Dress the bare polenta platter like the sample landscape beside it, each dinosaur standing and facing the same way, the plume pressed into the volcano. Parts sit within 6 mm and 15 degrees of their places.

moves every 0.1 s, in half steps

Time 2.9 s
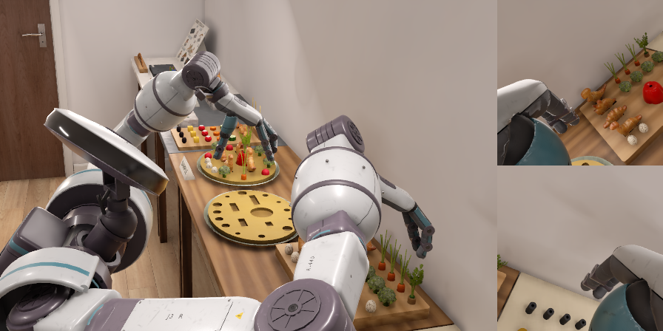C521 R570648526499600499600501504119t521486652i530630654m506630655e523621414 L500645646500600500400500497119t521514652i530370654m506370654e398663691

hold
R500494500e507512504 L500494500
R498482499e519530511 L498482499e519500504
R498466499e522532517 L498468499e528496504
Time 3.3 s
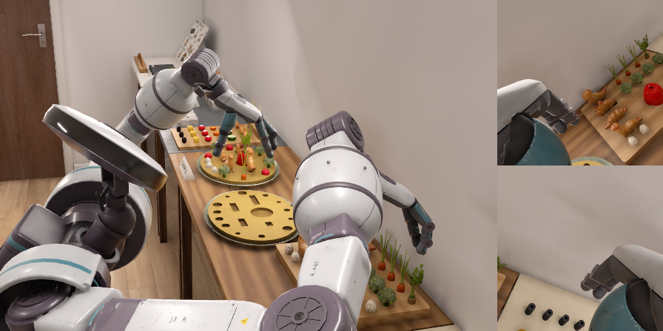C521 R570645526499600500600501504119t521486652i530630654m506630655e525624415 L500641646501600500400501497119t521514652i530370654m506370654e399663691

R500454500e521524524 L500458500e530486503
R500448500e517516526 L500450500500500500500e529472502
R500446500e514502524 L501446498e521462503
R500456500e510496519 L501454498e515466502
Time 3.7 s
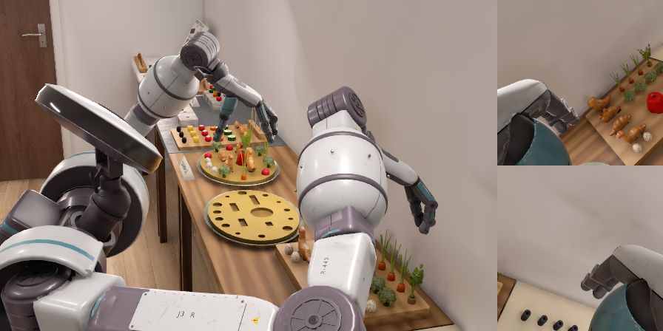C521 R570635526499600500600501504119t521486652i530630654m506630655e529627420 L500632646501600500400501497119t521514652i530370654m506370654e405657692

R500460500e506494517 L500458500e511466501
R500464500e506494517 L502462501e509470500
R500464500e506496517 L502464501e509470500
R502462501e506498522 L503460499e512468500
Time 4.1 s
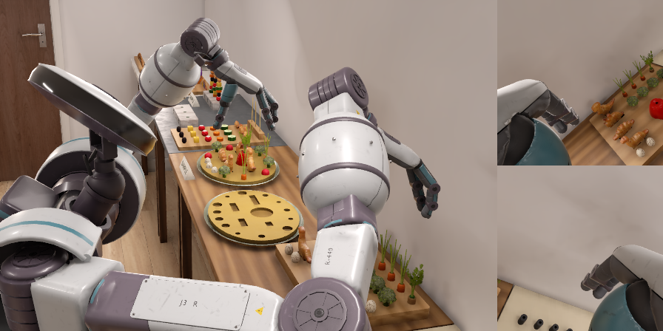C521 R570625526499600500600501504119t521486652i530630654m506630655e530625424 L500622646501600500400501496119t521514652i530370654m506370654e407650692

R502470501e507506525 L501466498e510472499
R503484499e508518523 L503480499e508484498
R503498499e506524517 L503496499e510500499
R502504501
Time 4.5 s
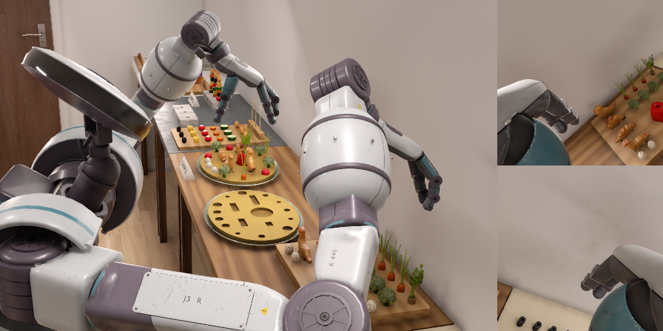C521 R570622526499600500600501504119t521486652i530630654m506630655e532629429 L500618646501600500400501496119t521514652i530370654m506370654e410647692

hold
hold
hold
hold
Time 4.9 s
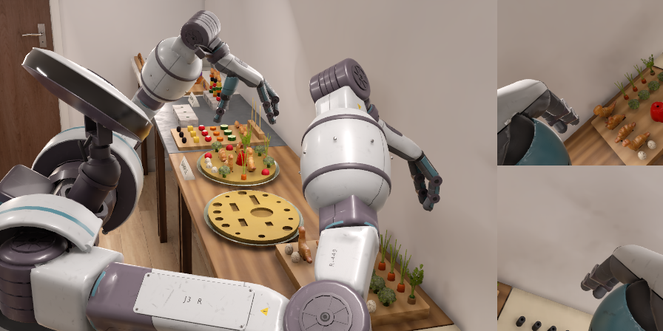C521 R570622526499600499600501504119t521486652i530630654m506630655e532629429 L500618646501600500400501496119t521514652i530370654m506370654e410647692

Ri501500500
Ri502500500m501500500
Ri503500500m503500500
L500500500
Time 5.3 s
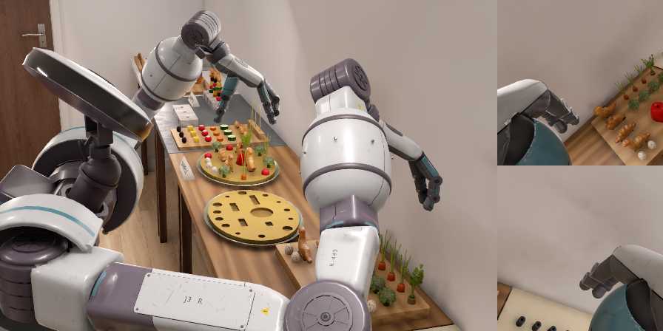C521 R570622526499600499600501504119t521486652i532629654m508630655e532629429 L500618646501600500400501496119t521514652i530370654m506370654e410647692

Rm502500500
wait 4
B500502501
B499505501
B498508502
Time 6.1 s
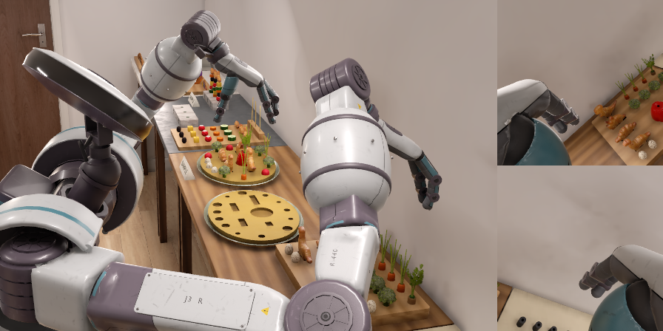C521 R570622527499600500600501504119t521486652i533629654m509630655e532629430 L500618647501600500400501496119t521514652i530370654m506370654e409647693

B497511503
B497513504
B496516504
B496518505
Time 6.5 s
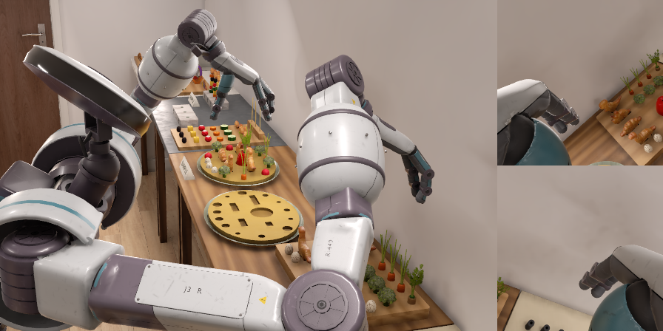C521 R568622535499600500600501505119t521486652i533629654m509630655e531629437 L497618654501600500400501495119t521514652i530370654m506370654e406647699

B495521505
B495523506
B494526507
B494528508
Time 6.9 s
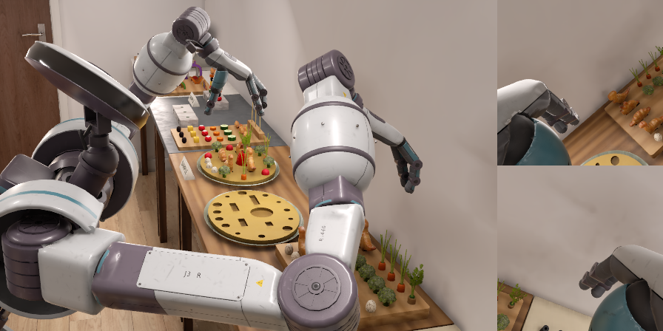C521 R566622546499600500600501507119t521486652i533629654m509630655e530629449 L492618664501600500400501494119t521514652i530370654m506370654e400647709

B493529508
R499500502 B492531508
B492533508
B492535509
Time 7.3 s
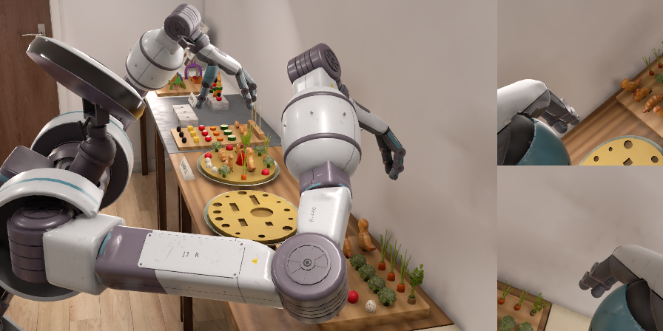C521 R561622565499600500600501510119t521486652i533629654m509630655e528629466 L484618681501600500400501491119t521514652i530370654m506370654e391647722

B492536510
B491537510
B491538510
B491538510
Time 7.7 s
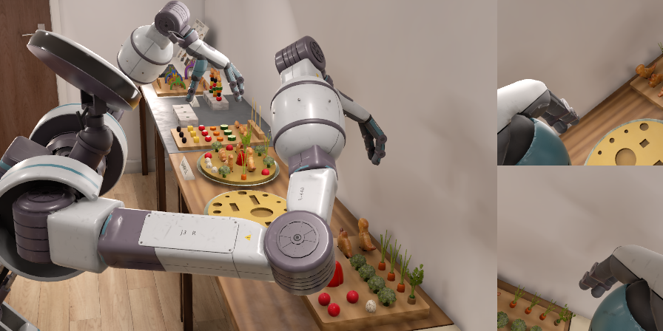C521 R556622584499600499599501512119t521486652i533629654m509630655e525629486 L476618698501600500401501488119t521514652i530370654m506370654e381647738

B491539510
B491539510
B491540511
B490540511
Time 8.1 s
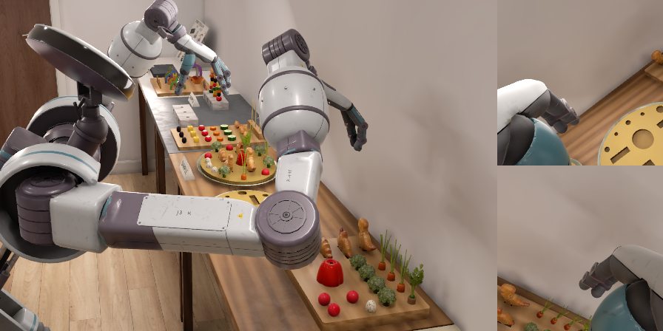C521 R548622608499600499599501516119t521486652i533629654m509630655e521629507 L464618719501600500401501485119t521514652i530370654m506370654e369647754

B490539510
B491538510
B491538510
B491537510
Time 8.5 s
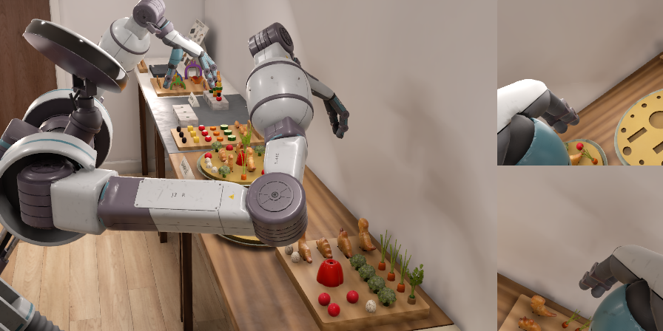C521 R540622630500600499598501519119t521486652i533629654m509630655e517629528 L453618738501600500402501482119t521514652i530370654m506370654e357647770

B492536510
B492535510
B492534509
B492532508
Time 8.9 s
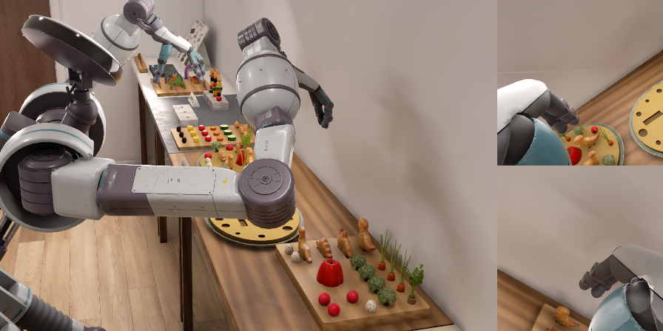C521 R533622650500600499598501522119t521486652i533629654m509630655e512629547 L442618755501600500402501479119t521514652i530370654m506370654e345647784

B493530508
B494528508
B494526507
B494524506
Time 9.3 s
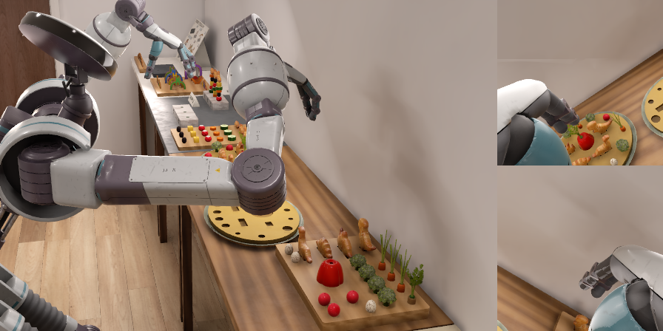C521 R527622663500600499597501524119t521486652i533629654m509630655e508629562 L434618767501600500403501477119t521514652i530370654m506370654e336647795

B495522505
B496520505
B496517505
B497514504
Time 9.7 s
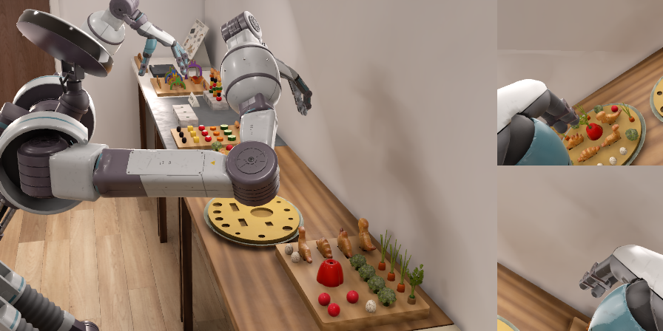C521 R521622676500600499597501525119t521486652i533629654m509630655e505629572 L427618778501600500403501475119t521514652i530370654m506370654e329647803

B497511503
B498509502
B499506502
hold
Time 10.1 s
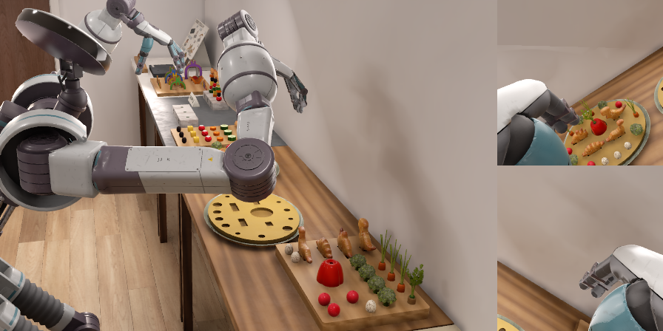C521 R519622681500600499597500526119t521486652i533629654m509630655e504629577 L424618782501600500403501474119t521514652i530370654m506370654e326647807

hold
hold
hold
hold
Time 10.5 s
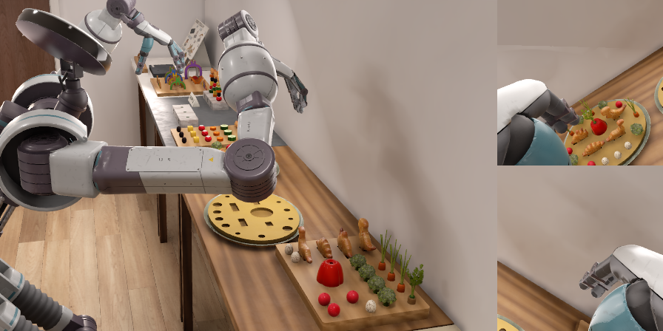C521 R520622680500600499596501526119t521486652i533629654m509630655e504629577 L424618782501600500403501474119t521514652i530370654m506370654e326647807

hold
hold
L500500500
hold
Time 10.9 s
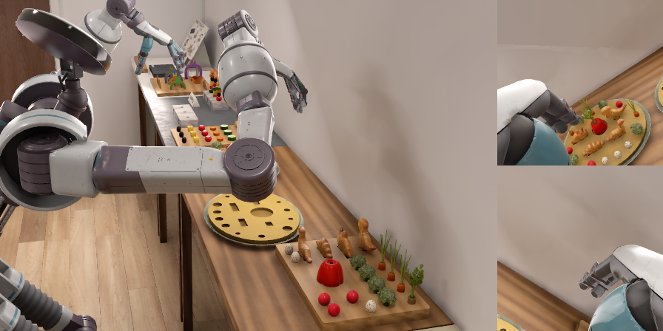C521 R519622681500600499596501526119t521486652i533629654m509630655e504629577 L424618782501600500403501474119t521514652i530370654m506370654e326647807

hold
hold
R507498483500498500500e496484475 L509522524
R516498463500496500500t500501500i501496501m500498500e491472439 L519544548
R527498437500494500500t500505501i501492501m500495500e480458401 L526562563
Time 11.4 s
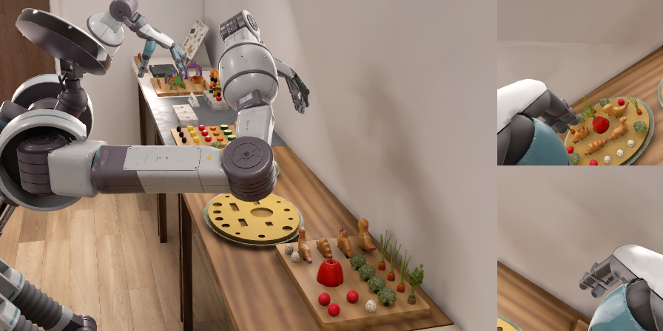C521 R521622677500600499596501528119t521487652i533628654m509630655e503626571 L426623787501600500403501474119t521514652i530370654m506370654e325651806

R537498415500492500500t500508501i500490500m500492500e467446376 L531568571
R542498402502492501500t500510501i500490500m500490500e457450365 L531570575
R544500398502492501500t500510500i500490500m500489500e459482382 L531572575
R546500399503490499500t500510500i500490500m500489500e462508400 L533574576
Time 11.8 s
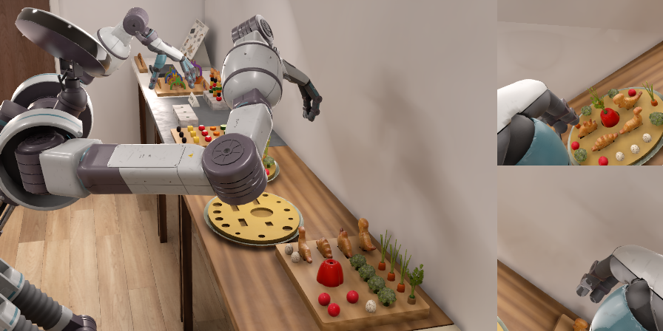C521 R530622657500600499594501533098t522498653i534614655m509618654e495617545 L433638803500600500403500474119t521514652i530370654m506370654e322659803

R547502400502490501500t500510500i500490500m500489500e463520412 L533574579502500501500
R546502399500492500500t500510500i500495500m500490500e462522421 L533570576e499510497
R543504400500492500500t500505500i500496500m500495500e461522427 L529564570e491506495
R542512402500492500500t500504500m500496500e461526432 L522550554501498498500
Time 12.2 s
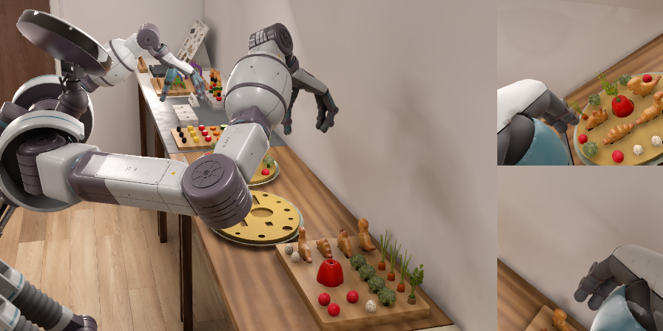C521 R538622638500600499592501539077t522509653i534606655m509606654e486622527 L439652818499600499403499474119t521514652i530370654m506370654e321662802

R541526404500492500500t500503500i500498500 L516536537
R540544410500492500500t500514500i500493500m500492499 L510520519
R538556416500492500500t500502500i500499500m500499500
R533570426500494500500i500501500
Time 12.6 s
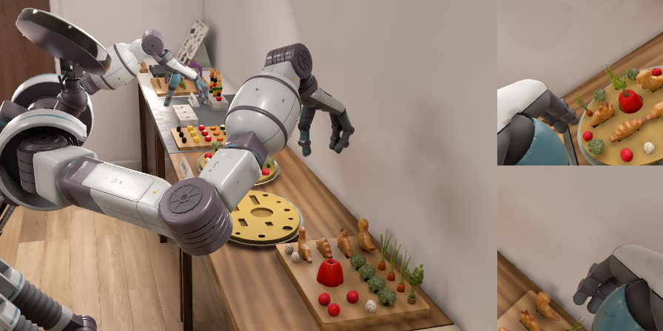C521 R548631616499600500589501546062t522518653i534600655m509600654e477629514 L442658825500600499404500474119t521514652i530370654m506370654e320662802

R528580438500496500500
R524590449500496500500
R519598458500496500500
R514602467t500499500
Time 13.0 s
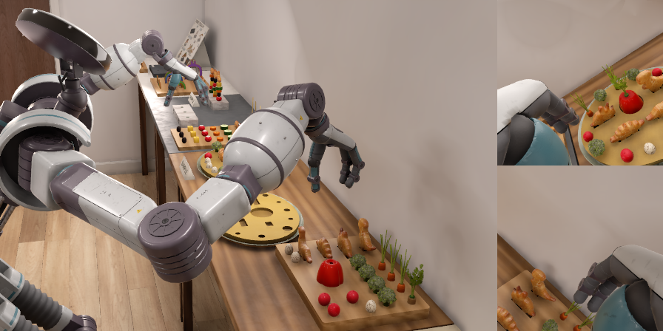C521 R553650604499600500587501549069t522513653i534603655m509603654e469638504 L442658825500600500404500474119t521514652i530370654m506370654e320662802

R512604475500498500500
R509606480e469522473
R507606483499498497500e472520477
R503600490
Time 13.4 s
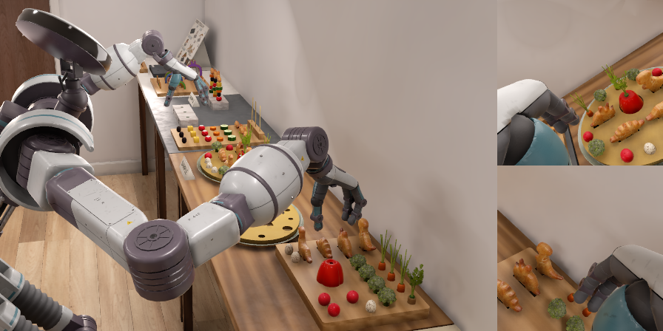C521 R555670600499600500587501550070t521513653i534603655m509603654e463644499 L442658824500600500404500474119t521514652i530370654m506370654e320662802

R503590495500500500500
R501572498
R502552501
R500526500
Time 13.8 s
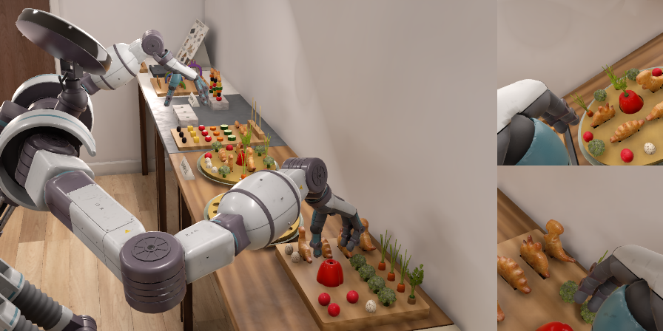C521 R556689599499600500586501550070t521513653i534603655m509603654e460648498 L442658824500600500404500474119t521514652i530370654m506370654e320662802

hold
hold
hold
R500522504
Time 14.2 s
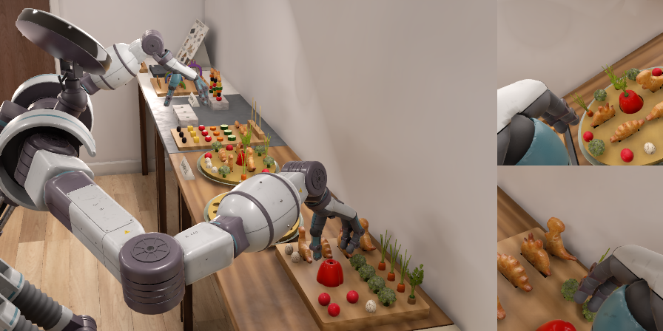C521 R556690599500600500586500550070t521513653i534603655m509603654e460649498 L442658824500600500404500474119t521514652i530370654m506370654e320662802

R499546506
R498556503
R500554500
R500542500e495506497
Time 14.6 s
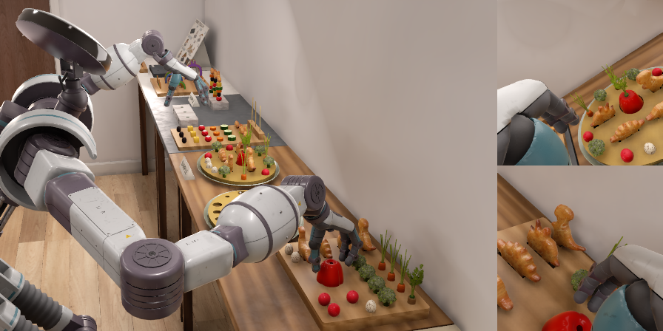C521 R556701599499600500586501550070t521513653i534603655m509603654e460652498 L442658824500600500404500474119t521514652i530370654m506370654e320662802

R500530500e498502499
R501512498
R500506500
hold
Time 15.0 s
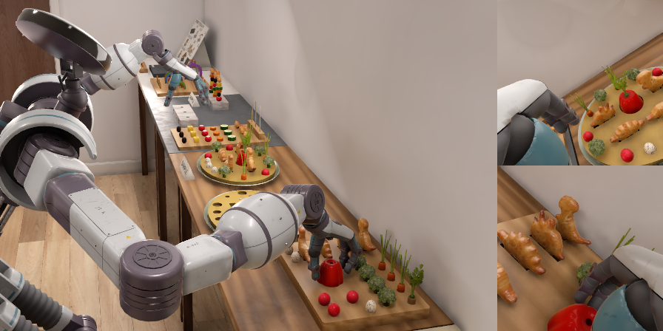C521 R556705599500600500586500550070t521513653i534603655m509603654e459652498 L442658825500600500404500474119t521514652i530370654m506370654e320662802

R500500500t500502500i500498500m500498500
Rt500505500i500495500m500495500
Rt500505500
Rt500505500i500495500m500495500
Rt500504500i500495500m500495500
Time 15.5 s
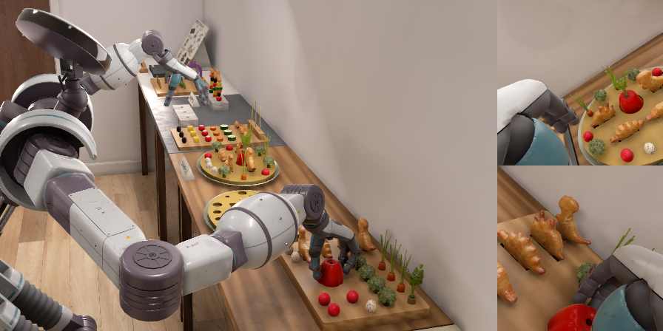C521 R556705599500600500586500550060t522518653i534598655m509598655e459653498 L442658824500600500404500474119t521514652i530370654m506370654e320662802

Rt500504500i500495500m500495500
Rt499500500i500499500m500499500
Rt500504500i500499500
Rt501508499i500498499m500498499
Rt501510499i500497500m500496499
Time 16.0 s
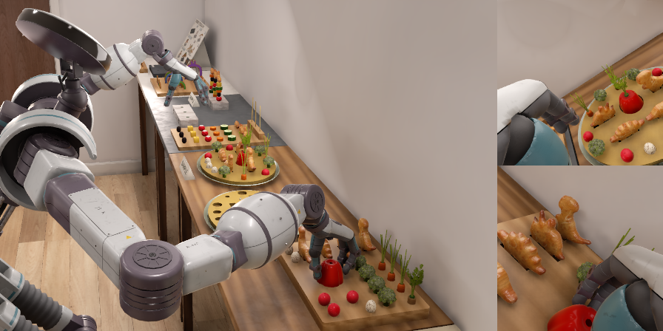C521 R556705599499600500586501550057t521519653i534596655m509596655e459652498 L442658824500600500404500474119t521514652i530370654m506370654e320662802

Ri499496500
Rt500509499i499494500m500494499
Rt500509499
Rt500510499i500494499
hold
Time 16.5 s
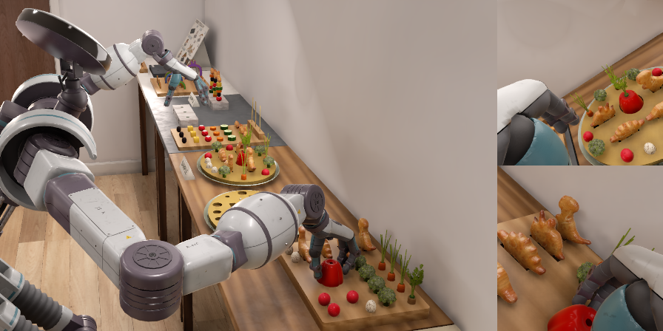C521 R556705599499600500586500550054t522520653i534595655m509595654e459653498 L442658824500600500404500474119t521514652i530370654m506370654e320662802

R500496500
R497472505
R495444513
R485424535501502498500
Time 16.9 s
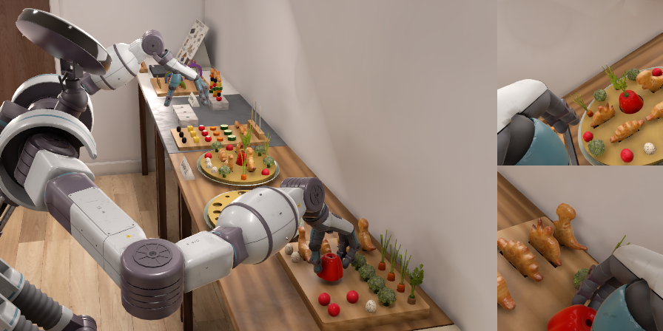C521 R555701600500600500586500550054t521520653i534594655m509594654e460651498 L442658824500600500404500474119t521514652i530370654m506370654e320662802

R475420557500504500500
R468430576500506500500e540488534
R462450591500506500500e547492543
R458466598499506502500e552498550
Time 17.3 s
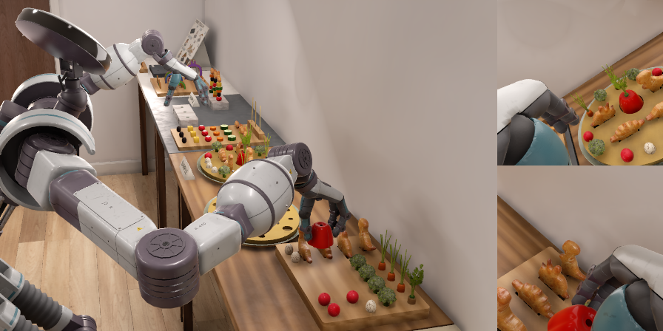C521 R548684616500600500588500547054t521520653i534594655m509594654e468649505 L442658824500600500404500474119t521514652i530370654m506370654e320662802

R457476600499506502500
R458482603500508500500
R455490603500508500500
R457496604500506500500e555506577
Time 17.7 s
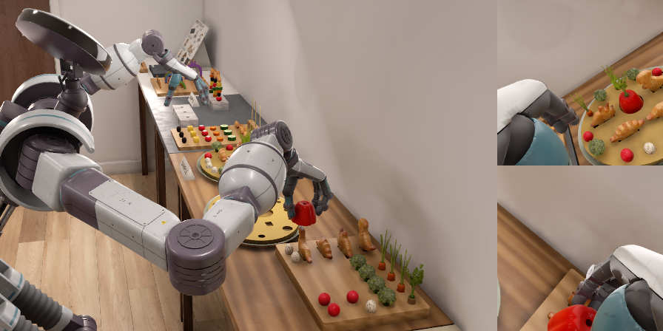C521 R539680638500600500591500541054t521520653i534594655m509594654e480651519 L442658824500600500404500474119t521514652i530370654m506370654e320662802

R458498603500506500500
R456502602500508500500
R455506603500508500500
R455510603500506500500e544508596
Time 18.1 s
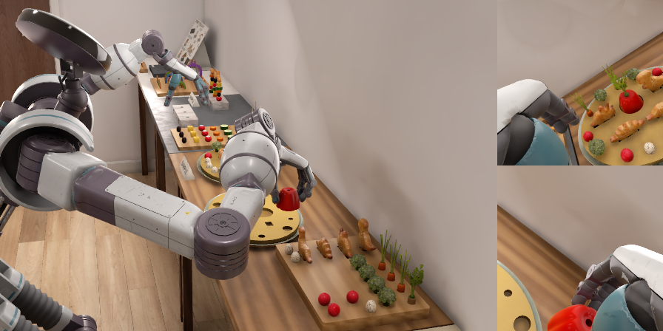C521 R530680658500600500593500537054t521520653i534594655m509594654e491654538 L442658824500600500404500474119t521514652i530370654m506370654e320662802

R458512603500506500500e539506598
R459518601502508501500e533512604
R457528600502506501500e527518603
R459540596500506500500e520524599
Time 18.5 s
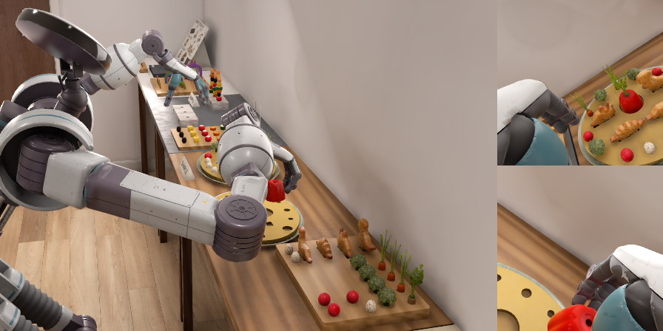C521 R521684680500600500595500532054t521520653i534594655m509594654e499656560 L442658824500600500404500474119t521514652i530370654m506370654e320662802

R461550588500506500500t502510499e513528595
R467564574500506500500e504536574
R476572555e497540554
R487564532e493534528
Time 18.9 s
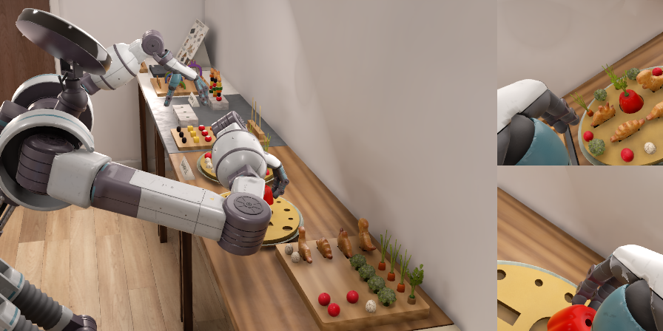C521 R513698699500600500596501527054t522520653i534594655m509594654e500663578 L442658825500600500404500474119t521514652i530370654m506370654e320662802

R494550510e493528508
R500524500e496514495
R500508500
hold
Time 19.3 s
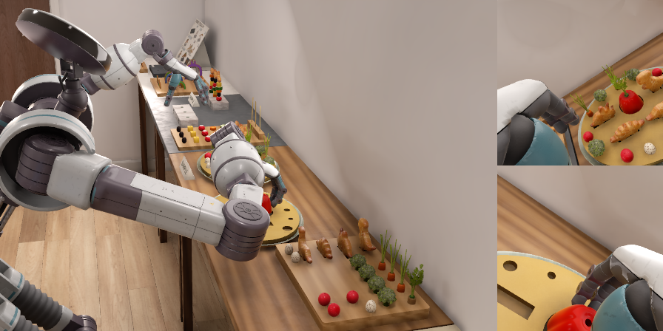C521 R512705700500600500596500528054t523520653i534594655m509594654e499667578 L442658824500600500404500474119t521514652i530370654m506370654e320662802

R500500500500502500500
hold
R500500500
hold
R503504499t499510499
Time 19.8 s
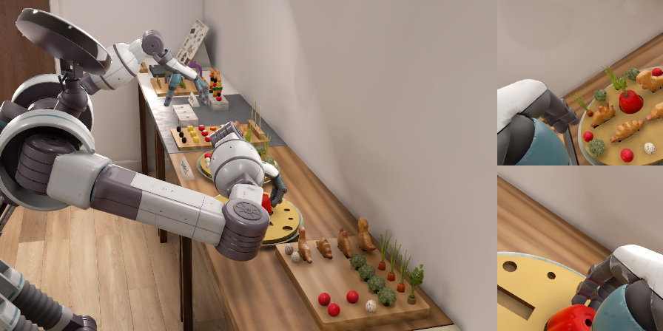C521 R512705700500600500596500527054t523520653i534594655m509594654e499667579 L442658824500600500404500474119t521514652i530370654m506370654e320662802

R506506497
R505508498
R503508499
R500508500
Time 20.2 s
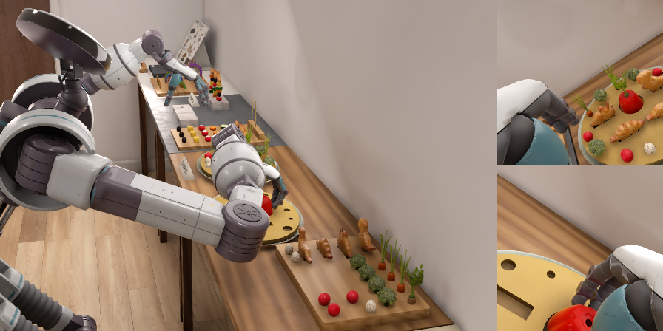C521 R513706700500600500596500527054t521520653i534594655m509594654e499668578 L442658824500600500404500474119t521514652i530370654m506370654e320662802

R500508500
R500508500
R498508499
R498508499
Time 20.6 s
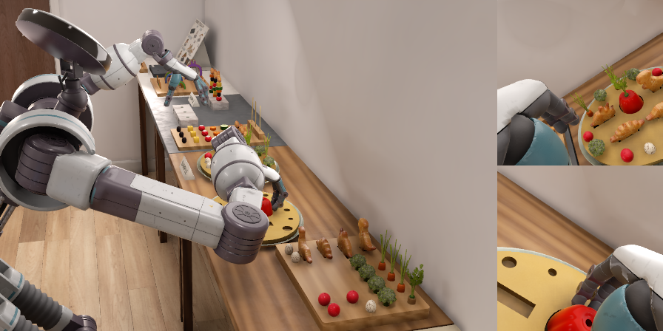C521 R513708700500600500596500527054t521520653i534594655m509594654e498669578 L442658825500600500404500474119t521514652i530370654m506370654e320662802

R500508500
hold
R500500500
hold
hold
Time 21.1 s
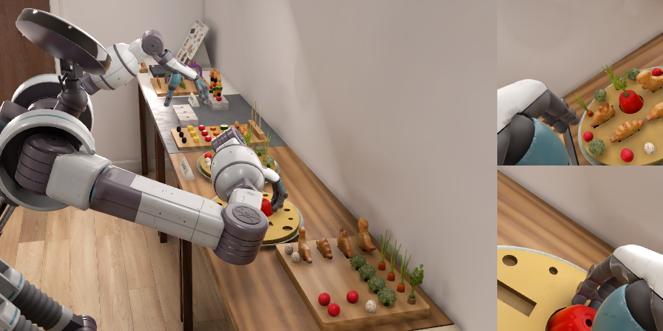C521 R513709700500600500596500527054t521520653i534594655m509594654e498669578 L442658825500600500404500474119t521514652i530370654m506370654e320662802

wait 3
Rt501509499i499497499m500497499
Rt500504500i500499500m500499500
Rt500499500i500500501m500501500
Ri500501500
Rt500499500
Rt500499500i500501500m500501500
Rt500498500i500502500m500502500
Rt500494500i500507500m500507500
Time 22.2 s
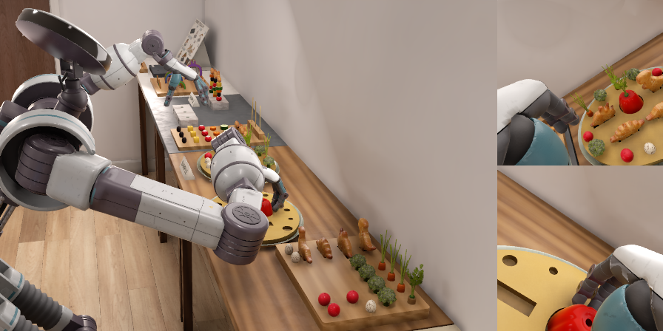C521 R513709700500600500596500527059t521517653i534597655m509597655e498669578 L442658824500600500404500474119t521514652i530370654m506370654e320662802

Rt500494500m500507500
Rt500497500
hold
hold
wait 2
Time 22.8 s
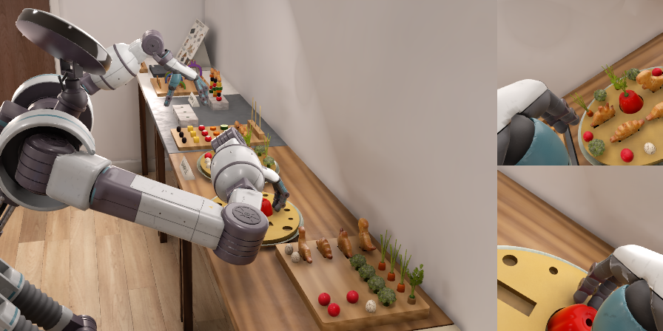C521 R513709700500600500596500527071t521512653i534603655m509604655e498669578 L442658824500600500404500474119t521514652i530370654m506370654e320662802

R501474494
R503446486t500503500i500498500m500498500
R509428464t500506500i500495500m500495500
R516426440t500509500i500491500m500492500e505458447
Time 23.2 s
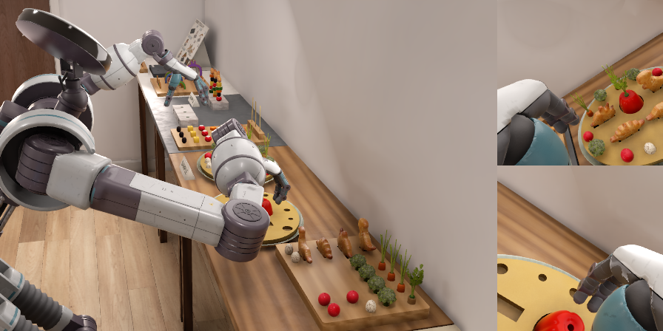C521 R514701698500600500596500527068t521514653i534602655m509603655e499665575 L442658825500600500404500474119t521514652i530370654m506370654e320662802

R522438421t500511500i500490500m500490500e499460426
R526454409t500511500i500489500m500489500e489470413
R529468401t500510500i500495500m500489500e480480406
R528476398t500502500i500495500m500495500e474482405
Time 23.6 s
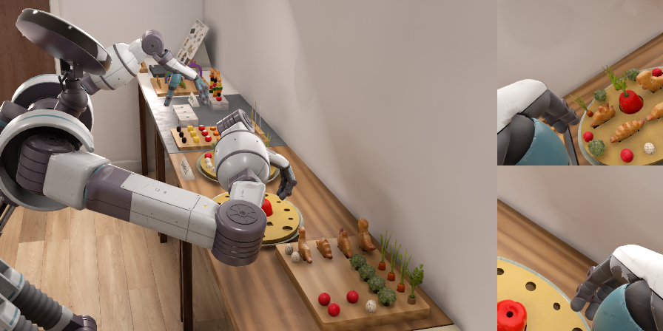C521 R519689680500600500596500527043t521526653i534589655m509590655e497659556 L442658824500600500404500474119t521514652i530370654m506370654e320662802

R528484398t500503500i500496500m500497500e468484402
R528488398t500501500i500498500e463486403
R529492397t500506499i499497499m500496499e457488406
R529496397t500502500i500499500m500499500e452486406
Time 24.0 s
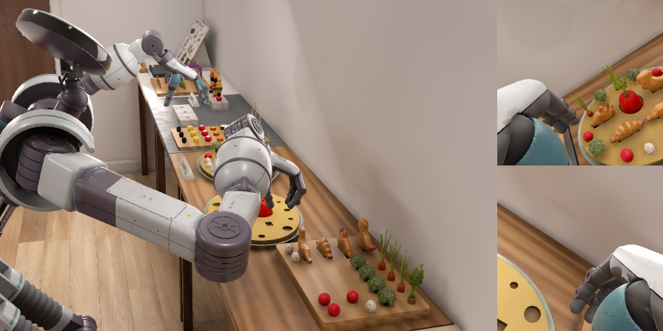C521 R526685655500600500596500527034t521531653i534585654m509585654e489656534 L442658825500600500404500474119t521514652i530370654m506370654e320662802

R527498396e447486410
R527498396e444484413
R529498397e440482415
R529500397e439482422
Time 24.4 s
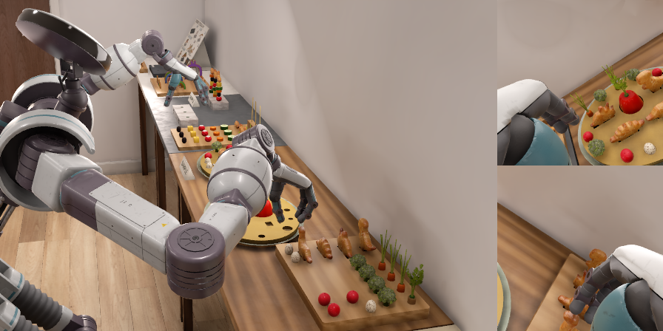C521 R532685632499600500596501527033t521531653i534585655m509584655e476652515 L442658824500600500404500474119t521514652i530370654m506370654e320662802

R529498397e438480428
R529498397e436480431
R529498397e436480438
R529500397498502499500e437476441
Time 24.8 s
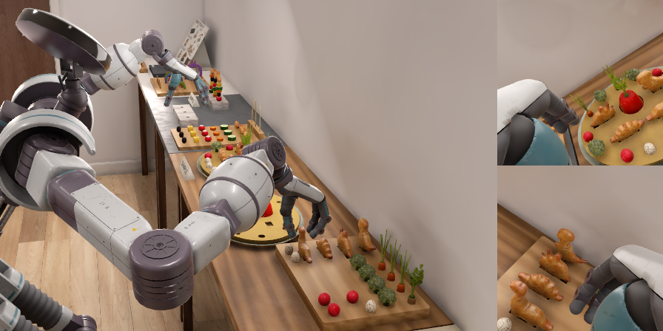C521 R537685613499600500596501527033t521531653i534585655m509584655e462648499 L442658824500600500404500474119t521514652i530370654m506370654e320662802

R529502397
R528506398500500500500
R528514398
R526524402
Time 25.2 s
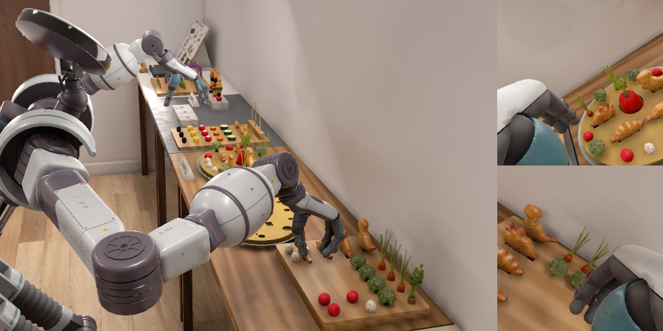C521 R543686590499600500596501526033t521531653i534585655m509584655e449644489 L442658825500600500404500474119t521514652i530370654m506370654e320662802

R524538413
R520550429
R513550457
R505542482
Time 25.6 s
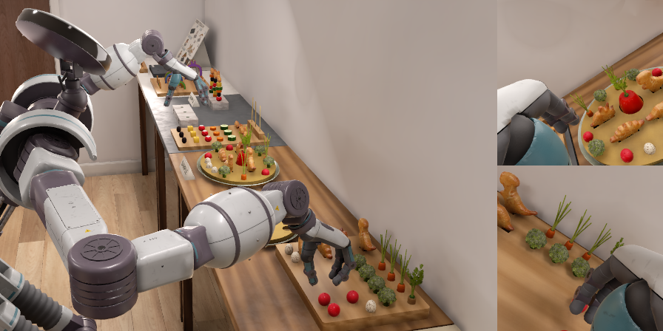C521 R548696572499600500596501526033t521531653i534585655m509584655e441642484 L442658824500600500404500474119t521514652i530370654m506370654e320662802

R500524496
hold
R500500500
hold
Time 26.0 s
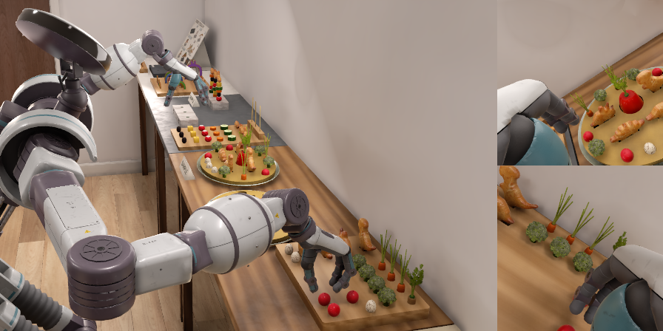C521 R549699572499600500596501526033t521531653i534585655m509584655e440643484 L442658825500600500404500474119t521514652i530370654m506370654e320662802

R500504500
R499516502498500499500
R498530503
R498534503
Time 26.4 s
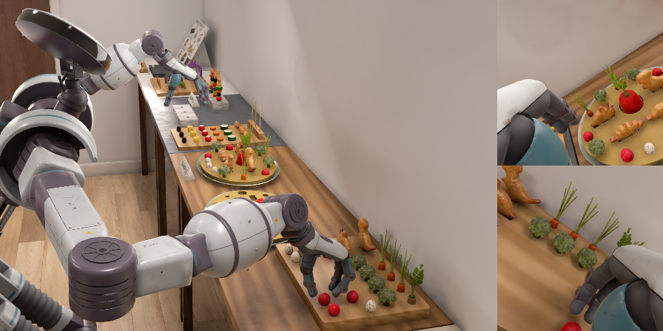C521 R548703572500600499596500526033t521531653i534585655m509584655e441644484 L442658825500600500404500474119t521514652i530370654m506370654e320662802

R500528500
R500514500
hold
hold
Rt500502500i500498500m500498500
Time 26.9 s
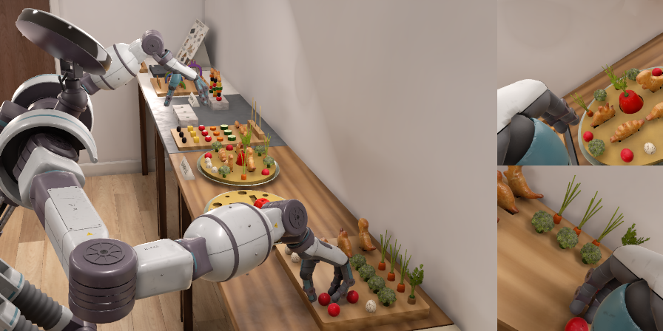C521 R548706572500600500596500526032t521532653i534585655m509584655e441645484 L442658825500600500404500474119t521514652i530370654m506370654e320662802

Rt500505500i500495500m500495500
Rt500505500i500495500m500495500
Rt500505500i500495500m500495500
Rt500505500i500495500m500495500
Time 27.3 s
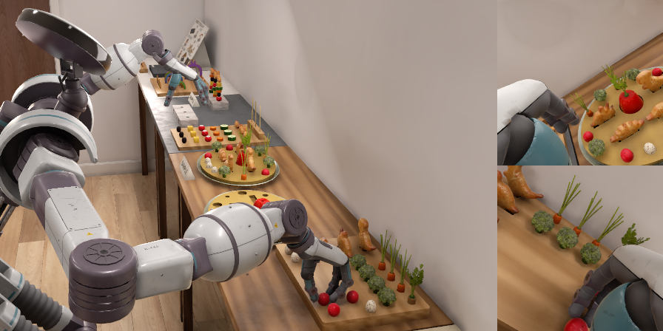C521 R548706572500600500597500526022t522537653i534579655m509579655e441645484 L442658824500600500404500474119t521514652i530370654m506370654e320662802

Rt500505500i500495500m500495500
Rt500501500i500499500m500499500
Rt500505498i499499499m500498498
Rt500508498i499497499m500497498
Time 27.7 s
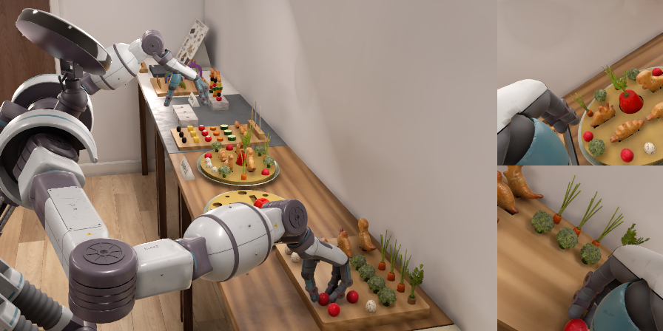C521 R548706572500600500597500526019t522538653i534577655m509577655e441644484 L442658825500600500404500474119t521514652i530370654m506370654e320662802

Rt500508498
Rm500496499
hold
hold
R496476511
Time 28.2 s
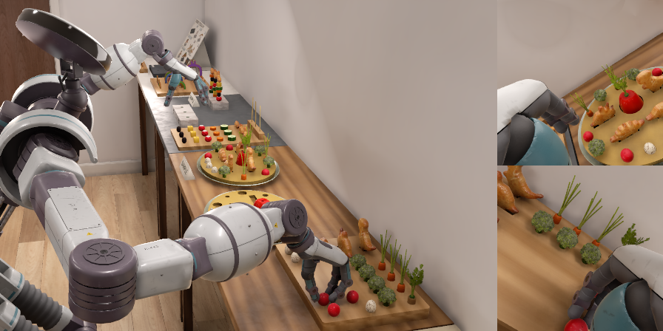C521 R548706572500600500597500526018t522539653i534577655m509577655e441644484 L442658825500600500404500474119t521514652i530370654m506370654e320662802

R487454527e506486501
R473450556
R459460580
R453476595
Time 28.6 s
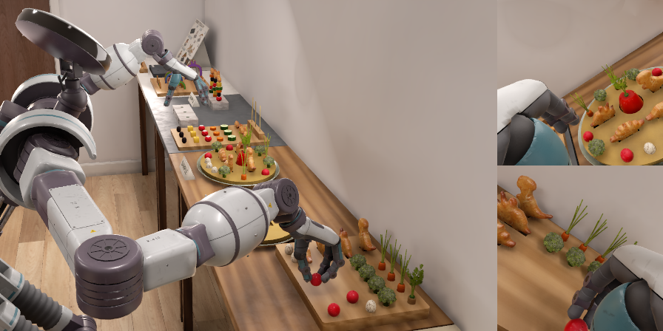C521 R543697583500600500597500526018t522539653i534577655m509577655e444644486 L442658824500600500404500473119t521514652i530370654m506370654e320662802

R451488599
R451496599
R451500599e553522540
R450500600e558524547
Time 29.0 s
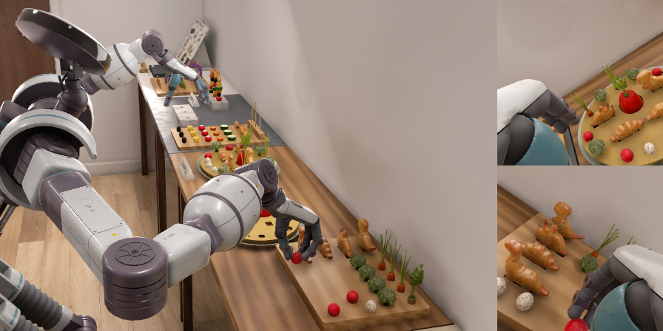C521 R533695602500600499597500526018t522539653i534577655m509577655e455649493 L442658824500600500404500474119t521514652i530370654m506370654e320662802

R450500600e562526553
R450500600e563530559
R450500600e565528567
R449500598e566528574
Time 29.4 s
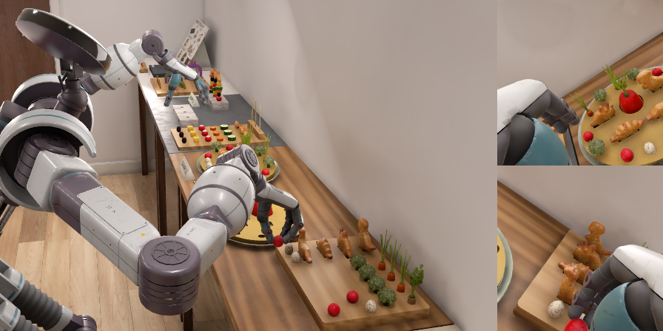C521 R521695626500600499597500526018t522539653i534577655m509577655e469655507 L442658824500600500404500474119t521514652i530370654m506370654e320662802

R449500598e565528583
R450500600e564528589
R450498600e563524596
R450500600e559524603
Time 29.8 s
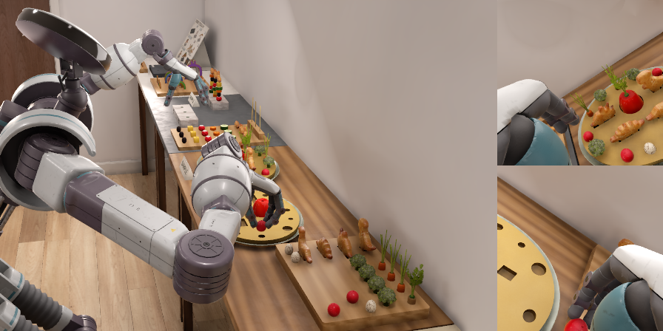C521 R510695648500600499596500526018t522539653i534577655m509577655e483660526 L442658824500600500404500474119t521514652i530370654m506370654e320662802

R451502599e555520610
R451500599e549520613
R448500599e544518617
R448498599e538516620
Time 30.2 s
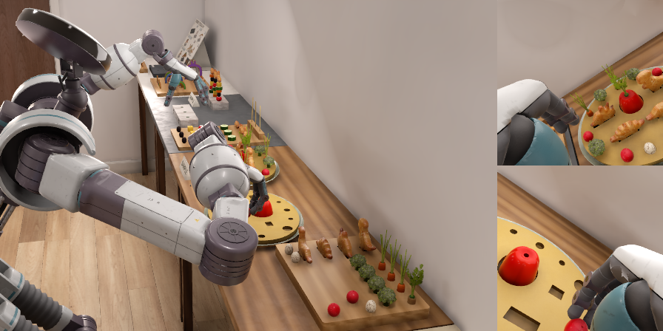C521 R499695669500600499597500526018t522539653i534577655m509577655e494665551 L442658824500600500404500474119t521514652i530370654m506370654e320662802

R448500599e536494615
R448500599e538452611
R450500600e538414611
R449506598e527420614
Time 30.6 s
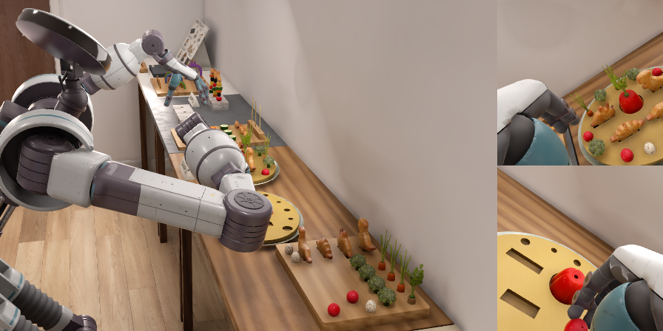C521 R487695691501600499597500526018t522539653i534577655m509577655e502656577 L442658824500600500404500474119t521514652i530370654m506370654e320662802

R450512596e516438610
R454528589e504472601
R462540575e495506585
R476544546e494526552
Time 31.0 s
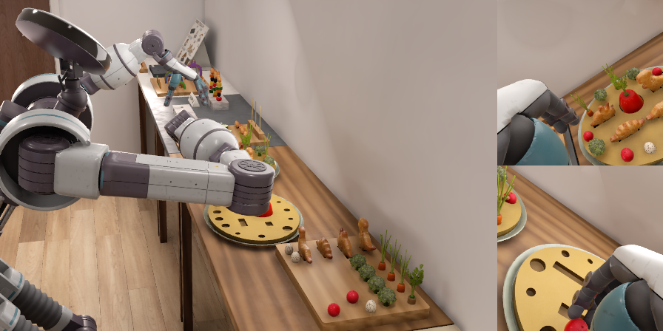C521 R478701710501600498597500526018t522539653i534577655m509577655e503649600 L442658825500600500404500473119t521514652i530370654m506370654e320662802

R490538522e495524520
R497524505
hold
hold
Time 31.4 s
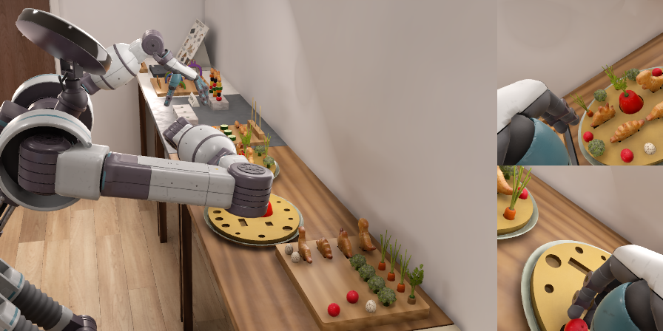C521 R476706712500600499597500526018t522539653i534577655m509577655e502652603 L442658824500600500404500474119t521514652i530370654m506370654e320662802

hold
hold
R501502498502500501500
R501504498
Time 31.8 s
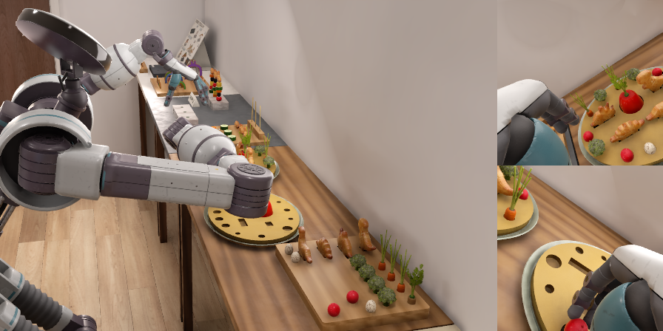C521 R476706713500600499596500526018t522539653i534577655m509577655e502653602 L442658825500600500404500474119t521514652i530370654m506370654e320662802

R500506500
R500508500
R500508500500498500500
R500508500
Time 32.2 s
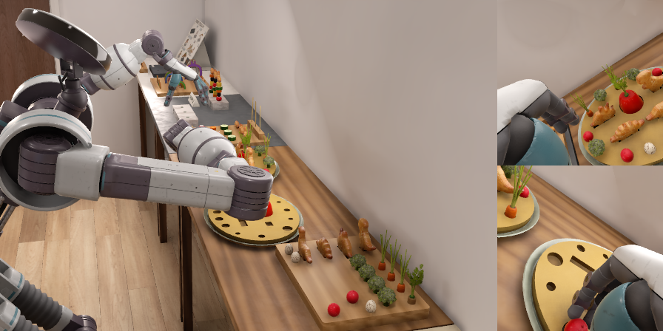C521 R476708713500600499596500527018t522539653i534577655m509577655e502654602 L442658825500600500404500474119t521514652i530370654m506370654e320662802

R500508500
R500508500
R500506500
hold
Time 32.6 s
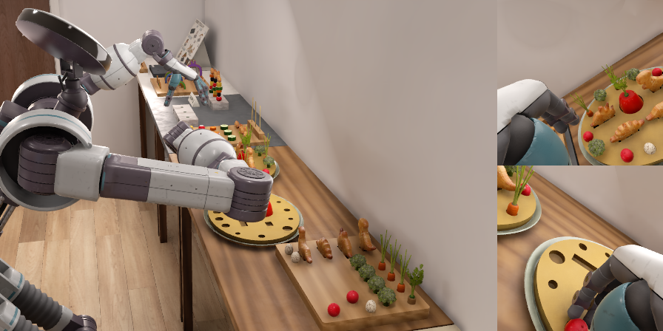C521 R476709713500600500596500527018t522539653i534577655m509577655e502655602 L442658824500600500404500474119t521514652i530370654m506370654e320662802

hold
hold
Rt500503499i500498499m500498499
Rt500501500i500499500m500499500
Rt500499500i500501500m500501500
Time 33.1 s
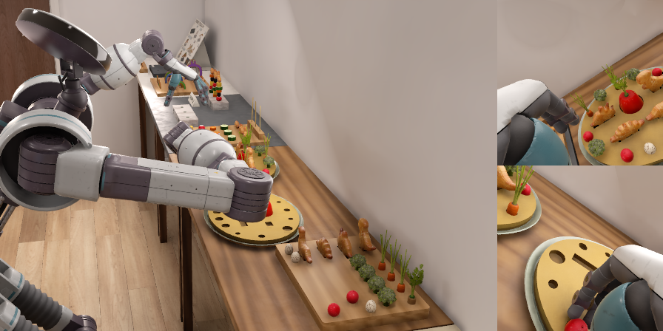C521 R476709713500600500596500527019t522538653i534577655m509577655e502655602 L442658824500600500404500474119t521514652i530370654m506370654e320662802

hold
Rt500499500i500502500m500502500
Rt500499500i500502500
Rt500495500i500505500m500505500
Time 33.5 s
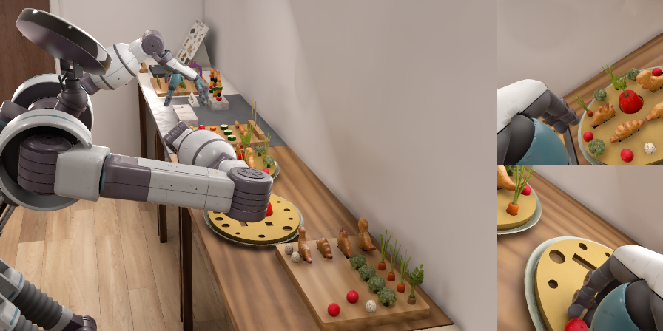C521 R476709713500600500596500527022t522537654i534579655m509579655e502655602 L442658824500600500404500474119t521514652i530370654m506370654e320662802

Rt500494500i500506500m500506500
hold
Rt500498500
hold
hold
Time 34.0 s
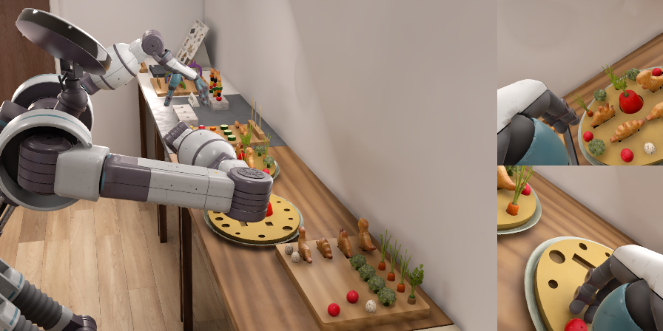C521 R476709713500600500596500527034t521531654i534585655m509585655e502655602 L442658824500600500404500474119t521514652i530370654m506370654e320662802

hold
hold
R505474491
R513448477e507470476
R526440450e509458448
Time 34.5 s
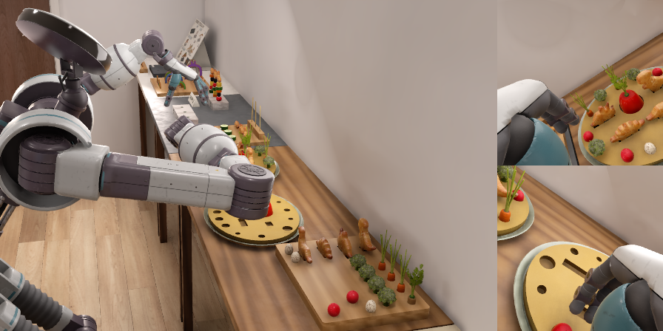C521 R478702709500600500596500527034t521531654i534585655m509585655e503652599 L442658825500600500404500474119t521514652i530370654m506370654e320662802

R535450426e508462417
R544464410e503474394
R548478403e495482384
R551488402e488488376
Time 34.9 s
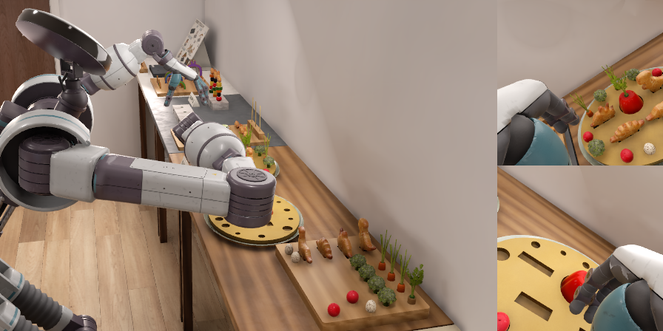C521 R488695689500600500596500527034t521531654i534585655m509585655e503645577 L442658824500600500404500474119t521514652i530370654m506370654e320662802

R551492402e480490378
R549498401e472492379
R549500401e465492379
R551498402e459492382
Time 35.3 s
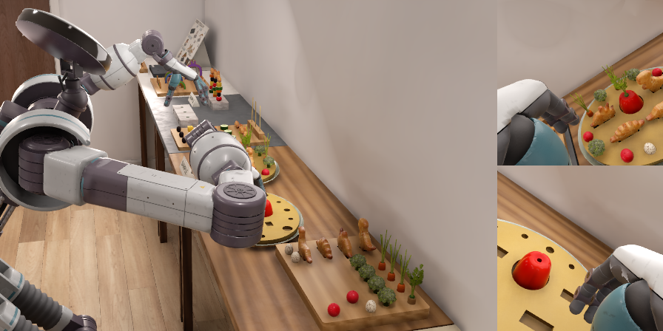C521 R497695671500600500596500527034t521531654i534585655m509585655e497644550 L442658825500600500404500474119t521514652i530370654m506370654e320662802

R549498401e452490386
R549498401e446492389
R551498402e441490393
R551498402e437488400
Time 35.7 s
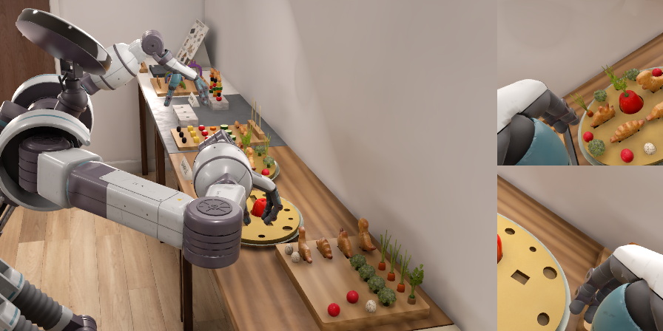C521 R509695647499600500596501527034t521531654i534585655m509585655e486642526 L442658824500600500404500474119t521514652i530370654m506370654e320662802

R549498401e434490410
R549498401e431492415
R549500401e430492421
R549500401e430490428
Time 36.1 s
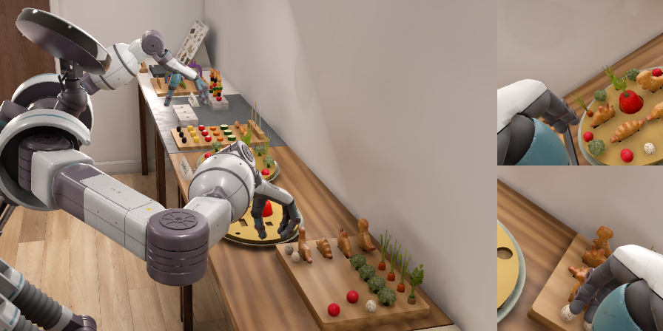C521 R520694625499600500596501527034t521531654i534585655m509585655e471639506 L442658824500600500404500474119t521514652i530370654m506370654e320662802

R549500401e433490439
R551498402e434490442
R548498403e436494447
R548498403e441490455
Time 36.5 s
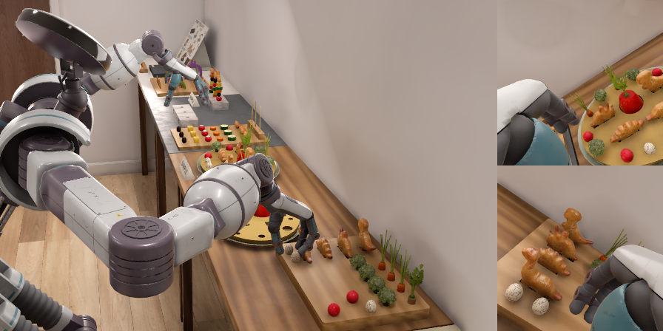C521 R530694607499600500596501527034t521531654i534585655m509585655e456638493 L442658825500600500404500474119t521514652i530370654m506370654e320662802

R549498401
R549498401
R549498401
R549498401
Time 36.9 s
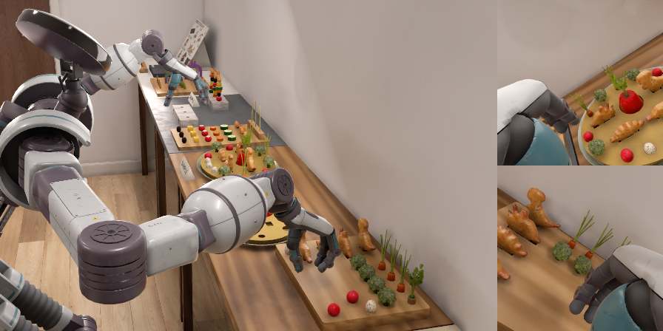C521 R542694583499600500596501527034t521531654i534585655m509585655e445636486 L442658824500600500404500474119t521514652i530370654m506370654e320662802

R549500401
R548506408
R542514418
R529524441
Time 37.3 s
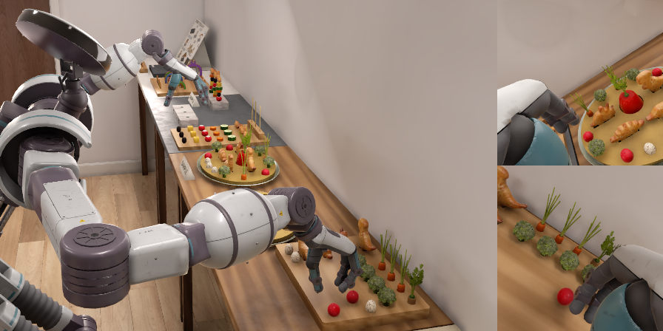C521 R551695565499600501596501527034t521531654i534585655m509585655e439636482 L442658824500600500404500474119t521514652i530370654m506370654e320662802

R516528468498502499500
R507518488
hold
hold
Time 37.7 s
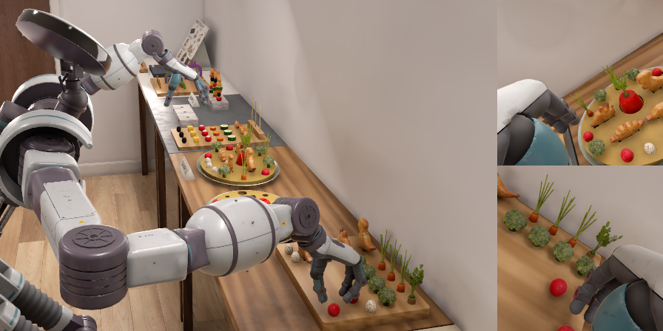C521 R553699561499600500596501526034t521531654i534585655m509585655e438637482 L442658825500600500404500474119t521514652i530370654m506370654e320662802

R499500502
R499504502
R501518503
R500534504e507500504
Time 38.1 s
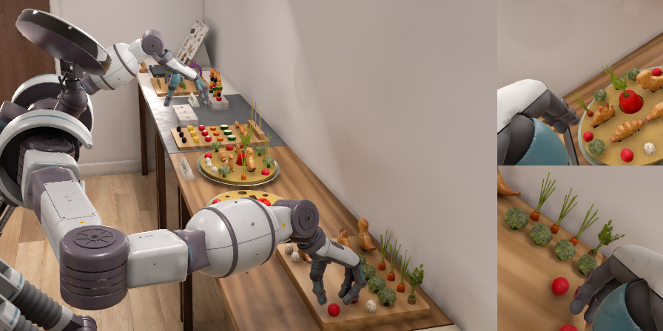C521 R553701561499600500596501526034t521531654i534585655m509585655e438637482 L442658824500600500404500474119t521514652i530370654m506370654e320662802

R501536503e505500503
R500526500e502500501
R498516499
hold
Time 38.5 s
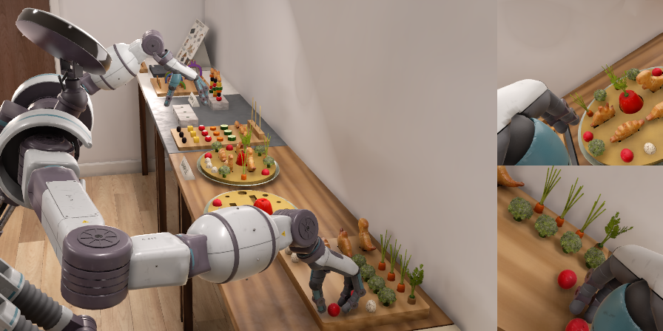C521 R553706561499600500596501526034t521531654i534585655m509585655e439637483 L442658824500600500404500474119t521514652i530370654m506370654e320662802

hold
Rt500504500i500497500m500497500
Rt500507500i500494500m500494500
Ri500494500m500494500
Rt500506500i500494500m500494500
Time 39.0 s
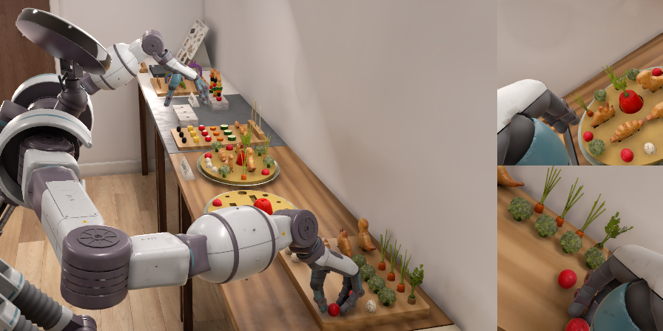C521 R553706561499600500596501526023t522537654i534580655m509580655e439637482 L442658824500600500404500474119t521514652i530370654m506370654e320662802

Rt500505500i500494500m500494500
Rt500500499i500493499m500499499
Rt500504498i499498499m500497498
Rt500508498i499498499m500496498
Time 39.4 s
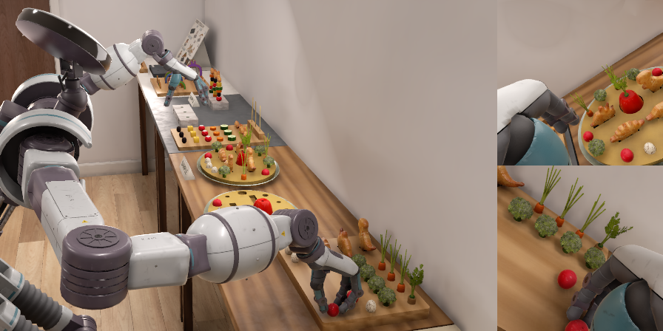C521 R553706561499600500596501526020t521536654i534575655m509578655e439637482 L442658825500600500404500474119t521514652i530370654m506370654e320662802

Ri499499499
hold
hold
R499474506
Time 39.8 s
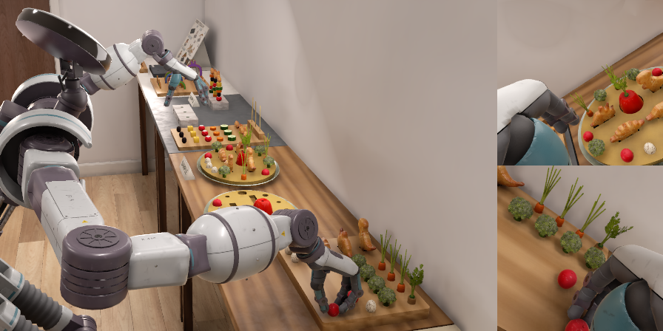C521 R553706561499600500596501526019t521538654i534576655m509578655e439637482 L442658824500600500404500474119t521514652i530370654m506370654e320662802

R498448515
R494430535
R490428559
R485438579
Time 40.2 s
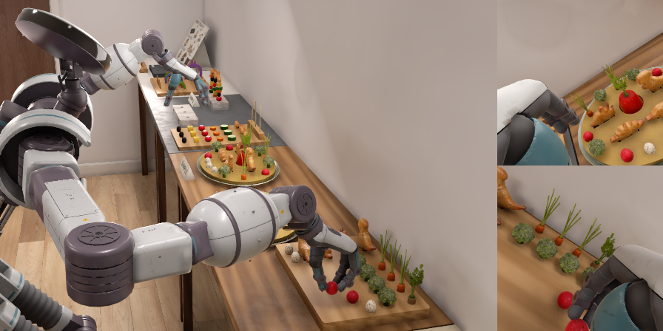C521 R551693569500600500596500526019t521538654i534576655m509578655e441636484 L442658824500600500404500474119t521514652i530370654m506370654e320662802

R483454591
R481468598t501508498i500497499e553496532
R482476600i500496499e555492533
R481482602t501509498m499495498
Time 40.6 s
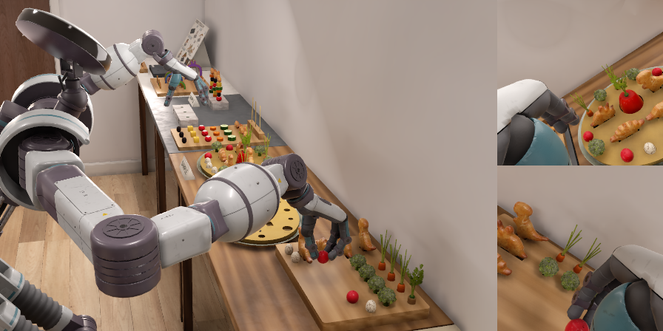C521 R548685587500600500596501526018t522538654i534576655m509578655e452635490 L442658824500600500404500474119t521514652i530370654m506370654e320662802

R480488604
R483492603
R480498604e563498554
R480498604e563496559
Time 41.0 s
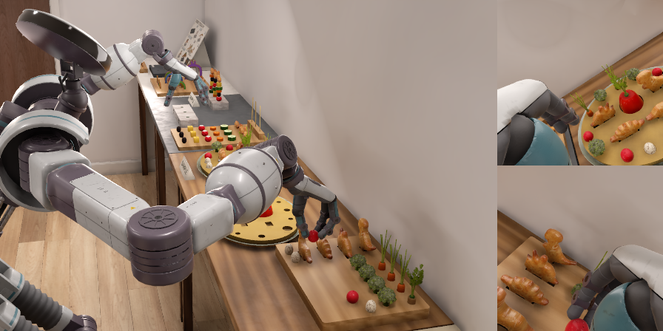C521 R543683612499600499596501526018t522539653i534576655m509578655e466635501 L442658824500600500404500473119t521514652i530370654m506370654e320662802

R480498604e563500563
R480502604e560504564
R480506604e561504574
R483508603e559504577
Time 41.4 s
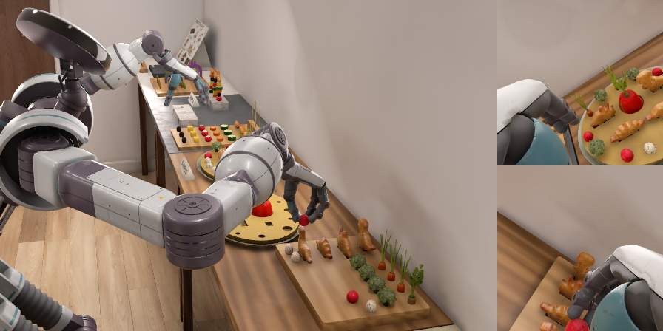C521 R539683634500600499596501526018t522539653i534576655m509578655e479635516 L442658824500600500404500474119t521514652i530370654m506370654e320662802

R481512602e556506580
R482518600e550508581
R480526599e547512584
R481538595t500507498i499497499m500496499e541520581
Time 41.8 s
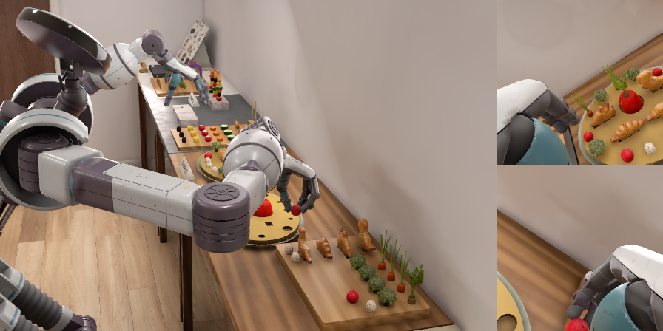C521 R535687656500600499596501526018t522539653i534576655m509578655e491637535 L442658825500600500404500474119t521514652i530370654m506370654e320661802

R483550587t500506498m500497499e535526580
R489560572t500507498m500496499e525532565
R491568552t500506499m500497499e515536546
R494562527t500507499e506532522
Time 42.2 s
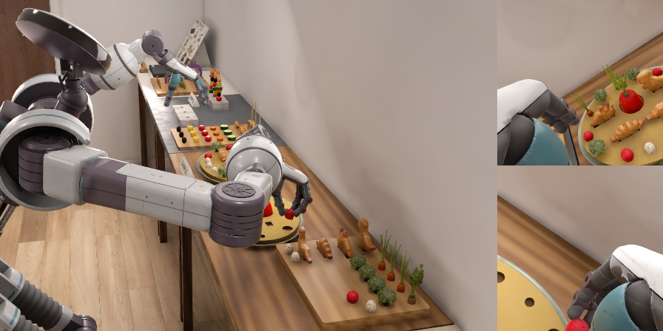C521 R532698671499600499596501526018t522538653i534576654m509578655e497643549 L442658825500600500404500473119t521514652i530370654m506370654e320662802

R497544510t500508498m500496498
R499522502i499496499
Rt500506498i499497499m500497499
hold
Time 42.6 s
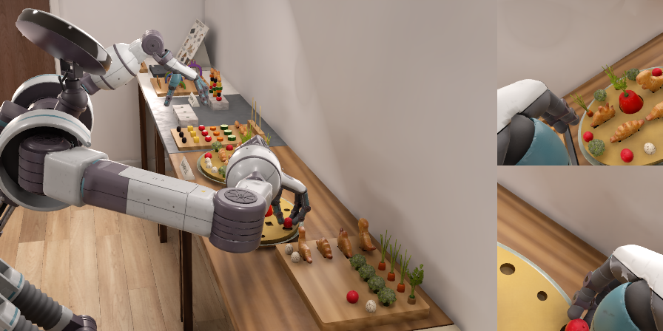C521 R531706674500600499596501526018t521538653i534576654m509578655e497647551 L442658824500600500404500474119t521514652i530370654m506370654e320662802

hold
hold
R501502498
R501506498
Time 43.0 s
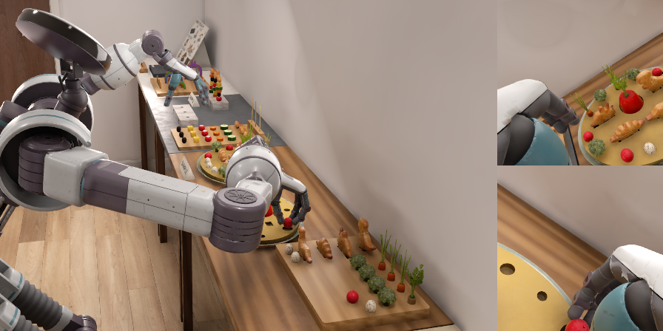C521 R532706674500600499596500526018t521538653i534576654m509578655e497647550 L442658825500600500404500474119t521514652i530370654m506370654e320662802

R501508498
R500508500
R500508500
R500508500
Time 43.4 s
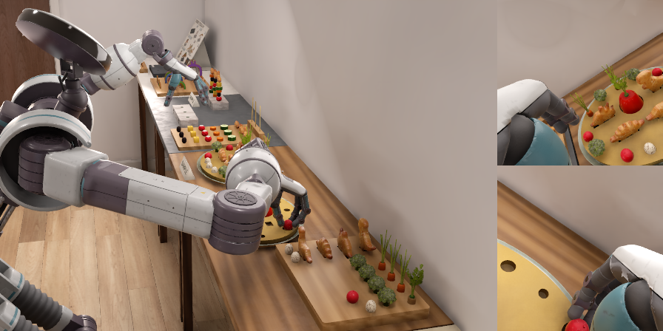C521 R532708673500600499596501526018t521538653i534576654m509578655e497648550 L442658825500600500404500474119t521514652i530370654m506370654e320662802

R500508500
R500508500
hold
R500502500
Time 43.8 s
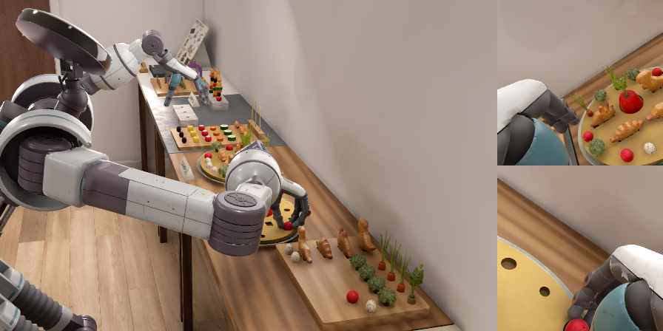C521 R532709673500600499596501526018t521538653i534576654m509578655e497649550 L442658824500600500404500474119t521514652i530370654m506370654e320662802

hold
hold
Rt501505499i500498500
Rt500502500i500499500m500499500
Rt500499500i500500499m500501500
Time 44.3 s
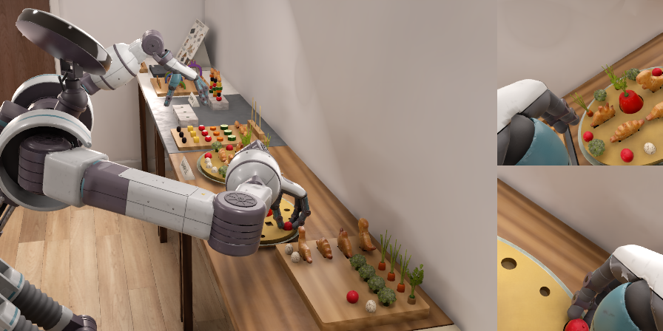C521 R532709673500600499596501526019t521538654i534576655m509578655e497649550 L442658824500600500404500474119t521514652i530370654m506370654e320662802

Ri500501500
Rt500499500m500501500
Rt500499500i500502500m500501500
Rt500497500i500504500m500503500
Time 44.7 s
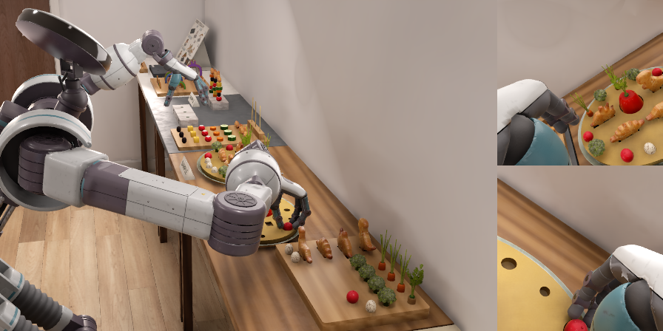C521 R532709673500600499596501526022t521536653i534578654m509579655e497649550 L442658824500600500404500474119t521514652i530370654m506370654e320662802

Rt500494500i500507500m500506500
hold
Rt500497500
hold
Rm500500499
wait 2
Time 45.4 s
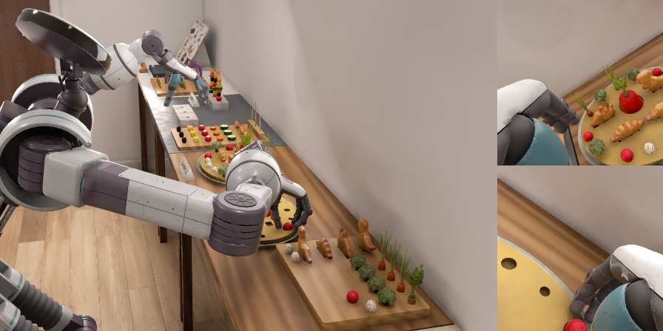C521 R532709673500600499596501526033t521531653i534584655m509585654e497649550 L442658824500600500404500474119t521514652i530370654m506370654e320662802

hold
R500474496
R503448490501498498500e499470486
R510428471e493458468
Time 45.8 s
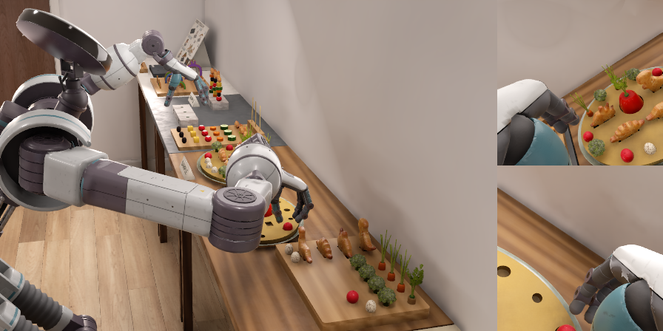C521 R532704673500600500596500527033t521531653i534584655m509585654e497646549 L442658825500600500404500474119t521514652i530370654m506370654e320662802

R514422451500496500500e484458447
R523430430501494503500e475464435
R529446417499494502500e467472424
R533460410500494500500e460480420
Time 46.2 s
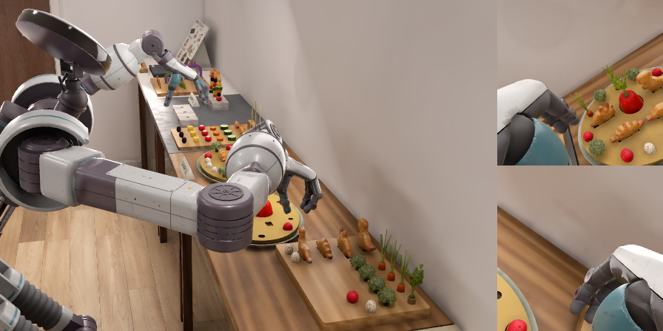C521 R538688656500600500595500531033t521531653i534584655m509585654e492638536 L442658824500600500404500474119t521514652i530370654m506370654e320662802

R533470406500492500500e454486419
R534480404500492500500e450490419
R535488402500494500500e451494428
R535494402500494500500e448496429
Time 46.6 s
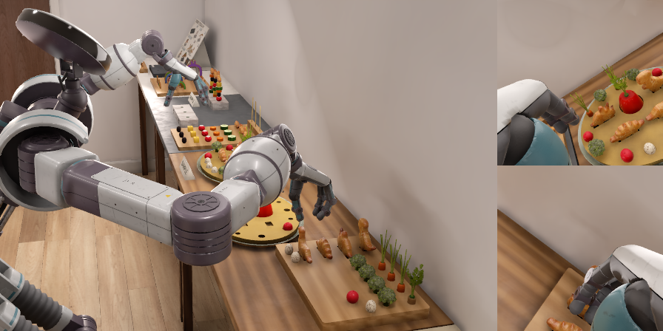C521 R545685635500600500593500536033t521531653i534584655m509585654e481636518 L442658824500600500404500474119t521514652i530370654m506370654e320662802

R535496402500492500500e446496433
R536498401500492500500
R534500400499494502500
R533502401499494502500
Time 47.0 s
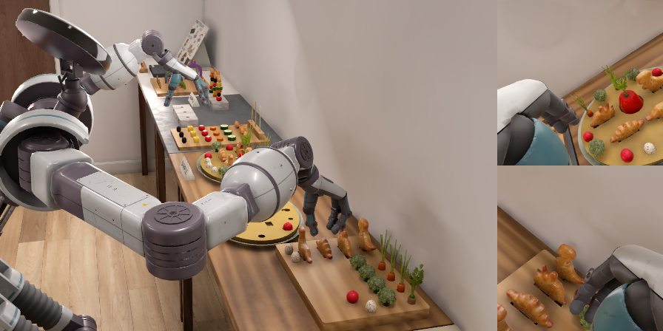C521 R552684616500600500591500541033t521531653i534584655m509585654e470636505 L442658824500600500404500474119t521514652i530370654m506370654e320662802

R535504402500492500500e452496454
R535506402500492500500
R533508401500494500500
R534518404500494500500
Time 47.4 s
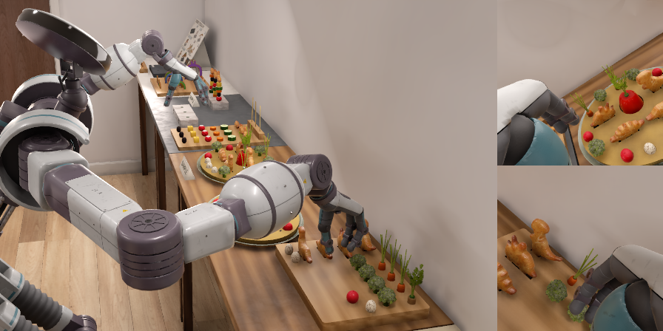C521 R560686592500600500588501547033t521531653i534584655m509585654e460636496 L442658825500600500404500474119t521514652i530370654m506370654e320662802

R532526408500494500500
R529540420500494500500
R523552435500494500500e484506488
R514552460e487502490
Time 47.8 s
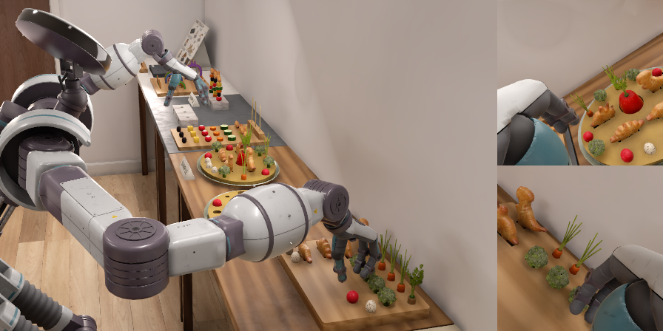C521 R566695576499600500586501551033t521531653i534584655m509585654e454638492 L442658824500600500404500474119t521514652i530370654m506370654e320662802

R507540483
R501522498
hold
R500500500
hold
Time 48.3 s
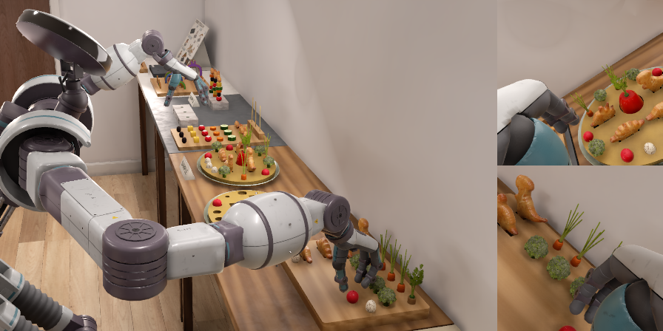C521 R566699575499600500586501551033t521531653i534584655m509585654e454638492 L442658825500600500404500474119t521514652i530370654m506370654e320662802

R500504500
R500518500
R500532500
R502534501
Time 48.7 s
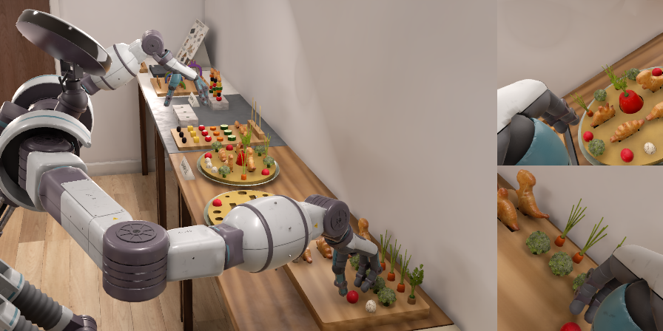C521 R566703575499600500586501551033t521531653i534584655m509585654e454639492 L442658825500600500404500474119t521514652i530370654m506370654e320662802

R502526501
R500514500
hold
hold
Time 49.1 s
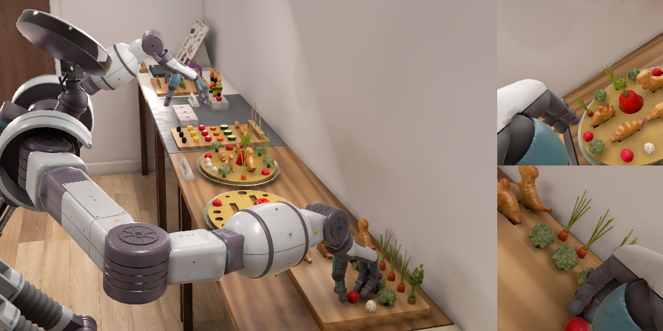C521 R566706575499600500586501551033t521531653i534584655m509585654e454640492 L442658824500600500404500474119t521514652i530370654m506370654e320662802

Rt500503500i500498500m500499500
Rt500506500i500495500m500496500
Ri500495500
Rt500505500i500495500m500496500
Rt500505500i500495500m500496500
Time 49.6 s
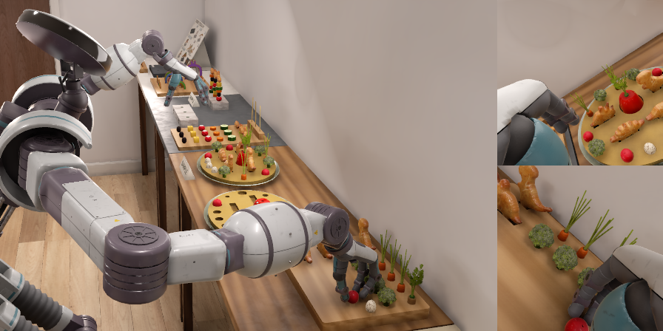C521 R566706575499600500586501551023t521537653i534579655m509581654e454640492 L442658824500600500404500474119t521514652i530370654m506370654e320662802

Rt500505500i500495500m500496500
Rt501500500i499500500m500496501
Rt501503499i499498499m501500500
Rt501507498i499496499m500499499
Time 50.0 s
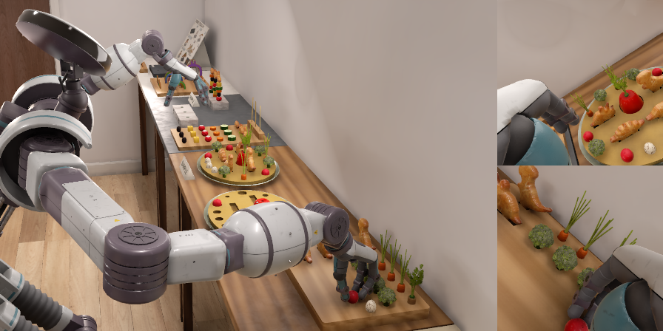C521 R566706575499600500586500551020t521537654i534578655m509578655e454640492 L442658825500600500404500474119t521514652i530370654m506370654e320662802

hold
hold
hold
R497474505m500498499
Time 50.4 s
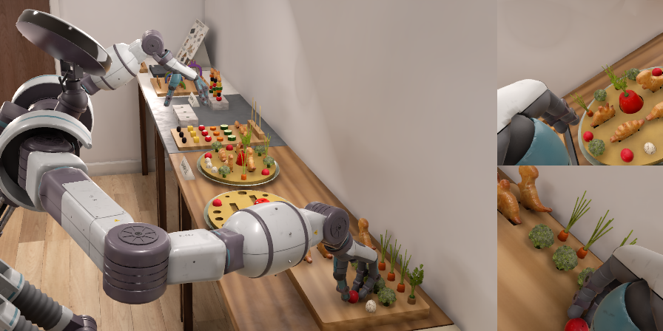C521 R566706575499600500586500551019t521539653i534577655m509578654e454640492 L442658825500600500404500474119t521514652i530370654m506370654e320662802

R495448513
R485430535500502500500t500507498
R474428559
R467436578498504499500i499495498e518480513
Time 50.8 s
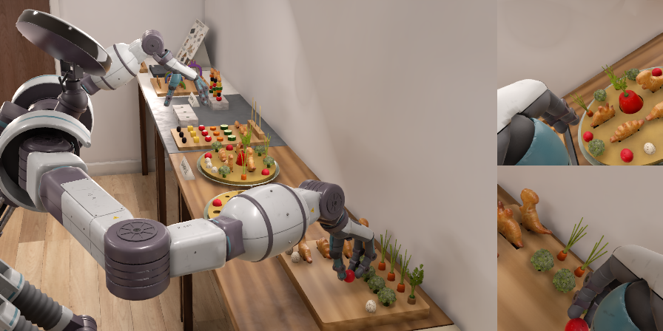C521 R563693582500600500587500550018t521539653i534577655m509578654e455638493 L442658824500600500404500474119t521514652i530370654m506370654e320662802

R462454587m500497499
R461468593500504500500t501508498
R459478596502504501500
R459484596502504501500e540496534
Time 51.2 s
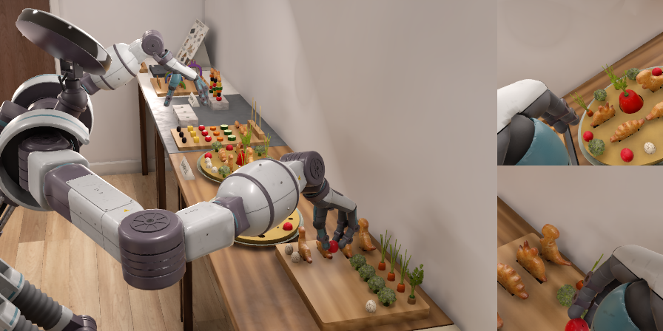C521 R554685602500600500588500547018t520539653i534577655m509578654e462636498 L442658824500600500404500474119t521514652i530370654m506370654e320662802

R458490598500504500500e543494538
R457494600499504502500e548496546
R457496600499504502500e550498549
R458500598500504500500e552502557
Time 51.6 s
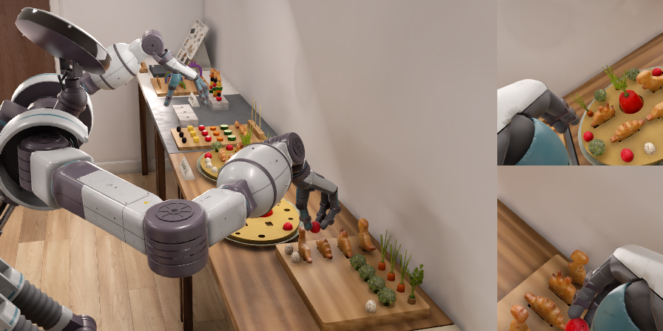C521 R545683624499600499590501544018t520539653i534577655m509578654e472635507 L442658824500600500404500474119t521514652i530370654m506370654e320662802

R460500599500504500500e551502556
R460496599502504501500e551498564
R457500600500504500500e554500572
R455500599500504500500e552500578
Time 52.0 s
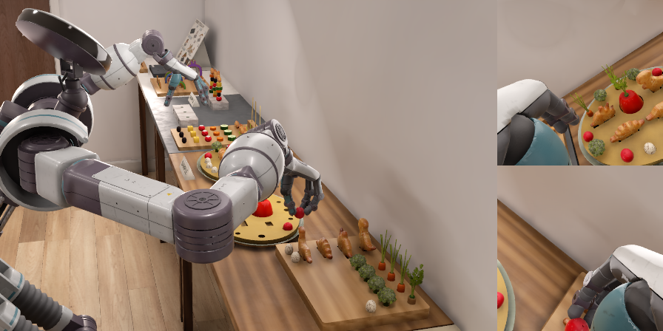C521 R537683642499600500591501541018t520539653i534577655m509578654e483635521 L442658824500600500404500474119t521514652i530370654m506370654e320662802

R458500598500504500500e550500581
R458498598500504500500e548498589
R455502599500504500500e545500590
R457500600500504500500e542498593
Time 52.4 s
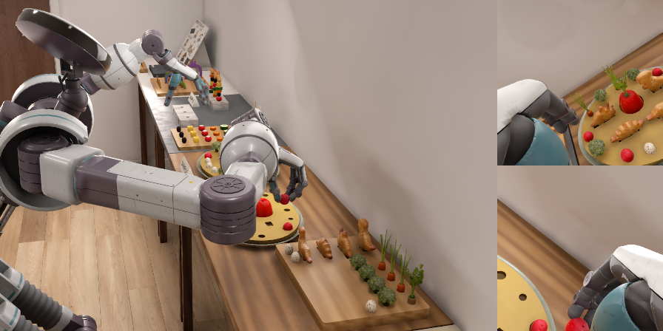C521 R526683667500600500593500538018t520539653i534577655m509578654e494635540 L442658824500600500404500474119t521514652i530370654m506370654e320662802

R458502598500506500500e538500602
R458498598e533498599
R456502597500504500500e529498604
R457500600500504500500e524498608
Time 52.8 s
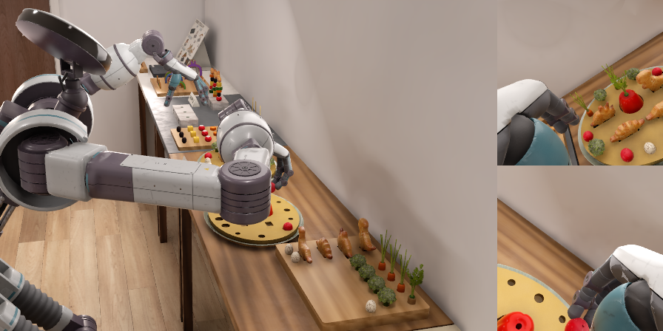C521 R517683688500600499594501534018t520539653i534577655m509578654e501634563 L442658824500600500404500474119t521514652i530370654m506370654e320662802

R457502600501504498500e518500609
R458508598501504498500e512502608
R459512596500504500500e507504610
R457516595502504501500e502508607
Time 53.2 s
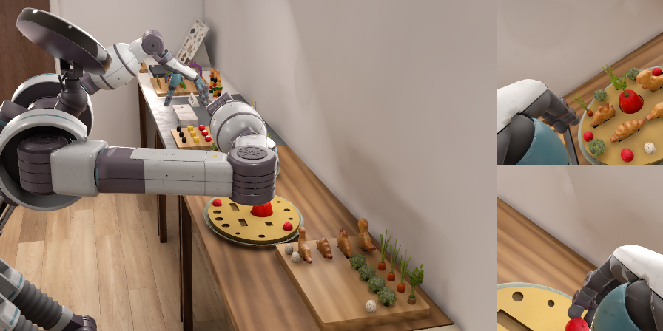C521 R509684707500600499595500532018t520539653i534577655m509578654e504635587 L442658825500600500404500474119t521514652i530370654m506370654e320662802

R457526595500504500500t502508499e496514608
R459536592501504498500e491520601
R463548585501504498500e487526592
R470562568e485534574
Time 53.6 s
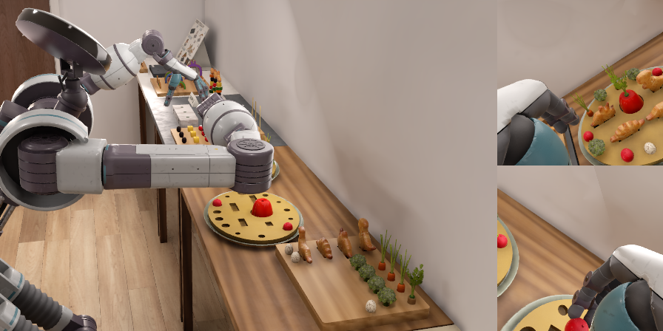C521 R499692729500600499596500528018t521539654i534577655m509578654e503639609 L442658825500600500404500473119t521514652i530370654m506370654e320662802

R479572550502502501500e486542552
R489564528e490536529
R497546510
R500522500501500498500
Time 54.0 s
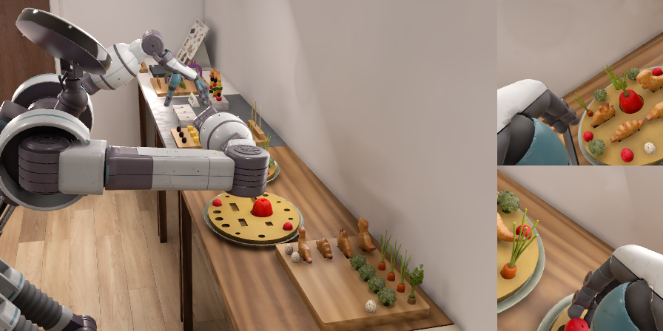C521 R496705737500600499596501527018t521539654i534577655m509578654e500646617 L442658825500600500404500474119t521514652i530370654m506370654e320662802

R498506499
hold
R500500500
hold
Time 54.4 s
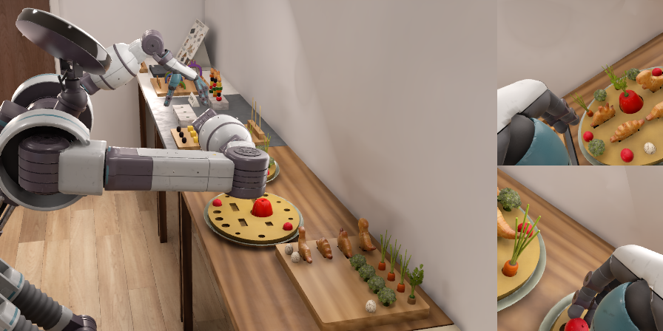C521 R496706737500600500596500527018t521539654i534577655m509578654e500646617 L442658825500600500404500474119t521514652i530370654m506370654e320662802

R500504500
R499506502
R499508502
R499508502
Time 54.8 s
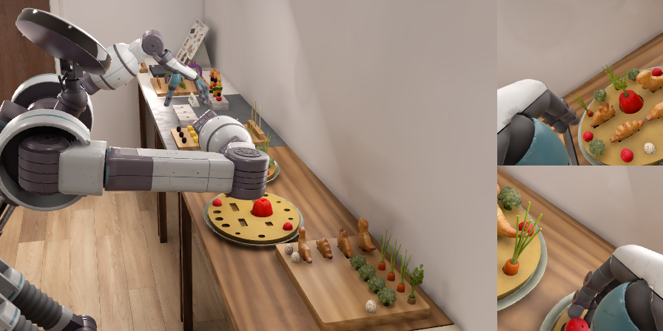C521 R496707737500600500596500527018t521539654i534577655m509578654e500647617 L442658824500600500404500474119t521514652i530370654m506370654e320662802

R500508500
R500508500
R500510500
R500508500
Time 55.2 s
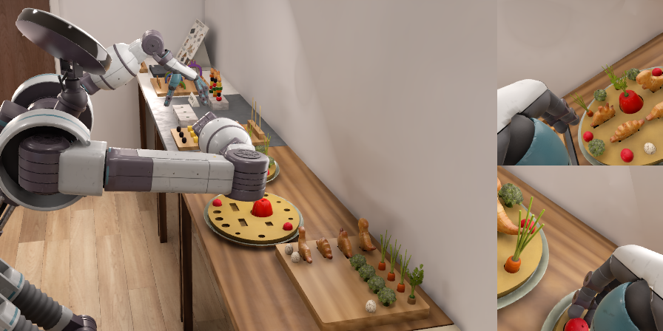C521 R496709737500600500596500527018t521539654i534577655m509578654e500648618 L442658824500600500404500474119t521514652i530370654m506370654e320662802

R500504500
hold
hold
Rt500504499i500498500m500498500
Rt500499500i500499500m500499500
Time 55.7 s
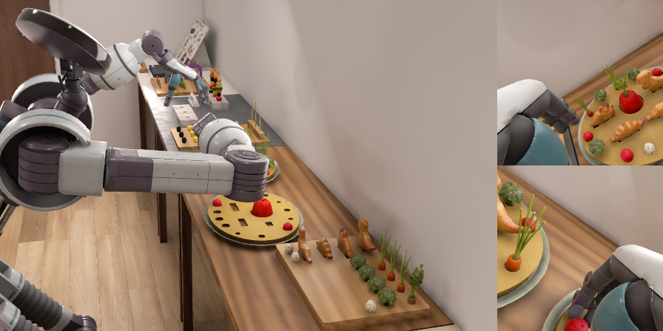C521 R496710737500600500596500527019t521539654i534578655m509578655e500649618 L442658824500600500404500474119t521514652i530370654m506370654e320662802

Ri500501500m500501500
Rt500499500
Rt500499500i500501500m500502500
Ri500501500
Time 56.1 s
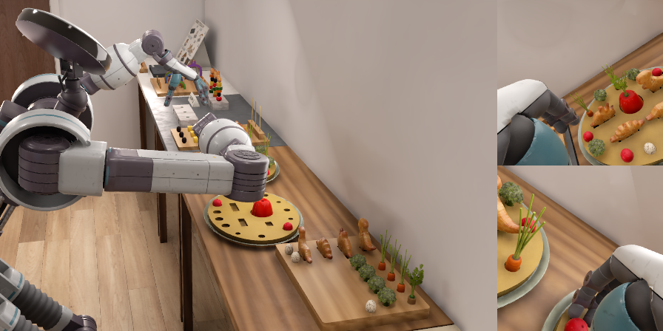C521 R496710737500600500596500527021t521537654i534579655m509580654e500649618 L442658824500600500404500474119t521514652i530370654m506370654e320662802

Rt500495500i500505500m500505500
Rt501491500i500506500m500506500
Rt501494500
Rm500501500
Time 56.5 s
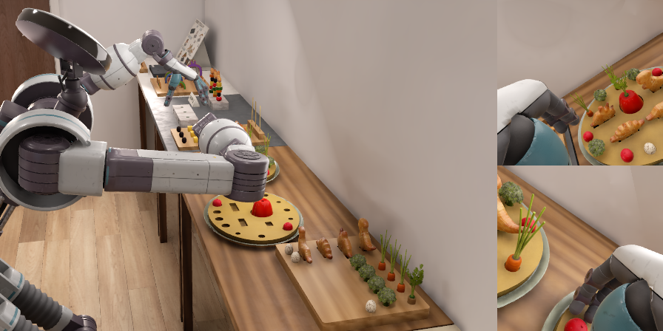C521 R496710737500600500596500527034t521530654i534584655m509585655e500649618 L442658824500600500404500474119t521514652i530370654m506370654e320662802

Rt500501500
hold
hold
Rt500500499
Rt500500499
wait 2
R503472495500502500500
R506444485500504500500t500501500i500499499m500498500e507466488
R517426462500506500500t500502500i499497500m500499500e512456467
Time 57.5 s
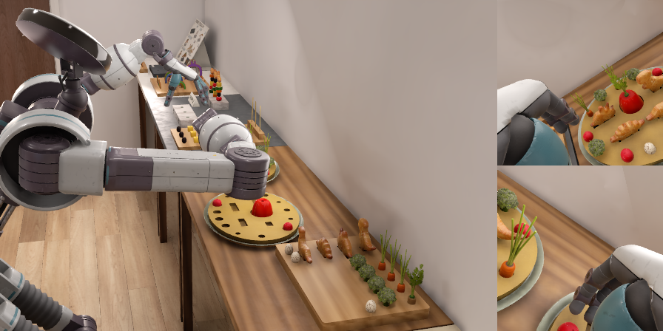C521 R496704736500600500597500526033t522531653i534584655m509584654e501645616 L442658825500600500404500474119t521514652i530370654m506370654e320662802

R528426438500510500500t500505499i499496499m500498499e515458446
R537438420499514502500t500499500i500501500m500499500e514468430
R542454409499516502500t500500501i500501500e512476422
R546468402499518502500t500499501m500500501e509484415
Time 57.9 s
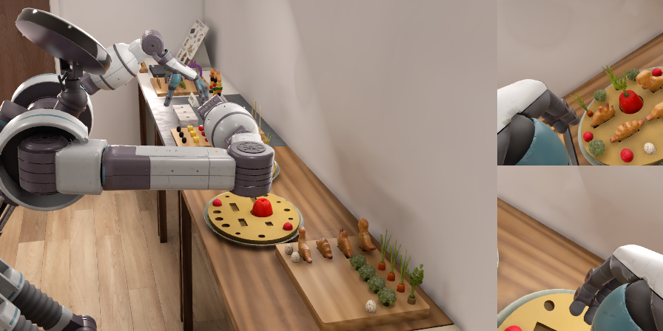C521 R504690720500600500599500516030t522532653i533583654m509583654e504638602 L442658824500600500404500474119t521514652i530370654m506370654e320662802

R547476400500518500500e505488413
R547484400498518499500e502490411
R547490398497518501500e499494409
R548494399499518502500e494496414
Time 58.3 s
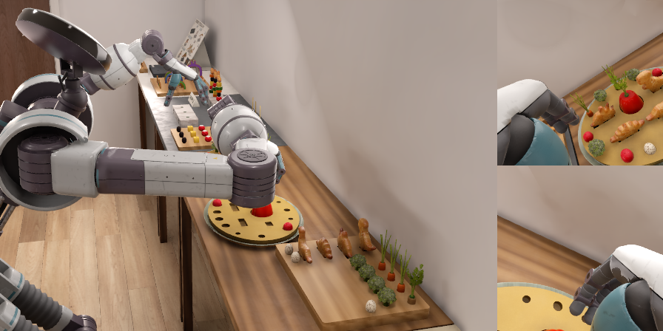C521 R513687701500600500600500504030t522533654i533583655m509583655e504636582 L442658825500600500404500474119t521514652i530370654m506370654e320662802

R548498399497518501500e491498414
R548498399498518499500e487498417
R546500399500518500500e483500412
R546498399500518500500e480498417
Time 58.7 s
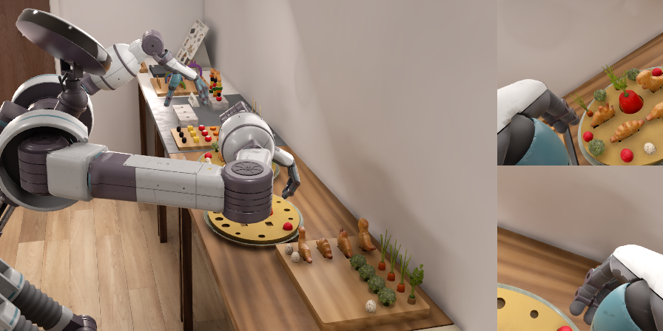C521 R524686676500600500599500489030t522533654i533583655m509583655e501636562 L442658825500600500404500474119t521514652i530370654m506370654e320662802

R547498398498518499500e477496418
R547500398497518501500e475498422
R547498400499516502500e472498424
R547498400500516500500e470498428
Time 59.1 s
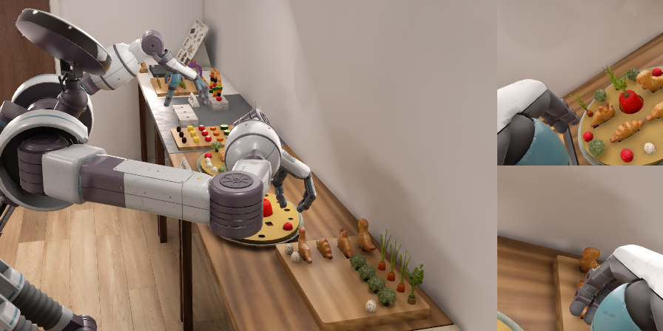C521 R533686656499600500597501477030t522533654i533583655m509583655e496636545 L442658824500600500404500474119t521514652i530370654m506370654e320662802

R547498398498518499500e469498429
R547500398498518499500e467498433
R547498400500518500500e467496437
R547498400500518500500e466498442
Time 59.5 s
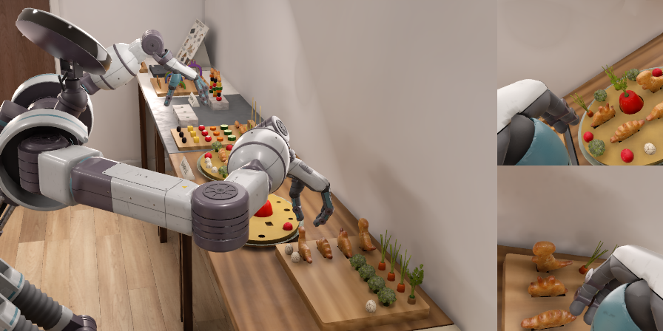C521 R544685634500600500594500465030t522533654i533583655m509583655e488635529 L442658825500600500404500474119t521514652i530370654m506370654e320662802

R546500399498518499500e465500444
R546498399498518499500e468496452
R547500398500518500500e467498453
R547498398500518500500e467498456
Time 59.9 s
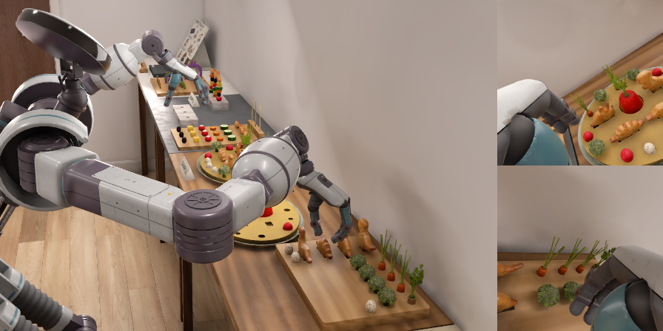C521 R554685612499600500588501453030t522533654i533583655m509583655e481635518 L442658824500600500404500474119t521514652i530370654m506370654e320662802

R547498398498518499500e471498463
R546502399498518499500e473500466
R547504400498518499500e474500469
R547512400500518500500e476504473
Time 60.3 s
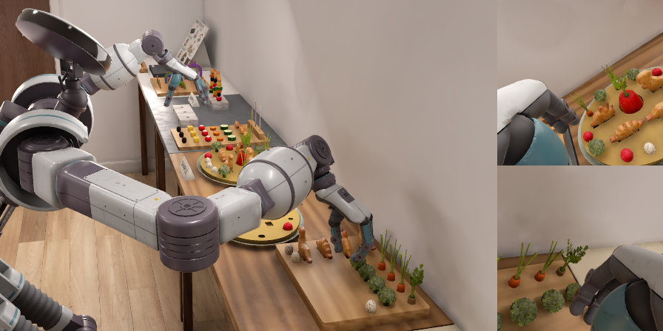C521 R566685587499600500580501440030t522533654i533583655m509583655e475635510 L442658824500600500404500474119t521514652i530370654m506370654e320662802

R545520404501516498500e479506476
R538540413498514499500e481512480
R533550426498514499500e488514489
R520552456e492518493
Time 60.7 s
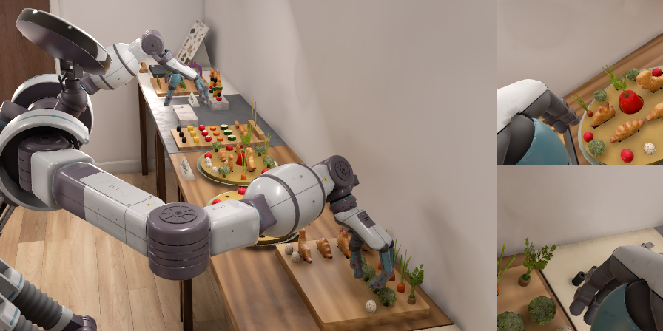C521 R573691570499600500573501432030t522533654i533583655m509583655e471637507 L442658824500600500404500474119t521514652i530370654m506370654e320662802

R510544483e498516499
R502526497499500497500e500506500
hold
R499498502
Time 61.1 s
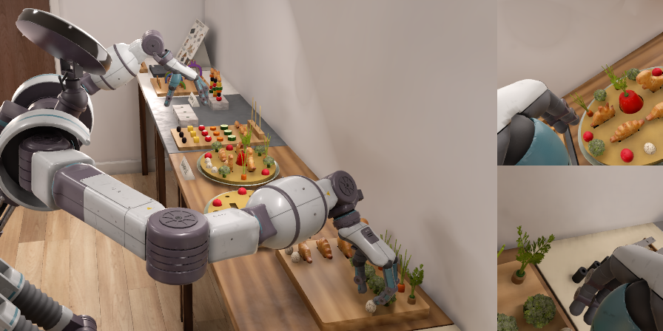C521 R576699565499600500571500430030t522533654i533583655m509583655e470639506 L442658825500600500404500474119t521514652i530370654m506370654e320662802

hold
R500504500
R502520501
R501534503
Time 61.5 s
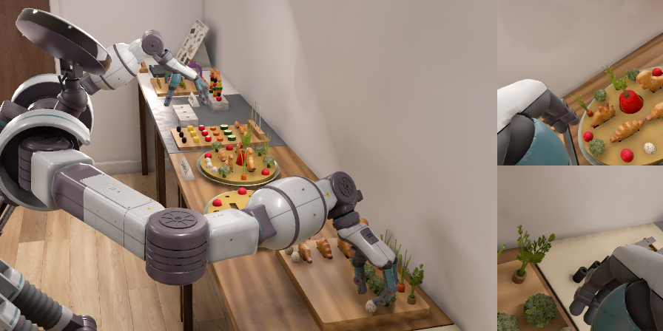C521 R576701565500600500572500430030t522533654i533583655m509583655e470639506 L442658824500600500404500474119t521514652i530370654m506370654e320662802

R501536503
R499530502
R500516500
R500504500500502500500
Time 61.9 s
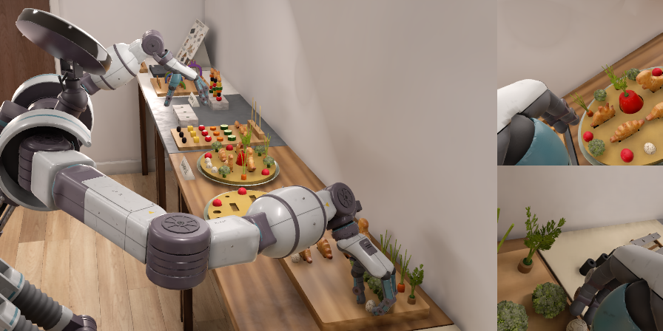C521 R576707566499600500572500430030t522533654i533583655m509583655e471642507 L442658824500600500404500474119t521514652i530370654m506370654e320662802

hold
Rt500503500i500499500m500497500
Rt500506500i500495500m500494500
Rt500506500m500494500
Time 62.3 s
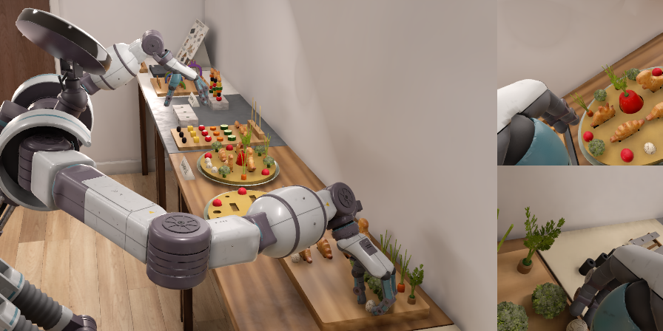C521 R576707566499600500571500429025t522535654i533581655m509580655e471642507 L442658825500600500404500474119t521514652i530370654m506370654e320662802

Rt500505500i500495500m500494500
Rt500505500i500495500m500494500
Rt500505500i500495500m500494500
Rt499500500i500495500m500499499
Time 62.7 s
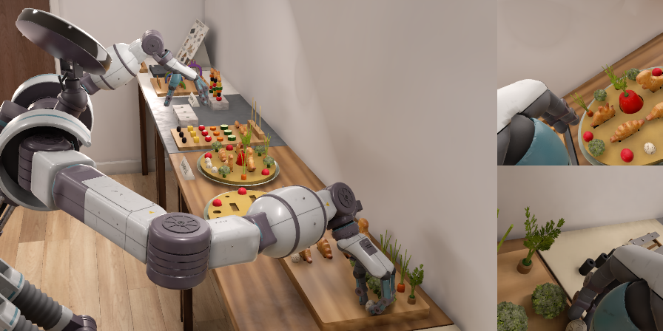C521 R576707566499600500571500429014t522540654i534575655m509574656e471642507 L442658825500600500404500474119t521514652i530370654m506370654e320662802

Rt500504498i500499499m500497498
Rt500508498i500499499m500496498
Rm500497499
Rt500506499
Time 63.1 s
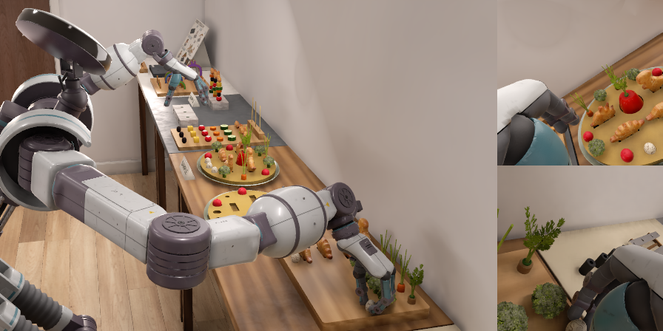C521 R576707566499600500571500429013t522541654i534575655m509574655e471642507 L442658824500600500404500474119t521514652i530370654m506370654e320662802

hold
hold
R496472507500498500500
R487446515500496500500
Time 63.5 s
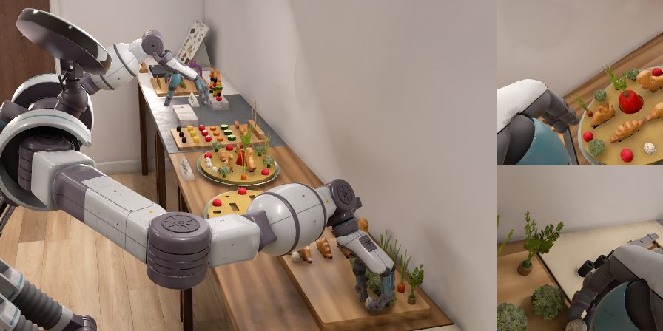C521 R575703567500600500572500430013t522541654i534575655m509574655e471641507 L442658824500600500404500474119t521514652i530370654m506370654e320662802

R470432536500490500500t500506498e495472493
R451436557500484500500i499498499
R440450574500480500500m499496498
R434470580499478502500i499497499
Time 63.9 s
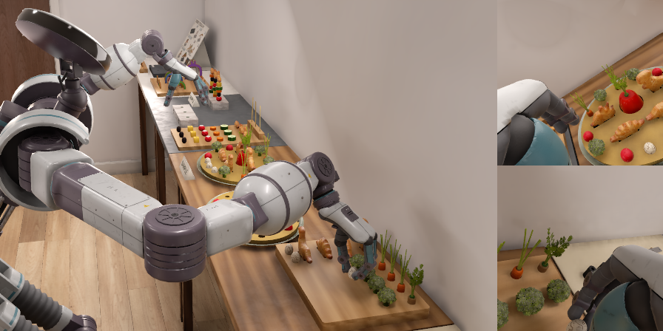C521 R564691580500600500580500440013t522541653i533575654m509574655e470637505 L442658825500600500404500474119t521514652i530370654m506370654e320662802

R432484583499476502500e504496505
R431492585501476503500e506496506
R430498587502476501500e510496510
R427504588502476501500e515500518
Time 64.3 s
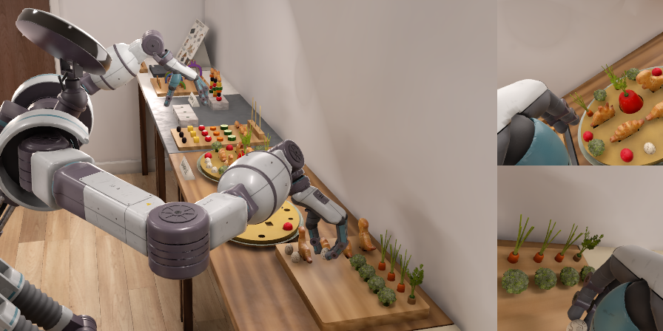C521 R551689596500600500588500453013t522541653i533575654m509573655e471636507 L442658824500600500404500474119t521514652i530370654m506370654e320662802

R430506587501476503500e519504520
R431506585501476503500e521504524
R430508587499478502500e527504529
R430506587500478500500e528504532
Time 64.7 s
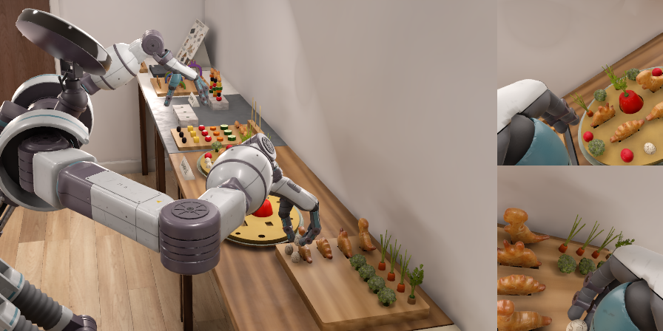C521 R533690617500600499596500471013t522541653i533575654m509573655e476637512 L442658824500600500404500474119t521514652i530370654m506370654e320662802

R430508587502476501500e529506537
R430508587501476503500e532508541
R428508586501476503500e535506548
R431506585502476501500e535502552
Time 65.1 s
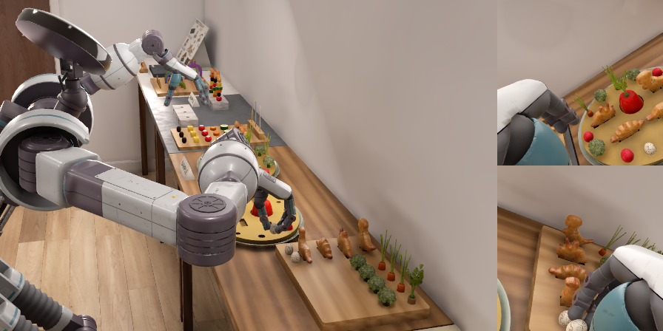C521 R518692636500600500599500489013t522541653i533575654m509573655e483638521 L442658824500600500404500474119t521514652i530370654m506370654e320662802

R429508584499476502500
R430506587499476502500
R430508587502478501500e538510567
R431508585502478501500e536506574
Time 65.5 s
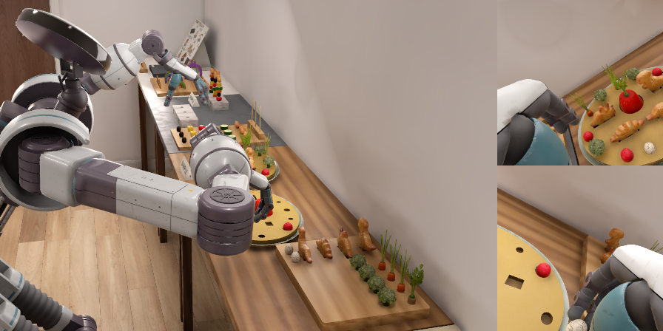C521 R502693654500600499600500506013t522541653i533575654m509573655e492640536 L442658825500600500404500474119t521514652i530370654m506370654e320662802

R429514584502476501500e533510579
R432520583502476501500e530516581
R439534576500480500500e526524575
R447548564499482502500e519532568
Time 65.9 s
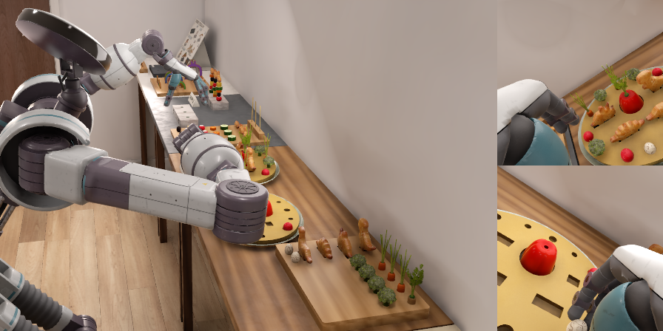C521 R488699671500600499597500523013t522541653i533575654m509573655e498643554 L442658825500600500404500474119t521514652i530370654m506370654e320662802

R467550541501488503500e509532542
R486540517
R495524504
hold
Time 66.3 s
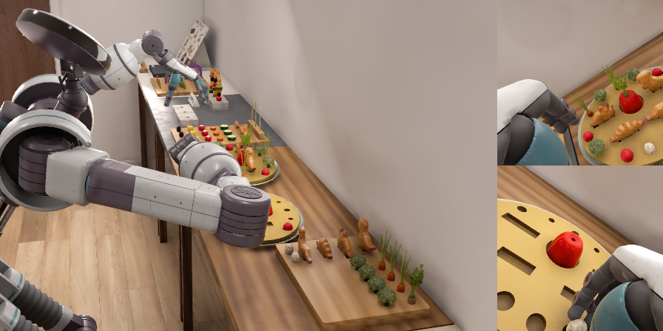C521 R485707675499600499596501526013t522541653i533575654m509573655e500649560 L442658824500600500404500474119t521514652i530370654m506370654e320662802

hold
hold
hold
R501502498
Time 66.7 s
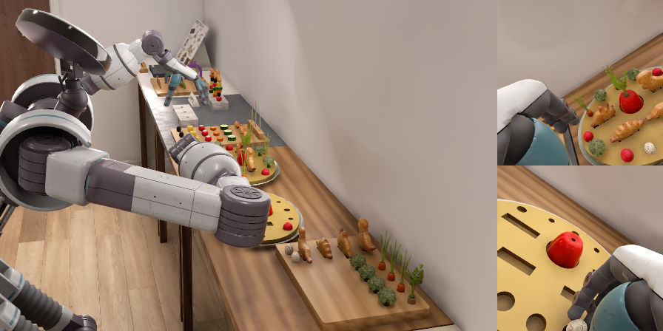C521 R485707675499600500596501526013t522541653i533575654m509573655e500649560 L442658825500600500404500474119t521514652i530370654m506370654e320662802

R501504498501498498500
R501508498
R501510498t499507498m500497499
R500510500
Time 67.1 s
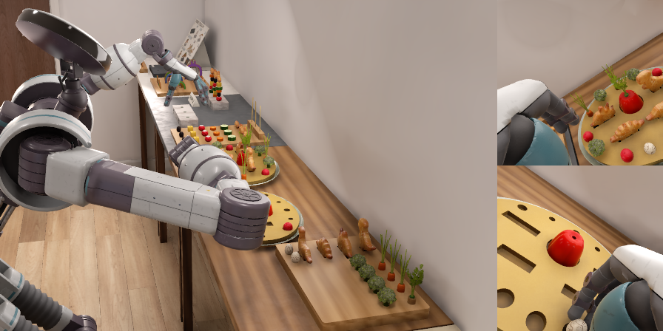C521 R485708675500600500596500527013t522541653i533575654m509574655e499650559 L442658824500600500404500474119t521514652i530370654m506370654e320662802

R499510502
hold
hold
hold
Rt500503499i500499499m500498499
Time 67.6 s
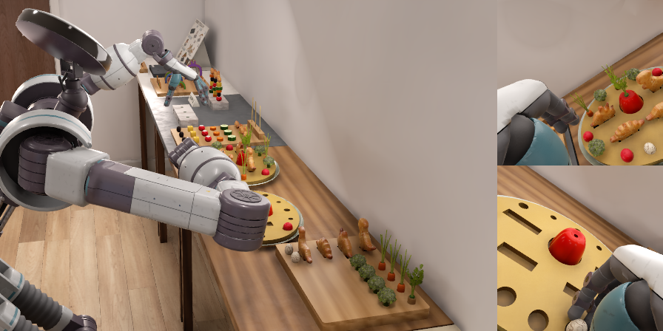C521 R485709675500600500596500527013t522541653i533575654m509574655e499651559 L442658824500600500404500474119t521514652i530370654m506370654e320662802

Rt501500500i500499500m500499500
Rt500499500i500501500m500501500
hold
Rt499499500i500502500m500502500
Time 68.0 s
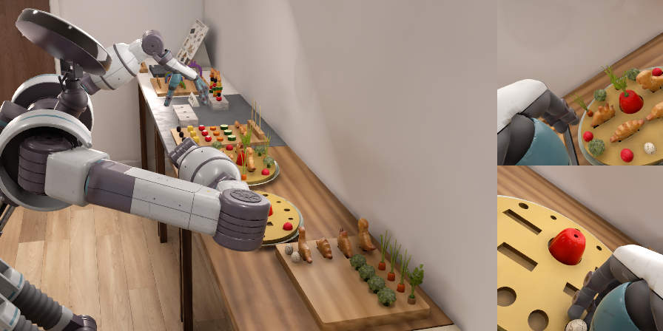C521 R485709675500600500596500527016t522539653i533576654m509575655e499651559 L442658824500600500404500474119t521514652i530370654m506370654e320662802

hold
Rt500495500i500505500m500505500
Rt500494500i500507500m500508500
Ri500505501
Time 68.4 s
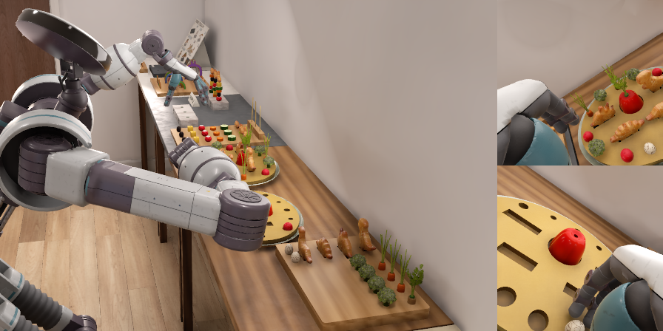C521 R485709675500600500596500527025t521535653i533581654m509580655e499651559 L442658824500600500404500474119t521514652i530370654m506370654e320662802

hold
hold
hold
Ri500500499m500500499
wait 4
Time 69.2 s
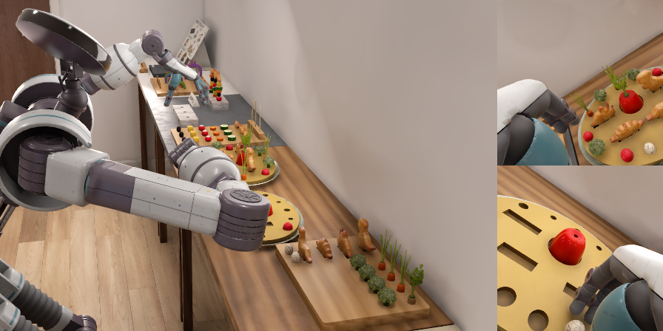C521 R485709675500600500596500527030t521533653i534583654m509584654e499651559 L442658824500600500404500474119t521514652i530370654m506370654e320662802

R505472496
R510442490500502500500t500498500i500502500m500502500e501462489
R527424476500506500500t500494500i500505500m500505500e498444476
R545420461497508501500t500491500i500508500m500508500
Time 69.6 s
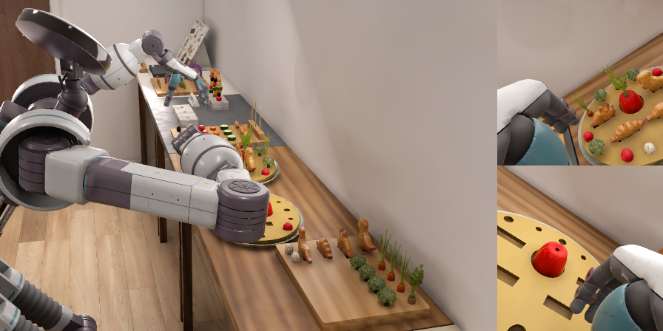C521 R489697672500600500597500524037t521529653i534587654m509587654e499644556 L442658825500600500404500474119t521514652i530370654m506370654e320662802

R560430447497510501500t500489500i500510500m500510500
R572442438498510499500i500508500m500508500
R580456433498512499500t500495500e472470424
R581468431497514501500e471474433
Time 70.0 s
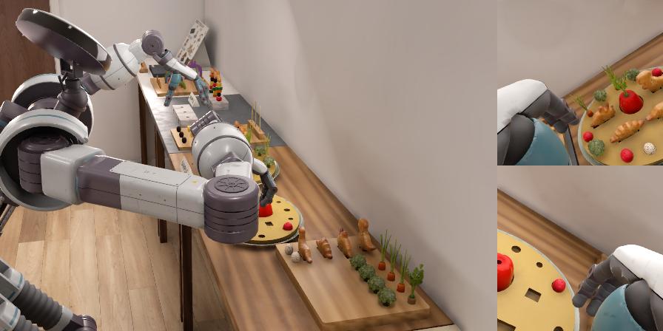C521 R505685658500600498599501516056t521520653i534596654m509596654e494636541 L442658824500600500404500474119t521514652i530370654m506370654e320662802

R582474432498514499500e470484439
R582480429498514499500e468490438
R584484428498514499500e470492448
R584490428497514498500e473492455
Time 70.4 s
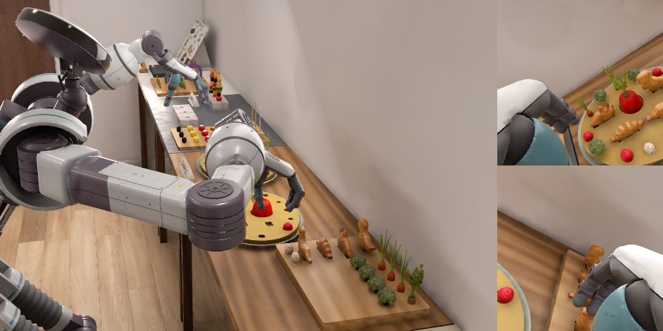C521 R521681645499600497600501507056t521520653i534596654m509596654e488633528 L442658825500600500404500474119t521514652i530370654m506370654e320662802

R584492428497514498500
R584494428498514499500
R584494428498512499500
R584494428498514499500e480496470
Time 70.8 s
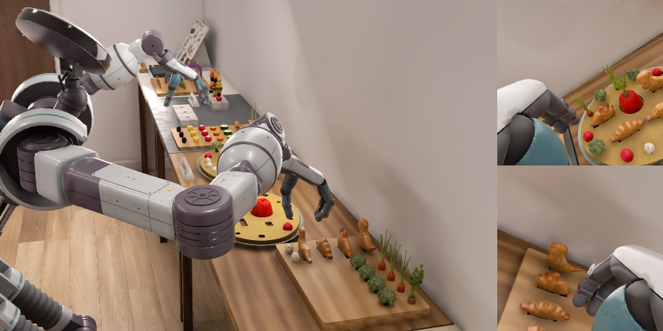C521 R542680627499600495600501496056t521520653i534596654m509596654e482633520 L442658825500600500404500474119t521514652i530370654m506370654e320662802

R583494430498514499500e486490480
R583494430497514498500
R584494428497514498500
R584496428498514499500
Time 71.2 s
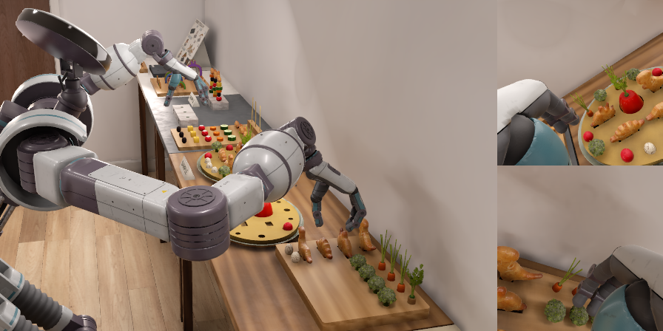C521 R558678613498600494599501486056t521520653i534596654m509596654e480632517 L442658825500600500404500474119t521514652i530370654m506370654e320662802

R584496428498514499500e498496496
R584496428497514498500e500492500
R583494430497512498500e502496504
R583494430498512499500e507500508
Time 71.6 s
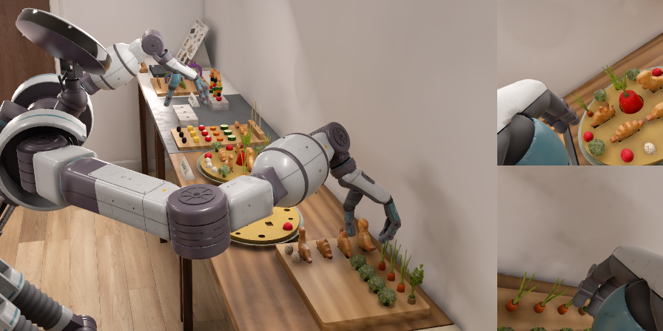C521 R577677598497600493597501476056t521520653i534596654m509596654e480631517 L442658824500600500404500474119t521514652i530370654m506370654e320662802

R584494428498514499500e509498512
R583496430497514498500e514498520
R581500434498514496500e517498523
R573512440499512497500e518500524
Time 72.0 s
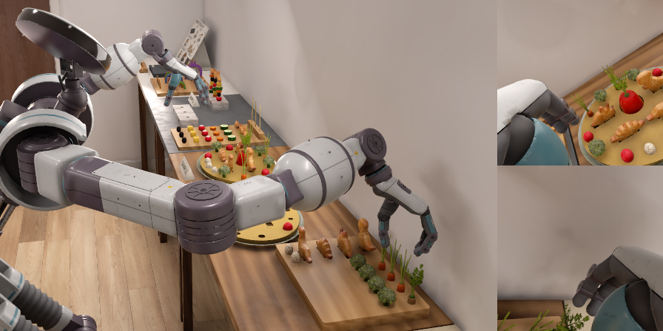C521 R597677580496600492594501465056t521520653i534596654m509597654e483631521 L442658825500600500404500474119t521514652i530370654m506370654e320662802

R551524458498508499500
R529528477
R511516493498502496500
hold
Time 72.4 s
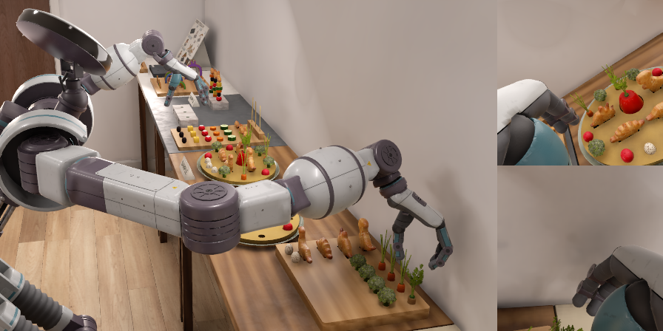C521 R603681575496600492593501462057t521520653i534596654m509597654e485632523 L442658824500600500404500474119t521514652i530370654m506370654e320662802

R499500502
hold
hold
hold
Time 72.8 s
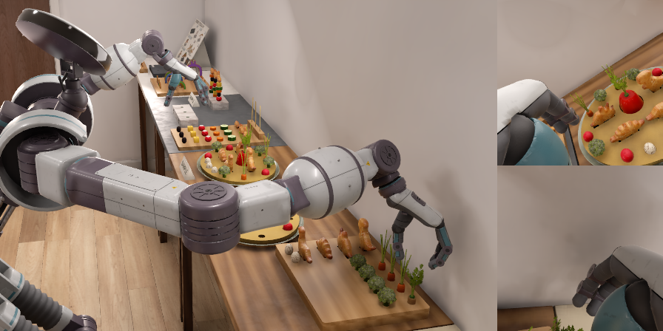C521 R603681576496600491593500462057t521520653i534596654m509597654e485632523 L442658825500600500404500474119t521514652i530370654m506370654e320662802

R499524502
R499548502
R502564501
R503566499
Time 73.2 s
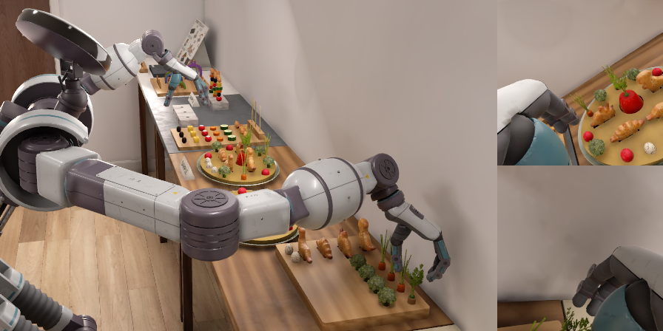C521 R602690576496600491593500462057t521520653i534596654m509597654e485636523 L442658825500600500404500474119t521514652i530370654m506370654e320662802

R500564500502500501500e498516499
R499552502
R500536500
R500526500
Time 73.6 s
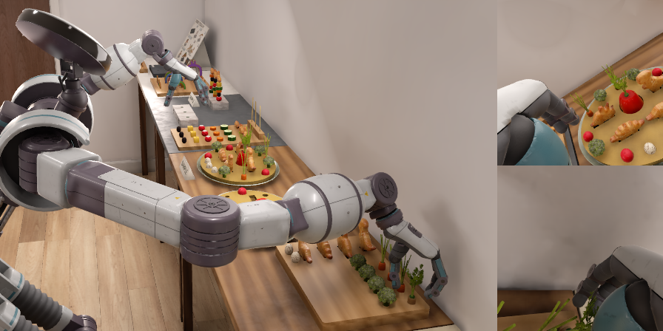C521 R603702576496600492593501462057t521520653i534596654m509597654e485640524 L442658825500600500404500474119t521514652i530370654m506370654e320662802

R500514500
hold
hold
Rt500504500i500499500m500499500
Rt500507500i500495500m500495500
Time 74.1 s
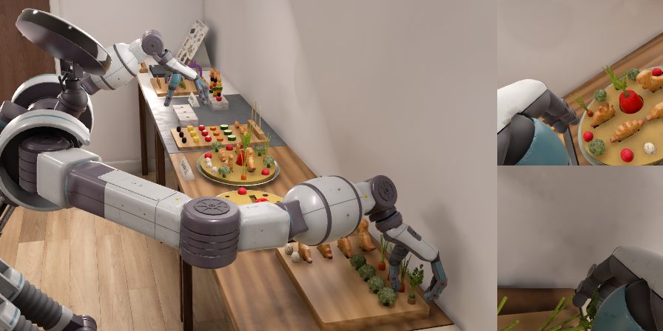C521 R602703576496600492593501462056t521520653i534596654m509596654e485641524 L442658824500600500404500474119t521514652i530370654m506370654e320662802

Rt500510500i500492500m500492500
Rt500511500i500490500m500490500
Rt500511500i500489500m500489500
Rt500501499i500493500m500493500
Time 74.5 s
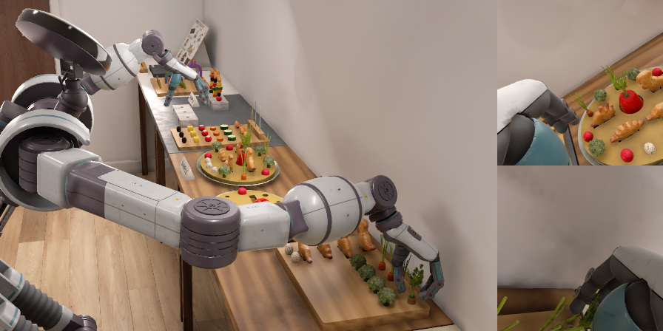C521 R602703576496600492593501462031t521533653i534585654m509585654e485641524 L442658824500600500404500474119t521514652i530370654m506370654e320662802

Rt500503499i500499500m500499500
Rt500499500i500499500m500499500
Rt500502500i500496500m500496500
Rt500503500
Rt500502500i500499500m501500500
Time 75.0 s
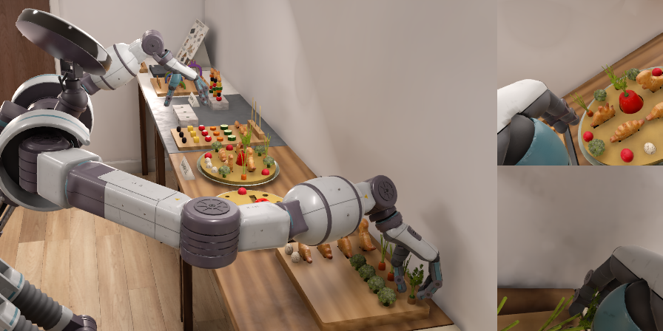C521 R602703576496600492593501462024t521535653i534579654m509579654e485641524 L442658824500600500404500474119t521514652i530370654m506370654e320662802

Rt500505499i500499499m500499499
Rt500501500i500499500m500499500
Rm500499500
Rt500501500i500499500m500499500
Rt500499500i500500501
Rt500501500i500499500
Rt500503500m500499500
Rt500501501i500497500m500498501
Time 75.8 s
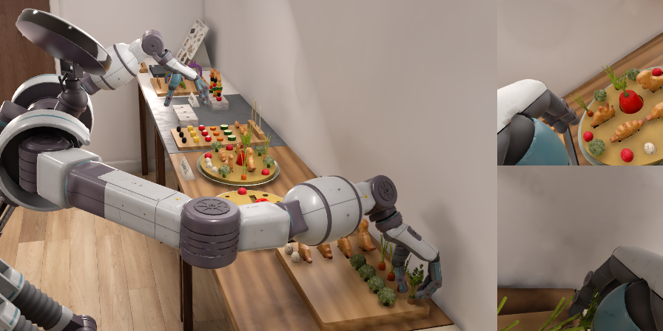C521 R602703576496600492593501462018t521539653i534577654m509578654e485641524 L442658824500600500404500474119t521514652i530370654m506370654e320662802

Rt500503500i500496500m500496500
Rt500504500i500495500m500495500
Ri500495500m500495500
Rt500504500i500495500m500496500
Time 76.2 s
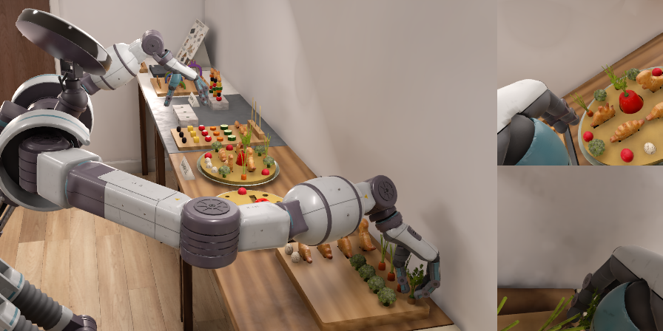C521 R602703576496600492593501462009t522543653i534572655m509573654e485641524 L442658824500600500404500474119t521514652i530370654m506370654e320662802

Rt500503500i500495500m500495500
Rt500503500i500494500m500495500
Rt500504500m500495500
Rm500496500
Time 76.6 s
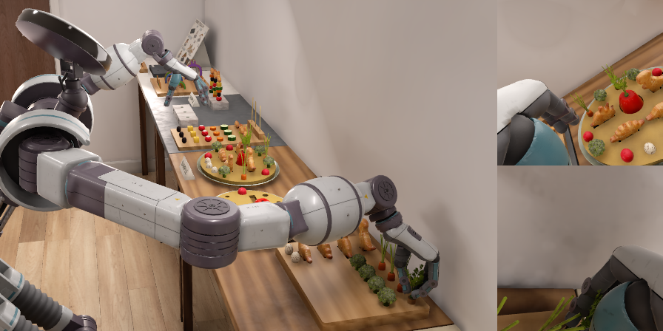C521 R602703576496600492593501462000t522546653i534566655m509567655e485641524 L442658824500600500404500474119t521514652i530370654m506370654e320662802

Rt500499500m500499500
Rt500503499i499497499m500499499
hold
Rt500505499m500499499
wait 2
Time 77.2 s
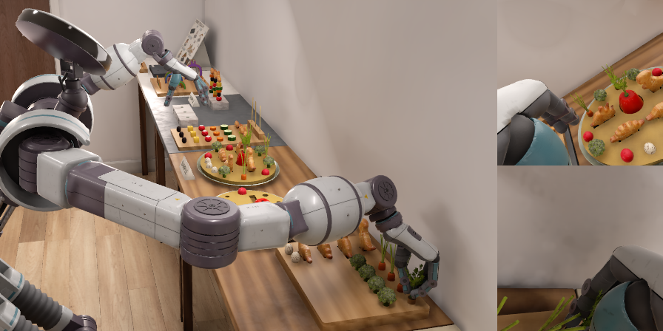C521 R602703576496600492593501462000t521547653i533564655m509565654e485641524 L442658824500600500404500474119t521514652i530370654m506370654e320662802

R500486500
R500472500
R500464500m500498500
R500462500
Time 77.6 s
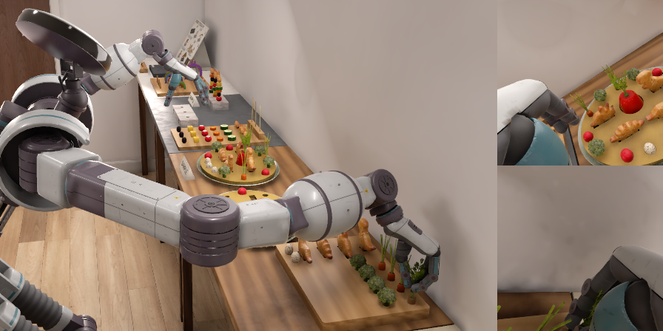C521 R602699576496600492593501462000t521547653i533564655m509565654e484639523 L442658824500600500404500474119t521514652i530370654m506370654e320662802

R499440502
R498416503e502464501
R488402516e500458500
R477402533e501460503
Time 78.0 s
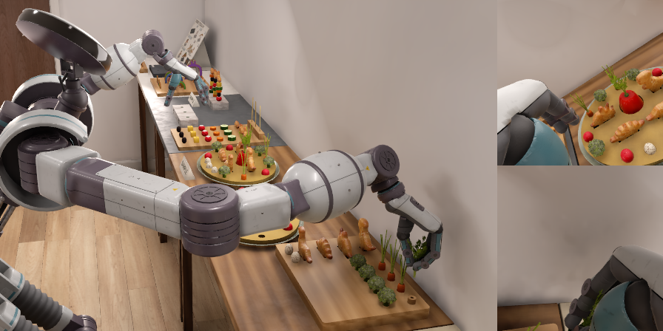C521 R602682577496600492593500462000t521548653i533564655m509565654e485633523 L442658824500600500404500474119t521514652i530370654m506370654e320662802

R461418552
R452432569
R445456581
R441470588497500501500e514482524
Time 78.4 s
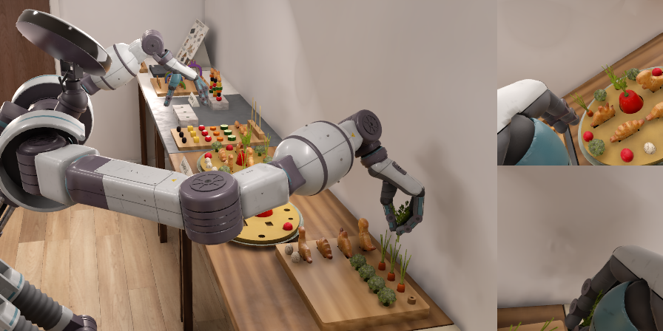C521 R593668589497600492593500462000t521548653i533564655m509565654e486627525 L442658824500600500404500474119t521514652i530370654m506370654e320662802

R437480591e515480527
R436486592
R436496592
R436502592498500503500e520498537
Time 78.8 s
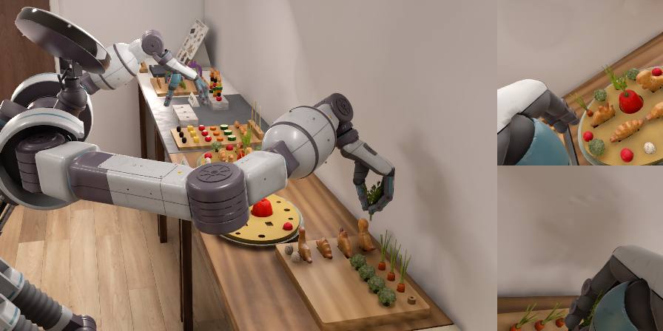C521 R578663611497600491593499462000t521548653i533564655m509565654e489625531 L442658824500600500404500474119t521514652i530370654m506370654e320661802

R436504592e522492542
R436506592e523494548
R435506594e525498553
R434510591e523502552
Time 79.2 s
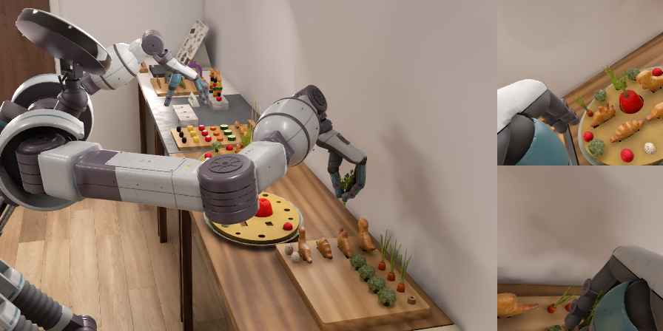C521 R563664630496599490593499462000t521548653i533564655m509565654e494624541 L442658824500600500404500474119t521514652i530370654m506370654e320662802

R437510591e522482558
R436508592499500502500e519452564
R433510593e513428567 Le500500500
R434506591e508416571
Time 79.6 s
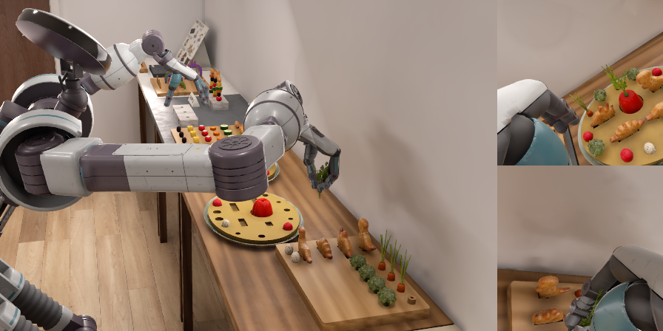C521 R549667650496599489593499462000t521548653i533564655m509565654e498615554 L442658824500600500404500474119t521514652i530370654m506370654e320662802

R435506590e506424579
R435510590e503434580
R437512591499500502500e503450587
R437514591e500454592
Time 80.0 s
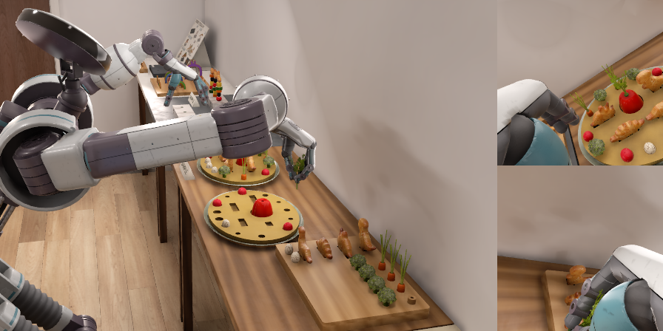C521 R537668667496599489593499462000t521548653i533564655m509565654e499601572 L442658824500600500404500473119t521514652i530370654m506370654e320662802

R438520589e501474591
R439526587499498502500e502492589
R440538585e498490593
R443548580e492486595
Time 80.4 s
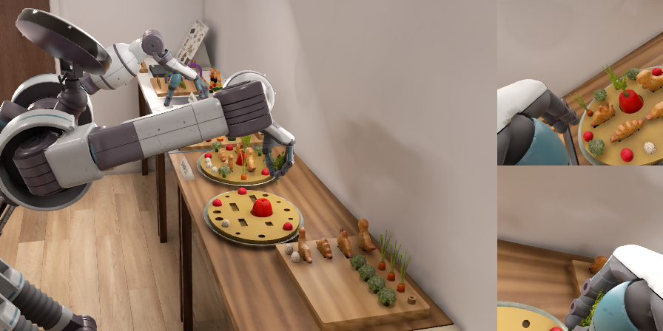C521 R523674686495599487593500463000t521548653i533564655m509565654e499596593 L442658825500600500404500473119t521514652i530370654m506370654e320662802

R453562567e496510583
R464572551e503534564
R480564530e506538538
R491546511502500501500t501504499m499499499e504526521
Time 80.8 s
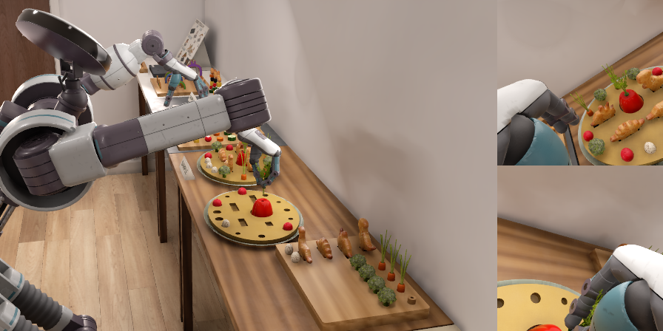C521 R513689700495599487593499463000t521548653i533564655m509565654e499601607 L442658825500600500404500473119t521514652i530370654m506370654e320662802

R497524501
hold
R500500500
hold
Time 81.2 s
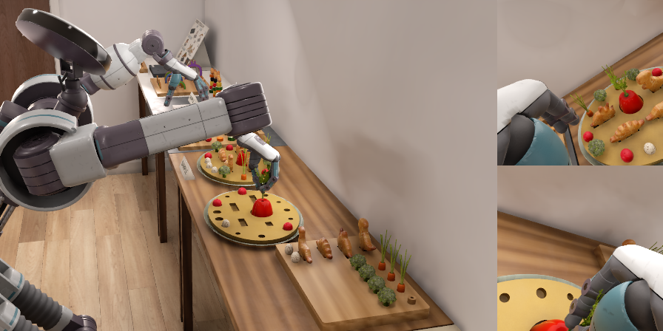C521 R513692700495599488593500463000t522548653i533564655m508564654e499602608 L442658824500600500404500474119t521514652i530370654m506370654e320662802

hold
R501502498499500502500
R501504498496502502500
R501508498
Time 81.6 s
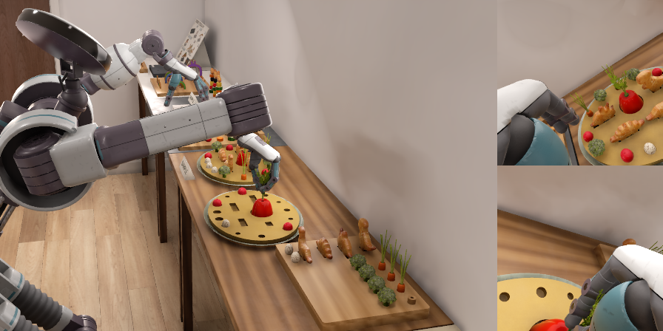C521 R513692700494599487593500462000t522548653i533564655m508564654e499603609 L442658824500600500404500474119t521514652i530370654m506370654e320662802

R500508500500500500500
R500508500
R500508500
R500508500
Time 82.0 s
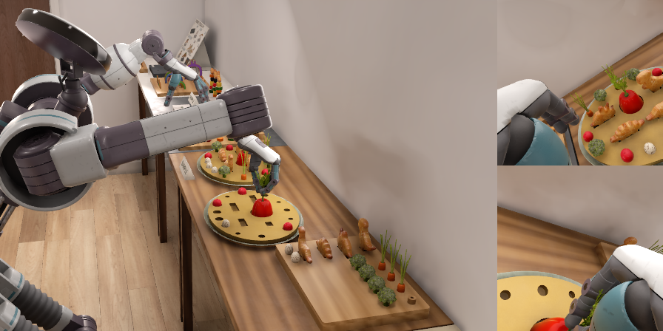C521 R513694700494599487593501462000t522548653i533564655m508564654e499604609 L442658825500600500404500474119t521514652i530370654m506370654e320662802

R500506500
R500506500
R500508500
R500508500
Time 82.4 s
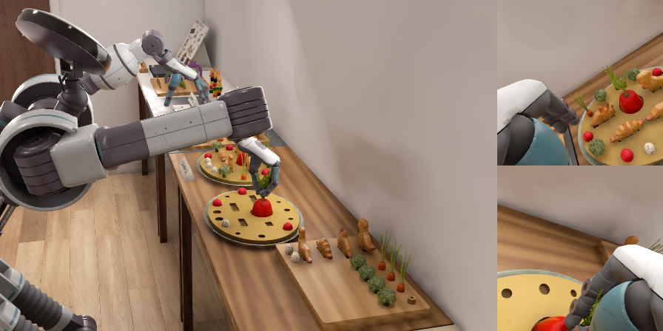C521 R513696700494599487593500462000t522548653i533564655m508564654e499605609 L442658825500600500404500474119t521514652i530370654m506370654e320662802

R500508500
R500508500
R500508500
R500508500
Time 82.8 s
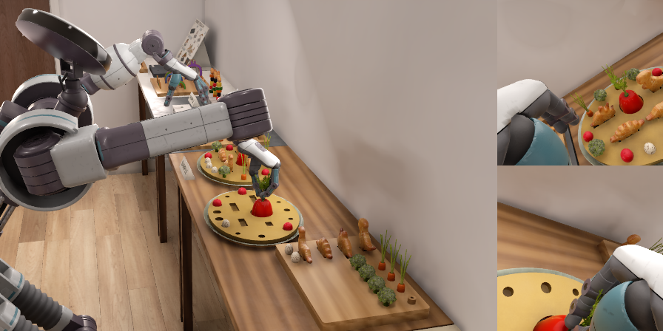C521 R513697700494599487593500462000t522548653i533564655m508564654e500606609 L442658824500600500404500474119t521514652i530370654m506370654e320662802

R500508500
hold
R500502500
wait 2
R500502500t500505499
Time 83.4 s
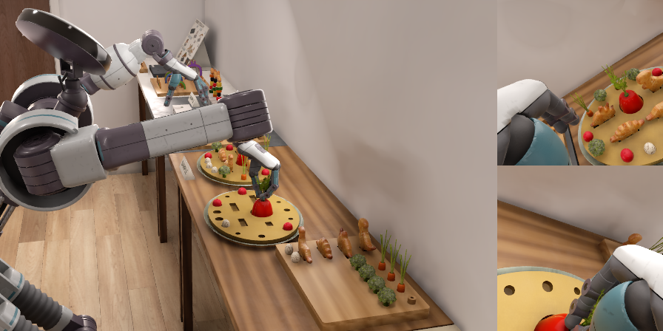C521 R513698700494599487593500462000t522548653i533564655m508564654e500607609 L442658824500600500404500474119t521514652i530370654m506370654e320662802

R500504500i500498500
R500506500
R500506500i500497499
R500506500t501505498
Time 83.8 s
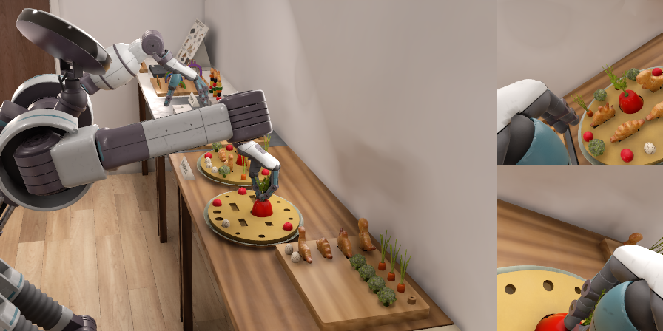C521 R513699700494599487592501462000t521549653i534563655m508564654e500607609 L442658824500600500404500474119t521514652i530370654m506370654e320662802

R500508500
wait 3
R500500500
hold
hold
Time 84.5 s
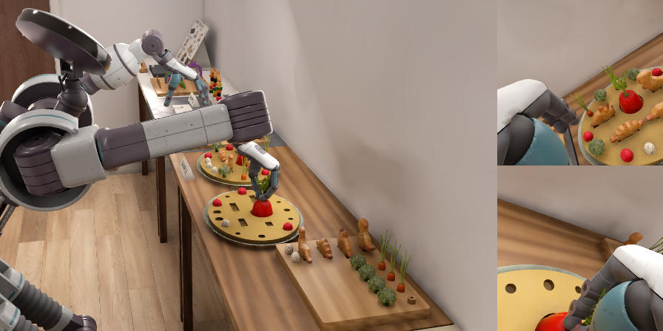C521 R513699700494599487593501462000t521549652i534562654m508564654e500607609 L442658824500600500404500474119t521514652i530370654m506370654e320662802

hold
R500500500
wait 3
Rt500503499m500499500
Rt500501500i500499500
Rt500499500i500501500m500501500
hold
Rt500499500i500502500m500502500
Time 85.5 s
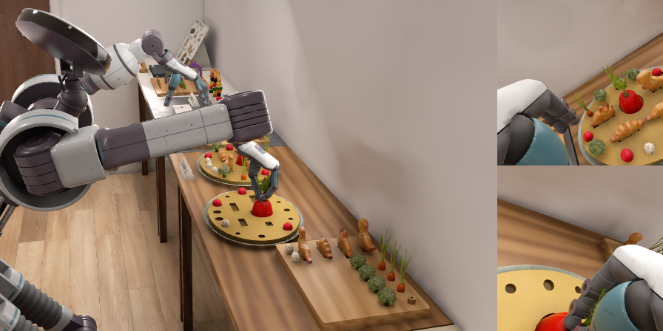C521 R513699700494599486593501462000t521548653i534563654m508565654e500607609 L442658824500600500404500474119t521514652i530370654m506370654e320662802

Rt500499500i500502500m500502500
Rt500496500i500505500m500505500
Rt500492500i502514501m500510500
Rt500489500i501514499m500512500
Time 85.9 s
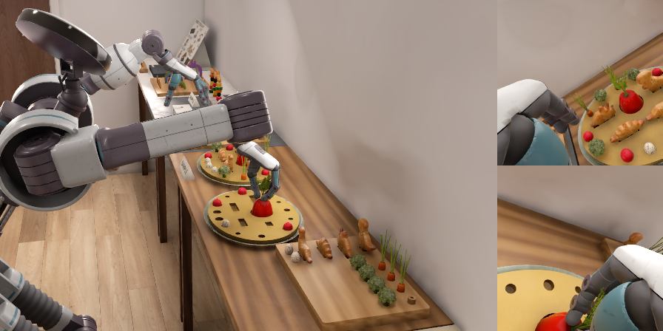C521 R513699700494599487593500462005t521544653i534568654m508570653e500607609 L442658824500600500404500474119t521514652i530370654m506370654e320662802

Rt500488501i501519500m501512501
Rt500491501i498514500m501509501
Rt500496501i499505501
Rt500499500i499498501m500502500
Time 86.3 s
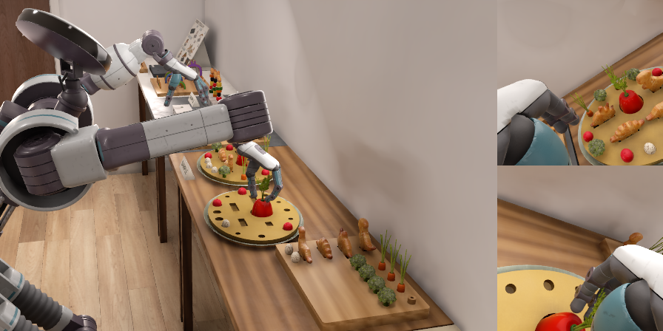C521 R513699700494599487593500462032t521532654i534586654m509583654e500607609 L442658824500600500404500474119t521514652i530370654m506370654e320662802

hold
Rt500499500i500499500m500501500
Rt500495500i500504500m500505500
Rt500492500i500508500m500508500
Rt500490500i500510500m500510500
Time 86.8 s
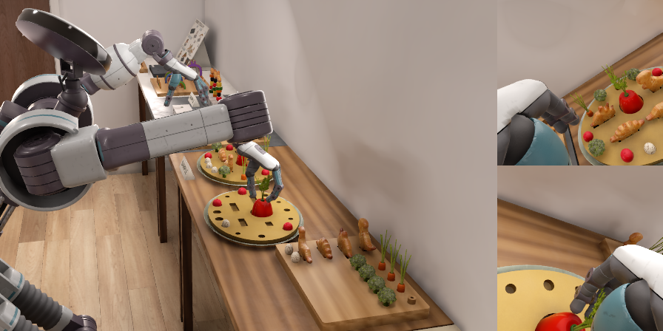C521 R513699700494599487593500462039t521528653i534588655m509588654e500607609 L442658824500600500404500474119t521514652i530370654m506370654e320662802

Rt500491500i500509500m500509500
hold
hold
hold
hold
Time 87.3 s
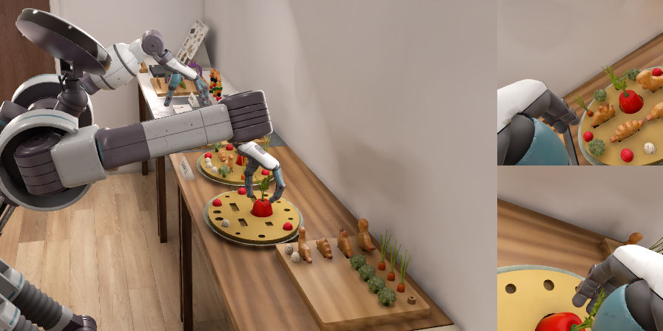C521 R513699700494599487593500462057t521519653i534597655m509597654e500607609 L442658824500600500404500474119t521514652i530370654m506370654e320662802

hold
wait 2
R500474500
R501444498
R503414495e490452485
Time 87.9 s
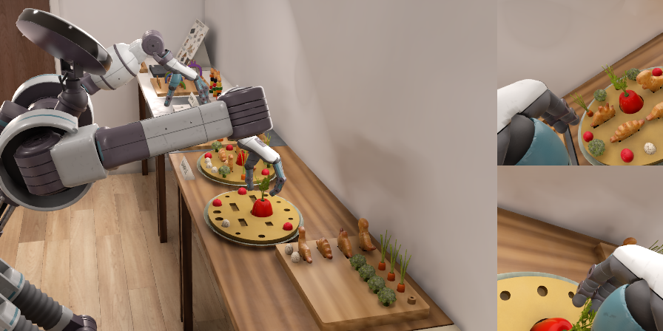C521 R513691700494599487593500462057t521519653i534597655m509597654e499605608 L442658825500600500404500474119t521514652i530370654m506370654e320662802

R507400488500496500500t501504500i500498500m500498500e487440474
R521402471500490500500t501508500i500494500m500495500e490446448
R538416450500484500500m500495500e493456423
R553436431503480499500t500505500i500494500m500495500e495468400
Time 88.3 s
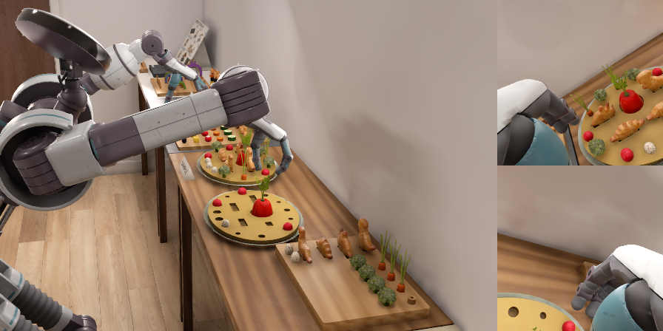C521 R519671692496599486596500471045t522526654i534591655m509592654e497593597 L442658825500600500404500474119t521514652i530370654m506370654e320662802

R562454420504478500500t500503500i500495500m500495500e494480386
R563472414503476499500t500499500i500499500m500499500e494498381
R566480413503474499500t500504499i500498499m500498499e490508379
R568488412503474499500t500501500i500499500m500499500e487516382
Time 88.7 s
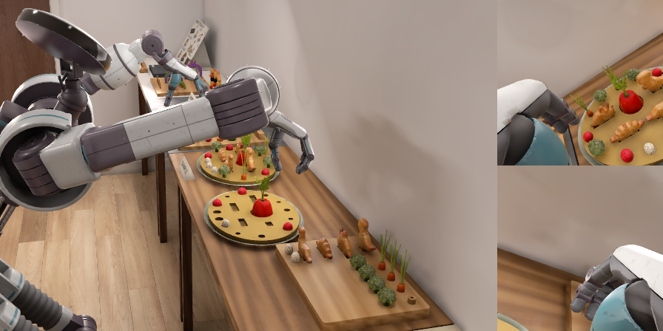C521 R533665674498599488599501489039t522529653i534587654m509589654e496591572 L442658824500600500404500474119t521514652i530370654m506370654e320662802

R568494412503474499500t500501500m500499500e481518383
R567500411504474500500t500504499i500497500m500498500e476522388
R567504410504474500500t499500500i500499500e473526393
R567506410504474500500m500499500e472534399
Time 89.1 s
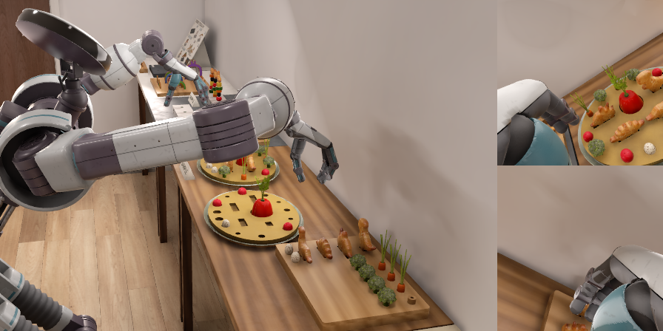C521 R548665655500600491600501509035t521530653i534586655m509587654e491596548 L442658824500600500404500474119t521514652i530370654m506370654e320662802

R567506410504474500500i500501500e470536407
R567508411503474499500t500499500e470538416
R568506412503474499500e469534425
R568506412504474500500e468530431
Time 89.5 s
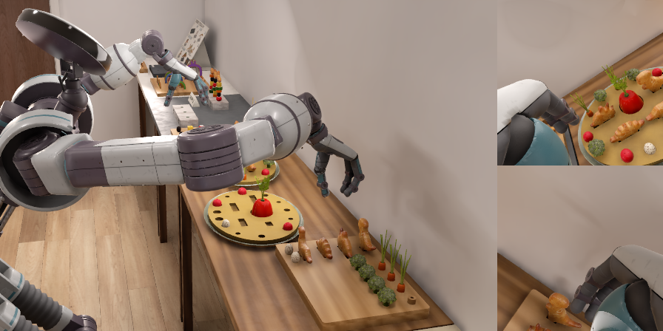C521 R563667636501600493596501529037t521529653i534586655m509587654e485604530 L442658825500600500404500474119t521514652i530370654m506370654e320662802

R567506410504474500500e470532439
R567508410504474500500e475530451
R567506410504474500500
R567508411503474502500
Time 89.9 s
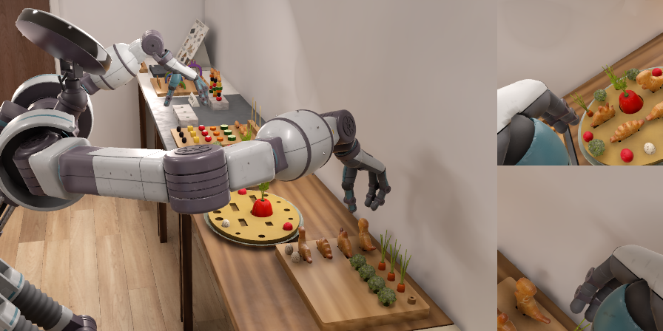C521 R578668616501600496588501548037t521529653i534586655m509587654e479610519 L442658824500600500404500474119t521514652i530370654m506370654e320662802

R567508411502474501500
R568510412503474499500e497526489
R567514414502474501500e504526500
R563524418502476501500e513528510
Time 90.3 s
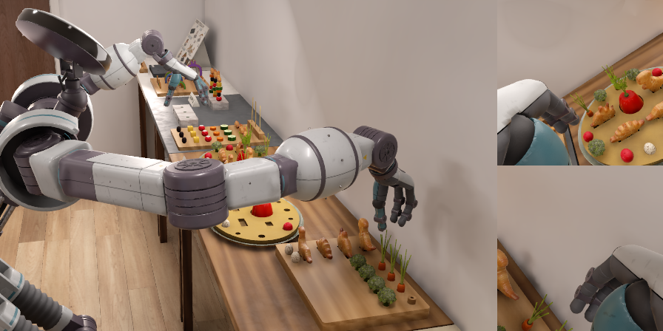C521 R590670600500600498578501562037t521529653i534586655m509587654e479617517 L442658824500600500404500474119t521514652i530370654m506370654e320662802

R554536429502478501500
R536540454502486501500
R518538476500492500500
R505522491
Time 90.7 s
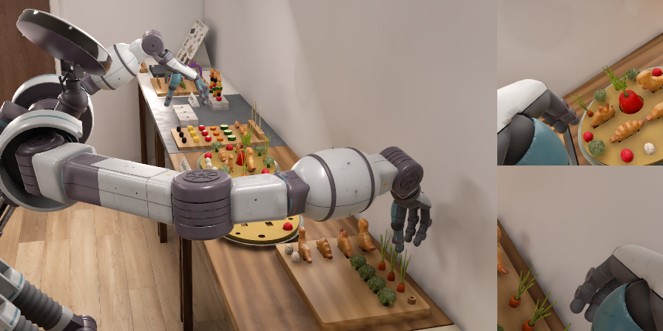C521 R599679588499600500570501571037t521529653i534586655m509587654e481623519 L442658824500600500404500474119t521514652i530370654m506370654e320662802

R501506498
hold
hold
R500524500
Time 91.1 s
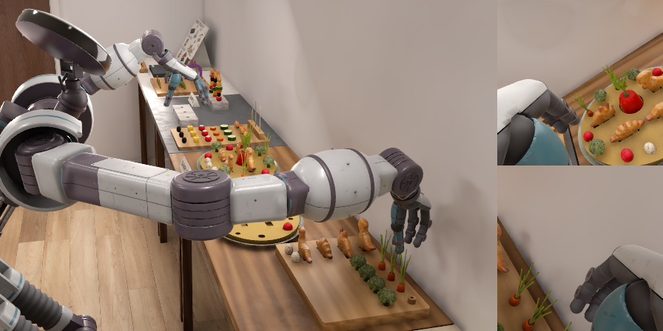C521 R599679589499600500570501571037t521529653i534586655m509587654e481624519 L442658825500600500404500474119t521514652i530370654m506370654e320662802

R500548500
R500564500e501522498
R500568500e502518501
R500570500
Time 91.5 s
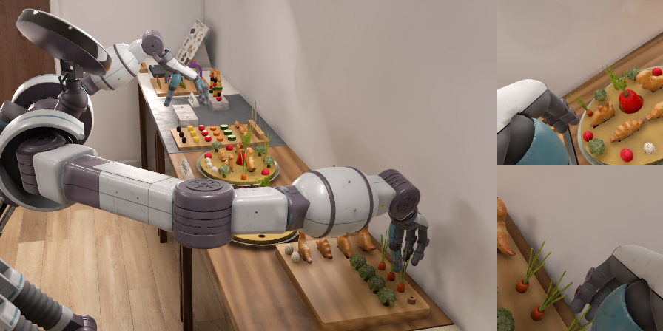C521 R599692588499600499570501571037t521529653i534586655m509587654e482628519 L442658824500600500404500473119t521514652i530370654m506370654e320662802

R502566501501500498500
R498568499
R502550501
R500536500
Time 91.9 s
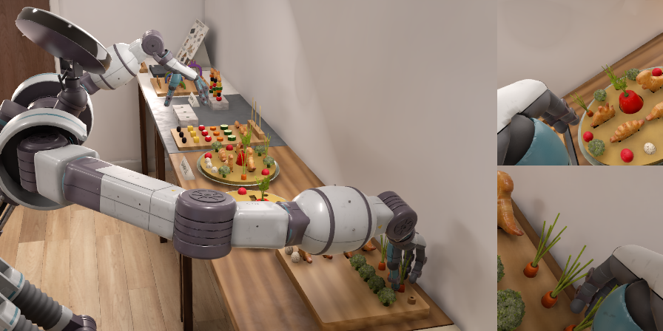C521 R599705589500600500570500571037t521529653i534586655m509587654e482634520 L442658824500600500404500474119t521514652i530370654m506370654e320661802

R500526500e502506501
R500512500e502498501
hold
hold
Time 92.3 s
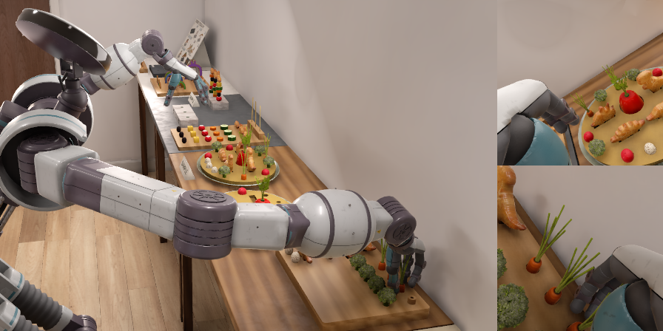C521 R599708589500600500570500571037t521529653i534586655m509587654e482634520 L442658825500600500404500474119t521514652i530370654m506370654e320662802

Rt500501500i500498500m500499500
Rt500505500i500495500m500496500
Ri500495500
Rt500504500i500495500m500496500
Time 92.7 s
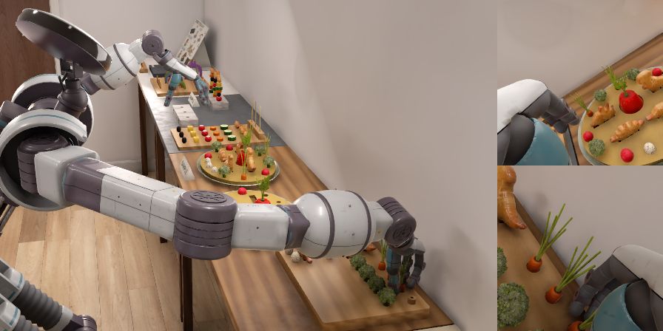C521 R599708589500600500570500571029t521533653i534582655m509583654e482635520 L442658824500600500404500474119t521514652i530370654m506370654e320662802

Rt500504500i500495500m500496500
Ri500495500m500496500
Rt500504500i500495500m500496500
Rt500504500i500495500m500496500
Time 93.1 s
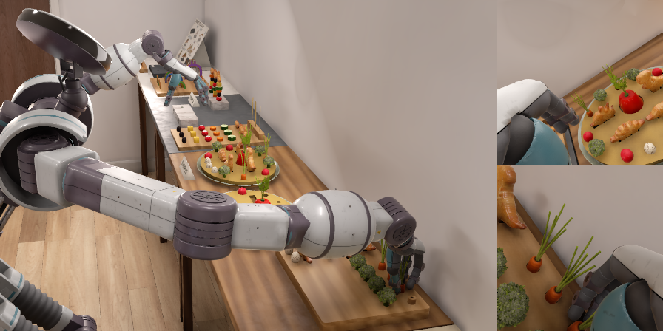C521 R599708589500600500570500571019t521537653i534575655m509578654e482635520 L442658824500600500404500474119t521514652i530370654m506370654e320662802

Rt500504500i500495500m500496500
Rt500504500i500494500m500496500
Rt500504500i500494500m500496500
Rt500499500i500500499m500496500
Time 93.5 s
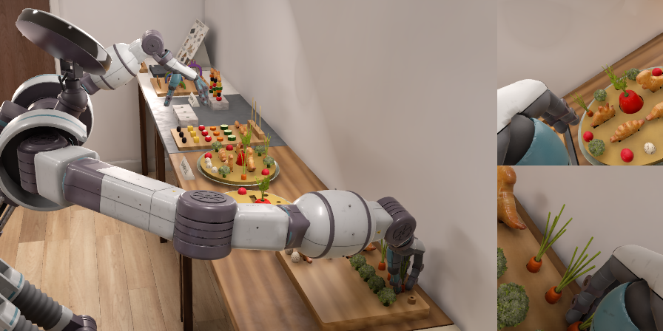C521 R599708589500600500570500571012t521540654i534571656m509573654e482635520 L442658825500600500404500474119t521514652i530370654m506370654e320662802

Rm500496500
Rm500495500
Rt500502500m500501500
Rt500506499i499498500m500500499
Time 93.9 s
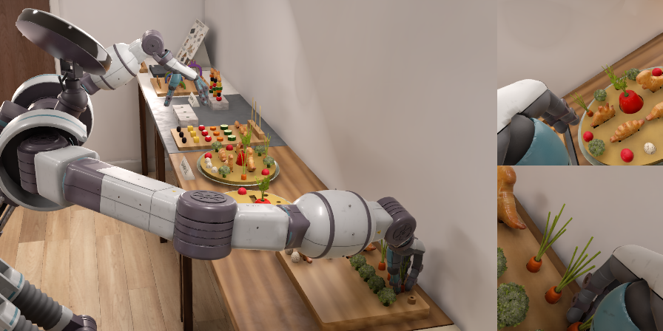C521 R599708589500600500570500571012t521539654i534572654m509571654e482635520 L442658824500600500404500474119t521514652i530370654m506370654e320662802

Rt500508498i499497500
Rt500505498m500498499
Rt501505499i500497499
Rt501506499i500496499m500497499
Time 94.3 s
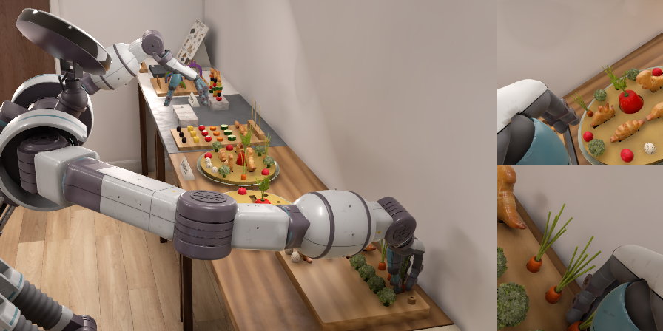C521 R599708589500600500570500571010t521541653i533571655m509571654e482635520 L442658824500600500404500474119t521514652i530370654m506370654e320662802

hold
R500498500t501507498m500497499
R500486500
R500470500t501507498
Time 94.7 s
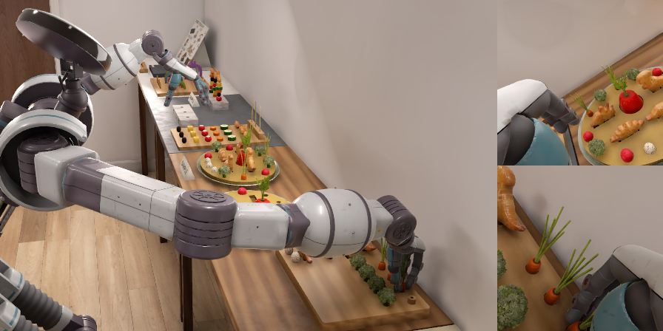C521 R599706589500600500570500571010t521541653i534571655m509571654e482634520 L442658824500600500404500474119t521514652i530370654m506370654e320662802

R500446500i499496498
R498424499
R500404500t501508498e495456497
R498396503m499496499
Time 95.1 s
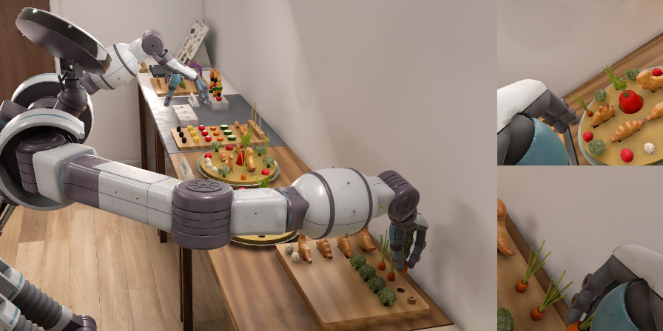C521 R599689589500600500570500571009t521541653i534571654m509571654e481628519 L442658824500600500404500474119t521514652i530370654m506370654e320661802

R488396521
R475416541499502502500t501509498i499495499
R464436567e497462501 Le499500502
R454460584500502500500e496466502
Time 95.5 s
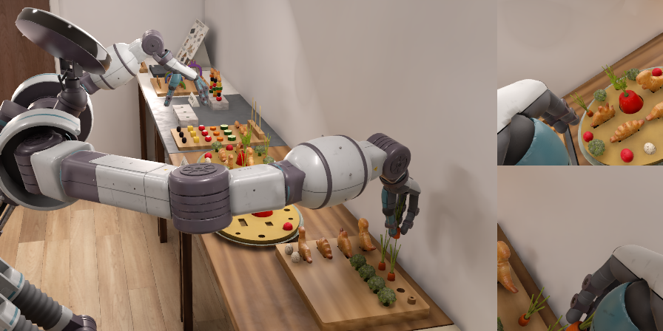C521 R594673597500600500571500570009t521541653i534571655m509570654e481620519 L442658824500600500404500474119t521514652i530370654m506370654e320661802

R447478594500502500500e500478504
R445488597500502500500e506482510 Le504504500
R445504597e509484517
R446510596502502501500e511484520
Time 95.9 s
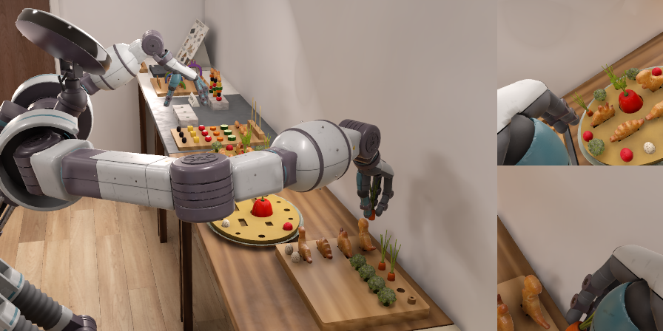C521 R581671620500600499572501569009t521541653i534571655m509570654e481616521 L442658824500600500404500473119t521514652i530370654m506370654e320662802

R446506598502502501500
R446510596500502500500
R445508597500502500500e518486533
R445510597502502501500e519480539
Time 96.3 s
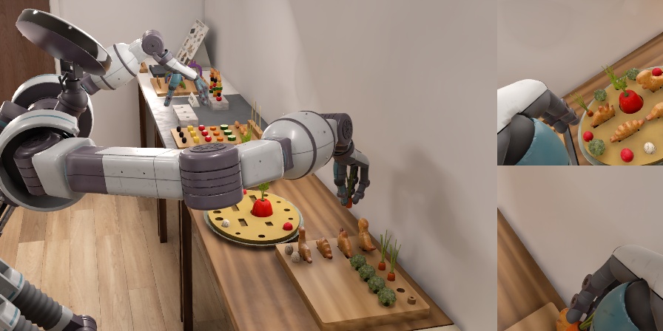C521 R569673641500600499574500568009t521541653i534571655m509570654e485612527 L442658824500600500404500474119t521514652i530370654m506370654e320662802

R445510597502502501500
R447510597500502500500
R446512596500502500500e526486556
R445510597e524480559
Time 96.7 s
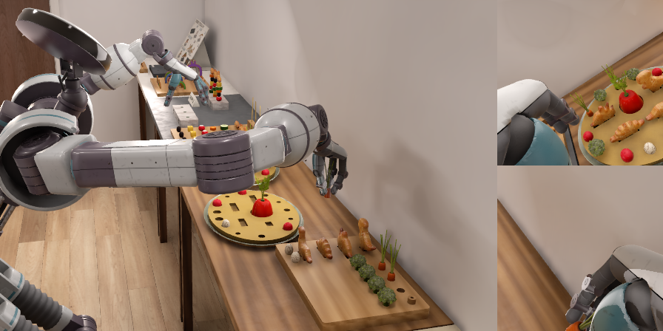C521 R557675662500600499575500566009t521541653i534571655m509570654e490609538 L442658824500600500404500474119t521514652i530370654m506370654e320662802

R445508597500502500500
R446510596500502500500
R446508596502502501500e522488570
R446512596502502501500
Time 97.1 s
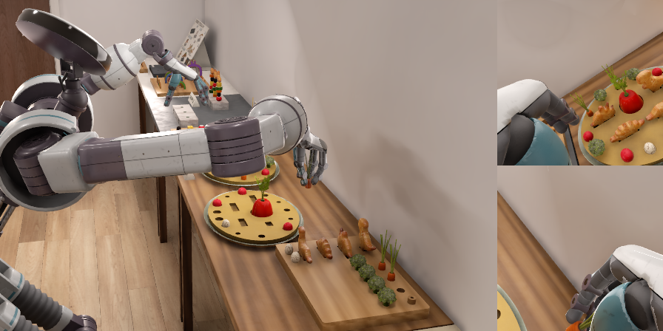C521 R546677681499600499576501565009t521541653i534571655m509570654e496606553 L442658824500600500404500473119t521514652i530370654m506370654e320662802

R445512597500502500500
R445514597500502500500e519494584
R446516596501502498500e515492587
R447520594501504498500e513498590
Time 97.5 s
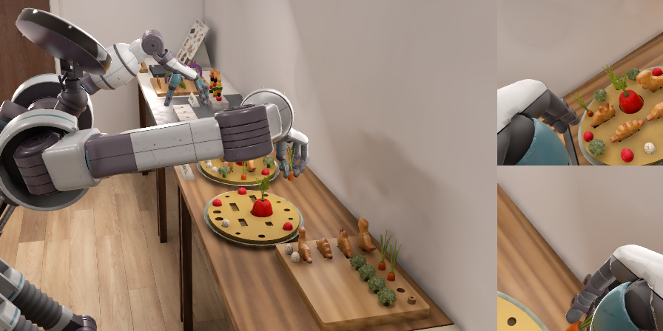C521 R534680702500600499577500564009t521541653i534571655m509570654e500605571 L442658825500600500404500474119t521514652i530370654m506370654e320662802

R445530593e511506594
R448534592500502500500e508512594
R451546587e506520591
R455554580
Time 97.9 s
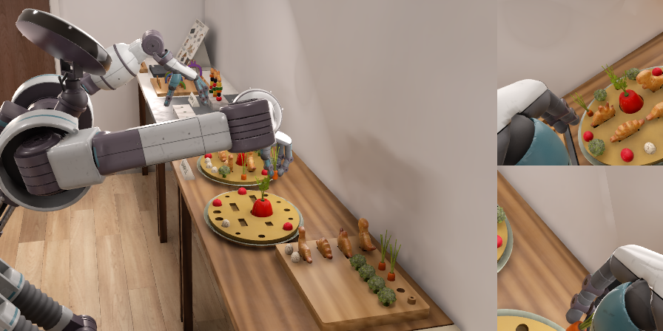C521 R522689724500600499578501562009t521541653i534571655m509570654e502607592 L442658825500600500404500474119t521514652i530370654m506370654e320662802

R461570565500502500500
R472574549e503542559
R484568528e502538538
R493550512e502528517
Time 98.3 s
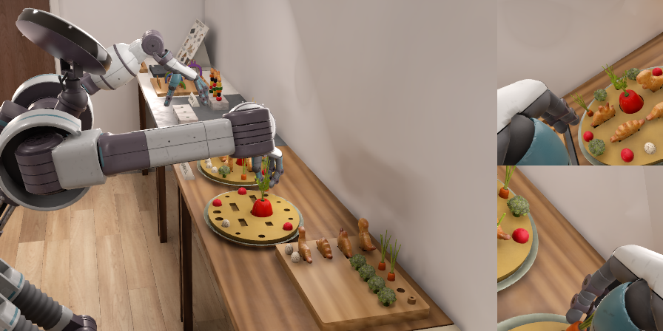C521 R516703733500600498579501562009t521541653i534571655m509570654e502616605 L442658825500600500404500473119t521514652i530370654m506370654e320662802

R499524502t501508498i499494498
R499510497
hold
hold
hold
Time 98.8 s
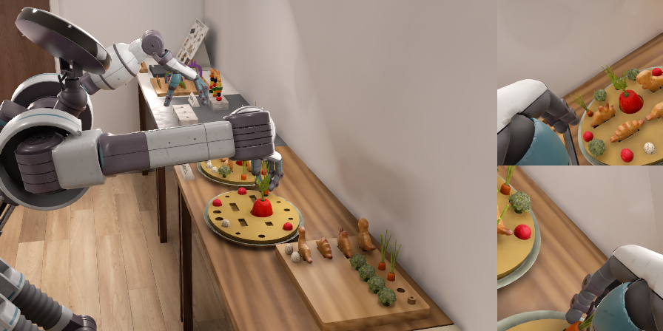C521 R516706733500600499579501562009t521541653i534570655m509570654e502618605 L442658825500600500404500474119t521514652i530370654m506370654e320662802

R500502500
R500504500
R500506500501500498500
R500506500
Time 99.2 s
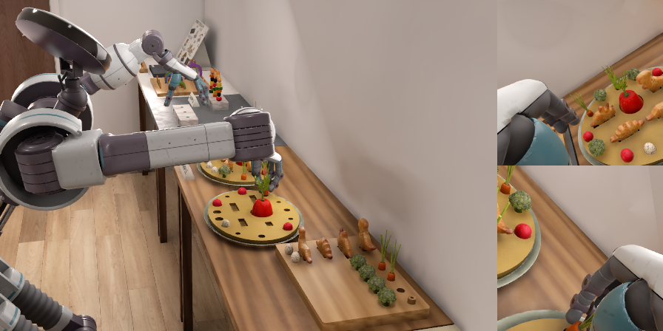C521 R516707733501600499579500562009t521541653i534570655m509570654e502618606 L442658824500600500404500474119t521514652i530370654m506370654e320662802

R500508500
R500508500
R500508500
R500508500
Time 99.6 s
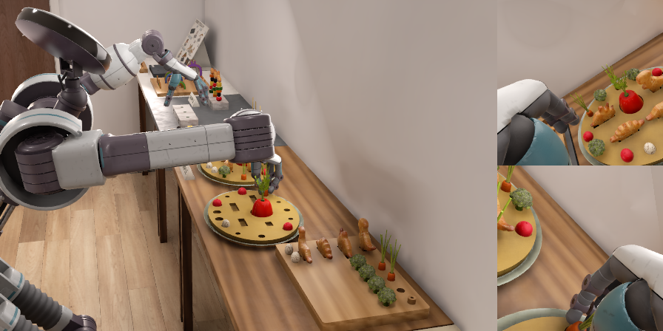C521 R516708733501600500579500562009t521541653i534570655m509570654e503620606 L442658824500600500404500474119t521514652i530370654m506370654e320662802

R500508500
R500506500
R500504500
hold
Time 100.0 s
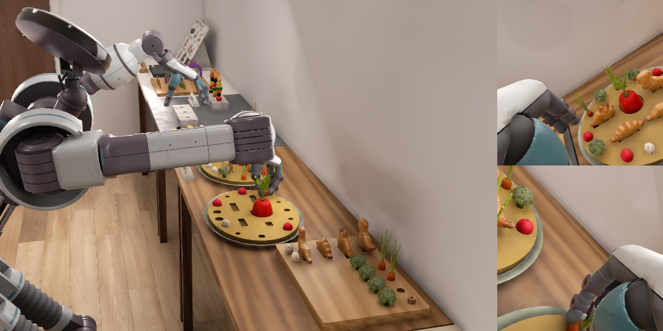C521 R516710733501600500579500562009t521541653i534570655m509570654e503621606 L442658824500600500404500474119t521514652i530370654m506370654e320662802

hold
Rt500506499i499496499m500498499
Rt500502500i500499500m500499500
Rt500500499i500501500m500501500
Rt500500499
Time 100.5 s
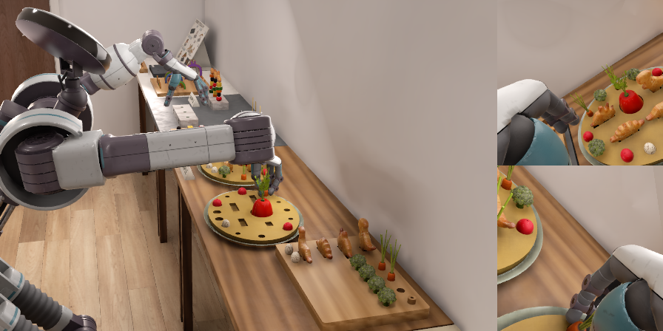C521 R516710733501600500579500562011t521540653i534571655m509571655e503621606 L442658824500600500404500474119t521514652i530370654m506370654e320662802

Rt500499500i500501500m500501500
Ri500501500m500501500
Rt500497500i500503500m500504500
Rt501494500i500509500m500509500
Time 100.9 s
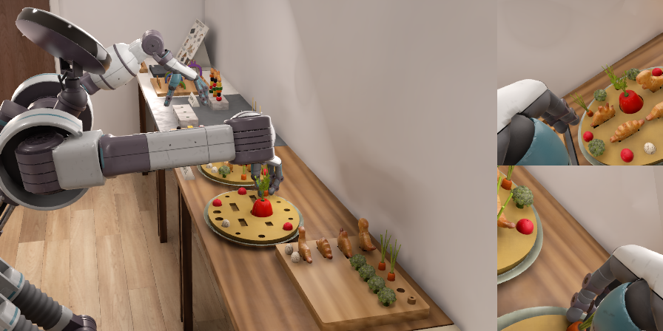C521 R516710733501600500579500562014t521538653i534573655m509573654e503621606 L442658824500600500404500474119t521514652i530370654m506370654e320662802

Rt501492500i500511500m500511500
Rt501491500i499511500m500511500
Rt500495500
Rt500498500
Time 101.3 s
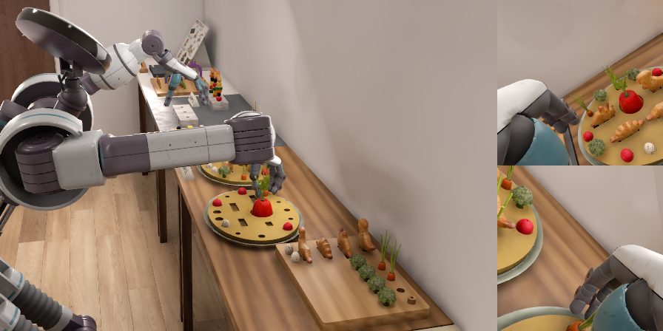C521 R516710733501600500579500562037t521529653i533586655m509586654e503621606 L442658824500600500404500474119t521514652i530370654m506370654e320662802

hold
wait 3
R500472500
R500440500e497462494
R500412500e493446492
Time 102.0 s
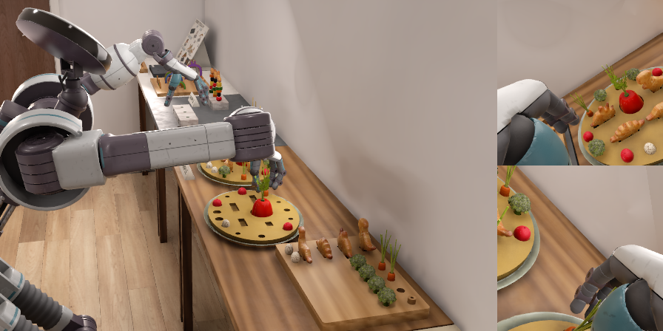C521 R516704733501600500579500562037t521529653i533586655m509587654e502617605 L442658825500600500404500474119t521514652i530370654m506370654e320662802

R500398496e492442486
R509390484e492440470
R517402466e492448461
R531414449499498502500e492452440
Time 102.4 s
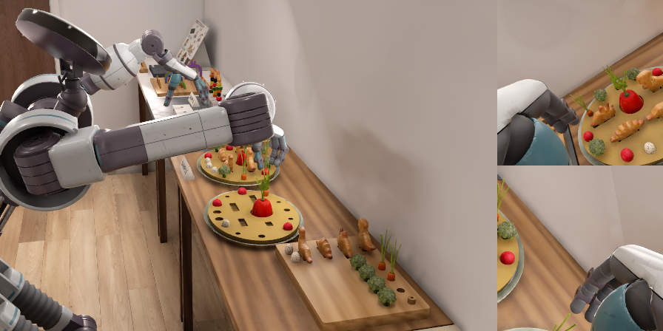C521 R518681730501600500579499561037t521529653i533586655m509587654e501604599 L442658825500600500404500474119t521514652i530370654m506370654e320662802

R541430431e494466425
R550444420500498500500e496482415
R551456414500498500500e495492412
R553468411499498502500e492496413
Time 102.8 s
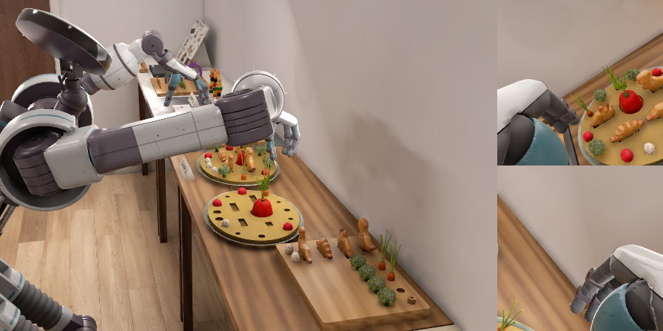C521 R528668713501600500578499563037t521529653i533586655m509587654e499599581 L442658824500600500404500474119t521514652i530370654m506370654e320662802

R556476410499498502500e489500413
R557484408500496500500e488508415
R558486406e486510419
R556490405499498502500e484512422
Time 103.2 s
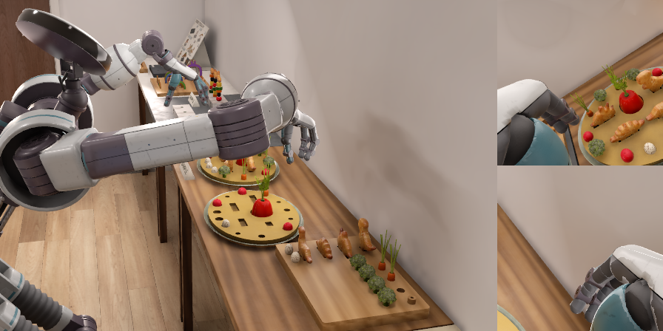C521 R540664693501600500576500565037t521529653i533586655m509587654e497601562 L442658825500600500404500474119t521514652i530370654m506370654e320662802

R556494405499498502500e482512426
R558498406500498500500e480512429
R558498406500498500500
R556502405
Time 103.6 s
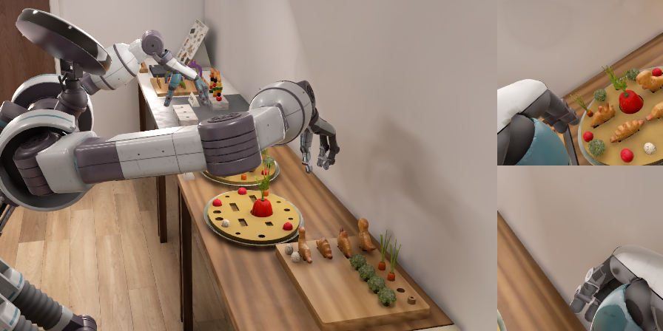C521 R553663673500600500575500566037t521529653i533586655m509587654e493604547 L442658824500600500404500474119t521514652i530370654m506370654e320662802

R556502405500498500500e480518442
R556502405498496499500e480516447
R555500407e481520452
R557502408500498500500e481516457
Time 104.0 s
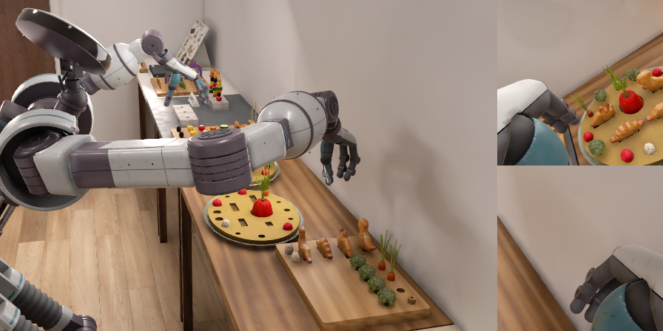C521 R565663652500600500574500568037t521529653i533586655m509587654e488608534 L442658824500600500404500474119t521514652i530370654m506370654e320662802

R558502406499498502500
R556498405500498500500
R556504405500498500500
R556506405e489518475
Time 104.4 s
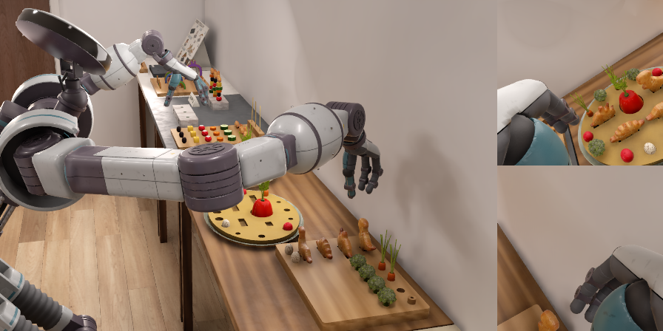C521 R577664631500600500572500569037t521529653i533586655m509587654e485613526 L442658825500600500404500474119t521514652i530370654m506370654e320662802

R555508407498498499500e490510481
R555516407498498499500e493514484
R553526411500498500500e495524485
R547540421500498500500e499530490
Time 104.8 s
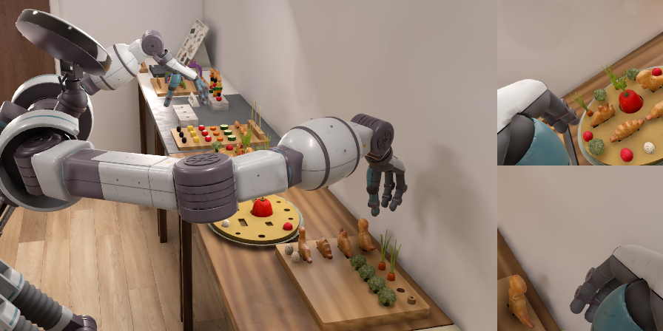C521 R589667611499600500571501570037t521529653i533586655m509587654e483617522 L442658825500600500404500473119t521514652i530370654m506370654e320662802

R542550434e501526494
R525558459
R512540484
R502520497
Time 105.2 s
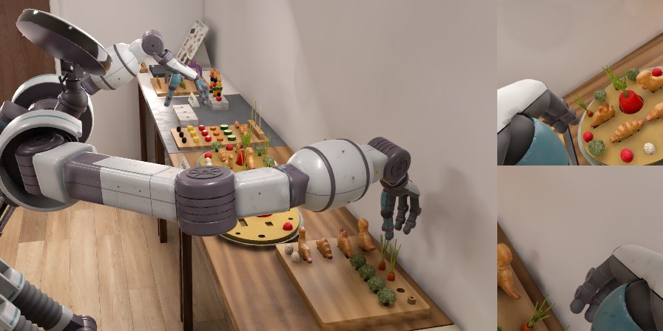C521 R595677602499600500571500571037t521529653i533586655m509587654e483623522 L442658824500600500404500474119t521514652i530370654m506370654e320662802

R498508499
hold
hold
R502524501500498500500
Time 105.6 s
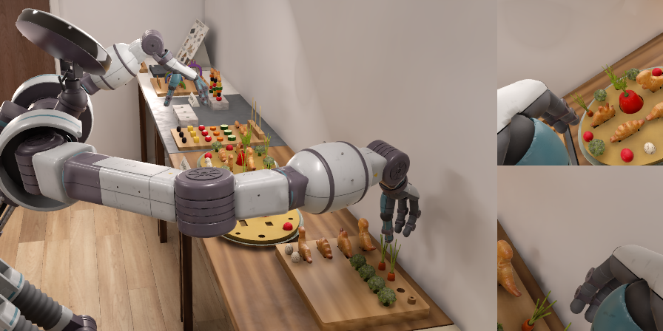C521 R595679602500600500571500571037t521529653i533586655m509587654e483623521 L442658824500600500404500474119t521514652i530370654m506370654e320662802

R502548501
R500564500e503518502
R500568500
R499570502500500500500
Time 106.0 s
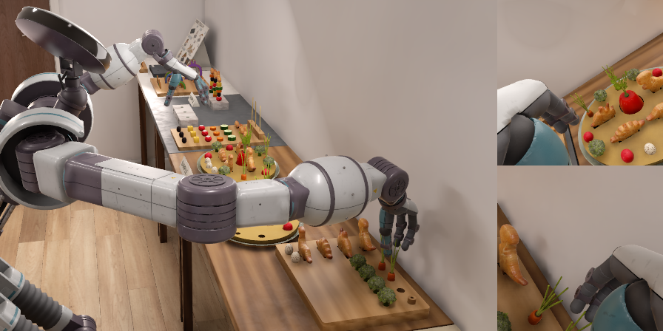C521 R596690602500600500570500571037t521529653i533586655m509587654e483627522 L442658824500600500404500474119t521514652i530370654m506370654e320661802

R500574500
R502560501
R500552500
R500538500e502512501
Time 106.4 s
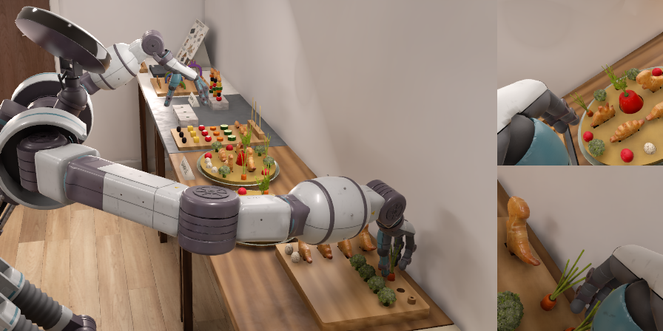C521 R595704602499600500570501571037t521529653i533586655m509587654e484634523 L442658825500600500404500474119t521514652i530370654m506370654e320661802

R498528499e502504501
hold
R500500500
hold
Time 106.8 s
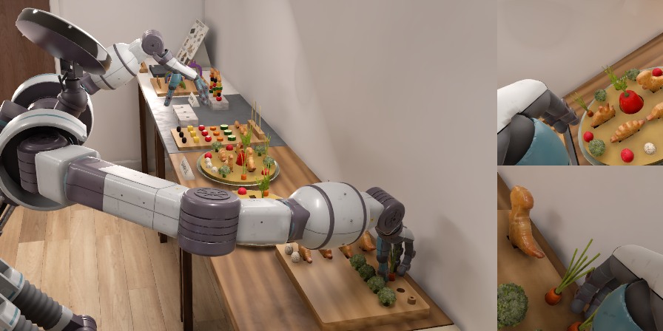C521 R595708602500600500570500571037t521529653i533586655m509587654e484634523 L442658825500600500404500474119t521514652i530370654m506370654e320662802

Rt500505500i500496500m500497500
Rt500507500i500494500m500495500
Ri500494500
Rt500505500i500494500m500495500
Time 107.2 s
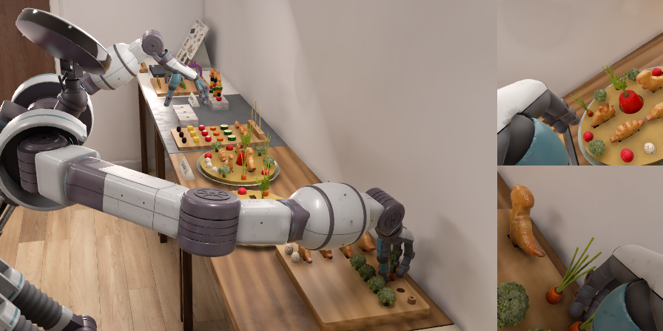C521 R595708602500600500570500571028t521534653i533582655m509583655e484634523 L442658824500600500404500474119t521514652i530370654m506370654e320662802

Rt500505500i500494500m500495500
Ri500494500m500495500
Rt500505500i500494500m500495500
Rt500505500i500494500m500495500
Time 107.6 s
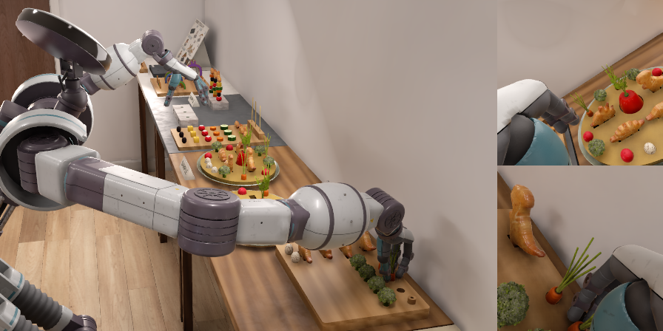C521 R595708602500600500570500571016t522539653i533575655m509577655e484634523 L442658824500600500404500474119t521514652i530370654m506370654e320662802

Rt500505500i500494500m500495500
Rt500500499i500499500m500495500
Rt500502499i500497499m500499500
Rt500507498i499496498m500499499
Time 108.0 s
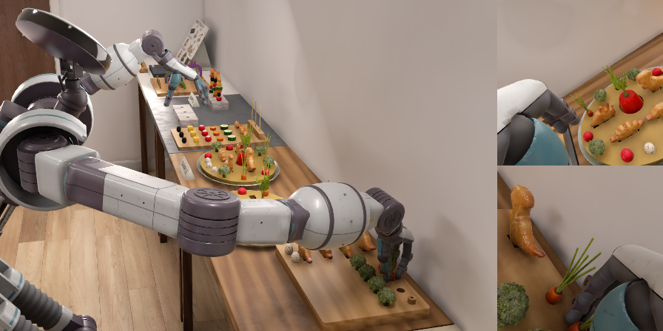C521 R595708602500600500570500571011t521540653i534571655m509572655e484634523 L442658825500600500404500474119t521514652i530370654m506370654e320662802

Rt501511497i499495498m500498498
Rt501510498
hold
Ri499495499
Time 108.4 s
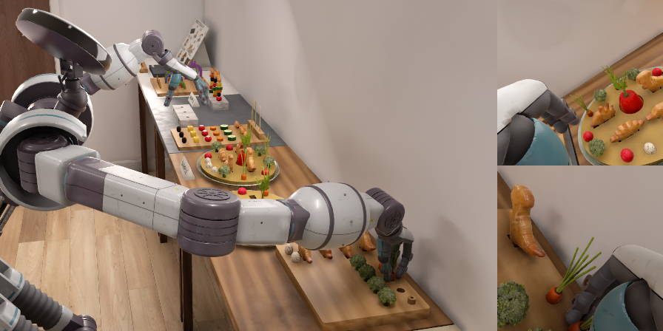C521 R595708602500600500570501571009t521543653i534570655m509573654e484634523 L442658824500600500404500474119t521514652i530370654m506370654e320662802

hold
hold
Rm500496499
R500494500
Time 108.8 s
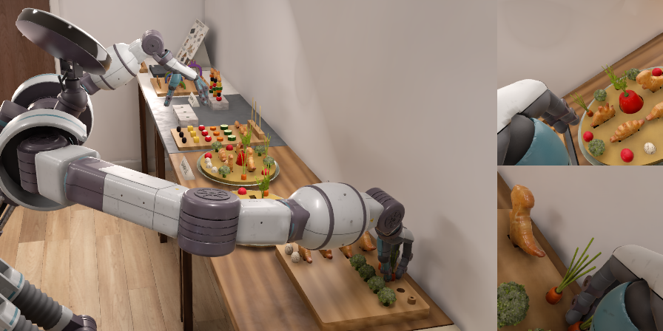C521 R595708602499600500570501571009t521542654i534570655m509573655e484634523 L442658825500600500404500474119t521514652i530370654m506370654e320662802

R500480500t502509497m500496498
R500458500
R500434500
R499414502e496462495
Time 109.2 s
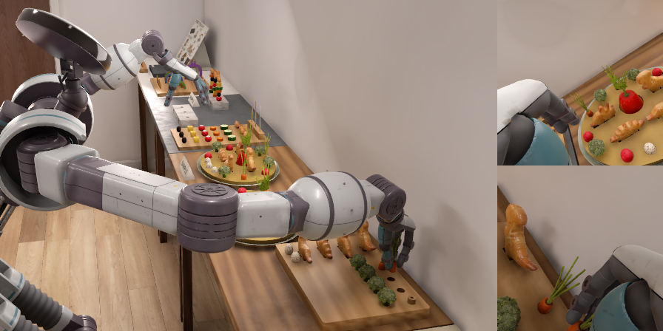C521 R595700602500600500570500571008t521542653i534570655m509573654e484632522 L442658824500600500404500474119t521514652i530370654m506370654e320662802

R497398505e497454498
R490394517e497458501
R480396535500498500500t502510498i499494498e500456504
R469416551e502464508
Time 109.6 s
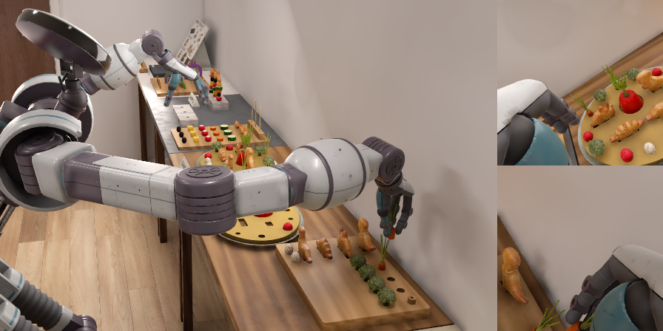C521 R592675607500600500570500572008t521542653i534570655m509573654e483622522 L442658824500600500404500474119t521514652i530370654m506370654e320662802

R460428570499498502500t502511497e504464514
R452448581499496502500m500496498e504470514
R447464589500496500500e508472518
R445474593500496500500e510476522
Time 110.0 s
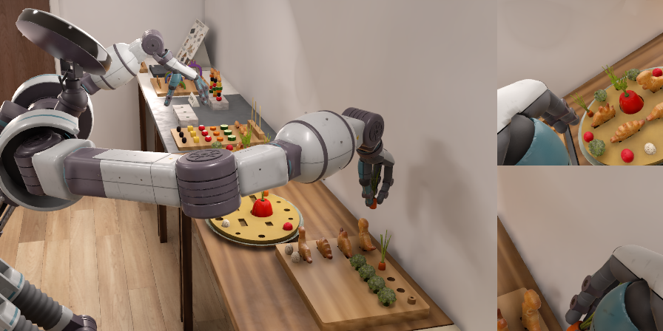C521 R581665625500600499568501573008t521543653i534570655m509573654e484615525 L442658824500600500404500474119t521514652i530370654m506370654e320662802

R442488594e513482526
R444492595502496501500e515484529
R444500595e516486532
R444504595502496501500e517486535
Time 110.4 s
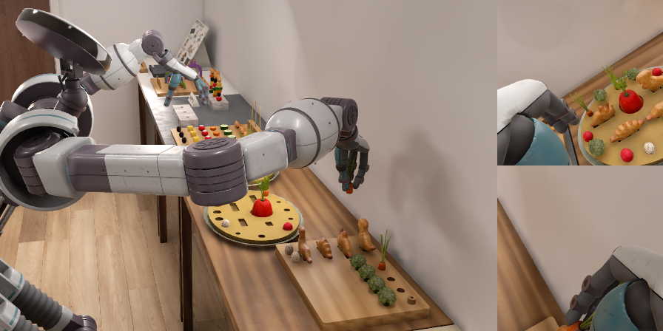C521 R570663643499600499567501575008t521543653i534570655m509573654e487611531 L442658824500600500404500474119t521514652i530370654m506370654e320662802

R444506595e518488538
R444510595500496500500e519488543
R444516595500496500500e522494550
R444520595502496501500e521492551
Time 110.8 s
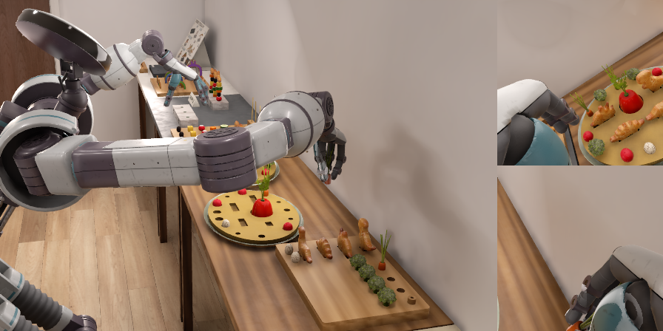C521 R557666666500600499564501577008t521543653i534570655m509573654e491609541 L442658825500600500404500473119t521514652i530370654m506370654e320662802

R445524593502496501500e523496557
R446530591t503510497e521498556
R447538589500496500500e523504561
R448544588e522508563
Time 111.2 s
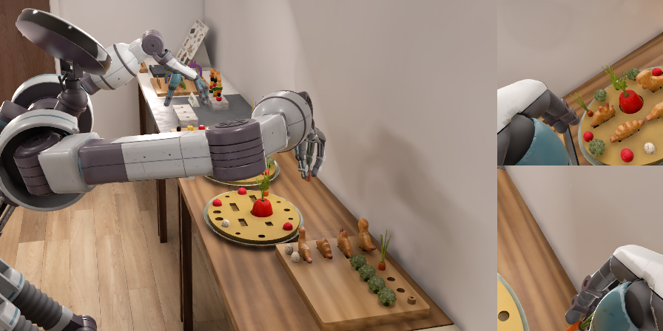C521 R546672683499600499562501578008t522543653i534570655m509573654e496608553 L442658824500600500404500474119t521514652i530370654m506370654e320662802

R451554582e521512565
R456566574501498498500e518520557
R462580563503496499500e518530554
R469586551
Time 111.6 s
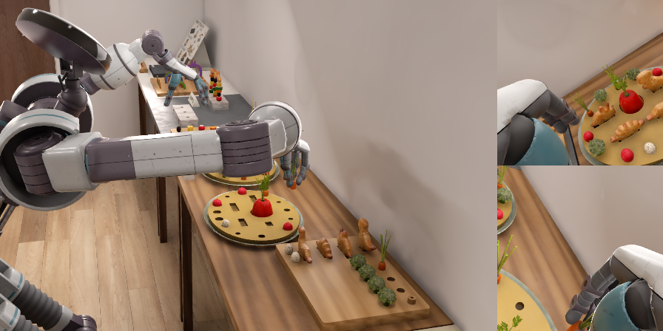C521 R536686700500600499561501579008t522543653i534570655m509573654e500612567 L442658825500600500404500474119t521514652i530370654m506370654e320662802

R478592536500498500500
R488582521
R495564509e505528515
R499538502e502516504
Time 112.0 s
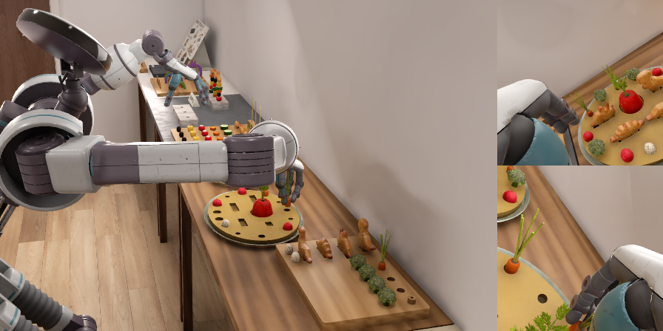C521 R533705705499600499560501580008t522543653i534570655m509573654e503621573 L442658825500600500404500474119t521514652i530370654m506370654e320662802

hold
R500502500
hold
hold
R500502500
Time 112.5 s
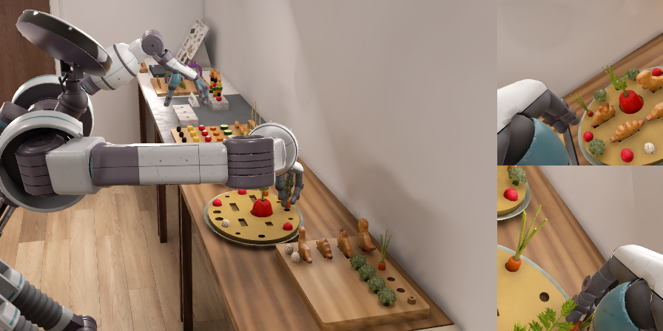C521 R533706705500600499560501580008t522543653i534570655m509573654e503622573 L442658825500600500404500474119t521514652i530370654m506370654e321662802

R500504500
R500506500
R500506500
R500508500
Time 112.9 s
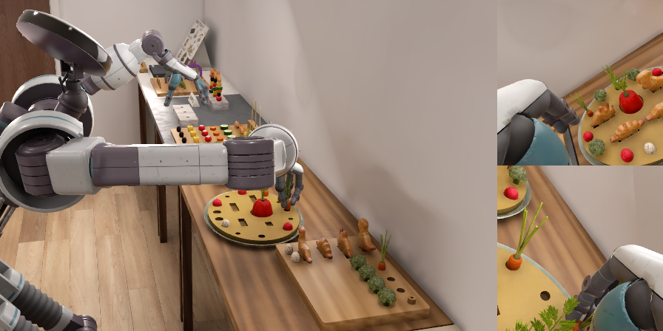C521 R533707705500600499560501580008t522543653i534570655m509573654e503623573 L442658824500600500404500474119t521514652i530370654m506370654e321662802

R500508500
R500508500
R502508501
R502510501
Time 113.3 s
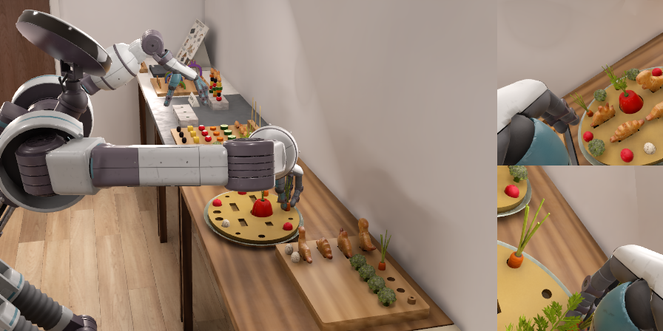C521 R533708705500600499560501580008t522542653i534570655m509572654e503624573 L442658824500600500404500474119t521514652i530370654m506370654e321662802

R500498500
hold
hold
hold
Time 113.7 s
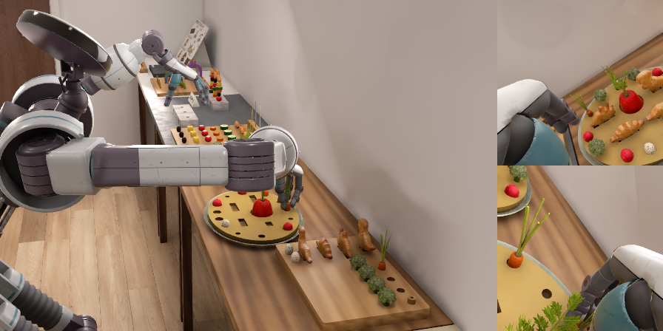C521 R533708705500600499560501580008t522542653i534570655m509572654e503624573 L442658824500600500404500474119t521514652i530370654m506370654e321662802

hold
hold
hold
R500504500
R500506500
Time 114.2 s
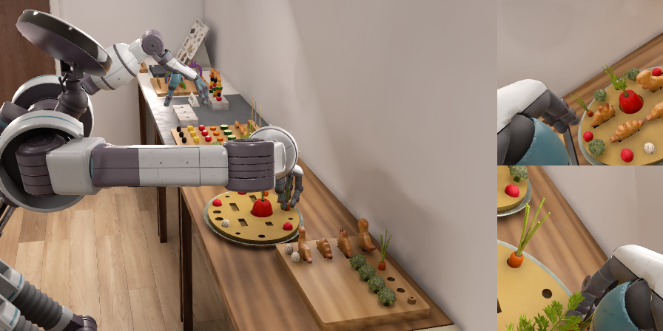C521 R533708705500600499560501580008t522542653i534570655m509572654e503624573 L442658824500600500404500474119t521514652i530370654m506370654e321662802

R500508500
R500506500
R500506500
R500504500
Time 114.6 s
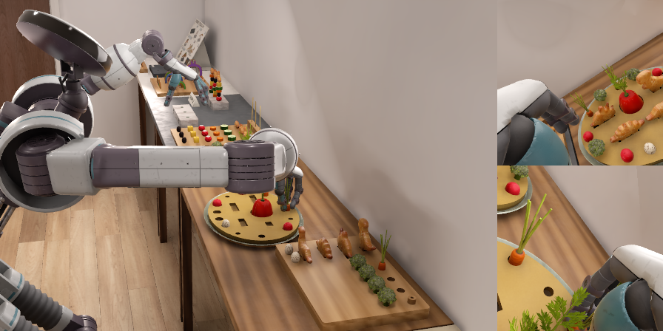C521 R533710705500600499560501580008t522542653i534570655m509572654e503625573 L442658824500600500404500474119t521514652i530370654m506370654e321662802

Rt504511497i498493497m499497499
hold
hold
Rt502506499i499496499m500498500
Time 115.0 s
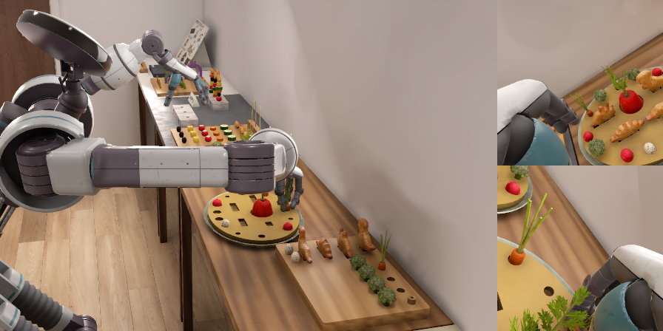C521 R533710705500600499560501580008t522542653i534570655m508572654e503625573 L442658824500600500404500474119t521514652i530370654m506370654e321662802

Rt500501500i500499500m501500500
Rt500499500i500501500m500501500
hold
Rt500499500i500501500m500501500
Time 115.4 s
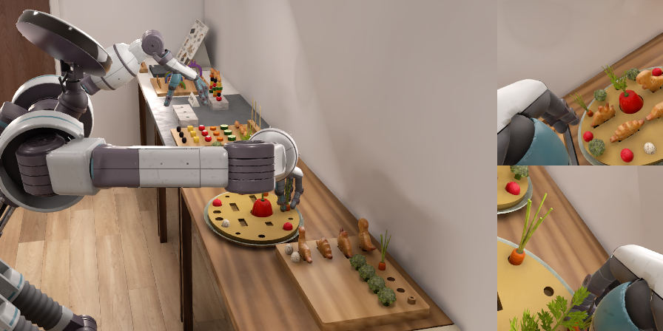C521 R533710705500600499560501580011t522541654i534571655m509573654e503625573 L442658824500600500404500474119t521514652i530370654m506370654e321662802

Ri500501500m500502500
Rt500495500i500505500m500506500
Rt500492500i500513500m500509500
Rt500490499i500513499m500511500
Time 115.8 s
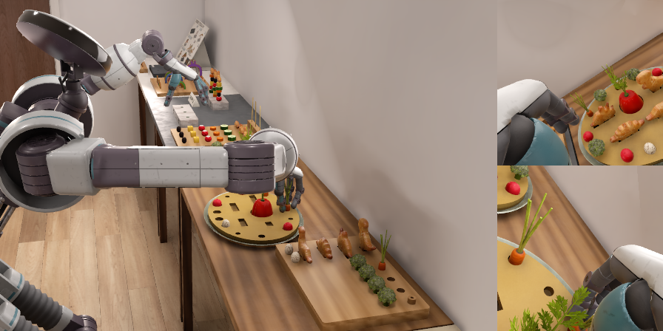C521 R533710705500600499560501580021t522536654i534577655m509579654e503625573 L442658824500600500404500474119t521514652i530370654m506370654e321662802

Rt499492499i500510499m500509500
Rt499496500m500504501
Ri500501500m500501500
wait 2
R500472500
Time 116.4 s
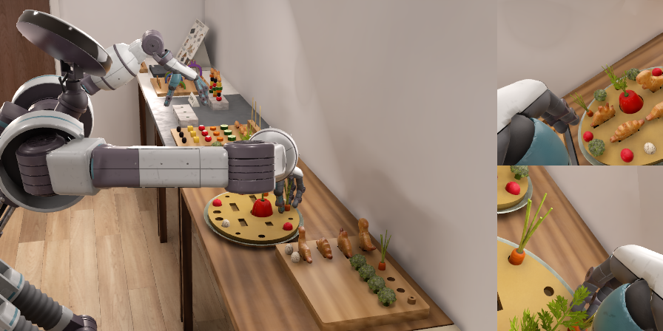C521 R533710705500600499560501580037t521529653i534586654m509587654e503625573 L442658824500600500404500474119t521514652i530370654m506370654e321662802

R500440500e497466498
R500410500500502500500e493446492
R499396497e490442490
R505392487499506502500e488444484
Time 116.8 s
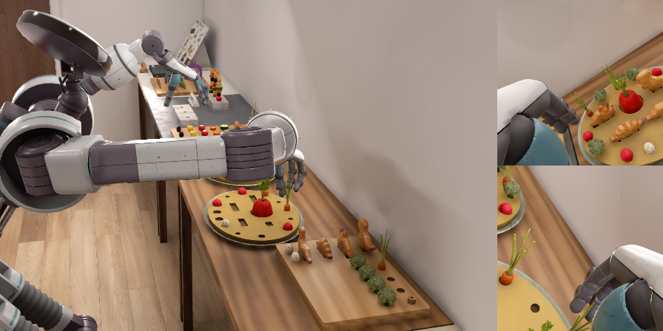C521 R533693705500600499561501579037t521529653i534586654m509587654e502616572 L442658824500600500404500474119t521514652i530370654m506370654e321662802

R518394473500512500500e486446476
R532412452500522500500e484456463
R543422437500530500500e482460455
R548442424499534502500e482468455
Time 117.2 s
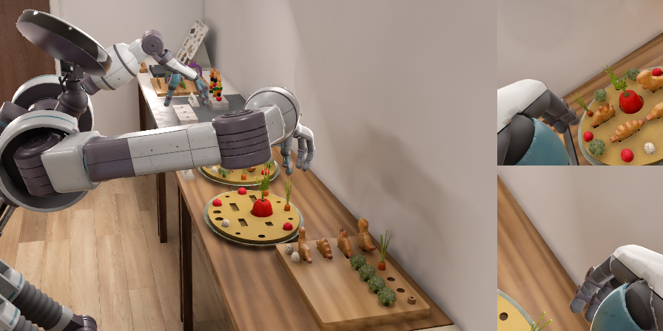C521 R539672696500600500572500569037t521529653i534586654m509587654e498605564 L442658825500600500404500474119t521514652i530370654m506370654e320662802

R550456420499536502500e482474455
R554470418500536500500e483480458
R555480419498536499500e483484461
R553486419498538499500e487490467
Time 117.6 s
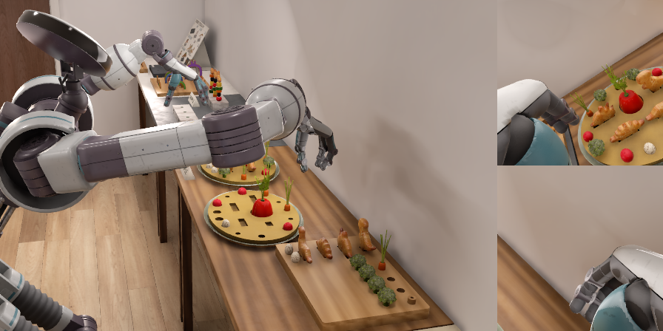C521 R550665678499600500588501547037t521529653i534586654m509587654e494601554 L442658824500600500404500474119t521514652i530370654m506370654e321662802

R553490419498538499500e487492470
R554496418498538499500e487494470
R554500418498538499500e489494475
R554500420498536499500e491498479
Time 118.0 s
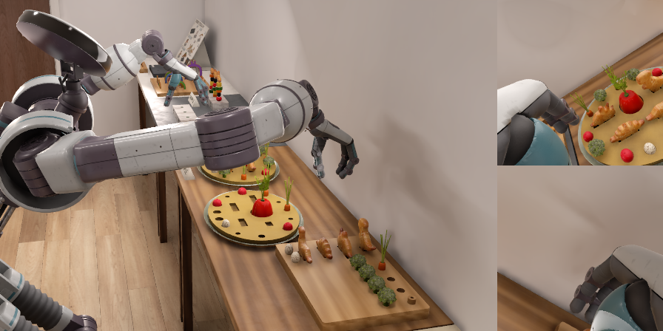C521 R562663660499600500598501520037t521529653i534586654m509587654e492600547 L442658824500600500404500474119t521514652i530370654m506370654e321662802

R553502419498536499500e494502483
R553504419500538500500e494502483
R554504418500538500500e495500488
R554506418498536499500e496500491
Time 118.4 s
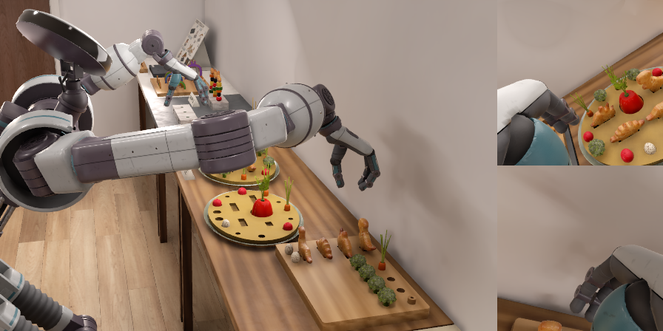C521 R572664644499600501600501495037t521529653i534586654m509587654e490600543 L442658825500600500404500474119t521514652i530370654m506370654e320662802

R553508419498536499500
R553514422498538499500
R552526421498538499500e504514500
R549542426498534499500e507516504
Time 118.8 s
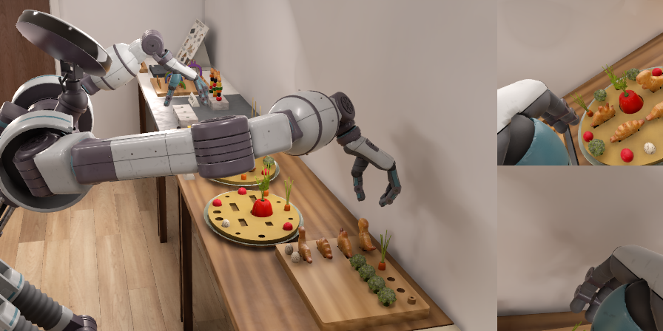C521 R585667625499600500593501464037t521529653i534586654m509587654e490603542 L442658824500600500404500474119t521514652i530370654m506370654e320662802

R543554437498528499500e509522505
R527554460498518499500e507520504
R512546484498508499500e507520504
R502524497
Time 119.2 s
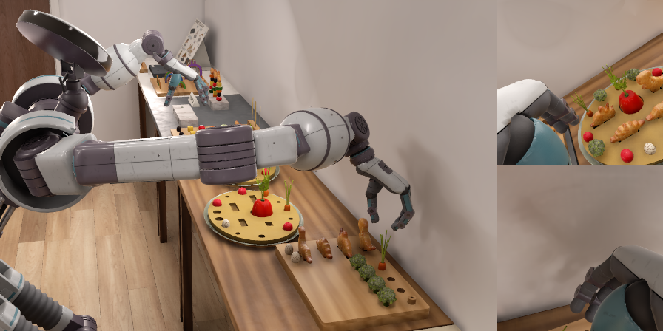C521 R592678615499600500587501451037t521529653i534586654m509587654e491607542 L442658824500600500404500474119t521514652i530370654m506370654e321662802

hold
hold
hold
R500524500
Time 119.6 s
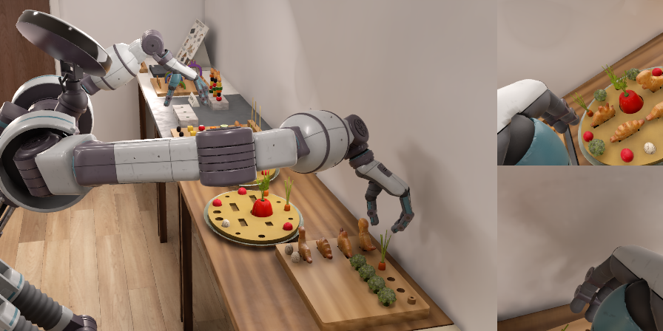C521 R592679615500600500587500451037t521529653i534586654m509587654e492608542 L442658824500600500404500474119t521514652i530370654m506370654e320662802

R502550501
R502566501e507524504
R503568499e509524508
R498570499e509530505
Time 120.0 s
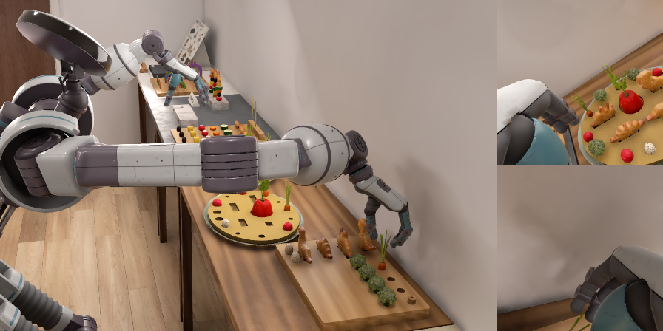C521 R592691615500600499587500451037t521529653i534586654m509587654e493613543 L442658824500600500404500474119t521514652i530370654m506370654e320662802

R498570499500500500500e509530508
R500562500e508528507
R502550501e506522506
R500540500
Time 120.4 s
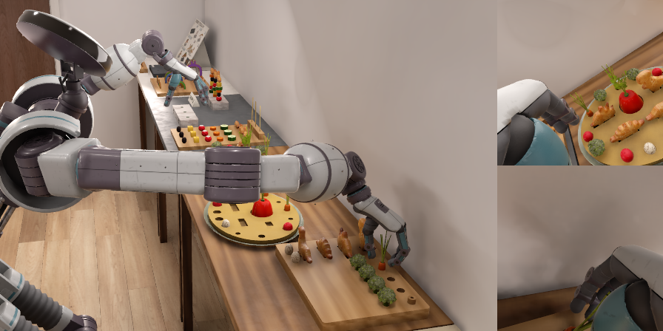C521 R592703615499600499587500451037t521529653i534586654m509587654e495619544 L442658824500600500404500474119t521514652i530370654m506370654e321662802

R500526500
R498512499
hold
hold
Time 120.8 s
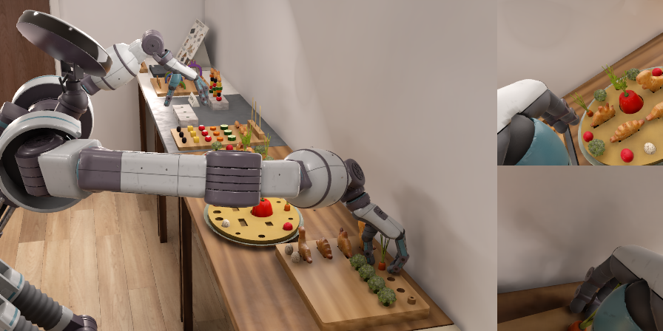C521 R592708615500600499587500450037t521529653i534586654m509587654e495620544 L442658824500600500404500474119t521514652i530370654m506370654e321662802

Rt500503499i500499500m500499500
Rt500506499i500496500m500496500
Rt500505500
Ri500496500m500496500
Rt500503500i500496500m500496500
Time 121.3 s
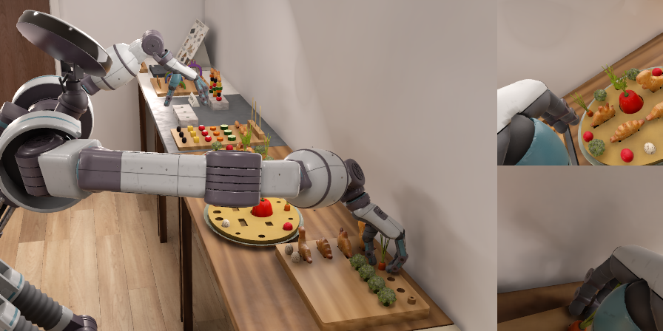C521 R592708615500600499587500451028t521534653i534582654m509583654e495620544 L442658824500600500404500474119t521514652i530370654m506370654e321662802

Rt500503500i500496500m500496500
Rt500504500i500496500m500496500
Ri500496500m500496500
Rt500504500i500496500m500496500
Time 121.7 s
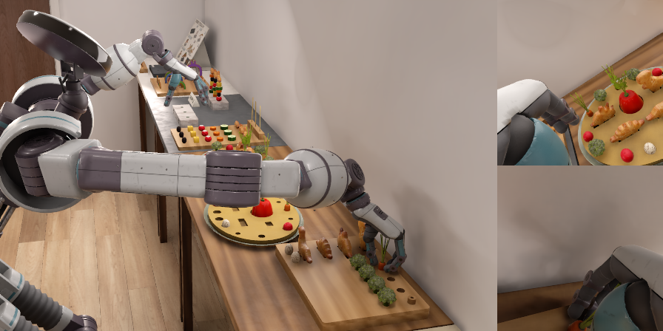C521 R592708615500600499587500451019t522538653i534577654m509578654e495620544 L442658824500600500404500474119t521514652i530370654m506370654e321662802

Rt500504500i500496500m500496500
Rt500504500i500496500m500496500
Rt500504500i500496500m500496500
Rt500499500i499500500m500496500
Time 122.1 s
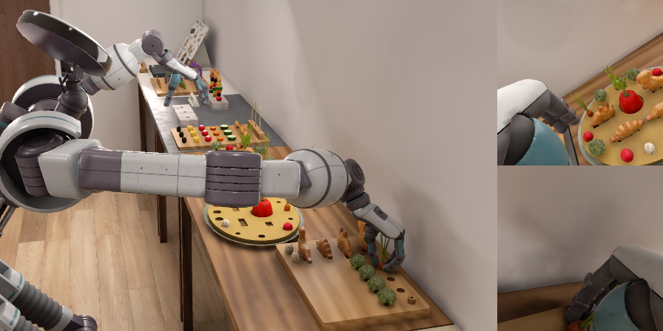C521 R592708615500600499587500451012t522542653i534573655m509573654e495620544 L442658824500600500404500474119t521514652i530370654m506370654e321662802

Rt500502500i499499500m500500499
Rt500506498i499498499m500499499
Rt500508498i500497499
Rm500498499
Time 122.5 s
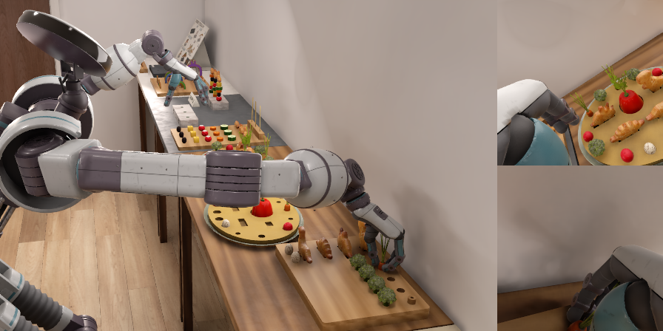C521 R592708615500600499587500451010t521543653i534573655m509573654e495620544 L442658824500600500404500474119t521514652i530370654m506370654e321662802

Ri499496499m500497499
hold
Rt501506498
Rm500497499
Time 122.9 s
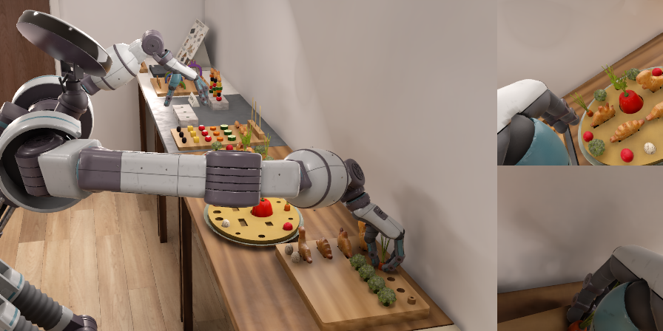C521 R592708615500600499587500451009t521543653i533573655m509573654e495620544 L442658824500600500404500474119t521514652i530370654m506370654e321662802

R500498500t501507498
R500488500
R499474502i500496499
R496462502
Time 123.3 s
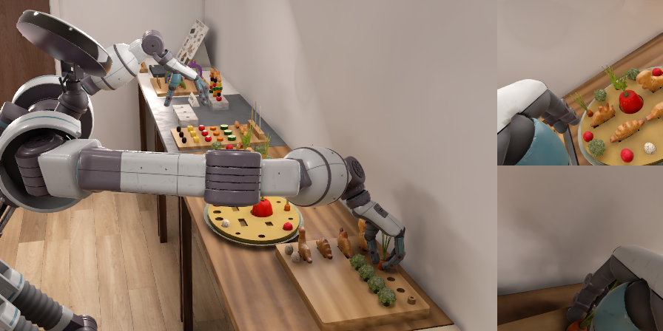C521 R592706615500600499587500451009t521543653i534573655m509573654e495619544 L442658824500600500404500474119t521514652i530370654m506370654e321662802

R491454504m500496498e495472497
R479436513t501508498i499496498
R461420524
R439424534i499495499
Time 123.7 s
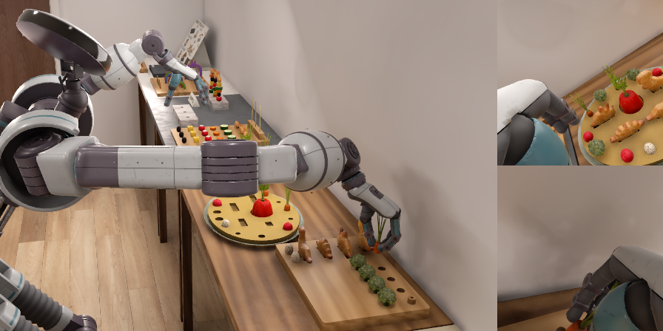C521 R587692618500600500587500451009t521543653i534573654m509572654e493613542 L442658824500600500404500474119t521514652i530370654m506370654e320662802

R425434543i499495499e488460493
R415452548e491464500
R409466552e494470503
R405478554e499476511
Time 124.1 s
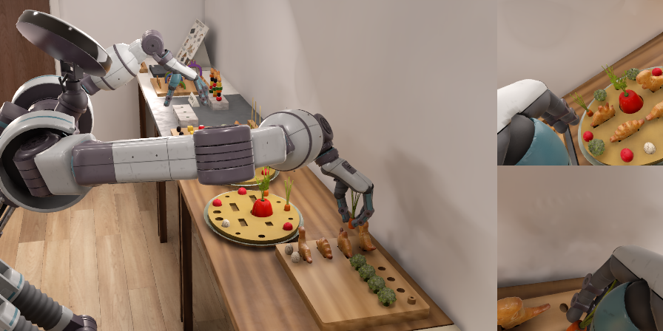C521 R571682626501600500587499451009t521543653i534572655m509572654e490605541 L442658824500600500404500474119t521514652i530370654m506370654e320662802

R404486556e501480514
R404494556e504484521
R401500557e508486527
R401508557e511490534
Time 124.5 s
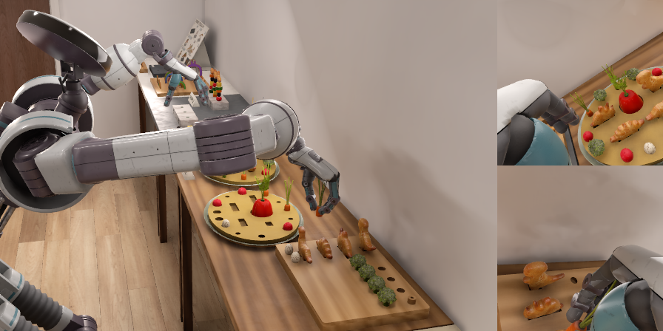C521 R548679639501600499587499450009t521543653i534572655m509572654e491602545 L442658824500600500404500474119t521514652i530370654m506370654e321662802

R404514556e513494537
R404524556e516500544
R407530555e518500549
R413546552
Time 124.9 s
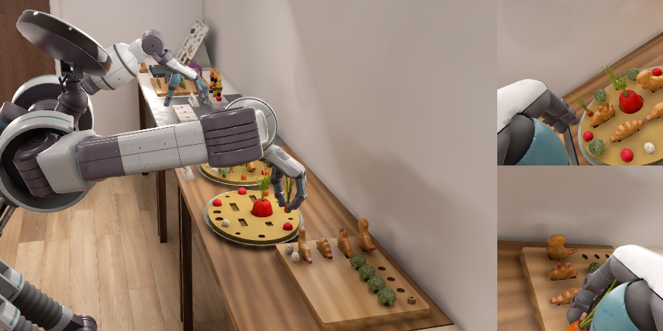C521 R530682650501600499587499450009t521543653i534572655m509572654e494601554 L442658824500600500404500474119t521514652i530370654m506370654e320662802

R420560547
R439578534e523538552
R458584525e520540541
R479572513e515538527
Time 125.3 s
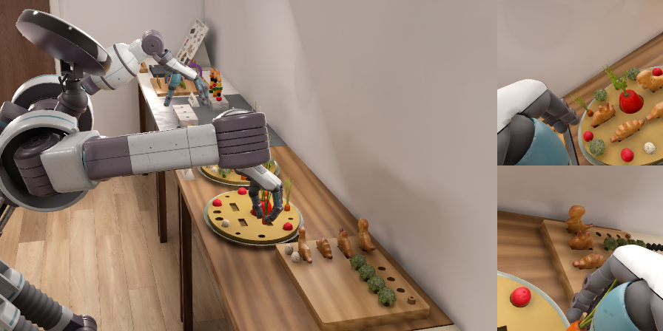C521 R513699659500600499587499450009t521543653i534572655m509572654e499608565 L442658825500600500404500474119t521514652i530370654m506370654e320662802

R491550504e508526514
R497524501
R498508499
R500500500
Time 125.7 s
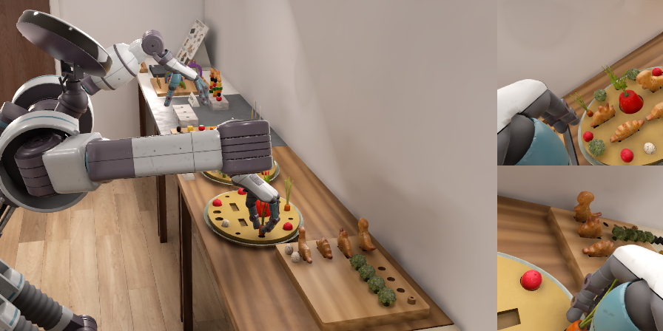C521 R512705660500600499587500450009t521543653i534572655m509572654e500612567 L442658824500600500404500474119t521514652i530370654m506370654e321662802

hold
hold
R498504499501500498500
R498506499
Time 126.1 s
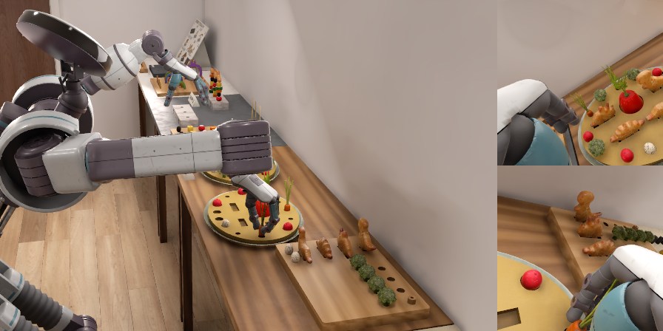C521 R512706660500600499587500450009t521543653i534572655m509572654e500612567 L442658825500600500404500474119t521514652i530370654m506370654e321662802

R498508499501500498500
R500506500
R500506500
R500506500t502508498
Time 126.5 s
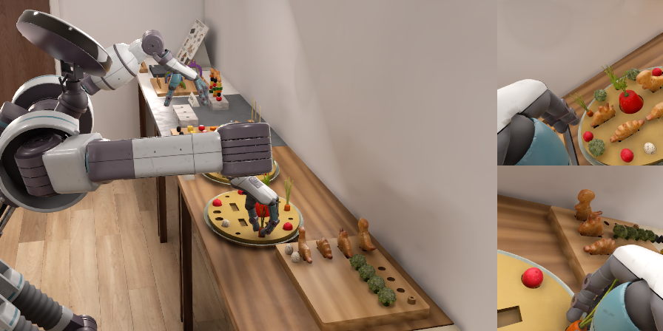C521 R512707660501600500587499450009t521543653i534572655m509572654e500613567 L442658824500600500404500474119t521514652i530370654m506370654e321662802

R500508500
R500508500
R500508500
R500506500
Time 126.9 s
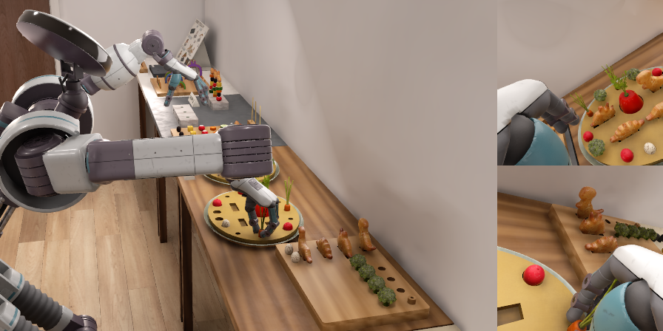C521 R512709660501600500587499450009t522543653i534572655m509572654e501614567 L442658824500600500404500474119t521514652i530370654m506370654e321662802

R500504500
hold
hold
hold
Rt501504499i499497499m500498500
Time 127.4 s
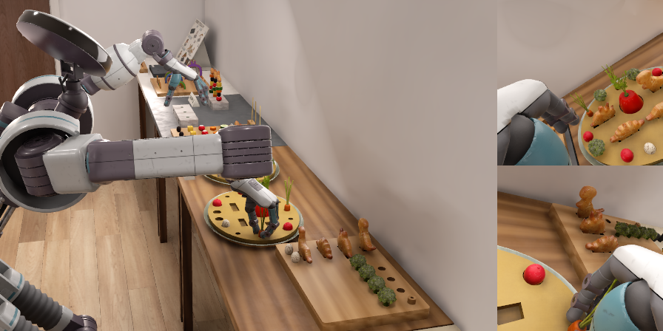C521 R512709660501600500587499450009t522543653i534572655m509572654e501614567 L442658824500600500404500474119t521514652i530370654m506370654e321662802

Rt501500500i500499500m500499500
Rt500499500i500501500m500501500
Ri500501500
Rt500499500i500501500m500502500
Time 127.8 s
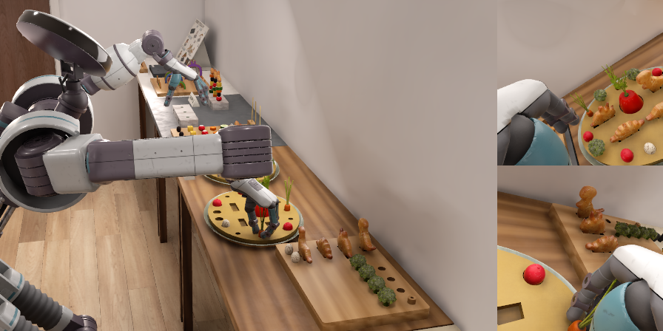C521 R512709660501600500587499450012t522541653i534574655m509573654e501614567 L442658824500600500404500474119t521514652i530370654m506370654e321662802

Ri500501500
Rt500495500i500506500m500506500
Rt500492500i500509500m500509500
Rt500489500i500511500m500511500
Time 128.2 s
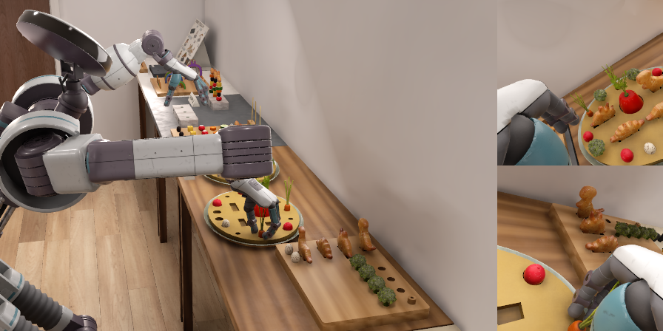C521 R512709660501600500587499450022t522537653i534579655m509579654e501614567 L442658824500600500404500474119t521514652i530370654m506370654e321662802

Rt500493500
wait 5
Rt500499500
hold
hold
hold
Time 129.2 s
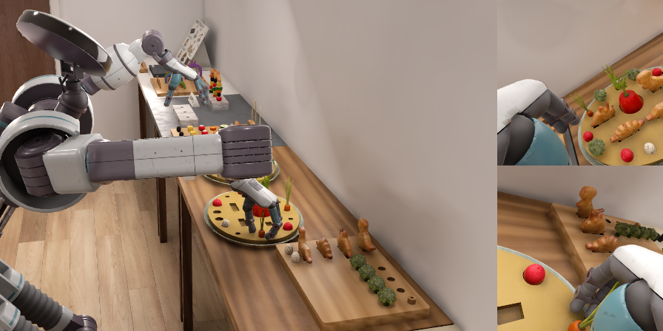C521 R512709660501600500587499450037t522529653i534587655m509587654e501614567 L442658824500600500404500474119t521514652i530370654m506370654e321662802

R500472500
R500440500e491460488
R498412499e487448483
R499396497e482442483
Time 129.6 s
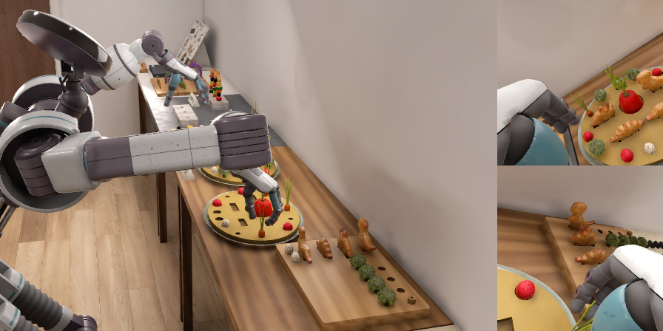C521 R512695659501600500587499450037t522529653i534587655m509587654e499608565 L442658825500600500404500474119t521514652i530370654m506370654e321662802

R508394491500498500500e478442469
R518402480500494500500t500499500i499502500m500502500e475450456
R538422457499488502500t500495500i499505500m500505500e470468428
R555444435499484502500t500494500i500506500m500506500e465486404
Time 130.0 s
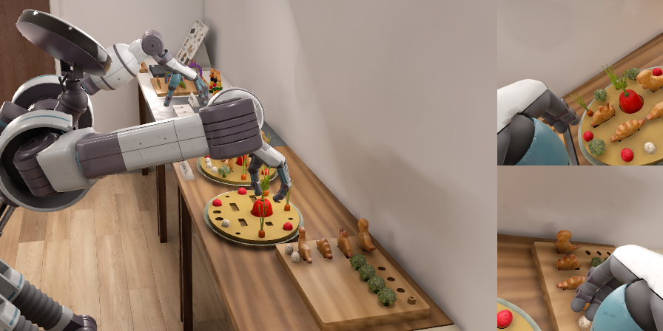C521 R518676653501600500590499456043t521526653i533590655m509590654e493597555 L442658825500600500404500474119t521514652i530370654m506370654e320662802

R567466418500482500500t500495500e461504395
R571480416500480500500e458512396
R571490416500478500500e457522402
R572494417501478498500e456526408
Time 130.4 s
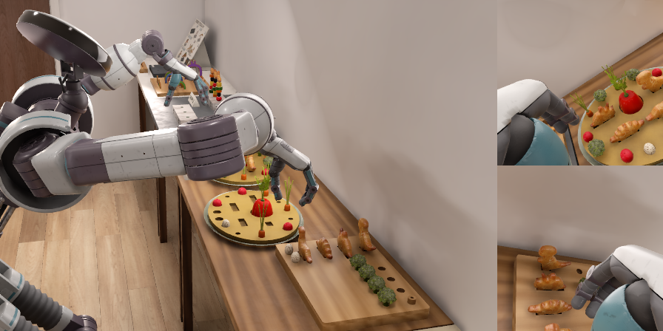C521 R533672635500600500596500471049t521523653i534593655m509593654e485599533 L442658824500600500404500474119t521514652i530370654m506370654e320662802

R571500416501478498500e454528414
R572500414500478500500e456528424
R572502414500478500500e455528429
R572502414501480498500e458530437
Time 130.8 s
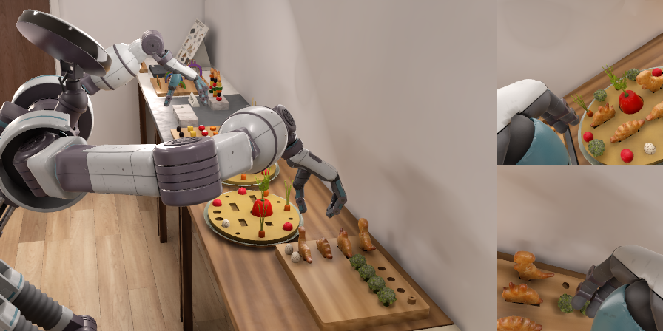C521 R549672616499600500599501487050t521523653i534593655m509593654e475605516 L442658824500600500404500474119t521514652i530370654m506370654e320662802

R571504416501480498500e462530446
R571506416500480500500e467528456
R571508416500478500500e471524463
R571514416501478498500e473526466
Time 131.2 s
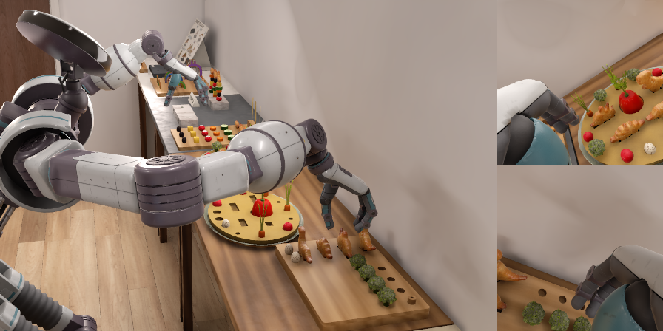C521 R564673598499600500600501504050t521523653i534593655m509593654e468611506 L442658825500600500404500474119t521514652i530370654m506370654e320662802

R571518416501480498500e480524475
R569526419499480497500e488520484
R567538423499480497500
R562550427500482500500
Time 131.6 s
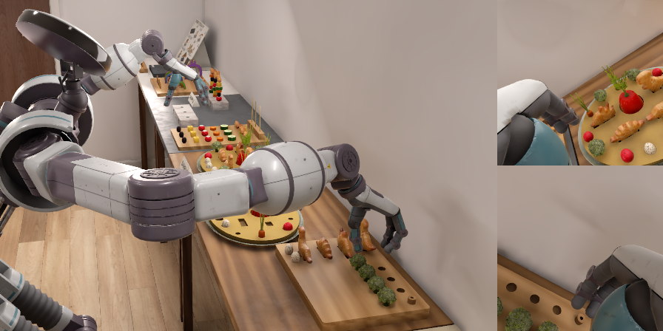C521 R577678583499600500598501517050t521523653i534593655m509593654e465616502 L442658824500600500404500474119t521514652i530370654m506370654e320662802

R551566439500486500500
R539574455501488498500
R521566475e507516504
R508546491
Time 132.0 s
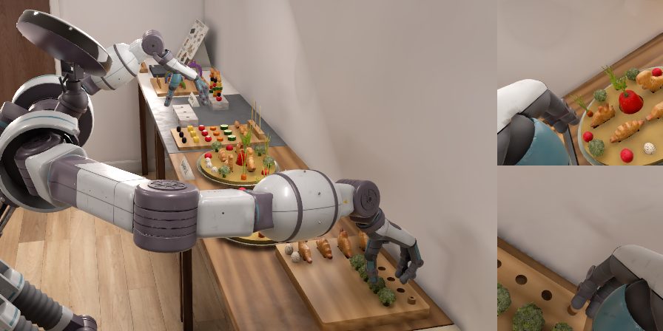C521 R586694572499600500597501526050t521523653i534593655m509593654e466621502 L442658824500600500404500474119t521514652i530370654m506370654e320662802

R502522501
R499508502498500499500
R500500500
hold
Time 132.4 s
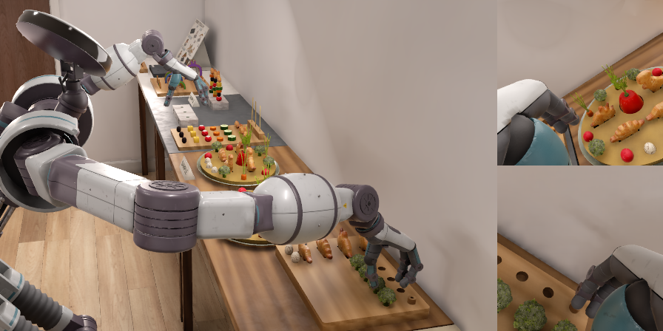C521 R586696572500600499597501526050t521523653i534593655m509593654e467622503 L442658825500600500404500474119t521514652i530370654m506370654e321662802

R500504500
R500518500
R500532500500498500500
R500536500
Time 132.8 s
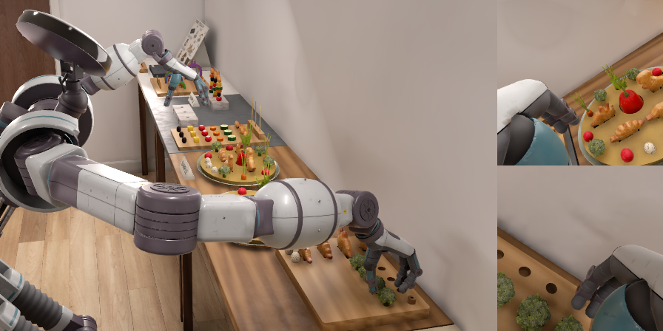C521 R586699572499600499596501527050t521523653i534593655m509593654e467623503 L442658825500600500404500474119t521514652i530370654m506370654e321662802

R502532501
R503526499
R500520500
R498512499
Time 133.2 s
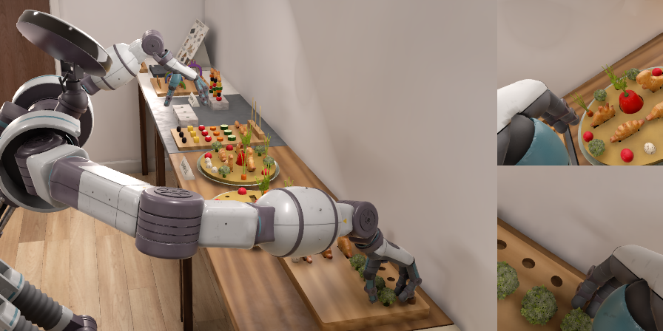C521 R586706572499600499596501527050t521523653i534593655m509593654e468625503 L442658824500600500404500474119t521514652i530370654m506370654e321662802

hold
hold
Rt500503500i500497499m500499500
Rt500506500i500494499m500495500
hold
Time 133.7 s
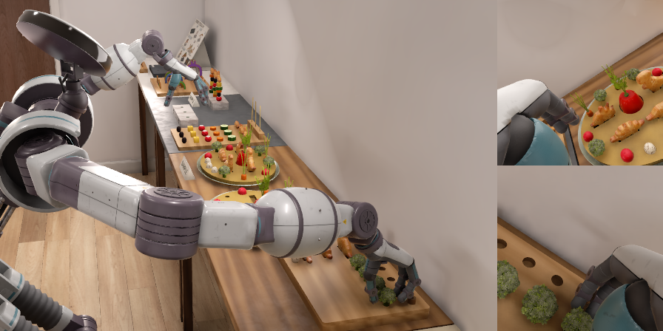C521 R586706572500600499596501527042t521527653i534589654m509590654e468626503 L442658825500600500404500474119t521514652i530370654m506370654e321662802

Rt500504500i500496500m500495500
Rt500504500i500497500m500495500
Rt500499500i500496500m500499500
Rt500502499i499500500
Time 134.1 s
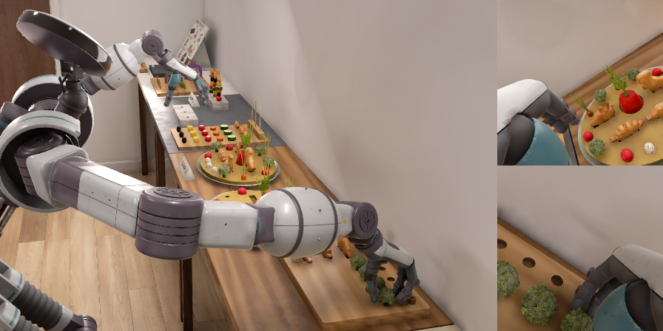C521 R586706572500600500596501527039t521527653i534586654m509587655e468626503 L442658824500600500404500474119t521514652i530370654m506370654e321662802

Rt500506499i499500500m500498499
Rt501510498i499499499m500497498
Ri500497500m500496499
Ri500495499m500495499
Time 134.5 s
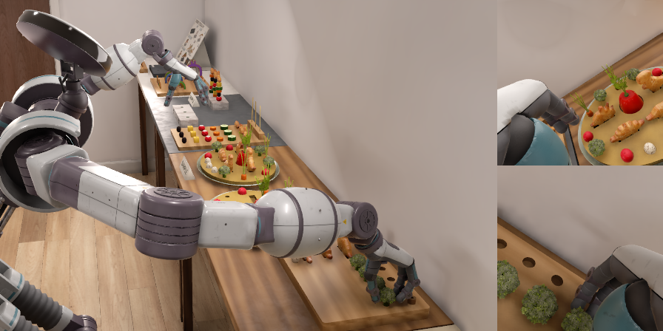C521 R586706572500600500596501527036t522531653i533587654m509587654e468626503 L442658824500600500404500474119t521514652i530370654m506370654e321662802

Rt500507499
hold
R500498500
R499486502
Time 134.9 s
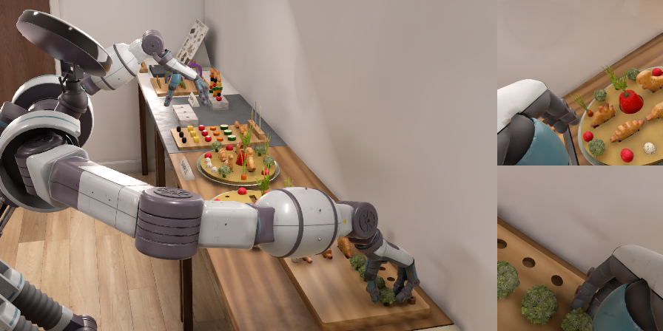C521 R586705572499600499596501527035t521530653i534586654m509586654e468626503 L442658824500600500404500474119t521514652i530370654m506370654e321662802

R501472503
R500456504e496482500
R495442509e496474500
R490422522
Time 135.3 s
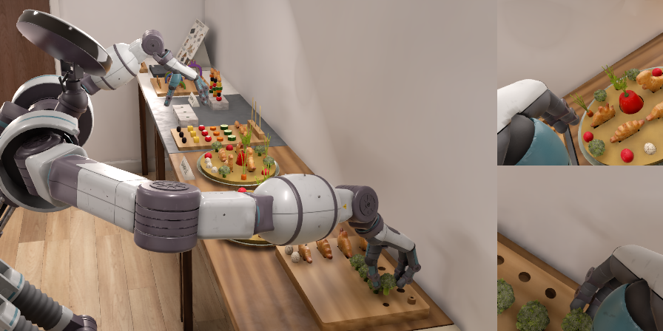C521 R586695574500600500596500527035t521530653i534586654m509586654e467622503 L442658824500600500404500474119t521514652i530370654m506370654e321662802

R484410537
R480404555
R474416566e506466513
R470428577e511464518
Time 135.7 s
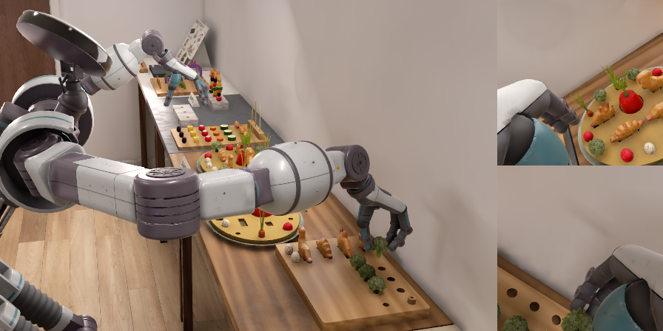C521 R581675586500600499596500527035t521530653i534586654m509586654e467616504 L442658824500600500404500473119t521514652i530370654m506370654e321662802

R466436584e517462526
R464448592
R462456596
R463462598e525470537
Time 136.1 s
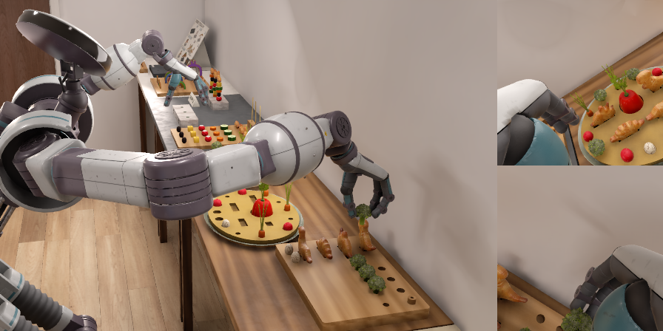C521 R573664606500600499596500527035t521530653i534586654m509586654e471609510 L442658825500600500404500473119t521514652i530370654m506370654e320662802

R460470599e528468544
R459474601e529470546
R460480604e530470552
R460484604e531472554
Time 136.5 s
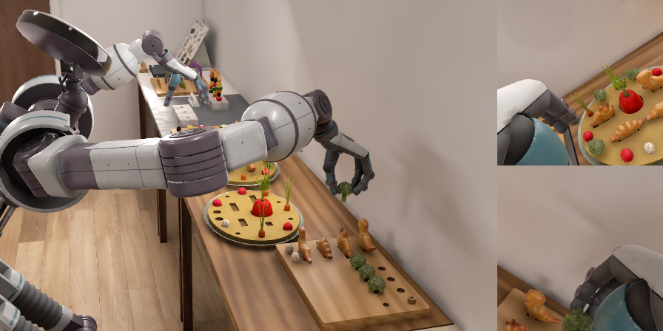C521 R564659628500600499596500527035t521530653i534586654m509586654e477602520 L442658824500600500404500474119t521514652i530370654m506370654e321662802

R460486604e531472559
R460488604e531472563
R458492603e530474568
R458494603e529476570
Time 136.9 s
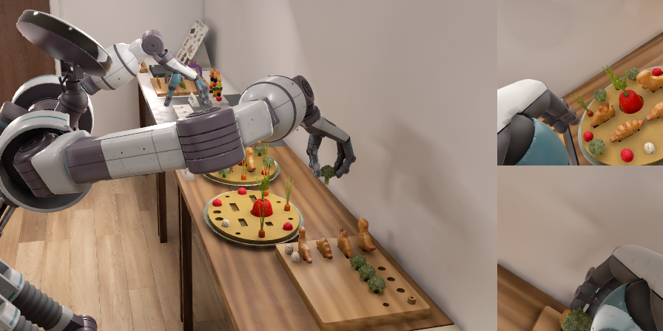C521 R555657651500600499596501527035t521530653i534586654m509586654e484596534 L442658824500600500404500474119t521514652i530370654m506370654e321662802

R460498604e529480574
R460502604e528480580
R460506604e527484582
R459510605e525488586
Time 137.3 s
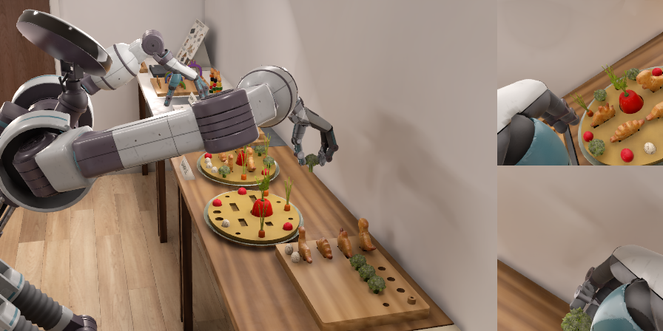C521 R546658673500600499596501527035t521530653i534586654m509586654e491592552 L442658825500600500404500473119t521514652i530370654m506370654e321662802

R458516603e523492589
R459524601e521498588
R460530599e519500589
R462542596e517506592
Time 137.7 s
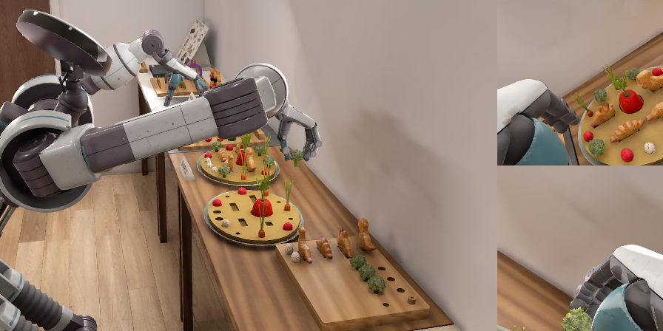C521 R537663695500600499596501527035t521530653i534586654m509586654e495591572 L442658824500600500404500473119t521514652i530370654m506370654e321662802

R464548592e515514591
R466562584e514524584
R469574574e513532579
R476584562e512540571
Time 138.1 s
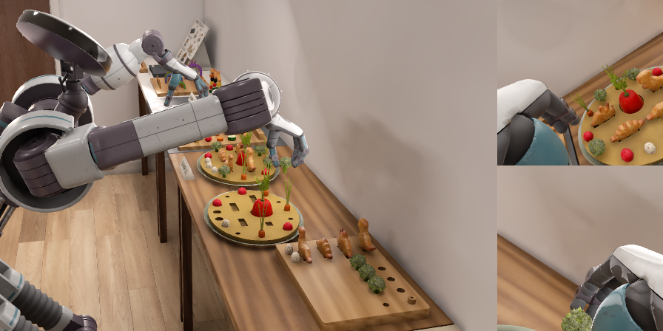C521 R530678713500600498596501527035t521530653i534586654m509586654e498596591 L442658825500600500404500474119t521514652i530370654m506370654e321662802

R480594551e512548560
R486598536e511550545
R491596520e512556532
R497574510e508542518
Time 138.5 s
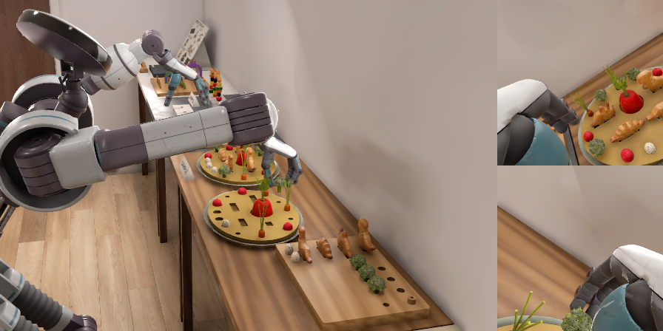C521 R527696720500600498596501527035t521530653i534586654m509586654e501607602 L442658825500600500404500474119t521514652i530370654m506370654e320662802

R498552503
R497526501
hold
hold
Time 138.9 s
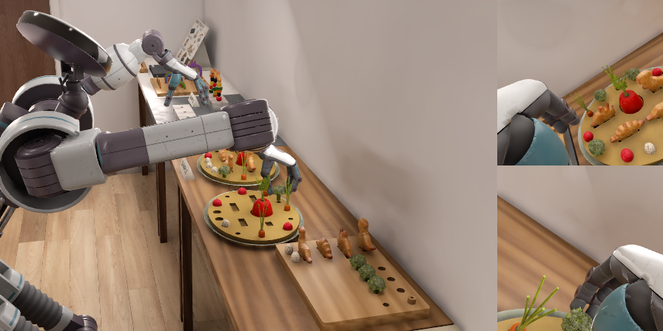C521 R527703720500600499596500527035t521530653i534586654m509586654e501611603 L442658824500600500404500474119t521514652i530370654m506370654e321662802

hold
hold
R500504500
R500506500500502500500
R501508498
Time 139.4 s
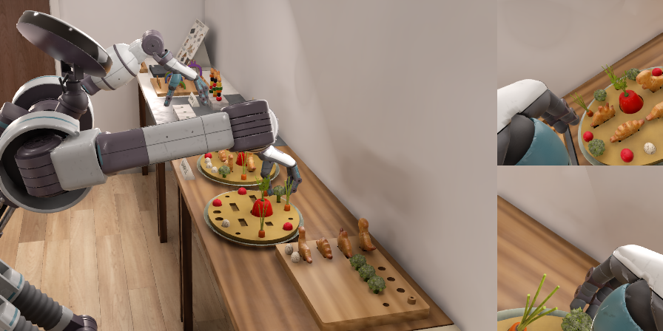C521 R527704720500600499597500526035t521530653i534586654m509586654e502611603 L442658824500600500404500474119t521514652i530370654m506370654e321662802

R500508500
R500508500
R500508500
R500508500
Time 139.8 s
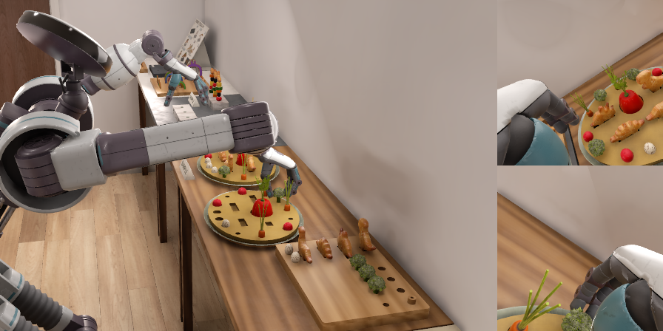C521 R527706720500600499597500526035t521530653i534586654m509586654e502612603 L442658824500600500404500474119t521514652i530370654m506370654e321662802

R500508500
R500508500
R500508500
hold
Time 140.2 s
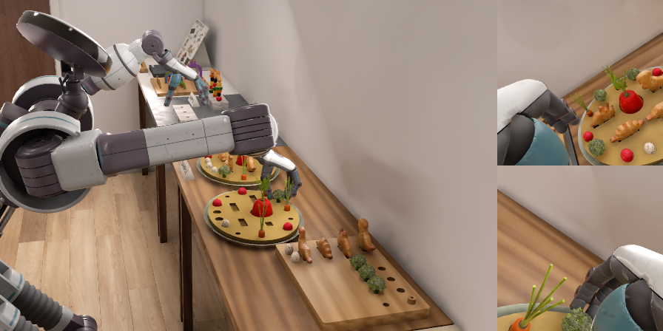C521 R527707720500600499597500526035t521530653i534586654m509586654e502614604 L442658824500600500404500474119t521514652i530370654m506370654e321662802

hold
Rt501506499i500498500m499497499
Rt500502500i500499500m500499500
Rt500499500i500501500m500501500
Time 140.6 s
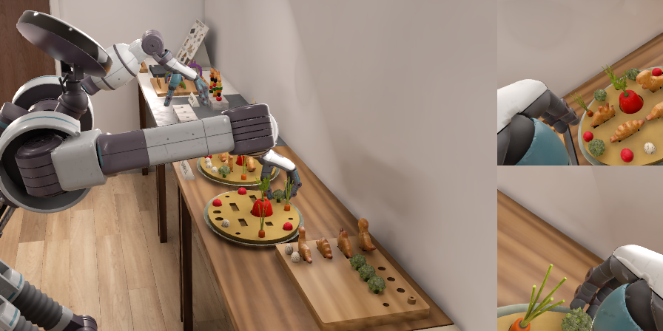C521 R527707720500600499597500526036t521530653i534586654m509587654e502614604 L442658824500600500404500474119t521514652i530370654m506370654e321662802

hold
Rt500499500i500501500m500501500
Rt500499500i500501500m500501500
Rt500497500i500503500m500503500
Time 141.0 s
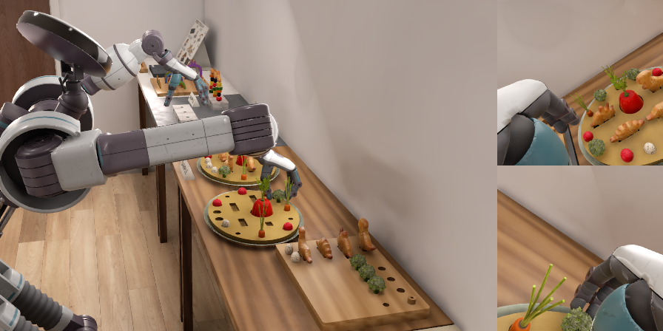C521 R527707720500600499597500526040t521528653i534588654m509588654e502614604 L442658824500600500404500474119t521514652i530370654m506370654e321662802

Rt500495500i500505500m500506500
Rm500505500
hold
hold
hold
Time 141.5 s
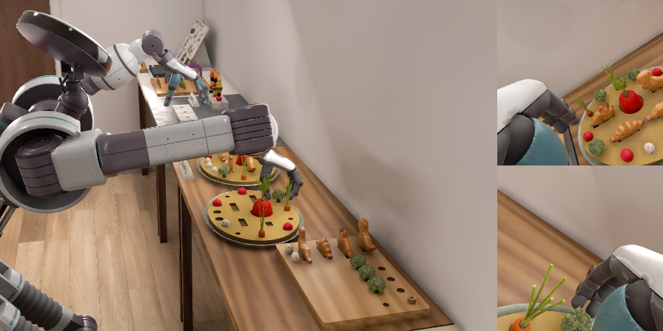C521 R527708720500600499597500526049t521524653i534592654m509594654e502614604 L442658824500600500404500474119t521514652i530370654m506370654e321662802

R500472500e497480498
R501440498i500501500e493460492
R503412495e490446485
R503402486e490446473
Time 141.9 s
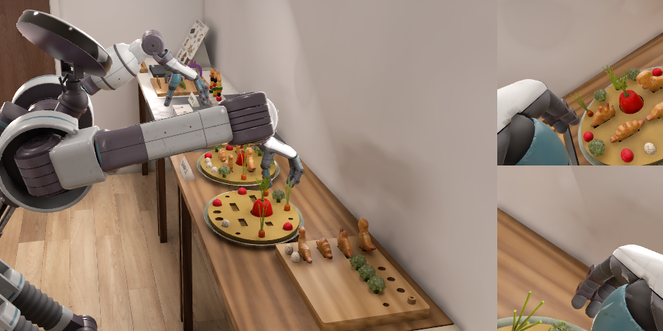C521 R527694719500600499597500526050t521523653i534593654m509594654e501606602 L442658825500600500404500474119t521514652i530370654m506370654e321662802

R514404464e492454449
R526418439e491456431
R535440419e491466414
R538456409e491480410
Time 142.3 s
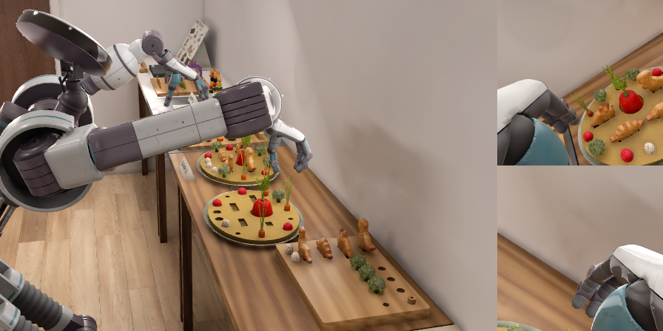C521 R533677705500600499597500526050t521523653i534593654m509594654e499597588 L442658825500600500404500474119t521514652i530370654m506370654e320662802

R541470404e492494406
R540478401e488498404
R543484400e485500409
R541492399e483508408
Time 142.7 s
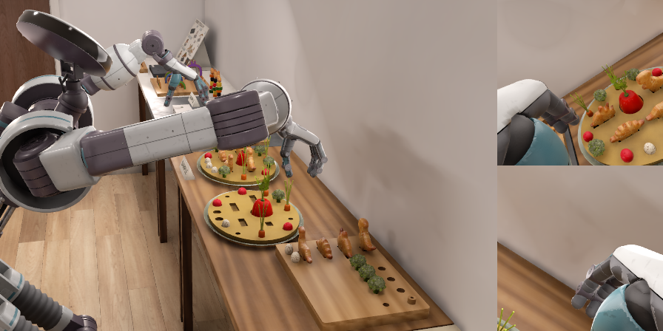C521 R541673686500600499597500526050t521523653i534593654m509594654e496596567 L442658824500600500404500474119t521514652i530370654m506370654e320662802

R544494398e480508410
R542498397e476508413
R542498397e476516417
R542500397e473518418
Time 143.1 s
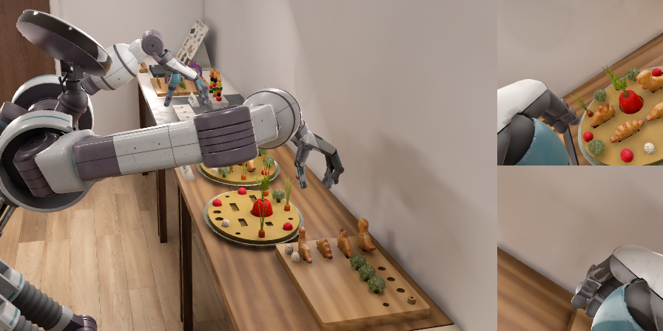C521 R550672664500600499597500526050t521523653i534593654m509594654e491599547 L442658824500600500404500474119t521514652i530370654m506370654e320662802

R544500398e470514423
R543500400e468514427
R541500399e468518431
R541502399e467520433
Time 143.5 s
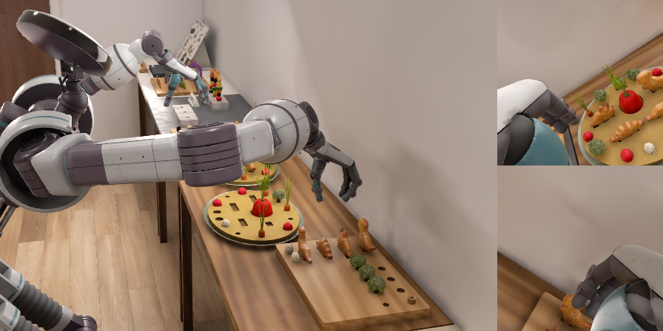C521 R559672642500600499597501526050t521523653i534593654m509594654e484602531 L442658825500600500404500474119t521514652i530370654m506370654e320662802

R542502397e467522437
R542502397e467518445
R541508399e468522447
R542510402e469520453
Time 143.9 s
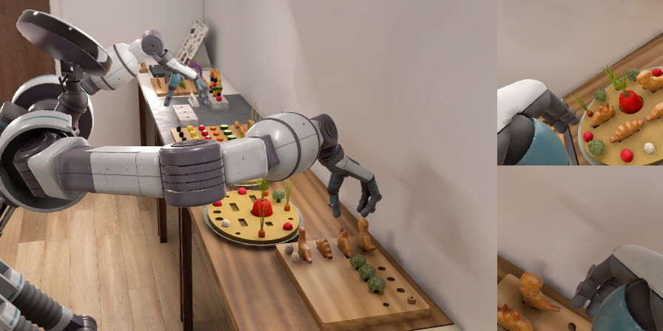C521 R570673617499600499597501526050t521523653i534593654m509594654e477607518 L442658824500600500404500474119t521514652i530370654m506370654e320662802

R543518400500500500500e470524455
R542524402e475526463
R538538404e478528467
R536548412e483526474
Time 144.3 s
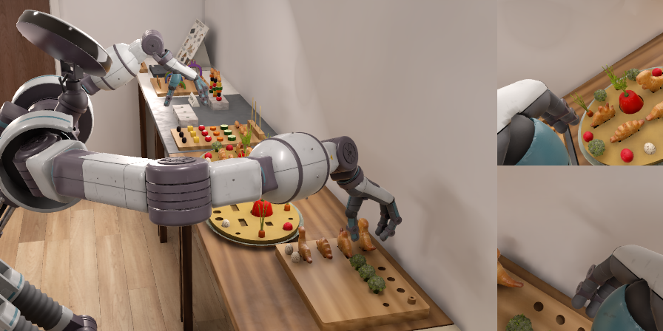C521 R578680596499600500596501526050t521523653i534593654m509594654e471613509 L442658824500600500404500474119t521514652i530370654m506370654e321662802

R530562427e487530479
R522572446e494528487
R515564469
R507548488
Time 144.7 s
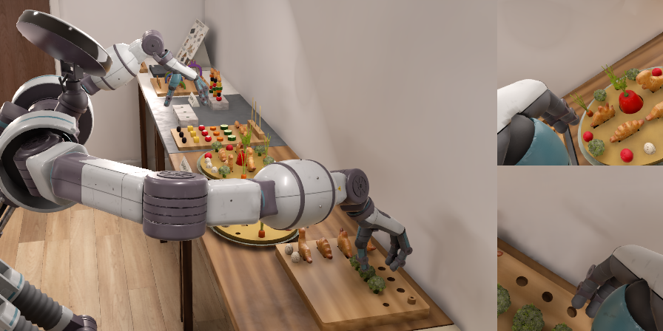C521 R583694586499600500596501526050t521523653i534593654m509594654e470618507 L442658824500600500404500474119t521514652i530370654m506370654e320662802

R501524498
hold
hold
hold
hold
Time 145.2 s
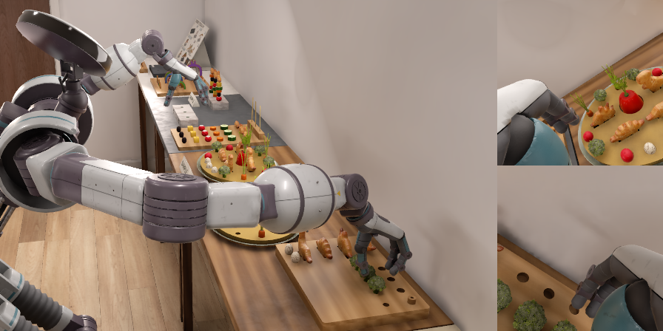C521 R583696586499600500597501526050t521523653i534593654m509594654e470619507 L442658824500600500404500474119t521514652i530370654m506370654e320662802

R500518500
R500534500
R500538500
R500532500
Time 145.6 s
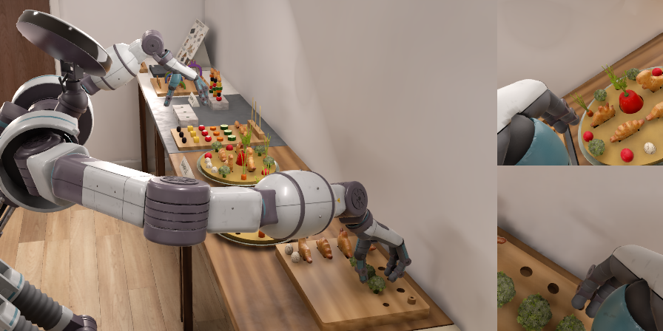C521 R583701586499600500597501526050t521523653i534593654m509594654e471622507 L442658824500600500404500474119t521514652i530370654m506370654e320662802

R500526500
R500520500
R500510500e502498504
R500504500
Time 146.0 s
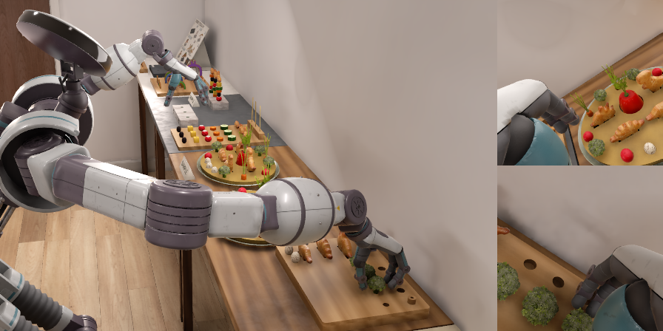C521 R583706586499600500596501526050t521523653i534593654m509594654e471623507 L442658824500600500404500474119t521514652i530370654m506370654e320662802

hold
Rt500502500i500499500m500498500
Rt500505500i500496500m500495500
hold
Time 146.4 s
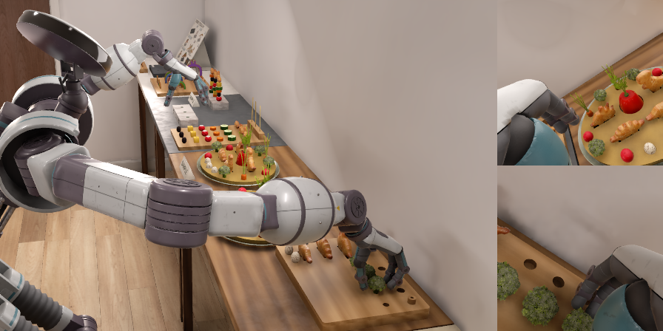C521 R583706586499600500597501526044t521526653i534591654m509590654e471622507 L442658824500600500404500474119t521514652i530370654m506370654e321662802

Rt500504500i500496500m500495500
Rt500503500i500496500m500495500
Rt500503500i500496500m500495500
Rt500498500i500496500m500501500
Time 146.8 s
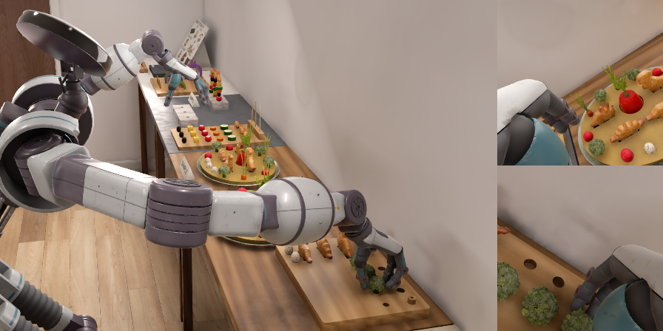C521 R583706586499600500597501526038t521528653i534586654m509587655e471622507 L442658825500600500404500474119t521514652i530370654m506370654e321662802

Ri500496500
Rt500504499i499500500m500497499
Rt501508499i499499500m500495499
Rt501506499
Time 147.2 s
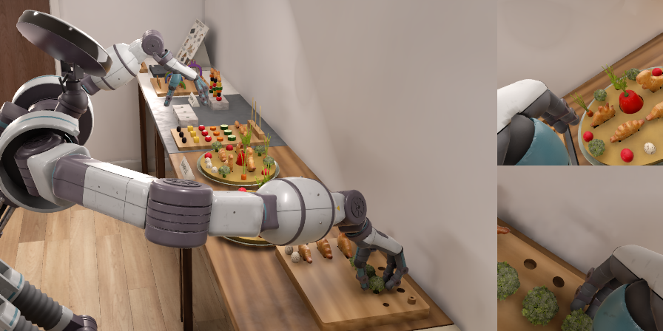C521 R583706586499600500597501526038t521528653i533586655m509586654e471623507 L442658824500600500404500474119t521514652i530370654m506370654e321662802

Rt500506499i500497499
hold
Rt500506499m500496499
hold
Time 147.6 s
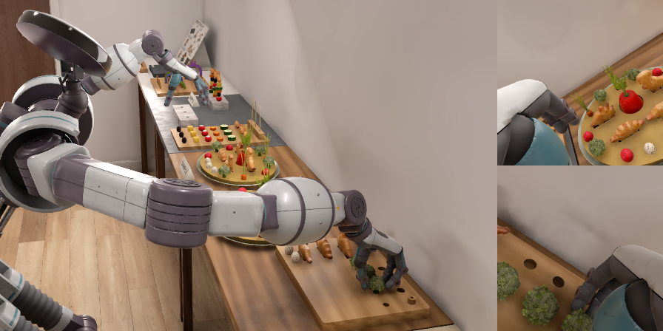C521 R583706586499600500597501526036t521529653i534585654m509586654e471623507 L442658824500600500404500474119t521514652i530370654m506370654e321662802

R500496500t500507499
R500486500
R500470500
R497448505i500497500m499495499
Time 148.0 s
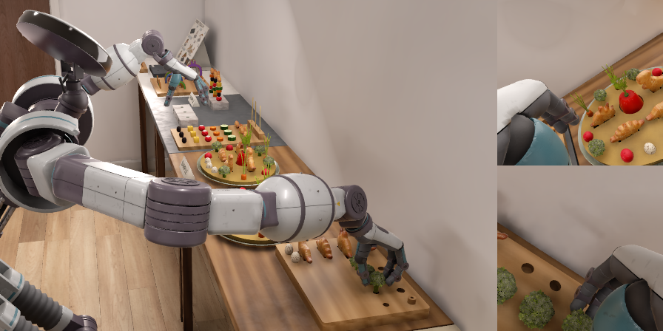C521 R583701586499600500597501526036t521529653i534585654m509586655e471622507 L442658824500600500404500474119t521514652i530370654m506370654e321662802

R493430517e496474500
R481432542t500507499e502466508
R467444571
R460464590t500508499
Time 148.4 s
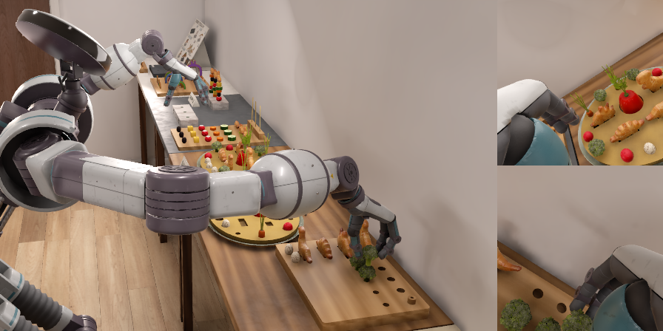C521 R577688597500600500597500526036t521529653i534585655m509585655e471616508 L442658824500600500404500474119t521514652i530370654m506370654e320662802

R458478598e523478532
R457488600e526478535
R455494599i499496499e528482539
R455498599e531486543
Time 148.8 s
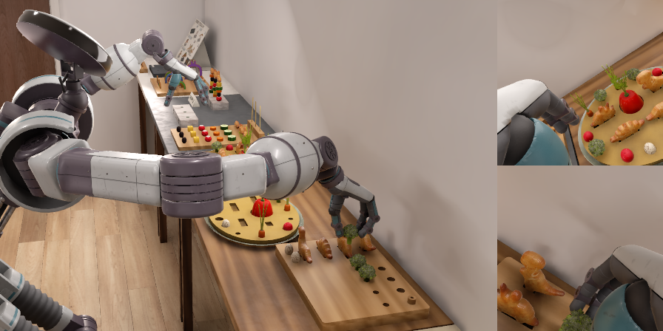C521 R568686618500600499597500526035t521529653i534585655m508585655e477612516 L442658824500600500404500474119t521514652i530370654m506370654e321662802

R455500599e532484548
R454500601e534482554
R454500601e535488556
R454500601502498501500e534488561
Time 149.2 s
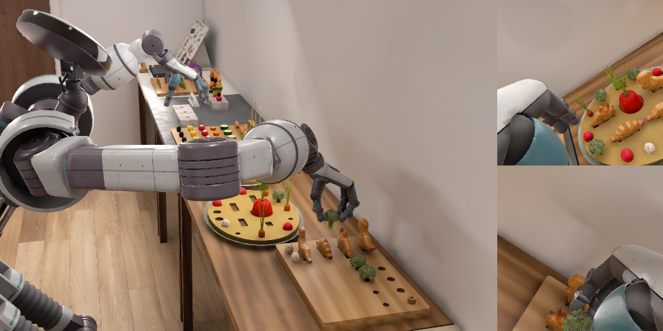C521 R558685640500600499597500526035t521529653i533585654m508585655e484609527 L442658824500600500404500474119t521514652i530370654m506370654e320662802

R455502599e534488565
R454500601e535488573
R454504598e533488576
R455506599e531488580
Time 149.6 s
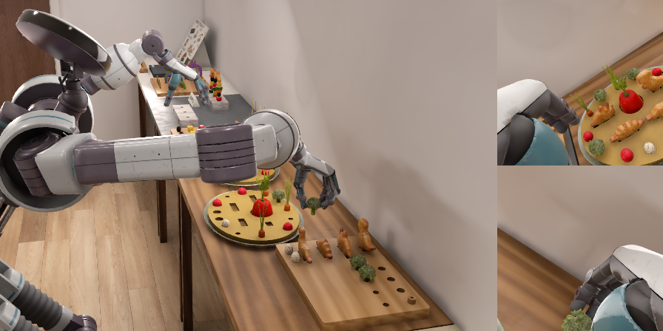C521 R548686662499600500596501526035t521529653i533585654m508585655e492606543 L442658824500600500404500474119t521514652i530370654m506370654e320662802

R455512599e530496584
R456522597e529504586
R458534591e527510587
R463548580e524520576
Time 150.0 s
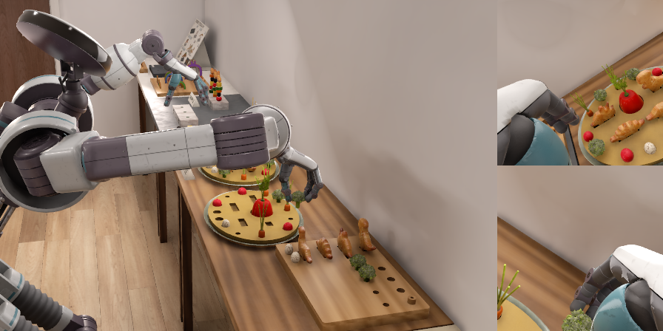C521 R539691680499600500596501527035t521529653i533585654m508585655e498606561 L442658825500600500404500474119t521514652i530370654m506370654e321662802

R472560562500500500500e521532565
R484556537e514528545
R494544515
R498524503
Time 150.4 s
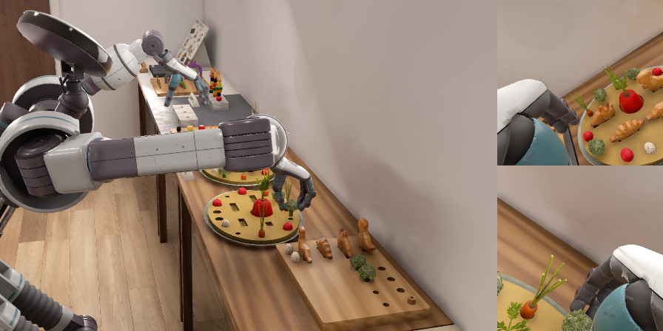C521 R535702689499600499596501527035t521529653i533585654m508585655e501612572 L442658825500600500404500474119t521514652i530370654m506370654e321662802

Rt499508498i500497499
hold
hold
hold
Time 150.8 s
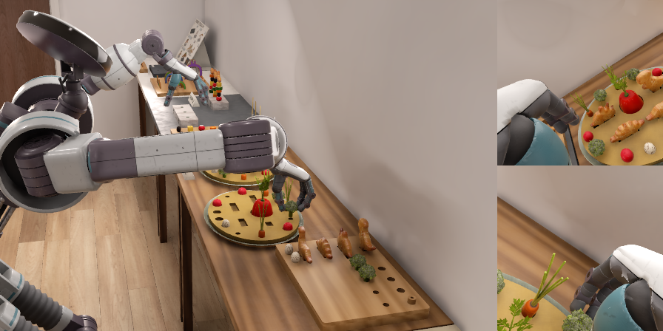C521 R535703689499600500596501527035t520529653i534585654m508585655e501613572 L442658825500600500404500474119t521514652i530370654m506370654e321662802

R500504500
R498506499
R498508499
R500508500
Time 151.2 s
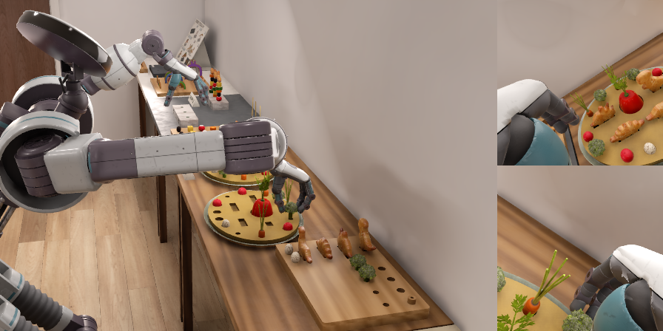C521 R535704689499600500596501527035t520529653i534585654m508585655e501613572 L442658824500600500404500474119t521514652i530370654m506370654e321662802

R500508500
R500508500
R500508500
R500508500
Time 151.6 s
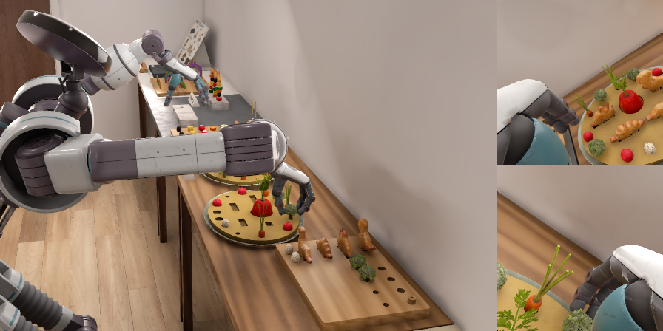C521 R535706689499600500596501527035t520529653i534585654m508585655e502614572 L442658824500600500404500474119t521514652i530370654m506370654e321662802

R500508500
R500508500
Rt501508499m500495498
hold
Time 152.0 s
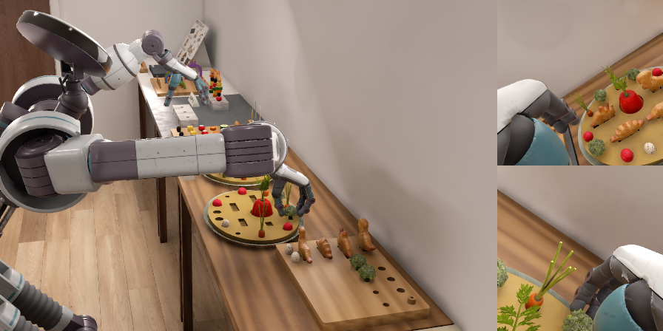C521 R535707689499600500596501527035t520529653i534585654m508585655e502615572 L442658824500600500404500474119t521514652i530370654m506370654e321662802

hold
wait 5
Rt500505499i500498500m500497499
Rt500501500i500499500m500499500
Rt500499500i500501500m500501500
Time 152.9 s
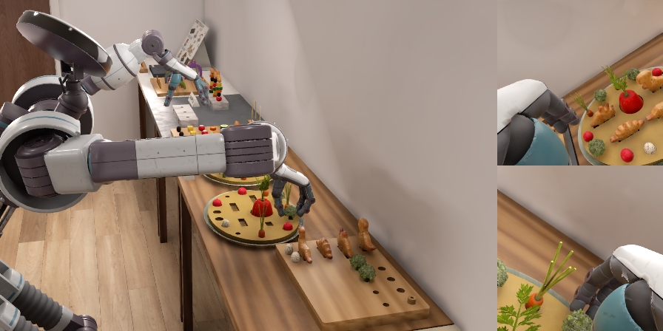C521 R535707689499600500596501527036t520529653i534585654m509586654e502615572 L442658824500600500404500474119t521514652i530370654m506370654e321662802

hold
Rt500499500i500501500m500501500
Ri500501500m500501500
Rt500496500i500504500m500504500
Rt501494500i500506500m500507500
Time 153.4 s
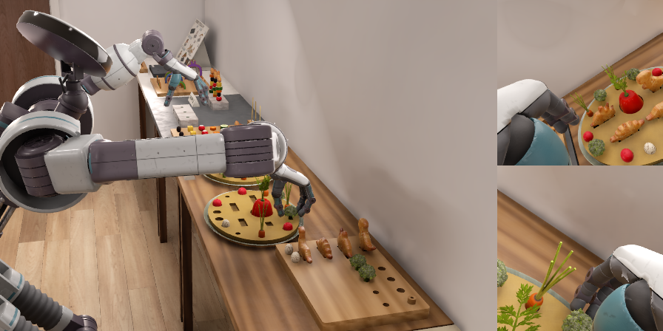C521 R535707689499600500596501527041t520526653i534587654m509588655e502615572 L442658824500600500404500474119t521514652i530370654m506370654e321662802

Rt501496500
Ri500503500m500503500
hold
Ri500501500m500499500
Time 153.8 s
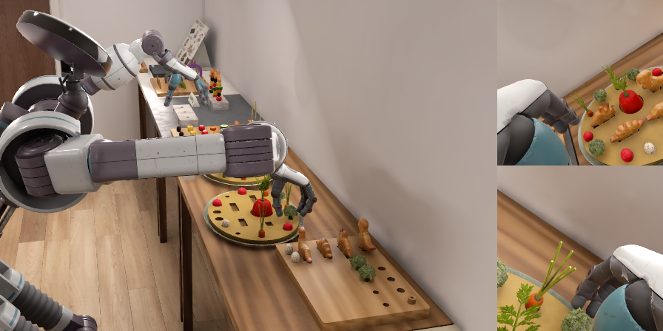C521 R535707689499600500596501527050t521522653i534592654m509594655e502615572 L442658824500600500404500474119t521514652i530370654m506370654e321662802

hold
hold
hold
hold
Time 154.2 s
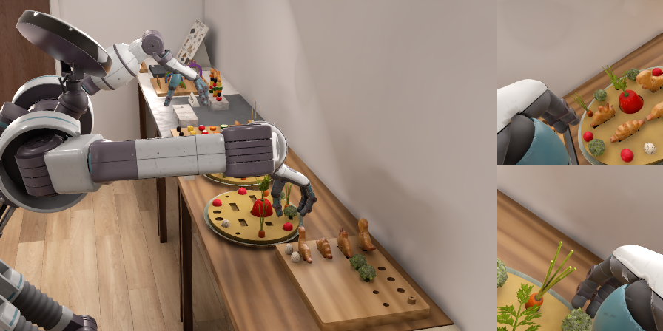C521 R535707689499600500596501527050t521522653i534593654m509593655e502615572 L442658824500600500404500474119t521514652i530370654m506370654e321662802

R503474495500502500500
R506448485
R517434462500504500500e487466463
R527436440500508500500e482466446
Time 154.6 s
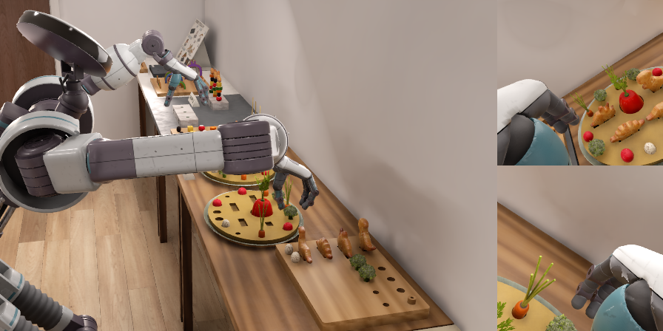C521 R537699685499600499597501525050t521522653i534593654m509593655e500611567 L442658825500600500404500474119t521514652i530370654m506370654e321662802

R537444422500510500500e479474435
R542462414499510502500e478484430
R545474408499512502500e476490429
R546482407500512500500e475496431
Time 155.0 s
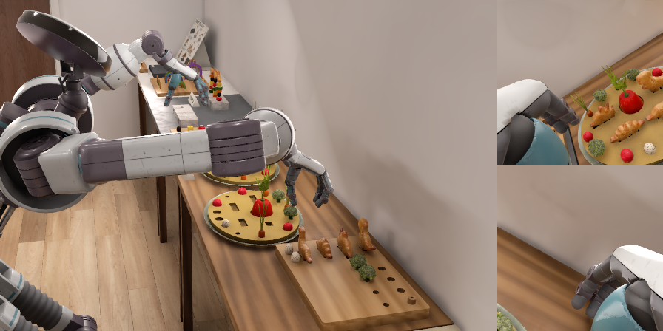C521 R546689667499600500599501517050t521522653i534593654m509593655e495607552 L442658824500600500404500474119t521514652i530370654m506370654e321663802

R546490407498512499500e475504431
R544494406498512499500e476506438
R545498404500512500500e473504439
R547498405500512500500e473504443
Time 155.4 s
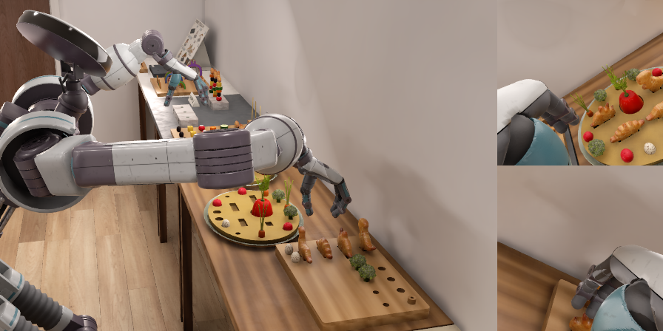C521 R556687647499600500600501508050t521522653i534593654m509593655e490608538 L442658825500600500404500474119t521514652i530370654m506370654e321662802

R546500407500512500500e473510446
R546500407500512500500e474514448
R546500407498512499500e474508453
R544502406498512499500e475508458
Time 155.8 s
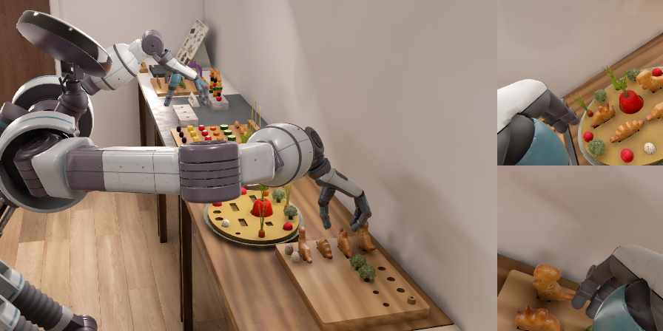C521 R566687626499600500600501499050t521522653i534593654m509593655e484610526 L442658824500600500404500474119t521514652i530370654m506370654e321662802

R544504406500512500500e475514458
R544508406500512500500e479514465
R542518414498510499500e482512471
R537528427498508499500
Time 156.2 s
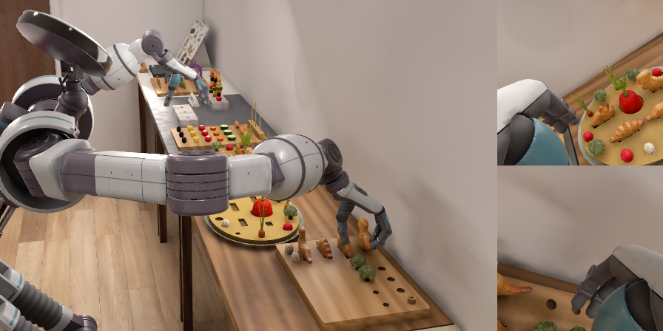C521 R574688608499600500600501491050t521522653i534593654m509593655e479613518 L442658824500600500404500474119t521514652i530370654m506370654e321662802

R523536451500506500500
R511534476
R503522495498502499500
hold
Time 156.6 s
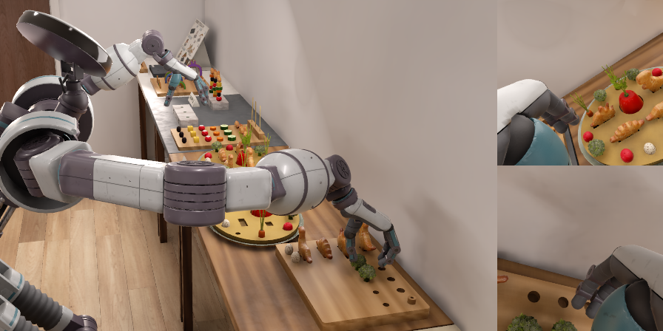C521 R579696599499600500599501488050t521522653i534593654m509593655e478616516 L442658824500600500404500474119t521514652i530370654m506370654e321662802

hold
R500498500
R501504498
R502524501501500498500
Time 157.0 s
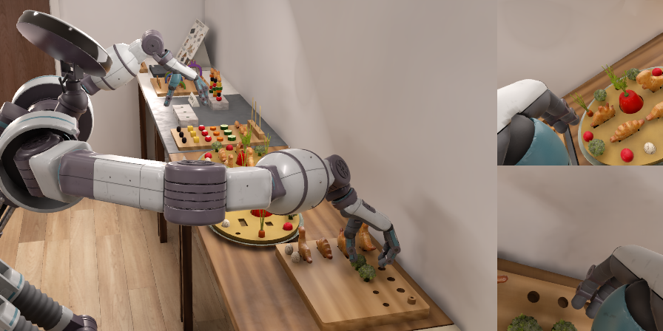C521 R579696599499600499599501487050t521522653i534593654m509593655e478616517 L442658825500600500404500474119t521514652i530370654m506370654e321662802

R502544501e503512502
R500548500
R502534501
R500518500
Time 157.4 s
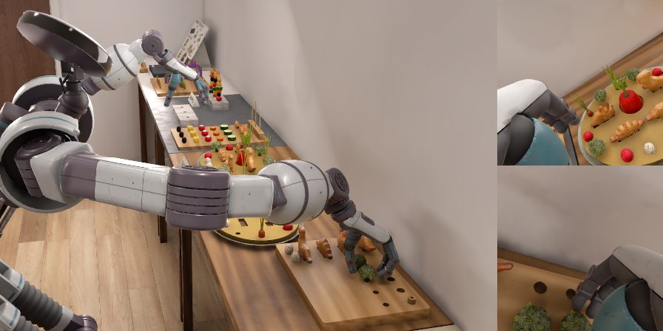C521 R579704599500600499599500487050t521522653i534593654m509593655e479619517 L442658824500600500404500474119t521514652i530370654m506370654e321663802

hold
hold
Rt500502500i500499500m500498500
Rt500505500i500496500m500495500
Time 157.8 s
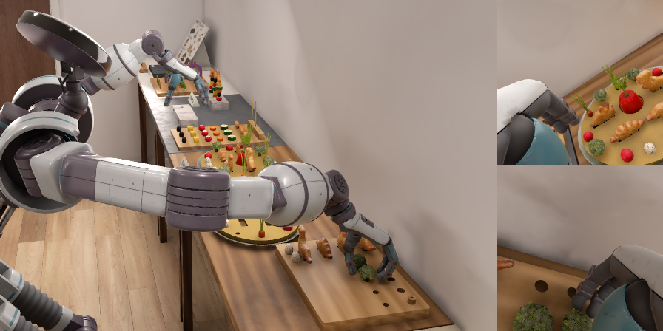C521 R579705599500600500599500487050t521523653i534593654m509592655e479620517 L442658824500600500404500474119t521514652i530370654m506370654e321662802

hold
Rt500505500i500496500m500495500
Rt500504500i500496500m500495500
Rt500504500i500496500m500495500
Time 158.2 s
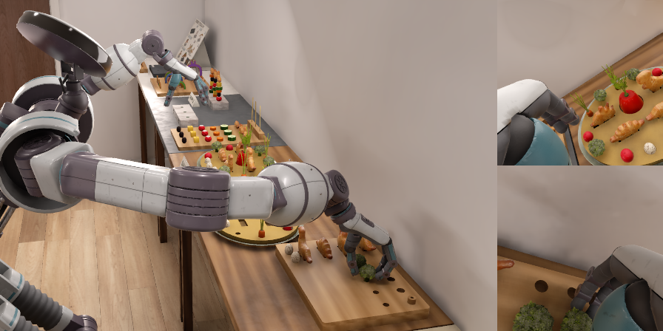C521 R579705599500600500599500487039t521528653i534588654m509586655e479620517 L442658824500600500404500474119t521514652i530370654m506370654e321662802

Rt500499500i500499500m501500500
Rt500503499m500499499
Rt501507499i499498500m500497499
Rt501510498i499497499m500495498
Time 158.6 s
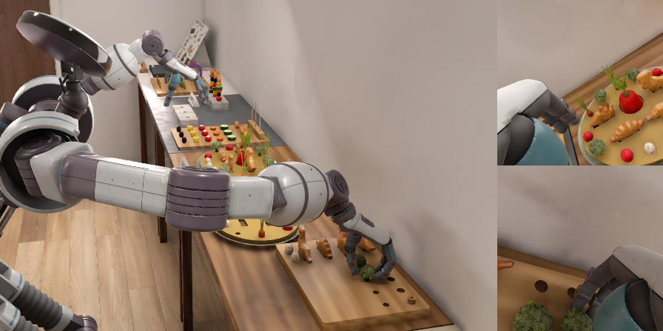C521 R579705599500600500599500487038t521528653i534587655m509586655e479620517 L442658824500600500404500474119t521514652i530370654m506370654e321662802

Ri499496499
Rt500509498i500495499m500495498
Rt500508499m500495499
hold
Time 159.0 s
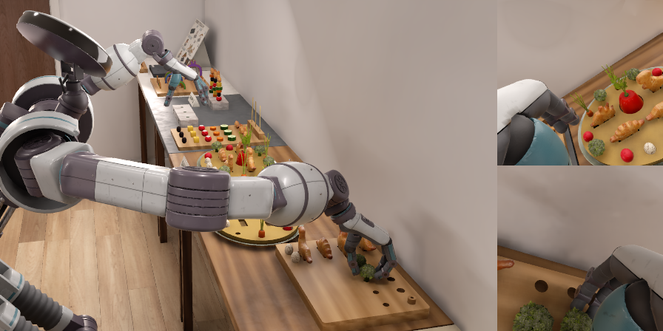C521 R579705599500600500599500487035t522530653i534586654m509585654e479620517 L442658824500600500404500474119t521514652i530370654m506370654e321662802

hold
R499488502
R499472502
R497454505
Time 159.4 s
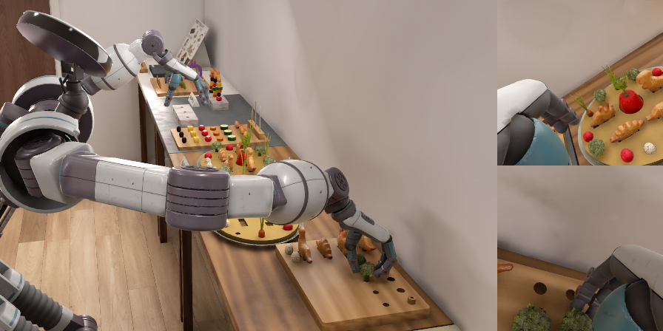C521 R579703599500600500599500487035t522530653i534586654m509585654e479619517 L442658824500600500404500474119t521514652i530370654m506370654e321662802

R491438511e494470499
R481420526e493460501
R470410541e498462508
R459416555e500464512
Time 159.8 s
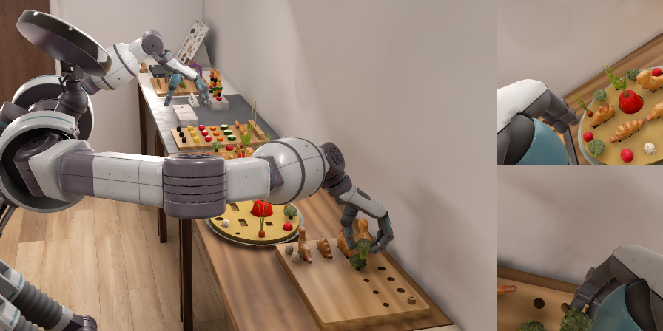C521 R575686604500600500599500487035t522530653i534586654m509585654e478612517 L442658824500600500404500474119t521514652i530370654m506370654e321662802

R453428567e505464519
R448438576e510464527
R443450580e515468534
R438462584e517466539
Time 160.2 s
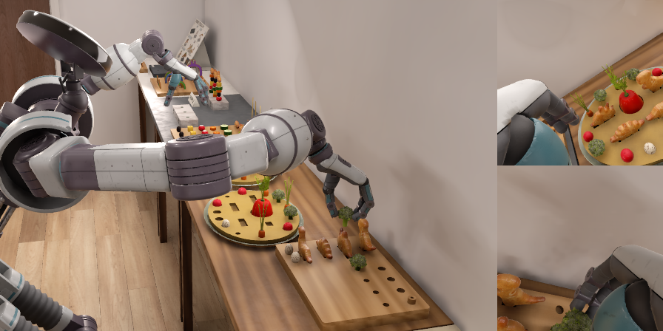C521 R564673620500600500599500487035t522530653i534586654m509585654e480605523 L442658824500600500404500474119t521514652i530370654m506370654e321662802

R436470588e520468546
R436476588e523472552
R435484590e524474555
R435488590e524474559
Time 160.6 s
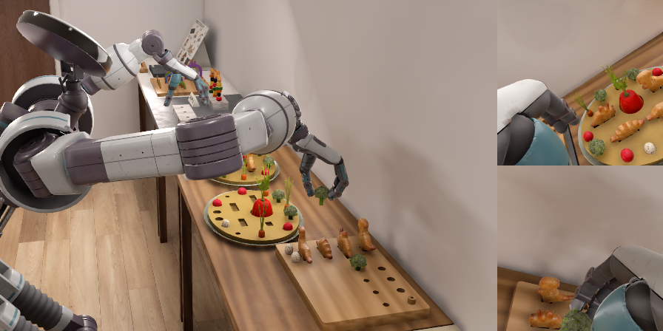C521 R550667639500600499599500487035t522530653i534586654m509585654e485598534 L442658824500600500404500473119t521514652i530370654m506370654e321662802

R435490590e523474564
R435494590e524476571
R434498591e524478576
R434500591e522478579
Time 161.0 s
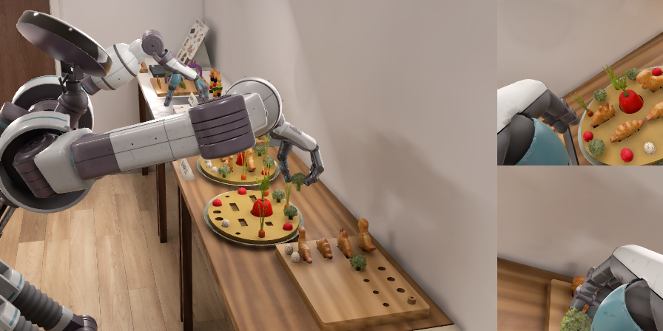C521 R535666659500600499599499487035t522530653i534586654m509585654e490593549 L442658824500600500404500473119t521514652i530370654m506370654e321662802

R434502591e521482581
R435504590e520488587
R435508590e516486590
R435510590e513488595
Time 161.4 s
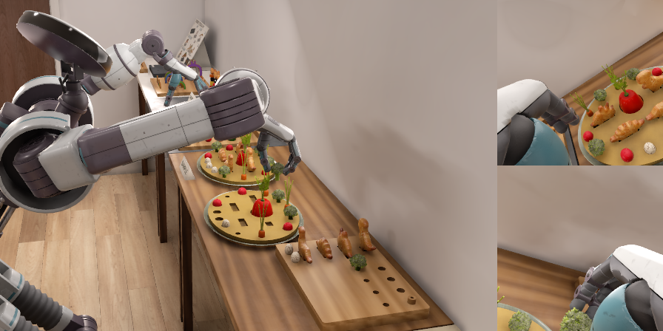C521 R521667679500600499599500487035t522530653i534586654m509585654e494589569 L442658824500600500404500474119t521514652i530370654m506370654e321662802

R435512590e511494594
R435516590e507498601
R435520590e504502601
R436526588e501506599
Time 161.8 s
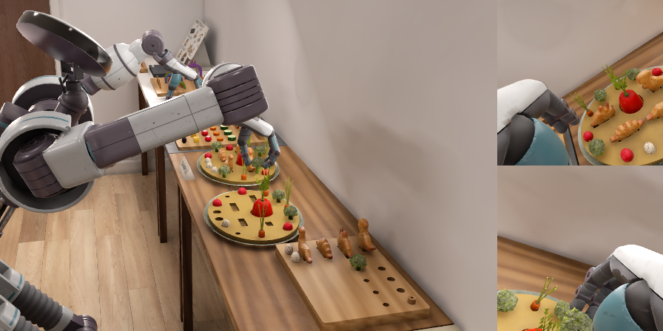C521 R509670696500600499599500487035t522530653i534586654m509585654e496589591 L442658824500600500404500474119t521514652i530370654m506370654e321662802

R437532586e498512600
R439540583e496518601
R441548579e493524597
R447562573e492536595
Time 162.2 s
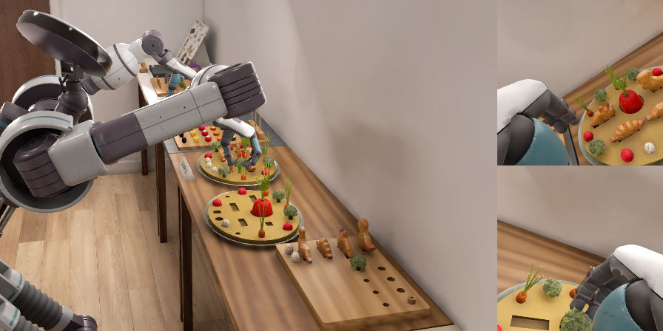C521 R493679716500600499599499487035t522530653i534586654m509585654e495592613 L442658825500600500404500474119t521514652i530370654m506370654e321662802

R454572566e493544586
R464582551e495548569
R474586534e498550552
R487570518
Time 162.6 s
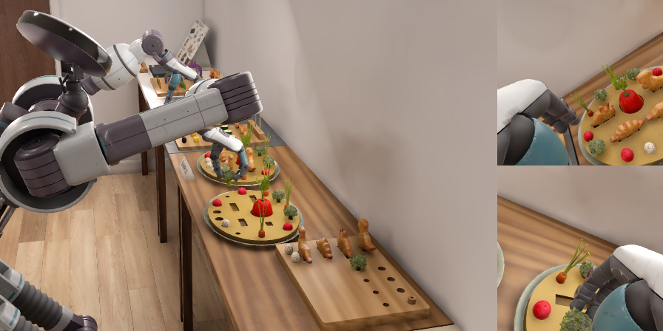C521 R485696728500600499599499487035t522530653i534586654m509585654e493603629 L442658825500600500404500474119t521514652i530370654m506370654e321662802

R494550506e508546509
R499526502e509536500
hold
R500498500
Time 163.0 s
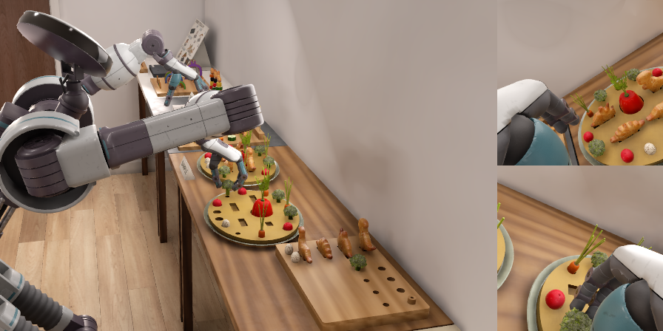C521 R485703729500600499599499487035t522530653i534586654m509585654e494609631 L442658824500600500404500474119t521514652i530370654m506370654e321662802

hold
hold
R501502498
R501504498
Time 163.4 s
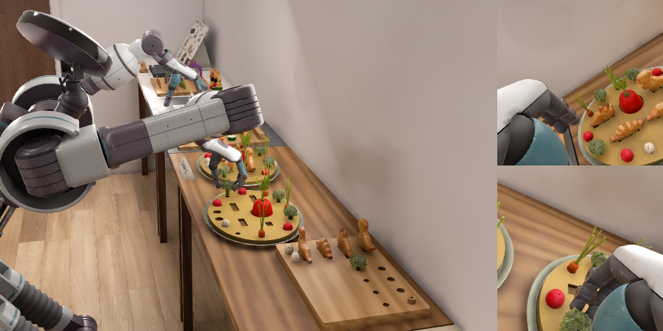C521 R484703729500600499599499487035t522530653i534586654m509585654e494610631 L442658825500600500404500474119t521514652i530370654m506370654e321662802

R501506498
R500508500
R500508500
R500508500
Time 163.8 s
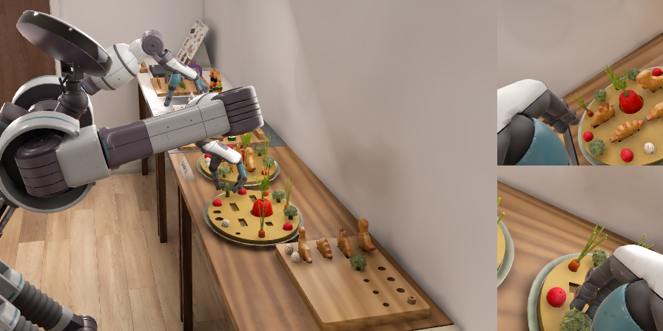C521 R485705728500600499599499487035t522530653i534586654m509585654e495611631 L442658825500600500404500474119t521514652i530370654m506370654e321662802

R500508500
R500508500
R500508500
R500508500
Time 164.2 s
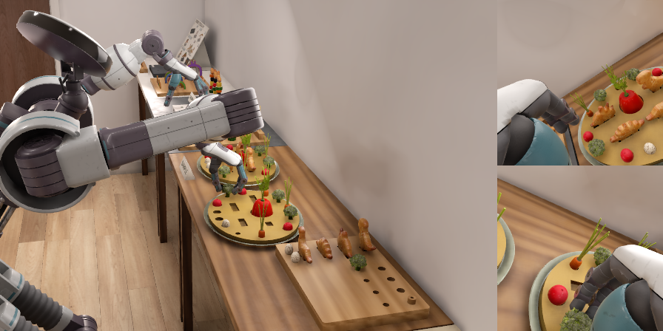C521 R485706728500600499599499487035t522529653i534586654m509585654e495612631 L442658824500600500404500474119t521514652i530370654m506370654e321662802

hold
R500502500
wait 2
Rt499504499i500498499m500498499
Rt500499500i500499500m500499500
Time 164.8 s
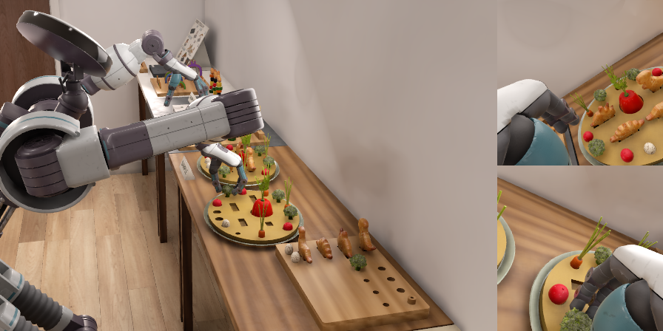C521 R485707728500600499599499487036t522529653i534586654m509585654e495612631 L442658824500600500404500474119t521514652i530370654m506370654e321662802

Ri500501500m500501500
hold
Rt501500500i500502500m500502500
Rt500499500
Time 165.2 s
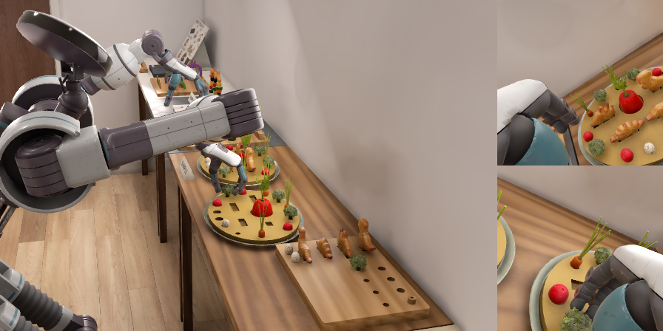C521 R485707728500600499599499487039t521528653i534587654m509586655e495612631 L442658824500600500404500474119t521514652i530370654m506370654e321662802

Rt500495500i500505500m500506500
Rt500494500i500506500m500507500
Rt500496500i500504500
Rt500499500m500502500
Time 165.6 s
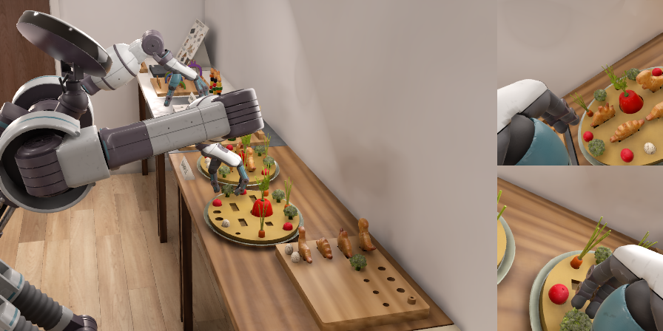C521 R485707728500600499599499487050t522522653i534593654m509593655e495612631 L442658824500600500404500474119t521514652i530370654m506370654e321662802

hold
hold
R501472498
R504442493500498500500e498464483
R514418480500496500500e501448462
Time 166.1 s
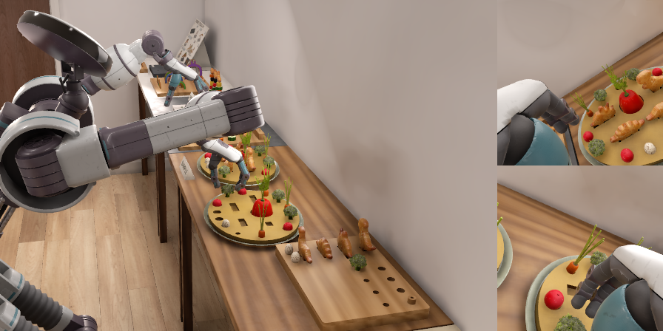C521 R485701728501600499599499488050t522523653i534593654m509593655e495608630 L442658825500600500404500474119t521514652i530370654m506370654e321662802

R523408467500494500500e504440440
R537412452500492500500e506444425
R547422442499492502500e508452408
R555436432501490503500e509466399
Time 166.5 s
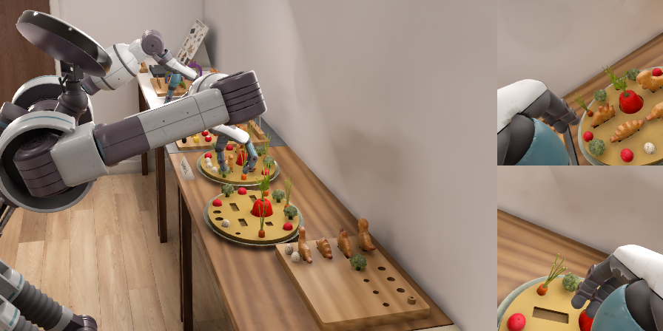C521 R492682718501600499600499493050t522523653i534593654m509593655e496597614 L442658824500600500404500474119t521514652i530370654m506370654e321663802

R559448425500488500500e508476392
R564460419500488500500e505482386
R565468417500486500500
R566476416500486500500
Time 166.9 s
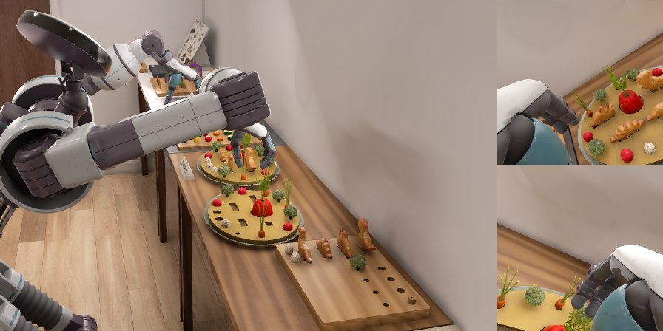C521 R506673701500600500600500503050t522523653i534593654m509593655e497593589 L442658824500600500404500474119t521514652i530370654m506370654e321663802

R566480416500488500500e494502386
R567486414500488500500e489506390
R567488414500486500500e485512393
R567496414500486500500e482520393
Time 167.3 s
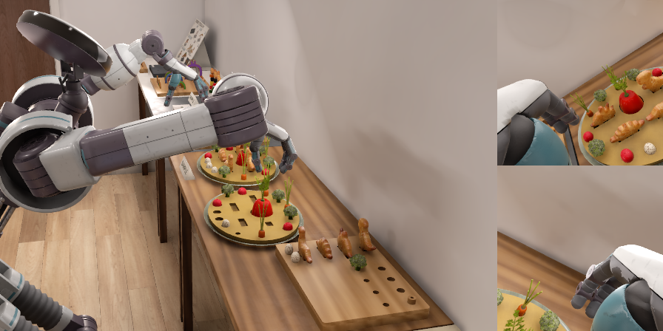C521 R520669683500600500599500513050t522523653i534593654m509593655e495595564 L442658825500600500404500474119t521514652i530370654m506370654e320662802

R567498414500486500500e478522400
R567498414500486500500e475524406
R568498412500486500500e472524411
R568502412500488500500e471524417
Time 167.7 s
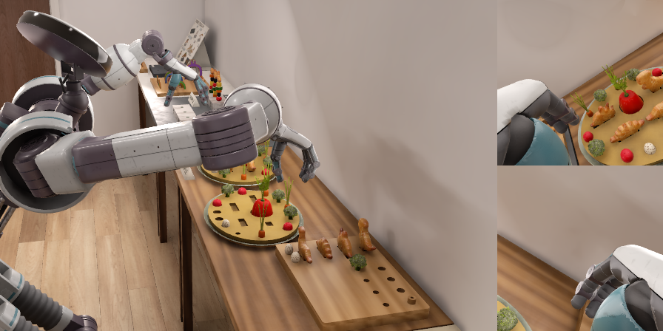C521 R535669664500600500597501524050t522523653i534593654m509593655e490600543 L442658824500600500404500474119t521514652i530370654m506370654e321663802

R567504414500488500500e472528424
R567504414500486500500e471526430
R567506414500486500500e470528435
R567512414501486498500e473530443
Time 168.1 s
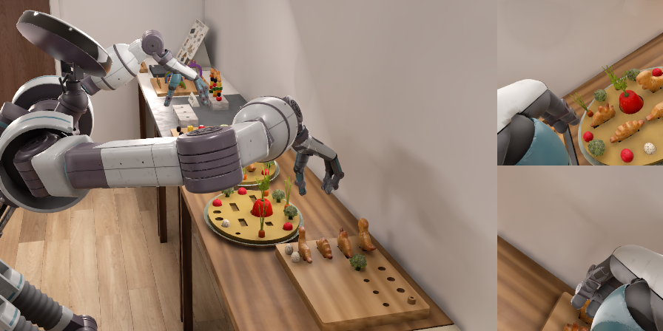C521 R550670645499600499594501534050t522523653i534593654m509593655e483605528 L442658824500600500404500474119t521514652i530370654m506370654e321663802

R566518416501488498500e474530448
R566524416500488500500e478530458
R565530417500488500500e480526463
R561542422500488500500
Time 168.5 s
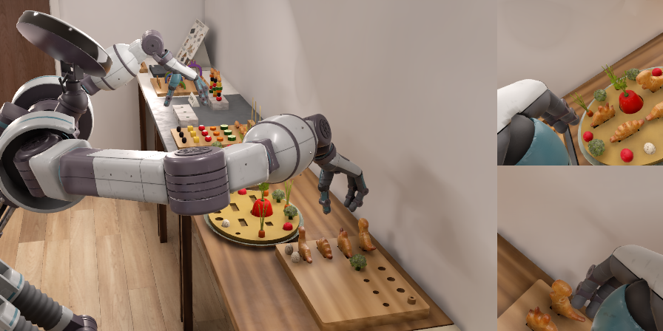C521 R564675627499600500590501543050t522523653i534593654m509593655e479612518 L442658824500600500404500474119t521514652i530370654m506370654e321662802

R555556428500488500500
R544572442500490500500
R534576457499494497500e499530493
R520566477
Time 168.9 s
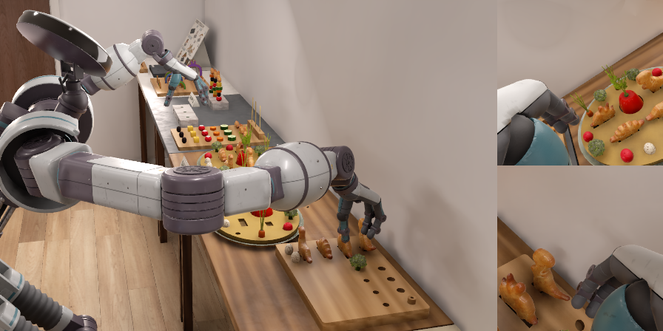C521 R574689614499600500587501550050t522523653i534593654m509593655e477619515 L442658824500600500404500474119t521514652i530370654m506370654e321662802

R507546492
R500522500500500500500
R500506500
hold
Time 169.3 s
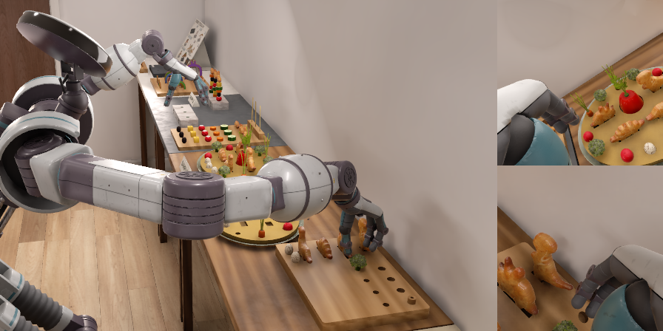C521 R575696613499600500586501550050t522523653i534593654m509593655e478622515 L442658825500600500404500474119t521514652i530370654m506370654e321662802

hold
R500518500
R500534500
R502540501
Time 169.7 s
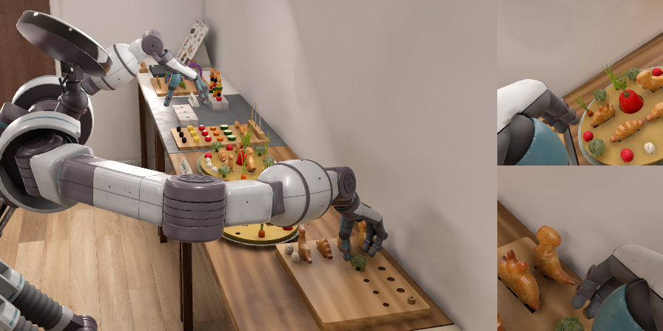C521 R575699613499600499586501550050t522523653i534593654m509593655e478623515 L442658825500600500404500474119t521514652i530370654m506370654e321662802

R502532501e504504505
R500526500
R500520500
hold
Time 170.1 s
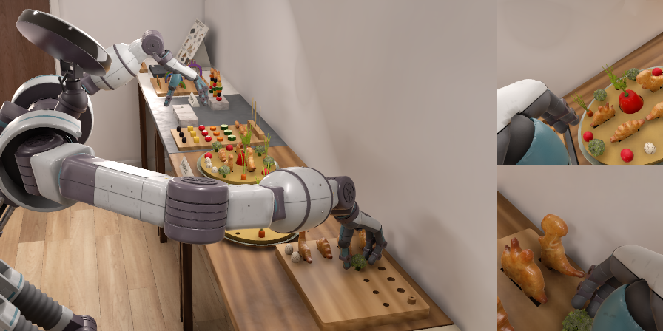C521 R575706613499600499586501550050t522523653i534593654m509593655e479625516 L442658825500600500404500474119t521514652i530370654m506370654e320662802

R500502500
hold
Rt500504500i499497500m500496500
Rt500506500i499496500m500495500
Ri500496500m500495500
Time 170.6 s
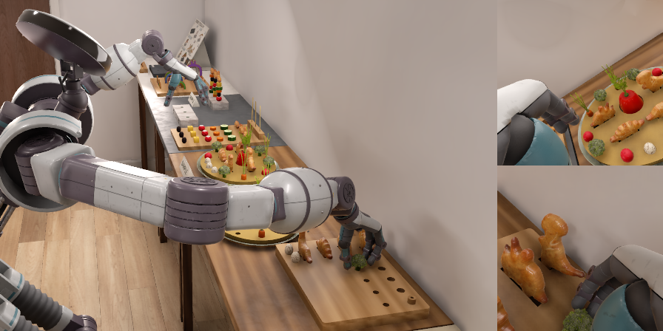C521 R575706613499600500586501550044t522526653i533591654m509590655e479625516 L442658824500600500404500474119t521514652i530370654m506370654e320662802

Rt500504500i500496500m500495500
Rt500504500i500496500m500495500
Rt500499500i500496500m500499500
Rt500502499i500501500m500499499
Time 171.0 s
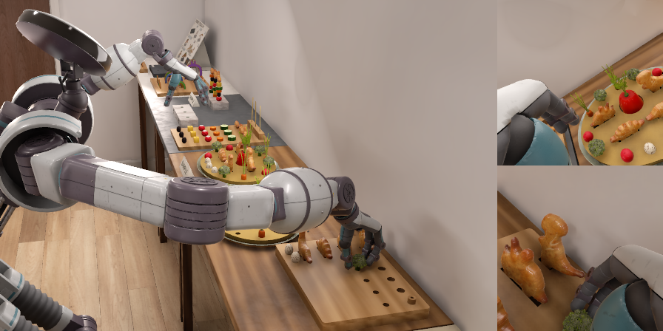C521 R575706613499600500586501550038t522528654i534587655m509586655e479625516 L442658824500600500404500474119t521514652i530370654m506370654e320662802

Rt500507499i500499500m500498499
Rt501511498i499498499m500496498
Ri499496499
Ri500495499m500495499
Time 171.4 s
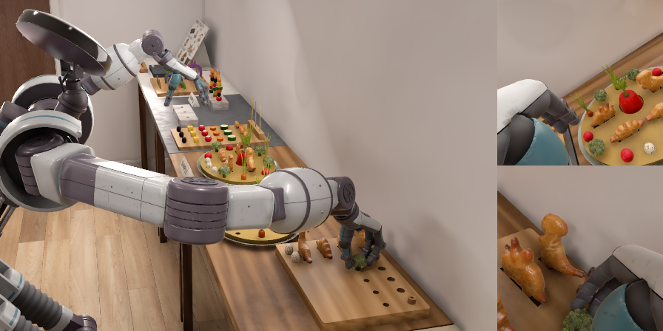C521 R575706613499600500586501550036t522530653i533587654m509586654e479625516 L442658824500600500404500474119t521514652i530370654m506370654e320662802

hold
hold
R500486500t500508499
R497470501
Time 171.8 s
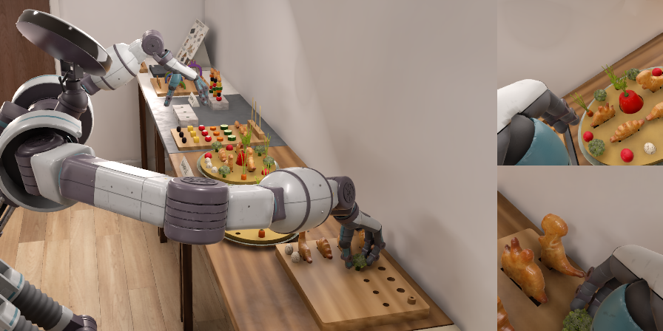C521 R575705613499600500586501550036t522530653i534587654m510586654e479625516 L442658824500600500404500474119t521514652i530370654m506370654e320662802

R493446505500498500500
R486428508
R470414520e487466490
R451414530500498500500e485462489
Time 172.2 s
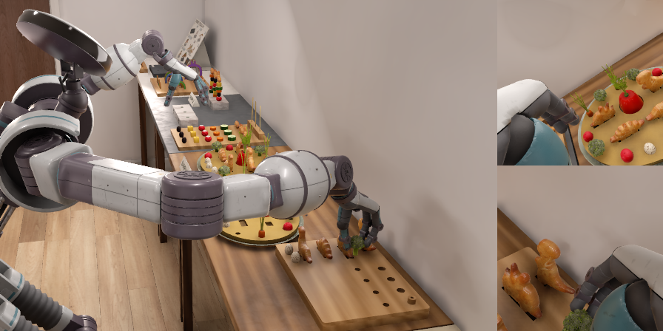C521 R572690615500600500586500551036t522530653i534586654m510586654e477620514 L442658824500600500404500474119t521514652i530370654m506370654e320662802

R437422538500496500500e488466493
R426434545e490474494
R419450550499496502500e494478499
R414462555499496502500e496480500
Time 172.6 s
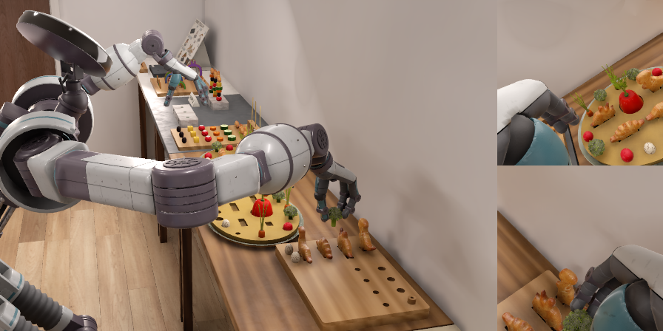C521 R556676624500600499585500553036t522530653i534586654m510586654e474614512 L442658824500600500404500474119t521514652i530370654m506370654e321662802

R410472557499496502500e500482504
R409480559501496503500e502480508
R409486559501494503500e506482513
R406492560e511484518
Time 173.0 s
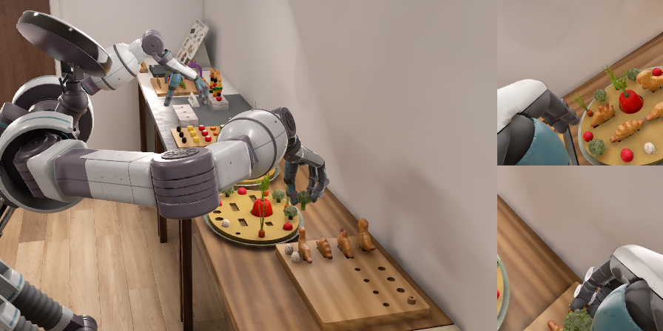C521 R536671637500600499583501556036t522530653i534586654m510586654e474610514 L442658825500600500404500473119t521514652i530370654m506370654e321662802

R406496560500496500500e513482521
R406502560500494500500e516482528
R407510558e521484532
R407518558501496503500e526490540
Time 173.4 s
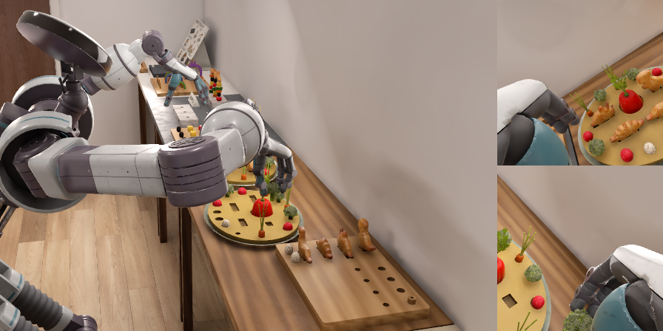C521 R518671648500600499581500558036t522530653i534586654m510586654e478606520 L442658824500600500404500474119t521514652i530370654m506370654e321662802

R413528556501494503500e529492546
R418544552
R432566542499496502500
R450586531e535536543
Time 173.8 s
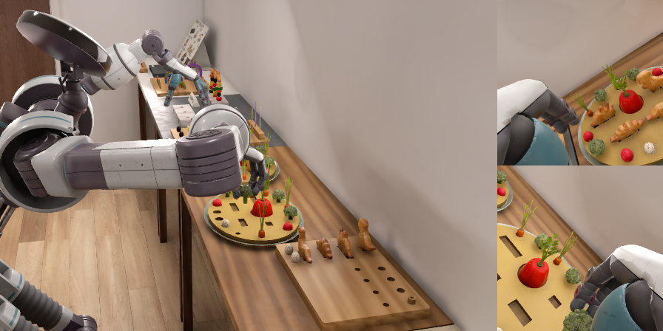C521 R500678660500600499580501561036t522530653i534586654m510586654e485607530 L442658825500600500404500474119t521514652i530370654m506370654e321662802

R474596517e528542532
R492594507e521550516
R497574501e513544505
R499550497e507532504
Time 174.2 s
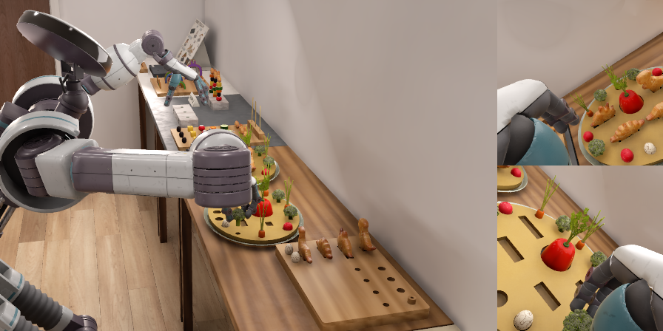C521 R494700663499600499579502561036t522530653i534586654m510586654e490616535 L442658824500600500404500474119t521514652i530370654m506370654e321662802

R501526498e503514499
hold
hold
hold
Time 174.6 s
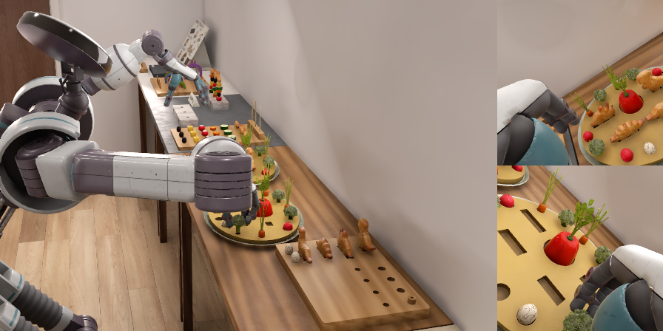C521 R495703663499600499579501561036t522530653i534586654m510586654e490618535 L442658824500600500404500474119t521514652i530370654m506370654e321663802

hold
R500502500501500498500
R499506502t501509498
R499508502
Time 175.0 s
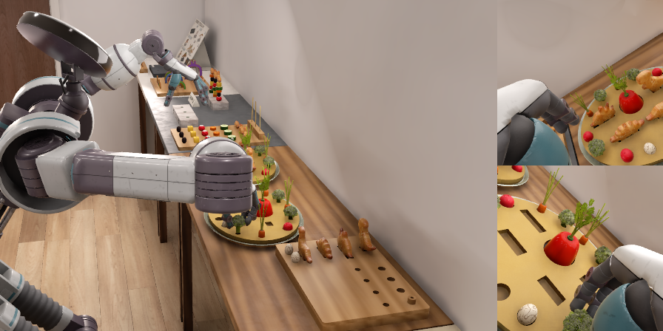C521 R495704663500600499579501561036t522530653i534586654m510586654e490619535 L442658824500600500404500474119t521514652i530370654m506370654e321663802

R500508500
R500508500
R500508500
R500508500
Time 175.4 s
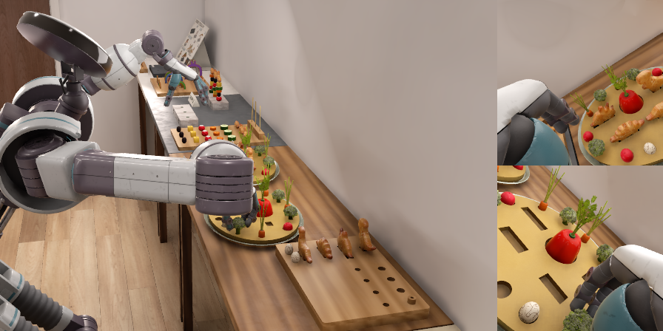C521 R494706663500600499579501561035t522530653i534587654m510586654e491620535 L442658824500600500404500474119t521514652i530370654m506370654e321663802

R500508500
R500508500
R500506500
R500504500
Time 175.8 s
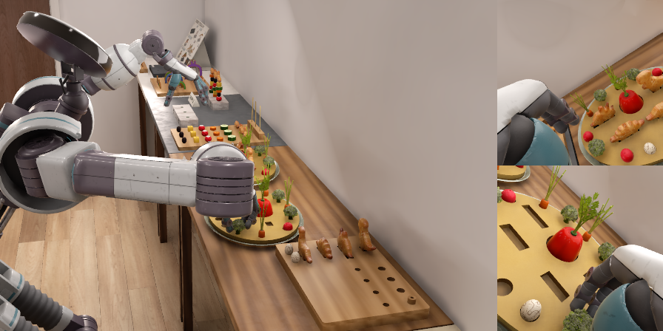C521 R494707663500600499579500561035t522530653i534587654m510586654e491621536 L442658824500600500404500474119t521514652i530370654m506370654e321663802

hold
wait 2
Rt501504499i499498499m500498499
Rt499500500i500499500m500499500
Rt500499500i500501500m500501500
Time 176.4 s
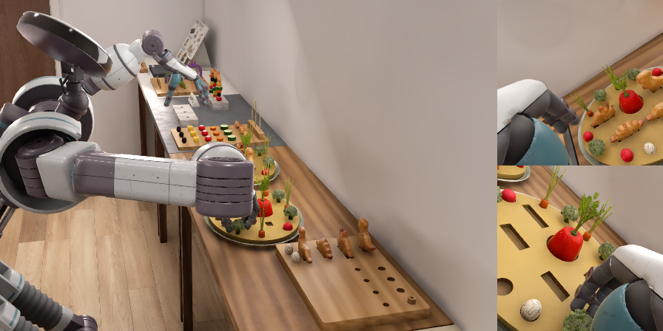C521 R494707663500600499579500561037t522529653i534587654m510586654e491622536 L442658824500600500404500474119t521514652i530370654m506370654e321663802

hold
Ri500502500m500501500
Rt500499500m500502500
Rt500495500i500505500m500506500
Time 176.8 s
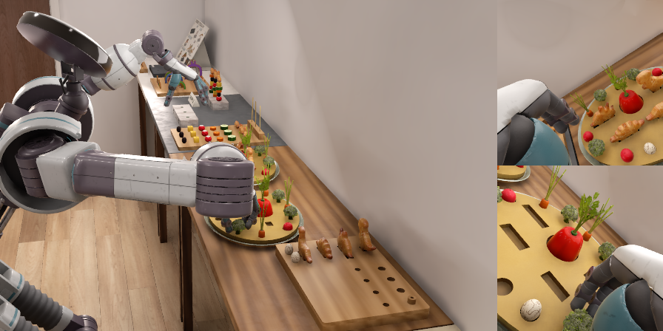C521 R494707663500600499579500561040t522528653i534589654m510588655e491622536 L442658824500600500404500474119t521514652i530370654m506370654e321663802

Rt500494500i500505500m500507500
Rt500496500m500504500
Ri500501500
hold
hold
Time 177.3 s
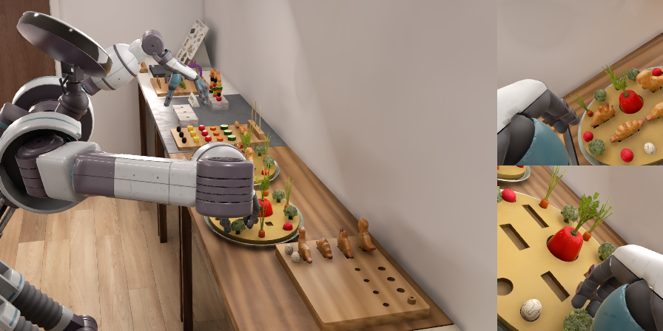C521 R494707663500600499579500561051t522523653i534594654m510594655e491622536 L442658824500600500404500474119t521514652i530370654m506370654e321663802

R500474500
R500446500e492464491
R500418500e487448490
R505404498e483442490
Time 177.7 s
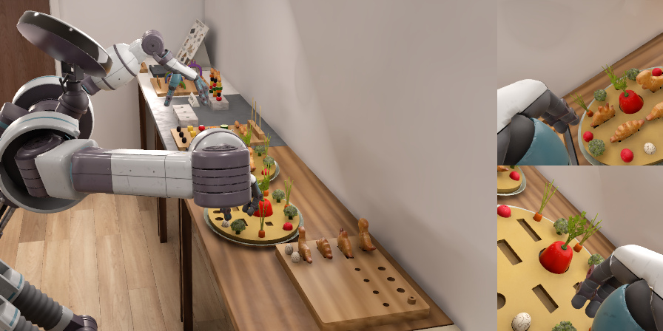C521 R495694663500600500579500561050t522523653i534593654m510594655e489615534 L442658825500600500404500474119t521514652i530370654m506370654e321663802

R521402496500502500500e479444484
R542412491499504502500t500502500i500499500m499498500e479456484
R564426488499508502500t500505500i500496500m499494500e482466483
R582442485500510500500t500505500e486480488
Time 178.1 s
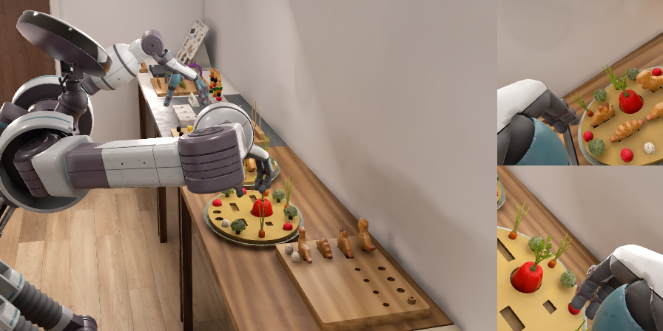C521 R505676661499600499582501558044t522526653i534591654m509590655e485605531 L442658825500600500404500474119t521514652i530370654m506370654e321662802

R592458483500512500500t500504500i500496500m500495500e492488491
R598472482500514500500t500504500i500496500m500496500e496492495
R600482481500514500500i500496500e500498500
R600488481501512498500t499500500i499500500e502502504
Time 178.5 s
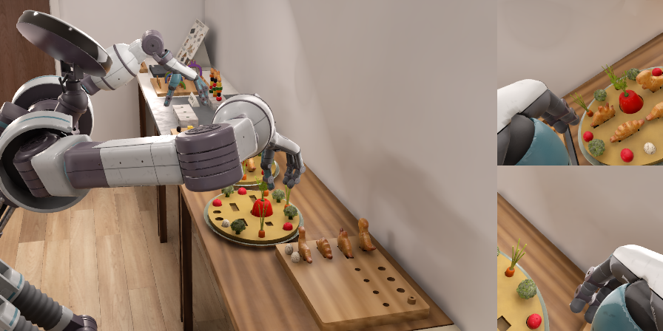C521 R524671657499600499586501551036t522530653i534587654m509585655e484604530 L442658824500600500404500474119t521514652i530370654m506370654e321662802

R600494481499512497500t500504499i499499500m500497499
R601498479499514497500t500501500i500498500m501500500
R603502480501514498500t500502500i500499500m500499500e512510516
R603504480501514498500t500499500m500501500e513506521
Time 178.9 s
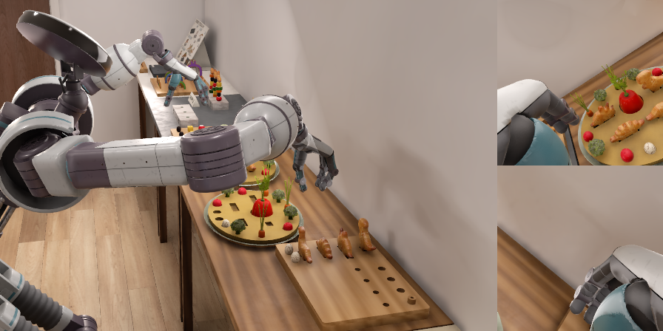C521 R549670653499600500591501541033t522532653i533585654m509584654e486605532 L442658824500600500404500474119t521514652i530370654m506370654e321662802

R600506481499512497500i500499500e516508525
R600510481499512497500e516506528
R600518481501514498500
R597528484501512498500
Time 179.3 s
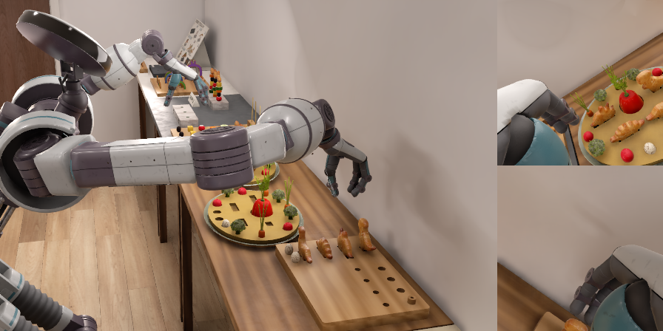C521 R571672649499600500595501532033t522531653i533584654m509585654e490607538 L442658825500600500404500474119t521514652i530370654m506370654e321662802

R582544485499510497500
R567556487499508497500e518524529
R541554493499506497500
R517542498
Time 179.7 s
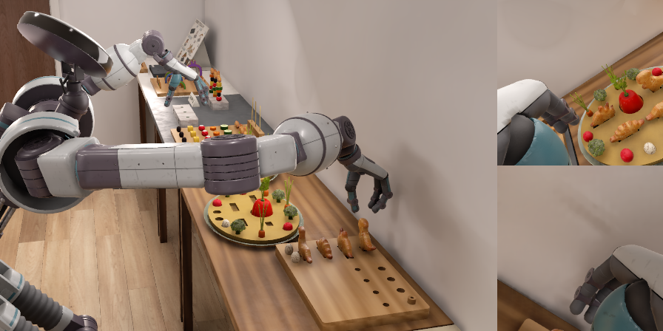C521 R584683647499600499596501527033t522531653i533584654m509585654e493612544 L442658825500600500404500474119t521514652i530370654m506370654e321663802

R503522499
hold
hold
hold
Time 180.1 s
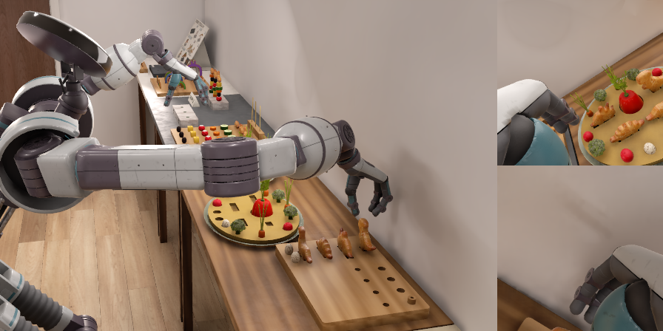C521 R584685646500600499596500527033t522531653i533584654m509585654e494614544 L442658824500600500404500474119t521514652i530370654m506370654e321663802

R500516500
R498532499500502500500
R498538499
R500532500e502508501
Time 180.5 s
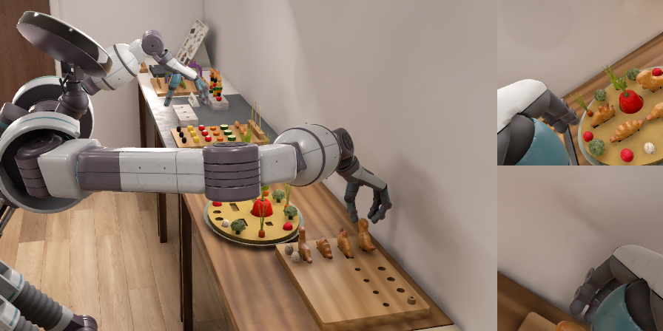C521 R583691646500600499597500526033t522531653i533584654m509585654e494616544 L442658824500600500404500474119t521514652i530370654m506370654e321663802

R500526500
R497520501
R497514501
hold
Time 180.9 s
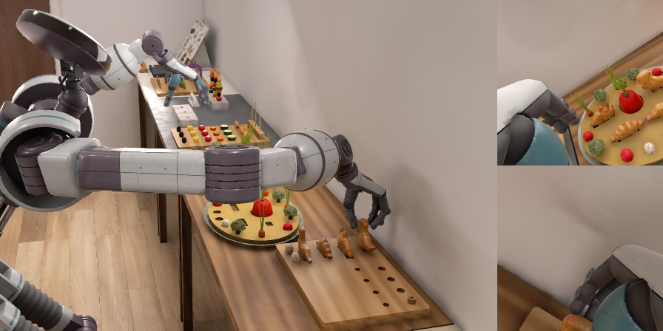C521 R583695646500600499597500526033t522531653i533584654m509585654e495618544 L442658825500600500404500474119t521514652i530370654m506370654e320662802

hold
Rt500502500i500498500m500497500
Rt500504500i500496500m500495500
hold
Rt500503500i500496500m500495500
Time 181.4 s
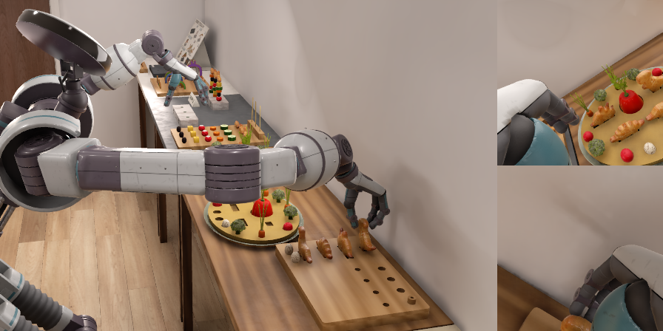C521 R583694646500600499597500526026t522534653i533581654m509580654e495618544 L442658824500600500404500474119t521514652i530370654m506370654e320662802

Rt500503500i500496500m500495500
Ri500496500m500495500
Rt499503500i500496500m500495500
Rt499503500i500496500m500495500
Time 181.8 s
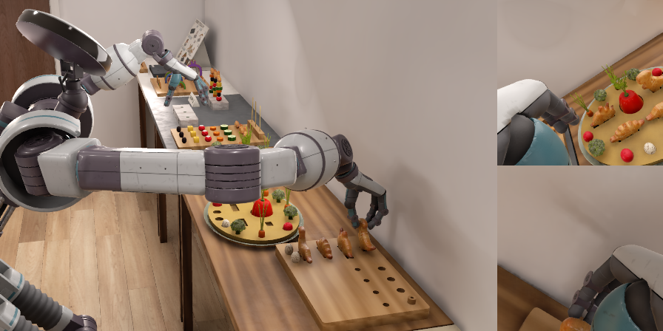C521 R583694646500600499597500526018t522537653i533576654m509575654e495618544 L442658824500600500404500474119t521514652i530370654m506370654e320662802

Rt500504500i500496500m500498500
Rt500499500i500496500m500501500
Ri500495500
Rt500504499i500500499m500497499
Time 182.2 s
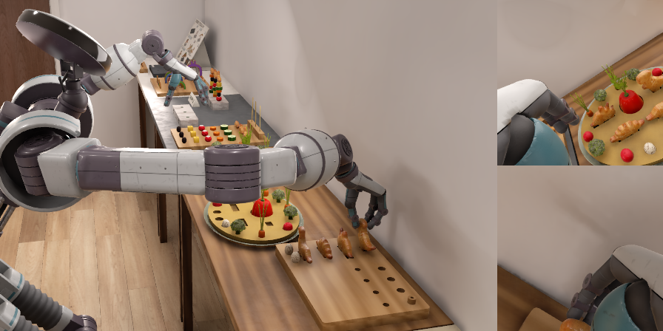C521 R583694646500600499597500526017t521536653i534573655m509574655e495618544 L442658824500600500404500474119t521514652i530370654m506370654e320662802

Rt501509498i500500499m500495498
hold
Ri499498500
Ri499497499
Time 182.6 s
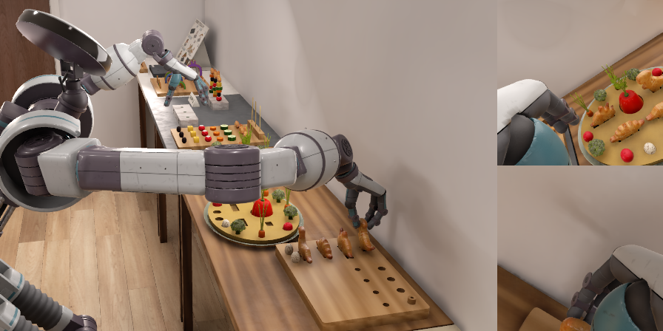C521 R583694646500600499597500526014t522539653i534573654m509573654e495618544 L442658824500600500404500474119t521514652i530370654m506370654e320662802

hold
hold
R500488500
R500474500t500507499
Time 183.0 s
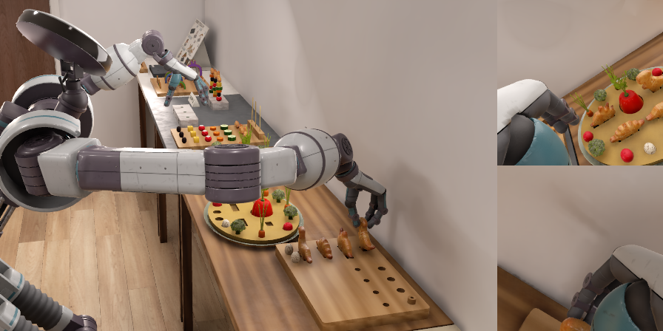C521 R583694646500600499597500526014t522539653i533573654m509573654e494618544 L442658824500600500404500474119t521514652i530370654m506370654e320662802

R495458502
R487450506e493472496
R469436519t500508498m499496499e492464498
R450426531499500502500e491460500
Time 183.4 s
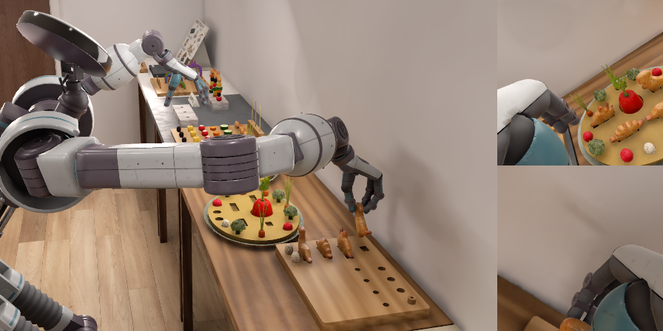C521 R580683648500600500597500526014t522539653i533573654m509573654e493612543 L442658824500600500404500474119t521514652i530370654m506370654e321662802

R430434543i500497499m500495498e492460502
R416456551t500508498m500495498e494466506
R409478554i499496499e499476513
R406492557e503480520
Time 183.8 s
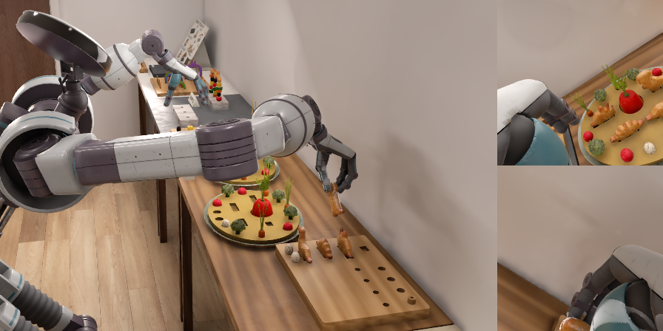C521 R560672660500600499597500526013t522539653i533573654m509573655e492605545 L442658824500600500404500474119t521514652i530370654m506370654e321662802

R406502557e506484526
R406508557499500502500e508488530
R406516557e510488535
R408520556498500503500e511488541
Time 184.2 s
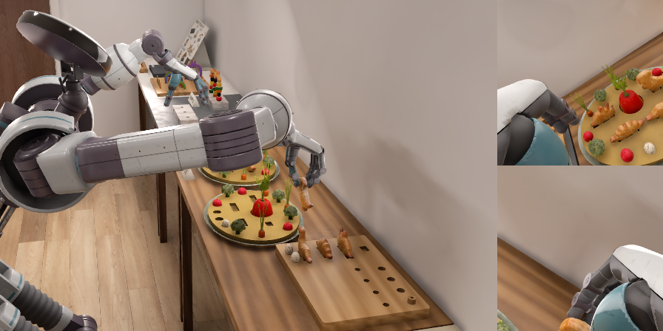C521 R542674670500600499597501526013t522539653i533573654m509573655e493602551 L442658824500600500404500474119t521514652i530370654m506370654e321662802

R408526556e515496547
R412534554e515500550
R423550546e516510548
R437560538e517520547
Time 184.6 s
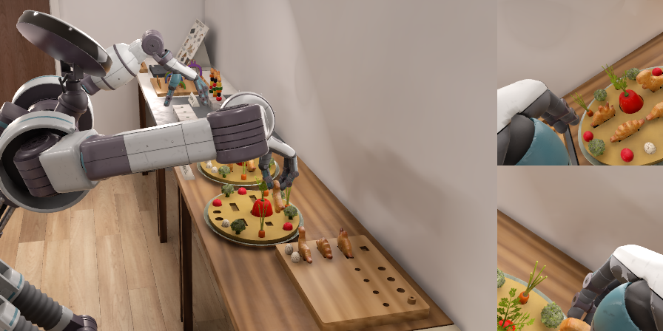C521 R521684682499600498597502526013t522539653i533573654m509573655e497602561 L442658825500600500404500474119t521514652i530370654m506370654e321662802

R461558524e514526531
R484544512e509520517
R495526502
hold
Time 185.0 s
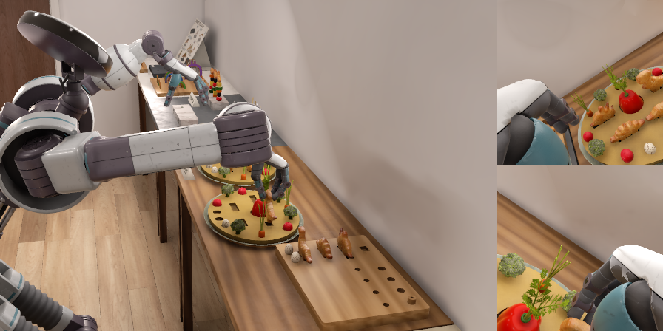C521 R518692685498600498597502526013t522539653i533573654m509573655e499606566 L442658824500600500404500474119t521514652i530370654m506370654e321663802

R501498498
hold
hold
R502504501496498502500
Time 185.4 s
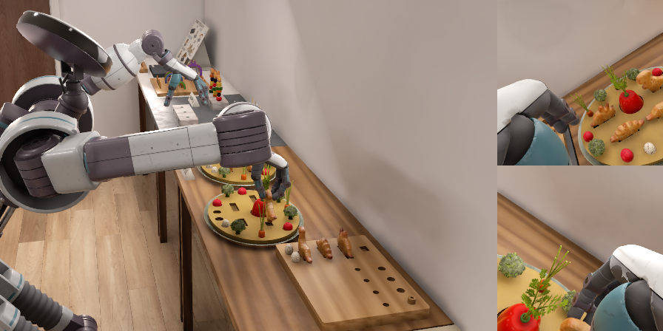C521 R518691685498600498597502526013t522539653i533573654m509573655e499606566 L442658825500600500404500474119t521514652i530370654m506370654e321663802

R502506501494496503500
R499506502
R500506500
R500506500
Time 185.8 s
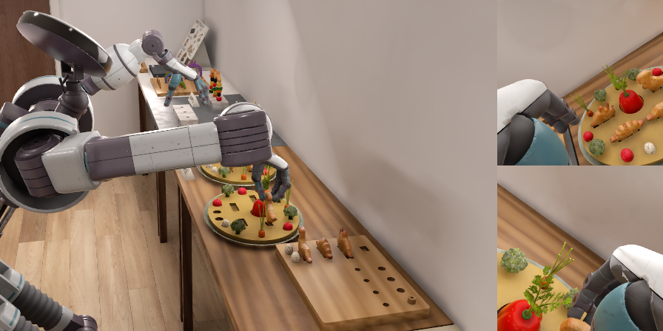C521 R518693685497600495596504527013t522539653i533573654m509573655e499607567 L442658825500600500404500474119t521514652i530370654m506370654e321663802

R500506500
R500508500
R500508500
R500508500
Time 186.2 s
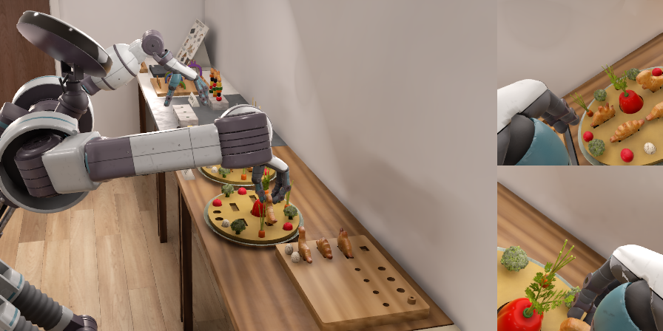C521 R518695685497600495596504527013t522539653i533573654m509573655e500608567 L442658825500600500404500474119t521514652i530370654m506370654e321663802

R500506500
R500506500
R500506500
hold
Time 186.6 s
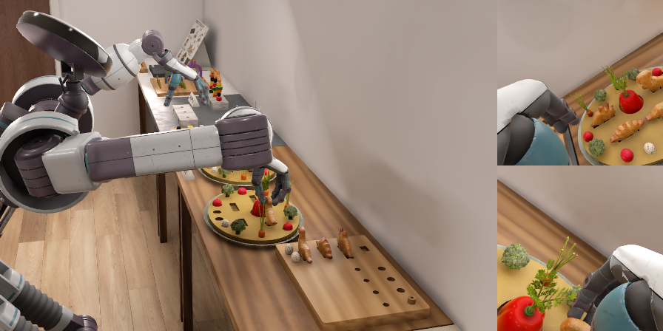C521 R518696685497600495596504527013t522539653i533573654m509573655e500609568 L442658824500600500404500474119t521514652i530370654m506370654e321663802

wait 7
Rt499505499i500498500m500497499
Rt500501500i500499500m500499500
Rt500499500i500501500m500501500
hold
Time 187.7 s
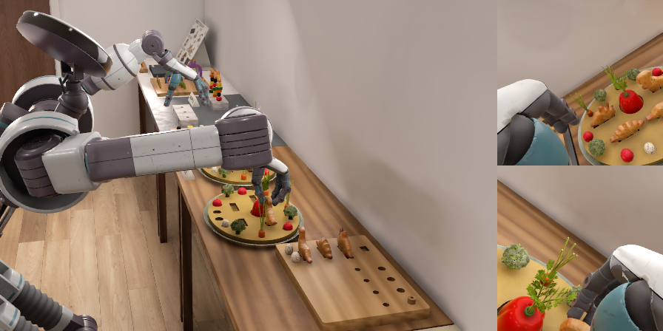C521 R518696685497600495596504527015t522538654i533573655m509573655e500609568 L442658824500600500404500474119t521514652i530370654m506370654e321663802

Rt500499500i500501500m500501500
Ri500502500m500501500
Rt500496500i500505500m500505500
Rt500491499i500509500m500512499
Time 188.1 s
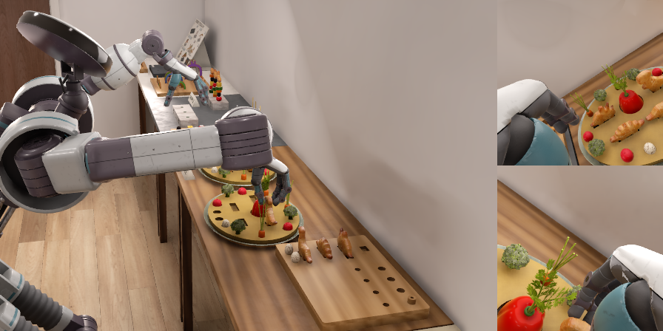C521 R518696685497600495596504527020t521536654i533576654m509576655e500609568 L442658824500600500404500474119t521514652i530370654m506370654e321663802

Rt500493500i500508500m500510500
Rt500498500m500505500
hold
Ri500501500
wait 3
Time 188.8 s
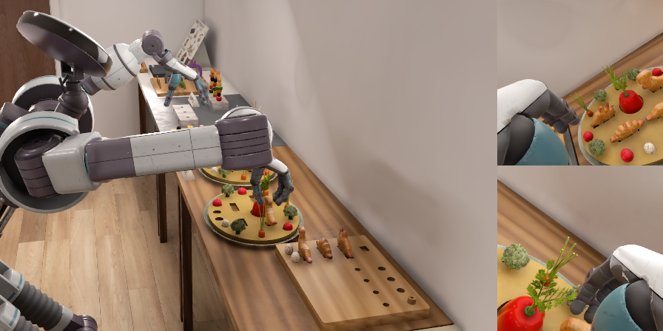C521 R518696685497600495596504527033t522531653i533584654m509585655e500609568 L442658824500600500404500474119t521514652i530370654m506370654e321663802

R500474500
R505448496t500501500
R525438477
R548448456e483478453
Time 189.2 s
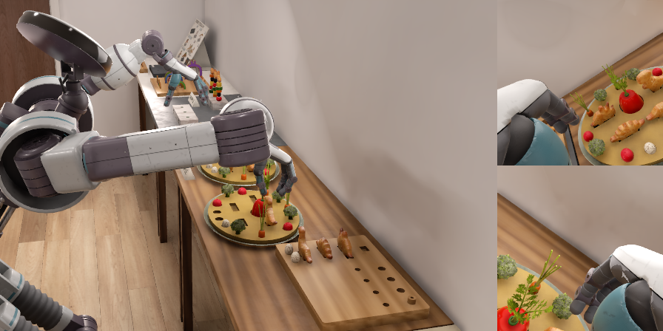C521 R520687683497600495596504527033t522532653i533585654m509585655e498605564 L442658825500600500404500474119t521514652i530370654m506370654e321663802

R567466439e481490436
R579484430503502499500e480504429
R585496427e481512432
R585500427503500499500e482516439
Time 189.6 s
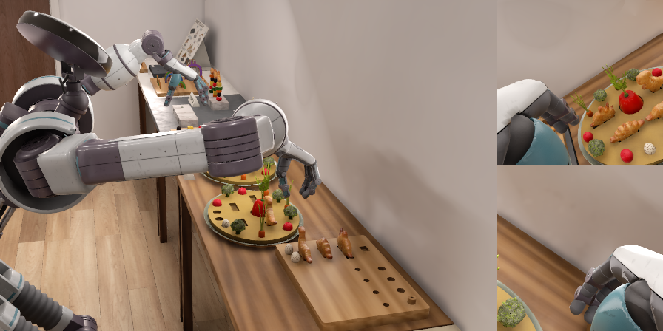C521 R539682667497600497596504527032t522532653i533585654m509585655e494605550 L442658824500600500404500474119t521514652i530370654m506370654e321663802

R583504427501500498500e482520442
R583504427502500497500e483520449
R583504427e483516453
R583508427504502498500e484518459
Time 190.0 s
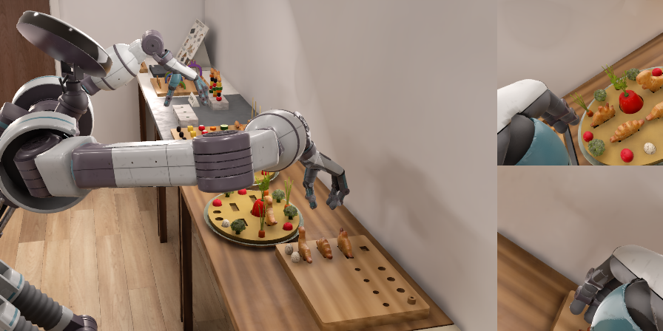C521 R555683653498600498596502527032t522532653i533585654m509585655e490609539 L442658824500600500404500474119t521514652i530370654m506370654e321663802

R577520433e488522465
R566532441e493526475
R545536461e497526485
R523536481e499516493
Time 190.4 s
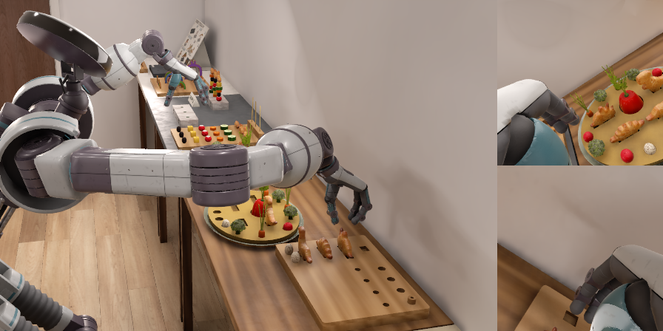C521 R569690640498600499596502526032t522532653i533585654m509585655e489614533 L442658824500600500404500474119t521514652i530370654m506370654e321663802

R506526494e501510498
hold
hold
R500498500501500498500
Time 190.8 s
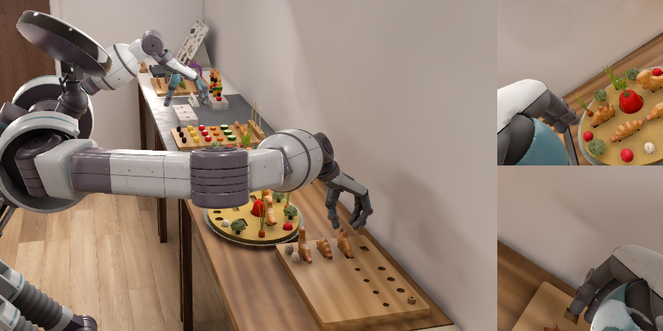C521 R569692640499600499596501526032t522532653i533585654m509585655e489615533 L442658825500600500404500474119t521514652i530370654m506370654e321662802

hold
hold
R500520500
R502540501
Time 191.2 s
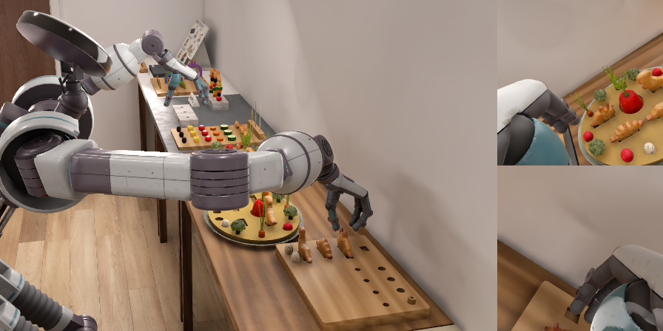C521 R569695640499600500596501526032t522532653i533585654m509585655e489616533 L442658825500600500404500474119t521514652i530370654m506370654e321662802

R502548501
R502540501e504512505
R500532500
R500522500
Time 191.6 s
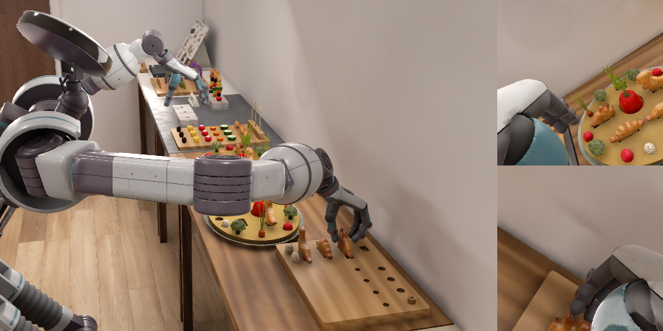C521 R570703640499600500596501526032t522532653i533585654m509585655e490620534 L442658824500600500404500474119t521514652i530370654m506370654e321662802

R498512499
hold
R500500500
Rt500502500i500499500m500498500
Rt500505500i500496500m500495500
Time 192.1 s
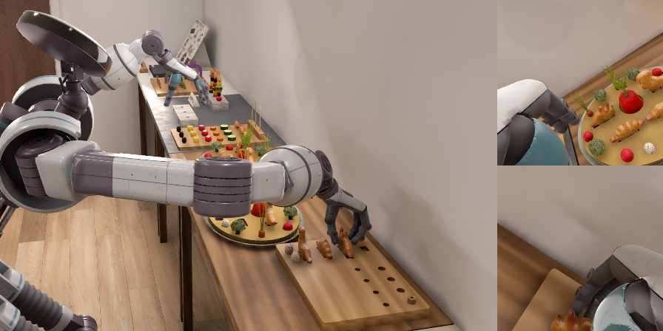C521 R570704640499600500596501526030t522533653i533584654m509584655e490621534 L442658824500600500404500474119t521514652i530370654m506370654e321662802

Ri500496500m500495500
Rt500504500i500495500m500495500
Rt500504500i500495500m500495500
Rt499504500i500495500m500495500
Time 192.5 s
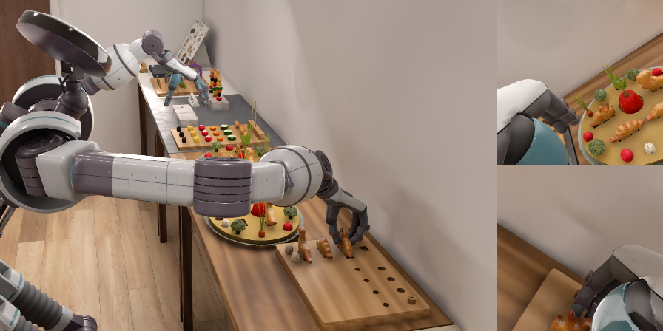C521 R570704640499600500596501526019t522538653i533578655m509577655e490621534 L442658824500600500404500474119t521514652i530370654m506370654e321662802

Rt499504500i500495500m500495500
Rt499499500i500495500m500500499
Rt500502499i500499500m500498499
Rt500506498m500497498
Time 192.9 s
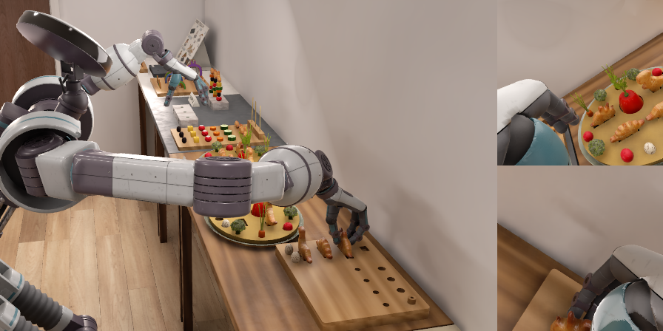C521 R570704640499600500596501526017t521538653i534575655m509576655e490621534 L442658824500600500404500474119t521514652i530370654m506370654e321662802

Rt501510498i500499499m499495499
Rt501511497i499496498m499494498
hold
hold
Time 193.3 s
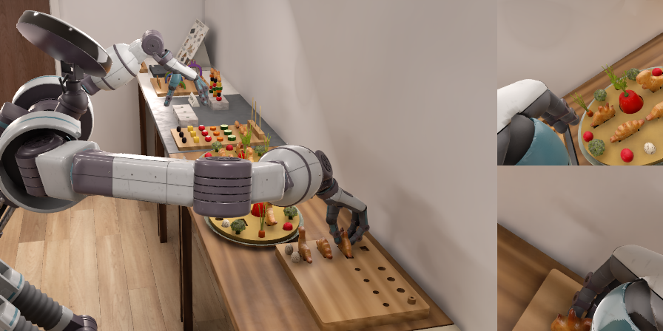C521 R570704640499600500596501526015t522540653i533575654m509576655e490621534 L442658824500600500404500474119t521514652i530370654m506370654e321662802

R500488500
R499474502500498500500
R498454503500496500500
R495438504500494500500e493470496
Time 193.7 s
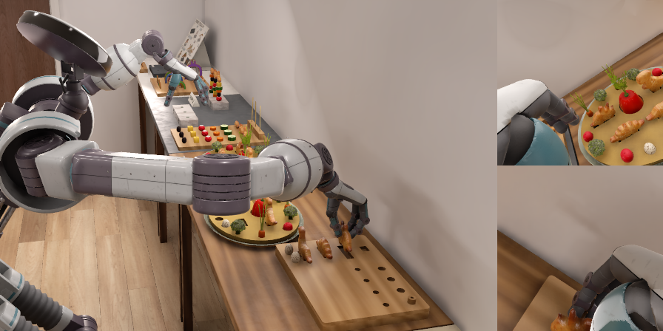C521 R569697640499600500596501528014t522540653i533575654m509576655e489619533 L442658824500600500404500474119t521514652i530370654m506370654e321662802

R489418512500486500500e490460494
R483404522500476500500e490462494
R474398534500464500500e490466494
R467406541500454500500e492470498
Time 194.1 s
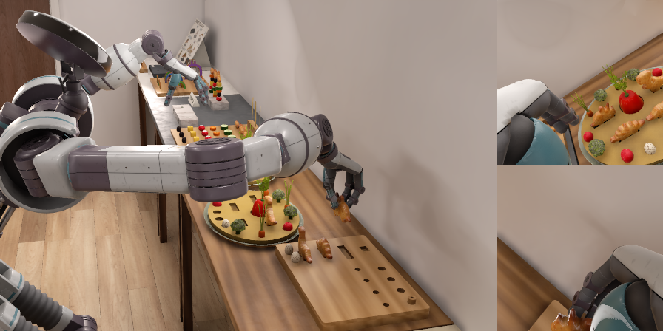C521 R565676646500600500588500548014t522540653i533575654m509576655e487611532 L442658824500600500404500474119t521514652i530370654m506370654e321662802

R462420547500444500500e498484503
R458432554500438500500e505492512
R457448556502436501500e511504518
R458458557502436501500e516506528
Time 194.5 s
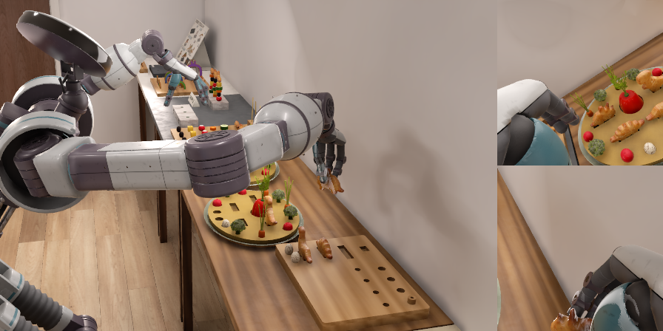C521 R556663658501600500557500582014t522540653i533575654m509576655e488608534 L442658824500600500404500474119t521514652i530370654m506370654e321662802

R458468557501436503500
R457474559501436503500
R456482558502436501500
R457486556502436501500e528524555
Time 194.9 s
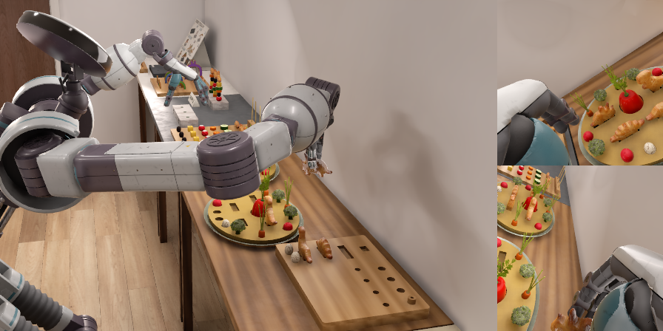C521 R547657669501600501518499598014t522540653i533575654m509576655e493612542 L442658824500600500404500474119t521514652i530370654m506370654e321662802

R457488556499436502500e530522568
R457490559499436502500e530518577
R456498560501436503500e529518583
R456496560501436503500t500509498
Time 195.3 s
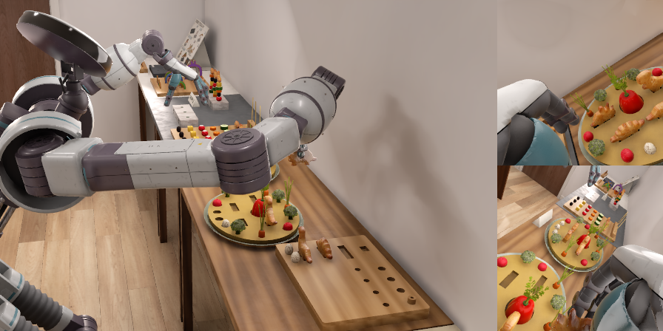C521 R537654682500600502465498593014t522540653i533575654m509576655e499616558 L442658824500600500404500474119t521514652i530370654m506370654e321662802

R456504558499436502500
R456504558499436502500
R456510558499436502500e517512608
R457514559497436501500e510506612
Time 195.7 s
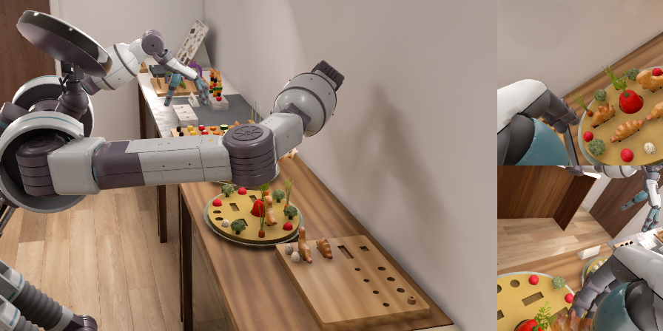C521 R527655695498600502425498566015t521540653i533575654m509576655e503620579 L442658824500600500404500474119t521514652i530370654m506370654e321662802

R456520558497436501500e504508610
R455528559497436501500e499514612
R455534559500436500500e494512612
R456552558497436501500
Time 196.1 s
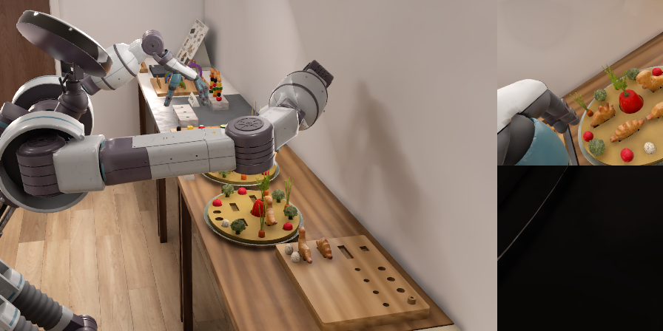C521 R517661707497600501403497523015t521540653i533575654m509576655e503623602 L442658824500600500404500473119t521514652i530370654m506370654e321662802

R459566555497440501500
R461584552498444499500e483536599
R469596542498452499500e482540580
R475600532498464499500e484544560
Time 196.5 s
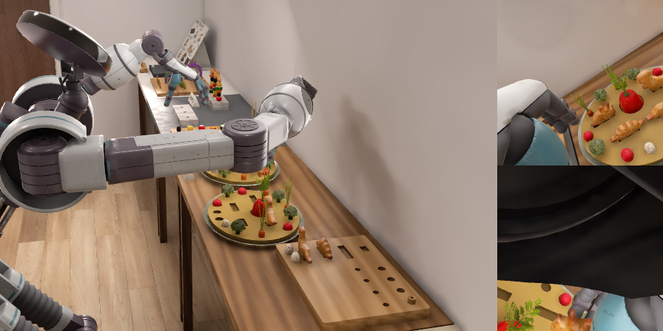C521 R510680717496600499401496484015t521540653i533575654m509576655e500630623 L442658825500600500404500474119t521514652i530370654m506370654e321662802

R484604521498478499500e488550537
R491594511501486498500e493546524
R495576504e498538512
R498550503500498500500e496526507
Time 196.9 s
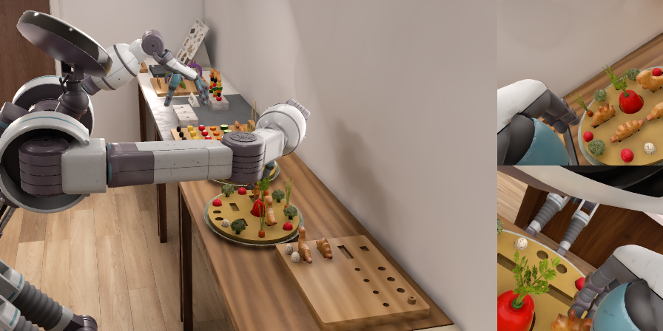C521 R508698720497600499403496475015t521540653i533575654m509576655e498640629 L442658824500600500404500474119t521514652i530370654m506370654e321662802

R499526502e497512501
hold
hold
hold
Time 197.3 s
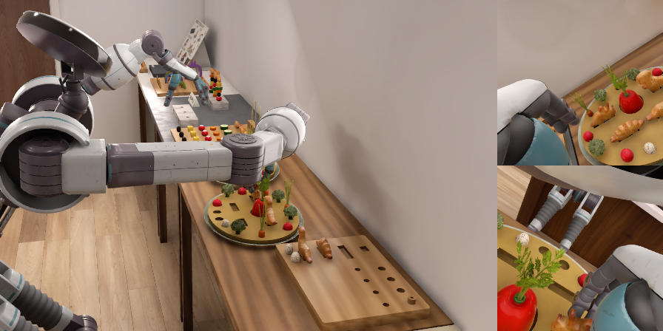C521 R508700720497600499403496475015t521540653i533575654m509576655e498642629 L442658825500600500404500474119t521514652i530370654m506370654e321663802

hold
R501502498503498499500
R501504498
R500506500502498501500
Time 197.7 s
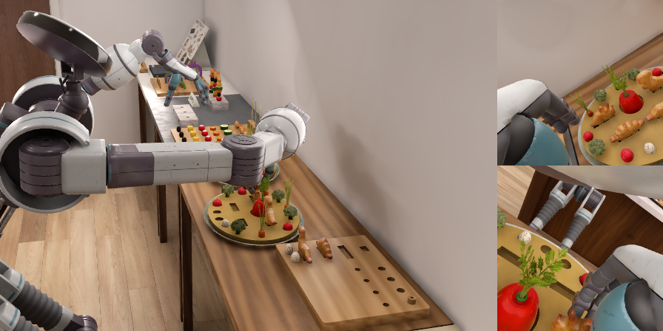C521 R508701720497600500404497474015t521540653i533575654m509576655e498642628 L442658824500600500404500474119t521514652i530370654m506370654e321663802

R499508502
R500508500
R500506500
R500506500
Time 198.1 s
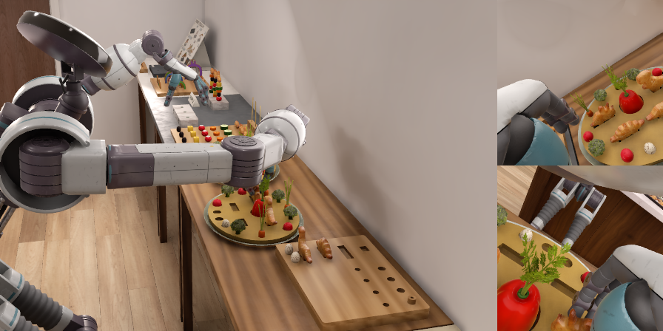C521 R508703720496600500404497473015t521540653i533575654m509576655e498643628 L442658825500600500404500474119t521514652i530370654m506370654e321663802

R500506500t499509498
R500506500
R500506500
R500508500
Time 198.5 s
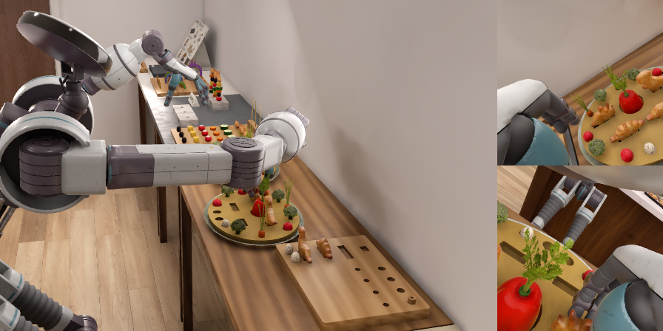C521 R508704720496600500404497473015t521540653i533575654m509576655e498644629 L442658825500600500404500474119t521514652i530370654m506370654e321663802

R500506500
R500504500
hold
R500500500
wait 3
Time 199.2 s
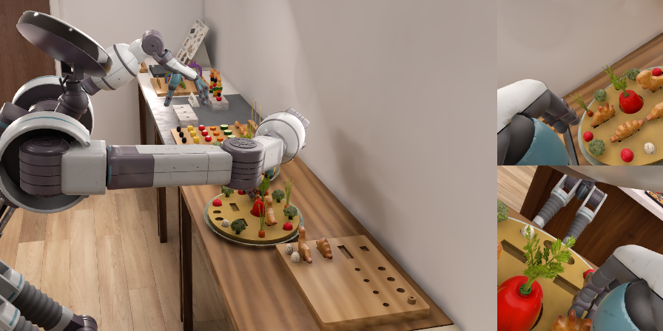C521 R508705720496600500404497473015t521540653i533575654m509576655e498645629 L442658824500600500404500474119t521514652i530370654m506370654e321663802

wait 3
Rt500504499i500498500m500498499
Rt500499500i500501500m500501500
hold
Rt500499500
Ri500501500m500501500
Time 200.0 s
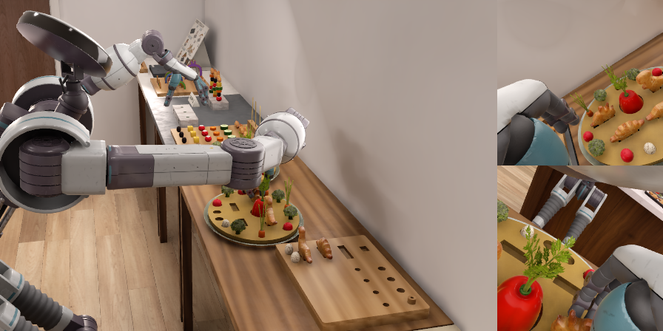C521 R508705720496600500404497473018t521538653i533576654m509577655e498645629 L442658824500600500404500474119t521514652i530370654m506370654e321663802

Rt500499500i500502500m500502500
Rt500494500i500505500m500506500
Rt500492499i500507500m500507499
Rt500494500m500505500
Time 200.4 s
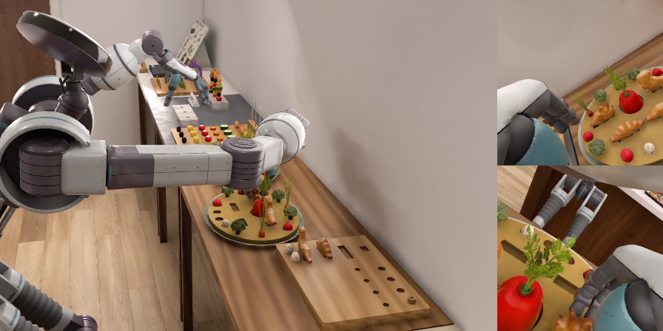C521 R508705720496600500404497473030t521532653i533582654m509584654e498645629 L442658824500600500404500474119t521514652i530370654m506370654e321663802

Rt501498500m500502500
hold
hold
hold
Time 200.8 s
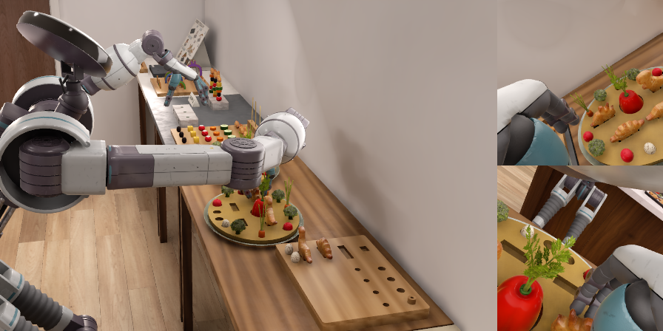C521 R508705720496600500404497473032t521531653i533584654m509585655e498645629 L442658824500600500404500474119t521514652i530370654m506370654e321663802

R501472498500502500500
R503440495500506500500
R509414484500514500500e511460472
R513406473500526500500t500499500i500501500m500501500e517452450
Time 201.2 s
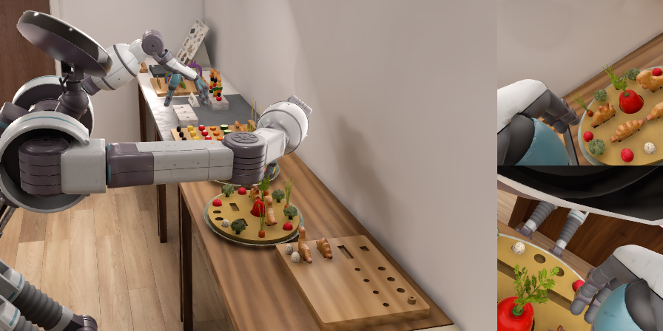C521 R509691718497600500402497481032t521531653i533584654m509585655e499640625 L442658825500600500404500474119t521514652i530370654m506370654e321663802

R521408459500542500500e522456425
R528420447500554500500e523468403
R534436441500560500500e519476389
R535452439502562501500e515484384
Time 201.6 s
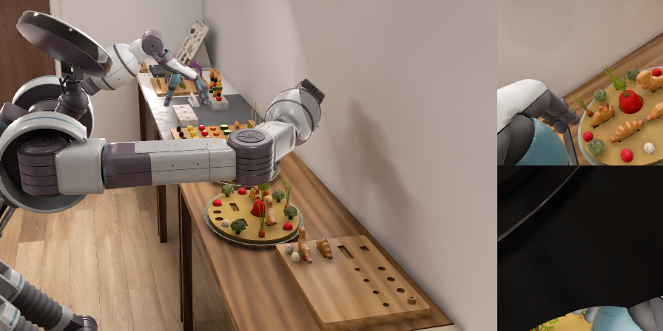C521 R514676708499600501401499515034t521531653i533585654m509586655e503632606 L442658824500600500404500474119t521514652i530370654m506370654e321663802

R535464439502564501500e508486380
R533474438501564503500e503490382
R533480438501564503500e498490386
R535488439500564500500e490492384
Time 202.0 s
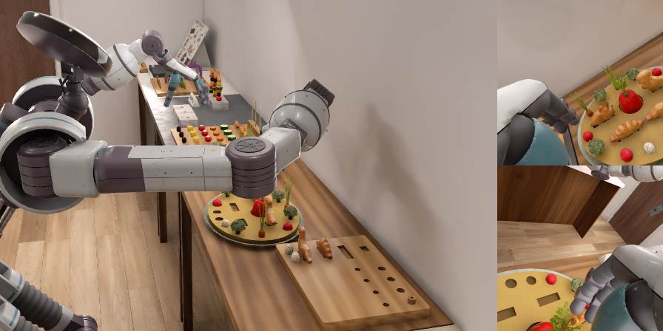C521 R522669693499600501423499564034t521531653i533585654m509586655e504628581 L442658824500600500404500474119t521514652i530370654m506370654e321663802

R535488439501562498500e484488387
R533492438502562501500e479488391
R533498438502562501500e477490399
R535500439500562500500e472486404
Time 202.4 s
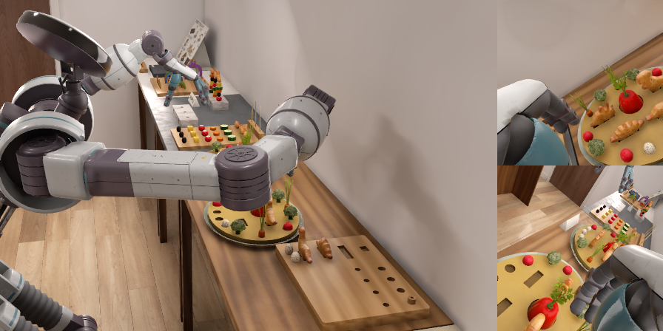C521 R529668682500600501456499590034t521531653i533585654m509586655e500625558 L442658824500600500404500474119t521514652i530370654m506370654e321663802

R535498442500564500500e467478408
R534502441500564500500e467478417
R532504440500562500500e466476423
R532508440500562500500e464478429
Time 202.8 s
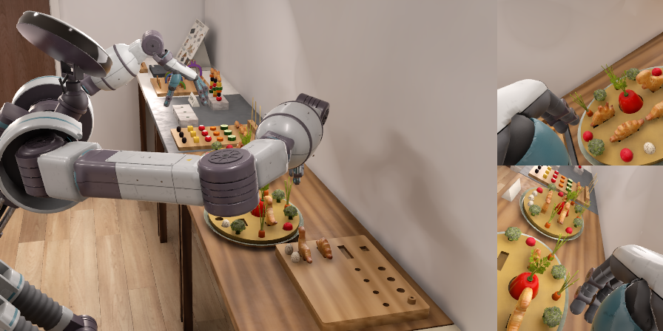C521 R537669667500600500509500600034t521531653i533585654m509586655e493621540 L442658824500600500404500474119t521514652i530370654m506370654e321663802

R534506441501562498500e466474439
R534512441500562500500e468476447
R533512443500562500500e470476455
R534518441500562500500
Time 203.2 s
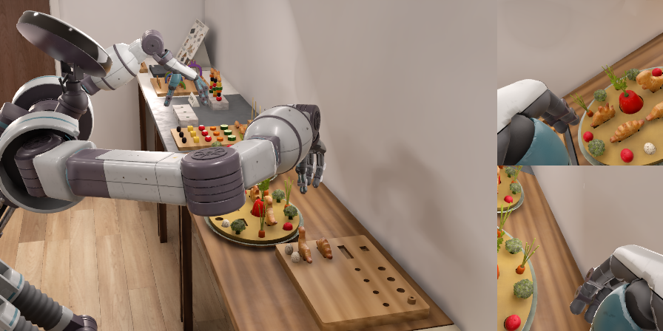C521 R544671654500600500553500585034t521531653i533585654m509586655e486615528 L442658824500600500404500474119t521514652i530370654m506370654e321662802

R534524441498564499500
R533528443498564499500
R534542441498564499500e490500485
R533554443498560499500e497508494
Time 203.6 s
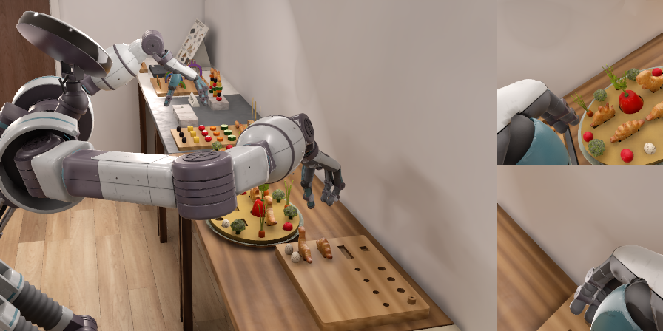C521 R552678642500600500586500551034t521531653i533585654m509586655e482615522 L442658824500600500404500474119t521514652i530370654m506370654e321663802

R529570450497552501500e503518499
R522582462497542501500e506526501
R515572478498524499500e507524504
R505552491498510499500
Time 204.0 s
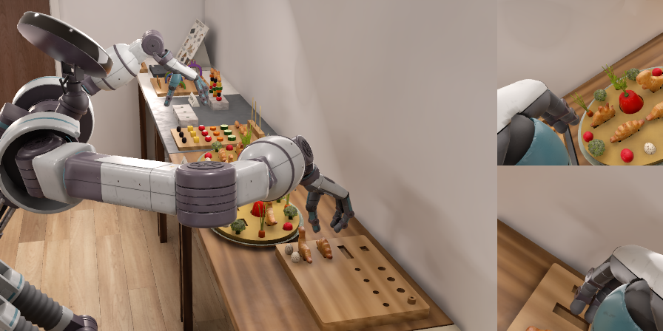C521 R556693634499600500596501527034t521531653i533585654m509586655e483619522 L442658824500600500404500474119t521514652i530370654m506370654e321663802

R501526498
R500508500
hold
hold
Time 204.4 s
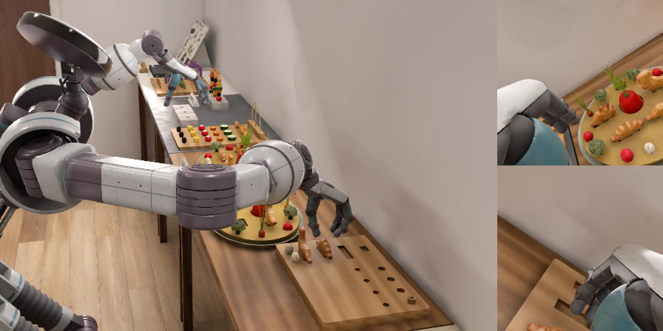C521 R556695634500600500596501527034t521531653i533585654m509586655e483621523 L442658825500600500404500474119t521514652i530370654m506370654e321663803

R500518500
R500534500
R500538500
R500532500
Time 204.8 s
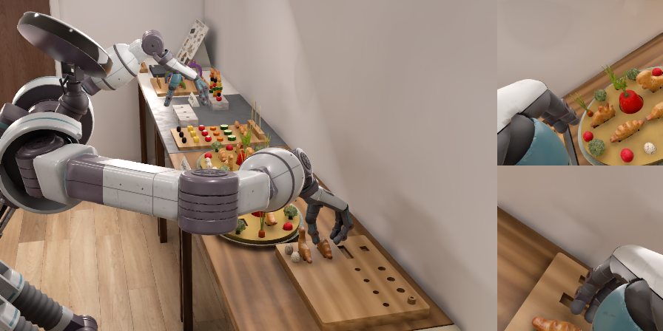C521 R556702634499600499596501527034t521531653i533585654m509586655e484624523 L442658824500600500404500474119t521514652i530370654m506370654e321663803

R498528499
R498520499
R500512500
Re500494500
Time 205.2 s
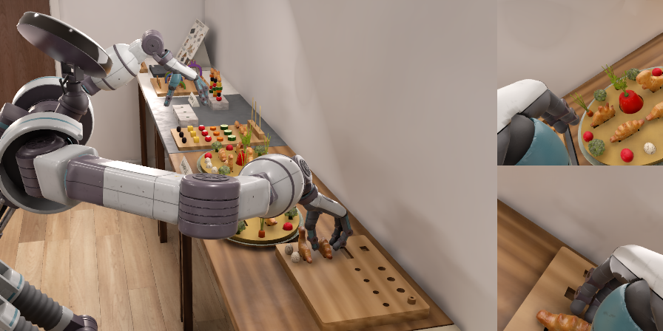C521 R556706634499600499596501527034t521531653i533585654m509586655e484626523 L442658824500600500404500474119t521514652i530370654m506370654e321663803

R500500500
Rt500502500m500498500
Rt500505500i500496500m500495500
Rt500505500m500495500
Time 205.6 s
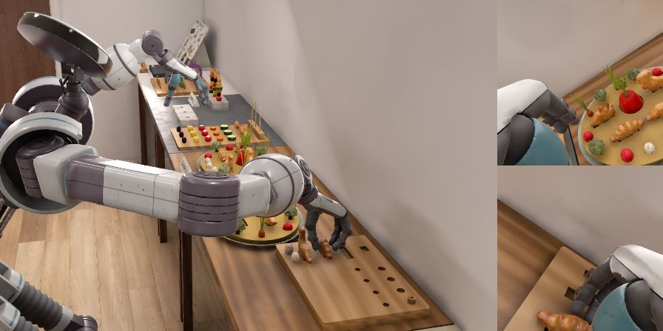C521 R556706634499600499596501527028t522534653i533583654m509582655e484625523 L442658824500600500404500474119t521514652i530370654m506370654e321663803

Rt500504500i500496500m500495500
Rt500504500i500496500m500495500
Rt500504500i500496500m500495500
Rt500504500i500496500m500495500
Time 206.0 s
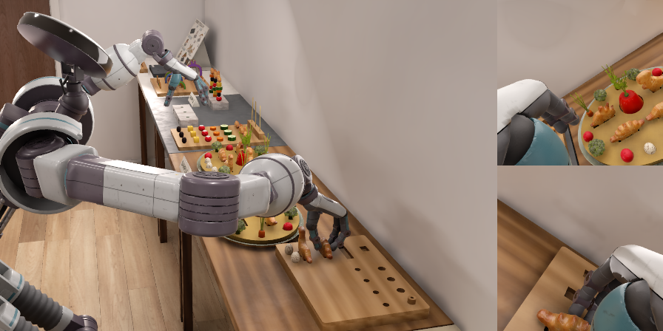C521 R556706634499600499596501527019t522538653i533578654m509577655e484625523 L442658824500600500404500474119t521514652i530370654m506370654e321663803

Rt500499500i500496500m500499500
Ri500496500
Rt500504499i500501500m500498499
Rt500509498i500500499m500496498
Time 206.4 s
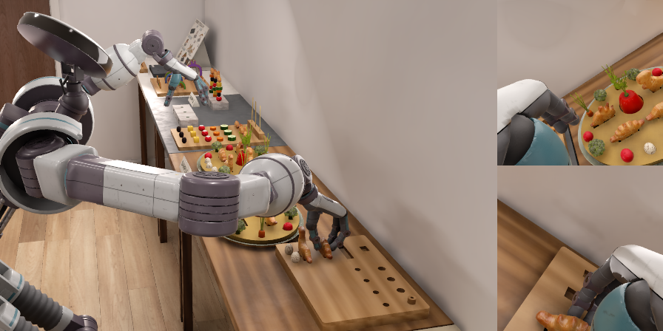C521 R556705634500600499596501527018t522538653i533576655m509576655e484625523 L442658824500600500404500474119t521514652i530370654m506370654e321663803

Rt501512497i500498499m500495498
Rm500495498
Rt500509498i499496499
Rt500508498m499494498
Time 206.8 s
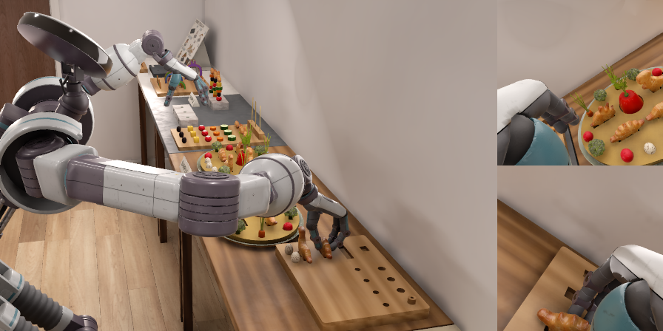C521 R556706634499600499596501527015t522540653i533576654m509575654e484625523 L442658824500600500404500474119t521514652i530370654m506370654e321663803

hold
hold
R500488500
R499472502
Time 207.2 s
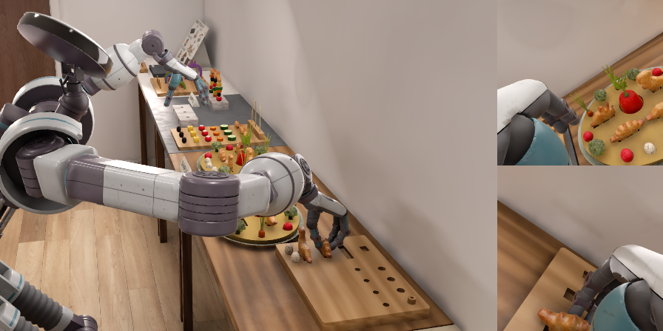C521 R556704634500600499596501527015t522540653i533576654m508575655e484625523 L442658824500600500404500474119t521514652i530370654m506370654e321663803

R496452502
R492436507
R484416516e497460505 Le498500499
R476404530e500450512
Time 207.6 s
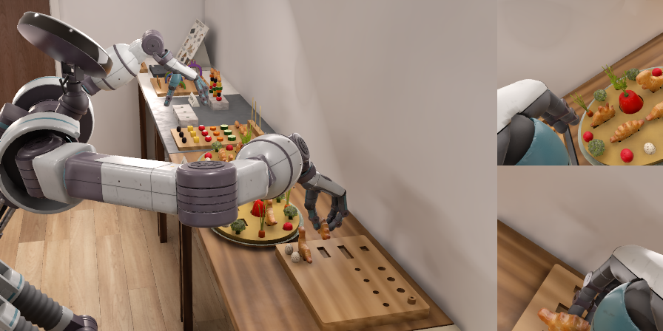C521 R553688637500600500596500527015t522540653i533576654m508575654e483619523 L442658824500600500404500474119t521514652i530370654m506370654e321663802

R465406542e506454522
R454418552e509458528
R447430562500498500500e512460535
R438442568e516464541
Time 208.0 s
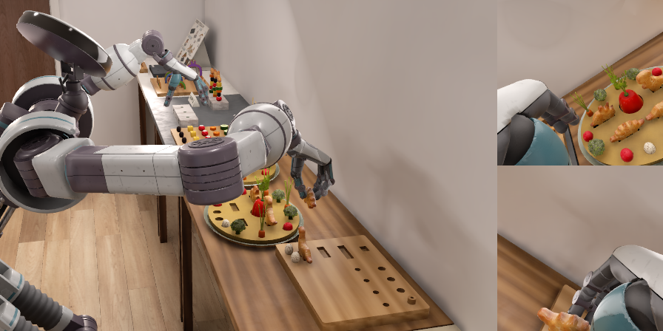C521 R543671649500600500596500527015t522540653i533576654m508575654e485610528 L442658824500600500404500474119t521514652i530370654m506370654e321663802

R434452575e520464550
R430464578e522466558
R431474581500498500500e522468563
R430480582e522468567
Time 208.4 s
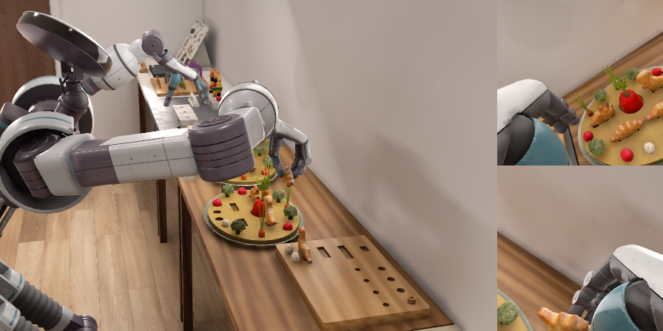C521 R528664666501600500596500528015t522540653i533576654m508575654e489602540 L442658824500600500404500474119t521514652i530370654m506370654e321663802

R428486583e524474576
R428492583500498500500e523478577
R428504583e522482584
R429512581e520484587
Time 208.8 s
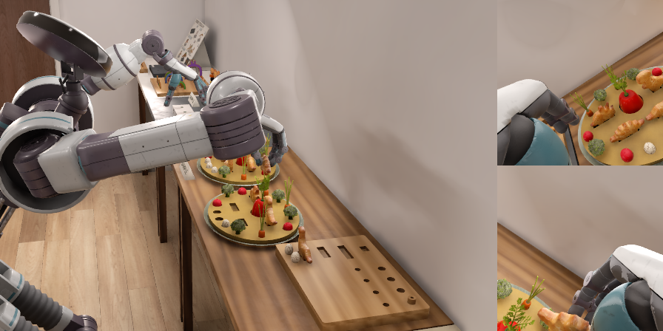C521 R514663681501600500596499529015t522540653i533576654m508575654e494597558 L442658824500600500404500474119t521514652i530370654m506370654e321662802

R429524580502498501500e518492591
R433536577e518502591
R440554569500498500500e519516589
R448570560e517528583
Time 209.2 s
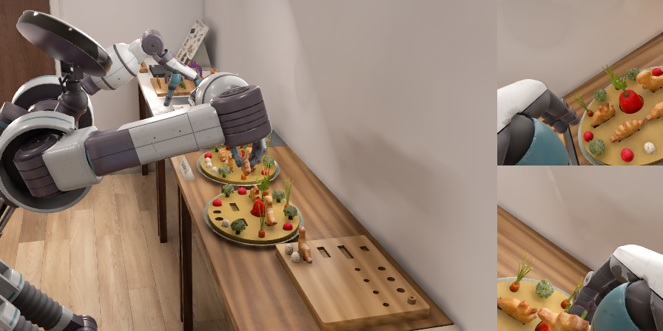C521 R498673699501600500595499530015t522540653i533576654m508575654e498597578 L442658825500600500404500473119t521514652i530370654m506370654e321662802

R457586547e516540573
R468596537e516546557
R479598525e514550545
R488592514e513556530
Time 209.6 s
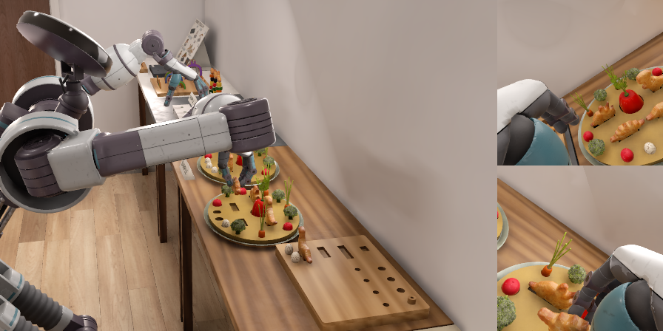C521 R492693707501600500595499530015t522540653i533576654m508575654e501607592 L442658825500600500404500474119t521514652i530370654m506370654e321662802

R493572508e510548519
R498552503e507530508
R500524500
R498508499
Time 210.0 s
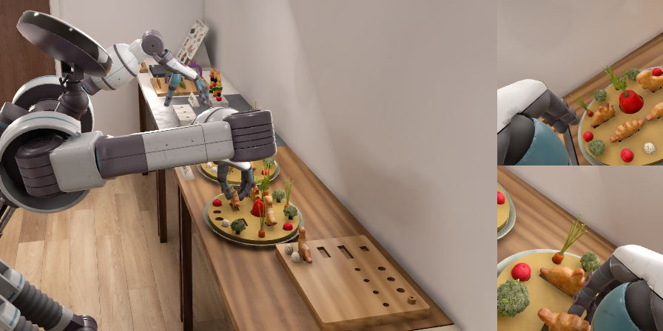C521 R491703707501600500595499530015t522540653i533576654m508575654e503614595 L442658824500600500404500474119t521514652i530370654m506370654e321662802

hold
hold
R500500500501500498500t499508498m500495498
R500502500501498498500
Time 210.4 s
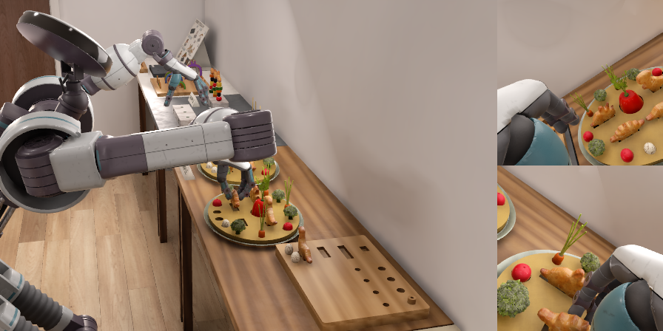C521 R491703707502600500595498530015t522540653i533576654m509575654e503614595 L442658825500600500404500474119t521514652i530370654m506370654e321663802

R500506500
R500506500500498500500
R500506500
R500508500
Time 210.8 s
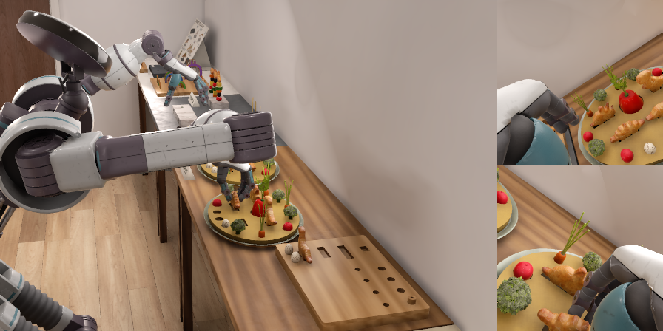C521 R491704707502600500595498531015t521540653i533576654m509575654e503615595 L442658824500600500404500474119t521514652i530370654m506370654e321663802

R500508500
R500506500
R500506500
R500508500
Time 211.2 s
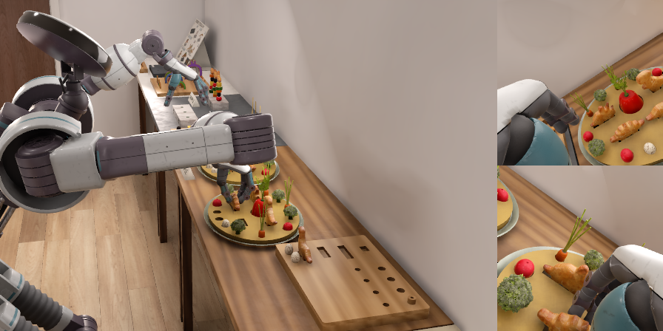C521 R491705707502600500595498531015t521540653i533576654m509575654e503616595 L442658824500600500404500474119t521514652i530370654m506370654e321663802

R500508500
R500506500
R500506500
hold
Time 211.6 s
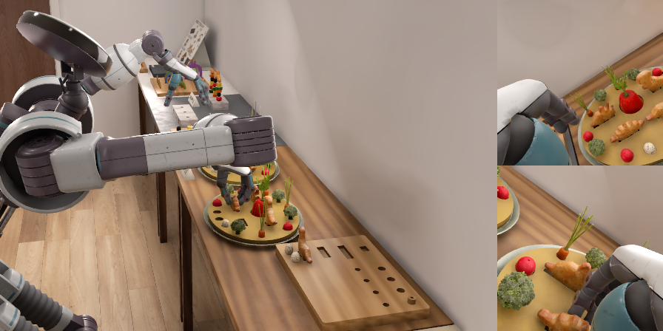C521 R491707707502600500595498531015t521540653i533576654m509575654e503618595 L442658824500600500404500474119t521514652i530370654m506370654e321663802

hold
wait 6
Rt500505499i500498499m500497499
Rt500501500i500499500m500499500
Rt500499500i500501500m500501500
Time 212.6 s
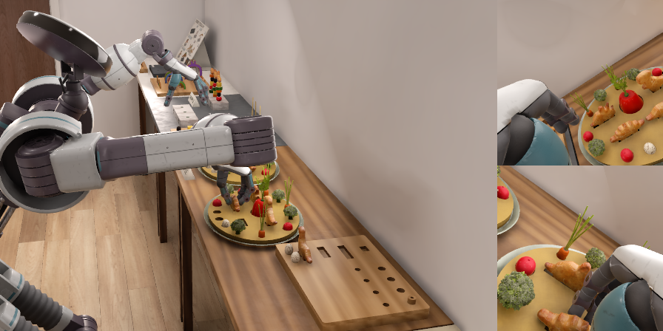C521 R491707707502600500595498531017t522538653i533577654m509576655e503618595 L442658824500600500404500474119t521514652i530370654m506370654e321663802

hold
Rt500499500i500501500m500501500
Ri500502500m500501500
Rt500496500i500504500m500504500
Rt500492499i500508500m500510499
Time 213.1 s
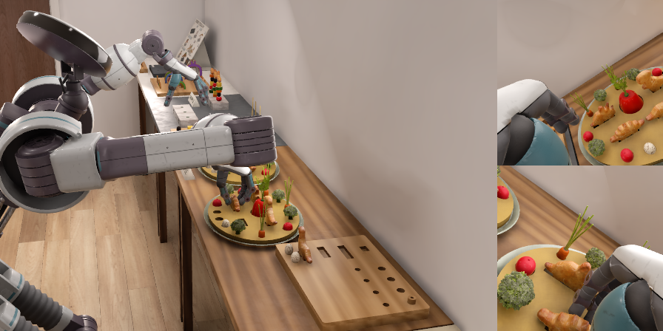C521 R491707707502600500595498531021t521537653i533579654m509578655e503618595 L442658824500600500404500474119t521514652i530370654m506370654e321663802

Rt500493500i500506501m500509500
Rt500496500i500503500m500505500
Rt500499500
Rm500499500
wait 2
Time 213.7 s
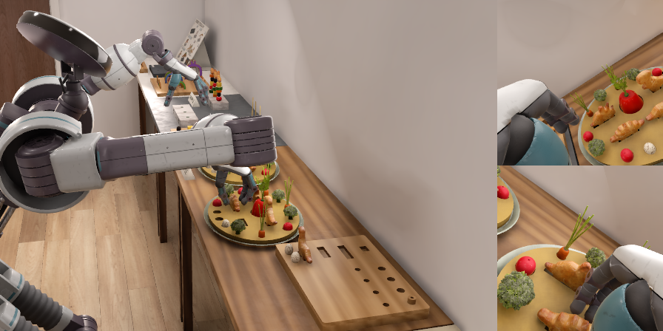C521 R491707707502600500595498531034t521531653i533585654m509585654e503618595 L442658824500600500404500474119t521514652i530370654m506370654e321663802

R500472500
R500440500
R500410500e491448488
R501398494e488438481
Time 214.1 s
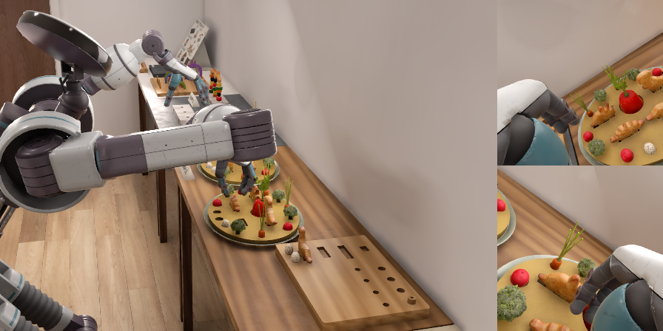C521 R491699707502600500595498531034t521531653i533585654m509585654e502611593 L442658825500600500404500474119t521514652i530370654m506370654e321662802

R512394479e485436462
R524406461e484448443
R538420441e484460419
R547438425500502500500e483474408
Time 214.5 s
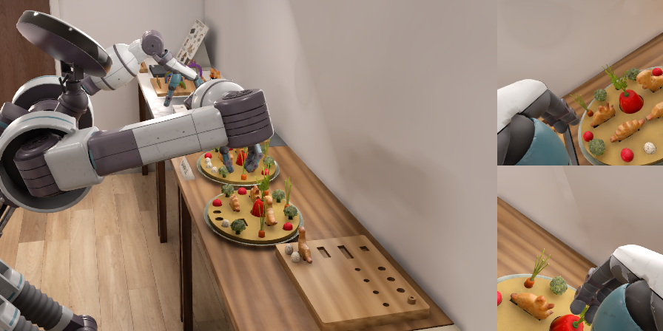C521 R496675700502600500595498531034t521530653i533585654m509585654e499600580 L442658825500600500404500474119t521514652i530370654m506370654e321663802

R555456416e482488398
R558466414499502502500e480498397
R559480409e478510398
R559488409499502502500e474512400
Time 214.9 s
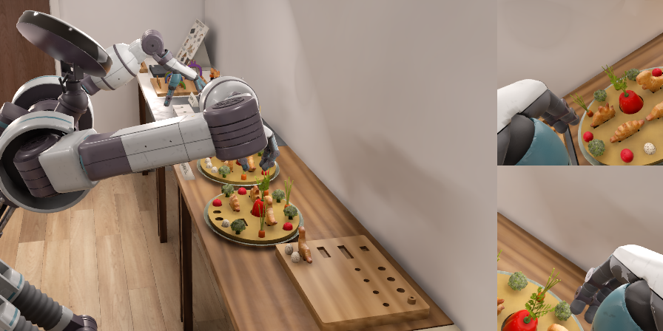C521 R507668683501600500595499530034t521530653i533585654m509585654e495599557 L442658824500600500404500474119t521514652i530370654m506370654e321663802

R560496407e470516403
R560498407e467518408
R560504407500502500500e466522414
R560510407e464526417
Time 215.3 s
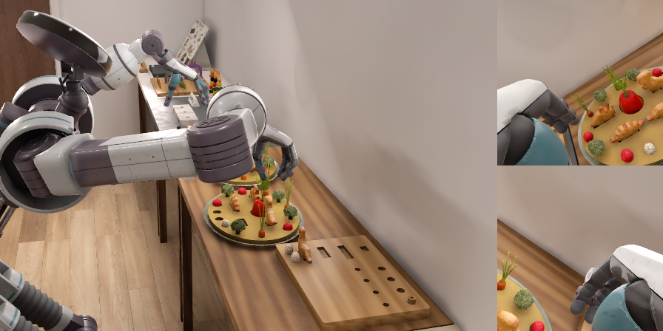C521 R521667661501600500596499529034t521530653i533585654m509585654e488603537 L442658824500600500404500474119t521514652i530370654m506370654e321663802

R560516407499502502500e464530422
R559520409e463528428
R557530413498502499500
R554542418498502499500
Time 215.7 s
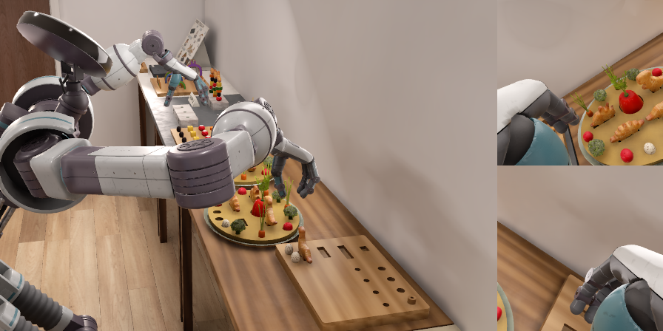C521 R534672641500600500596500528034t521530653i533585654m509585654e480610521 L442658824500600500404500474119t521514652i530370654m506370654e321663802

R547556430500502500500
R535568446500502500500e484532472
R521562468
R510546487
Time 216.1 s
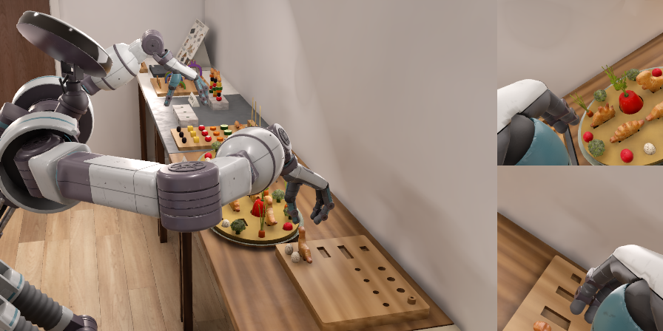C521 R541685629499600500596501527034t521530653i533585654m509585654e476617513 L442658824500600500404500474119t521514652i530370654m506370654e321663802

R502526497
hold
hold
hold
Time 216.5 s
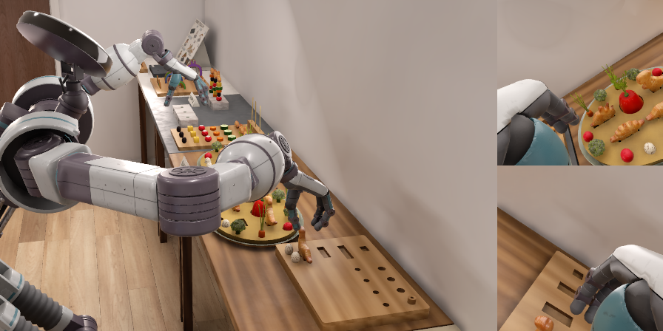C521 R542688629500600500596501527034t521530653i533585654m509585654e476619513 L442658824500600500404500474119t521514652i530370654m506370654e321663802

R502528501
R501556503e508516507
R502570501
R502564501
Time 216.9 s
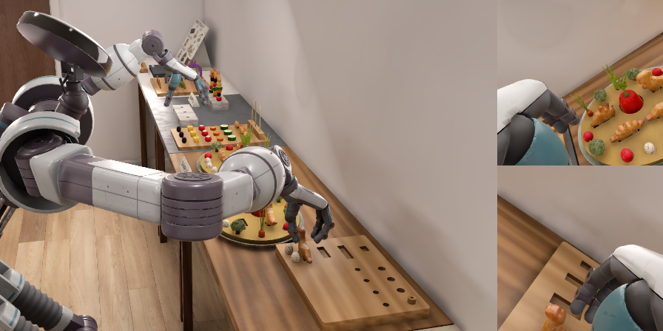C521 R542697629500600499596501527034t521530653i533585654m509585654e477622514 L442658825500600500404500474119t521514652i530370654m506370654e321663802

R500552500
R498534499
R498516499
R499504502
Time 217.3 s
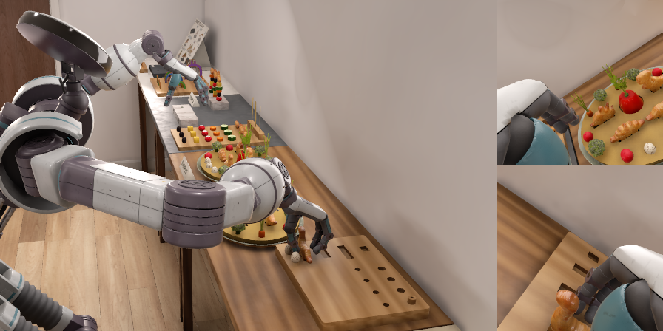C521 R542706629500600500596501527034t521530653i533585654m509585654e478626514 L442658824500600500404500474119t521514652i530370654m506370654e321663802

hold
Rt500501500i500499500m500498500
Rt500504500i500496500m500495500
hold
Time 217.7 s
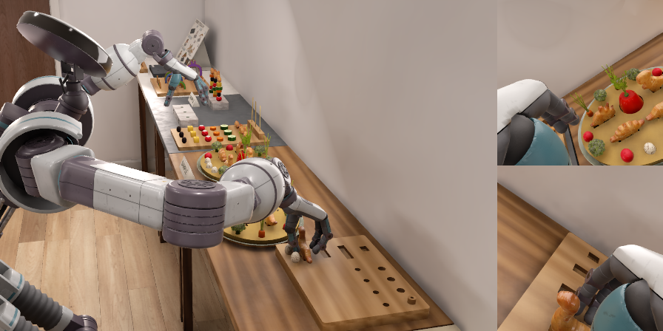C521 R542706629500600500596500527031t521532653i533583654m509583654e478626514 L442658825500600500404500474119t521514652i530370654m506370654e321663802

Rt500503500i500496500m500495500
Rt500503500i500496500m500495500
Ri500496500m500495500
Rt500503500i500496500m500495500
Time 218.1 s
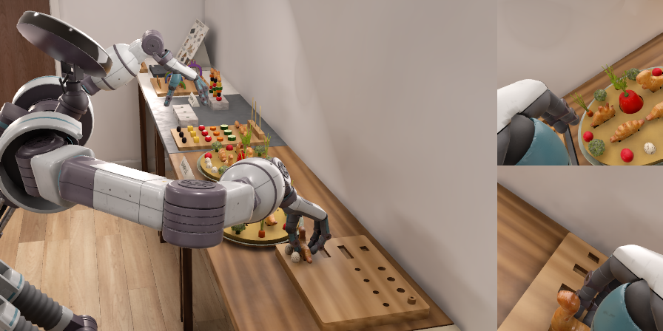C521 R542706629500600500596500527021t522536653i533577654m509576655e478626514 L442658824500600500404500474119t521514652i530370654m506370654e321663802

Rt500503500i500496500m500495500
Rt500499500i500496500m501500500
Rt500502500i500500499m500499499
Rt500506498i500499499m500498498
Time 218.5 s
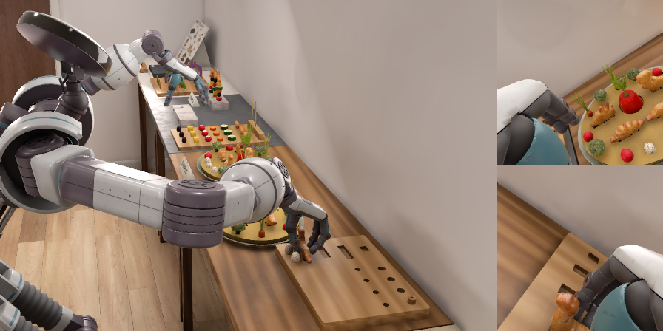C521 R542705629500600500596500527019t522535653i533576654m509574654e478626514 L442658824500600500404500474119t521514652i530370654m506370654e321663802

Rt501511498i500498499m499496498
Rt501509498
Ri499496499m500495498
Ri499495499
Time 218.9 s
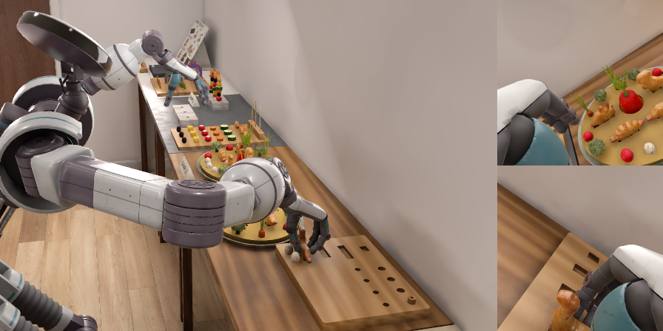C521 R542706629500600500596500527017t522538653i534576654m509574654e478626514 L442658824500600500404500474119t521514652i530370654m506370654e321663802

hold
Rt500508498
R500498500
R500488500
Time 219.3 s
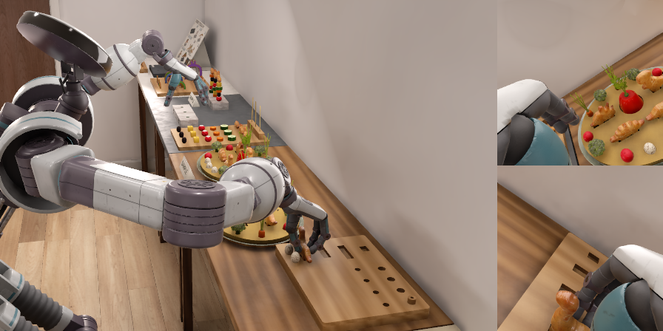C521 R542705629500600500596501527016t522538653i533575654m509574654e478626514 L442658824500600500404500474119t521514652i530370654m506370654e321663802

R500474500e498480499
R496452502500496500500
R493434508500488500500
R487416515499472502500
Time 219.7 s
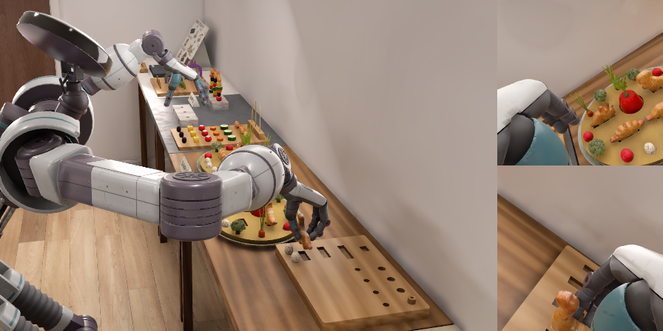C521 R541696630500600500595500531016t522538653i533575654m509574654e477622513 L442658825500600500404500474119t521514652i530370654m506370654e321663802

R480410523499458502500e485466489
R475418532500448500500e487470490
R471436534502440501500e491480495
R470454536502436501500e499492502
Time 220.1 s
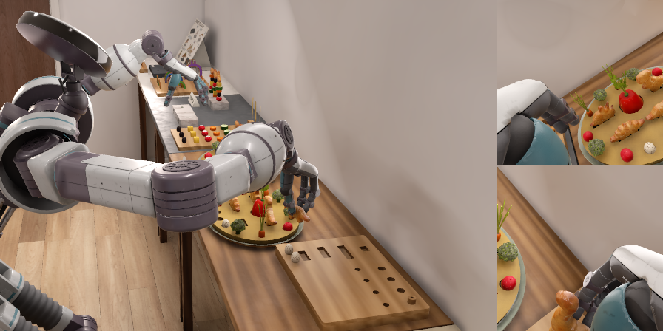C521 R535678637500600499573501568016t522538653i533575654m509574654e474616512 L442658825500600500404500474119t521514652i530370654m506370654e321663802

R470464536502436501500e505494507
R470474536501438503500
R471480539501438503500
R471486539501436503500
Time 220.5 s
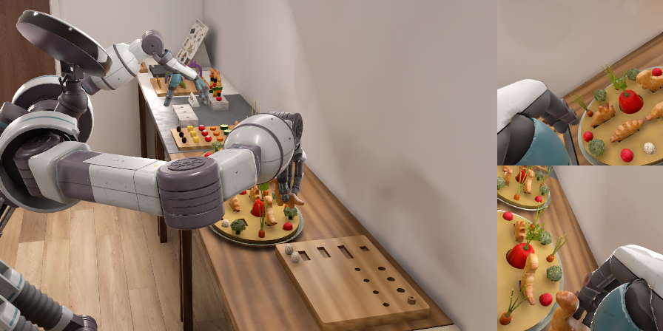C521 R528672645500600499534501594016t522538653i533575654m509574654e477616515 L442658824500600500404500474119t521514652i530370654m506370654e321662802

R469490538502436501500
R470494536501438503500e531514538
R469496538499438502500e535508548
R471496539499436502500e538514554
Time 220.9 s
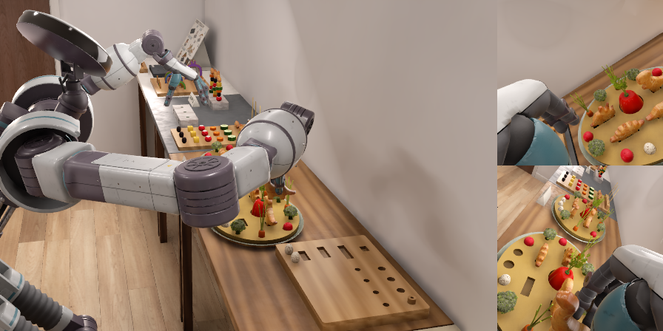C521 R522670653500600499487501599016t522538653i533575654m509574654e483618523 L442658824500600500404500474119t521514652i530370654m506370654e321662802

R471500539499436502500e542520560
R471502539499438502500e540520564
R468504540499438502500e538514567
R469506538499436502500e539512577
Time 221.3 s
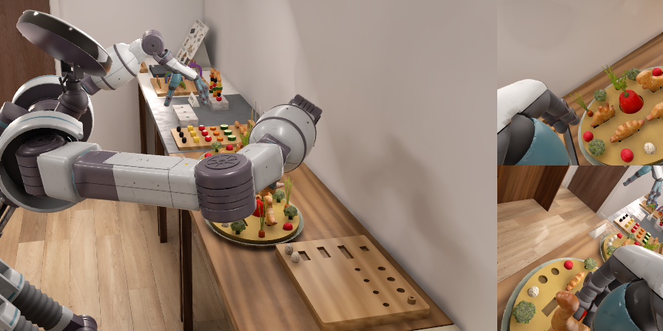C521 R515670661500600500443500582016t522538653i533575654m509574654e491622536 L442658824500600500404500474119t521514652i530370654m506370654e321662802

R469508538499436502500e537512581
R469514538499438502500e535514584
R469514538497438501500e530510584
R469518538497438501500e528514587
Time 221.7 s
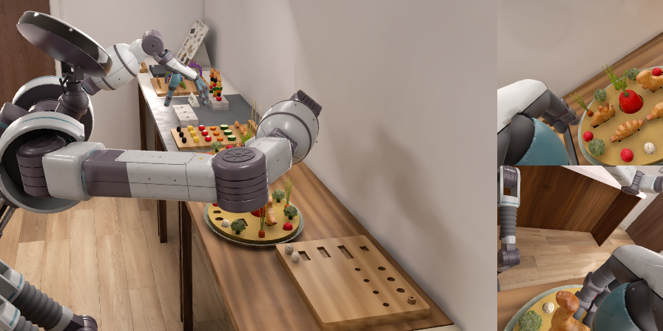C521 R509672669500600499412500547016t522538653i533575654m509574654e499625553 L442658824500600500404500474119t521514652i530370654m506370654e321663802

R469524538498438499500e524512587
R469532538498438499500e520512590
R469538538498438499500e517518588
R469558538497438501500e513526586
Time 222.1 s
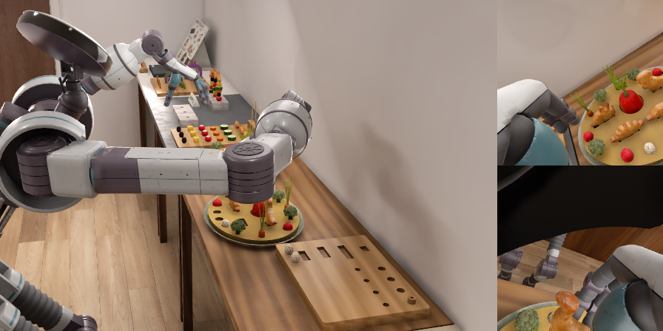C521 R502680677500600500400500502016t522538653i533575654m509574654e503628572 L442658824500600500404500474119t521514652i530370654m506370654e321662802

R470572536497442501500e510532584
R479580529498454499500t502508498m499496499e505536567
R486586517498468499500e502540545
R492572507501484498500e501534523
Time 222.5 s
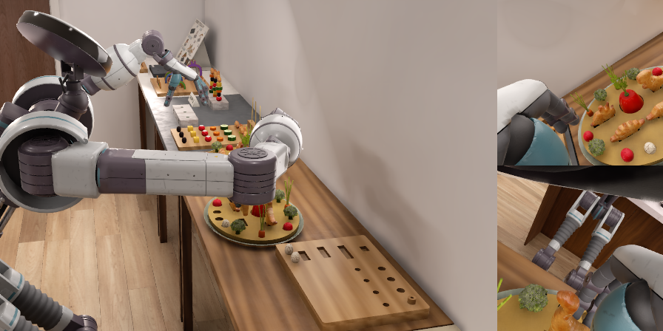C521 R498696682500600499404499473016t522538653i533575654m509574654e505636586 L442658825500600500404500474119t521514652i530370654m506370654e321662802

R496548502501494498500e500522509
R500522500
hold
hold
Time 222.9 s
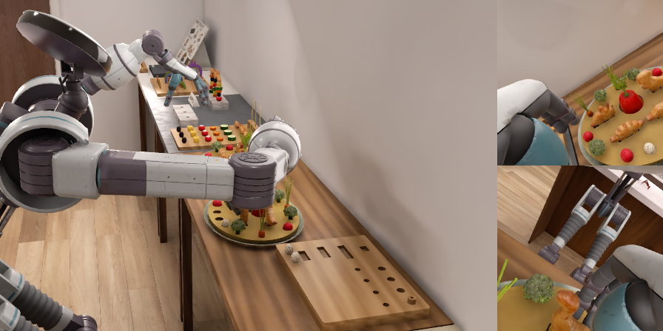C521 R498702682500600499405500470016t522538653i533575654m509574654e504639587 L442658824500600500404500474119t521514652i530370654m506370654e321662802

R500500500
hold
R500502500
R499504502502498501500
R499506502
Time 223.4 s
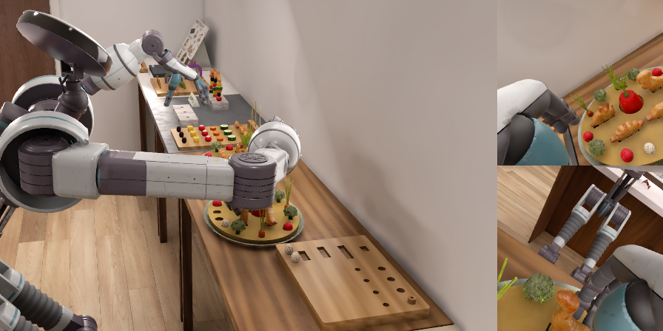C521 R498702682500600499405500470016t522538653i533575654m509574654e504640587 L442658824500600500404500474119t521514652i530370654m506370654e321662802

R500508500500498500500
R500506500
R500506500
R500506500t500508498
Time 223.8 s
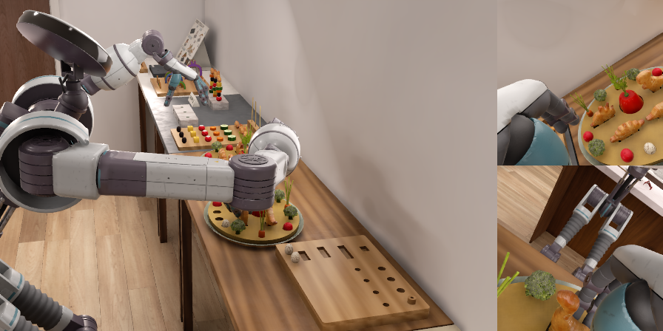C521 R497704682500600500405500469016t522538653i533575654m509574654e504641588 L442658825500600500404500474119t521514652i530370654m506370654e321662802

R500508500
R500506500
R500506500
R500506500
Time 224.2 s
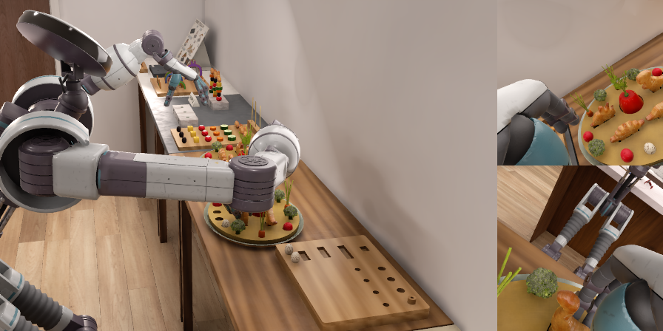C521 R497706682500600500405500469016t522538653i533575654m509574654e504641588 L442658824500600500404500474119t521514652i530370654m506370654e321662802

R500508500
hold
hold
hold
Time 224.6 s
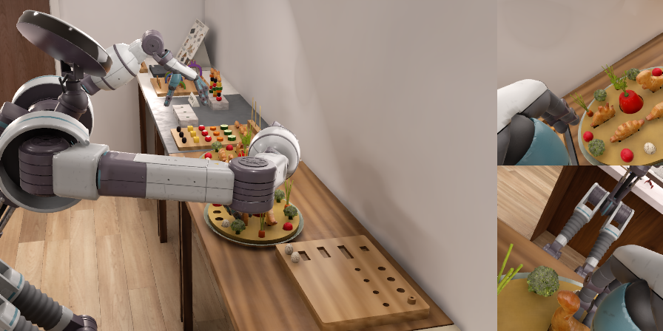C521 R497707682500600500405500469016t522538653i533575654m509574654e504642588 L442658824500600500404500474119t521514652i530370654m506370654e321662802

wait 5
Rt500506499i500497499m500497499
Rt500502500i500499500m500499500
Rt500499500i500501500m500501500
hold
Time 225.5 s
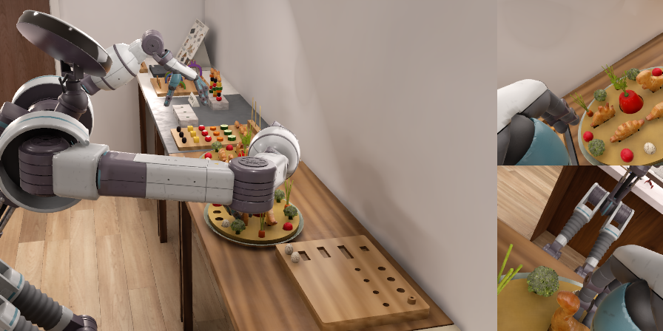C521 R497706682500600500405500469018t522537653i534576655m509574655e504642588 L442658824500600500404500474119t521514652i530370654m506370654e321662802

Ri500501500m500501500
Rt500499500i500501500m500501500
Rt500497500i500503500m500503500
Rt500493500i500508500m500510500
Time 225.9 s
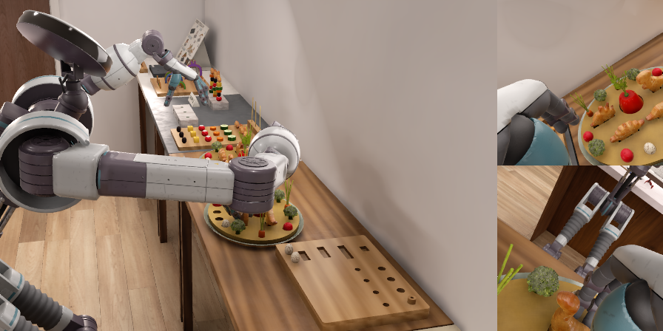C521 R497707682500600500405500469021t522535653i534578655m509576655e504642588 L442658824500600500404500474119t521514652i530370654m506370654e321662802

hold
Rt500497500
Rt500501500
Rt500501500
hold
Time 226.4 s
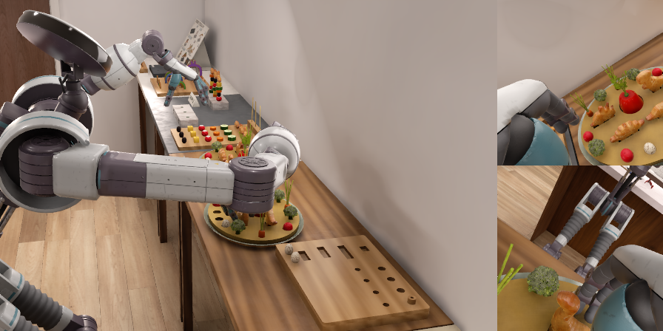C521 R497707682500600500405500469034t522530653i534585655m509585655e504642588 L442658824500600500404500474119t521514652i530370654m506370654e321662802

hold
R500472500500504500500
R502442497500510500500
R508416486500524500500e500460463
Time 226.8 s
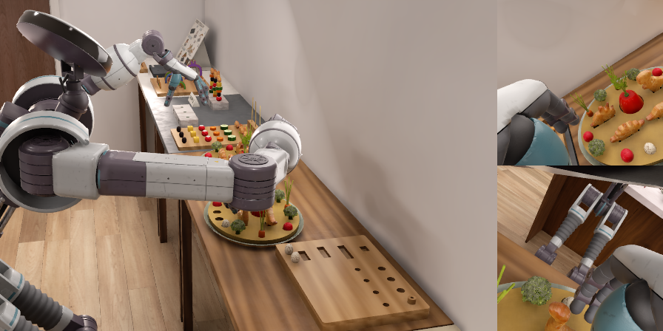C521 R498698682500600499403500474034t522530653i534585655m509585655e504640586 L442658825500600500404500474119t521514652i530370654m506370654e321662802

R513408477500540500500t500501500i500498500m500498500e498454443
R516420472500554500500t500502500e494462430
R520440470501562503500t500506499i500497499m500497499e490474416
R521458466501564503500t499500500i500499500m500499500e487478414
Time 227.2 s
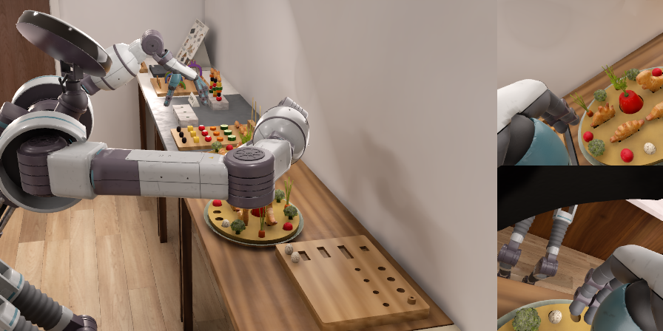C521 R501683676500600499401500515028t522534653i534582654m509583654e503631572 L442658824500600500404500474119t521514652i530370654m506370654e321662802

R523468467502564501500t499500500e483486412
R522472469502564501500e479486412
R519482467502564501500e473490409
R521484468500564500500e470484412
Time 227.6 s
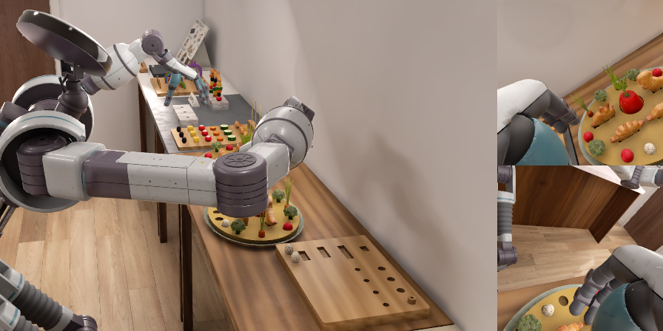C521 R506677670500600499416500555030t521533653i534583655m509583655e499627553 L442658825500600500404500474119t521514652i530370654m506370654e321662802

R521490468500564500500e468486415
R521494468502564501500e466486418
R521494468503564499500
R521496468501564498500
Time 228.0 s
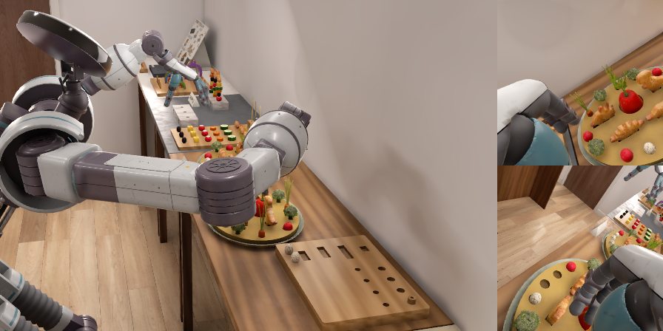C521 R511675662499600499457501590030t521533653i534583655m509583655e492624536 L442658825500600500404500474119t521514652i530370654m506370654e321663802

R521496468501564498500
R521500468502564501500e462478437
R521500468503564499500e459470442
R519502467501564498500
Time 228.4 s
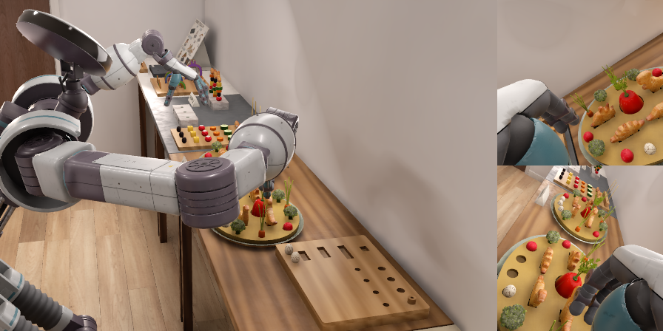C521 R515675655499600499505501600030t521533653i534583655m509583655e483619523 L442658824500600500404500474119t521514652i530370654m506370654e320662802

R519506467500564500500
R520504470501562498500
R520506470499562497500
R520508470498564499500e484484484
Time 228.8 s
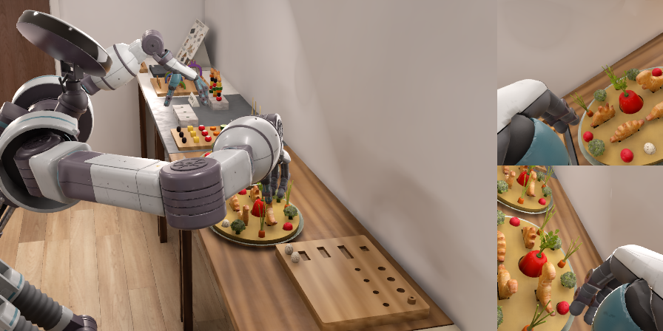C521 R519676648499600500550501586030t521533653i534583655m509583655e477616516 L442658824500600500404500474119t521514652i530370654m506370654e321662802

R521510468498564499500e488484489
R521512468499564497500e492488493
R522514469499564497500
R520520470498564499500
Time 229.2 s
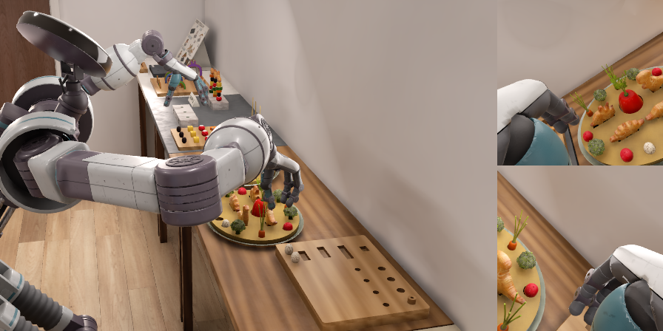C521 R524679641499600500585501553030t521533653i534583655m509583655e476614514 L442658824500600500404500474119t521514652i530370654m506370654e321663802

R521524471498564499500
R520534470498564499500e520502525
R520542470497564501500e525502533
R519558471496558500500e529510535
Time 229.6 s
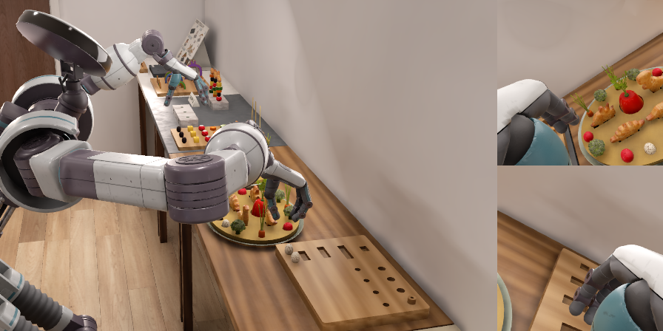C521 R528684636499600501599501513030t521533653i534583655m509583655e479615518 L442658824500600500404500474119t521514652i530370654m506370654e321662802

R517574475496550500500e530524536
R513568485497532498500e523522529
R506552494498514499500
R499528497497504501500
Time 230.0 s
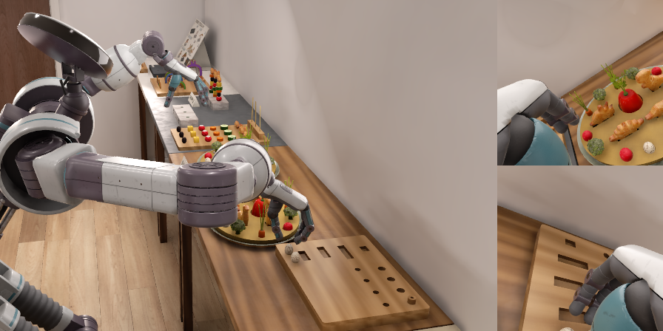C521 R530699632499600500599501488030t521533653i534583655m509583655e483620523 L442659824500600500404500473119t521514652i530370654m506370654e321663802

R500502500
hold
hold
R500522500
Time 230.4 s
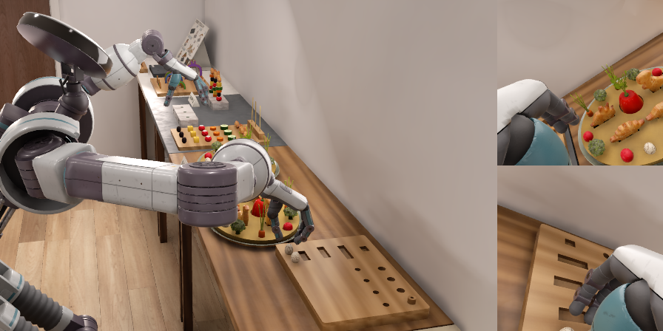C521 R530699632499600500599501488030t521533653i534583655m509583655e484620523 L442658824500600500404500474119t521514652i530370654m506370654e321663803

R500540500
R500542500
R500530500
R500516500
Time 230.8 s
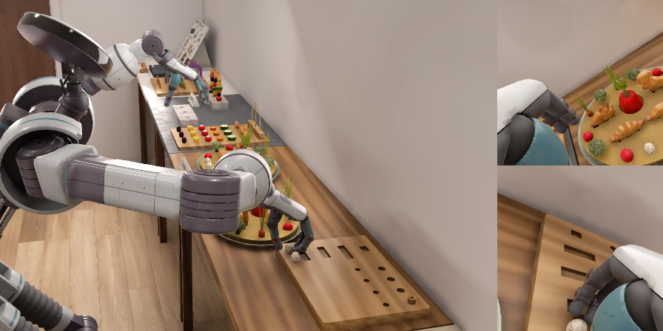C521 R530707632499600499599501488030t521533653i534583655m509583655e485624524 L442658824500600500404500474119t521514652i530370654m506370654e321663803

hold
hold
Rt500501500i500498500m500498500
Rt500504500i500495500m500494500
Ri500495500
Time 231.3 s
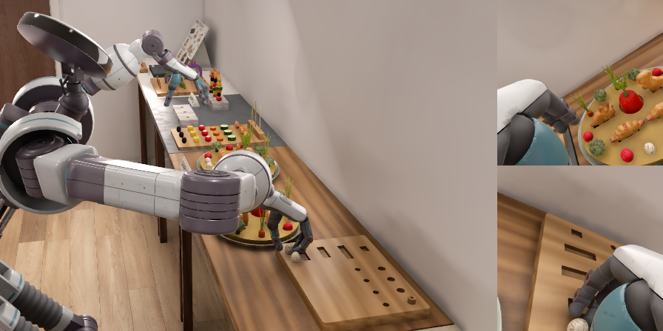C521 R530707632499600499599501488026t521534653i534581655m509581655e485624524 L442658824500600500404500474119t521514652i530370654m506370654e321663803

Rt500504501i500495500m500494500
Rt500503501i500494500m500494500
Rt500504500i500494500m500494500
Rt500506500i500494500m500494500
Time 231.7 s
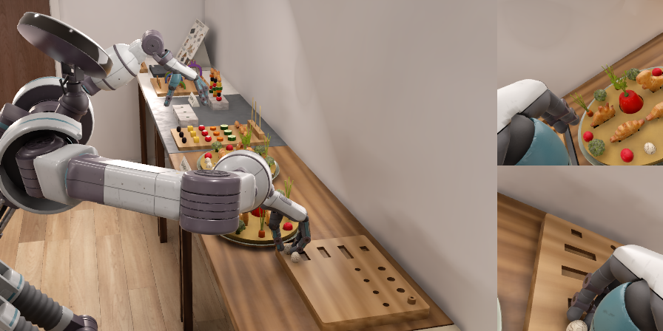C521 R530707632499600499599501488015t521538654i534573655m509573655e485624524 L442658824500600500404500474119t521514652i530370654m506370654e321663803

Rt500504499i500499499m500499499
Rt501507498i499498499m500498498
Rt501508498m500497498
Rt501508498i499496499m500496498
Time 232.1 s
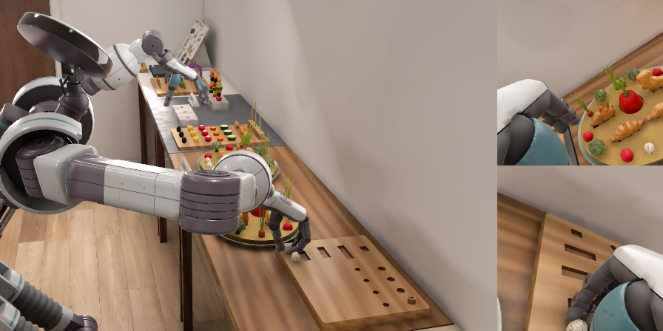C521 R530707632499600499599501488014t521539654i534574655m509573655e485624524 L442658824500600500404500474119t521514652i530370654m506370654e321663803

hold
hold
R499472502e500480500
R494440506e497466501 Le500498500
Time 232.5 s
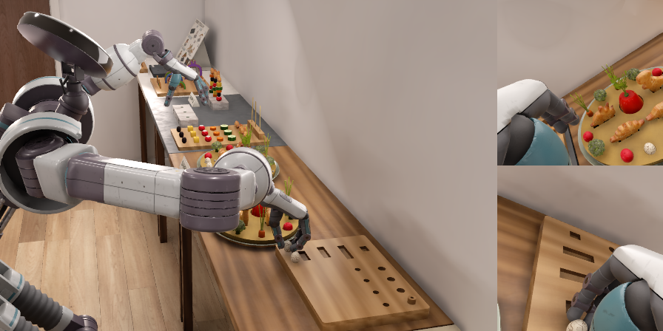C521 R530703632499600499599501488013t522539654i534574655m509573655e485623524 L442658824500600500404500474119t521514652i530370654m506370654e321663803

R486414517500502500500e500460509
R474408529500504500500e506458522
R463410548500506500500e515450538
R451428562499506502500e524452562
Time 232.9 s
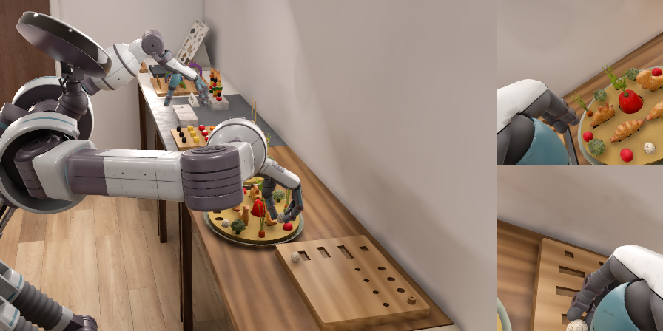C521 R525686638500600500599500485013t522539654i534574655m509573655e486613528 L442658824500600500404500474119t521514652i530370654m506370654e321663803

R443446576497508501500e534458582
R436458584498510499500e537460592
R433476586500510500500e537470601
R432486588499508502500e535476605
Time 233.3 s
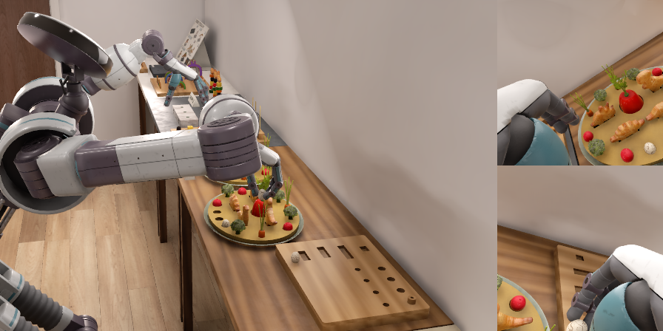C521 R510676657500600499597500477013t522539654i534574655m509573655e493605547 L442658825500600500404500474119t521514652i530370654m506370654e321663803

R430498587499508502500e532482615
R432502588500510500500e526482620
R432510588499510502500e512458629
R433518586499510502500e503454628
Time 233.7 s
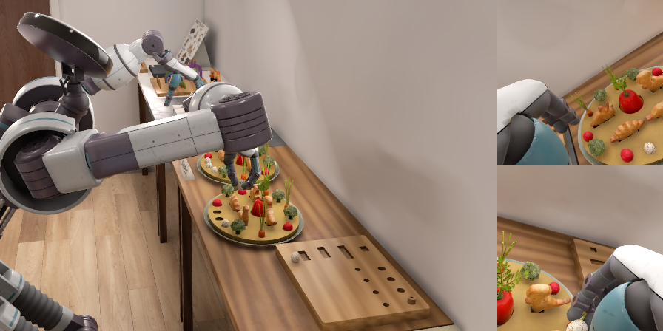C521 R497677674500600499596500471013t522539654i534574655m509573655e498599573 L442658824500600500404500473119t521514652i530370654m506370654e321663803

R434528584502508501500e492452627
R437542579502508501500e492474624
R444556570500508500500
R452572560499506502500
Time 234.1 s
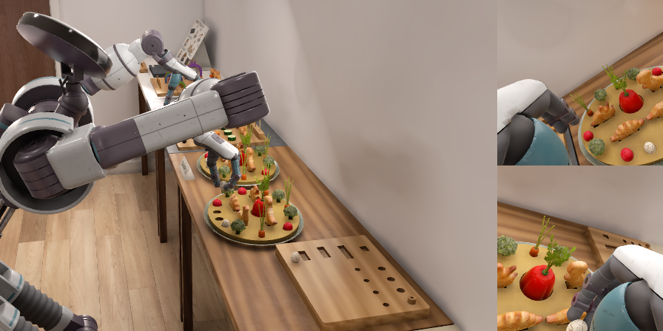C521 R483686691500600499594499465013t522539654i534574655m509573655e497595601 L442658825500600500404500473119t521514652i530370654m506370654e321663803

R465584545502504501500
R479588529502504501500e505554560
R489572515
R495548504
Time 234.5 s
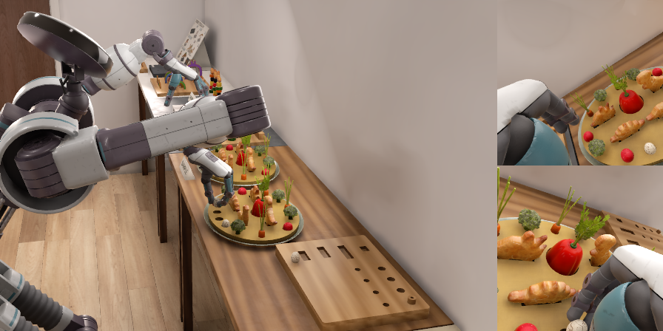C521 R477705698499600499593500462013t522539654i534574655m509573655e498606615 L442658825500600500404500474119t521514652i530370654m506370654e321663803

R497526501
hold
hold
hold
R501500498
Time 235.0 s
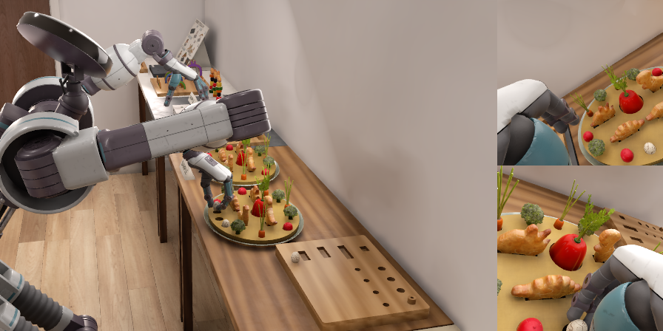C521 R477707698499600499593500462013t522539654i534574655m509573655e499608615 L442658825500600500404500474119t521514652i530370654m506370654e321663803

R503504499
R503506499
R501508498t499507498m500496499
R501508498
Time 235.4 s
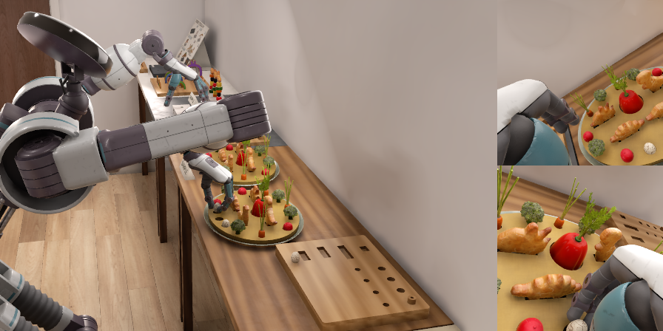C521 R478708698499600499593500462013t521539654i534573655m509573655e499609615 L442658824500600500404500474119t521514652i530370654m506370654e321663803

R500508500
R500506500
R500504500
hold
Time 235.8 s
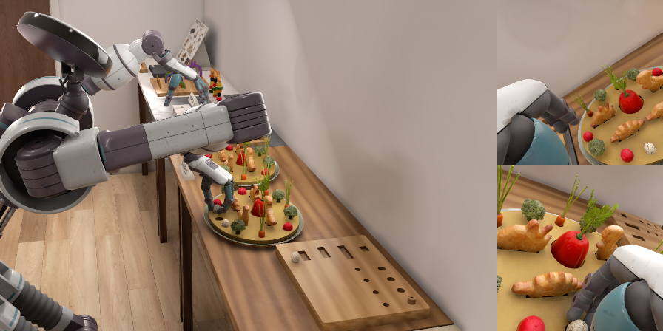C521 R478709698499600499593500462013t521539653i534573655m510573655e499610615 L442658824500600500404500474119t521514652i530370654m506370654e321663803

hold
Rt500506499i500497499m499497499
Rt500502500i500499500m500499500
Rt500499500i500501500m500501500
hold
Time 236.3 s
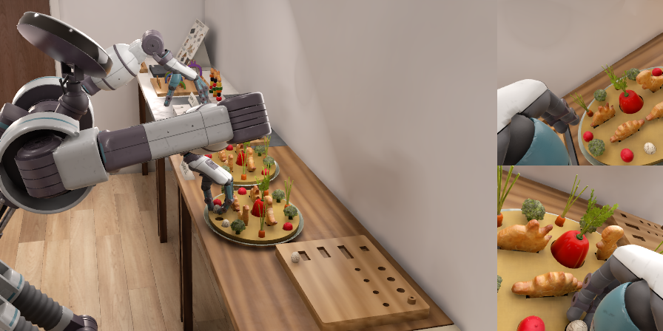C521 R478709698499600499593500462015t521538654i534574655m509574655e499610615 L442658824500600500404500474119t521514652i530370654m506370654e321663803

Rt500499500i500501500m500501500
Ri500501500m500501500
Rt500497500i500504500m500503500
Rt500494499i500507499m500508499
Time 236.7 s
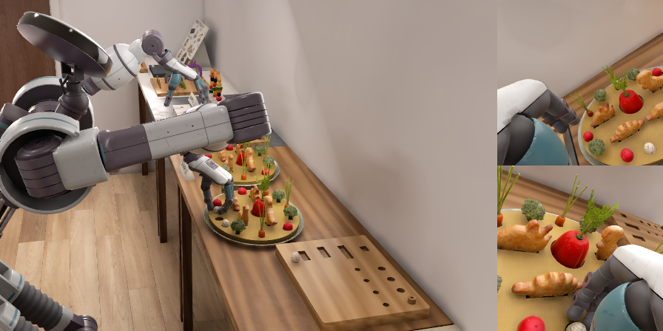C521 R478709698499600499593500462018t521537654i534576655m509575655e499610615 L442658824500600500404500474119t521514652i530370654m506370654e321663803

Ri500508499m500509499
Rt501497500i500505500m500506500
Rt501500500m500502500
hold
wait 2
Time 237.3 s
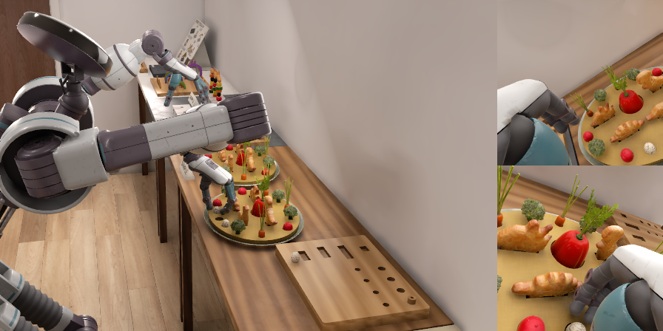C521 R478709698499600499593500462030t521532653i534583655m509583654e499610615 L442658824500600500404500474119t521514652i530370654m506370654e321663803

R501474498e496480495
R503446495e494458483
R510422483498496499500
R519412471498492499500
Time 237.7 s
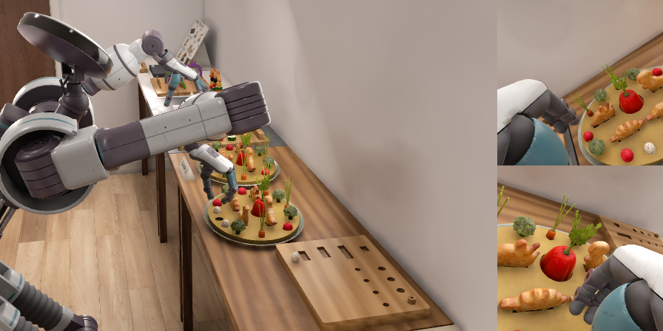C521 R479697696500600499593500464030t521532653i534583655m509583654e498603611 L442658825500600500404500474119t521514652i530370654m506370654e321663803

R532416456500488500500
R543430441502486501500e494452398
R551444430500484500500
R554456425500482500500
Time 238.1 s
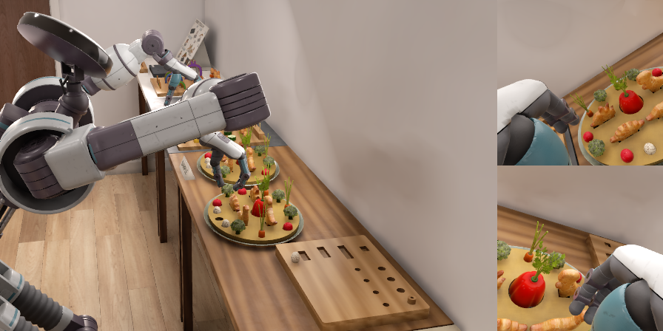C521 R489682683500600499597500475030t521532653i534583655m509583654e497593590 L442658824500600500404500474119t521514652i530370654m506370654e321663803

R556470421500482500500e488492371
R560478419500480500500e482500370
R561486417500480500500e477508370
R560492415500480500500e471516373
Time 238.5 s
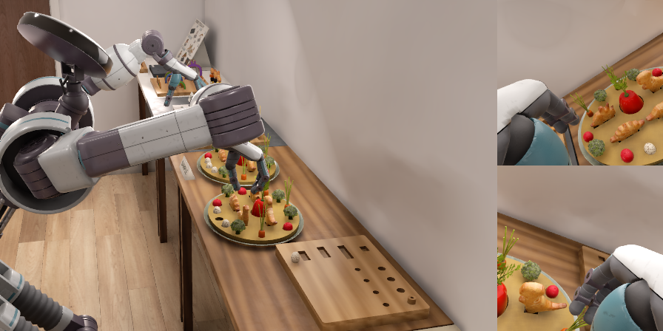C521 R500678667499600499599500488030t521532653i534583655m509583654e493593561 L442658825500600500404500474119t521514652i530370654m506370654e321663802

R560498415500480500500e465522375
R562502416500480500500e461528379
R561504417501480498500e457534386
R559510416501482498500e454540391
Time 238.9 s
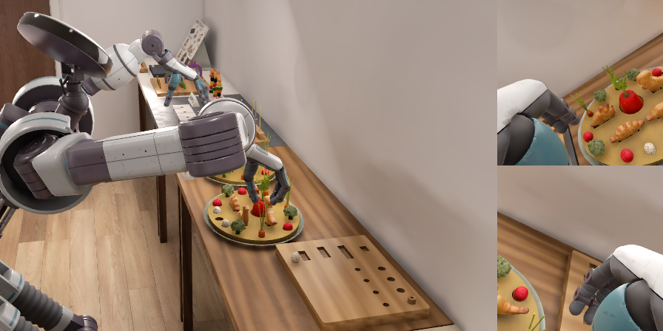C521 R515679647499600499600501505030t521532653i534583655m509583654e485599535 L442658824500600500404500474119t521514652i530370654m506370654e321663802

R559516416500482500500e452542402
R561522417500480500500e450542410
R559530421501482498500e451542419
R554542425501482498500e454540430
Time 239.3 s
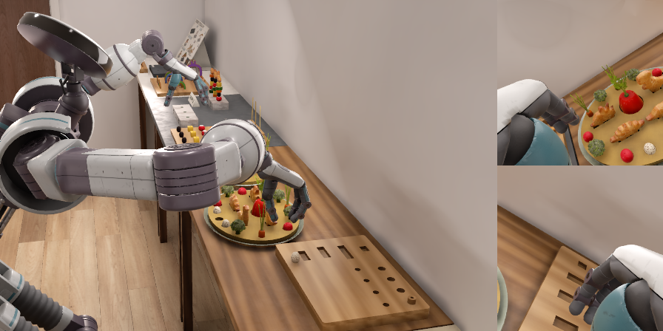C521 R528684629499600499598501519030t521532653i534583655m509583654e475608515 L442658824500600500404500474119t521514652i530370654m506370654e321663803

R544556438500486500500
R533566454500490500500
R518558476
R508544491501498498500
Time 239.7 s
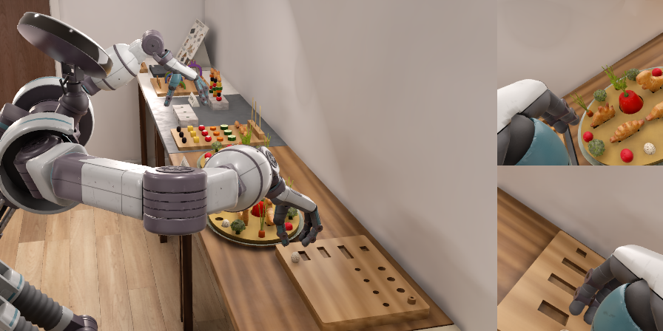C521 R534697621499600499597501526030t521533653i534583655m509583654e470616507 L442658824500600500404500474119t521514652i530370654m506370654e321663803

R501522498
R500508500500500500500
hold
R500500500
R500502500
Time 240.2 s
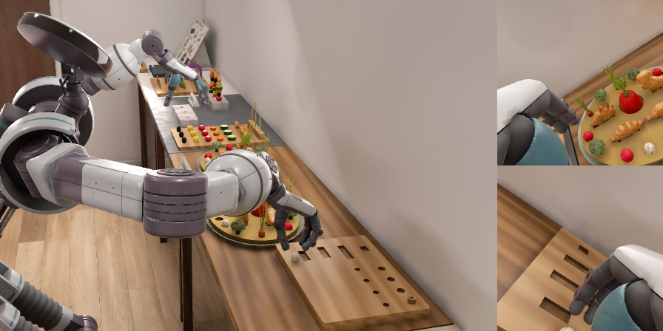C521 R534699621499600499596501526030t521532653i534583655m509583654e470617507 L442658824500600500404500474119t521514652i530370654m506370654e321663803

R502518501
R502536501e508508507
R502540501e508504507
R502528501e506506506
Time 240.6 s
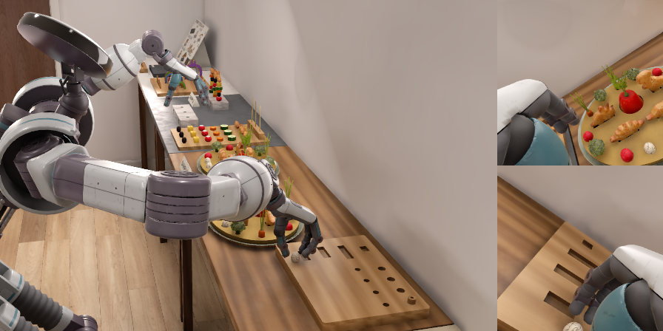C521 R534704621499600499597501526030t521532653i534583655m509583654e471619508 L442658824500600500404500474119t521514652i530370654m506370654e321663803

R500514500
hold
R498500499
Rt500502500i500498500m500498500
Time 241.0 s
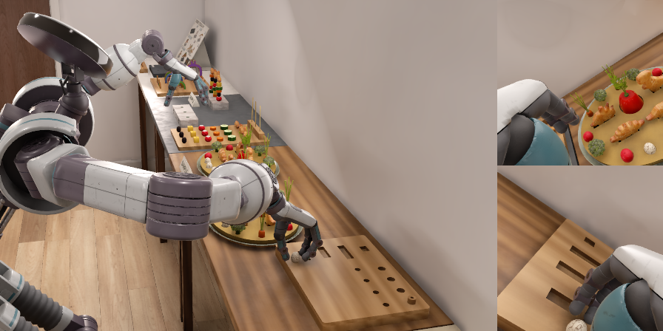C521 R534707621499600499596501526030t521532653i534583655m509583654e472619508 L442658824500600500404500474119t521514652i530370654m506370654e321663803

Rt500505500i500495500m500495500
Rt500505500i500495500m500495500
Rt500504500i500495500m500495500
Rt500504500i500495500m500495500
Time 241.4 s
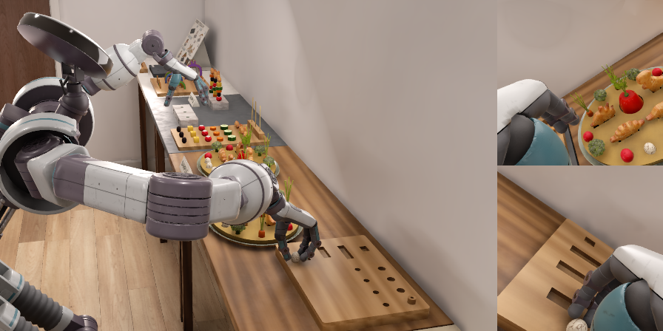C521 R534707621499600499596501526020t522538653i534578655m509578655e472619508 L442658824500600500404500474119t521514652i530370654m506370654e321663803

Rt500504500i500494500m500495500
Rt500504500i500494500m500495500
Rt499500500i500499500m500499500
Rt500504499i499498499m500499499
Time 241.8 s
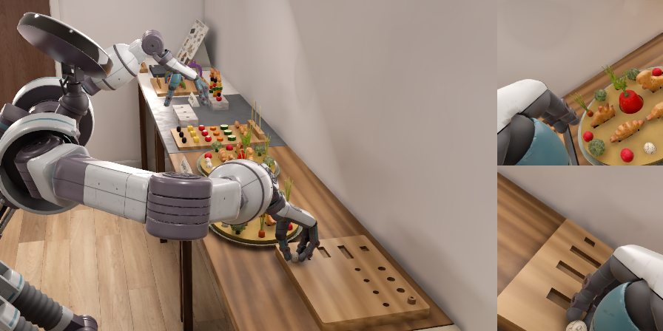C521 R534707621499600499596501526014t521539654i534573655m509574655e472619508 L442658824500600500404500474119t521514652i530370654m506370654e321663803

Rt501507498m499498498
Ri499497499
Rt501507498i499496499m500496499
hold
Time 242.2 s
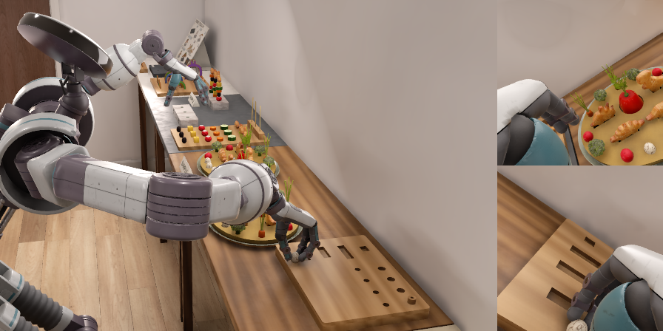C521 R534707621499600499596501526013t521540653i534574655m509574654e472619508 L442658824500600500404500474119t521514652i530370654m506370654e321663803

hold
R498472503
R496442507500498500500
R485420519500496500500e495466504
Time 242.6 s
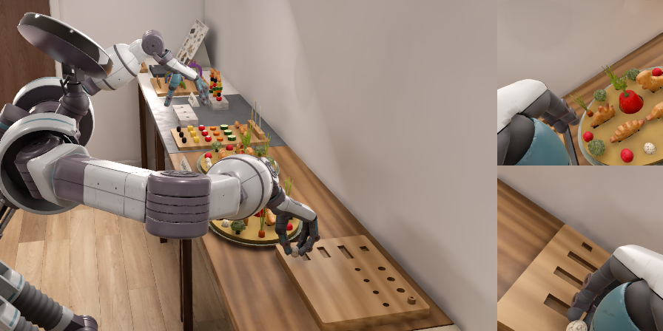C521 R534703621499600500596501526013t522540653i534574655m509573655e471618508 L442658824500600500404500474119t521514652i530370654m506370654e321663803

R472412533499494502500e500458509
R458416550500492500500e507458520
R446434563500490500500e515462529
R440450574500488500500e524464539
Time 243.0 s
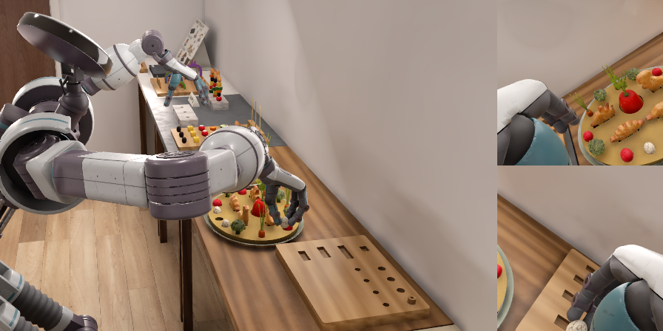C521 R527685629500600500595500531013t522540653i534574655m509573655e472609511 L442658824500600500404500473119t521514652i530370654m506370654e321663803

R437466579499486502500e531466550
R433476582499486502500e535468556
R433486582500486500500e535468564
R432494583500486500500e538474567
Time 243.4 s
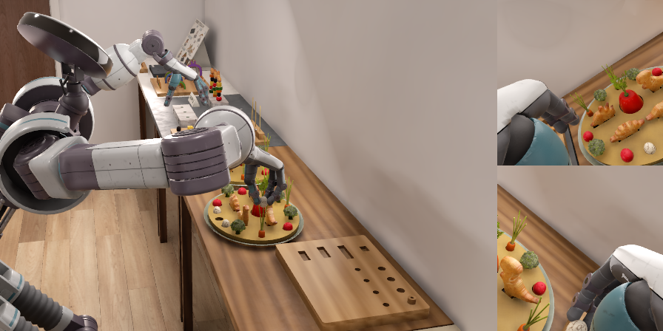C521 R511678649500600499591501542013t522540653i534574655m509573655e479602523 L442658824500600500404500474119t521514652i530370654m506370654e321663803

R429500584502484501500e537480572
R429510584501484503500e539484577
R433514582500486500500e539486584
R434526580500486500500e539494589
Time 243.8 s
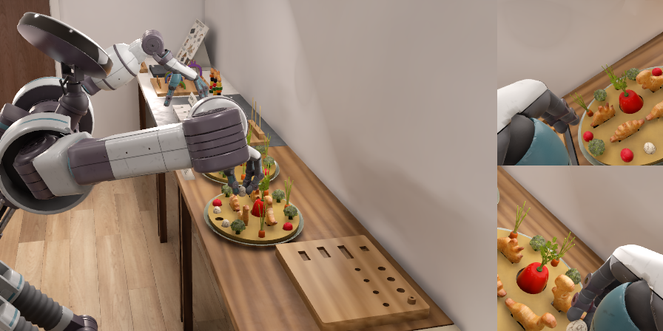C521 R496679667500600498586501552013t522540653i534574655m509573655e488597541 L442658824500600500404500473119t521514652i530370654m506370654e321663803

R436538576502486501500e537506592
R443556569502488501500e537520588
R452570560502490501500e537536581
R464582544502492501500e532552569
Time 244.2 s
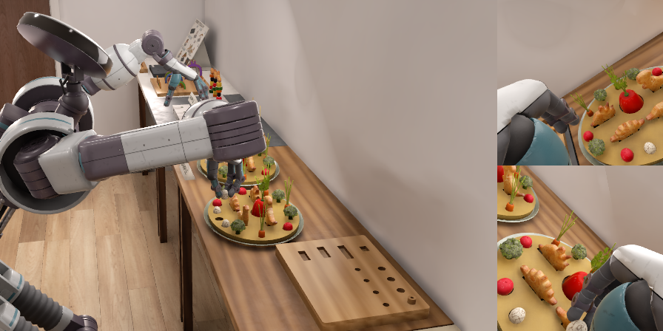C521 R483691682500600499581501559013t522540653i534574655m509573655e496601561 L442658825500600500404500474119t521514652i530370654m506370654e321663803

R478584527e526556547
R489570512500498500500e518546529
R495550504e512538516
R499524502e505520507
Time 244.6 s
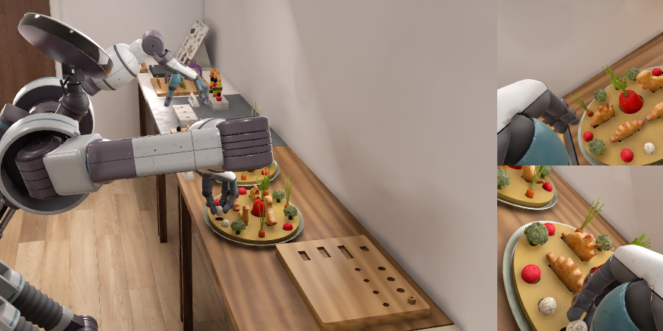C521 R480706686500600498579501561013t522540653i534574655m509573655e500611569 L442658824500600500404500474119t521514652i530370654m506370654e321663803

R500508500e502506501
Re500498496
hold
hold
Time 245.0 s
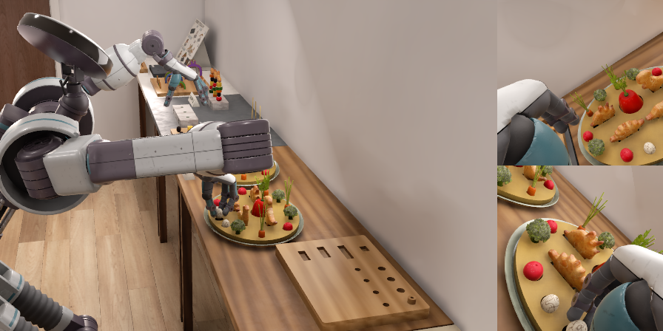C521 R480707686500600499579501561013t522540653i534574655m509573655e501612569 L442658824500600500404500474119t521514652i530370654m506370654e321663803

hold
hold
hold
R500504500
R502506501
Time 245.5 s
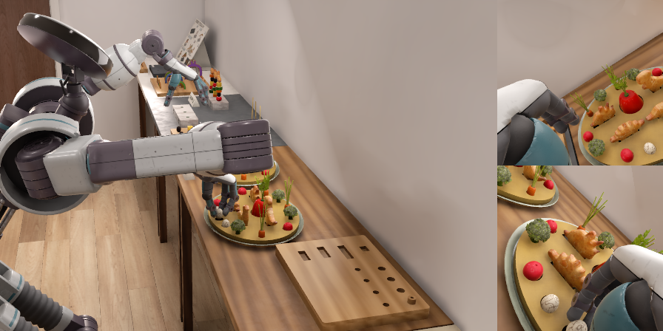C521 R480707686500600499579501561013t522540653i534574655m509573655e501612569 L442658824500600500404500474119t521514652i530370654m506370654e321663803

R502508501503500499500
R500510500t500506499
R499512497500500500500
R500508500
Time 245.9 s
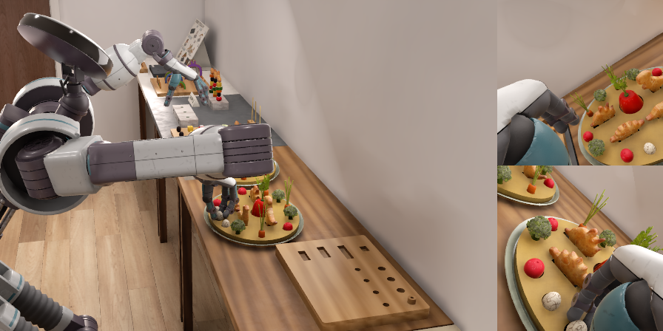C521 R480709686500600499579500561013t521540653i534573655m509573655e501614569 L442658824500600500404500474119t521514652i530370654m506370654e321663803

hold
R500500500
hold
hold
Rt500503499i500498499m500499499
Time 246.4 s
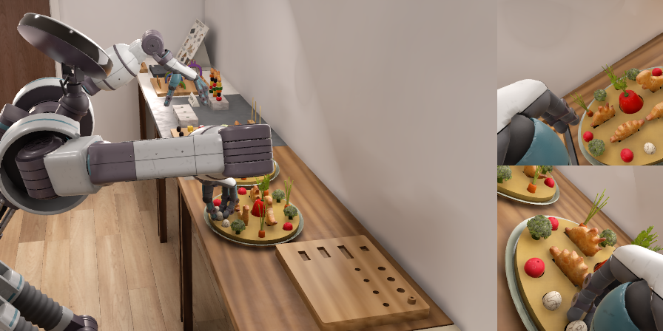C521 R480709686500600499579500561013t521540653i534573655m509573655e501614569 L442658824500600500404500474119t521514652i530370654m506370654e321663803

Rt501500500i500499500m500499500
Rt500499500i500501500m500501500
hold
Rt500499500i500502500m500502500
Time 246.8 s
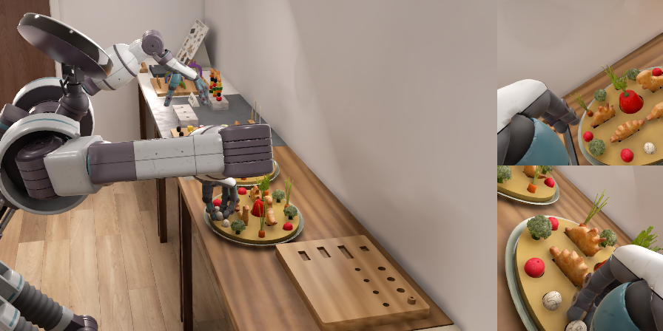C521 R480709686500600499579500561016t522538654i534575655m509574655e501614569 L442658824500600500404500474119t521514652i530370654m506370654e321663803

Rt500499500
Rt500495500i500505500m500505500
Rt500493500i500508500m500508500
Rt500495500
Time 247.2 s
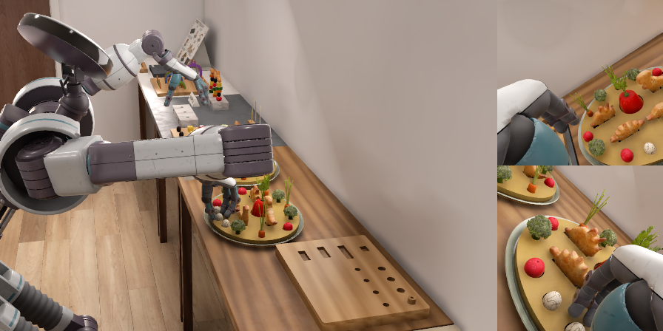C521 R480709686500600499579500561025t521534654i534580655m509579655e501614569 L442658824500600500404500474119t521514652i530370654m506370654e321663803

Rt500499500
hold
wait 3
R500474500
R498446499e491458488
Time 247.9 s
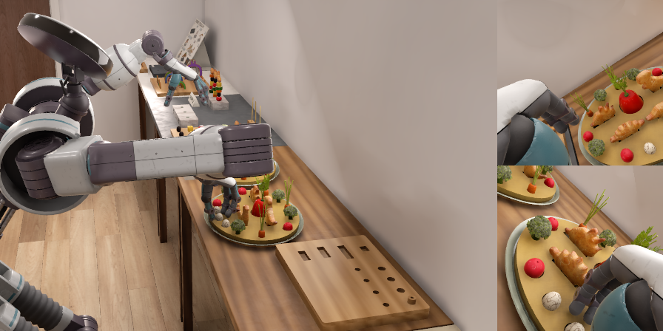C521 R480707686500600499579501561030t521533654i534583655m509583655e501613568 L442658825500600500404500474119t521514652i530370654m506370654e321663803

R498420499e484436484
R497404498e480432479
R495398497e476434477
R495396497e473434478
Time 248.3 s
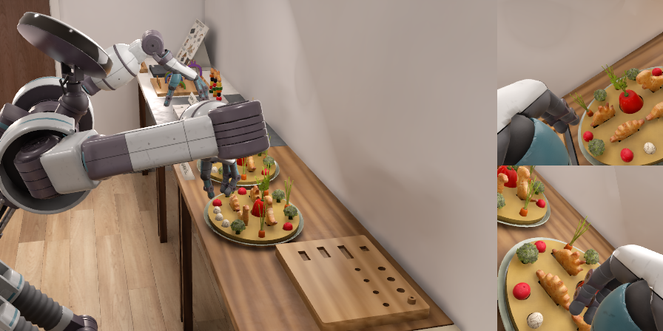C521 R479691685500600500579500561030t521533654i534583655m509583655e496599564 L442658825500600500404500474119t521514652i530370654m506370654e321663803

R492396493e471436474
R488398489e468440471
R480414482e471452470
R474434476e474460469
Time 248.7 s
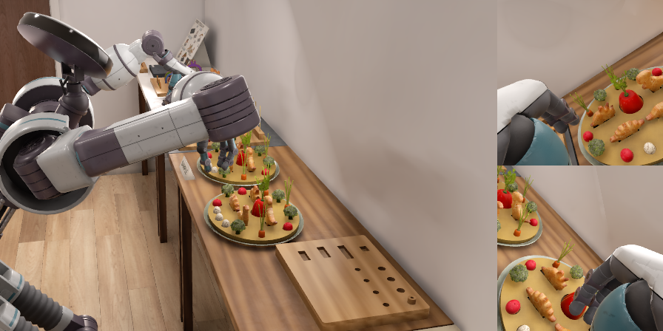C521 R477669684500600500579500561030t521533654i534583655m509583655e490587558 L442658825500600500404500474119t521514652i530370654m506370654e321663803

R466464467e478474469
R462494462e486492472
R468518471e497506485
R484528484e503508495
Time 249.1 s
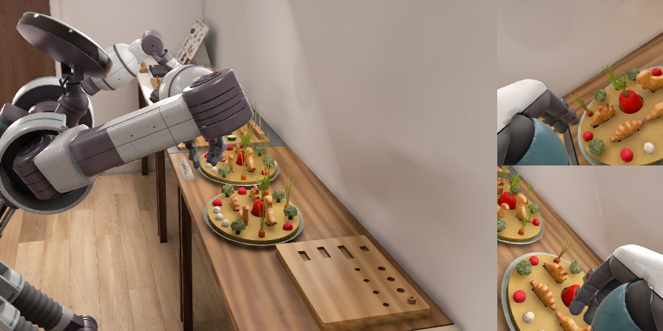C521 R469663676500600500579500561030t521533654i534583655m509583655e487584553 L442658824500600500404500474119t521514652i530370654m506370654e321663803

R494522494e504508500
hold
hold
hold
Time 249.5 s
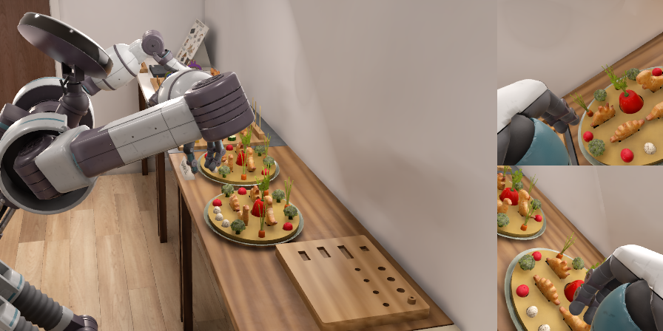C521 R468666675500600499579500561030t521533654i534583655m509583655e487585553 L442658825500600500404500474119t521514652i530370654m506370654e321663803

hold
hold
hold
hold
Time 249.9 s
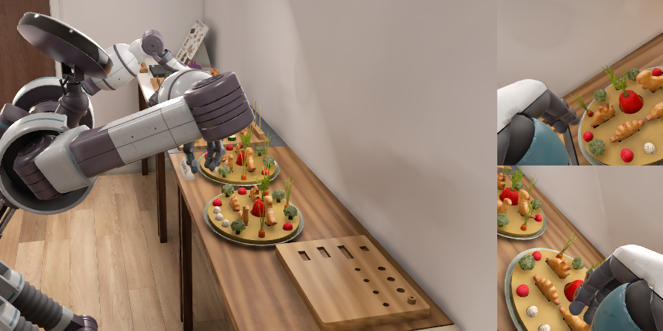C521 R468666675500600499579501561030t521533654i534583655m509583655e487585553 L442658824500600500404500474119t521514652i530370654m506370654e321663803

hold
hold
hold
hold
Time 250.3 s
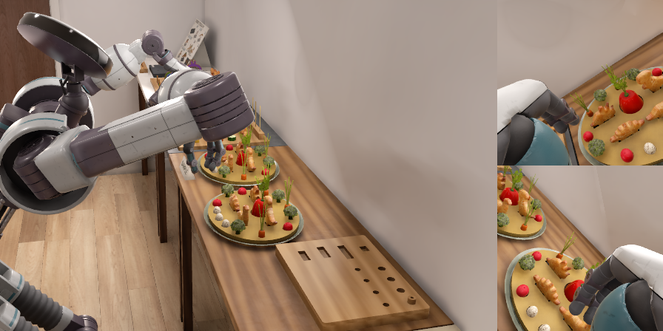C521 R468666675500600499579501561030t521533654i534583655m509583655e487585553 L442658824500600500404500474119t521514652i530370654m506370654e321663803

done
